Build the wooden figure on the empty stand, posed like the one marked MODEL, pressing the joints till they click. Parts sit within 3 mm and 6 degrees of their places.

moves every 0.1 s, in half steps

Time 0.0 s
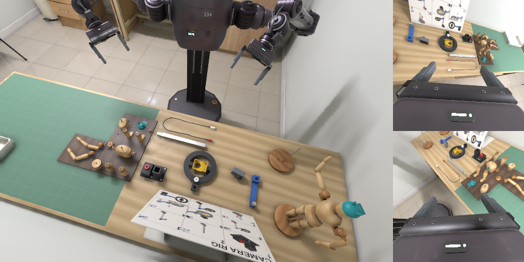C560 R421636426554567449425512435110e399601538 L560626391448564443415468542110e646614475

R501498503 L501498503
L494506501498502499500
L483518496498506496500
L469536492497512493500
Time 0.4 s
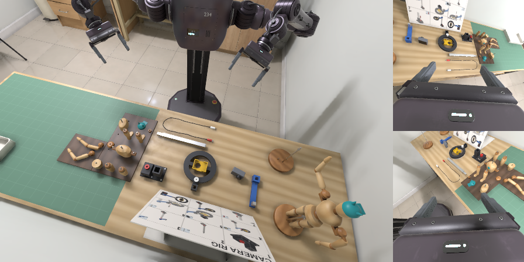C560 R421636426554567449425512435110e399601539 L557629391447564444416470545110e646614473

L456552488495516490500
L444564483494520487500
L437572483494522484500
L435576482494524484500
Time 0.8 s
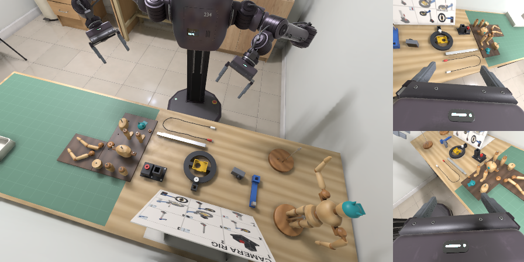C560 R421636426554567449424512436110e399601538 L544644387446568450422481559110e641620460

L435576482494524484500
L434576483494524484500
L434576483493524486500
L440570482493522486500
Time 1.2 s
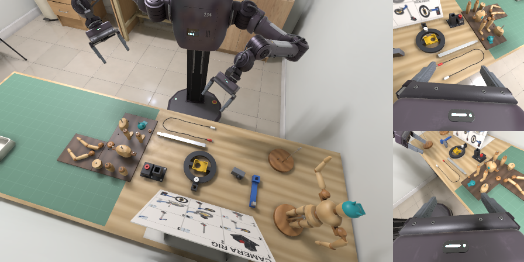C560 R421636426554567449424512436110e399601539 L529661382446572457433493574110e632628446

L448560485494518487500
L462546489497514491500
L476532494496510495500
R503498502 L489516498
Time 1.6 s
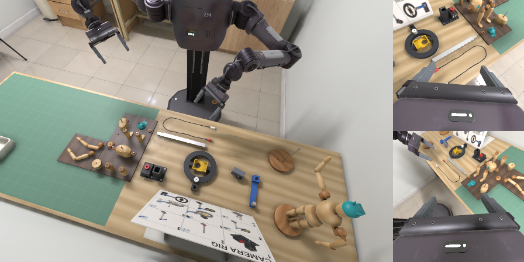C560 R421636426554567449425512435110e399601539 L521670379446574460440500580110e624633439

L497504501
L502498501500500500500
hold
hold
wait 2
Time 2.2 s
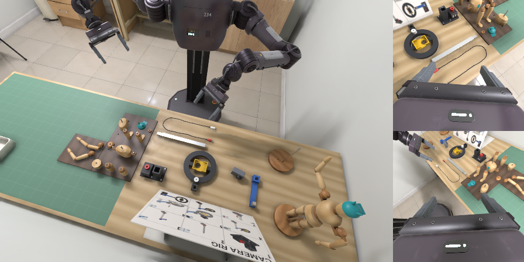C560 R421636426554567449425512435110e399601539 L521671379446574460440500580110e624634438

L502496504
hold
hold
L503498502
B502496500
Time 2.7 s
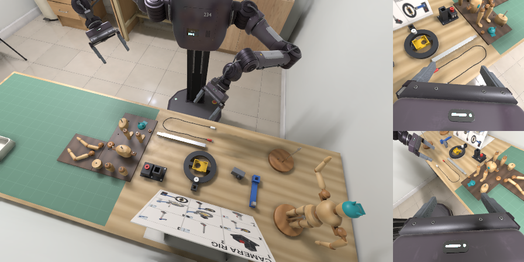C560 R421636426554567449425512435110e399601539 L521671380446574460440500580110e624633438

B506487500
B511475500
B515464500
B520454500
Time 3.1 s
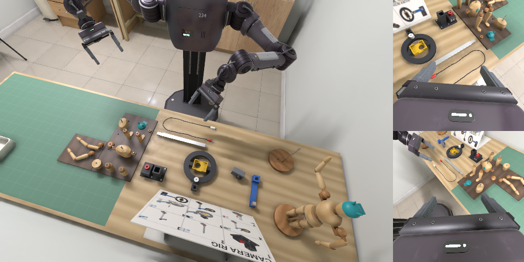C560 R412636422554567449424511435110e389601535 L512670376446574460440499580110e614634435

B523448500
B524445500
B524445500
B523448500
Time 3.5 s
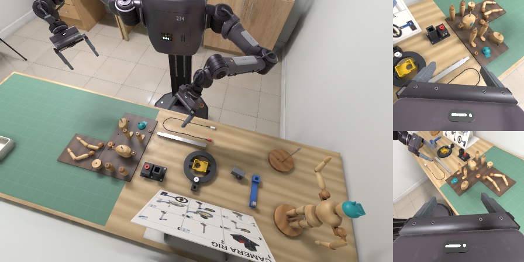C560 R386636413554567449425512435110e365601526 L486671367446574460440500580110e589633426

B520453500
B517461500
B512471500
B507483500
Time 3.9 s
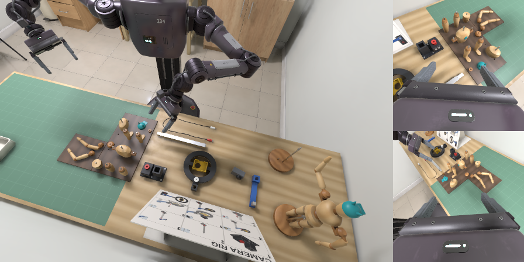C560 R368636407554566449425512435110e346602519 L469671360446575460440500580110e571633419

hold
hold
hold
hold
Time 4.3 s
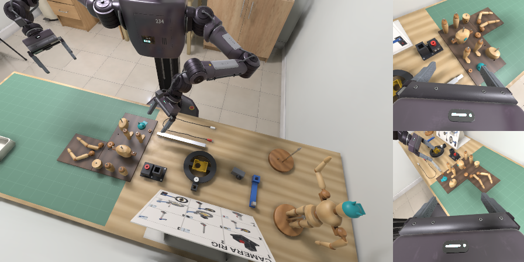C560 R367635407554567449425511435110e345602519 L468670360446574460440500580110e570633419

hold
hold
hold
hold
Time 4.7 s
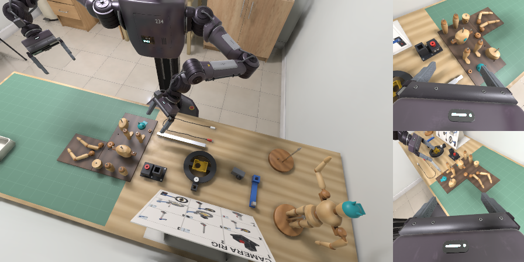C560 R366636406554567449425512435110e345601519 L466671359446574460440500580110e569633418

L496502502499494502460
L486506500498490503460
L474510500496482502460
L467514500495476504500
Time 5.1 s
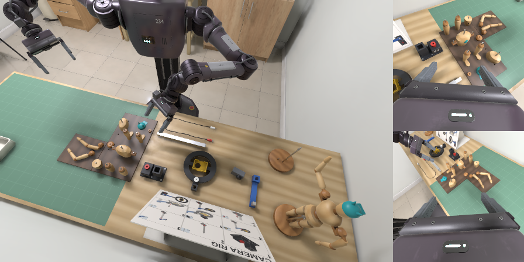C560 R366636406554567449425512435110e345601519 L463672359449573455434500575098e567635417

L462518499493472503460
L460520500492468505464
L458522499494468506500
L458522499494468506500
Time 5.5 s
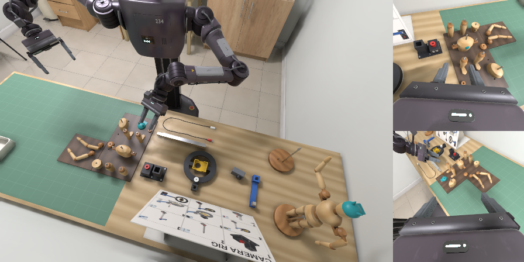C560 R366636406554567449425512435110e345601519 L454677359458569441418500558047e557641411

L463526498492472505500
L470530495493478503500
L481528492496488502500
L492524495499496502500
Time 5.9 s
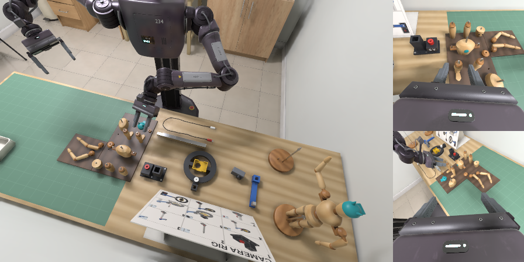C560 R366636406554567449425512435110e345601519 L446683357467566432410500544047e548646408

L499512497500498500500
L502502501
hold
hold
hold
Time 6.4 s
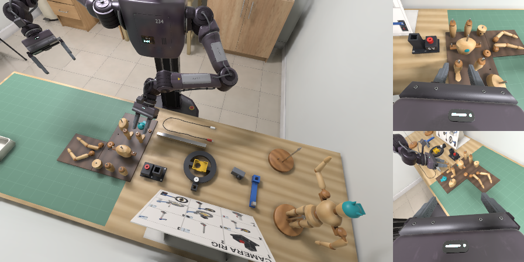C560 R366636406554567449425512435110e345601519 L446685357468566432410500543047e547646408

L501510496
L498522492
L498528489499498502500
L496530488
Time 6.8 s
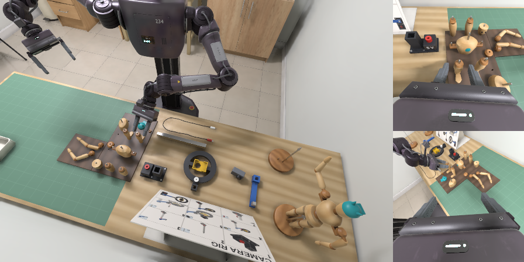C560 R366636406554567449425512435110e345601519 L445689355468565431409500542047e547646408

L497528491500498500500
L497520493
L499510497
hold
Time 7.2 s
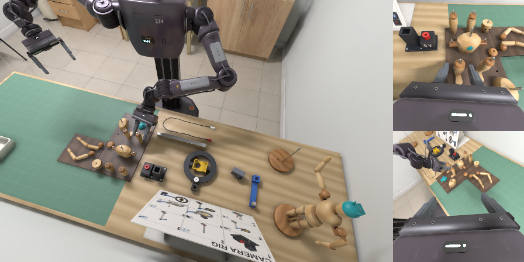C560 R366636406554567449425512435110e345601519 L444694353469566431409500541047e547646408

hold
L502498501499500502468
hold
hold
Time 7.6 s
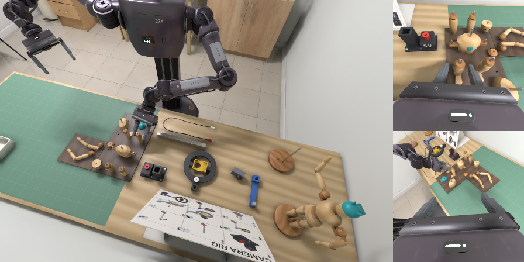C560 R366636406554567449425512435110e345601519 L444694353468565431409499541045e547646408

hold
hold
hold
L502496504
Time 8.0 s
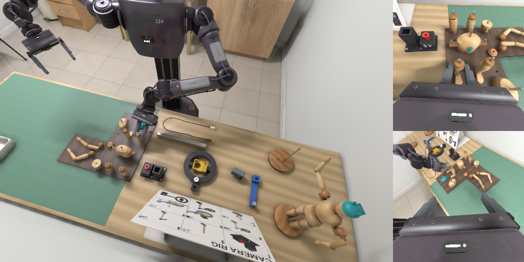C560 R366636406554567449425512435110e345601519 L444694353468565431409499541025e547646408

L502482504
L504468501
L514464500
L532468499500498500500
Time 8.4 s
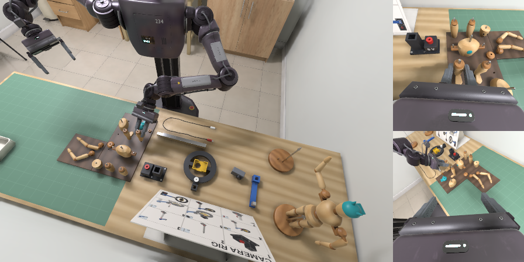C560 R366636406554567449425512435110e345601519 L447688353468565431409499541025e548646408

L557480497500496500500
L579492497500496500500
L596496496500496500500
L604496494500496500500
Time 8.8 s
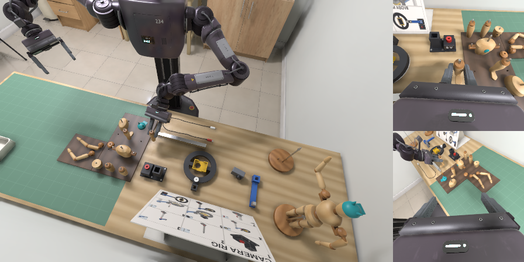C560 R366636406554567449425512435110e345601519 L465686351471565430408500538025e560642414

L605496492500496500500
L605496492500496500500
L604496494500496500500
L604496494500496500500
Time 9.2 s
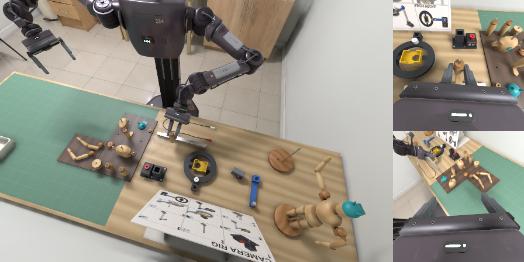C560 R366636406554567449425512435110e345601519 L488685349473565429407500536025e577635428

L605496492500496500500
L605498492500496500500
L607498493500494500500
L607496493
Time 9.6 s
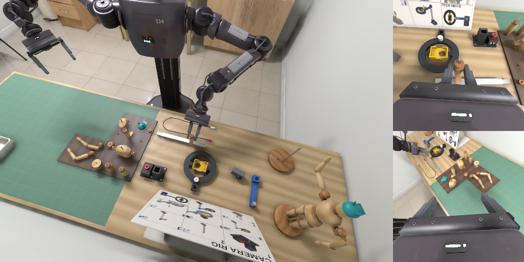C560 R366636406554567449425512435110e345601519 L511685347475565428405500532025e587628443

L604496494500496500500
L605496492498494499500
L605496492498494499500
L604496494500496500500
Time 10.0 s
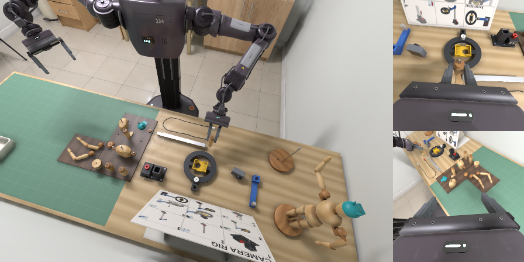C560 R367636406554567449425512435110e345601518 L535684345478565427404500529025e592620455

L604498494500496500500
L605498492500496500500
L605498492500496500500
L604496494500494500500
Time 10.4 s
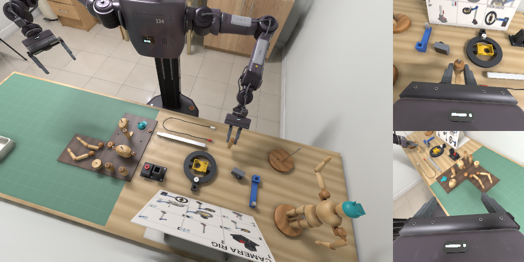C560 R367636406554567449425512435110e345601518 L558684343480565427403500526025e593615462

L604498494500494500500
L604498494500496500500
L604498494500496500500
L604498494500494500500
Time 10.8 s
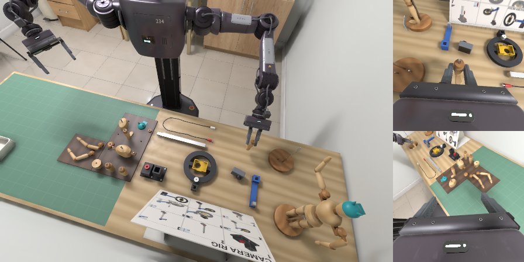C560 R367636406554567449425512435110e345601518 L582684341483565426403499523025e593614464

L604498494498494499500
L603498496498496499500
L604498494500496500500
L603498493500494500500
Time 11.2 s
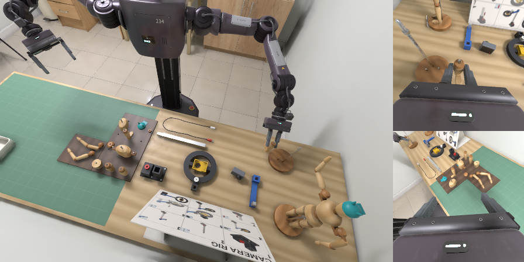C560 R367636406554567449425512435110e345601518 L605684339485565426402499519025e593616462

L603500493
L598500492501496498500
L585504486501496498500e484524440
L566508479500496500500
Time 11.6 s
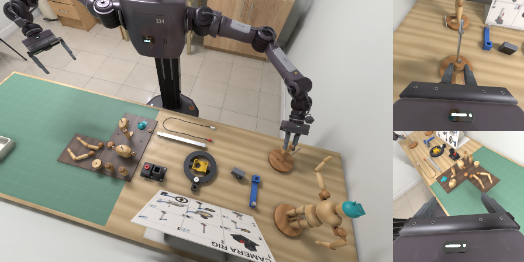C560 R367636406554567449425512435110e345601518 L625685336487565425401499517025e591621451

L537506476498496499500
L512510482
L504504491
hold
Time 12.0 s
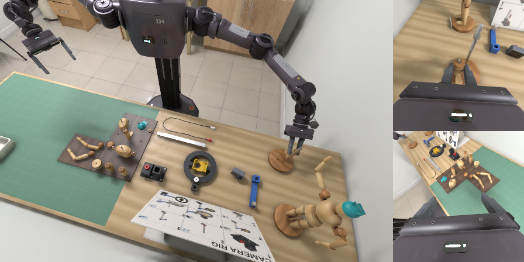C560 R367636406554567449425512435110e345601519 L629687332488565425401500515025e587624442

hold
hold
L499498502
hold
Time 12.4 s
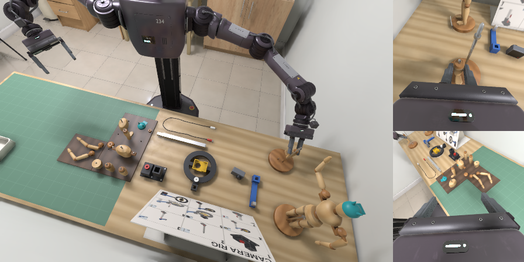C560 R367636406554567449425512435110e345601519 L629687333488565425401500515025e587624442

hold
L497500498501502498500
L496506495501504498500
L495512497501502498500
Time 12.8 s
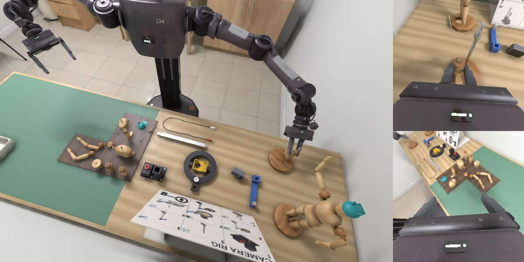C560 R367636406554567449425512435110e345601519 L628688332487566426401500517025e586625440

L497516501
L498518503
L498518503
L499516502
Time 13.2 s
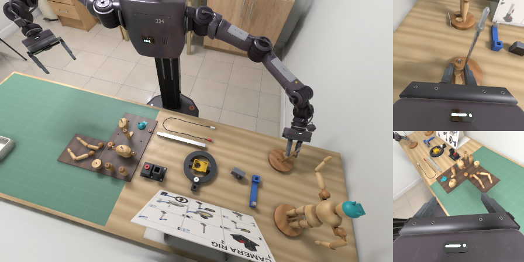C560 R367636406554567449425512435110e345601519 L628691331488565425401501517025e586626439

L499522502
L499530502
L499532502
L499534502
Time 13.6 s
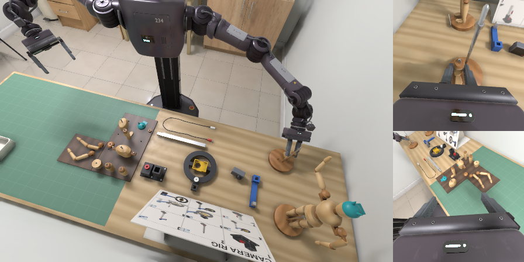C560 R366636407554566449425512435110e345601518 L628692331488563424401501517025e585627438

hold
hold
L499518504
L501504503507500500516
L499500502
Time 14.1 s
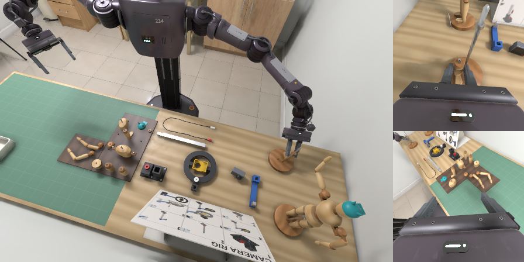C560 R366636406554567449425512435110e345601518 L628692331488565425401501517025e585627439

hold
hold
hold
L498496503
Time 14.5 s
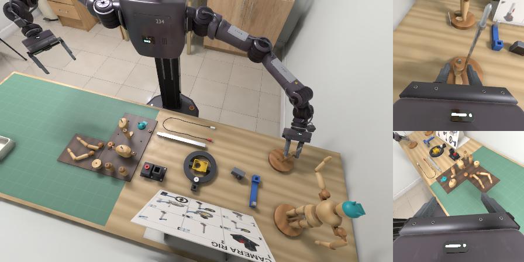C560 R367636406554567449424512436110e345601518 L628692331488565425401501517041e585626439

L498494506
L502484516
L501474527500500500485
L496466536
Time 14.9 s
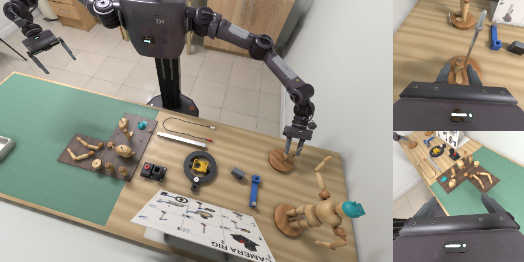C560 R367636406554567449425512435110e345601519 L629690333488566426401501517041e588625443

L484464535
L459474526500502500500
L432484516502504501500
L409490512502504501500
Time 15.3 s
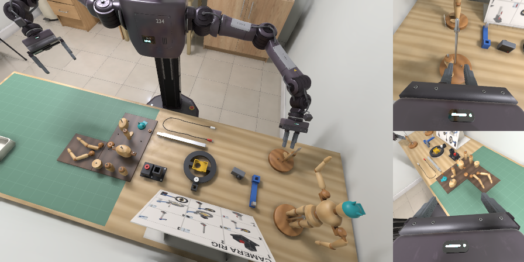C560 R367636406554567449425512435110e345601518 L620684340487566426402501518026e592619456

L397492511501504498500
L391492513501506498500
L390490512
L390492512502504501500
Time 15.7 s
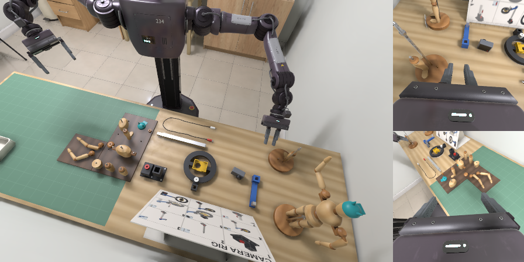C560 R367636406554567449425512435110e345601518 L597682342485567427402502521026e593614464

L391492513502506501500
L391492513502506501500
L392492511502504501500
L391492513502504501500
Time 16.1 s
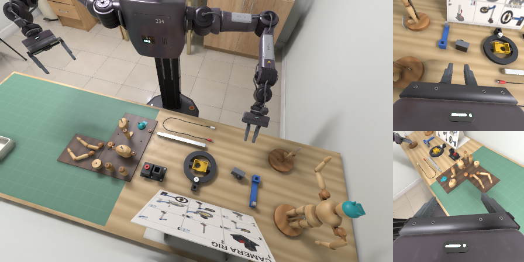C560 R367636406554567449425512435110e345601518 L576681344483568428403501524026e593612466

L391492513501506498500
L394492512501506498500
L391492513502504501500
L392492511502504501500
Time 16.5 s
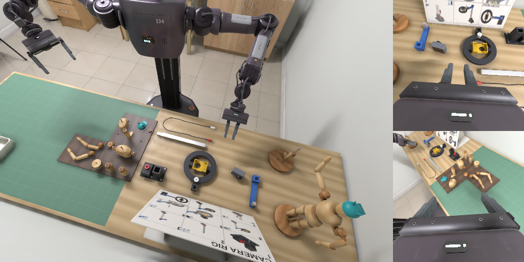C560 R367636406554567449425512435110e345601518 L549679347481569430404501527026e593614463

L394492512503504499500
L392492511500504500500
L392492511500506500500
L393492514e482526436
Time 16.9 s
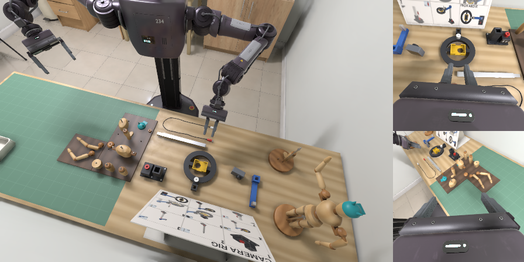C560 R367636406554567449425512435110e345601518 L525678350478569431405501531026e591621453

L393492514503504499500
L392490511503506499500
L394492512
L394492512502504501500
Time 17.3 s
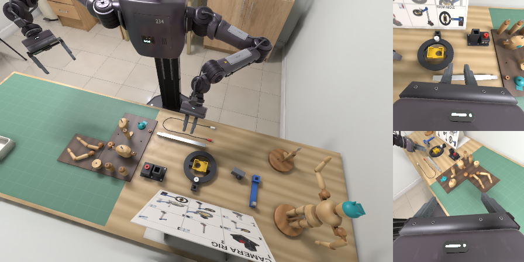C560 R366636406554567449425512435110e345602518 L501676352477571433406501534026e584627436

L393492514502504501500
L393494514501504498500
L394494512501504498500
L394492512502504501500
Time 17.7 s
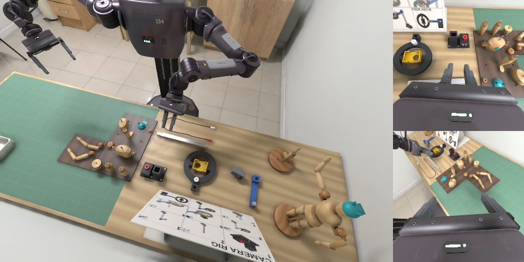C560 R366636406554567449425512435110e345602519 L480675355475571435407501537026e568633416

L394490512502504501500
L395492515501504498500e403486432
L395492515501506498500e403454439
L394490512e402434445
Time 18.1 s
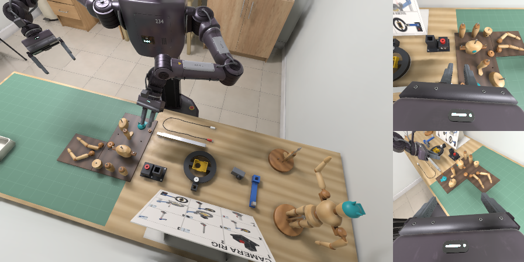C560 R366636406554567449425512435110e345601519 L453673358473572437408501540026e546629402

L397494511502504501500e402442460
L410502510502504501500
L425510506502504501500
L452518500
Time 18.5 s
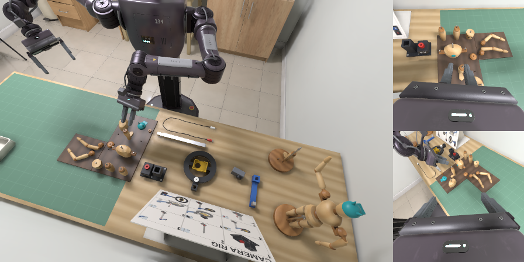C560 R366636406554567449425512436110e345602519 L432674359471573438409500543026e526622396

L478520497
L494512498
L502502501
hold
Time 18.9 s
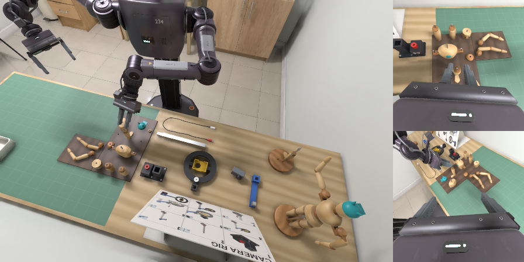C560 R366636406554567449425512435110e345602519 L429677359471573438410500543026e524624396

hold
hold
L502512497
L501526491500498500500
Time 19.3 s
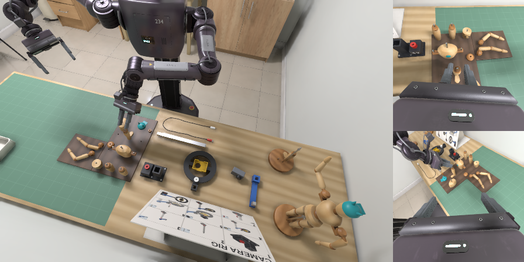C560 R366636406554567449425512435110e345602519 L429679358471573438410500543026e524624396

L501530491
L500526493500498500500
L501514498
hold
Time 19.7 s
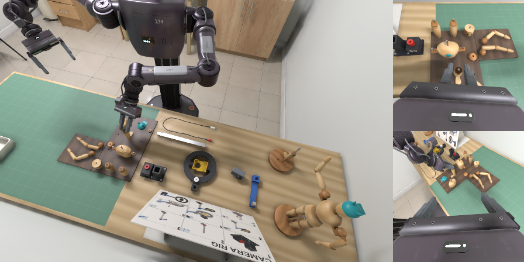C560 R366636406554567449425512435110e345602519 L428684356472573438409500541026e524626396

hold
L502498501499500502474
hold
hold
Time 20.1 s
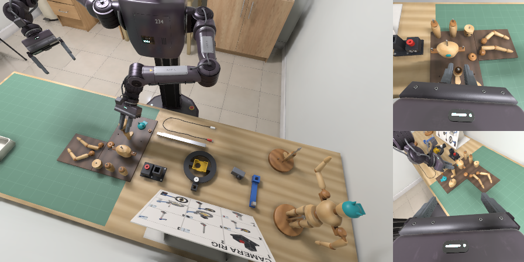C560 R366636406554567449425512435110e345602519 L428684356471573438409500541026e524627396

hold
hold
hold
L502494501
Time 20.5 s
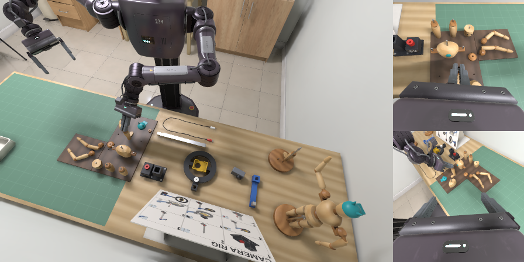C560 R366636406554567449425512435110e345602519 L428684356471573438409500541004e524627396

L502482501
L503468502
L518464502
L536468500500498500500
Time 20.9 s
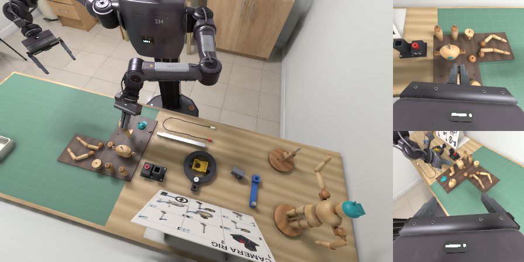C560 R366636406554567449425512435110e345602519 L431678356471573438409500541005e525624396

L561480494
L584492493500496500500
L599496491500496500500
L606498491500496500500
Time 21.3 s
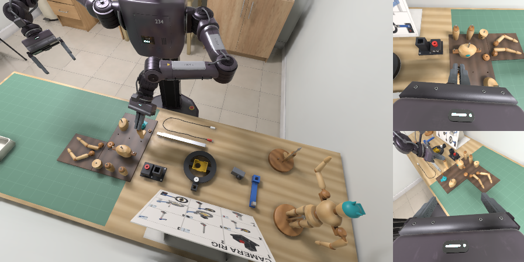C560 R366636406554567449425512435110e345602519 L450676354473573437408500539005e541623399

L608498492500496500500
L608498492500496500500
L608496492500496500500
L608496489500494500500
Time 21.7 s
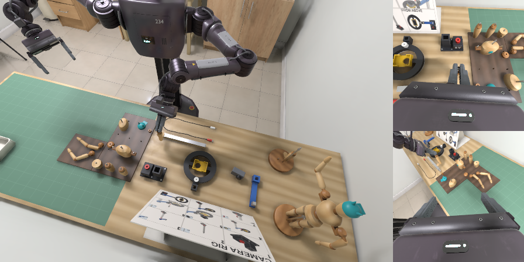C560 R366636406554567449425512435110e345602519 L471676352475573436407500536005e562623410

L608498489e578488568
L608498492501496498500
L608496492500496500500
L609498490500496500500
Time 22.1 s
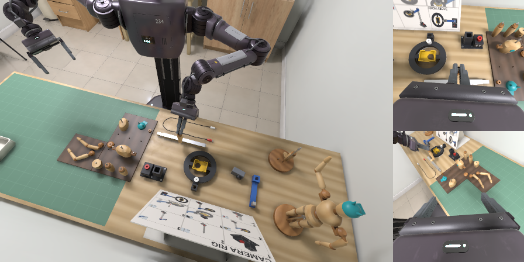C560 R366636406554567449425512435110e345601519 L497675349478573435406500533005e579621426

L609498490500496500500
L608498492500494500500
L608498492500494500500
L608496489500496500500
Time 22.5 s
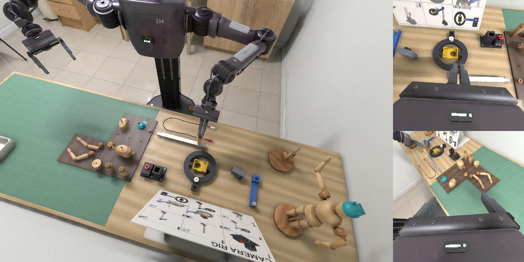C560 R367636406554567449425512435110e345602519 L522675346480573435404500529005e588619443

L608496489500496500500
L606498491498496499500
L608498492498496499500
L608496492500494500500
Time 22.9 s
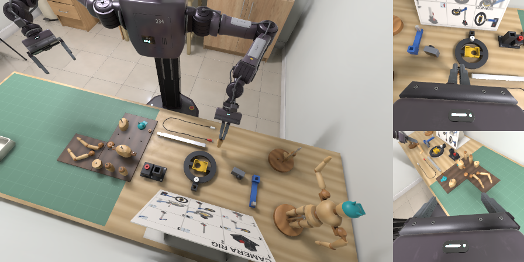C560 R367636406554567449425512435110e345601518 L542675344482573434404500527005e592617455

L606496491500494500500
L606498491500496500500
L606498491500496500500
L606496491500494500500
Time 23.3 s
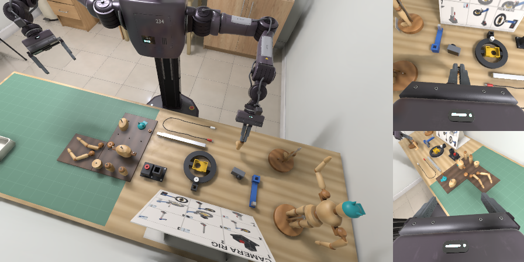C560 R367636406554567449425512435110e345601518 L569674341484573433403500523005e593615460

L606496491
L606496491500496500500
L606496491498494499500
L605496492
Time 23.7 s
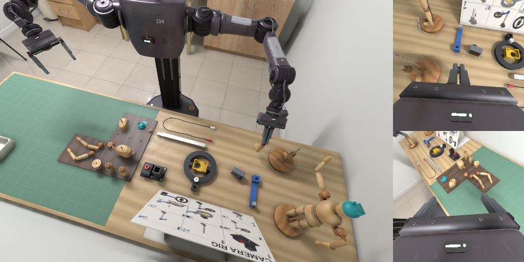C560 R367636406554567449425512435110e345601518 L593674338487573433402500520005e593616460

L605496492500496500500
L602498490500494500500
L587502483e490504450
L567506477501496498500e486502441
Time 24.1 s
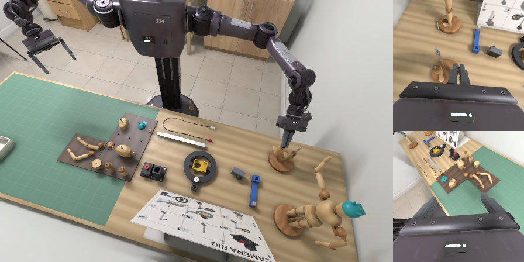C560 R367636406554567449425512435110e345601518 L613674336488573432402500517005e591617452

L540508476
L517508478
L503506488
hold
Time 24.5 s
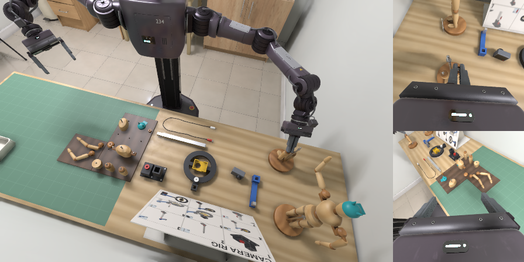C560 R367636406554567449425512435110e345601519 L618676330489573433401500516005e588618443

hold
hold
hold
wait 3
L496498502
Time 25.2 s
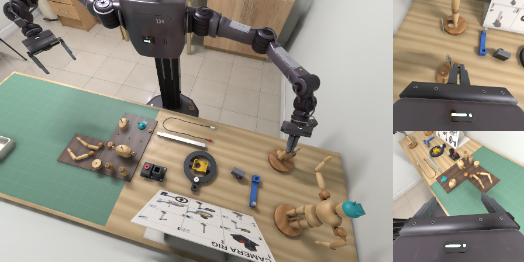C560 R367636406554567449425512435110e345601519 L618676331489573433401500516005e588618443

hold
hold
hold
L498504503499502502500
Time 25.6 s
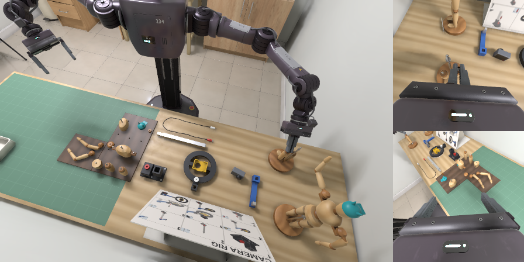C560 R367636406554567449425512435110e345601519 L618676331489573433401500516005e588618443

L495512504499504502500
L496518502
L499518502
L498520503
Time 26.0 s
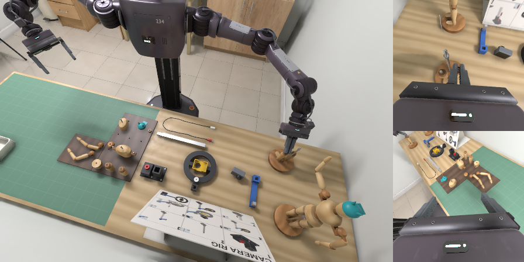C560 R367636406554567449425512435110e345601519 L617681331488573433402500518005e588619443

L499518502
L498518503
L498524503
L499532502
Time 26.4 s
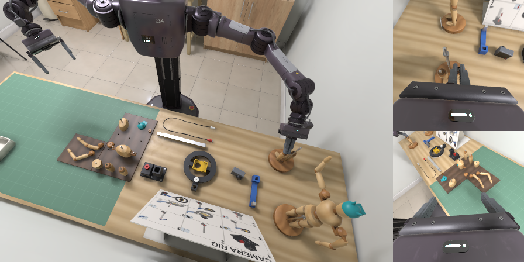C560 R366636407554566449425512435110e345601518 L617681331488571431402500517005e588620443

L499536502
hold
hold
hold
L498518503
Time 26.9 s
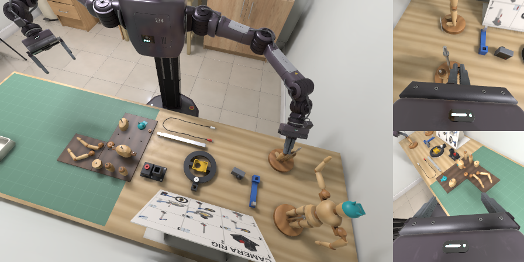C560 R366636407554566449425512435110e345601518 L617681331488571430402500517005e588620443

L499502504507500500510
L498498503506500499506
hold
hold
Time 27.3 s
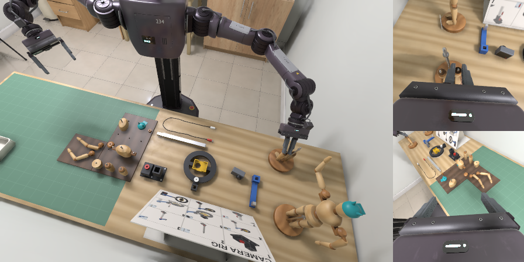C560 R367636406554567449424512436110e345602518 L617681331488573432402500518011e588619444

L498496506
L501484513
L502472523500500500540
L497464529500500500540
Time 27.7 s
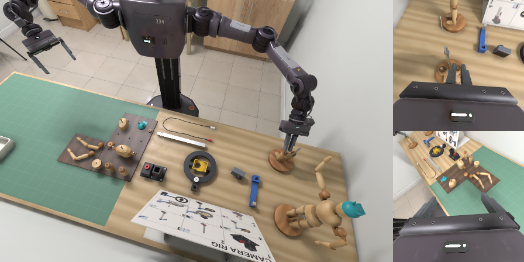C560 R367636406554567449425512435110e345601519 L618678334488573433402500517011e589618446

L488462530500502500540
L463476516500502500540
L440492501502502501539
L416500490502504501500
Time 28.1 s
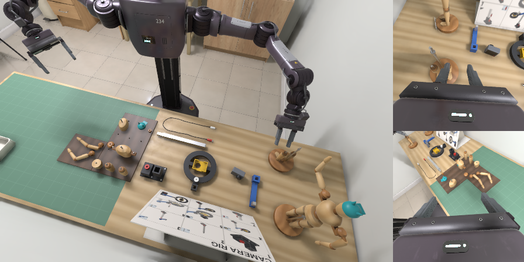C560 R367636406554567449425512435110e345601518 L608674336487573433402500519049e591617453

L402502486500504500500
L395502489500504500500
L394502490500504500500
L393502488500504500500
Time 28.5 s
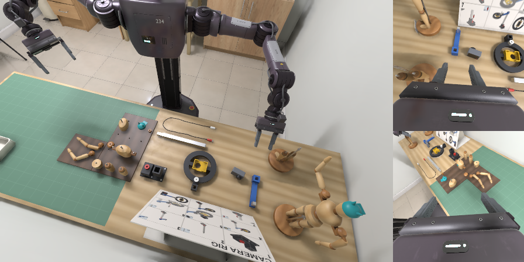C560 R367636406554567449425512435110e345601518 L585675334485574434402500522052e592617454

R499500502 L392504487502504501500
L392504487503504499500
L394502486501504498500
L393502488500504500500e491500463
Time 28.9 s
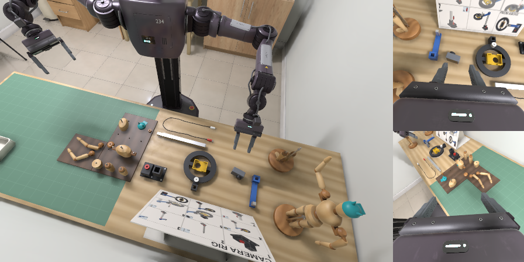C560 R367636406554567449425512435110e345601518 L561676330484574435403500525052e590618449

L395502489500504500500
L395502489500504500500
L395506489502504501500
L393504488500504500500
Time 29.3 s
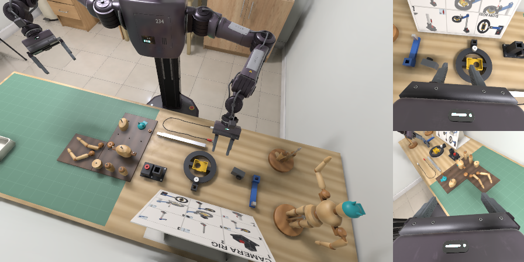C560 R367636406554567449425512435110e345601518 L537677327482575436404500527052e586619439

L393502488500504500500
L393502488503504499500
L396502487501504498500
L396504487500504500500
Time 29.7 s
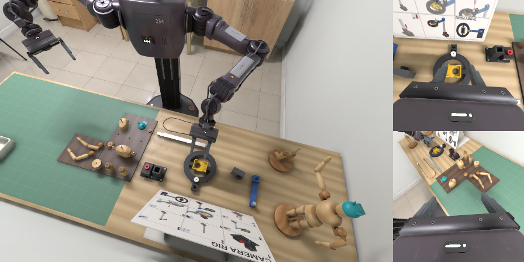C560 R366636406554567449425512435110e345601519 L513678324481575437405501530052e578622425

L395504489500504500500e450500438
L395502489500504500500e442498438
L393502488500504500500e434506440
L395504489502504501500
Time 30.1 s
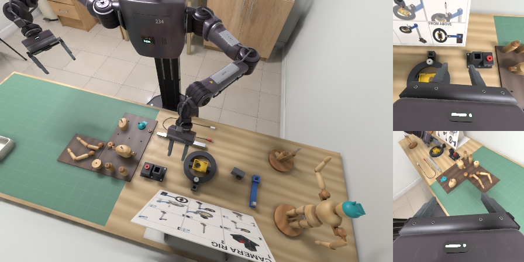C560 R366636406554567449425512435110e345602519 L489679321478576438406500533052e565623412

L396502487502504501500
L396502487500504500500
L395502489500504500500
L397504490500504500500
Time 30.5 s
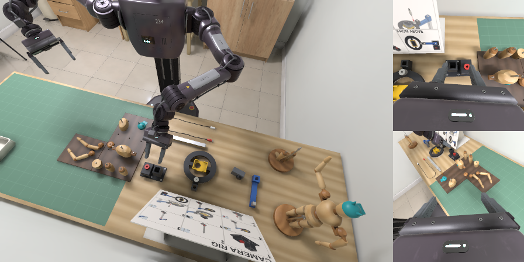C560 R366636406554567449425512435110e345601519 L468680319477576440407500536052e548624402

L398502488500504500500
L398502488500504500500
L401504488500504500500
L412510488
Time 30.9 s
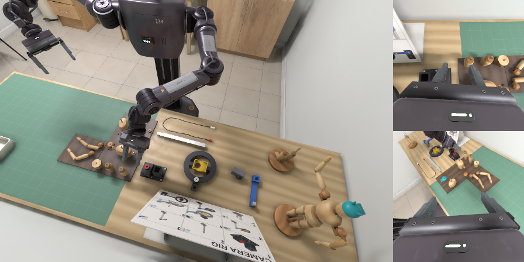C560 R366636406554567449425512435110e345602519 L442682315475577441408500539052e527624396

L427516488500502500500
L456522490
L481522492
L497512498
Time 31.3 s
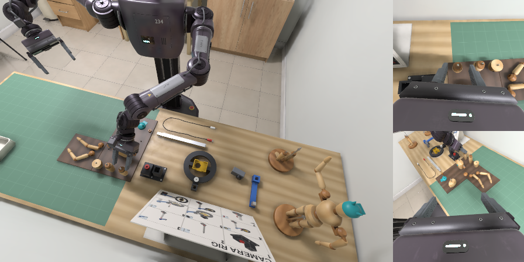C560 R366636406554567449425512435110e345602519 L433687313475577442408500539052e514625396

hold
hold
L502498501
hold
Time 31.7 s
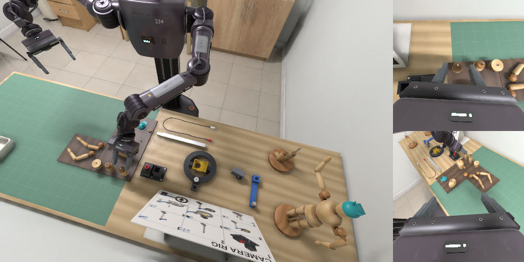C560 R366636406554567449425512435110e345602519 L433687313475577441408500539052e513626396

hold
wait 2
L505498503
hold
hold
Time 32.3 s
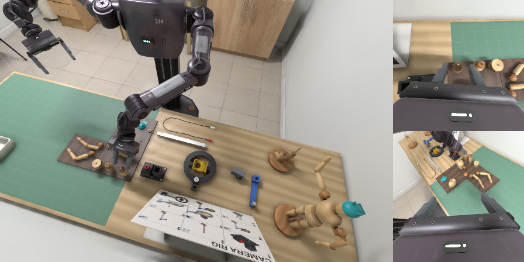C560 R366636406554567449425512435110e345602519 L434687313475577441408500539052e514626396

L503498502
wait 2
L501512498
L499526494
L498534492
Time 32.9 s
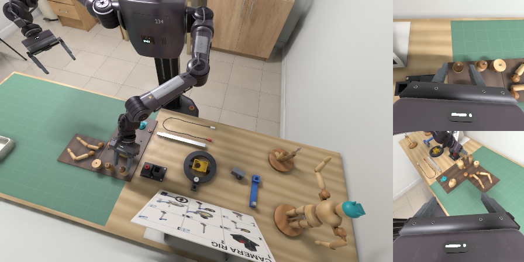C560 R366636406554567449425512435110e345602519 L434690312475577442408500539052e513627396

L499534490500500500500
L500532493
L501524496
L501510498500500500500
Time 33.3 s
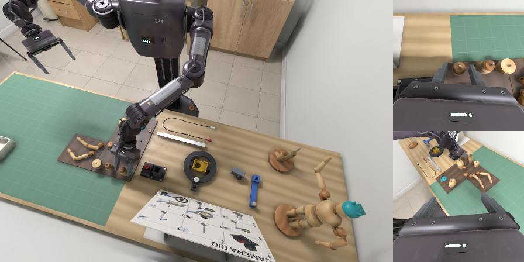C560 R366636406554567449425512435110e345602519 L433697310475577442408500539052e509630397

L501500503
hold
L503498502500500500468
hold
hold
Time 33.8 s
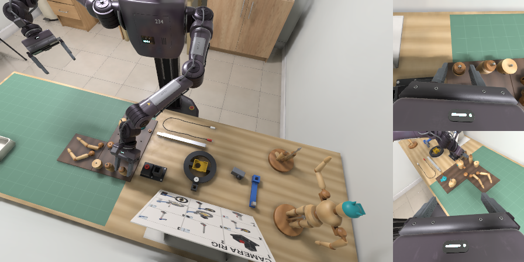C560 R366636406554567449425512435110e345602519 L433697310475578442408500540052e508630397

hold
hold
hold
hold
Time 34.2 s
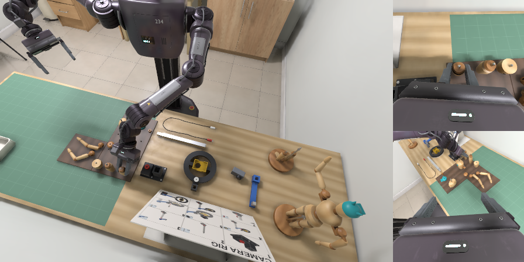C560 R366636406554567449425512435110e345602519 L433697310475578442408500540030e508630397

hold
L503494502
L502482501
L503466502
L514454504500498500500
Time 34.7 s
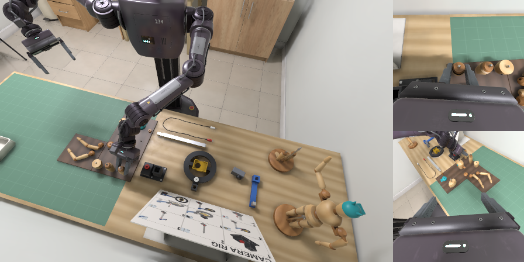C560 R366636406554567449425512435110e345602519 L433695310475577442408500540030e509628397

L532450506500494500500
L557448508500490500500
L576446512500486500500
L588444515500482500500
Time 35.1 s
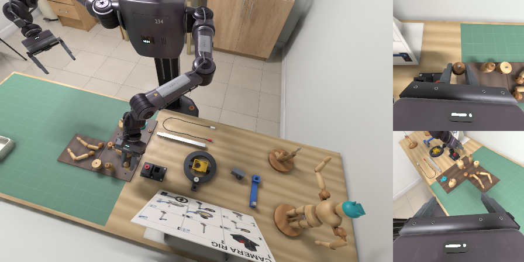C560 R366636406554567449425512435110e345602519 L444683311479577440406500533030e521624396

L591442514500482500500
L594444514500482500500
L596446515502482501500
L598450514502482501500
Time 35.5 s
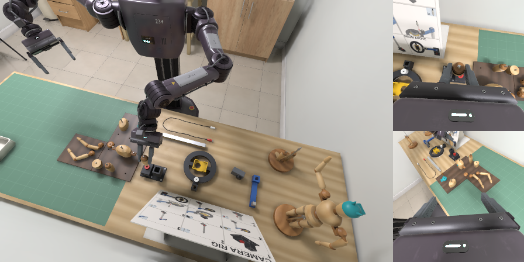C560 R366636406554567449425512435110e345602519 L464670314487577438402500519030e536620397

L601454514501482498500
L603460515501480498500
L604466516500480500500
L604474516500480500500
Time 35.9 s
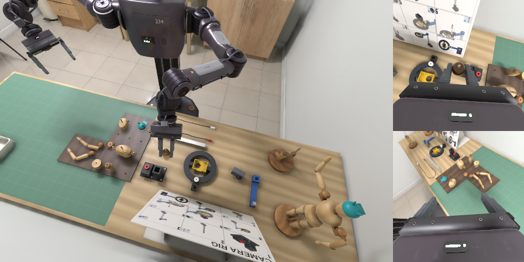C560 R366636406554567449425512435110e345602519 L484662316496577437400500507030e550617402

L607478515500480500500e555476529
L609482516500482500500e558470536
L608488518500482500500e555472536
L609496519500482500500e553480539
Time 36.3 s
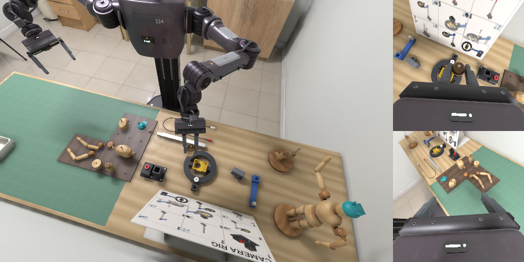C560 R366636406554567449425512435110e345601519 L511658320506577437400500491030e563612410

L609502516500482500500e547492538
L609506516500482500500
L608506518500482500500
L608508518500482500500
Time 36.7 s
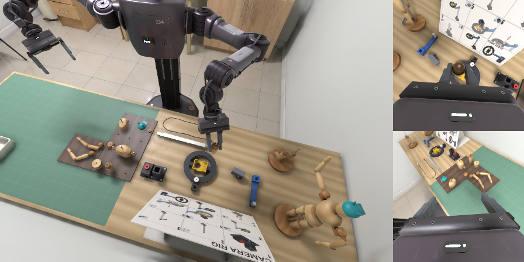C560 R366636406554567449425512435110e345602519 L535659323515577438403500477030e574612420

L608510518500482500500
L608508518500482500500
L608508518500482500500
L608508518500482500500
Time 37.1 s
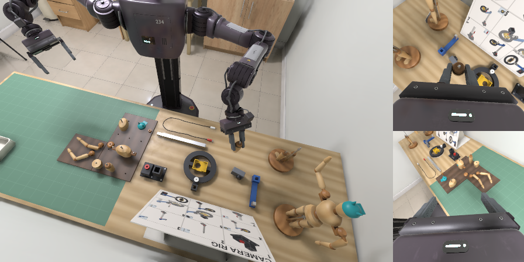C560 R366636406554567449425512435110e345602519 L556661326522577441406500465030e582613430

L608508518501482498500
L608506518500482500500e516498534
L605506518500482500500
L605508518498482499500
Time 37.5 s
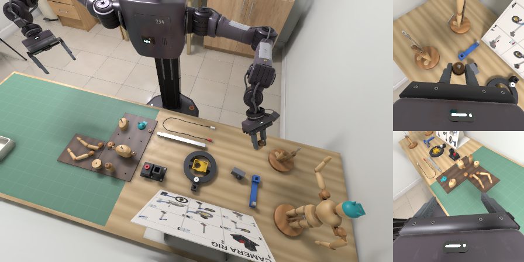C560 R367636406554567449425512435110e345602518 L583663330531578445413500451030e586614438

L605510518498482499500
L605508518500482500500
L602508516500482500500
L590510509498486499500
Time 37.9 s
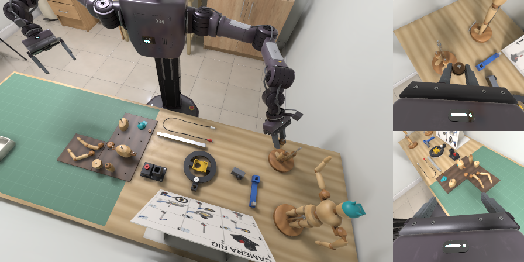C560 R367636406554567449425512435110e345602518 L606666333538578450420500439030e588615442

L575514499498490499500
L550514492501494498500
L527512489
L510504492
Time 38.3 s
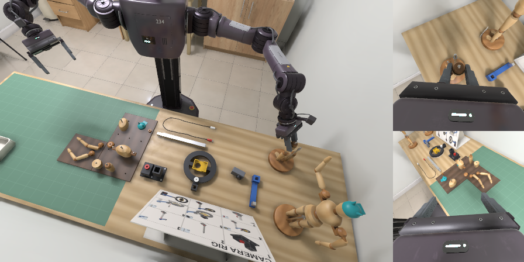C560 R367636406554567449425512435110e345602518 L618669331541578452423501436030e587615439

hold
hold
hold
hold
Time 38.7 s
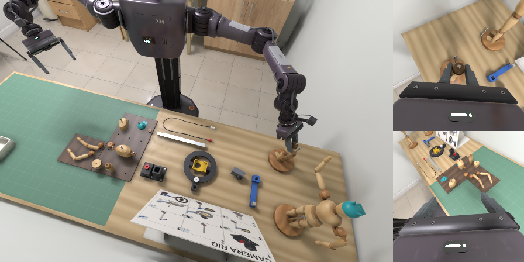C560 R367636406554567449425512435110e345602519 L619669331541577452423501436030e586615439

L497498501
L494498501
hold
hold
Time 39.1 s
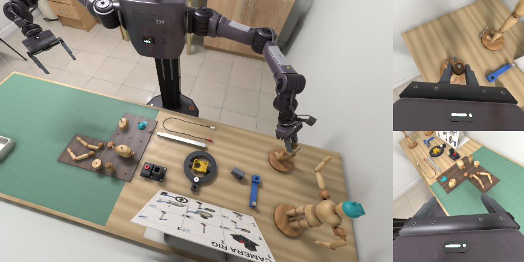C560 R367636406554567449425512435110e345602518 L618669331541577452423501436030e586615439

hold
L501508503499498502500
L501518503
L501520503
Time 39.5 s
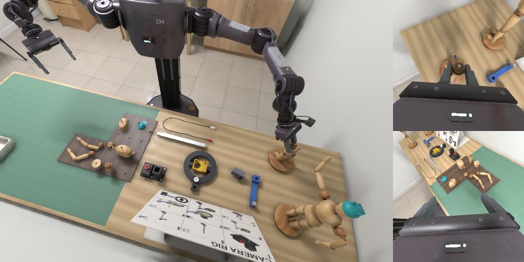C560 R367636406554567449425512435110e345602518 L618671331541577452424500435030e586616439

L499520504
L501528503
L501534503
L501536503
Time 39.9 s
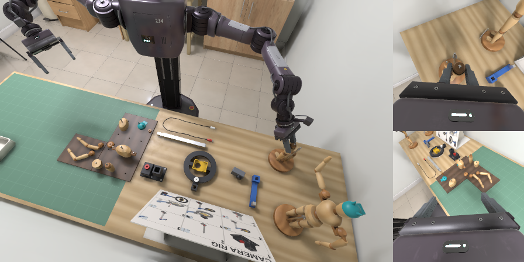C560 R366636407554566449425512435110e345602518 L618671331542576450424499435031e587616439

hold
L507532507506500502500
hold
hold
L507522507
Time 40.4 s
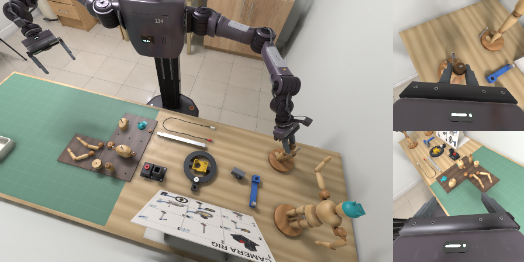C560 R366636407554566449425512435110e344602518 L617672330542575450424499435030e587617439

L507512507
L507500507
L506490506
L504480505
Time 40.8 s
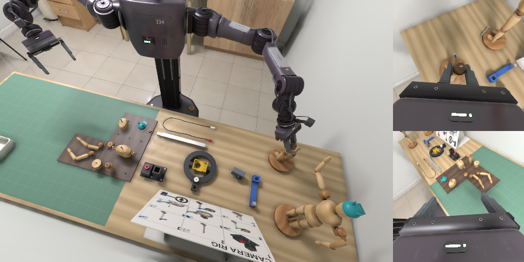C560 R367636406554567449425512435110e345602518 L619671331541577452424500435030e587616439

L499476504
L498484503
hold
hold
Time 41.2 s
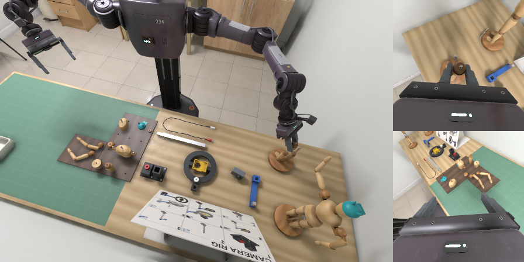C560 R367636406554567449425512435110e345602518 L618668331541577452424500435030e587616439

hold
hold
hold
L499502502498500503500
L502506501496500507500
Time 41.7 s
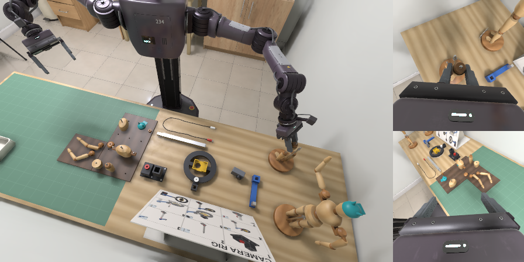C560 R367636406554567449425512435110e345602518 L618669331540578451424498435030e587616439

L503508502496500507500
L501508503494500506500
L499508502495500504500
L499510502
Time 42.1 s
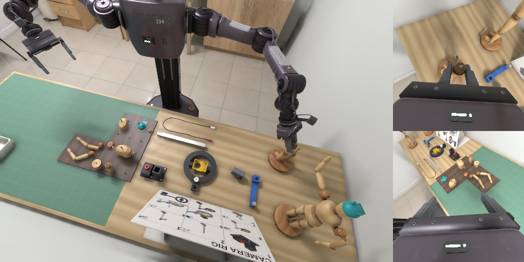C560 R367636406554567449425512435110e345602518 L619671331537577449424493435030e587616441

L499510502
L499510502
L499510502
L499510502
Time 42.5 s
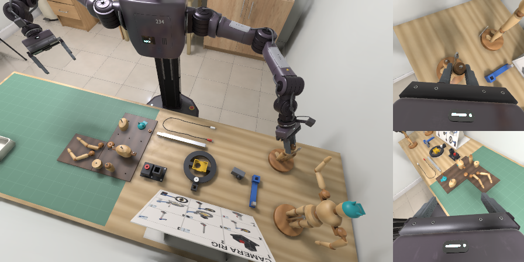C560 R367636406554567449425512435110e345602518 L619674331537577449424493435030e587617441

L499510502
L499510502
hold
hold
hold
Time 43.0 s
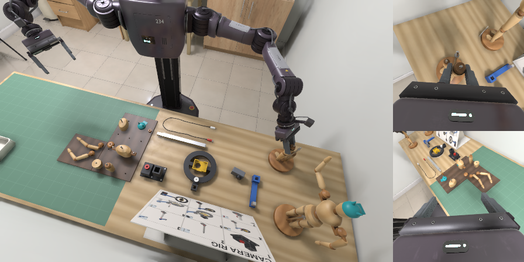C560 R366636406554567449425512435110e345602518 L619675331537577448424493435030e587617441

L499504502
L499500502502500501516
L499498502
hold
hold
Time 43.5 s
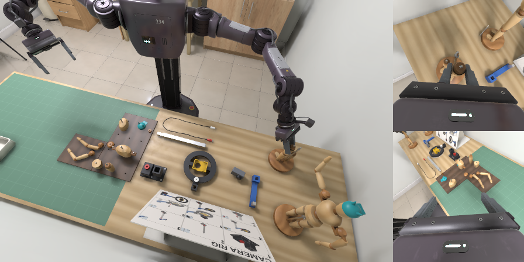C560 R367636406554567449425512435110e345602518 L619675331537578449424493435035e587617441

hold
hold
L499496504
L493484510
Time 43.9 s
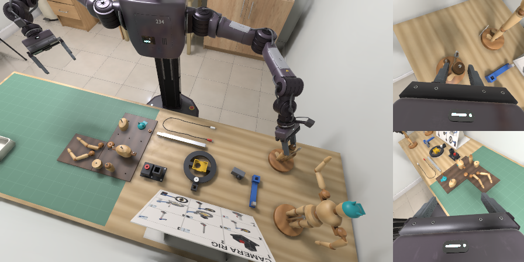C560 R367636406554567449425512435110e345602518 L619675331537578449424493435046e587617441

L486470517500500500480
L476462522500502500500
L464462522498504499500
L446476513498506499500
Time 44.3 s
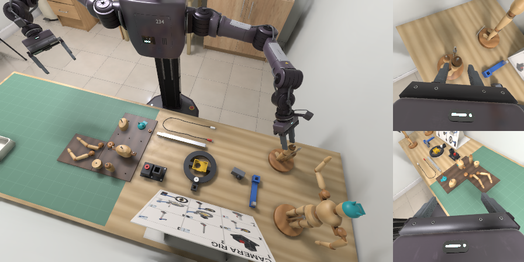C560 R367636406554567449425512435110e345602518 L615669334536577448424493436046e589616446

L426490500500510500500
L407500492500512500500
L397504490498514499500e494496487
L394504490498514499500
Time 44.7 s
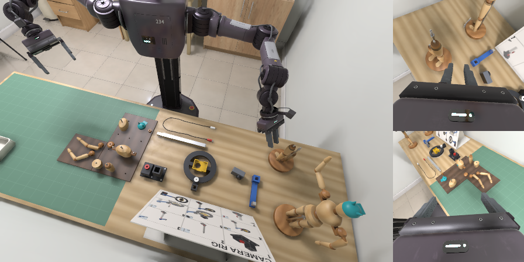C560 R367636406554567449425512435110e345602518 L594667334532577444418493443026e589615445

L394502490498514499500
L394504490498514499500
L394504490498514499500
L396504492498516499500
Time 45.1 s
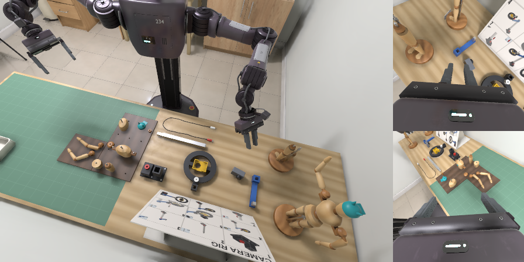C560 R367636406554567449425512435110e345602518 L571668331527575440412493452026e587616439

L396504492498516499500
L396502492498514499500
L394502490498514499500e472500451
L394504490499514497500e467498445
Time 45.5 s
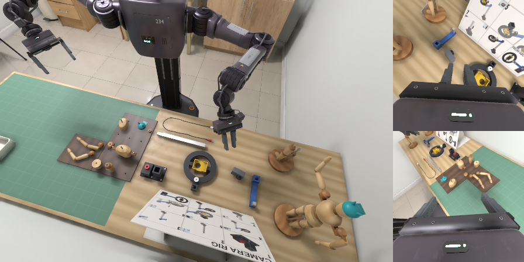C560 R367636406554567449425512435110e345601519 L550669330521575437408494461026e581617430

L394504490499514497500e462500444
Re498502496 L396502492498514499500e459504449
L396504492497516501500e457504453
L396504492498516499500e452506449
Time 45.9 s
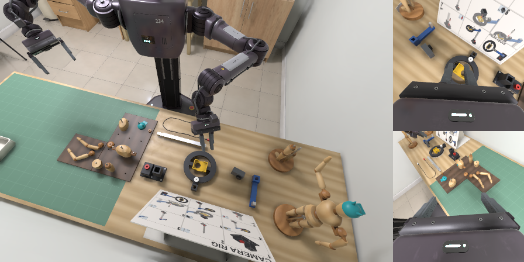C560 R366636406554567449425512435110e345602519 L523671327514574434404495474026e573617418

L397500490498514499500e448502447
L396504492498514499500
L396504492498514499500
L396504492498514499500
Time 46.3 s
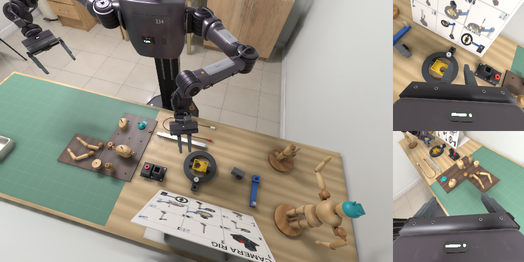C560 R366636406554567449425512435110e345602519 L502671325509573432402496483026e560618408

L397504493498514499500
L397504493498516499500
L397504493497516498500
L397502493497514498500
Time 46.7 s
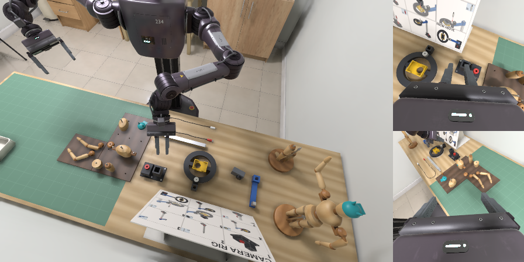C560 R366636406554567449425512435110e345602519 L479672323502572431400497494026e544619400

L397502493498514499500
L396502492497514501500
L397502493497514501500
L397502493498516499500
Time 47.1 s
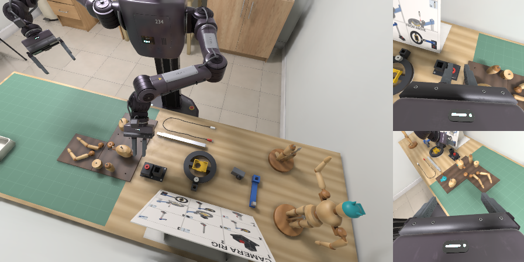C560 R366636406554567449425512435110e345602519 L452674321494571430400498506026e527620396

L397502493498516499500e415490495
L396502494498514499500
L399504494497514501500
L413510491497512501500
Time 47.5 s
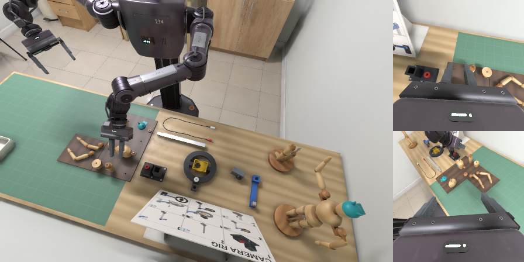C560 R366636406554567449425512435110e345602519 L431675319488571430401500516026e508618396

L431518488498510499500
L459522490
L483520493499504502500
L498512496
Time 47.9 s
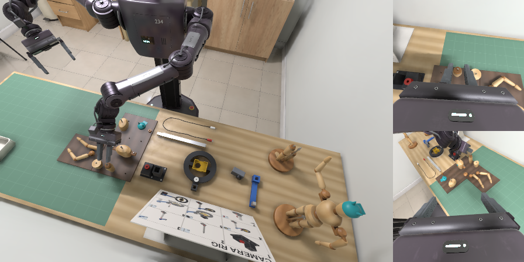C560 R366636406554567449425512436110e345602519 L417680316484570430403500523026e497620398

hold
hold
hold
hold
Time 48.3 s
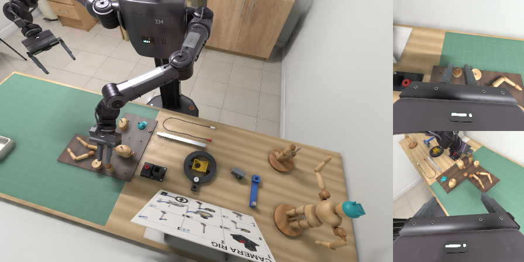C560 R366636406554567449425512435110e345602519 L417680316483570430403500523026e497621398

hold
L505498503
hold
L505498503
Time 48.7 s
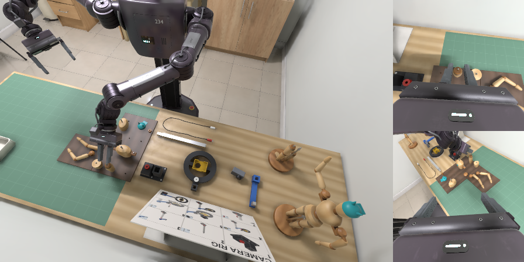C560 R366636406554567449425512435110e345602519 L418680316483570430403500523026e497621398

hold
hold
hold
L501512498
L499526494
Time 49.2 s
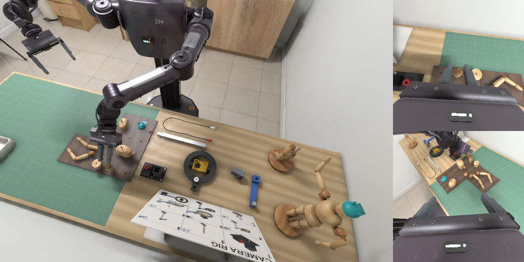C560 R366636406554567449425512435110e345602519 L418680316483570430403500523026e497621398

L499530494
L502524494
L502512497
hold
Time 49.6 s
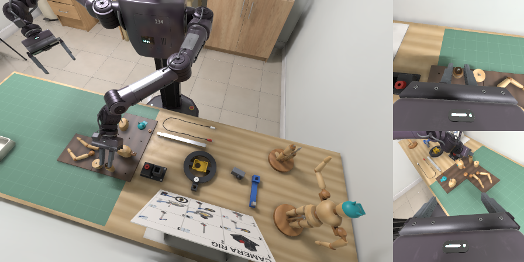C560 R366636406554567449425512435110e345602519 L417687314483570430403500523026e495624399

hold
L502498504500500500474
hold
L503498502
hold
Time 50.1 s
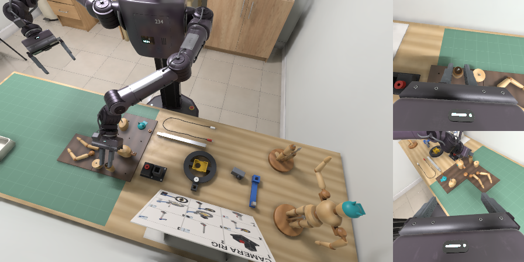C560 R366636406554567449425512435110e345602519 L417687314483570430403500523026e495624399

hold
hold
hold
hold
L502494504
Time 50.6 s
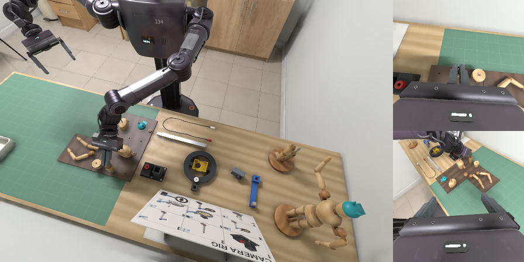C560 R366636406554567449425512435110e345602519 L417687314483570430403500523004e495624399

L502482504
L503466502
L508454510
L517450521500498500500
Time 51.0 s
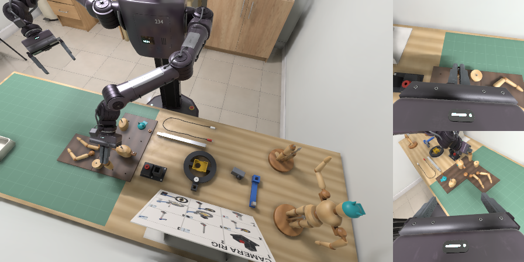C560 R366636406554567449425512435110e345602519 L418681315483570430403500523004e497621398

L536446536500496500500
L550444547500496500500
L563444553500494500500
L572446554500494500500
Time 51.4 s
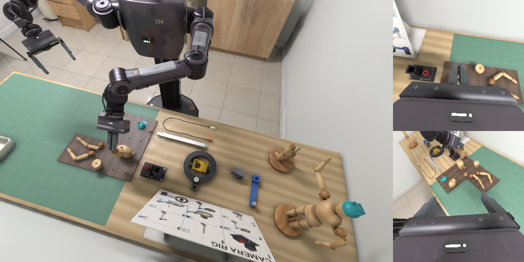C560 R366636406554567449425512435110e345602519 L430667326486569429402500520004e510616395

L581452551501494498500
L587456545501492498500
L592464541e572462504
L596472536500494500500e577436514
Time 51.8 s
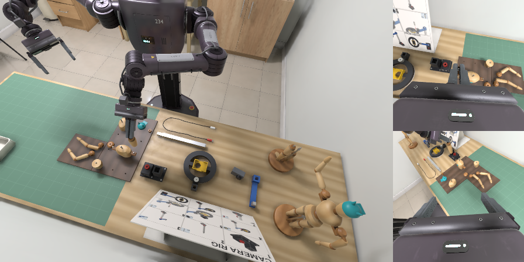C560 R366636406554567449425512435110e345602519 L449658335489569429401500516004e527611396

L602478531502492501500e580432524
L605486526503492499500e579436533
L606492521501494498500e581442541
L606496517500494500500e584472543
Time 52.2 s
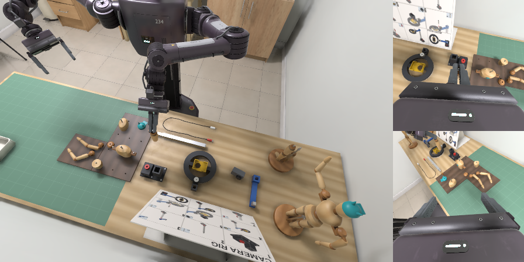C560 R366636406554567449425512435110e345602519 L472656340492569428401500511004e546597403

L607496515502494501500e587500545
L607500515503494499500e584510550
L606500514500494500500e580512557
L605498511500494500500
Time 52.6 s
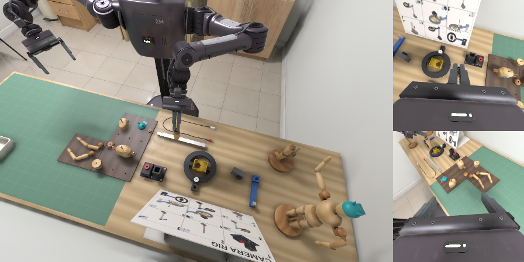C560 R366636406554567449425512435110e345602518 L495656342495570428400500506004e566598414

L604498513500496500500
L604498513500496500500
L606500514500494500500
L606500514500494500500
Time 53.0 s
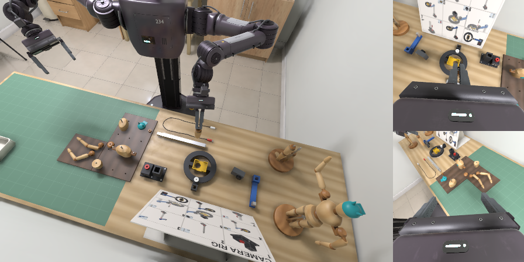C560 R366636406554567449425512435110e345602518 L515655344498570428400500503004e581604431

L606500514500494500500
L606500514500494500500
L606498514500494500500
L604498513500494500500
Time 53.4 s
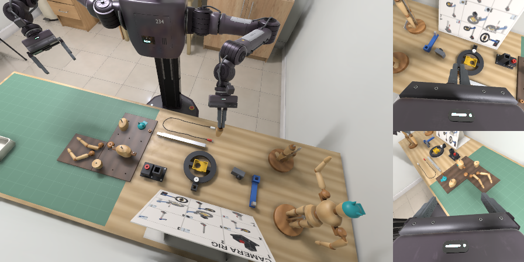C560 R367636406554567449425512435110e345602518 L542655347501570428400500498004e590611450

L605498511498494499500
L604498513498494499500
L603498515500494500500
L604500513
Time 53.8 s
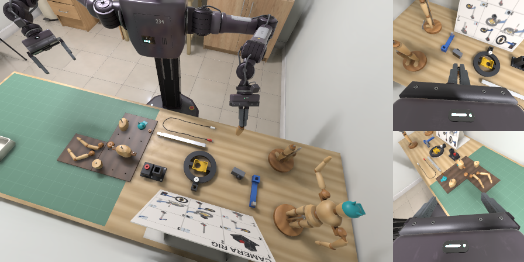C560 R367636406554567449425512435110e345602518 L565656350504570428400500494004e593615465

L605500511500496500500
L605498511500494500500
L603498507500494500500
L603498503500494500500e497510512
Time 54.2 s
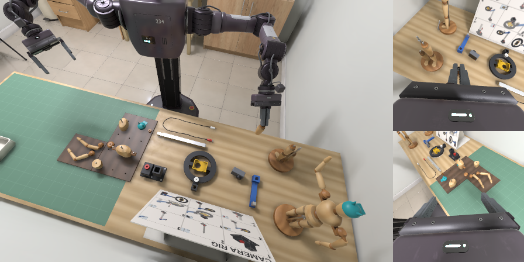C560 R367636406554567449425512435110e345602518 L586656351506570429400500491004e593617473

L604498499498494499500
L603498493498492499500
L599500484501492498500
L596496470501494498500
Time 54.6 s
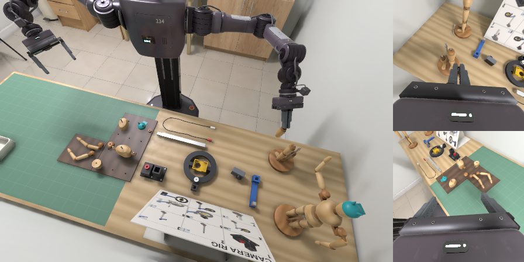C560 R367636406554567449425512435110e345602518 L611656348510570429401500485004e593617471

L588498457500494500500
L579498449
L560502448498496499500
L542506454
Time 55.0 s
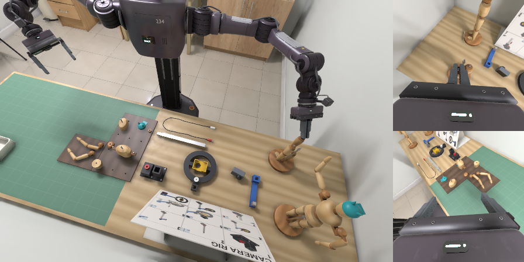C560 R367636406554567449425512435110e345602518 L627657336512570429402500482004e592613457

L523510465
L508510477
L500504488
hold
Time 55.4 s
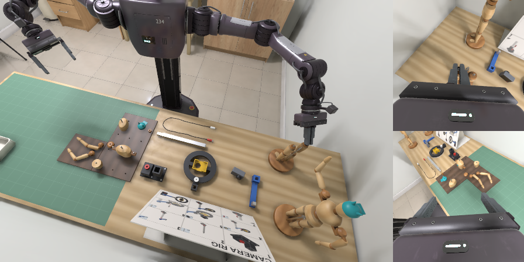C560 R367636406554567449425512435110e345602518 L630659331513570429402500482004e590612449

hold
hold
hold
L497496501
L494496501
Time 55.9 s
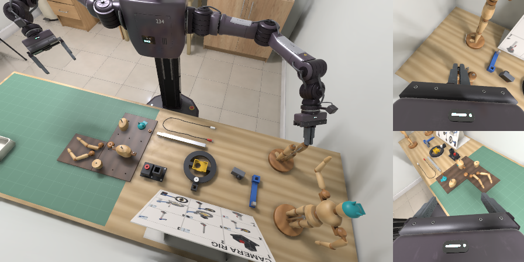C560 R367636406554567449425512435110e345602518 L630659331513570429402500482004e590612449

L494496501
hold
hold
L496508499
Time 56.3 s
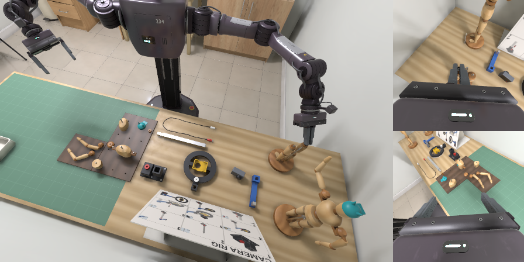C560 R367636406554567449425512435110e345602518 L629658331513570429402500482004e590612449

L494516498503500499500
L496520499
L499520502
L498518503
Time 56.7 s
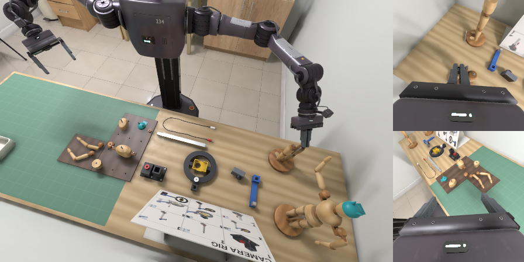C560 R367636406554567449425512435110e345602518 L628664331513570430402500482004e590613448

L498514503
L499510504
hold
hold
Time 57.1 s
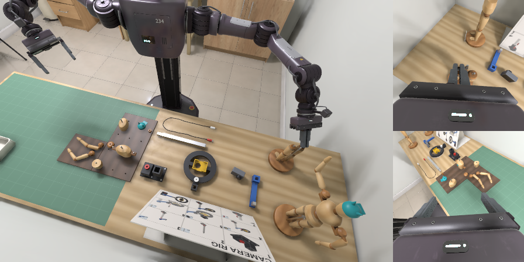C560 R366636406554567449425512435110e345602518 L628664331513569429402500482004e590613449

hold
L499504502
L498500503503500499510
L498498503502500501506
hold
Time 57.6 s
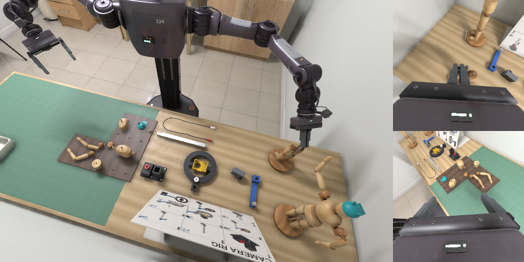C560 R367636406554567449425512435110e345602518 L628664331513570430402500482004e590613449

hold
L498494503
L497486512
L495474523500500500516
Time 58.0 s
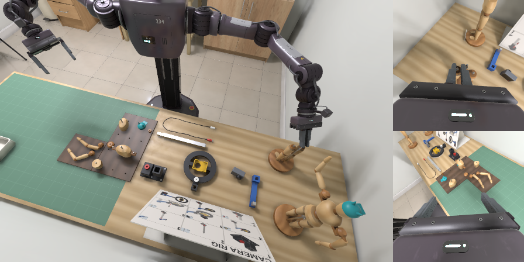C560 R367636406554567449425512435110e345602518 L628663332513570430402500482010e590613450

L486464532
L474464536498502499500
L450480529500506500500
L429498521500510500500
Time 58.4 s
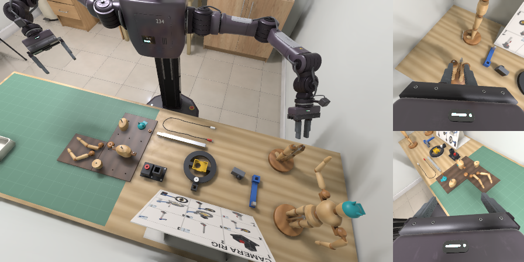C560 R367636406554567449425512435110e345602518 L624657338512570429401500483026e592614459

L410508517501514498500
L400510518503516499500
L394512519502516501500
L393514521500516500500
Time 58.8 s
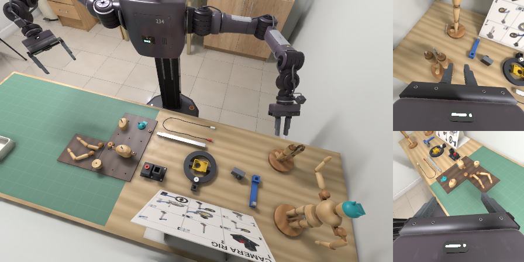C560 R367636406554567449425512435110e345602518 L603659342505571430400501494026e593615466

Re498500499 L395512522500516500500e501510517
L393512521502516501500
L393512518502516501500
L394516519502516501500
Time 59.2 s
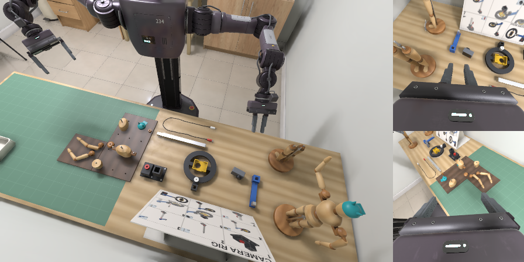C560 R367636406554567449425512435110e345602518 L577663347496571430400501507026e593616469

L396512520500516500500
L395512522500516500500
L394512519500516500500
L394512519500516500500
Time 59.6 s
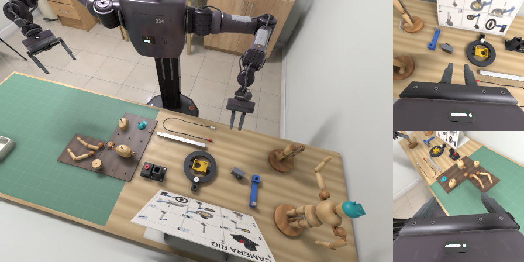C560 R367636406554567449425512435110e345602518 L556665351489571431402501517026e593616467

L396512520502516501500
L396514520502516501500
L396514520500516500500
L395512522500516500500
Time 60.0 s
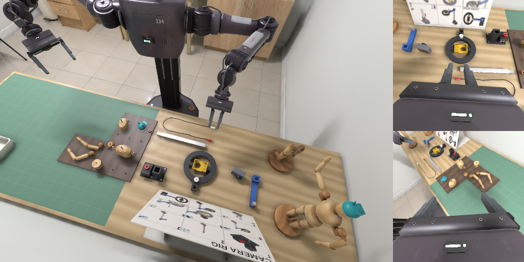C560 R367636406554567449425512435110e345602518 L530669356480572434405501531026e592615459

L396512520500516500500e487488439
L396512520502514501500e482486433
L396512520502514501500e476486427
L395514522500516500500e470486425
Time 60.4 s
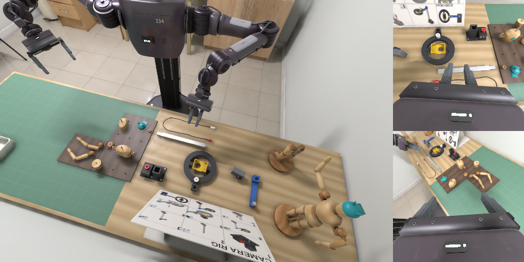C560 R366636406554567449425512435110e345601518 L509672359473572436408501540026e589612444

L395512522500516500500
L398512521500516500500
L398512521500516500500
L396512523502516501500
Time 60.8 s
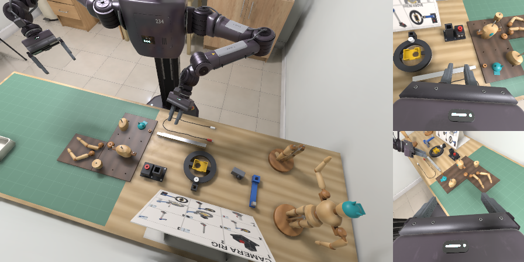C560 R366636406554567449425512435110e345602518 L483675365465573441415501552026e579610426

L395512522502516501500e432492422
L396512523500516500500
L398510521500516500500
L398512521500516500500
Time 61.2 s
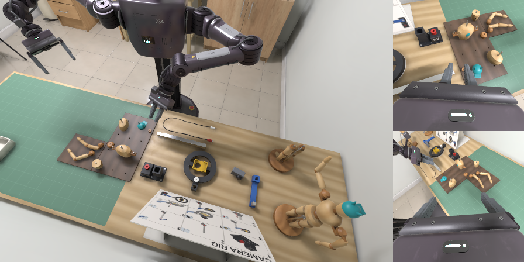C560 R366636406554567449425512435110e345602518 L462678369459573446421501561026e562610410

L398512521499516502500
L399512523502516501500e414506453
L399512523502516501500e413504462
L399514523500514500500
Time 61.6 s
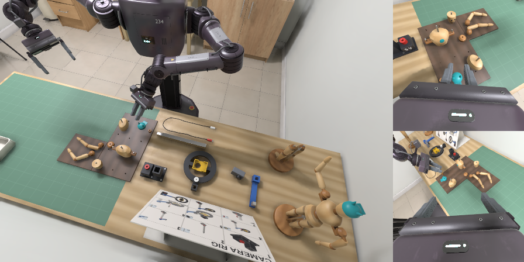C560 R366636406554567449425512435110e345602518 L436681374452574453430500571026e543611399

L413520517500512500500
L430524512499510502500
L458526506499506502500
L481522500
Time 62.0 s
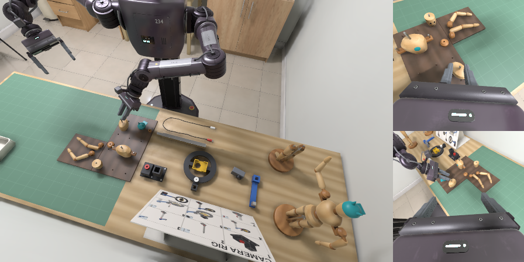C560 R366636406554567449425512435110e345602519 L420687376449574456435500576026e528615396

L496512499500502500500
hold
L502498501
hold
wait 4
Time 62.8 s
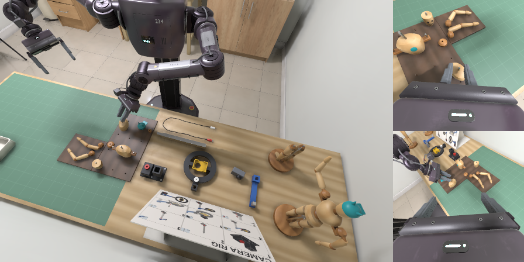C560 R366636406554567449425512435110e345602519 L419689376448574456436500577026e527616396

L505498503
hold
hold
hold
L500514500
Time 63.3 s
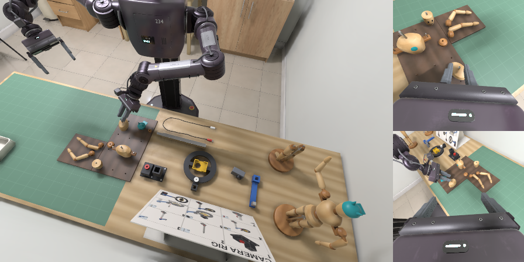C560 R366636406554567449425512435110e345602519 L419689376448574456436500577026e528616396

L497528498
L496530499499500502500
L497526501
L500514500
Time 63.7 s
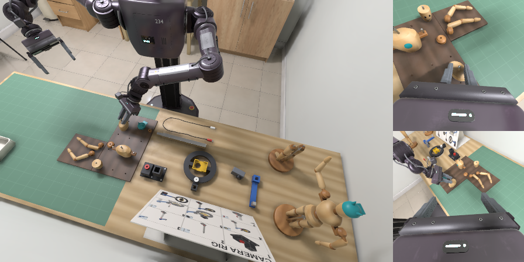C560 R366636406554567449425512435110e345602518 L418695376448573456436500577026e527620396

hold
hold
L502498501500502500474
L502498501
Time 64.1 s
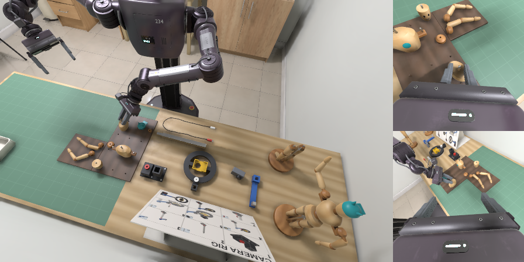C560 R366636406554567449425512435110e345602519 L418696376447573457436500577026e527620396

hold
hold
hold
hold
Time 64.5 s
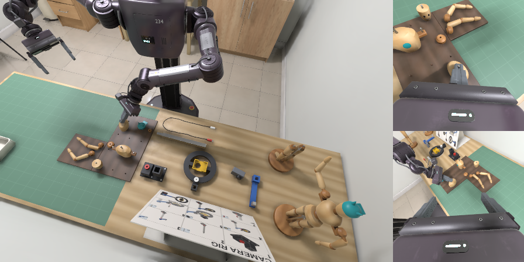C560 R366636406554567449425512435110e345602519 L418696375448573456436500577000e527620396

L502496501
L502482501
L503466502502498501500
L517460499500496500500
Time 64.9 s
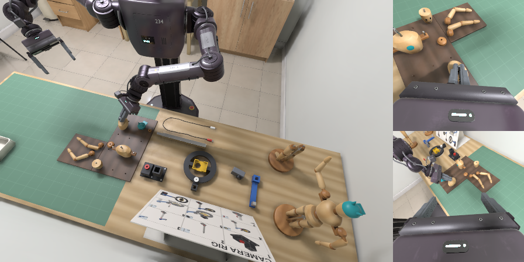C560 R366636406554567449425512435110e345602519 L418691375448573457436499576004e527618396

L535460494500492500500
L561468490500486500500e542476506
L584474485499482502500
L596478484500478500500
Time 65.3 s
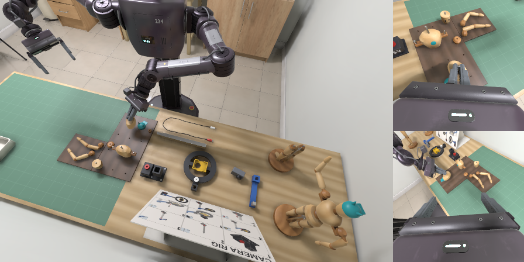C560 R366636406554567449425512435110e345602519 L431685373452573452429500570005e537614397

L603476481500476500500
L606476481500476500500
L605476482500476500500
L605476482500476500500e567482537
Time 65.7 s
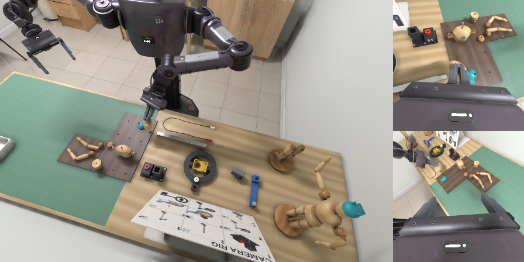C560 R366636406554567449425512435110e345602519 L456679368463573443416499554005e554611404

L605476482500476500500e565482543
L607476482500476500500e565484547
L607476482501476498500e560490551
L607476482501474498500e557498556
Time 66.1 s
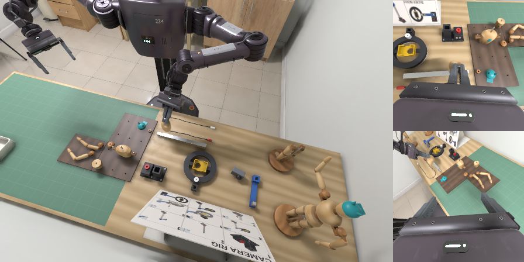C560 R366636406554567449425512435110e345602518 L480674364474574437407499537005e569608416

L606476484500474500500e553496558
L606476484498476499500
L606476484498476499500
L605474482500476500500
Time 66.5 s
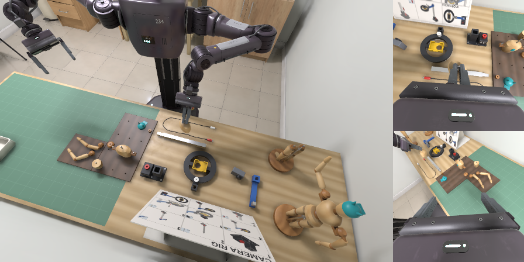C560 R366636406554567449425512435110e345602518 L500670360485573434402500521005e581608430

L606474484500476500500
L606476484500476500500
L606476484500476500500
L605476485500476500500
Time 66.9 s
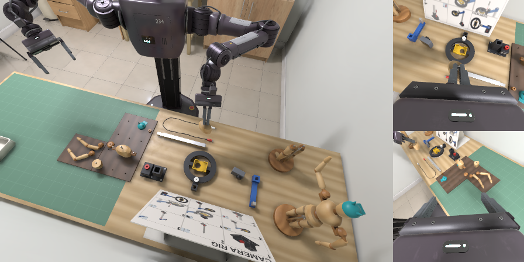C560 R366636406554567449425512435110e345602518 L524664356497574432400499503005e588610443

L605474485498474499500
L605476485501476498500
L605476485501476498500
L605474485498476499500
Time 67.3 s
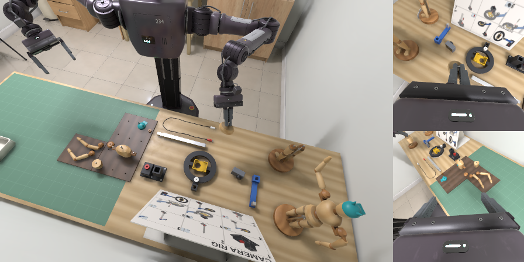C560 R366636406554567449425512435110e345602518 L550658351512574433402500482005e591612452

L604476487498476499500
L604476487500476500500
L604476487500474500500
L605474485500474500500
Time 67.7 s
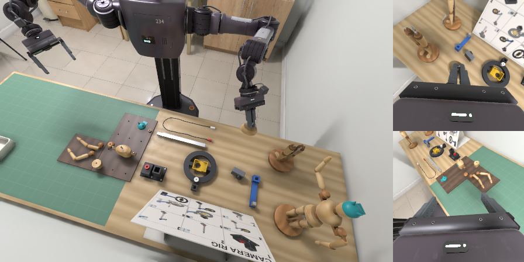C560 R367636406554567449425512435110e345602518 L574653348524574437407499464005e592612455

L604474487500476500500
L603476489498476499500
L604476487499476497500e494490487
L604474487501476498500e493484481
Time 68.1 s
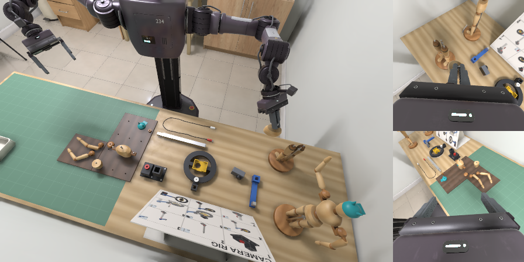C560 R367636406554567449425512435110e345602518 L597648344535574443415500447005e591611454

L600474486498476499500e494484477
L589486484498480499500
L573496483498484499500
L548508486500490500500
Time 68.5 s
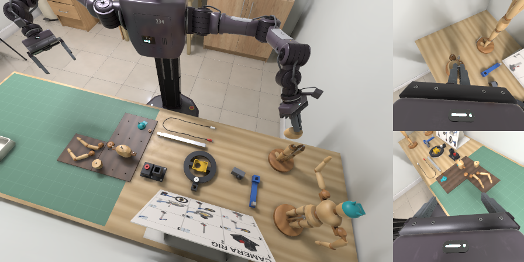C560 R367636406554567449425512435110e345602518 L616647340543574448423499436005e590609449

L525514488
L509510494
L500500500498500499500
L498496503
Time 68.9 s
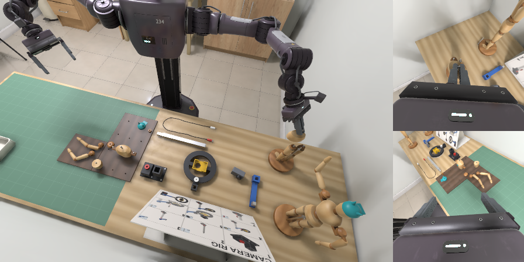C560 R367636406554567449425512435110e345602518 L618649339543574448424499435005e590609448

hold
hold
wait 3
L496496502
L494496501
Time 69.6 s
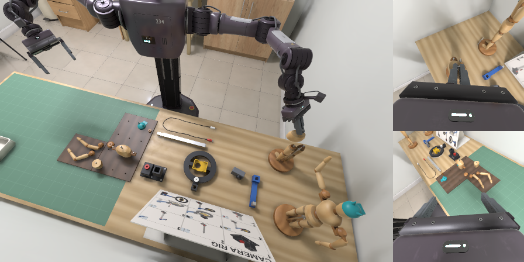C560 R367636406554567449425512435110e345602518 L618649339543574448424499435005e590609448

hold
hold
hold
L508498495
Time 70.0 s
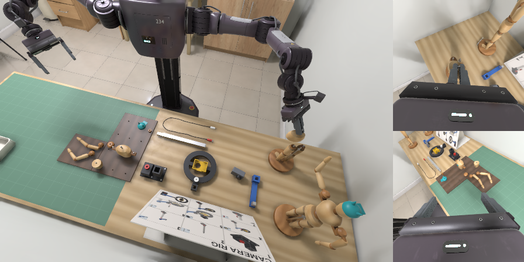C560 R367636406554567449425512435110e345602518 L618648338543574448424499435005e590609448

L517498485501500498500
L521498475
L523500472
L518506480
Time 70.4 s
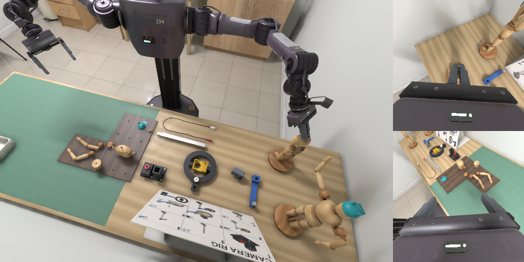C560 R367636406554567449425512435110e345602518 L622649333544574449424500435005e587607442

L511512490
L504510498500498500500
L501510503
L498510503
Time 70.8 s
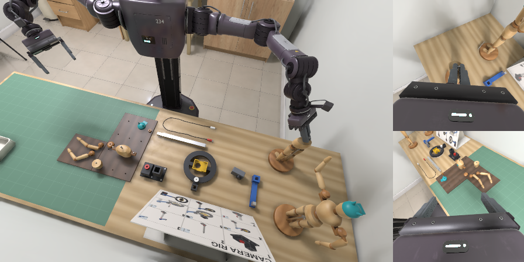C560 R367636406554567449425512435110e345602518 L623651332545573449424500435005e587608441

L501514503
L501516503
hold
hold
L501500503
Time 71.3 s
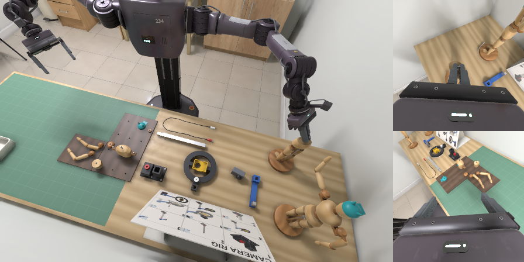C560 R366636406554567449425512435110e344602518 L623651332545572448424500434005e587608441

L497482501503502502500
L485466497498502503500
L463458498491500503500
L437466494485502505500
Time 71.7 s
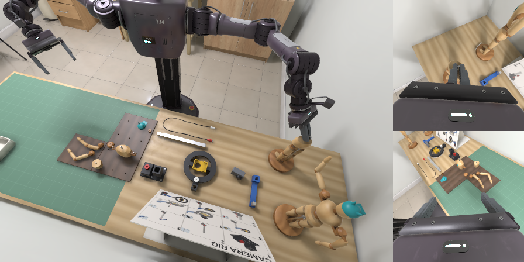C560 R367636406554567449424512436110e345602518 L620646331543573447424497435005e587607441

L416474486478504507500
L402480481476504508500
L395482482475506510500
L389482483475510510500
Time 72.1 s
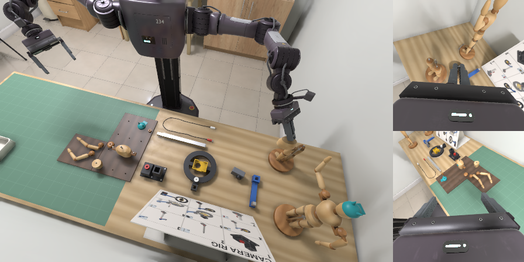C560 R367636406554567449425512435110e345602518 L599641327537565433422482440005e589609445

L390482485476512508500e503502514
L391484488476514508500e503500509
L390484490476516508500
L391488491477518506500
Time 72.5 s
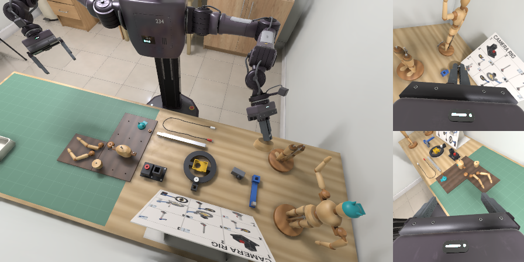C560 R367636406554567449425512435110e345602518 L574638324526553419419466453005e590610448

L390492493478520505500
L388494496478524505500
L387494500479526503500
L388498503480530501500
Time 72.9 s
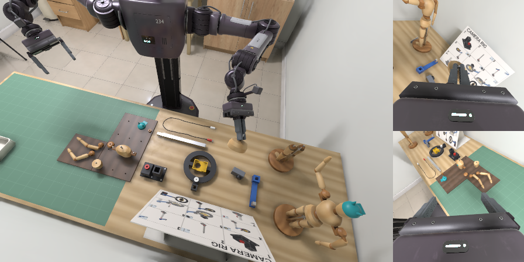C560 R367636406554567449425512435110e345602518 L549636323509539408413458473005e590612448

L389502506481532500500
L396506509484532499500
L400508511485534497500e496504488
L405508514486536496500e496500488
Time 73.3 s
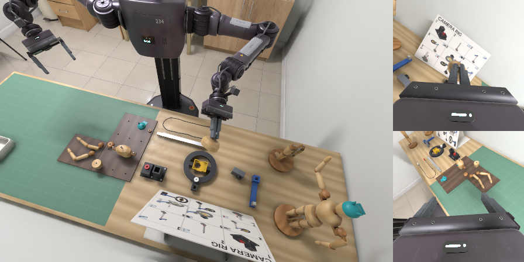C560 R366636406554567449425512435110e345602518 L525638324486527405410457501005e589613446

L410510517486536496500e495502485
L418516520487536494500
L422516521488536492500
L428518522492534490500
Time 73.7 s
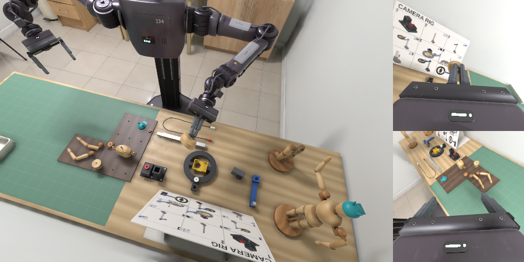C560 R366636406554567449425512435110e345602518 L508640328464520409411462526005e588614443

L431520524492534490500
L436520525492534490500
L439520524493536488500
L442524527494536487500
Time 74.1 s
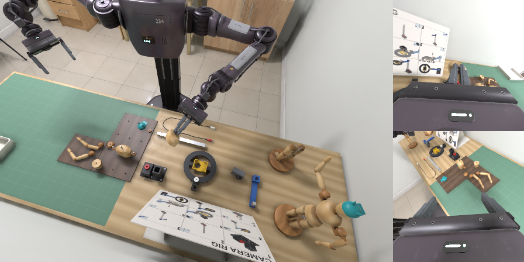C560 R366636406554567449425512435110e345602518 L491646333440519422421472554005e586615439

L445524529494534487500
L447524530494534487500e487496472
L449526531496534488500e487494472
L450524529494534487500e482494469
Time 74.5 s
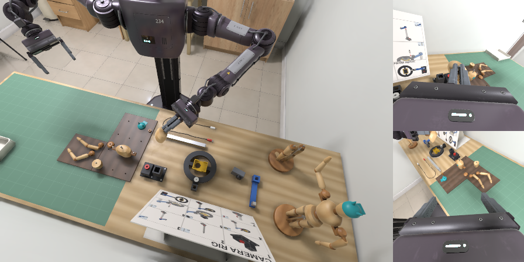C560 R366636406554567449425512435110e345602518 L479652340424523439435482574005e584615434

L450526529495534485500
L453524529495534485500
L451524530494534487500
L451526530494532487500
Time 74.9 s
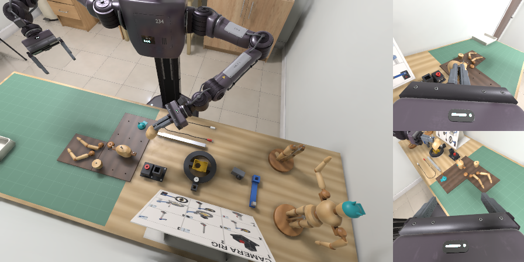C560 R366636406554567449425512435110e345602518 L468658346413530460456492589005e579614426

L451526530494532487500
L453526531495534485500
L453526531495534485500
L454526530496534488500
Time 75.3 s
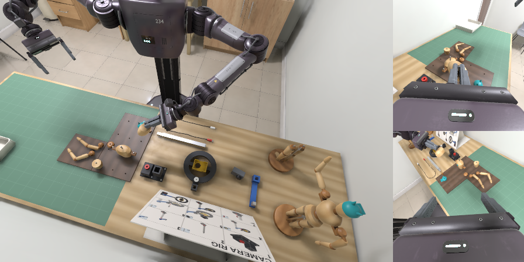C560 R366636406554567449425512435110e345602518 L457664352410539482480499598005e572612418

L456526531496534488500
L456526531494534487500e449480457
L456524531494534487500
L457526529495534485500
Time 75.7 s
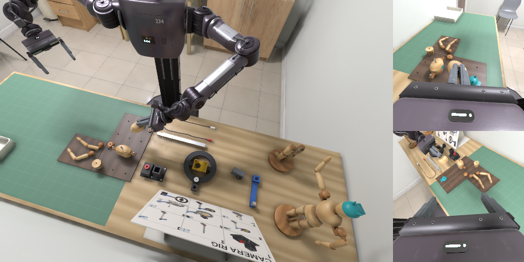C560 R366636406554567449425512435110e345602519 L446670359412547504506504600005e560609408

L457526529495532485500
L457524529494532487500
L459526530494534487500
L459526530494534487500
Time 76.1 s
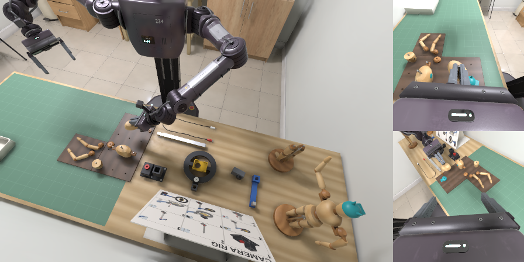C560 R366636406554567449425512435110e345602519 L437677365422557524533505594005e545606401

L460526529494534487500
L460526529494534487500
L461524527494532487500
L463524528494532487500
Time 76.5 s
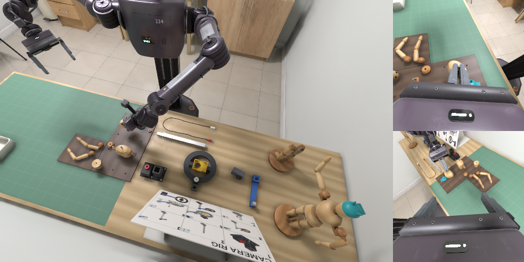C560 R366636406554567449425512435110e345602519 L428682371434565539554504584005e526603396

L463526528494532487500
L466528523494530487500
L472530520495524490500
L484530513497516493500
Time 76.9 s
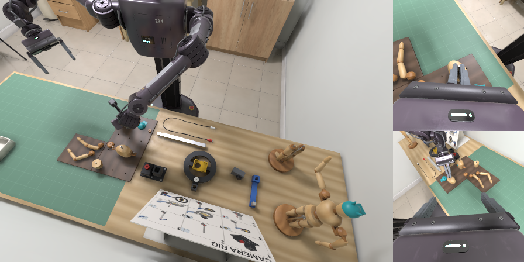C560 R366636406554567449425512436110e345602519 L419689376454573550574501568005e506604397

L495526508
L499514504500502500500
hold
hold
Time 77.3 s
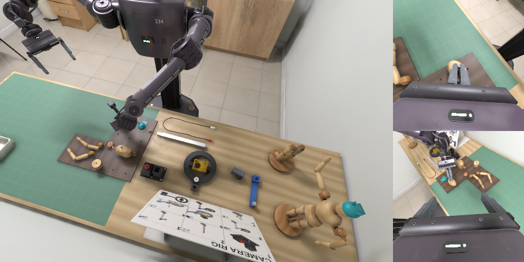C560 R366636406554567449425512435110e345602519 L418693377456574551576500565005e503606397

hold
hold
hold
L506498502
hold
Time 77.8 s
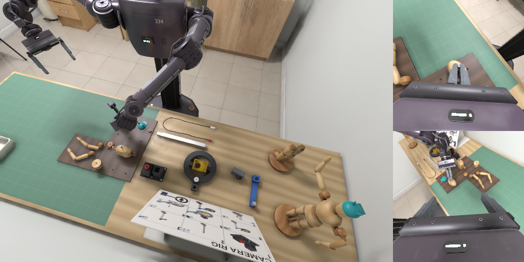C560 R366636406554567449425512435110e345602519 L418693377456574551576500565005e503606397

hold
hold
L501506503
L501512503499502502500
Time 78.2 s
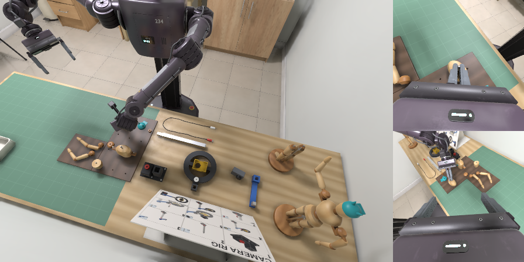C560 R366636406554567449425512435110e345602519 L418694377456574551576500565005e503606397

L501510503
L502506501
hold
hold
hold
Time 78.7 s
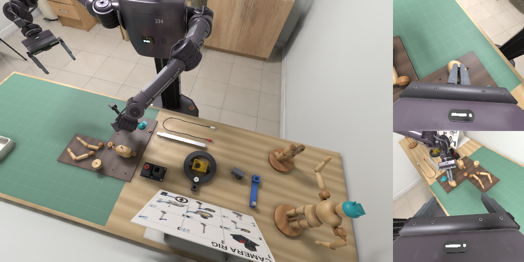C560 R366636406554567449425512435110e345602519 L418696377456574552577501564005e502608397

L502500501498500499515
hold
hold
hold
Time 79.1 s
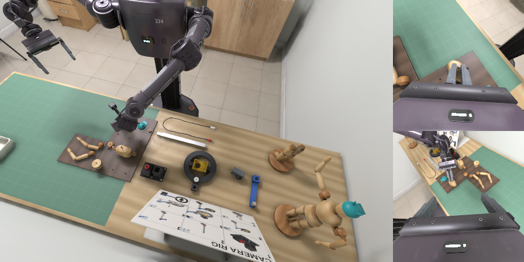C560 R366636406554567449425512435110e345602519 L418696377456574551577501564017e502607397

hold
hold
L503496502
L507484497
L509468494500500500506
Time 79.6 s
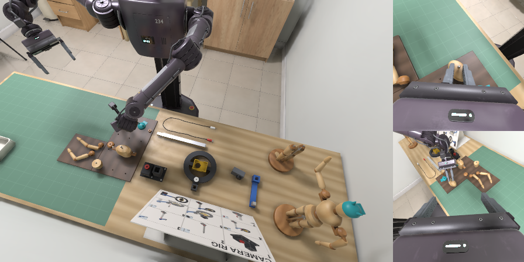C560 R366636406554567449425512435110e345602519 L419695377457574551577500564020e503606397

L511458490500498500500
L513456492500494500500
L508468495500488500500
L503484499500482500500
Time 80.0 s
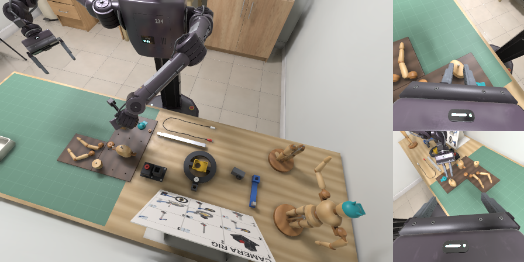C560 R366636406554567449425512435110e345602519 L420687375455574550574500567023e507601397

L499494502501476498500
L495496504501470498500
L497498505500466500500
L498498503500464500500
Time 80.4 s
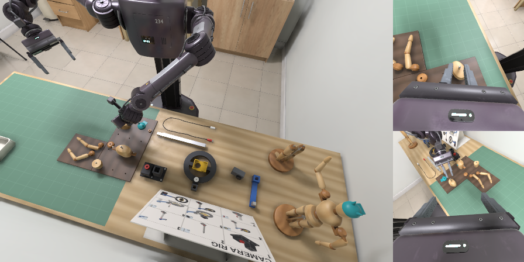C560 R366636406554567449425512435110e345602519 L419686375445574538556499583026e516601396

L498498503501464498500
L498496503501464498500
L498496503501464498500
L498496503501464498500
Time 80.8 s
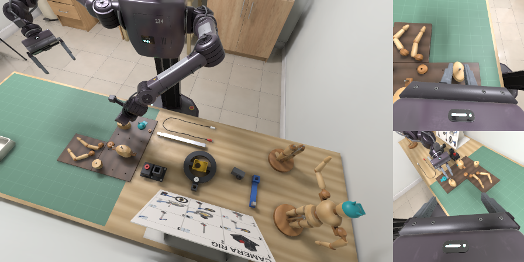C560 R366636406554567449425512435110e345602519 L419685375438575524534498594026e524601396

L498498503498464499500
L499498502498464499500
L499498502501466498500
L501498503501466498500
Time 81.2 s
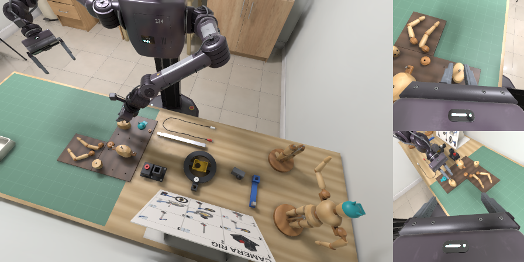C560 R366636406554567449425512435110e345602519 L418685375435576505504498600026e529602397

L501498503501464498500
L501496503501464498500
L499496504498464499500
L501498503498464499500
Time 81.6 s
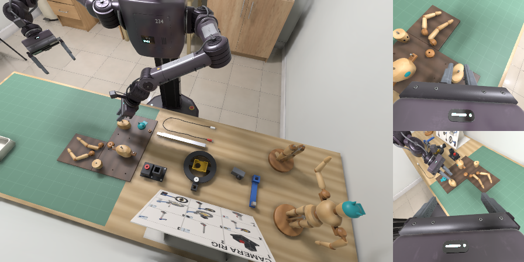C560 R366636406554567449425512435110e345602519 L418685375437577489480497598026e530603397

L501498503501464498500
L502496504501466498500
L502498504499466497500
L502498504499464497500
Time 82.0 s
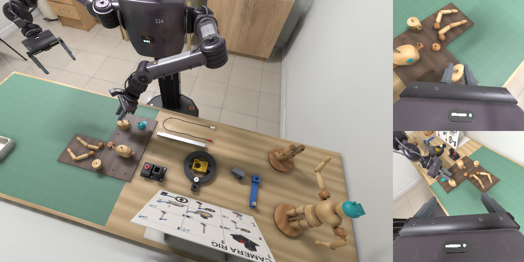C560 R366636406554567449425512435110e345602519 L418685376443578473454497589026e527603396

L502498504501464498500e463494498
L504496505501464498500
L504496505501464498500
L504498505501464498500
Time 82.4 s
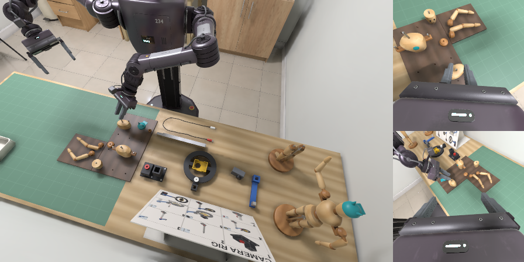C560 R366636406554567449425512435110e345602519 L418684377456579457429498570026e518602396

L504498505499464497500
L504498505499464497500
L504498505500464500500
L506498506500464500500
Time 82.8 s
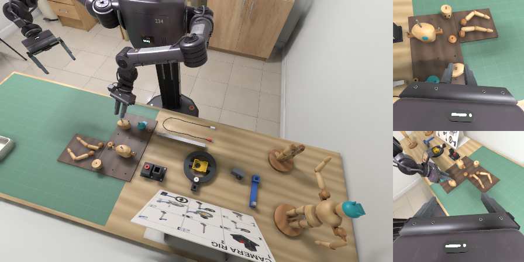C560 R366636406554567449425512435110e345602519 L418684377470579447412498548026e507603397

L506498506499464497500
L506498506499466497500e436486518
L504506505501472498500e444476520
L503514499500478500500e455484518
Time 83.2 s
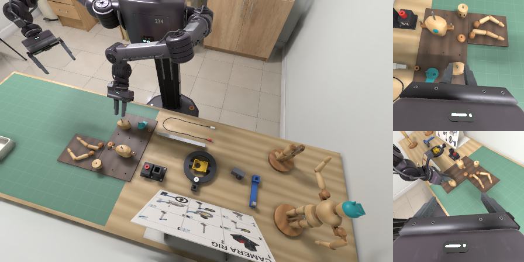C560 R366636406554567449425512435110e345602518 L419684378483580442404500527026e495601400

L502520497500486500500e468494512
L503520495e478498507
L504514498500498500500e488500504
L502504501
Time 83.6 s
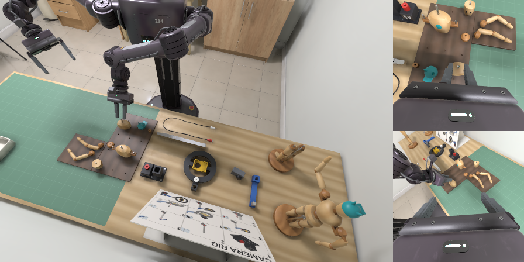C560 R366636406554567449425512435110e345602518 L419689377489580441402500518026e490600402

hold
hold
L502512497500504500500
L501526491500506500500
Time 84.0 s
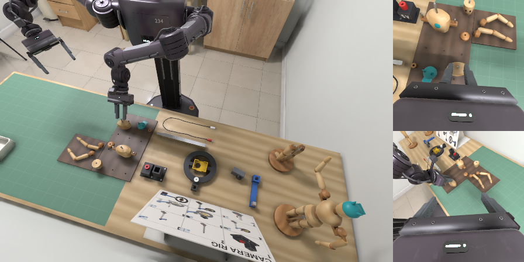C560 R366636406554567449425512435110e345602519 L419691376488580441402500520026e490601402

L501530491500506500500
L502524494500506500500
L502512497
L502502501500502500500
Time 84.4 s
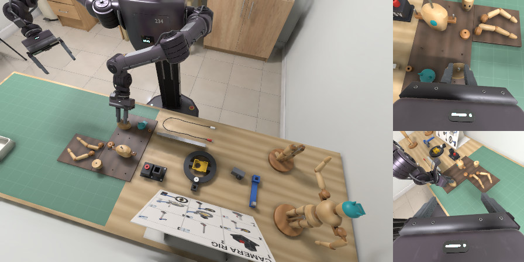C560 R366636406554567449425512435110e345602519 L419696375486580442403500523026e491603401

hold
L502498501500500500474
L502498501
hold
hold
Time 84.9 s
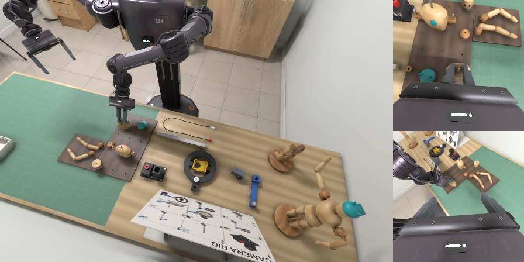C560 R366636406554567449425512435110e345602519 L419696375486580442403500523012e491603401

hold
hold
L502496501
L502482501
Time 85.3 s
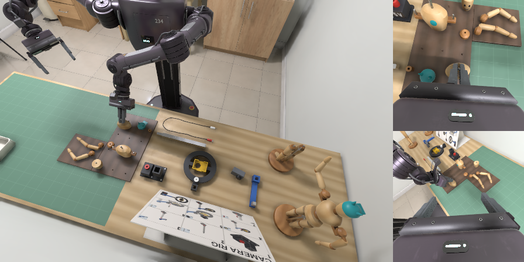C560 R366636406554567449425512435110e345602519 L419695375486580442403500523004e491603401

L504466501
L517460499
L535462497
L561468494
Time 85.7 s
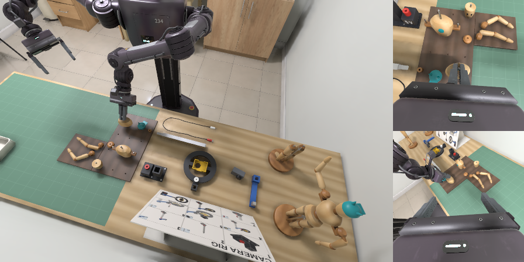C560 R366636406554567449425512435110e345602519 L424687374486580442403500523004e496599400

L583476490
L597478487
L604476487e595472500
L604476487500498500500
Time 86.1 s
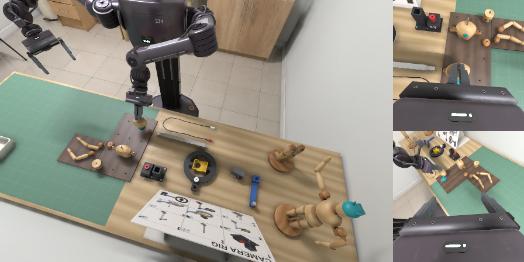C560 R366636406554567449425512435110e345602519 L446682371486580442403500523004e517593398

L604476487
L604476487
L604478487
L604476487501498498500e610492543
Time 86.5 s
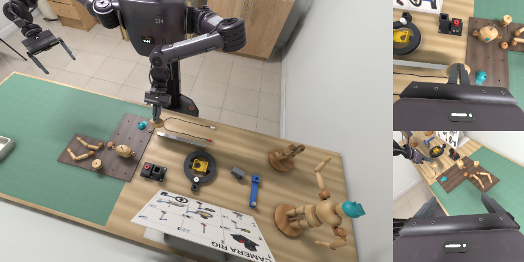C560 R366636406554567449425512435110e345602519 L466678368486580442403500523004e542590403

L606476488e605494555
L604476487e606504565
L604476487e603514572
L605476485e596522580
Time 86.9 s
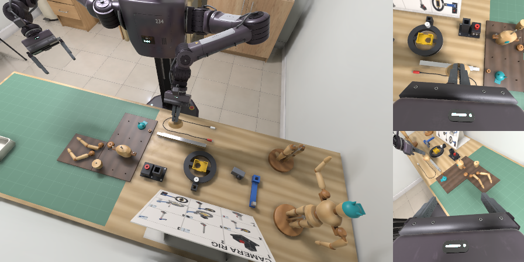C560 R366636406554567449425512435110e345602518 L491672364487580442402500522004e566591418

L604476487500498500500e587530586
L604476487e576536588
L604476487e563540587
L604476487e553540587
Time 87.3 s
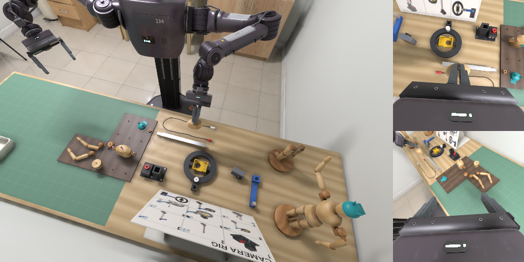C560 R366636406554567449425512435110e345602518 L511667361487580442402500521004e584598437

L606478488500498500500
L604476487
L604476487
L604476487
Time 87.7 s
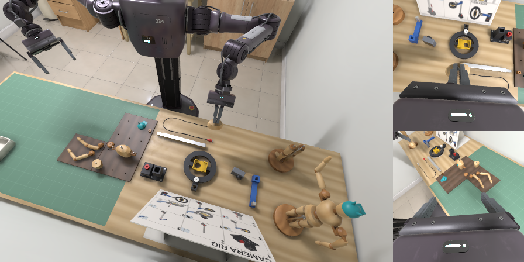C560 R366636406554567449425512435110e345602518 L538662357488580442402500521004e591609454

L602476486498498499500
L602476486
L602476486500498500500
L603476489
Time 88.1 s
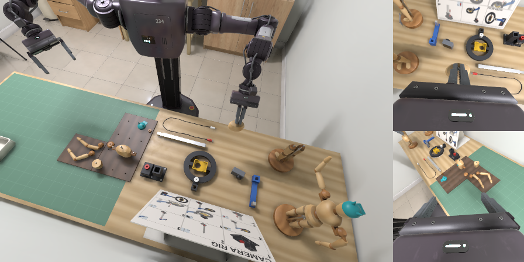C560 R367636406554567449425512435110e345602518 L561657353488580441402500520004e593614462

L603476489
L601476487
L601476487
L601476487
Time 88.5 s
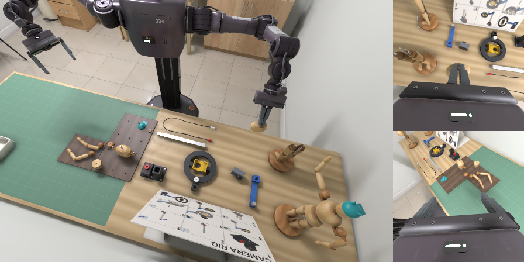C560 R367636406554567449425512435110e345602518 L584652350488580441402500520004e593614462

L601474487
L602474486499496497500
L602474486
L601476487500498500500e487458458
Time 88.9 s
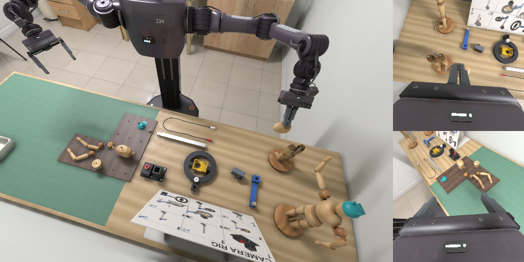C560 R367636406554567449425512435110e345602518 L606647346489580441402500519004e592610456

L597478487e482450447
L586482485e476452441
L566498483e472464434
L539508480
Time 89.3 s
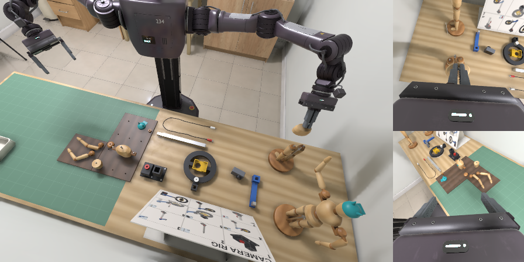C560 R367636406554567449425512435110e345602518 L624645342489580441402500518004e587600443

L514516483
L503510492
hold
hold
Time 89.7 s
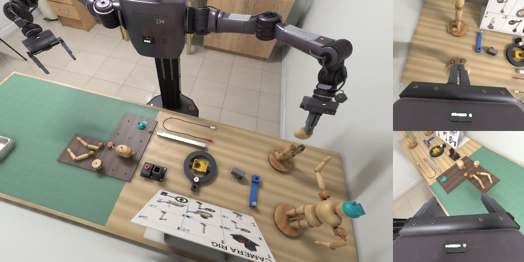C560 R367636406554567449425512435110e345602518 L625647340489580441402500518004e585599439

hold
hold
hold
hold
L496496502
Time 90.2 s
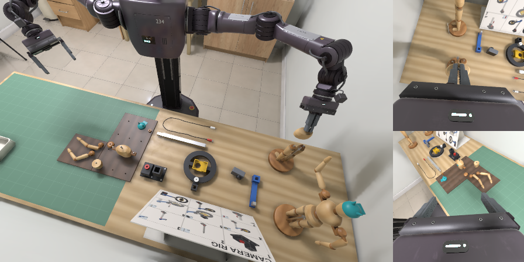C560 R367636406554567449425512435110e345602518 L625647340489580441402500518004e585599439

L493496503
hold
hold
hold
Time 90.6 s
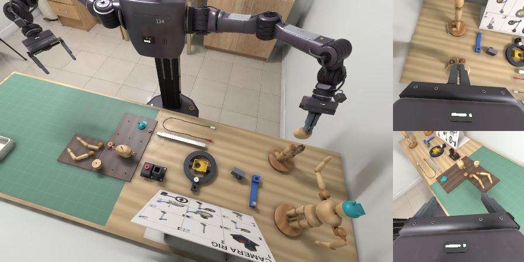C560 R367636406554567449425512435110e345602518 L624647340489580441402500518004e585599440

L496498488500498500500
L494498472
L492500461500498500500
L492502461500496500500
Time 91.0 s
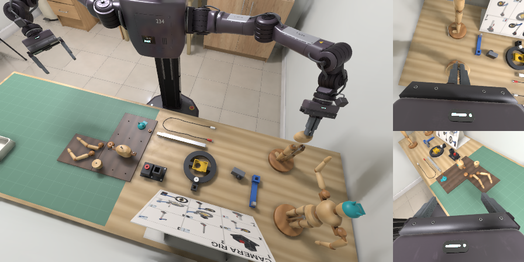C560 R367636406554567449425512435110e345602518 L623647336489580441401500517004e581598433

L495510475
L497518491
L500516500
L499512504
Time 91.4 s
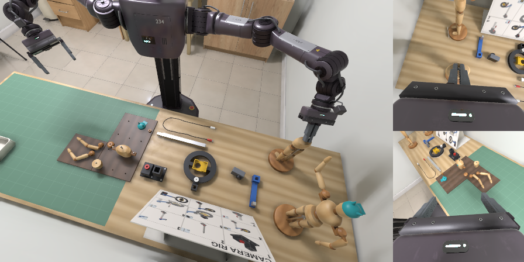C560 R367636406554567449425512435110e345602519 L622651331490580441401500516004e579600429

L498510503
L496510502
L498512503
L498510503
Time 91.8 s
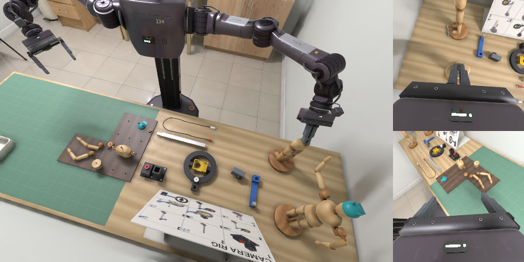C560 R367636406554567449425512435110e345602518 L623653331491580441401500515005e580601430

L498512503
L498514503
L498518503
L498526503
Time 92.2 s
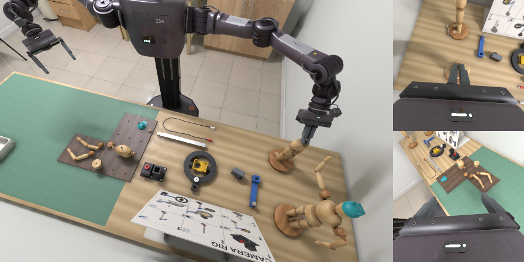C560 R366636406554567449425512435110e345602518 L623655331491580440401500515005e581602432

L498532503
L498538503
L498540503
hold
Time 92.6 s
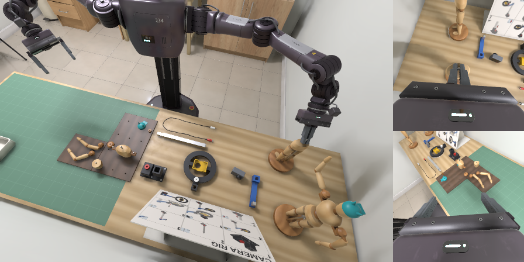C560 R366636407554566449425512435110e344602518 L623655331491578438401501515005e582603432

hold
hold
L499520504
L499504504507500500515
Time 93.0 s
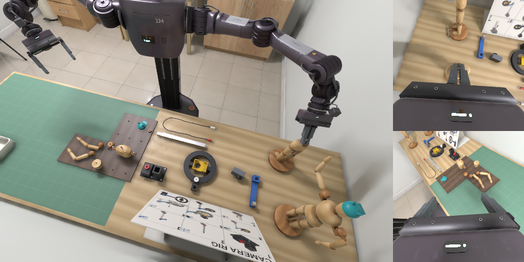C560 R366636406554567449425512435110e344602518 L623655331491579439401500515005e582603432

L499500504
hold
L497498505
L498496506
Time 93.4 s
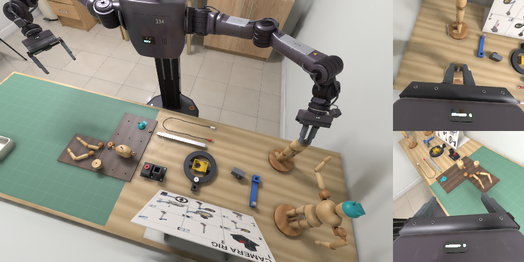C560 R367636406554567449424512436110e345602518 L623655331491580440401500515020e582602432

L500484512
L500470522500500500521
L496462528
L486464529500502500500
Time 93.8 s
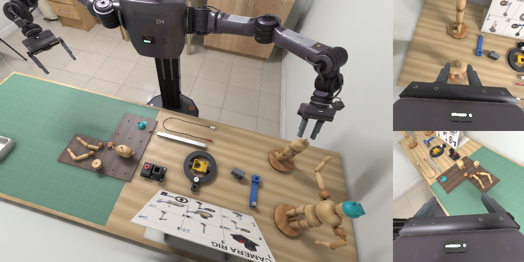C560 R367636406554567449425512435110e345602518 L623650335491580441401500515041e583601436

L464480519500504500500
L441498509499506502500
L419510507499506502500
L405514507499508502500
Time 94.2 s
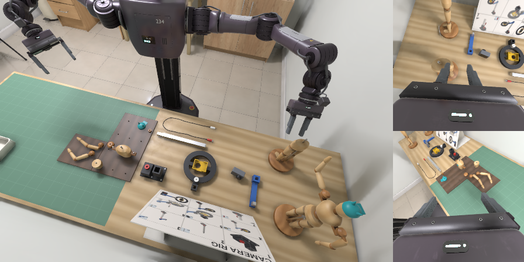C560 R367636406554567449425512435110e345602518 L611649337488580441402500519041e588604446

L397516507497508501500
L393518507497508501500
L393518507499510502500
L393518507499510502500
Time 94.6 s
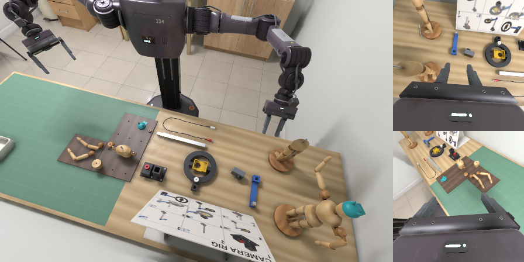C560 R367636406554567449425512435110e345602518 L585654339484579440403500526041e591609453

L393518507499510502500
L395518508499510502500
L395518508497508501500
L396518506496508502500e495492492
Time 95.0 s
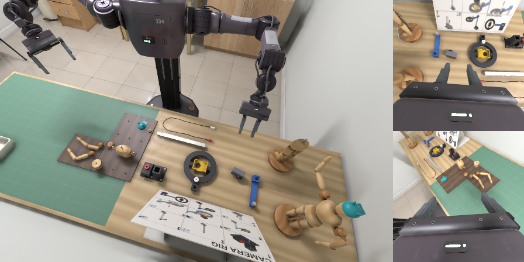C560 R367636406554567449425512435110e345602518 L561658340480578441405500532041e591611454

L396518506498510503500
L396518506499510502500
L395520508499508502500
L395518508497508501500
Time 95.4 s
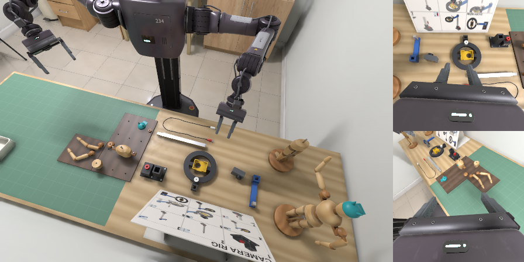C560 R367636406554567449425512435110e345601518 L541662341475577441407499537041e590608449

L397518507497510501500
L397518507499510502500e480478454
L396518509499508502500
L397516507497508501500
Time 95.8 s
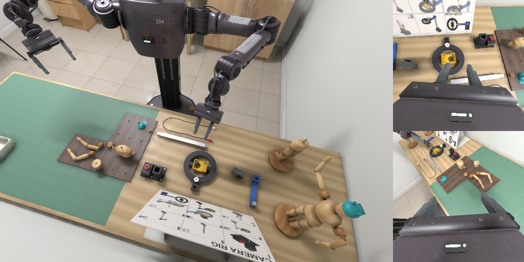C560 R366636406554567449425512435110e345602518 L515667343471576442410499544041e586604439

L397518507497508501500
L396518506497508501500
L397518507499510502500e455484437
L397518507499510502500
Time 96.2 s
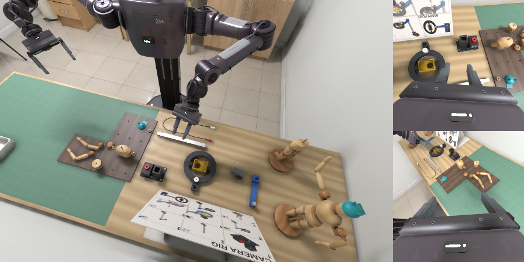C560 R366636406554567449425512435110e345602518 L491671344466575443413499550041e577601425

L397518507496508502500
L397522507496508502500
L397520507497508501500
L399522508499508502500e426502442
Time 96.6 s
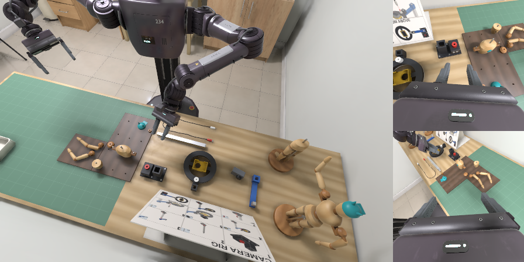C560 R366636406554567449425512435110e345602518 L471676345463574444416500555041e563602411

L400522506499508502500e426506449
L400524506497510501500e421512453
L400526506497510501500e418516458
L402526508499508502500e416518464
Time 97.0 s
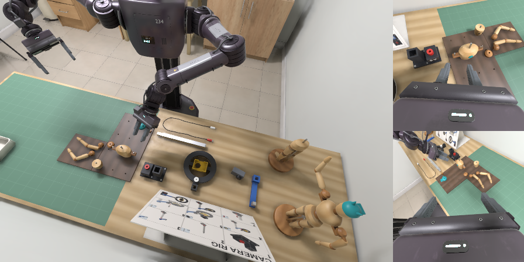C560 R366636406554567449425512435110e345602519 L445683346458573446421500561041e545604401

L401526509498508503500
L402528508496508502500
L402530508497508501500
L405530507497508501500
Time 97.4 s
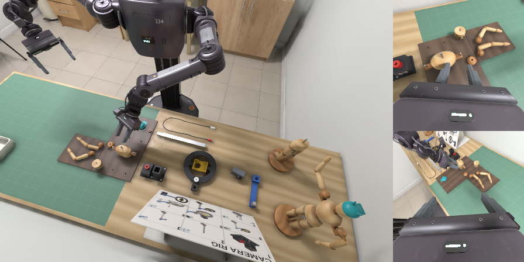C560 R366636406554567449425512435110e345602519 L425689348455572448424500565041e526609396

L418534504499508502500
L435534501499506502500
L461530498
L482524498
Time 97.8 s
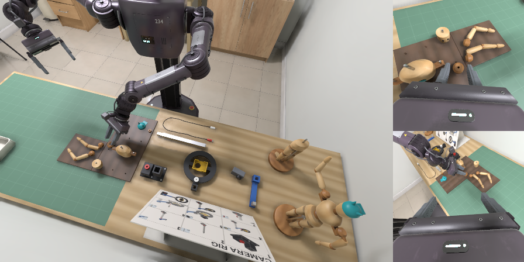C560 R366636406554567449425512435110e345602519 L409697347453572449427500568041e512616395

L497514498
hold
hold
hold
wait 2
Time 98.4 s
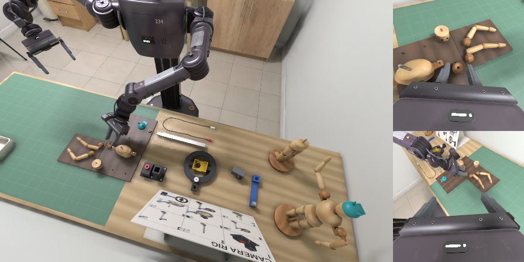C560 R366636406554567449425512435110e345602519 L409698347452572449427500568041e511617395

L506498502
L507498500
hold
hold
hold
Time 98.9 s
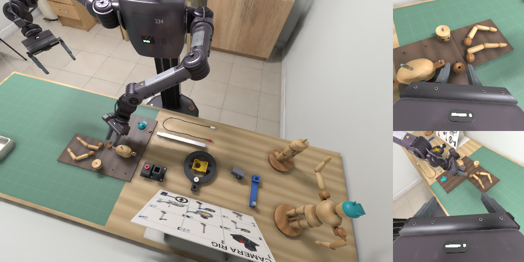C560 R366636406554567449425512435110e345602519 L410698347452572449427500568041e512617395

L497510498
L493524496499502502500
L492528495
L494522494
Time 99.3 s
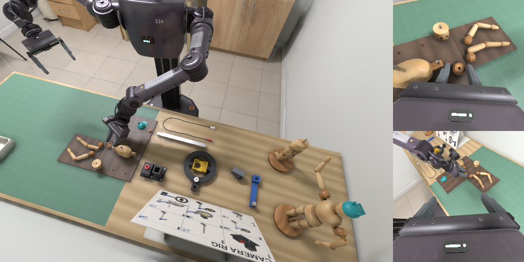C560 R366636406554567449425512435110e345602519 L408703346452571449427500569041e509620396

L497510498
hold
hold
L503498502500500500480
hold
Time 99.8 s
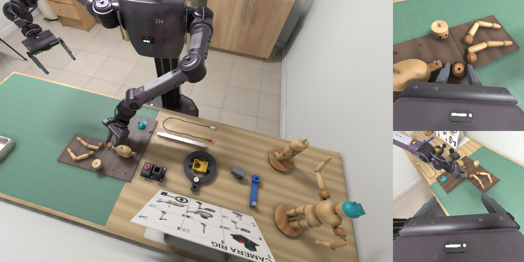C560 R366636406554567449425512435110e345602519 L408704345452571449427500569041e508621396

hold
hold
hold
hold
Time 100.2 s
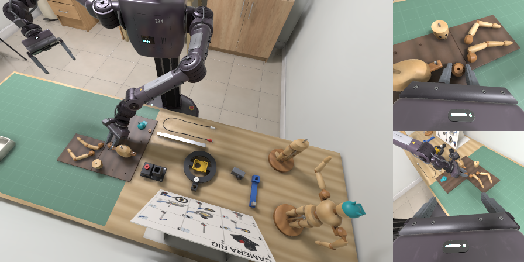C560 R366636406554567449425512435110e345602519 L408704345452571449427500569031e508621396

L502496501
L502482501e498486499
L502466501
L502454504
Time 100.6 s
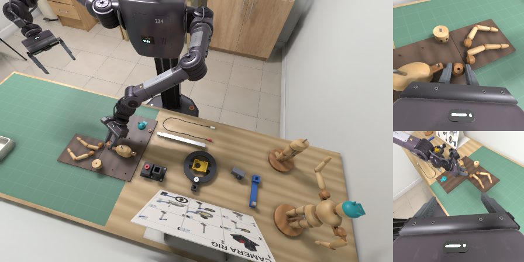C560 R366636406554567449425512435110e345602519 L408701345452571449427500569031e509619396

L503444507500498500500
L502428511500496500500
L502412516500494500500
L502402518500494500500
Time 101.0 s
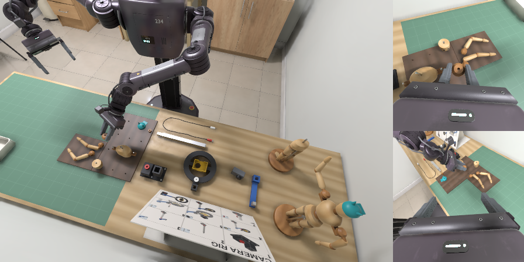C560 R366636406554567449425512435110e345602519 L408682348453571447425500566031e512611395

L504398519500494500500
L511398517500494500500e505444508
L519398515500492500500
L532402516500492500500
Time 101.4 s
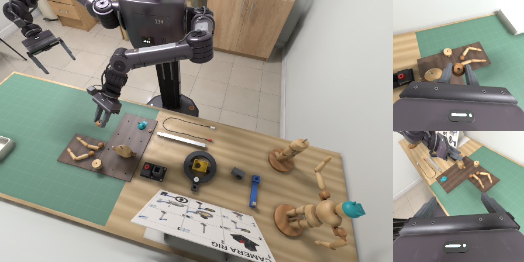C560 R366636406554567449425512435110e345602519 L411660351456571445422500562031e514599397

L547408516501492498500
L564420511500490500500
L579432507500490500500
L592448503500492500500
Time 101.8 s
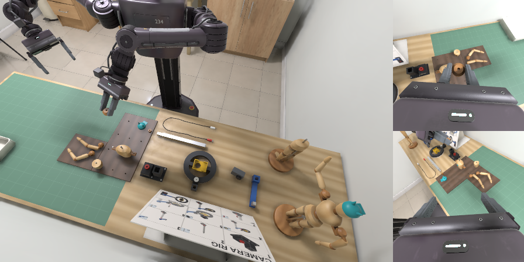C560 R366636406554567449425512435110e345602518 L423645353459571442418500558031e525590400

L598464500500492500500
L602478497500492500500
L606488495501492498500e582498528
L606496495501494498500
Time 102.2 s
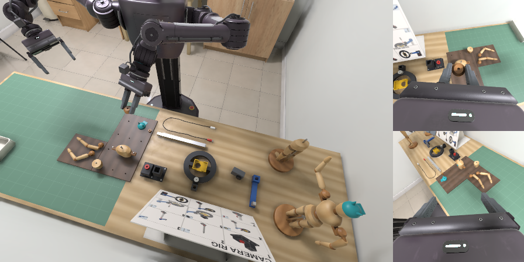C560 R366636406554567449425512435110e345602518 L446639352463571440415500553031e544589405

L606498495500494500500
L606500495500492500500
L606500495500492500500
L606500495500494500500
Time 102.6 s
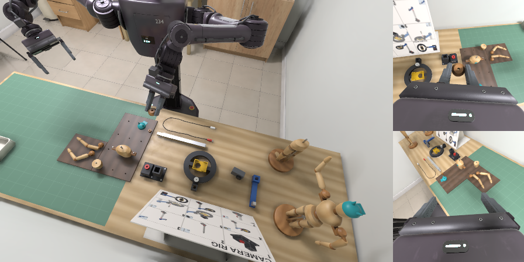C560 R366636406554567449425512435110e345602518 L469639350466571438412500548031e563593414

L606498495500494500500e568522557
L606498495500494500500e562518562
L607500493500494500500
L604500494500494500500
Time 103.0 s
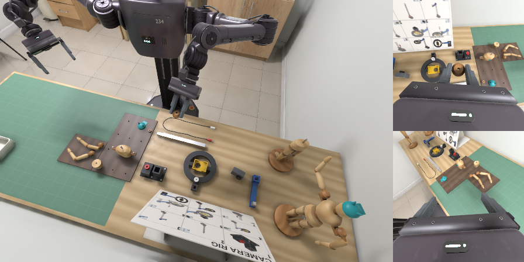C560 R366636406554567449425512435110e345602518 L495639349469571437410500543031e578599428

L604498494500492500500
L607498493500492500500
L606500495500494500500
L606500495500494500500
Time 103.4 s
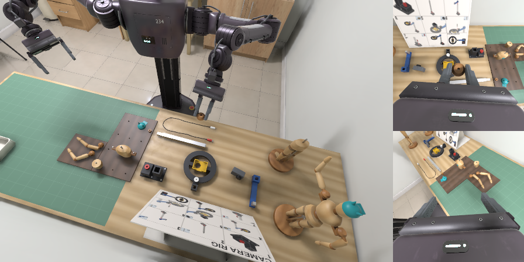C560 R366636406554567449425512435110e345602518 L519639347472571435408500539031e587605442

L604498494501492498500
L604498494501492498500
L604498494500494500500
L606500495500494500500
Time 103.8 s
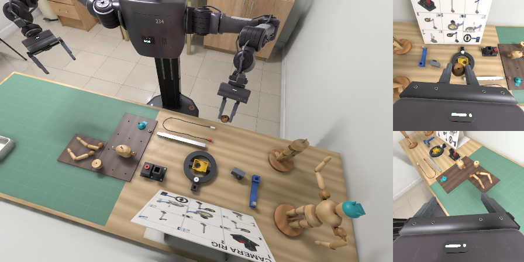C560 R366636406554567449425512435110e345602518 L539639345476571434406500535031e591610452

L606498495500492500500
L603498496500492500500
L603500496498494499500
L604500494498494499500
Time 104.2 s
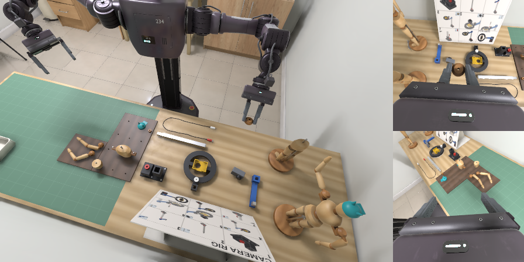C560 R367636406554567449425512435110e345602518 L566639343479571433404500529031e592612459

L606498495500492500500
L603498496500492500500
L603498496500494500500
L603498496500494500500
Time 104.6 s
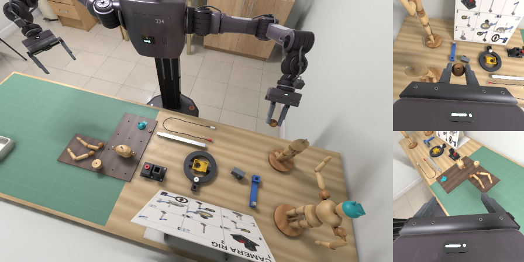C560 R367636406554567449425512435110e345602518 L589639342482571432403499525031e592612459

L601498495499492497500
Re499500497 L604498494499492497500e496484473
L601498495500492500500e491478466
L594494495
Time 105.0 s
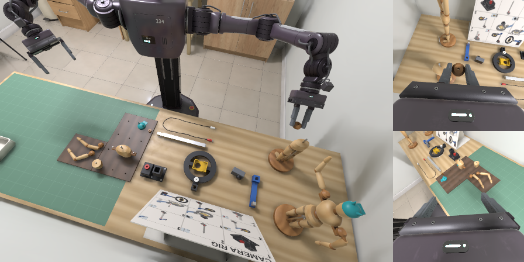C560 R367636406554567449425512435110e345602518 L609639340486571431402500520031e591609453

L580500498501494498500
L559506493
L537512488498496499500
L516516487
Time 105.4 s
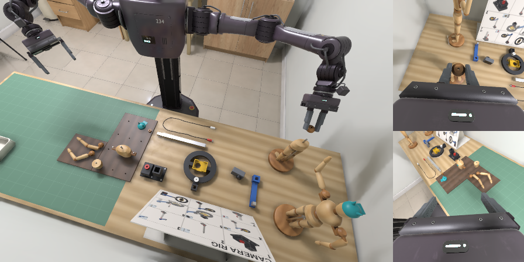C560 R367636406554567449425512435110e345602518 L624642337488571431401500517031e588606444

L502518487
L498510492
L498502499
hold
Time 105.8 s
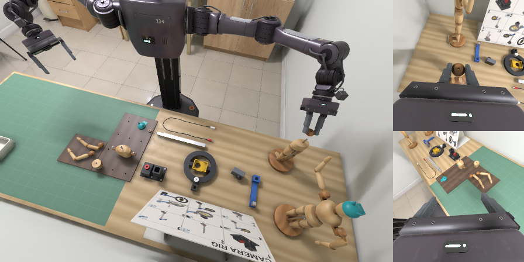C560 R367636406554567449425512435110e345602518 L624644335488571430401500517031e588606443

hold
hold
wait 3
L495496504
hold
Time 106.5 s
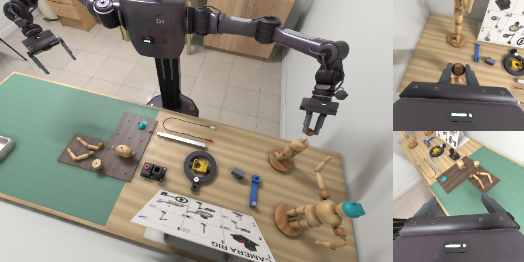C560 R367636406554567449425512435110e345602518 L623644336488571430401500517031e588606443

hold
hold
L494498487502500501500
L493500474
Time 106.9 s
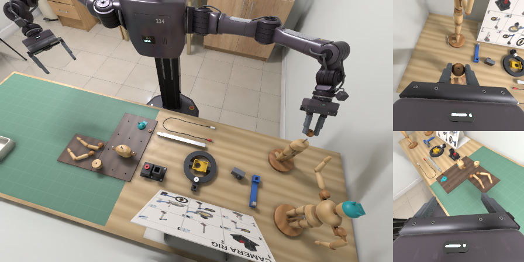C560 R367636406554567449425512435110e345602518 L623644334488571431401499517031e587606441

L494510477
L498520489
L498524499
L499522502
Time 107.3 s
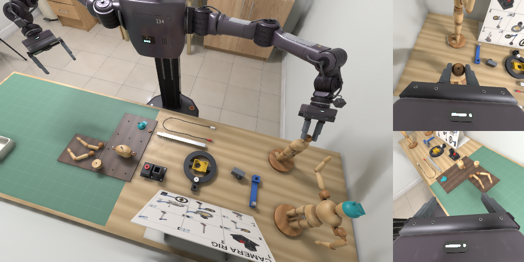C560 R367636406554567449425512435110e345602518 L623648331488571431401500517031e586606438

L498528503
L496532502
L496528502
L495520504
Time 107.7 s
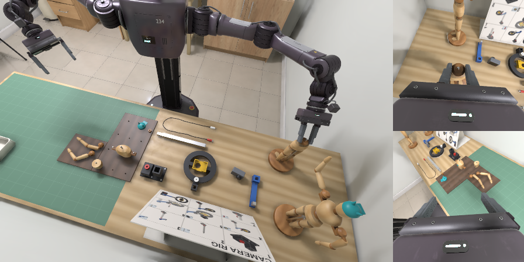C560 R367636406554567449425512435110e345602518 L623654331488571431401500517031e587609440

L495510504
hold
hold
hold
L498502503
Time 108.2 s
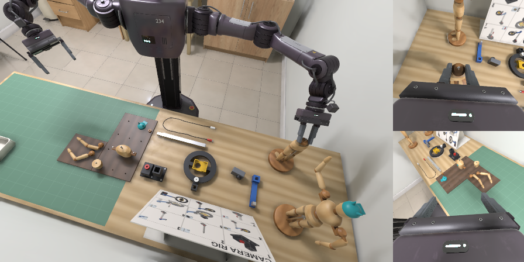C560 R367636406554567449425512435110e345602518 L622655331489571430401500516031e587610441

L496500502502500501516
L496498502
hold
hold
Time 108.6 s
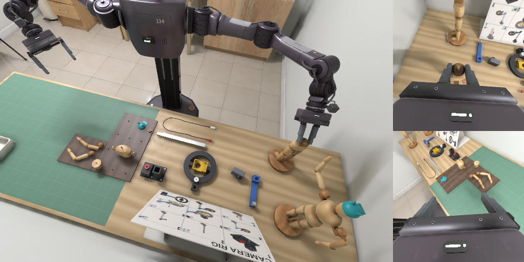C560 R367636406554567449425512435110e345602518 L622655331488571431401500516037e587610440

hold
hold
L499494504
L501484513
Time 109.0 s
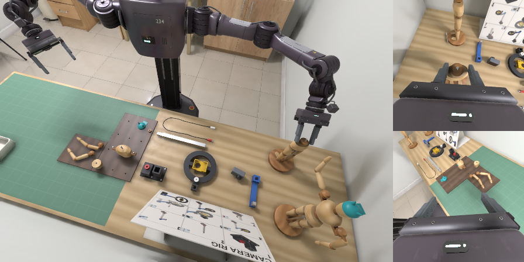C560 R367636406554567449425512435110e345602518 L622655331488571431401500517047e587610440

L501472524500500500478
L496466531
L486466532
L464480522
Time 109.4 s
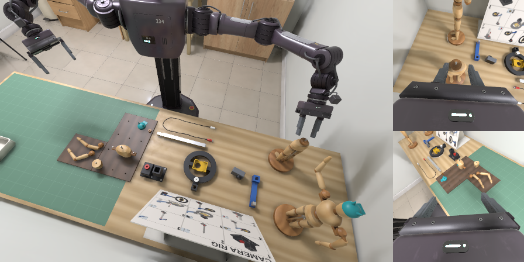C560 R367636406554567449425512435110e345602518 L621648337488571431401500516047e589609447

L441496509
L420508502500502500500
L402512500500502500500
L396514501500502500500
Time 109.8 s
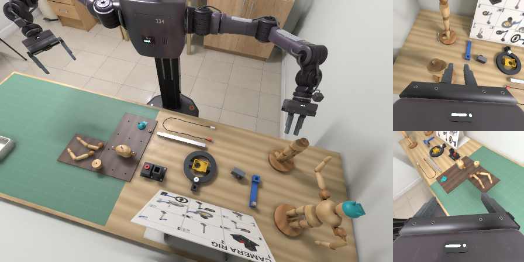C560 R367636406554567449425512435110e345602518 L605649338488571431401500517025e592612456

L394514502
L394514502500502500500
L394512502
L394514502500504500500
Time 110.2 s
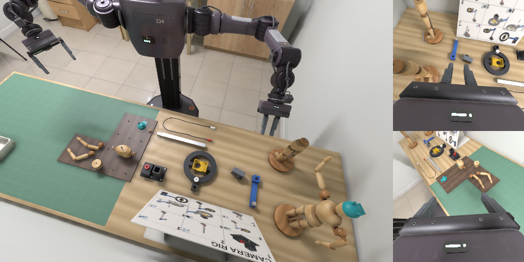C560 R367636406554567449425512435110e345602518 L581653338488572431402500518025e592614459

L395514500
L395514500
L395514500
Re499500497 L394516502500502500500e493490467
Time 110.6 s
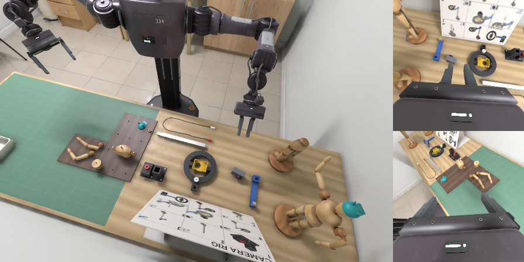C560 R367636406554567449425512435110e345602518 L558656338487572431402500519025e592613455

L394514502
L396510501499502502500
L396516501
L396514501500502500500
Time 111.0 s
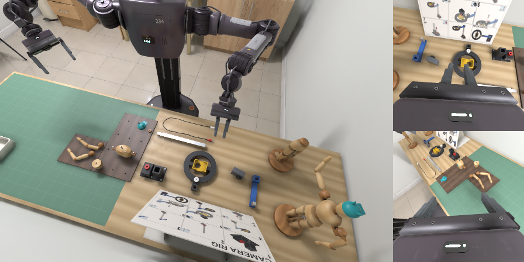C560 R367636406554567449425512435110e345602518 L534660338486571432402500520025e589611445

L396514501
L396514501500502500500e465486429
L395514503
L396512501500502500500
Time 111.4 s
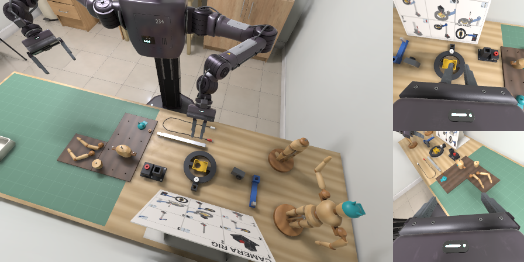C560 R366636406554567449425512435110e345602518 L511663338485572432402500521025e581609430

L396516501
L397514500500502500500
L396514501e429496430
L396512501499502502500e422494432
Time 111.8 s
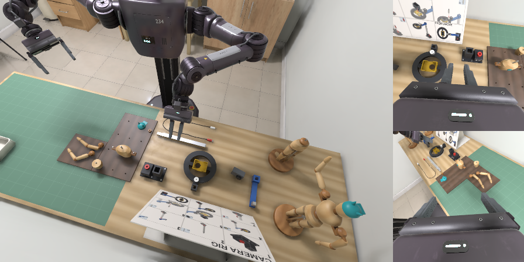C560 R366636406554567449425512435110e345602518 L490667338484572432403500523025e567608413

L396514501e416498438
L398514503500502500500e412502445
L398514503e407506451
L398514503500502500500e405506459
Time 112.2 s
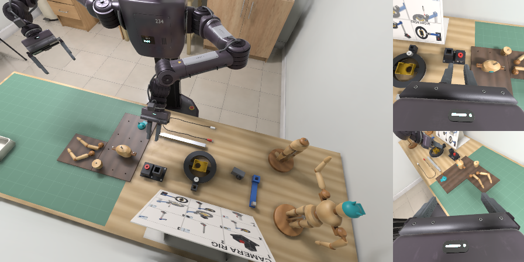C560 R366636406554567449425512436110e345602519 L466670338483572433403500524025e547608401

L398514503e402508467
L398514503499502502500e404508475
L401516502
L413520498
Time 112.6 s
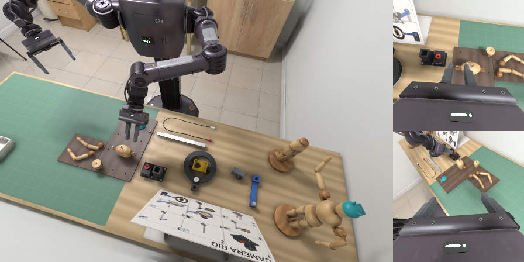C560 R366636406554567449425512435110e345602519 L440674338482572433403500525025e526610396

L431524496500502500500
L458526494
L483522493
L497512498
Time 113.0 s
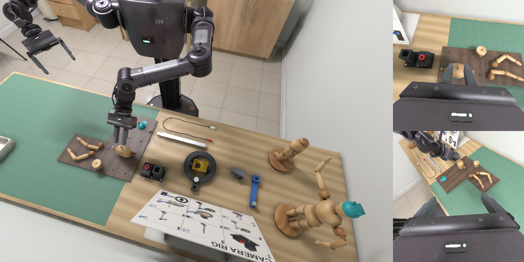C560 R366636406554567449425512435110e345602519 L429680337482572433403500526025e515613395

hold
hold
hold
hold
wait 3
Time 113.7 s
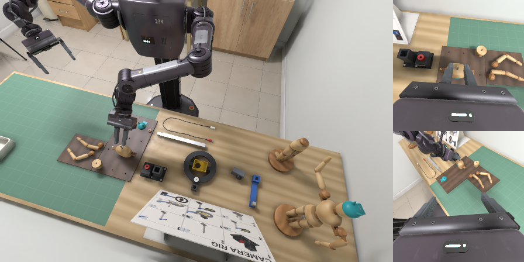C560 R366636406554567449425512435110e345602519 L429681337482572433403500526025e515613395

L503500502
L506500502
hold
hold
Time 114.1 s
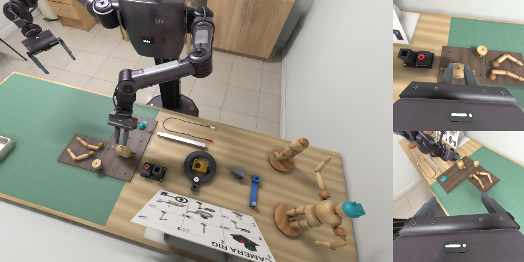C560 R366636406554567449425512435110e345602519 L430681336482572433403500526025e515614395

hold
L501512498
L500526493497500501500
L501530491
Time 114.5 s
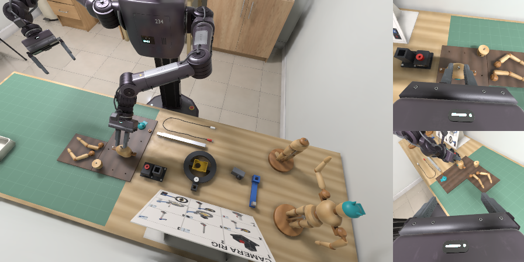C560 R366636406554567449425512435110e345602519 L430684335482572433403500526025e515615395

L500526493
L501514496
L502502501
hold
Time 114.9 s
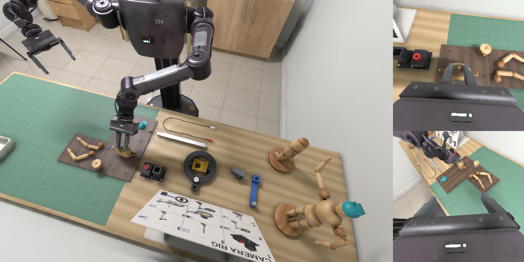C560 R366636406554567449425512435110e345602519 L429688334482571432403500526025e514617395

L503498502500500500475
L502498501
hold
hold
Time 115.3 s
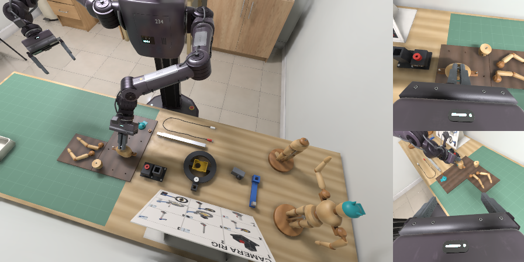C560 R366636406554567449425512435110e345602519 L429688334482571432403500526006e514617395

hold
hold
L503494502
L503482502
L506466502
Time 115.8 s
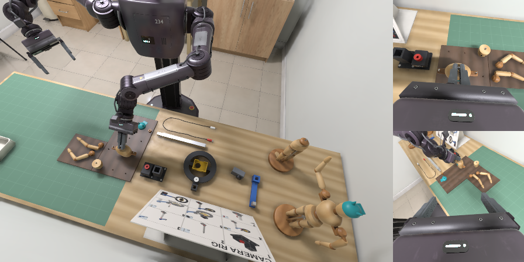C560 R366636406554567449425512435110e345602519 L430685334482572433403500526005e514616395

L518458502
L536458504
L561464506500498500500
L584470507500496500500
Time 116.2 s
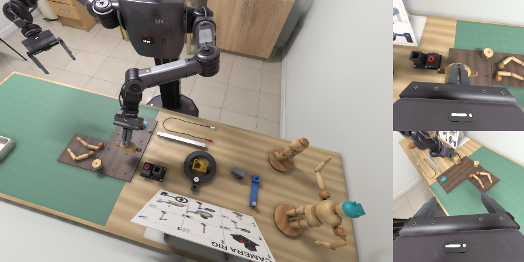C560 R366636406554567449425512435110e345602519 L439677335483572432403500525005e522612395

L597470509500496500500
L603468507500496500500
L604468508500496500500e588478526
L604468508500494500500
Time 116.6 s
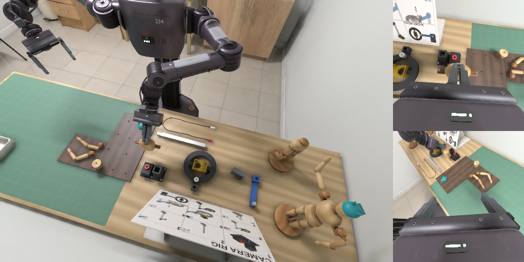C560 R366636406554567449425512435110e345602519 L462670336484571432402500522005e543608399

L603468507
L603470507500496500500
L604470508500496500500
L602468509500496500500
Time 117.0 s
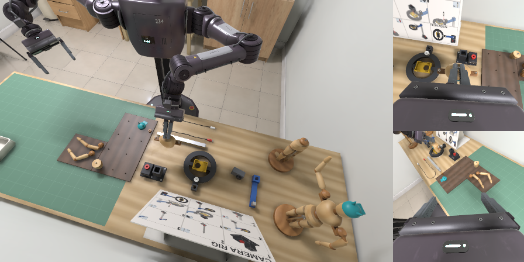C560 R366636406554567449425512435110e345602519 L485664338487571431402500519005e562606410

L603466507500496500500
L603468507500494500500e562496562
L603470507e557496566
L603470510500496500500
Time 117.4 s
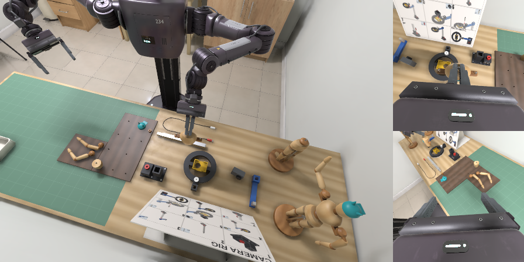C560 R366636406554567449425512435110e345602518 L508657339489571431401500516005e577606424

L604468508500496500500
L604468508500496500500
L603468507500494500500
L602468509
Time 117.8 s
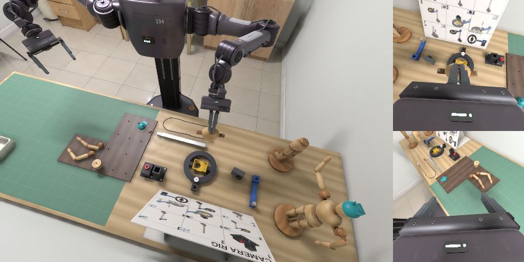C560 R367636406554567449425512435110e345602518 L531650340491571431401499512005e587608440

L602468509500496500500
L603468507500496500500
L603468507498496499500
L602470509498494499500
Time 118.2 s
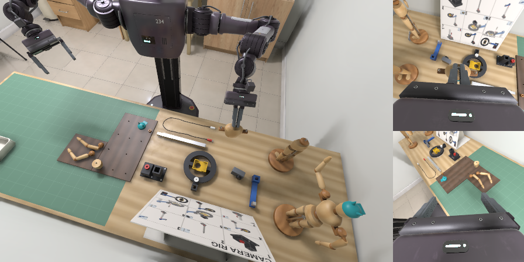C560 R367636406554567449425512435110e345602518 L554644342493571430400500509005e591611452

L602468509500494500500
L602468509
L602468509500496500500
L602468509500494500500
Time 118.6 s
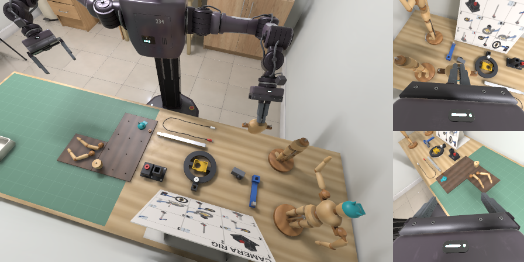C560 R367636406554567449425512435110e345602518 L576637343495571430400499506005e592612459

L600466508
L600468508498496499500
L602470509501494498500
L602468509501494498500
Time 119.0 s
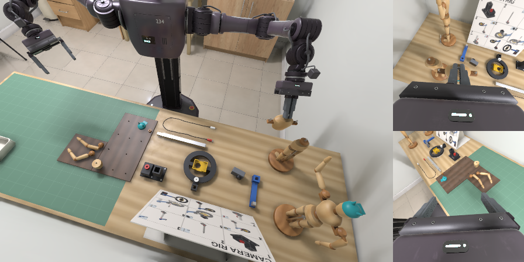C560 R367636406554567449425512435110e345602518 L599630344498572430400500503005e592612459

L598468507
L595470507498496499500e491478473
L583478501498496499500e493478471
L565490495498496499500e491478470
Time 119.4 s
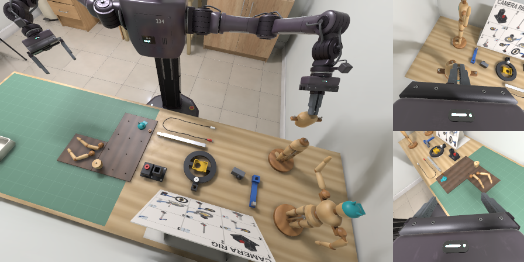C560 R367636406554567449425512435110e345602518 L619626345499571430400499500005e591608453

L538506489
L516510487
L504508493
hold
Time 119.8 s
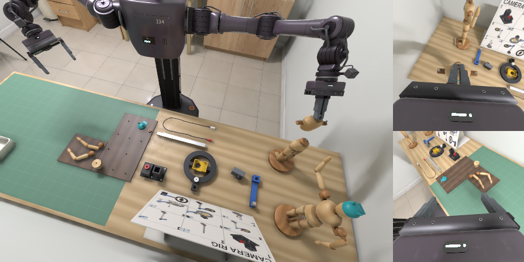C560 R367636406554567449425512435110e345602518 L623628342500571430400500500005e590606450

L498498503
hold
hold
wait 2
L496496502
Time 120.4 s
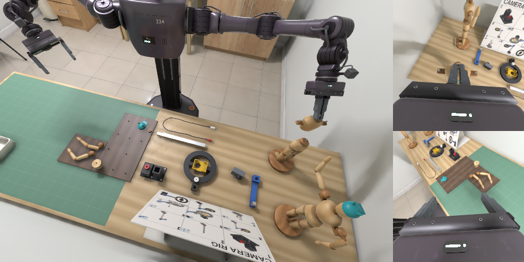C560 R367636406554567449425512435110e345602518 L623628342500571430400500500005e590606450

L493496503
L493496503
L496496502
hold
hold
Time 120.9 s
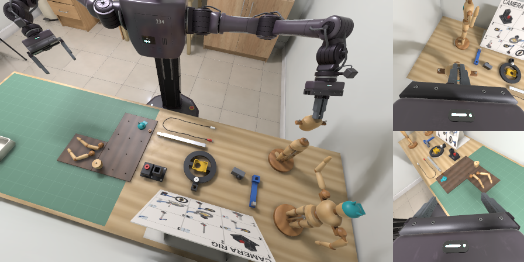C560 R367636406554567449425512435110e345602518 L623628342500571430400500500005e590606450

L499496487
L500496471
L499498458
L500500457501498498500
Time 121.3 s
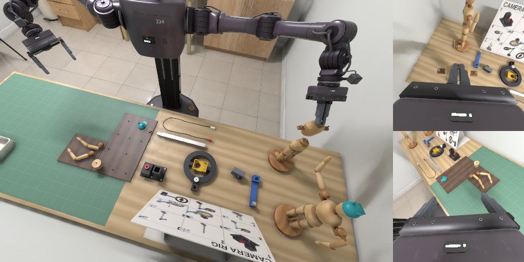C560 R367636406554567449425512435110e345602518 L623628335500571430400500500005e588604444

L499506468
L499514483500500500500
L501518496
L499518502
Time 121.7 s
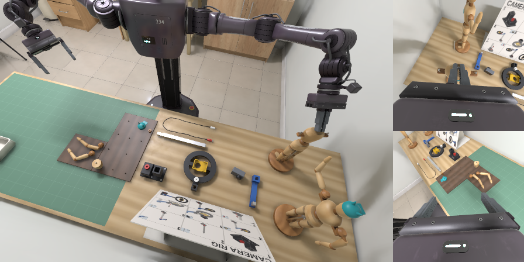C560 R367636406554567449425512435110e345602518 L623631331501572430400500499005e585603439

L499518504
L498522503
L499520502
L499524502
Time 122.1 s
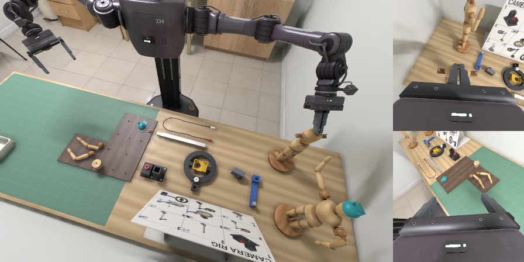C560 R366636406554567449425512435110e345602518 L623634331501571429400500499005e587605441

L499532502
L499538502
hold
hold
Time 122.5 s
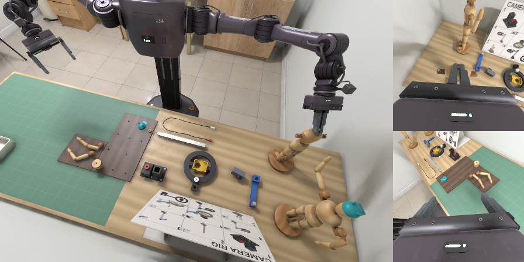C560 R366636407554566449425512435110e344602518 L623634331501569427400500499005e587606442

L499520504
L499502504509502501515
L498500503
L497498505
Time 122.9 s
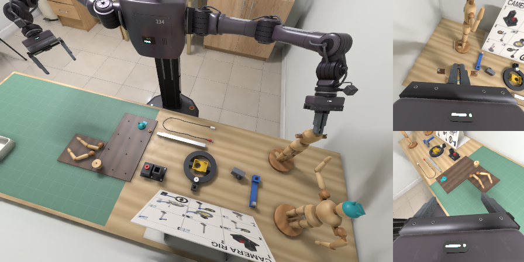C560 R367636406554567449425512436110e344602518 L623634331500571429400500500005e587605441

hold
hold
hold
L498496503
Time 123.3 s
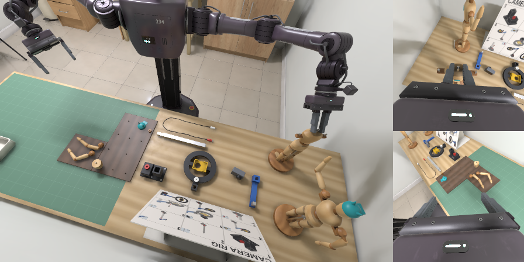C560 R367636406554567449424512436110e345602518 L623634331500571430400500500020e586605441

L498484513
L496472524500500500517
L491466532
L483470534
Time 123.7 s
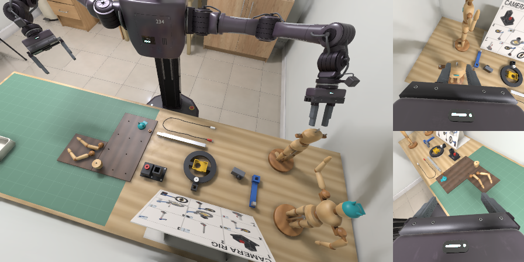C560 R367636406554567449425512435110e345602518 L622629335500572430400500500037e588604444

L463488528500502500500
L444512520500504500500
L424526517500506500500
L409534519502508501500
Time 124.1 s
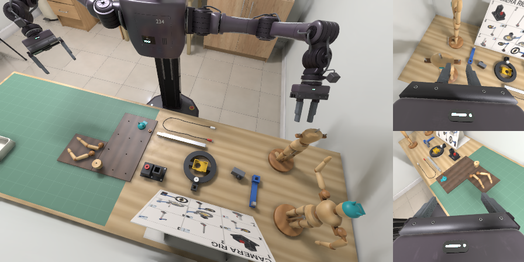C560 R367636406554567449425512435110e345602518 L611631340499572430400500502037e591609453

L401536519502508501500
L399536520500508500500
L400538521500508500500
L400538521500508500500
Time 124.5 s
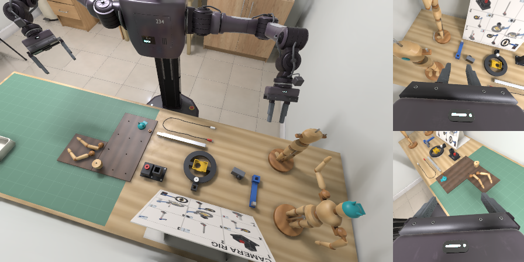C560 R367636406554567449425512435110e345602518 L586640345495572431400501508037e593613462

L400538521502508501500
L401538519502506501500
L401536519500508500500
L403536520500508500500
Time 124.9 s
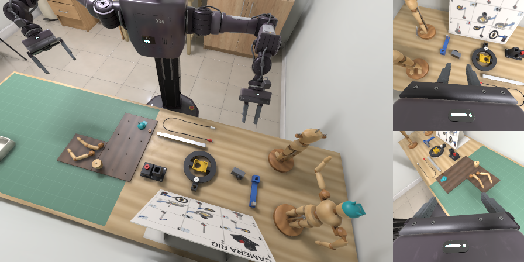C560 R367636406554567449425512435110e345602518 L564649349491573432401501514037e593615465

L403536520500508500500
L401538519502508501500
L403538520502506501500
L403538520500506500500
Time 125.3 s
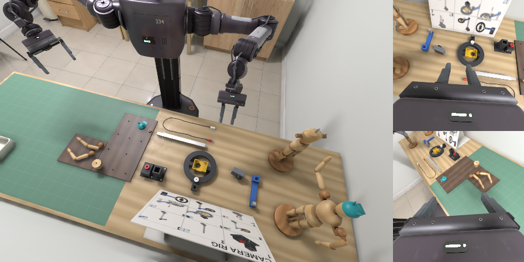C560 R367636406554567449425512435110e345602518 L545657353488573433402500518037e593614462

L403538520500508500500
Re499500497 L401536519500508500500e491490451
L403536520500508500500e490488443
L403534520500508500500e482486436
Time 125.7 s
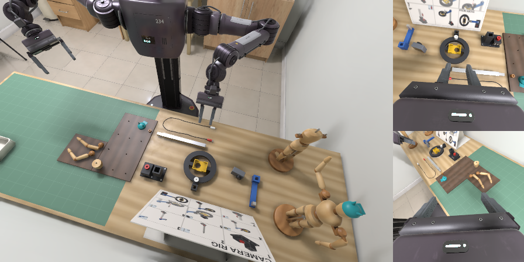C560 R366636406554567449425512435110e345602518 L520666358484573434403501524037e591613451

L402540522502506501500e477492423
L403536520500506500500
L403538520500508500500
L403538520502508501500
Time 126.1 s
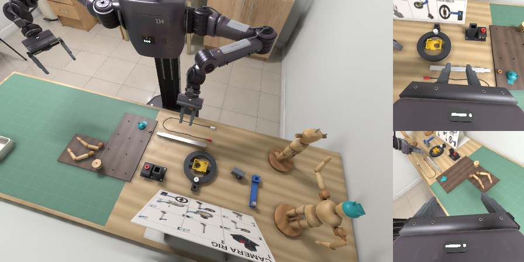C560 R366636406554567449425512435110e345602518 L498675362481574435404500529037e584612434

L403536520502508501500
L403536520500508500500e433506413
L405536521500506500500e422504415
L405538521500506500500
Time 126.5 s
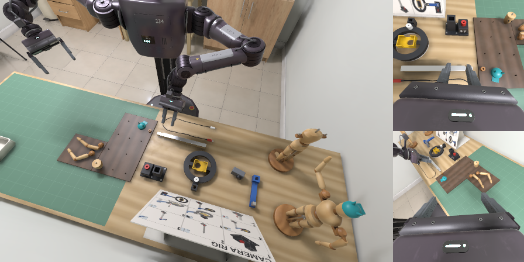C560 R366636406554567449424512435110e345602518 L479682366478574437406500533037e568613414

L406538520500508500500
L409538519500508500500
L421540515500506500500
L436540511
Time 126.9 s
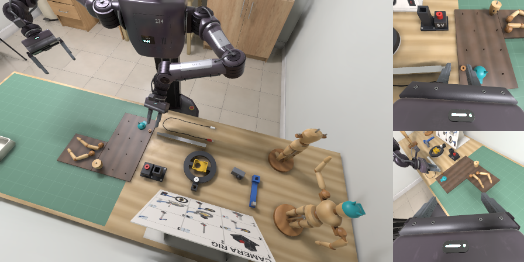C560 R366636406554567449425512435110e345602518 L457693370475574438408501539037e549619402

L460534503502502501500
L482526498
L497514498499502502500
hold
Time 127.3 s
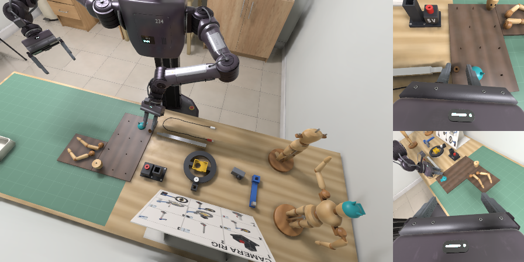C560 R366636406554567449425512435110e345602518 L453698369474574439408500539037e544623400

hold
hold
hold
hold
L504498501
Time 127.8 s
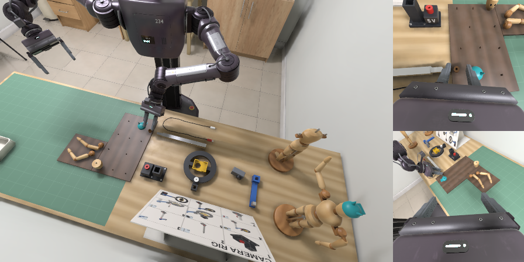C560 R366636406554567449425512435110e345602518 L453698369474574439408500540037e544623400

L506500502
hold
hold
hold
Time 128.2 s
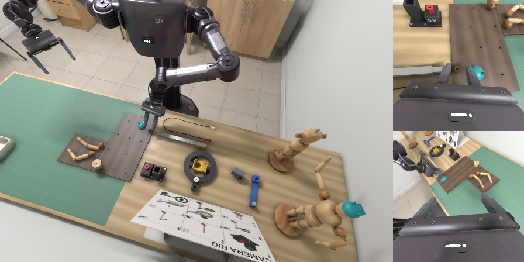C560 R366636406554567449425512435110e345602518 L453698369473574439408500540037e545623400

L502512497
L503526495
L503528492e496504499
L503524492
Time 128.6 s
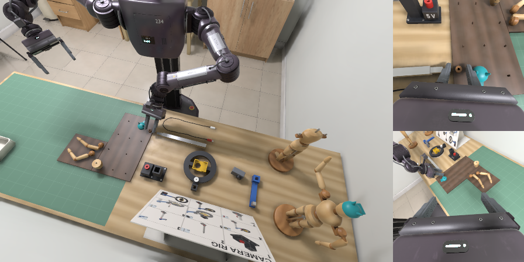C560 R366636406554567449425512435110e345602518 L454703368474574439408500539037e545624400

L502512497500500500500
hold
hold
L501498503500500500471
hold
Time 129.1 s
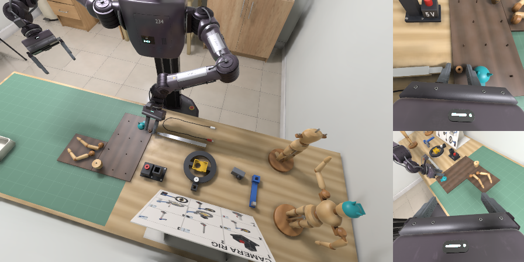C560 R366636406554567449425512435110e345602518 L454704368474575439408500539037e544624400

hold
hold
hold
hold
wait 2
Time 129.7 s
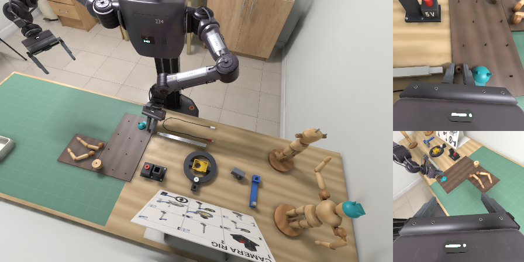C560 R366636406554567449425512435110e345602518 L454704368474575439408500539016e544624400

hold
hold
L502496501
L502482501
L504468501
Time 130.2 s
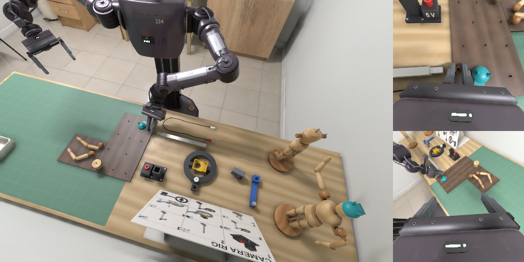C560 R366636406554567449425512435110e345602518 L454703367474575439408500539015e544623400

L516458498
L531456496500498500500
L558458492500496500500
L579460485500494500500
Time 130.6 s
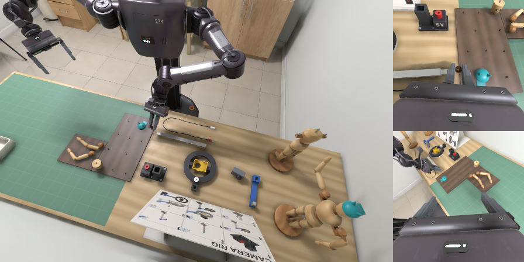C560 R366636406554567449425512435110e345602518 L461694366475574438408500538015e552619403

L591460481500492500500
L596458481500492500500
L596456481500494500500e577470562
L596456481500494500500
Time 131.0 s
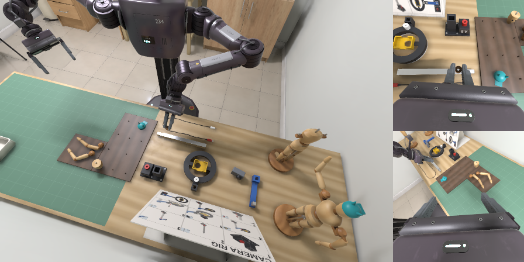C560 R366636406554567449425512435110e345602518 L481685362478574437406500533015e570613416

L596456481500492500500
L596458481500492500500
L596458481500494500500
L596456481500494500500
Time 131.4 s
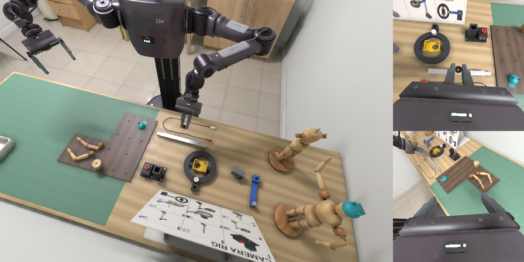C560 R366636406554567449425512435110e345602518 L500676358481574436404500529015e583611433

L597456482500492500500
L596456481500492500500
L596456481500494500500
L596456481498494499500
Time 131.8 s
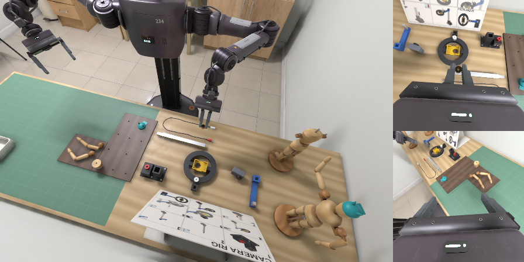C560 R366636406554567449425512435110e345602518 L524665352484574435403500523015e590612448

L596458481498492499500
L596456481500492500500
L596456481501494498500
L594456480501494498500
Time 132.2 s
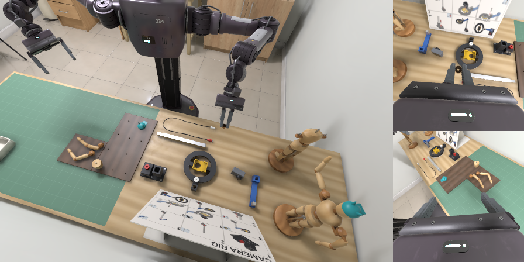C560 R367636406554567449425512435110e345602518 L545656348488575434402500518015e592613456

L593456482500492500500
L595458483500492500500
L595458483500494500500
L595456483498494499500
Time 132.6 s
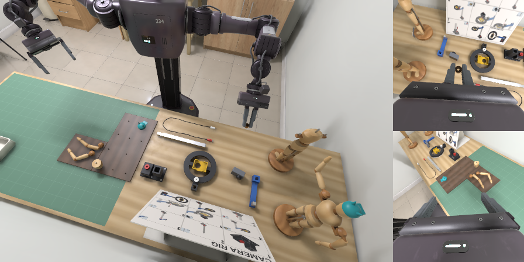C560 R367636406554567449425512435110e345602518 L566646343491575434401500513015e592612458

L596456481498492499500
L594456480500492500500
L591454481500494500500e493480474
L595456483500492500500e491478470
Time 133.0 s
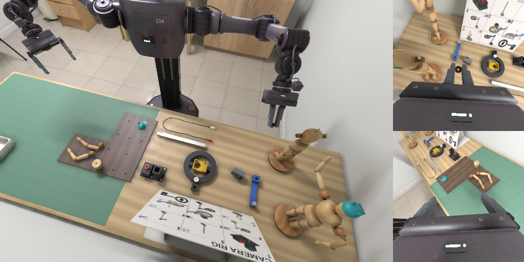C560 R367636406554567449425512435110e345601518 L587637339494575434400500509015e591610454

L595456483499492497500e488474463
L595456483499492497500
L593454482500492500500
L589458484500492500500
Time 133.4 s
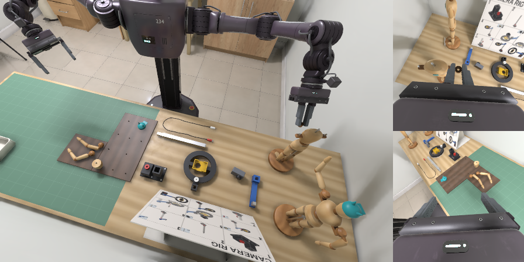C560 R367636406554567449425512435110e345602518 L606629335497575433400500504015e588603444

L578468487
L563482488499494497500
L540498493
L520510499
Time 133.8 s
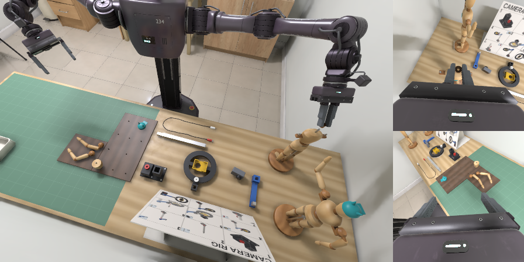C560 R367636406554567449425512435110e345602518 L622624331500575433400500500015e580595433

L506510502
hold
hold
hold
hold
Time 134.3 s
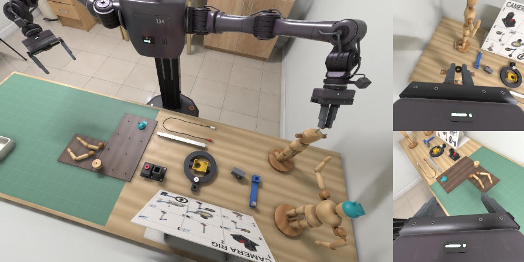C560 R367636406554567449425512435110e345602518 L623625331501574433400500499015e580596433

hold
L496498502
hold
hold
L498498503
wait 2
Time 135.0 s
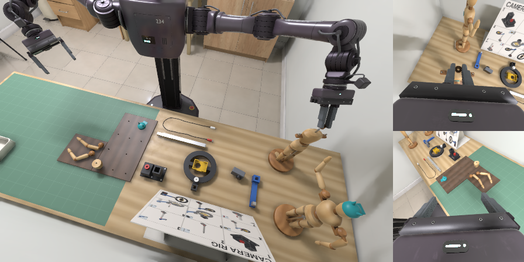C560 R367636406554567449425512435110e345602518 L623625331501574433400500499015e581596433

L496508502
L496516502499500502500
L498518503
L498516503
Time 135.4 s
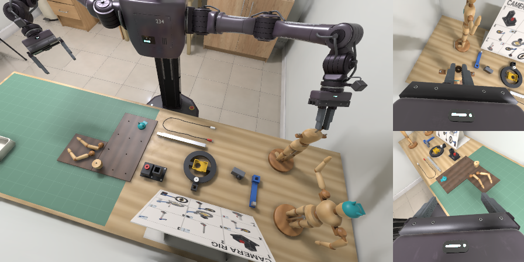C560 R367636406554567449425512435110e345602518 L623628331500574433400500499015e582599435

L498520503
L497526501
L497522501
L498516503
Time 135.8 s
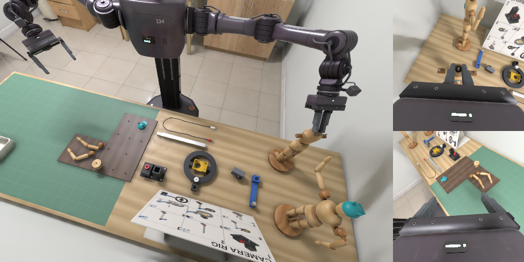C560 R367636406554567449425512435110e345602518 L623633331500574433400500499015e584602437

L498508503
hold
hold
hold
L498502503
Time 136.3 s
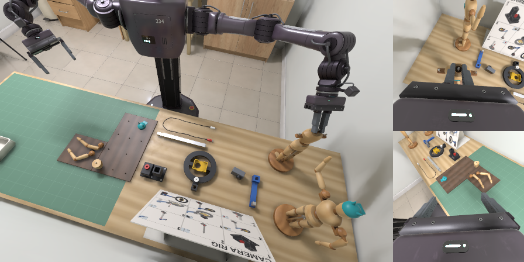C560 R367636406554567449425512435110e345602518 L623634331501574432400500499015e585602438

L498500503502500501516
hold
hold
hold
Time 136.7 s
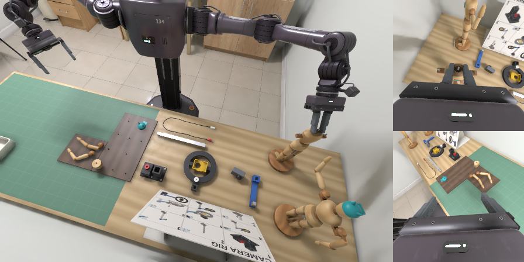C560 R367636406554567449425512435110e345602518 L623634331500574433400499499029e585602437

L498496503
hold
L498496503
L498484513
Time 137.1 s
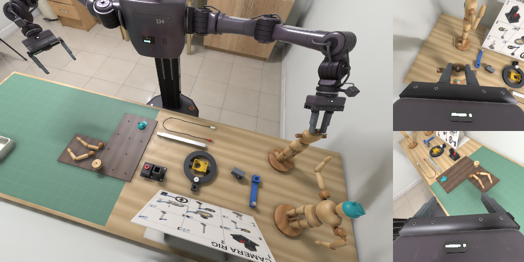C560 R367636406554567449425512435110e345602518 L623634331500574433400499499031e585602437

L497472522500500500529
L493466529
L483468530
L464482519498502499500
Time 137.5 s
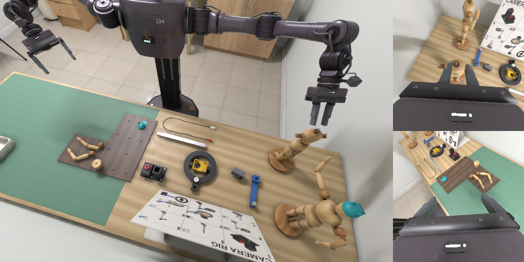C560 R367636406554567449425512435110e345602518 L621628336500574433400499499031e587602442

L443502506498504499500
L423518497497504501500
L406524494497506501500
L401526495499506502500
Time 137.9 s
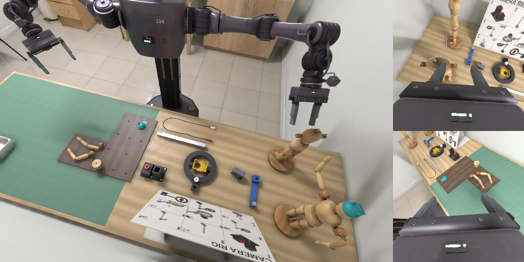C560 R367636406554567449425512435110e345602518 L605631336498573432400500502060e590607450

L399526494499506502500
L397528493497506501500
L397528493497508501500
L399526494497508501500
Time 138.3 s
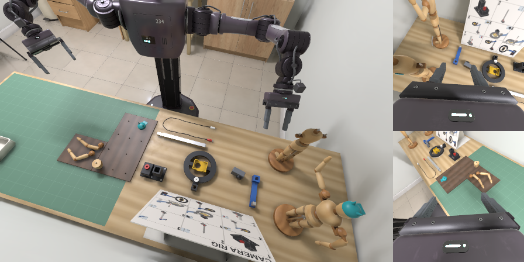C560 R367636406554567449425512435110e345602518 L585636335496572431400500506060e591610452

L399526494497506501500e496496495
L398528495497506501500
L398526495496506502500
L399528494499506502500
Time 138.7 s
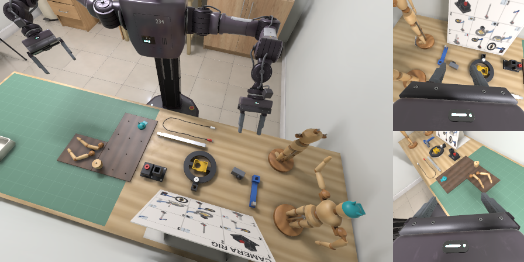C560 R367636406554567449425512435110e345602518 L560644333492571430401499511060e590610450

L399526494497506501500
L399526494497506501500
L399528494497506501500
L399528494497508501500
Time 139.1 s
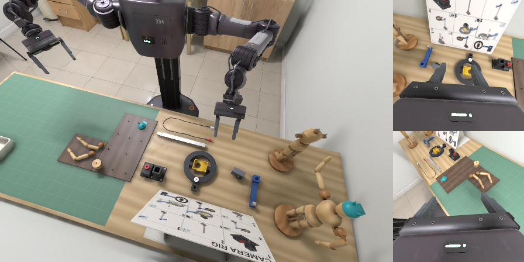C560 R366636406554567449425512435110e345602518 L537650331488570429401499516060e587609441

L401528495497508501500e477492451
L401526495497506501500e469490441
L399526494497506501500e464494438
L401528495497506501500
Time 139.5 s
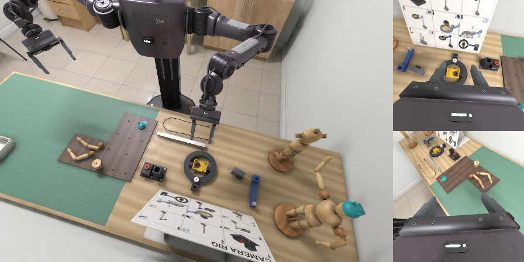C560 R366636406554567449425512435110e345602518 L514657330484568429402499521060e581608429

L401526495497506501500
L401528495497506501500
L399526494497506501500
L401526495497506501500e438502441
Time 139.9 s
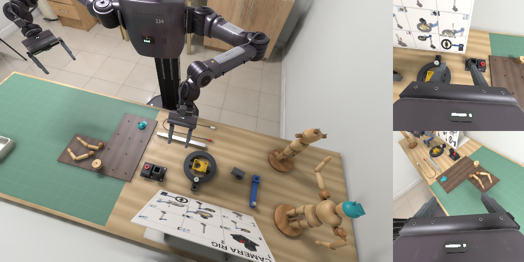C560 R366636406554567449425512435110e345602518 L491663328481567428403499525060e570609416

L401528495497506501500e433502445
L402526493496506502500
L402526493499506502500
L403526494499506502500
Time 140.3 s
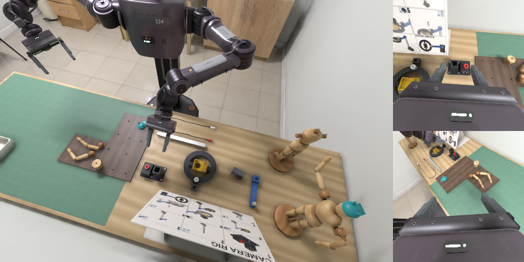C560 R366636406554567449425512435110e345602518 L472669327478566428404499529060e554611404

L401526495497506501500
L402528496497506501500
L402526496497506501500
L401526495496506502500
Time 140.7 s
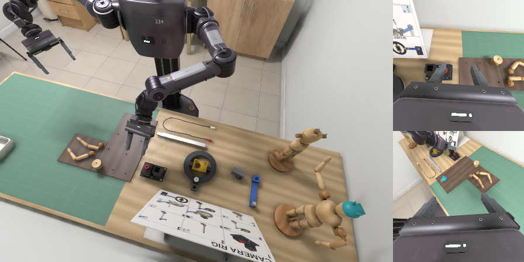C560 R366636406554567449425512435110e345602519 L449675325475565428406499533060e536615397

L401526495496506502500
L402526496497506501500e407514489
L402526496497506501500
L402528493497506501500
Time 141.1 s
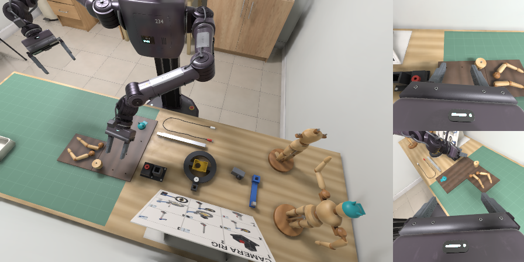C560 R366636406554567449425512435110e345602519 L423682323471563428407500538060e516619395

L405528493497506501500
L419530492497506501500
L436532492497504501500
L463530490
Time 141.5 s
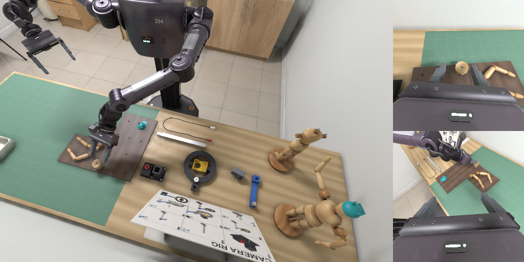C560 R366636406554567449425512435110e345602519 L404690321468562429409500541060e496625399

L484524492499502502500
L499512494
hold
hold
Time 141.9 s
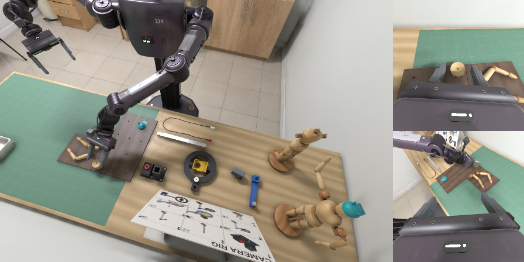C560 R366636406554567449425512435110e345602519 L402693320467562429409500542060e492627401

hold
hold
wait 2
L506498502
L508498503
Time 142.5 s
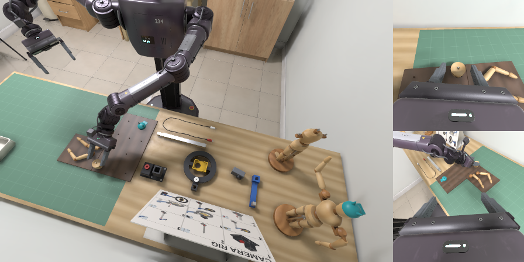C560 R366636406554567449425512435110e345602519 L402693320467562429409500542060e492627401

hold
hold
hold
L498510499
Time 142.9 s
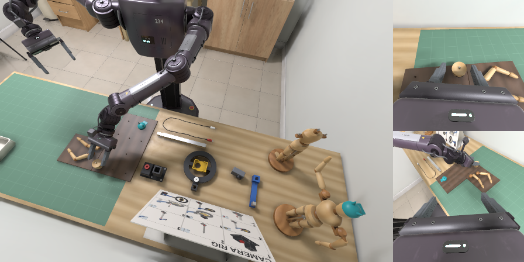C560 R366636406554567449425512435110e345602519 L403693320467562429409500542060e493627400

L497524493
L495528492
L496522495
L499512497
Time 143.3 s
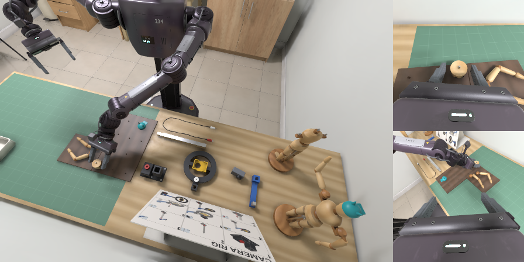C560 R366636406554567449425512435110e345602519 L402699318467562429409500542060e488631403

hold
hold
L502496504500500500468
hold
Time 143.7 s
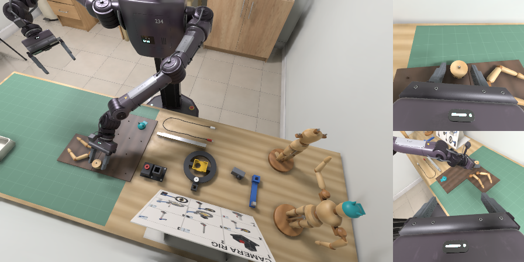C560 R366636406554567449425512435110e345602519 L401700318467562429409500542060e488631403

L502498504
hold
hold
hold
L503496502
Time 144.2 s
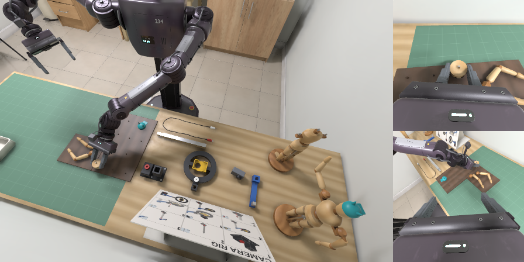C560 R366636406554567449425512435110e345602519 L401700318467562429409500542038e488631403

L503482502
L506466502
L519458503
L534456506
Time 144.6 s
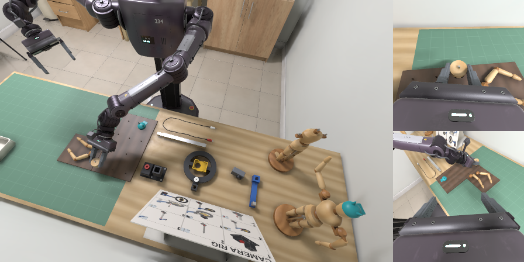C560 R366636406554567449425512435110e345602519 L403694318467562429409500542038e492628401

L559460508500498500500
L584464510
L596464510500496500500
L601464511
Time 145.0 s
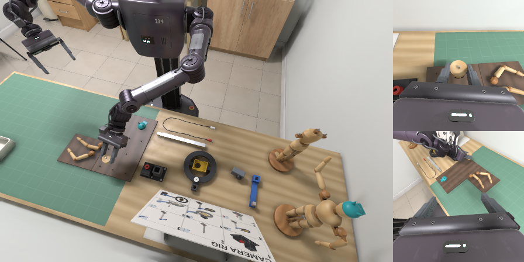C560 R366636406554567449425512435110e345602519 L419686319469562428408500540038e511621396

L601466514500496500500
L602464512e593468504
L602464512500496500500
L602466512
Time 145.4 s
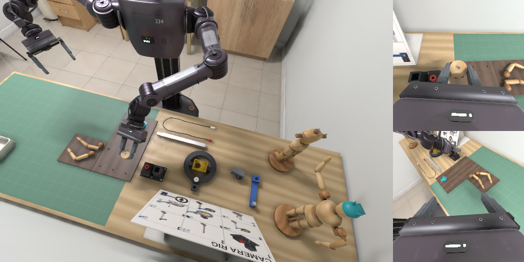C560 R366636406554567449425512435110e345602519 L442678322470561427407500538038e533615396

L602466512500496500500
L603464510
L603466510502496501500
L601464511
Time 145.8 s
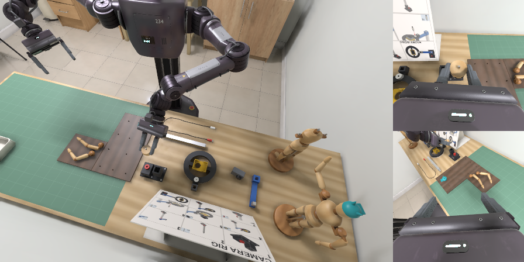C560 R366636406554567449425512435110e345602519 L464671324472561426406500535038e553611404

L601464511500496500500
L601464511e569484552
L602466512501496498500e564486556
L602464512e560490561
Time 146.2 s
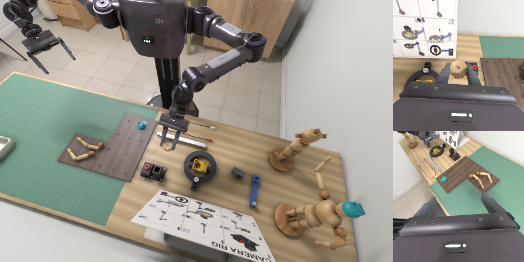C560 R366636406554567449425512435110e345602519 L487663326474562426405500533038e570608416

L601464511500496500500
L601464511
L602464512500496500500
L602464512500496500500
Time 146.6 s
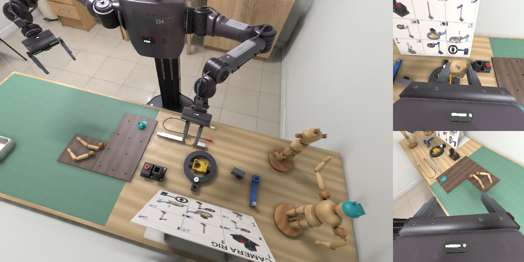C560 R366636406554567449425512435110e345602518 L506656328476562425405500531038e582608431

L601466511500496500500
L601464511500496500500
L599464512500496500500
L599464512500496500500
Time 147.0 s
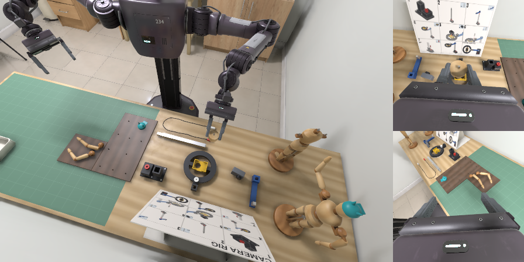C560 R366636406554567449425512435110e345602518 L531647330478562424404500528038e589610445

L601464511500496500500
L601464511500496500500
L599466512
L601464514500496500500
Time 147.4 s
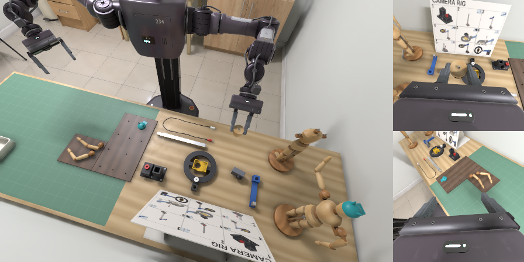C560 R367636406554567449425512435110e345602518 L551641332480562424403500525038e592612454

L602464512
L601464511500496500500
L598464511500496500500
L598464511500496500500
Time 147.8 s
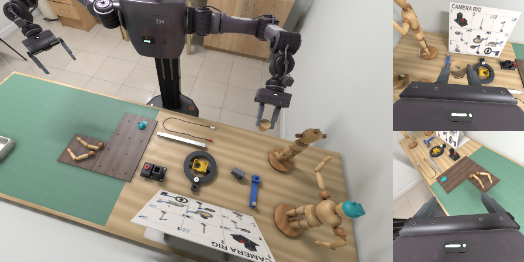C560 R367636406554567449425512435110e345602518 L576632335482562423403499523038e592612458

L599462512498496499500
L599464512499496497500
L599464512501496498500
L598464511500496500500e491474473
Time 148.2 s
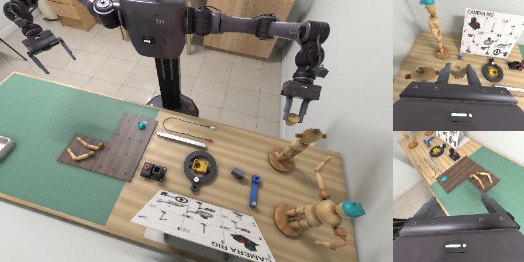C560 R367636406554567449425512435110e345602518 L599624337484562423402500520038e592610456

L596464510500496500500e489466469
L593466511500496500500
L578478505500496500500
L559490498501496498500
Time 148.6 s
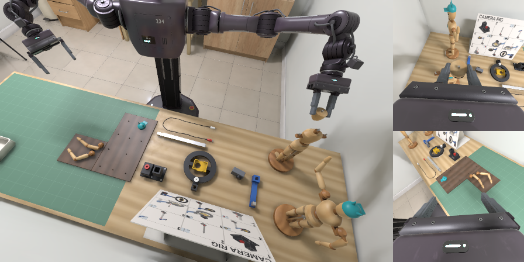C560 R367636406554567449425512435110e345602518 L619618338485561423402499518038e589602447

L534504491
L515512488
L504510493
hold
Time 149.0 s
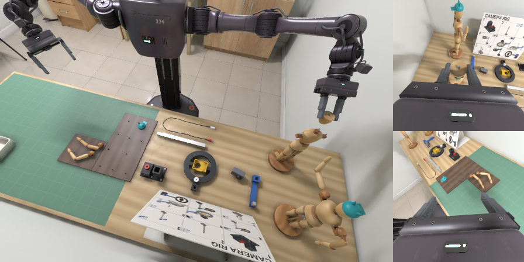C560 R367636406554567449425512435110e345602518 L624620336487562423401500517038e586599441

hold
hold
hold
L496498502
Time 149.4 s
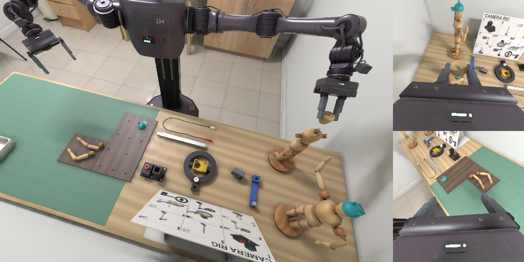C560 R367636406554567449425512435110e345602518 L624620336487562423401500517038e586599441

L494498501
L494496501
hold
L498498503
hold
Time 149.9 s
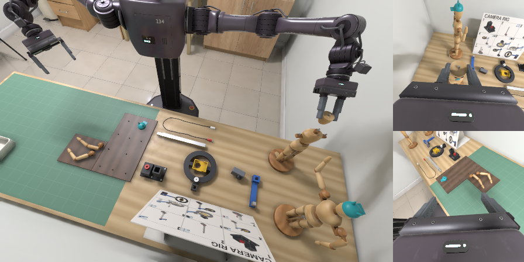C560 R367636406554567449425512435110e345602518 L623620336487562423401500517038e586600442

L497498501
L497498491498500499500
L494500480
L494506480
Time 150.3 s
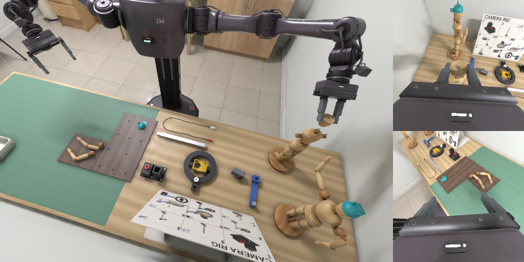C560 R367636406554567449425512435110e345602518 L623620333487562422401500517038e585599440

L497510483
L499516494
L497518501
L499518504
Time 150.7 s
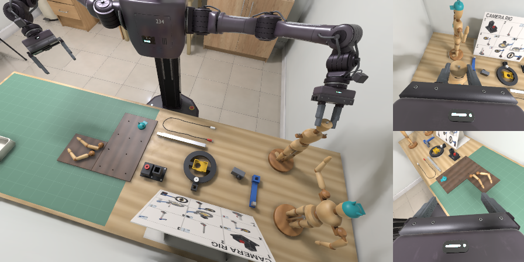C560 R367636406554567449425512435110e345602518 L623624331487561422401501517038e585601439

L498520503
L499522502500500500500
L499526502
L499528502
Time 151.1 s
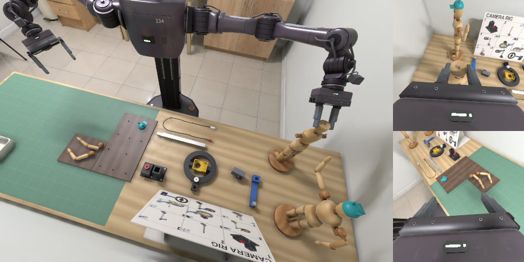C560 R366636406554567449425512435110e344602518 L623626331487560421401501517038e587603442

L501530503
L501532503
hold
hold
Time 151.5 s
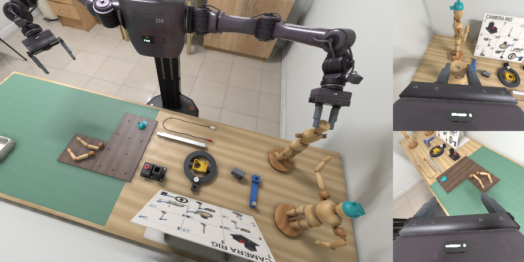C560 R366636407554566449425512435110e344602518 L622626331487558420401502517038e587604443

L499516504
L498504506508500503516
L498500503
hold
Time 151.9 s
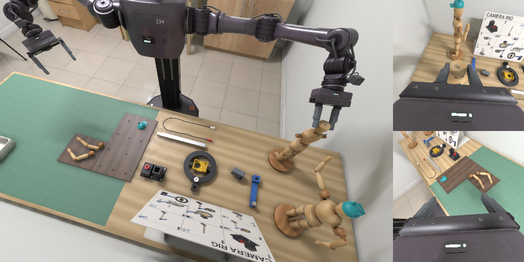C560 R367636406554567449424512436110e344602518 L622627331487561422401500517049e587603441

L497498505
L497494508
L499486516
L501476527500500500508
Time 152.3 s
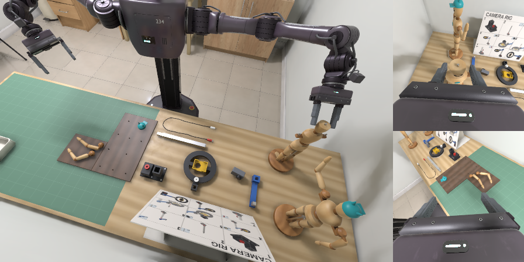C560 R367636406554567449424512436110e345602518 L622625333487561422401500517061e587603442

L499470538
L489474543
L467494540501502498500
L444514535501504498500
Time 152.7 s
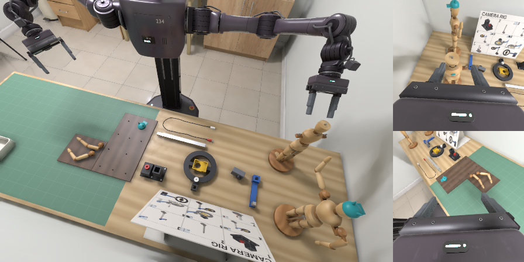C560 R367636406554567449425512435110e345602518 L618622341487561422402501517062e590606451

L424528536500506500500
L412534540502506501500
L404536540502506501500
L401538538500508500500
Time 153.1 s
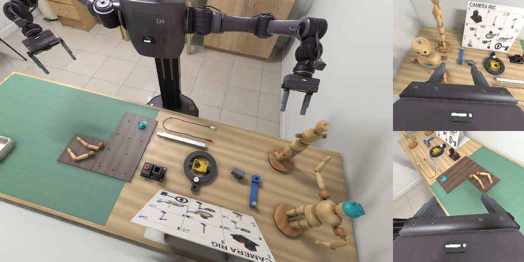C560 R367636406554567449425512435110e345602518 L599630350484562423402501521062e593615467

L402540536500508500500e499532549
L403538532502508501500
L402538529502508501500
L402540529503506499500
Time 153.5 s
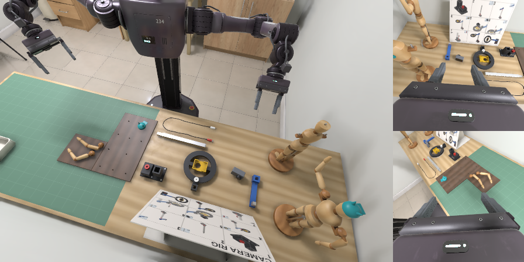C560 R367636406554567449425512435110e344602518 L577639357480563425403501526062e593621477

L401538526500506500500
L400538525500508500500e496512517
L401540524500508500500e497512505
L401538519500506500500
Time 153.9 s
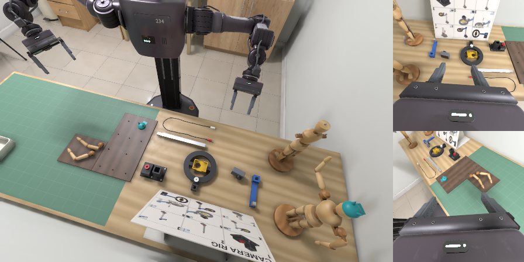C560 R367636406554567449425512435110e344602518 L555648362477563426405501531062e592624481

L403538518502506501500
L401540516502506501500
L401540516500506500500
L401538516501508498500
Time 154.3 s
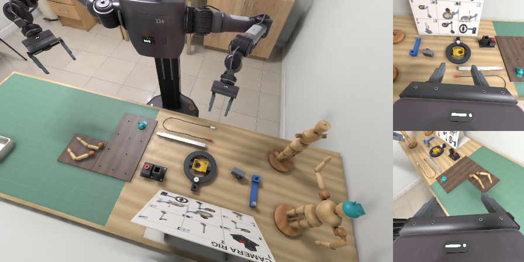C560 R367636406554567449425512435110e344602518 L533657365474564428406501535062e593621478

L401538516
L402538515500506500500
L402538515500508500500
L401538516502506501500
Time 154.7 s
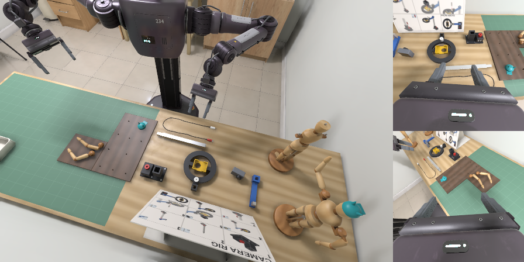C560 R366636406554567449425512435110e344602518 L511666368471565430408501539062e593616463

L401540516502506501500e482472395
L401538516500506500500e469470387
L404536516500506500500
L404538516501506498500
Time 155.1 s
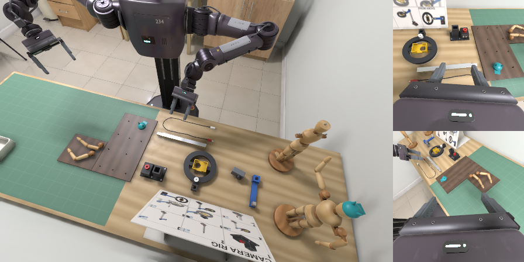C560 R366636406554567449425512435110e344602518 L489675372468565432410501543062e586610439

L402538515500506500500
L401538516500506500500
L400538518502506501500e403506393
L401538516502508501500
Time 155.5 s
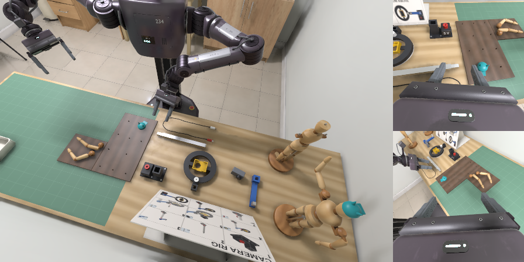C560 R366636406554567449424512436110e345602518 L466684375465566434412500547062e567610413

L401538516500508500500
L405538517500506500500
L416540512500504500500e407534456
L435542505500504500500e428526472
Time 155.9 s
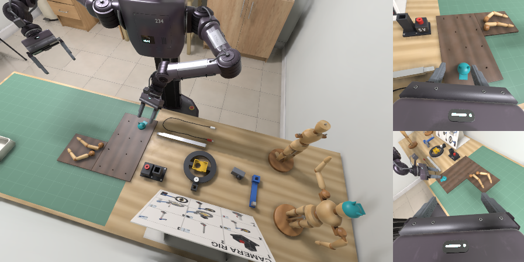C560 R366636406554567449425512435110e345602518 L446693377463566435414501550062e545617400

L460534500e455518485
L482526498e477510492
L497512498500502500500
hold
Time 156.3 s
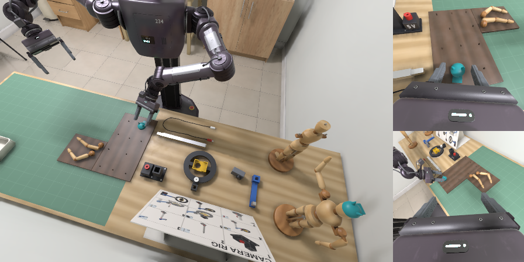C560 R366636406554567449425512435110e345602518 L442698377462567436414501552062e538620398

hold
hold
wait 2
L503500502
L504500501
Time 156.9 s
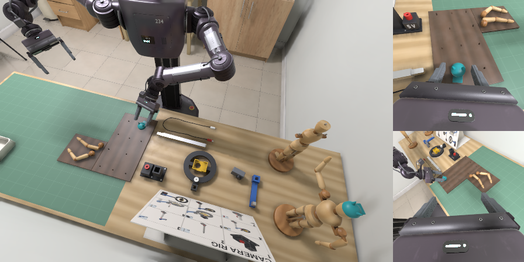C560 R366636406554567449425512435110e345602518 L442698377462567436414501552062e538619398

L504498501
hold
hold
L499512497
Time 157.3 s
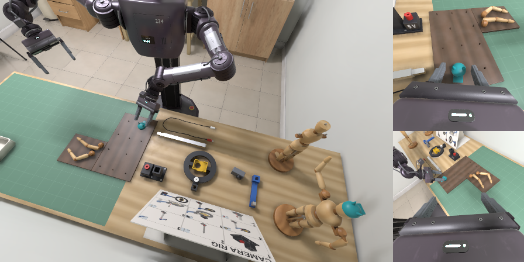C560 R366636406554567449425512435110e345602518 L442698376462566436414500552062e539619398

L497526493502498501500
L495528492
L494522494
L498512499
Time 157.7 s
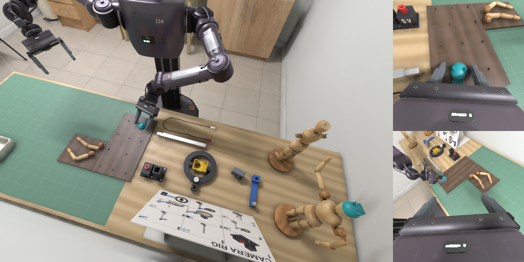C560 R366636406554567449425512435110e345602518 L441704375462567436414500551062e536621397

L502504501
hold
L502498501500500500468
hold
hold
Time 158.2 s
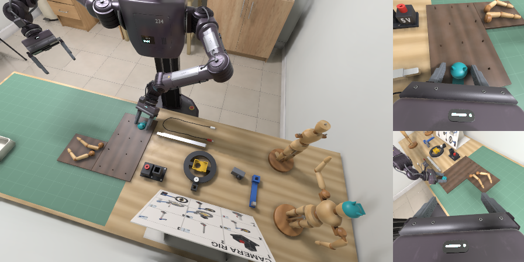C560 R366636406554567449425512435110e345602518 L441704375462567436414500551054e536621397

hold
hold
hold
L502496501
L502482501
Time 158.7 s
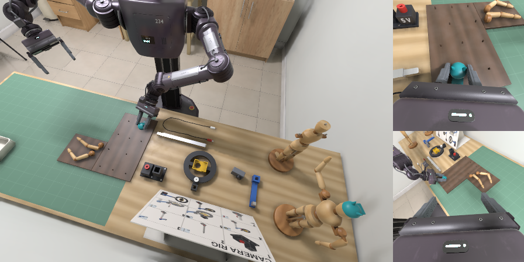C560 R366636406554567449425512435110e345602518 L441704375462567436414500551040e536621397

L503466502
L517458499500498500500
L534456496500496500500
L559456491500494500500
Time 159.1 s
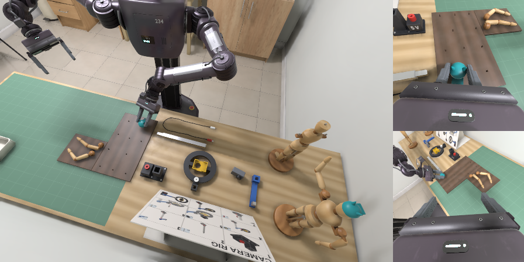C560 R366636406554567449425512435110e345602518 L445696374463567436413500550040e541619399

L581456486500494500500
L594456485500492500500e585462541
L596456484500492500500e586462551
L597456482500492500500e587468564
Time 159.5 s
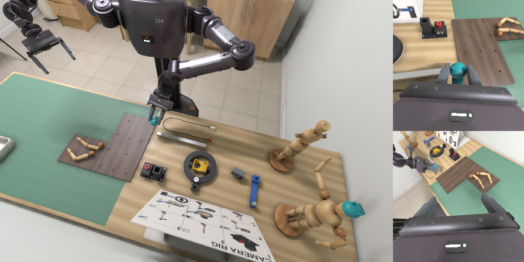C560 R366636406554567449425512435110e345602518 L464686370466567434411500545040e560611408

L597456482500492500500
L596454484500492500500
L596454484500492500500
L597454482500490500500
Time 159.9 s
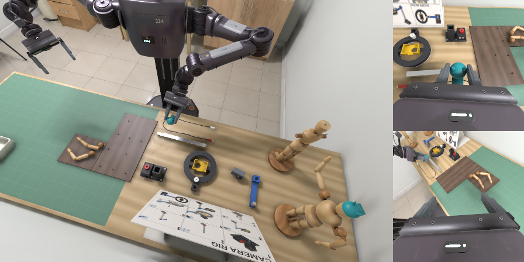C560 R366636406554567449425512435110e345602518 L485676366470567432408499539040e579608427

L597454482500490500500
L597454482500492500500
L599456484500492500500
L597454482500492500500
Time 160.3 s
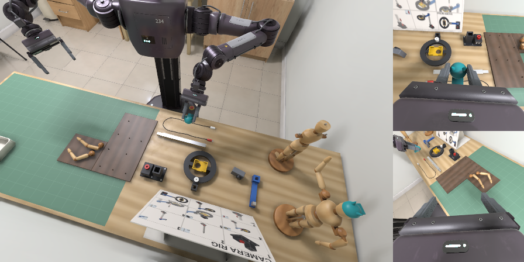C560 R366636406554567449425512435110e345602518 L507666362475567430406499533040e590611448

L596454484500492500500
L596454484498492499500
L597454482498490499500
L597454482501490498500
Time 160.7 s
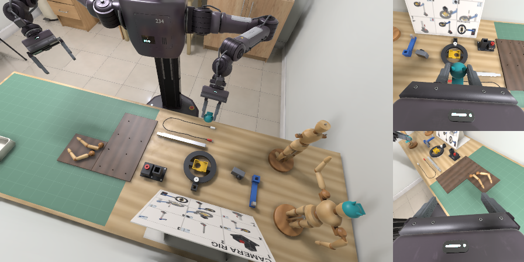C560 R366636406554567449425512435110e345602518 L528656358479567428404499527040e593615463

L596454484501492498500
L596454484500492500500
L596454484500492500500e499510516
L596454484500490500500e498508506
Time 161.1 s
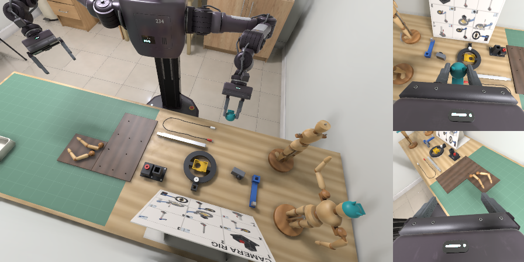C560 R367636406554567449425512435110e344602518 L550646354484567428402499522040e593617468

L595454483500490500500e497504498
L596454484500492500500
L596456484500492500500
L595454486499490497500
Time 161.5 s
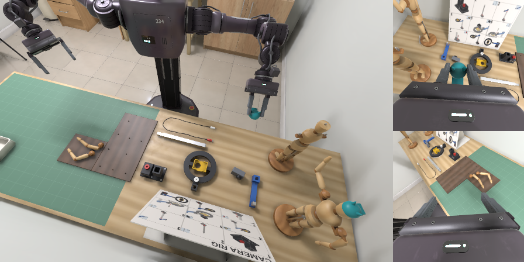C560 R367636406554567449425512435110e344602518 L572636350488567427401499515040e593617467

L594452485499490497500
L595454483500492500500
L596454484500492500500
L595454486500490500500
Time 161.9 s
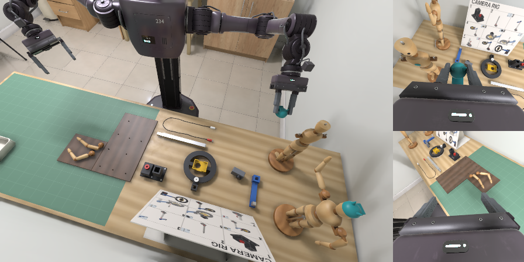C560 R367636406554567449425512435110e345602518 L590627346492567426400499510040e593612462

L595452486498490499500
L594454485499492497500
L592456484501492498500
L580466480500492500500e479452448
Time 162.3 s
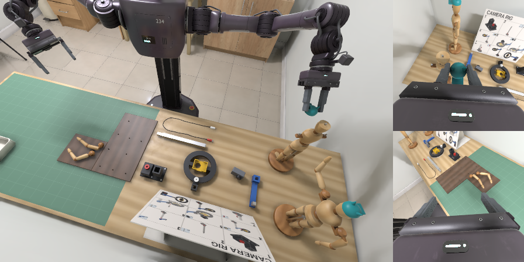C560 R367636406554567449425512435110e345602518 L614616342497567426400499503040e590605451

L564482479498492499500e481456456
L539496480
L517510485
L505508492
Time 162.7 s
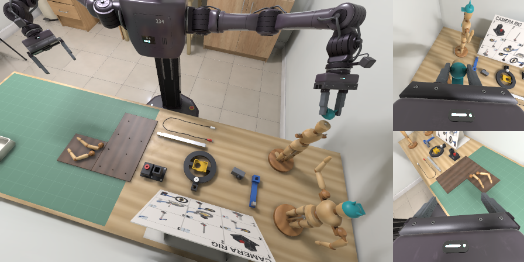C560 R367636406554567449425512435110e345602518 L623616337500567426400499500040e587599444

hold
hold
hold
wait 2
L494498501
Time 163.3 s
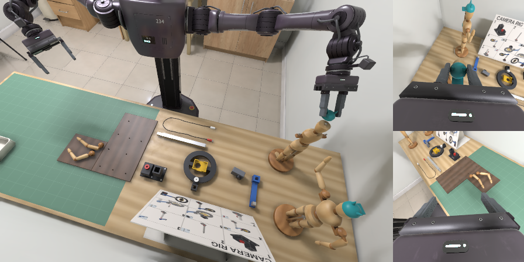C560 R367636406554567449425512435110e345602518 L624616336500567426400500500040e587599444

hold
hold
hold
L496498488
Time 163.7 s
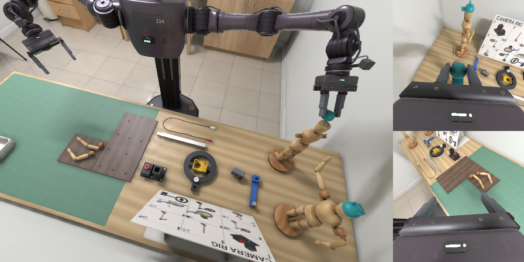C560 R367636406554567449425512435110e345602518 L623616336500567426400499500040e587599444

L495500475501500498500
L495508475
L495516485
L498518496
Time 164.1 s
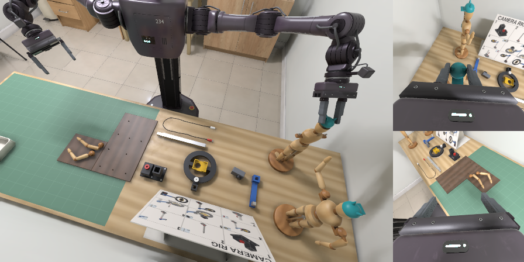C560 R367636406554567449425512435110e345602518 L622619331500567426400500500040e585598440

L499520502
L499524504
L499522502
L498518503
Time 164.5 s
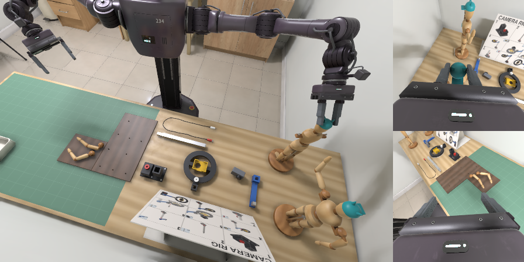C560 R367636406554567449425512435110e345602518 L623621331501566425400501500040e586600442

hold
hold
hold
L498508503
L498500506505502503516
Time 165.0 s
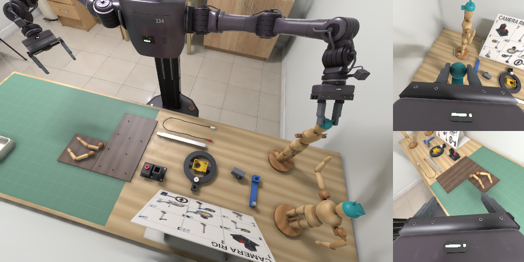C560 R367636406554567449425512435110e344602518 L622621331501566425400501500040e586600442

L498498506
hold
hold
hold
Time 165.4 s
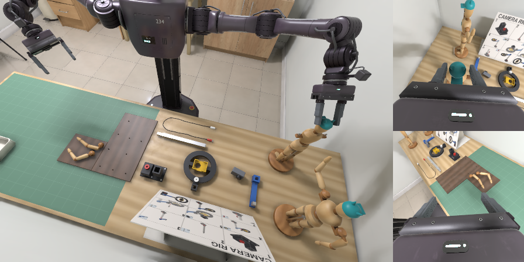C560 R367636406554567449424512436110e345602518 L622621331500567426400500500056e586599441

hold
L499496502
L499484502
L499470502500498500500
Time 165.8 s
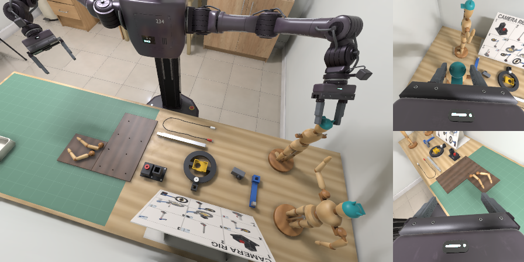C560 R367636406554567449424512435110e345602518 L622620331500567426400500500056e585598440

L496474502500494500500
L499486502503488499500
L502496501504480501500
L500500500506476502500
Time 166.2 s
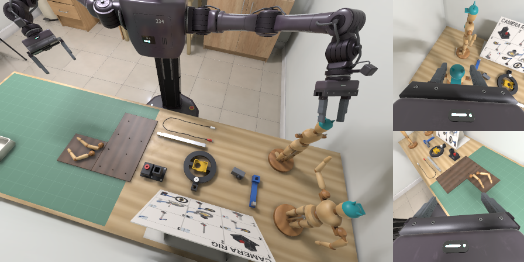C560 R367636406554567449425512435110e345602518 L623616331506569428400500491056e584597439

L501500503508476503500
L499498502507476500500
L501498503507476500500
L501500503506476502500
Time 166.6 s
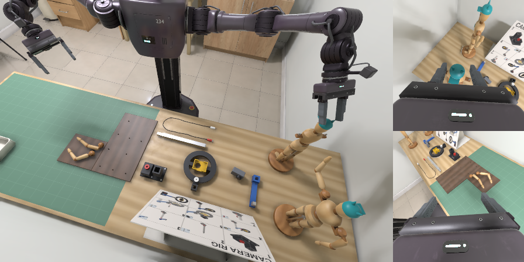C560 R367636406554567449425512435110e345602518 L623617331518573434404500473056e583596438

L501500503506476502500
L501500503506478502500
L499498502506482502500
L498498503504488501500
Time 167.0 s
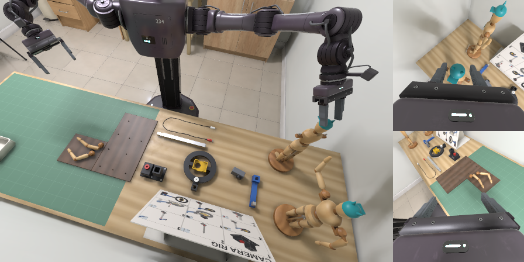C560 R367636406554567449425512435110e345602518 L623617331528576442410500457056e580593434

hold
L501498503500498500500
L501498503
L499498502500500500480
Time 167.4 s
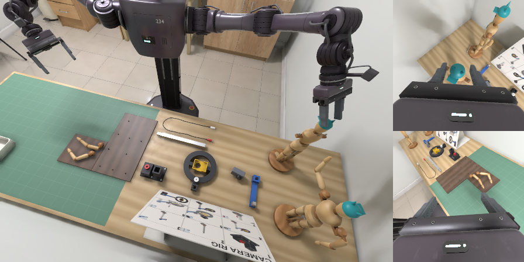C560 R367636406554567449425512435110e345602518 L623617331529577443411500455056e580593433

hold
hold
hold
hold
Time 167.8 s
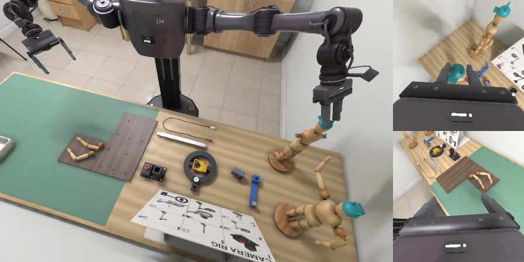C560 R367636406554567449425512435110e345602518 L623617331529577443411500455039e579593433

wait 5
L499500504
hold
hold
hold
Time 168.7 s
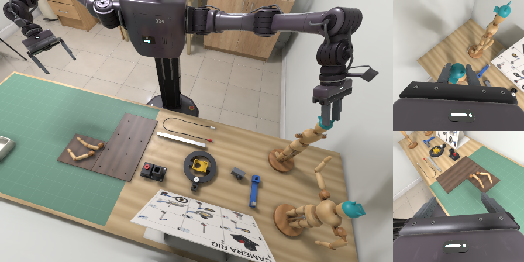C560 R367636406554567449425512435110e345602518 L624617331529577443411500455036e580593433

L497506501
L497516501498502499500
L499522502
L499530502
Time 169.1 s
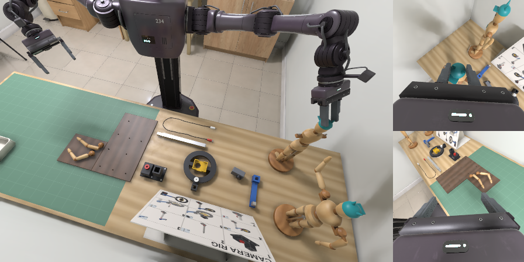C560 R367636406554567449425512435110e345602518 L623618331530575441411500455037e581595435

L500538500
L501546498
L503548499
hold
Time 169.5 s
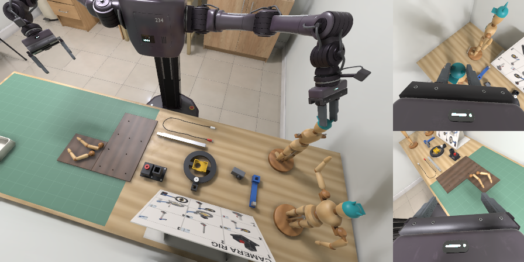C560 R366636407555566449425512435110e344602518 L622618331531573439411501455038e583597436

hold
L507538500
L506524499510500507508
L504512498
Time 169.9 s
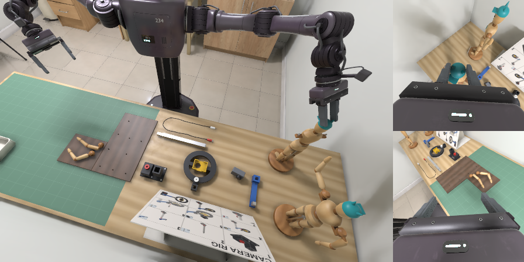C560 R366636407554566449425512435110e344602518 L623619331531574441411501455038e582596435

R502500497500500500460 L501498498
R502510489500498500460 L500482500
R503522478499496502460 L498466503
R502540463499496504460 L498462506
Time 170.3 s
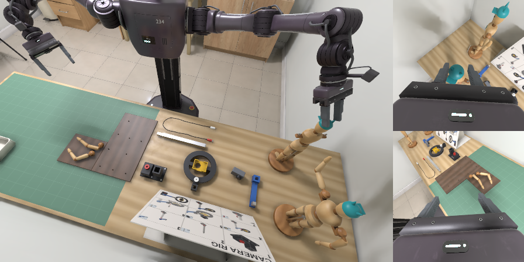C560 R367639403555567449425511434089e343602516 L623615330529577443411501455046e579592432

R506556451499494504460 L498466506
R508566436499492504460 L498482503
R508572429498490506500 L499494502
R508574429498490506500
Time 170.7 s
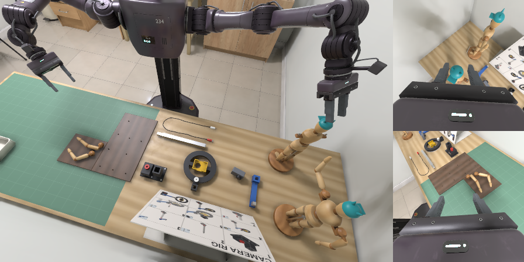C560 R368653389555569453429508430070e335604500 L623611331529577443411500455046e577589431

R510574430498492506500
R510574430497492508500
R507574431497490508500
R507574431498490506500
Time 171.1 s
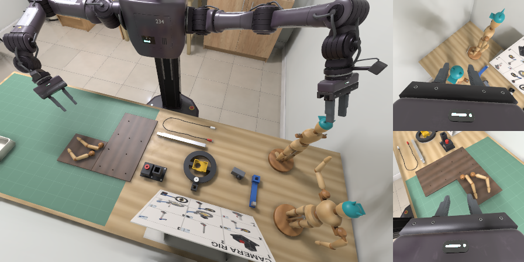C560 R370670373555571456435504424034e331613480 L623611331529577443411500455046e577589431

R508572429498492506500
R508572429500492507500
R510572433500492507500
R511568443498494506500
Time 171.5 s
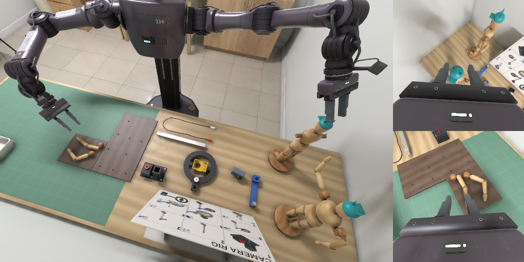C560 R372686357555573460440502420034e333625460 L623611330529577443411500455046e577589431

R510560456498496503500
R508544474498498503500
R505530489
R502514497
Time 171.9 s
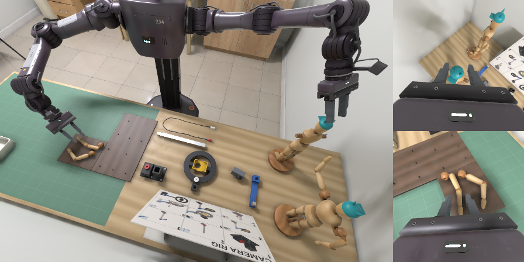C560 R374697350554574461442500418034e337630451 L623611330529577443411500455046e577589431

R499504502500500500500
R501498503
hold
hold
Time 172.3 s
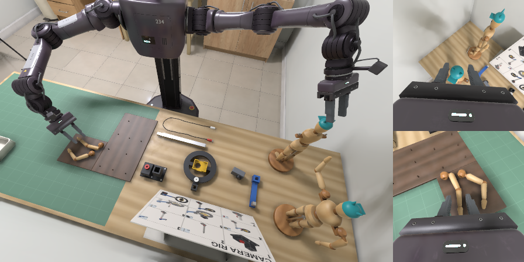C560 R375698350554574461442500418034e337631451 L623611331529577443411500455046e577589431

hold
R498498503
hold
R499498504
hold
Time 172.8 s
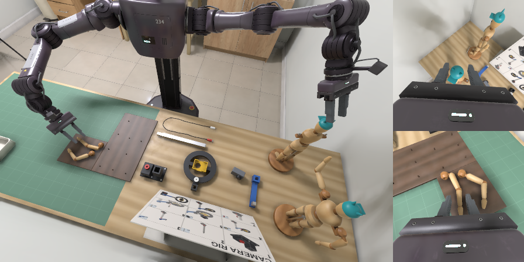C560 R375697350554574461442500418034e337631451 L623611331529577443411500455046e577589431

hold
hold
R500514500
R504530498
R507534497
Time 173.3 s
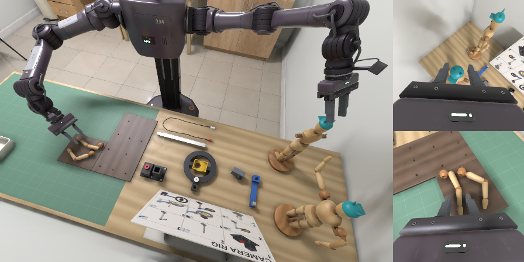C560 R375700350554574461442500418034e337632451 L623611331529577443411500455046e577589431

R504526498
R500514500
hold
hold
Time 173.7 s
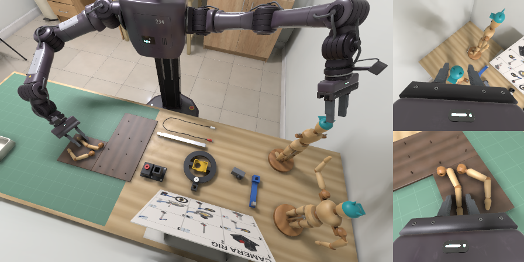C560 R375705349554574461442500418034e338633450 L623611331529577443411500455046e577589431

R501498503500500500472
hold
hold
hold
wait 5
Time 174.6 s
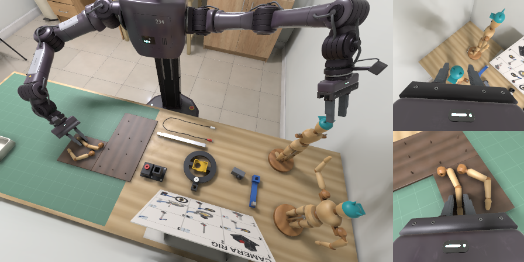C560 R376705349554574461442500418016e338633450 L623611331529577443411500455046e577589431

hold
R499496502
R500482500
R503466502501500498500
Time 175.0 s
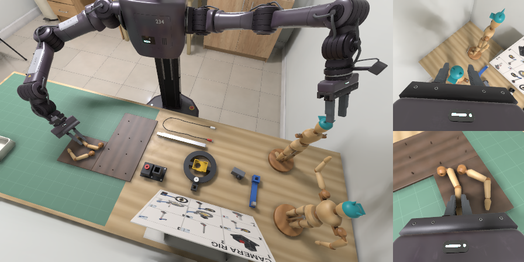C560 R376703349554574461442500418012e338633450 L623611331529577443411500455046e577589431

R517456504503500495500e499484494
R534454503508500491500 L495500504499502502500
R562460504514498485500 L481502507498504506500
R589470506521498478500 L463508509496506509500
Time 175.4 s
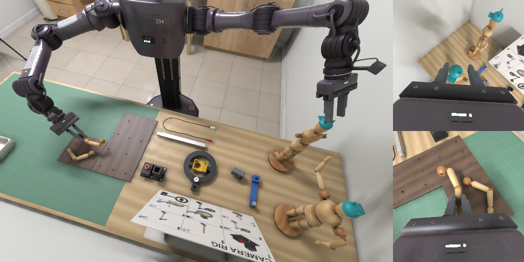C560 R381695349558573465442507419012e338631447 L622611331528577442410499456046e578590432

R604474506524498475500 L437512512495512516500
R607472508525498473500 L418516516493516522500
R609470509526496474500 L403520520492520526500e529532540
R608470506526496474500 L394524524493522529500
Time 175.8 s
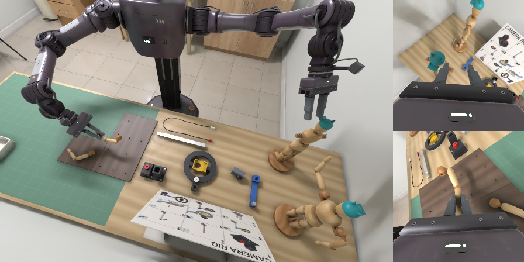C560 R407688350574565481449536422012e344634438 L605615334509576436407483467046e585597441

R607468505525498473500 L390526522492522531500
R608470506525498473500 L391528520492522531494
R605470507526498474500 L393530521492522531500
R605468507526498474500 L395532522491522532500
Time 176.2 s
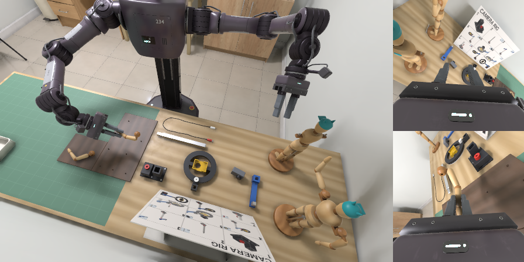C560 R432681351586551494460560431012e354639428 L582622338481572433409461484045e590606450

R605468507525498473500 L396536523491524532500
R607468505525498473500 L396538523490524529500
R603468503526498474500 L399542523490522529500
R602468505526498474500 L402546522489522531500
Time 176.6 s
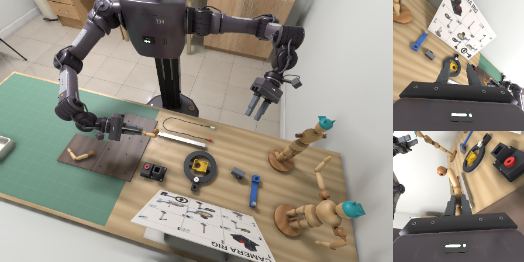C560 R453675351593535504473577443012e366644420 L562630342458562433418443499040e593613461

R605466504525498473500 L405552521491522532500
R605466504525500473500 L406554522492522531500
R603466503526500474500 L408554521490522529500
R600468504526498474500 L409550519490522529500
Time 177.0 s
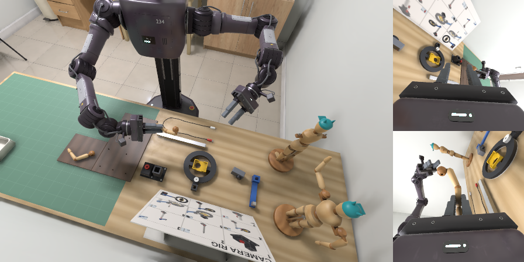C560 R479668351599512511493592462012e381650415 L539643347433543440436425517040e593615467

R602466502525498473500 L418544508492516523500
R600466504524498475500 L429538499495512516500
R589470503523500477500 L448524492496508509500
R575474502520500480500 L466512490
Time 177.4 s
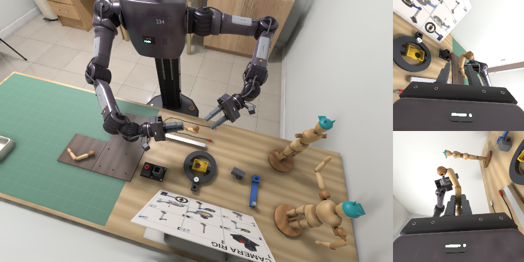C560 R502661351599490513512597480012e399652412 L524651347422531446449418526040e593616462

R553480503514500485500 L483504496
R533486505508500491500 L494500501
R514494504
R502496504501500498500
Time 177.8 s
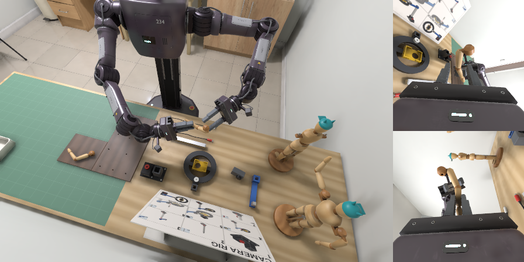C560 R510658351598482512520597488012e407652412 L522652347422531446449418527040e593616461

hold
R498498503
L497498501
L491500496
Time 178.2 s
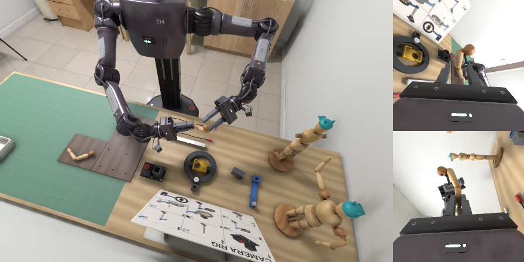C560 R511658351598481512520597488012e407652412 L522652346422531446449418527040e593616460

L480504490501500503500
L474508485501502503500
L472508484
L477506487502500501500
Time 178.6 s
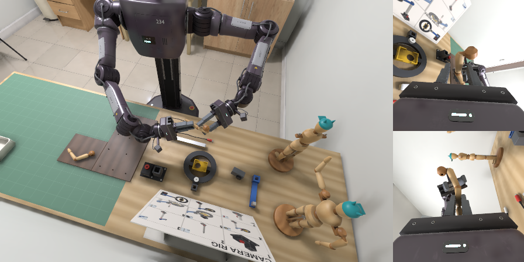C560 R511658351598481512520597488012e407652412 L517654343421530447451417527040e592616455

L482502491501500503500
L489500498
hold
L498498503
L498498503500500500468
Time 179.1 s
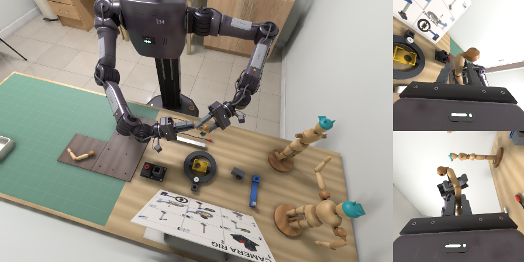C560 R511658351598481512520597488012e407652412 L515655342420529447452416526040e591616453

hold
hold
hold
hold
hold
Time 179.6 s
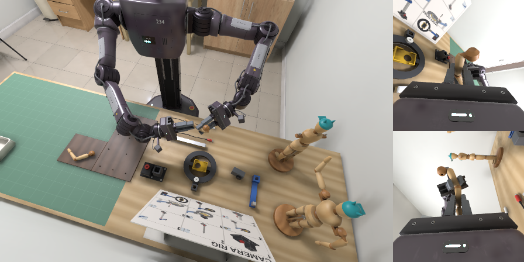C560 R511658351598481512520597488012e407652412 L515655342420529447452416526016e591616453

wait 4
R498496503500500500516
hold
hold
hold
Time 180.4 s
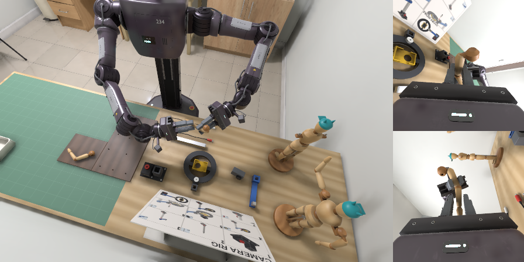C560 R511658351598482512520597488029e407652412 L515655342420529447452416526016e591616453

hold
hold
R491500503
R480502501
R467504500
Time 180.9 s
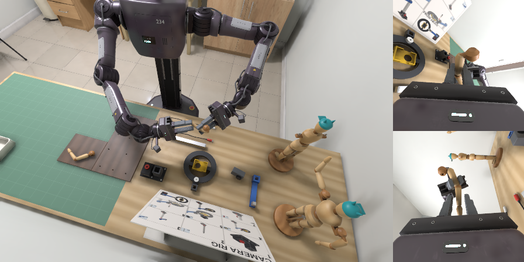C560 R509658351598482512520597488028e406653412 L515655342420529447452416526016e591616453

R457506500
R456506498 L506496502499500497500
R468502498 L522494503497498493500
R480500501 L546494503495494490500
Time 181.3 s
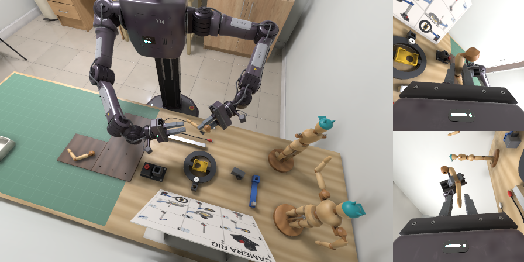C560 R501660350598482512520597488028e401653412 L516655342421530447451417527016e591616454

L569492504491492485500
L585490505490492479500
L597488506491490477500
L602488505489488476500
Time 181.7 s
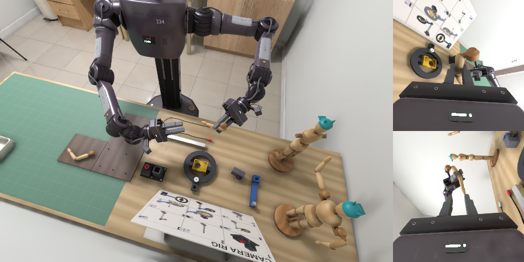C560 R500660350598482512520597488028e400653412 L533653342429536440439426529016e593615463

L605488504489490476500
L604488506489490476500
L604488506489488476500
L604488506489488476500
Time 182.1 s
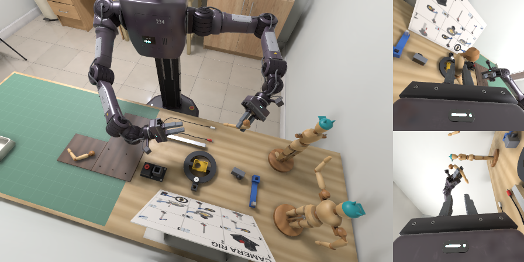C560 R500660350598482512520597488028e400653412 L560651343443543430423443528016e593615470

L602486505489490476500e498506511
L604486506488490475500
L604486506488488475500
R498496503 L604486506489488476500
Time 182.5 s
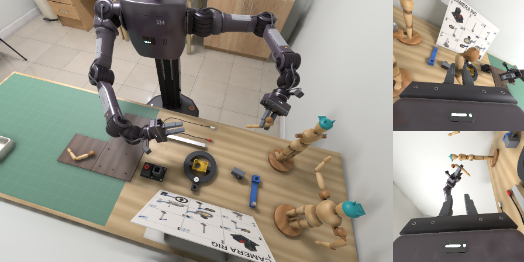C560 R500660349598482512520597488028e400654412 L583648343457545422412461526016e593616474

L604486506489488476500
L604484506489488476500
L604484506489488476500
L602484505488488475500
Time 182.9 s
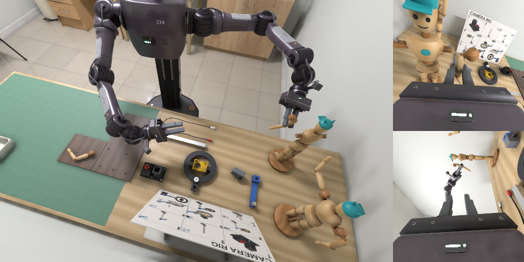C560 R500660349598482512520597488028e400654412 L607645344473545415404480520016e593615475

L603484503488488475500
L605484500488488475500
L606484495487488472500
L594484488487486472500
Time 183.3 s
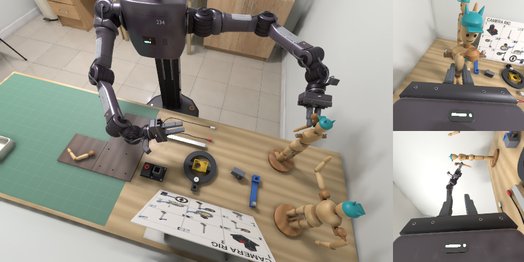C560 R500660350598482512520597488028e400654412 L628643344487541410401498513016e593614471

L580486480488486475500
L555486471490490479500
L525490461492492483500
L505498456494492487500
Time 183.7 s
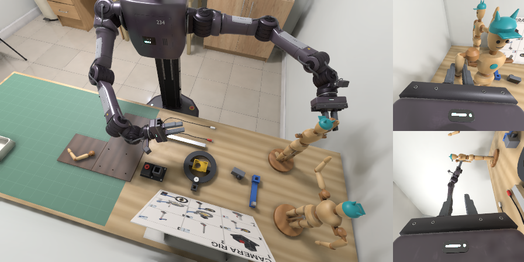C560 R500660349598482512520597488028e400654412 L644641338501534406401516505016e593615463

L497504457495494490500e497502460
L496510469495496492500e497500467
L497518486e499502480
L498516499498500499500e497504486
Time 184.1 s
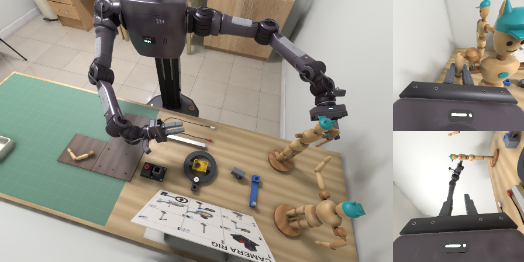C560 R499660349598482512520597488028e400653412 L644644329507531405403523500016e592615458

L498506503
hold
hold
hold
hold
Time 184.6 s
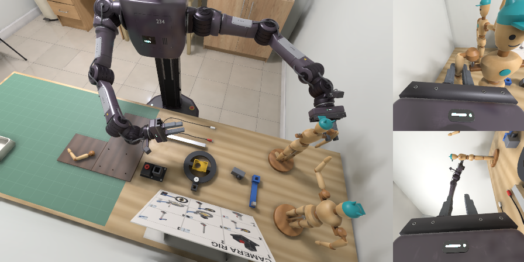C560 R499660349598482512520597488028e400653412 L644645329507530405403523500016e592616458

L497502505498498499500
L494510506498496499500
L495514504
L496514502
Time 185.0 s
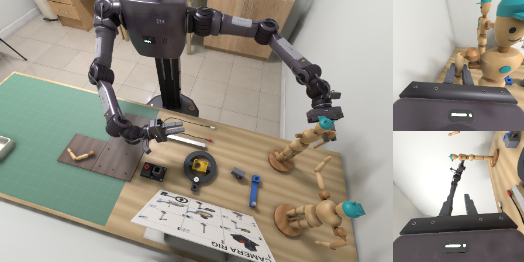C560 R499660350598482512520597488028e400653412 L644647330509529405403524498016e592616459

L496516502
L496514502
L498506503
L498506503
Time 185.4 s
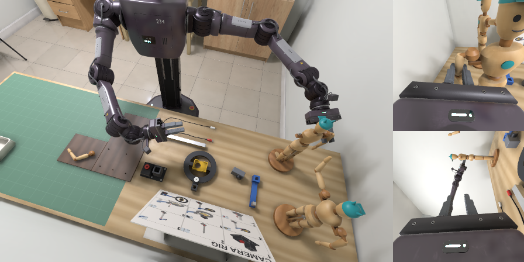C560 R499660350598481512520597488028e400653412 L644650330509529405403523498016e592616458

hold
hold
L498500503
L498498503503500499516
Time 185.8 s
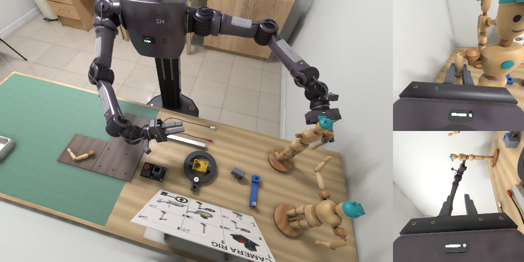C560 R499660350598482512520597488028e400653412 L644650330509529405403523498016e592616458

hold
L499496502
hold
L496494502
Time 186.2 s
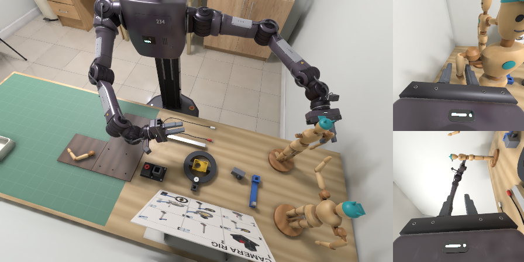C560 R500660349598482512520597488028e400653412 L644650329509530405403523498032e592616458

hold
R495498504500500500506 L497496505
R483502503495500504500 L496492514
R467506500492502509500 L496488524
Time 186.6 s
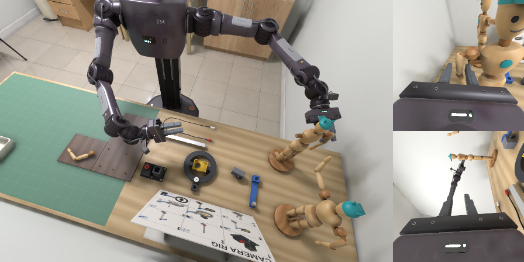C560 R498661349598483512519597487028e399652412 L644649330509530405403523498032e592616460

R443510499487502513500 L494480534
R426518497482502520500 L493480541
R412522495480504523500 L493484536
R405524493476504525500 L496488524
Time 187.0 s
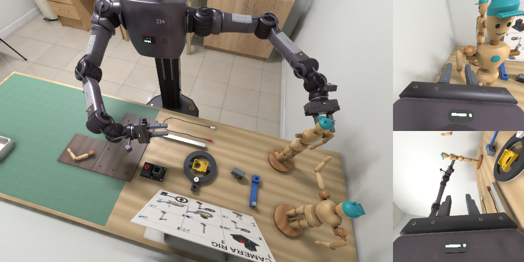C560 R480665348599501510502596472034e386650413 L643646339509530405403523498032e593614468

R400524492476504525500 L497492512
R400524492478504526500
R400526492478504526500e450470510
R400524492475504527500e452470512
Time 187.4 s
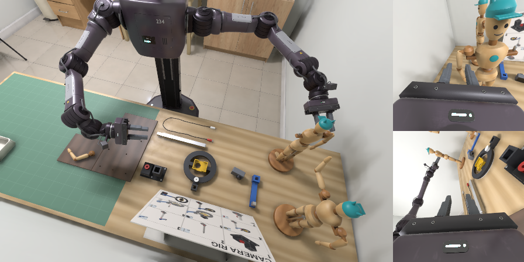C560 R461671346598520505484589458034e372644416 L643645339509530405403523498032e593614469

R401524490475504527500e454468513
R398524491478504526500
R397522490478504526500
R398522491476504525500
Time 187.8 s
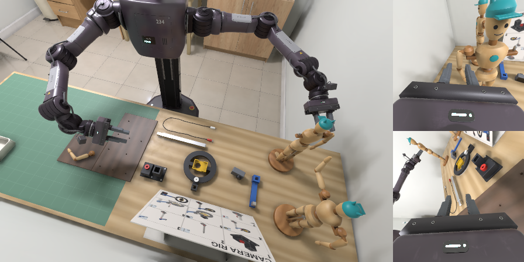C560 R438676343592540497465575444034e360637421 L643645339509530405403523498032e593614469

R398524491476504525500
R398524488478504526500
R398524488477504528500
R398524488477504528500
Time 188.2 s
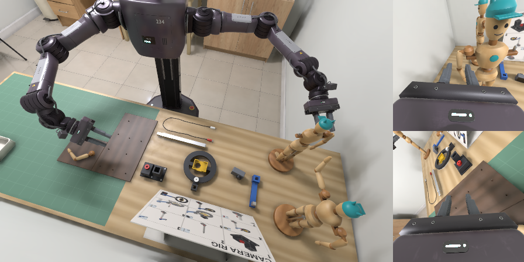C560 R413682340580558484448553433034e352631427 L643645339509530405403523498032e593614469

R397522490476504525500
R397520490476504525500
R398522488477504528500
R396522487477506528500
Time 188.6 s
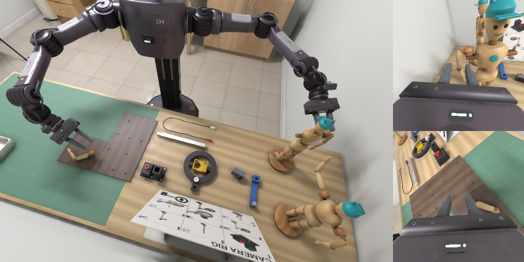C560 R390687337566569470437528427034e346628433 L643645339509530405403523498032e593614469

R396522487476506525500
R399522489477504523500
R414526489480504523500
R434530488485504519500
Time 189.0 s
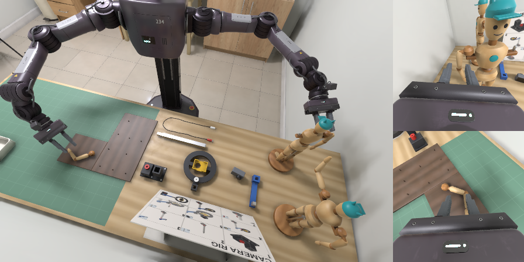C560 R370693335552574457432505427034e342627439 L643645339509530405403523498032e593614469

R462528489491502511500
R487524494495500504500
R498516499
hold
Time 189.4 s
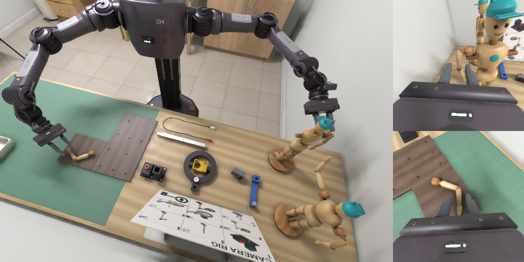C560 R366698333549574454432500427034e342628438 L643645339509530405403523498032e593614469

hold
hold
R503512499500502500500
R505526496
R506530494
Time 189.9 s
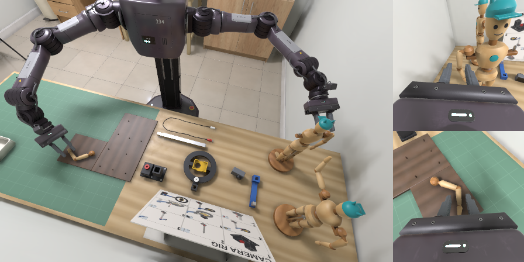C560 R367701332549574454431500427034e343629438 L643645339509530405403523498032e593614469

R505526496500502500500
R501514498
hold
hold
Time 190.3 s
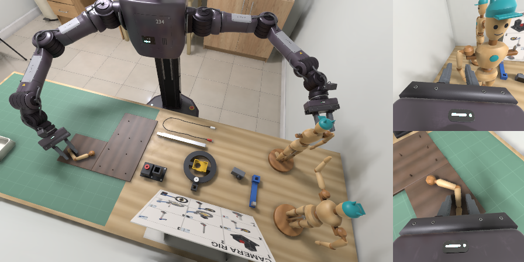C560 R368704331548574454431500428034e344631437 L643645339509530405403523498032e593614469

R499500504500500500471
hold
hold
R499498502
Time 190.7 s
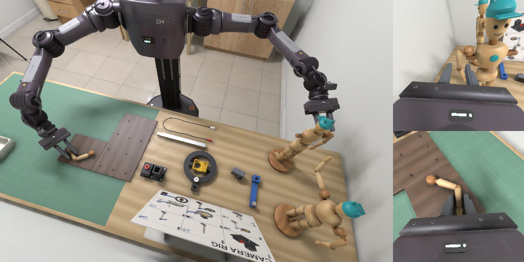C560 R368704332548574454431500428025e344631437 L643645339509530405403523498032e593614469

hold
hold
R499496502
R499482502
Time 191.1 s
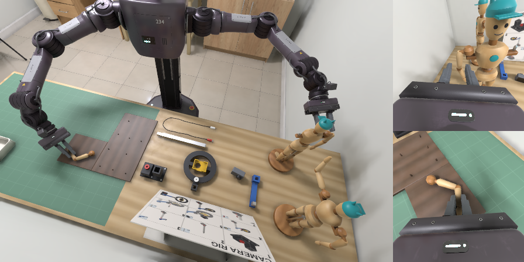C560 R368704332548574454431500428012e344631437 L643645339509530405403523498032e593614469

R502468504
R514458504503500499500
R529458507507502497500
R556468513513504494500 L499498502
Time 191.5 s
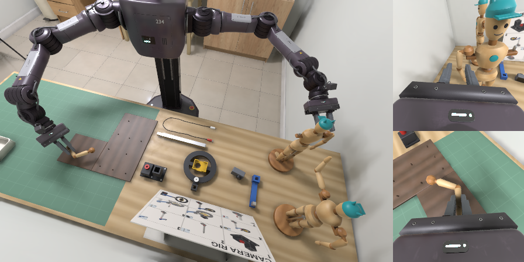C560 R373695332548575456430504429012e343628438 L643645339509530405403523498032e593614469

R580480516520504492500
R595486519522506488500
R601486521524506489500 L496498502
R603484522524506489500 L482500510501500506500
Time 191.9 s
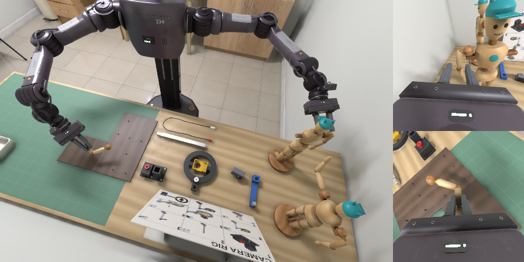C560 R394692336553578467428521434012e346628434 L642646339508530405403523498032e593614469

R603484522524506489500 L463504516502502511500
R603484522524506489500 L440510525505504518500
R603484522524506489500 L420516534510504525500e499504542
R601484521524506489500 L405518539511504531500e497508548
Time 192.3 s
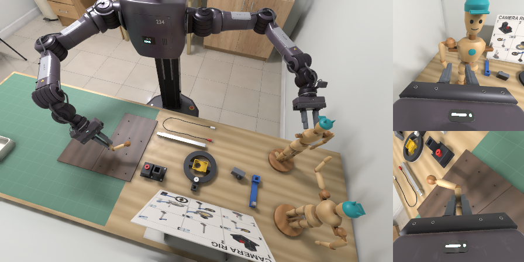C560 R418689340558579479427539444012e352630426 L628649345501536407400507501032e593614477

R603482522524506489500 L397518538510506533500e495506544
R603482522522506488500 L395520536511506534500e496502538
R603486522522506488500 L393522535511506534509e494500534
R602484519524506489500 L390520533511508534500e496502528
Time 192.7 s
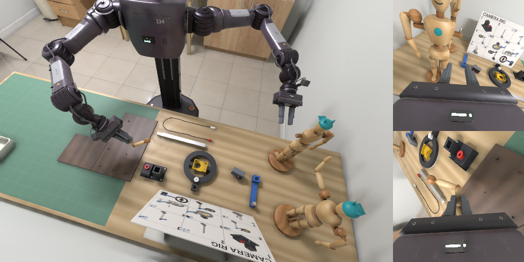C560 R441686344564576490429554456012e361632419 L605654353487542410402481505032e591614488

R604482520524506489500 L389520530511508534500e493502522
R603480522524508489500 L390518526511506534500e495502516
R601482521524508489500 L390518522511506534500e497504508
R601482521524506489500 L388518518511506534500e499510502
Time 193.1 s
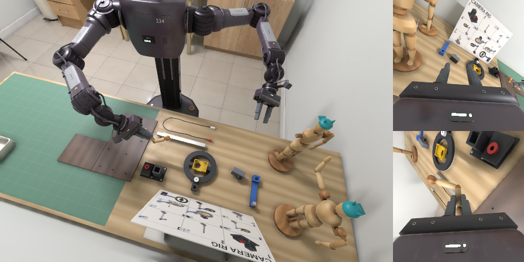C560 R462682348569573499431565469012e374633411 L584658358474545415409458506041e590615493

R601482521524506489500 L389520513512506532500
R604482520522506488500 L389516509511508534500
R604480520522508488500 L389516506511508534500
R601482521524508489500 L388518503511506534500
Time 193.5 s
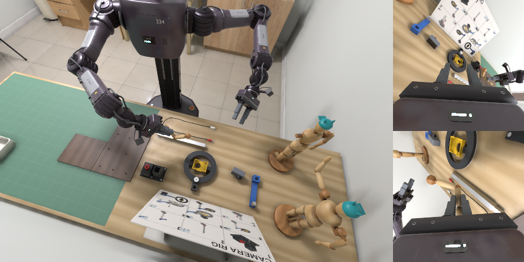C560 R488678352576565510436576488012e389635406 L556663360456543421425434505041e590616491

R601480521524506489500 L391516498511504531500e510508459
R602480519522506488500 L406518491508504524500e511508450
R599480520522506488500 L423516483505504518500e510504444
R589482518521506490500 L447516482503502509500
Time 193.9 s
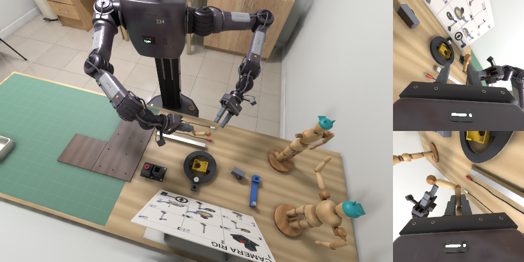C560 R511674356581556517443582505012e407634404 L537667357447540425438421502041e592617481

R576484516517506492500 L470510483501500506500
R553488513512504493500 L487504491
R532492509508502495500
R513494506504502498500
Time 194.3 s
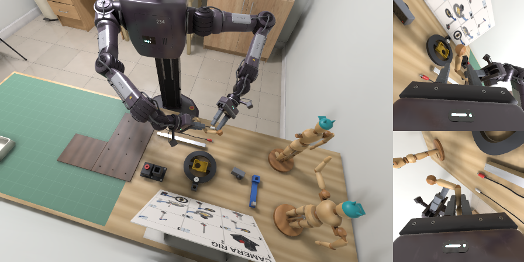C560 R522673357584551520446583513012e419632405 L535669355446539425440420502041e593617477

hold
hold
hold
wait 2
R497498505
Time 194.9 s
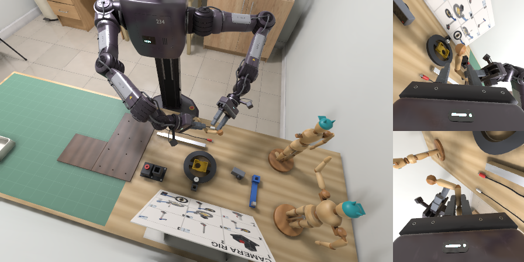C560 R522672357584551519447583514012e419632405 L535668355446539425439420502041e593617477

hold
R497498505
hold
hold
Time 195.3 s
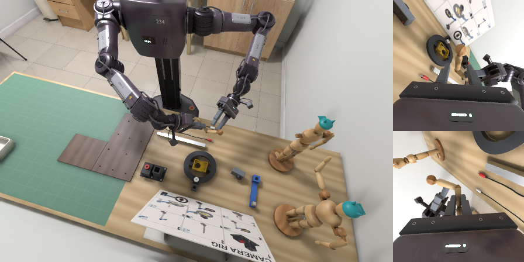C560 R522672358584551519447583514012e419632405 L535668355446539425439420502041e593617477

L493502493498502499500
L487506484
L484510477498500499500
L483512475498500499500
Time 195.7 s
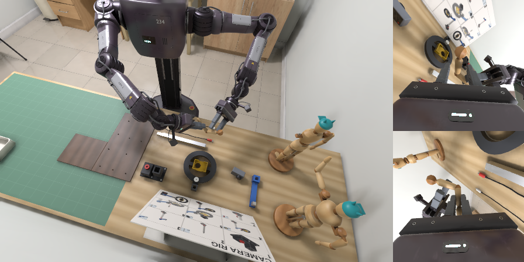C560 R522672358584551519447583514012e419632405 L532670351446539425439421503041e593617472

L484508480
L487506487498500499500
hold
L497498501
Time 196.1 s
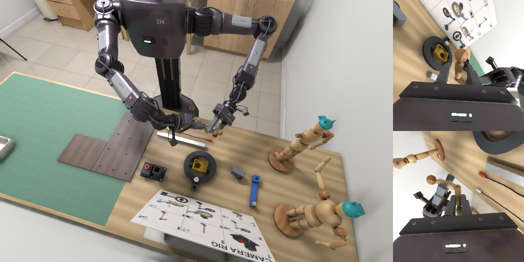C560 R522672358584551519447583514012e418632405 L530672348446538425439421504041e593617466

hold
L497496501500500500468
hold
L499498502
hold
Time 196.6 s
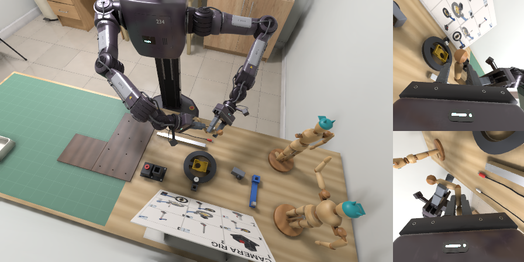C560 R522672358584551519447583514012e418632405 L530672347446538425439421504035e593617466

hold
hold
hold
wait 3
R498498503500500500516
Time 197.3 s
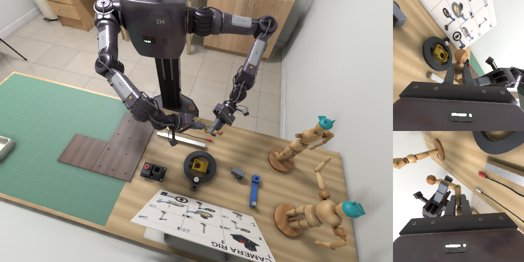C560 R522672358584551519447583514012e419632405 L530672348446538425439421504017e593617466

hold
hold
hold
hold
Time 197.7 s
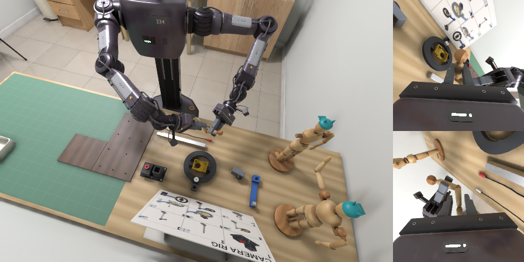C560 R522672358584551520447583514028e419632405 L530672348446538425439421504017e593617466

R497498505
R491494503
R481488500
R471482497
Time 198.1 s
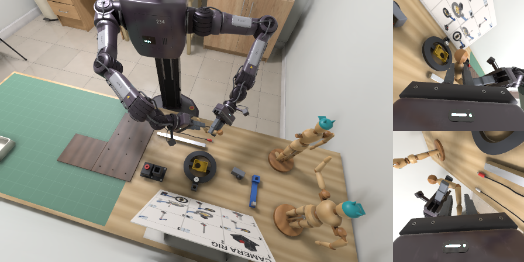C560 R520671357584551519446583514028e417632404 L531672348446538425439421504017e593617466

R462476496
R462476496 L504492501502500501500
R471482497 L518484498504496505500
R483488501 L540474493507490512500
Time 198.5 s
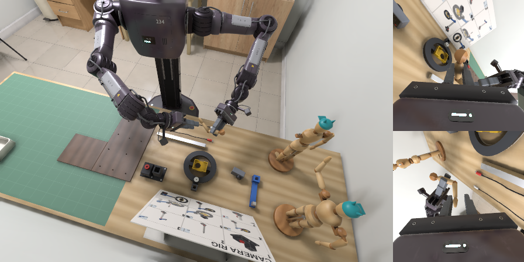C560 R513667355584551519447583514028e411632404 L533670347446539425441419501017e593617467

L559462486511486517500
L573452483513484520500
L581444482514480523500
L585442479515480524500
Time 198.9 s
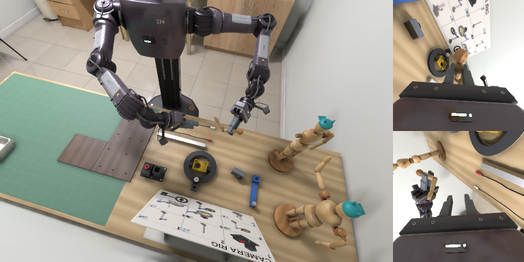C560 R513667356584551519446583514028e411631404 L551659342451538422456411485017e593617472

L586442478517480525500
L586442478517478525500
L585442479515478524500
L585442479515480524500
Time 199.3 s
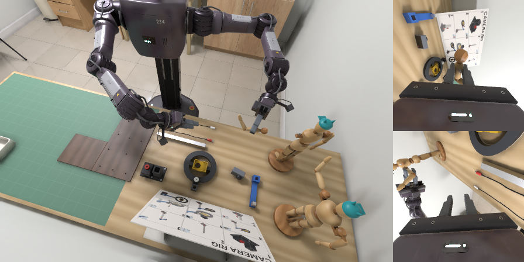C560 R513667356584551519447583514028e411631404 L570647337456539419478408468017e593616471

L585442479515480524500
L585444479517478525500
L582444480515480524500
L574452482513482520500
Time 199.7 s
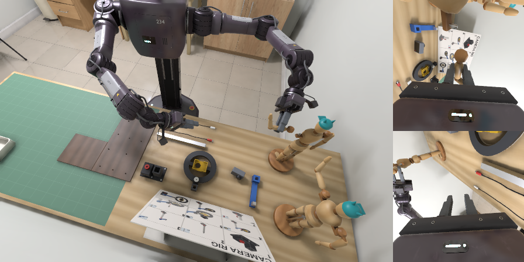C560 R513667356584551519447583514028e411632404 L590635332460541418501411455017e593615464

L559468486512484518500
L542486491508488513500
L522502495504494505500
L510510499502498501500
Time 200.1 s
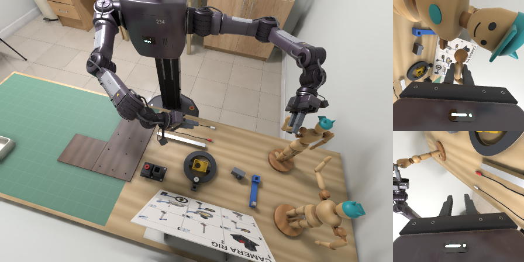C560 R513667356584551519447583514028e410632404 L598633330463542417512414451017e592613458

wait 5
R498498503 L496496502
hold
hold
hold
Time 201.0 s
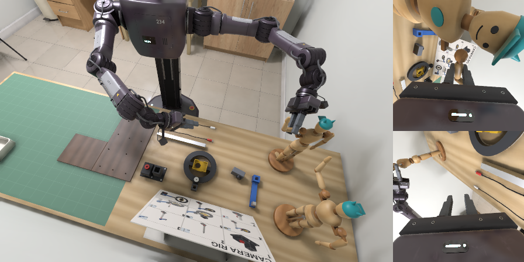C560 R513667355584551519447583514028e410631404 L598634329463543417512414450017e592613458

L498506503498498503500
L501514503
L501516503
L498514503499500502500
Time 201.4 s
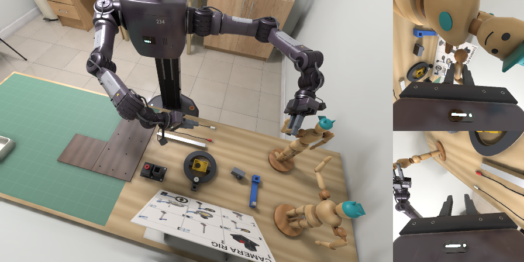C560 R513667356584551519446583514028e411631404 L599637329463541417514414451017e592614459

L496516502
L496518502
L498510503
hold
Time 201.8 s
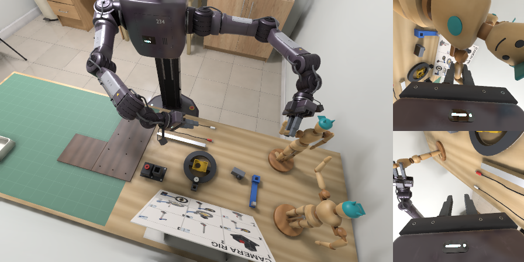C560 R512667356584551519447583514028e411631404 L598639330463540417514414452017e593614460

hold
hold
L498502503
L496500502501498498516
L496498502
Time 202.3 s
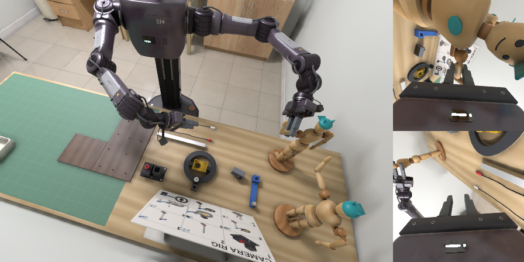C560 R513667356584551520446583514028e411631404 L598639330463541416514414452017e593614460

L497498505500500500500
hold
hold
hold
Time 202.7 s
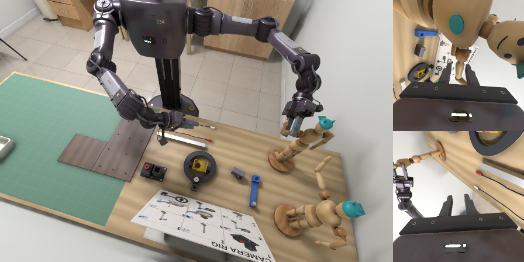C560 R513667355584551520446583514028e411631404 L598639330463541417514414451033e593614460

L499494504
L505488515
L510480528500500500540
L514474538499502497540
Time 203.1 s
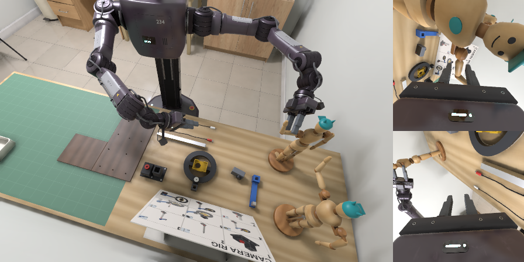C560 R513667355584551520447583514028e410631404 L599638332463541417514414451033e593614462

L515474539500504493540
L513480528500508488540
L513488513500510481540
L512490503500514474540
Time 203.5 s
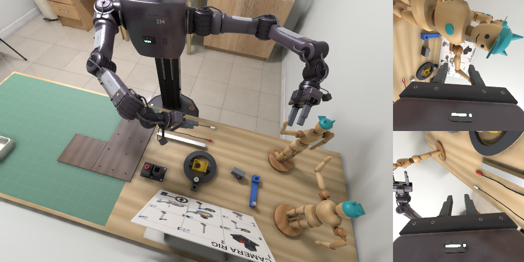C560 R513667356584551519447583514028e411631404 L603633338463544418504413451057e593614463

L513492502503516471539
L515492503501518469500
L514490504501520469500
L516490505502518468500
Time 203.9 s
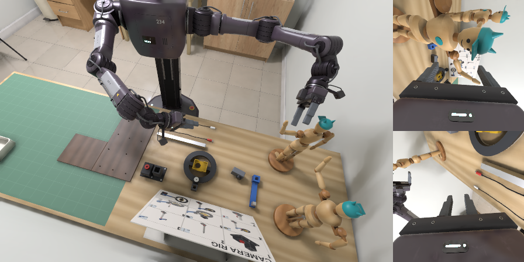C560 R513667355584551519446583514028e410631404 L607632338463553424477415452096e591611453

L514490504500518467500
L516490505500518467500
L517490504502518468500e476456449
L515490503502518468500e474452452
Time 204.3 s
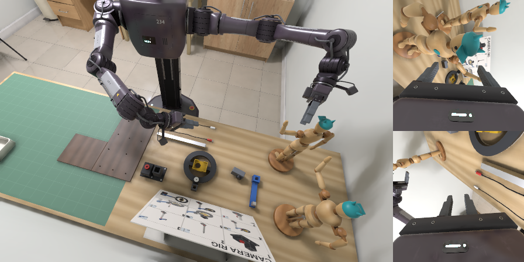C560 R513667356584551519447583514028e410632404 L612631339467563429451425456096e588604444

L517488504500518467500e476458463
L517490507500518467500e475458465
L517488507502518468500e475462469
L516490505502518468500e475466472
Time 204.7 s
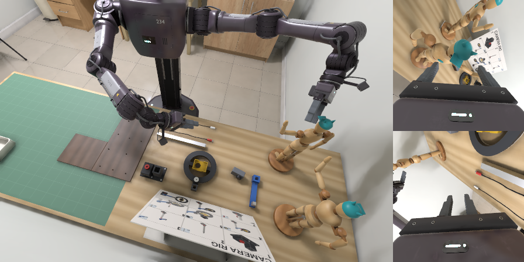C560 R513667355584551519447583514028e410631404 L616629339473569433430438464096e583595438

L515490503500518467500
L515492503499518468500
L515494503501518469500
L512492500502518468500
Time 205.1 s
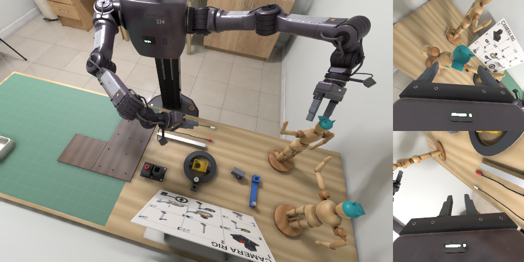C560 R513667356584551519446583514028e410632404 L621627339483576437411460476096e579590434

L508492498502518468500
L507494497502518468500
L503496495501518469500
L498498492500516471500
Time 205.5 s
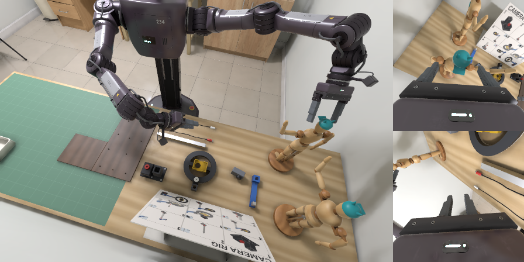C560 R513667355584551520447583514028e410632404 L623626337492579439403481488096e577588433

L495502490500514474500
L494514484500510481500
L495526482500506488500
L497530483499504494500
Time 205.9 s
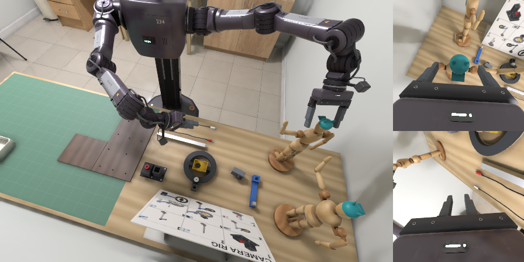C560 R513667356584551519447583514028e410631404 L623629333500580440400498498096e579589434

L496524488
L497514498
L496502502
hold
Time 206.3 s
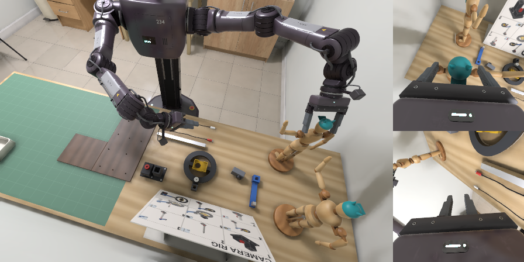C560 R513667355584551519446583514028e410632404 L623633330500580440400499499096e579591433

hold
hold
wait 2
L496496507
hold
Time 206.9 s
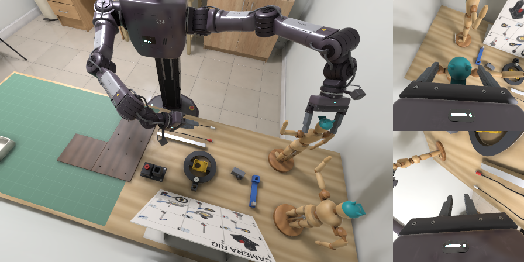C560 R513667355584551519447583514028e410632404 L623633330500580440400499499096e579591433

hold
hold
L496508507501500498500
L496516507
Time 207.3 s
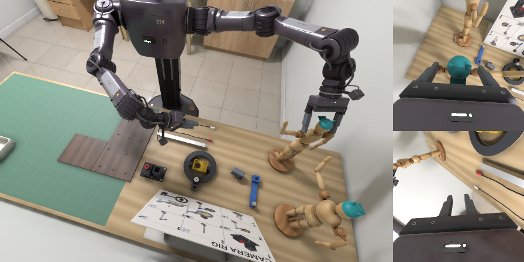C560 R513667355584551519447583514028e410632404 L623634331501580440400500499096e579591434

L497518505
L497520505e503518495
L497530505501498498500e507524497
L498540506
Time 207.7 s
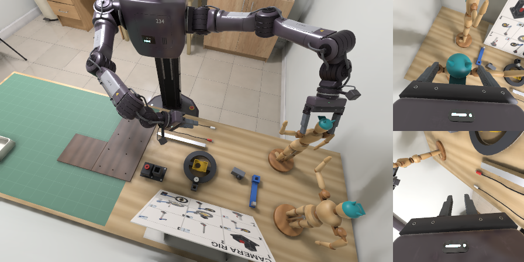C560 R512666356584551519447583514028e411631403 L622635331501579438400500498096e582594435

L499550504
L501558506
L501560506
hold
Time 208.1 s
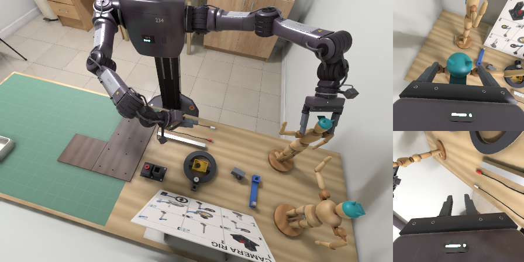C560 R512666357584550519447584514028e412631403 L622635331502576436400501498096e583596437

hold
L503506495500500500500
hold
hold
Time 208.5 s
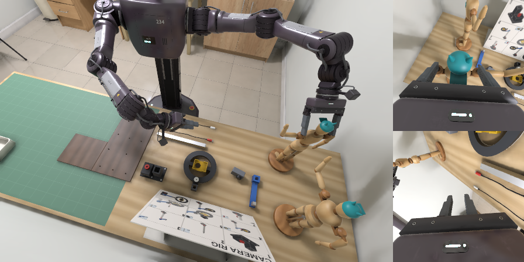C560 R513667355584551520446583514028e411631404 L623635329502575434400501498096e583596438

hold
R497498505
L499508504
L499506504
L499504504
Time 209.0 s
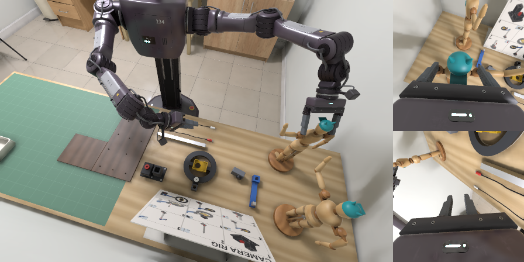C560 R512667355584551519447583514028e411631404 L623635330502576435400501498096e583596438

L499502504
L498500503
hold
hold
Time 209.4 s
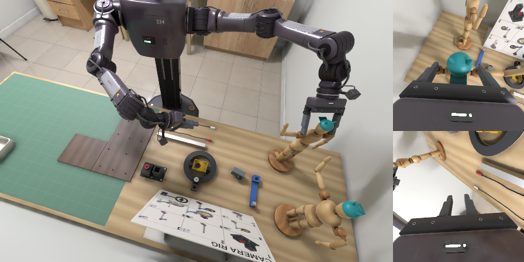C560 R513667355584551519447583514028e411631404 L623634330502576435400500498096e583596438

hold
hold
L499500504
L498496506
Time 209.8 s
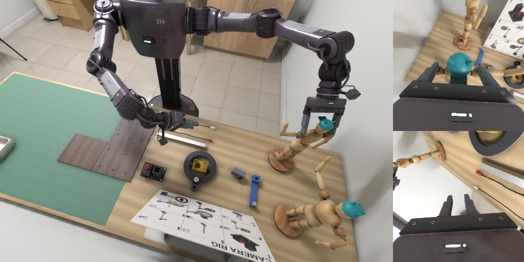C560 R513667356584551519447583514028e411631404 L623634330502576435400501498096e583596438

L498486511
L495470518
L492452526
L491442525500498500474
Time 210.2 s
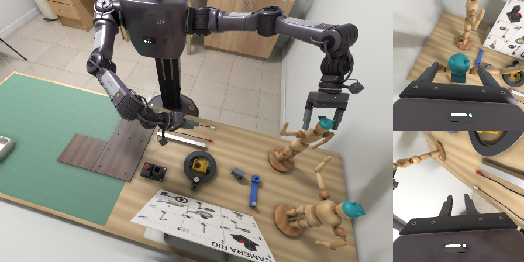C560 R513667355584551520446583514028e411632404 L623629333502576435400501498096e584594440

L484432513500492500500
L476424501498488499500
L469420492498484499500
L467416488498482499500
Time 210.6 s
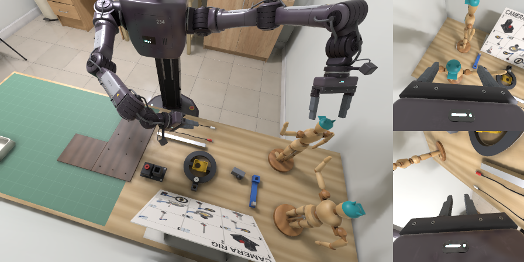C560 R513667355584551520447583514028e411632404 L619615334507576435400501491095e581587439

L465414487498482499500
L467418488498482499500
L472430491498484499500
L477444495498488499500
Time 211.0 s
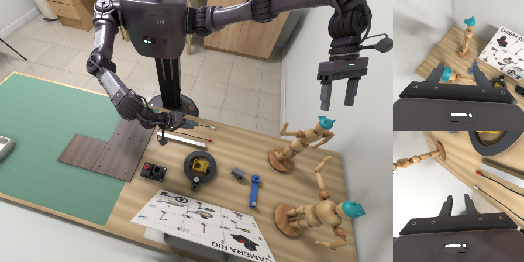C560 R513667355584551520447583514028e411632404 L613597330516575436403501477070e571577433

L484462499498492499500
L488476500498496499500
hold
hold
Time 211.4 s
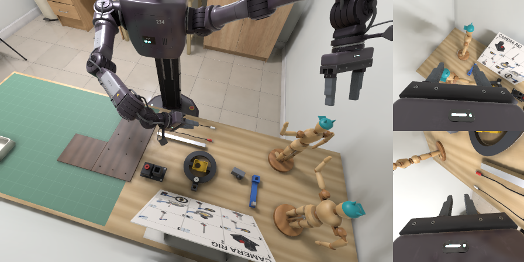C560 R513667355584551520447583514028e411632404 L610589329520574436404502472070e566574430

L497500505
hold
hold
L498500506
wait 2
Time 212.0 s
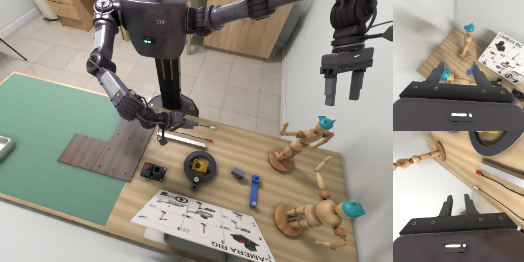C560 R513667355584551519447583514028e411632404 L611590329520574436404502472070e566574430

hold
L498508506500500500526
L502520508502504501500
L508532510502506501500
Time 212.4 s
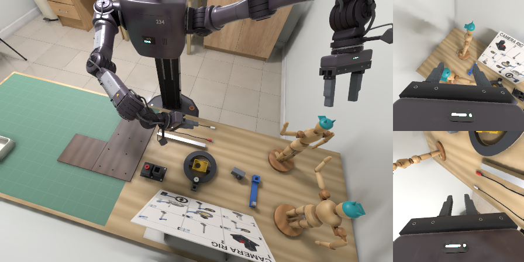C560 R513667355584551519447583514028e411632404 L611591329519575436404502473070e568575431

L511542512502508501500
L516554513503512502500
L517562514504514501500
L519568515504514501500
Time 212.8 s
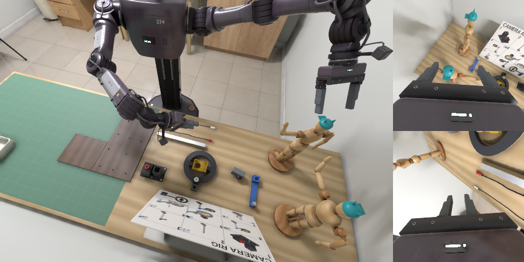C560 R513667356584551519446583514028e411632404 L615602331513576437402501480096e575581434

L521568516504514501500
L519568515503516502500e514524500
L517568514505516503500
L515562510504512501500
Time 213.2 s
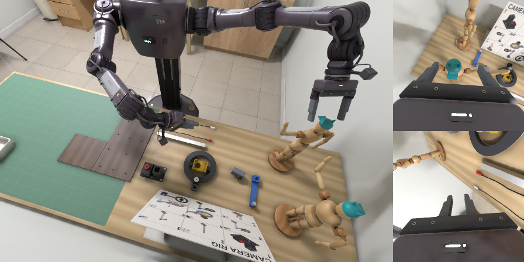C560 R513667355584551519447583514028e411631404 L620618333505579439400500492096e579587435

L511556502503508499500
L505546496
L502536494500502500500
L497524493
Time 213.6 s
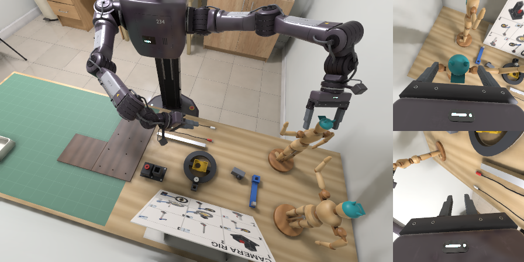C560 R513667355584551519446583514028e411631404 L623629332502580440400500497096e580592434

L496516495
hold
hold
hold
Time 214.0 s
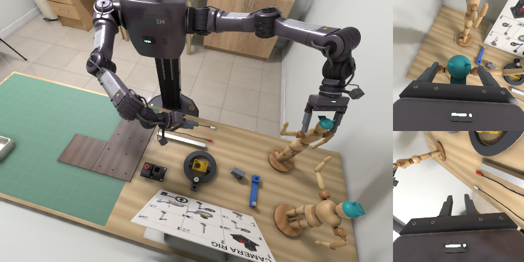C560 R513667355584551519447583514028e411631404 L623633331502580440400500498096e580593433

hold
L496506502
L497514501500498500500
L499518502
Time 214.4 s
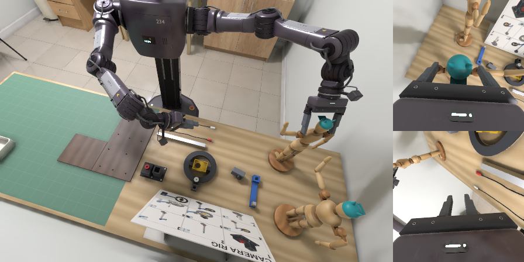C560 R513667355584551519447583514028e411631404 L623634331502580440400500497096e580594434

L498518503500498500500
L498524506
L499530504
L501536503
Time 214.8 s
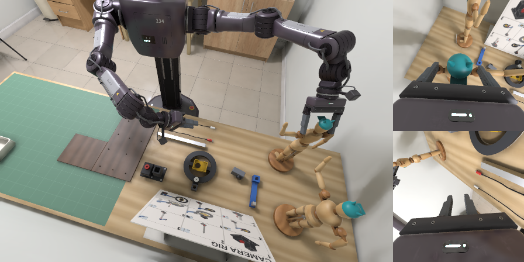C560 R512666356584551519447583514028e411631404 L623635331503578438400501496096e582595435

L501542503
hold
L502544504508500503500
hold
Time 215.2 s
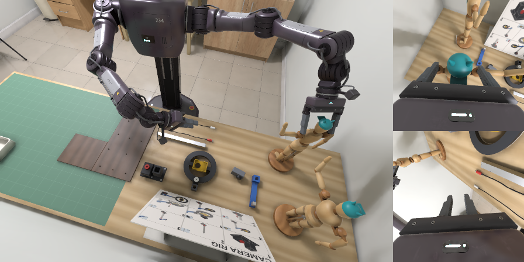C560 R512666356584550519447584514028e412631404 L623635331503577437400500496096e582596435

hold
L501544503509500497500
L499544504509500494500
hold
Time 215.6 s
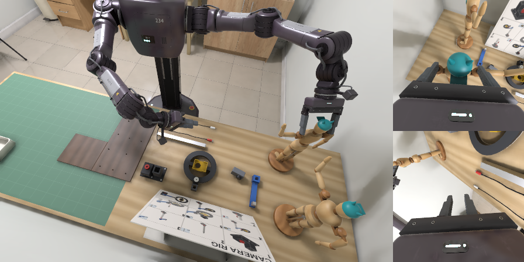C560 R512667356584550519447584514028e412631404 L622635330505577436400503497096e583596437

R503500499
L506544506511500509500
L506544506509500515500
L502544504510500511500
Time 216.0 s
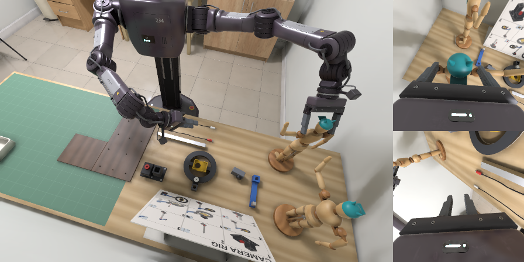C560 R512666356584551519447583514028e412631403 L623635331501577436400499497096e582596435

L498542503
L497534505509498501500
L497522505508498498500
L499510504
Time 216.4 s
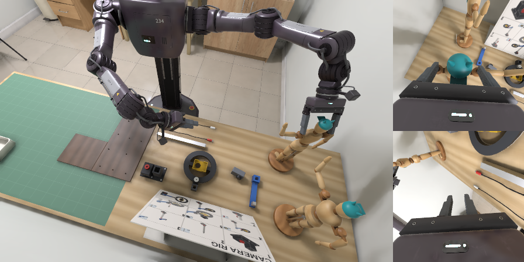C560 R512667356584551519447583514028e412631404 L622635330503579438400501496096e581595435

L501498506
L498484511
L495468518
L492448526
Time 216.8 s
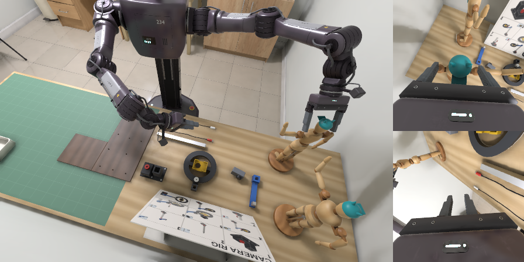C560 R513667355584551519446583514028e411631404 L623631332502580440400499496096e580593434

L487436527498498499500
L472430513498494499500
L460430495498488499500
L452426483498484499500
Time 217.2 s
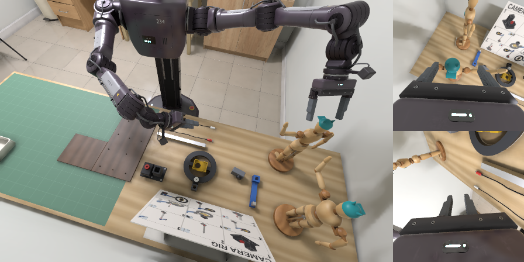C560 R513667356584551519446583514028e411631404 L617615333507579439401500489096e579587436

L448420480497484498500
L447418479497484498500
L448418480497484498474
L453428484496486499500
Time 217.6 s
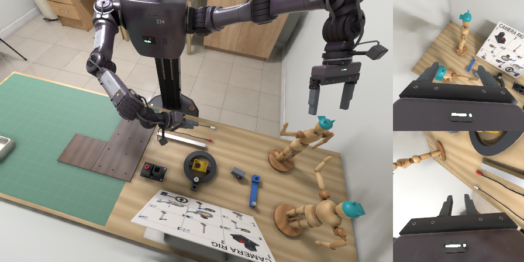C560 R513667356584551520447583514028e411631404 L608599328514578438402501479096e571579431

L461442486497488501500
L472458491498490499500
L481472497
L491486503498498499500
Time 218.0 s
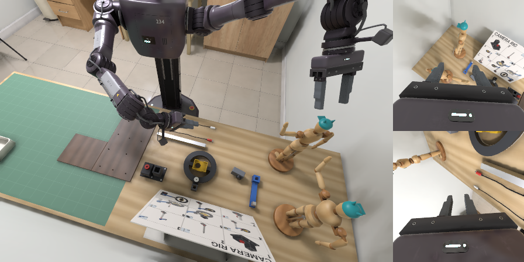C560 R513667355584551520447583514028e411631404 L601589326519577438404501472070e563573427

L495496504
hold
hold
hold
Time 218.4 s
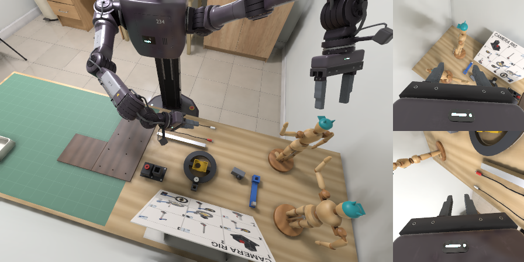C560 R513667356584551520446583514028e411631404 L601589325519576438404501471070e563573427

hold
hold
hold
hold
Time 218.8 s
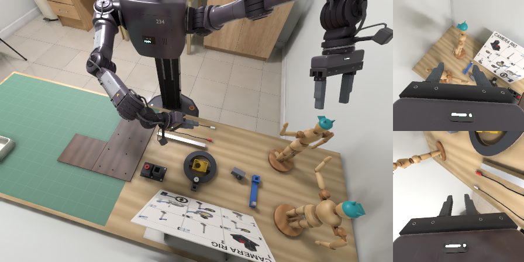C560 R513667355584551519447583514028e411631404 L601589325519576438404501471070e563573427

hold
hold
hold
hold
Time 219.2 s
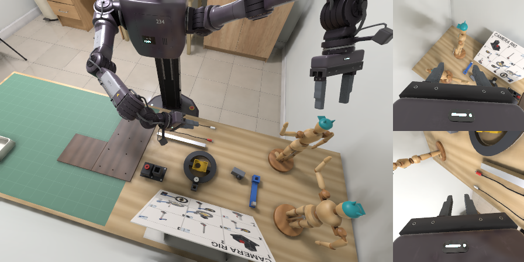C560 R513667355584551519447583514028e411631404 L601589325519576438404501471070e563573427

done
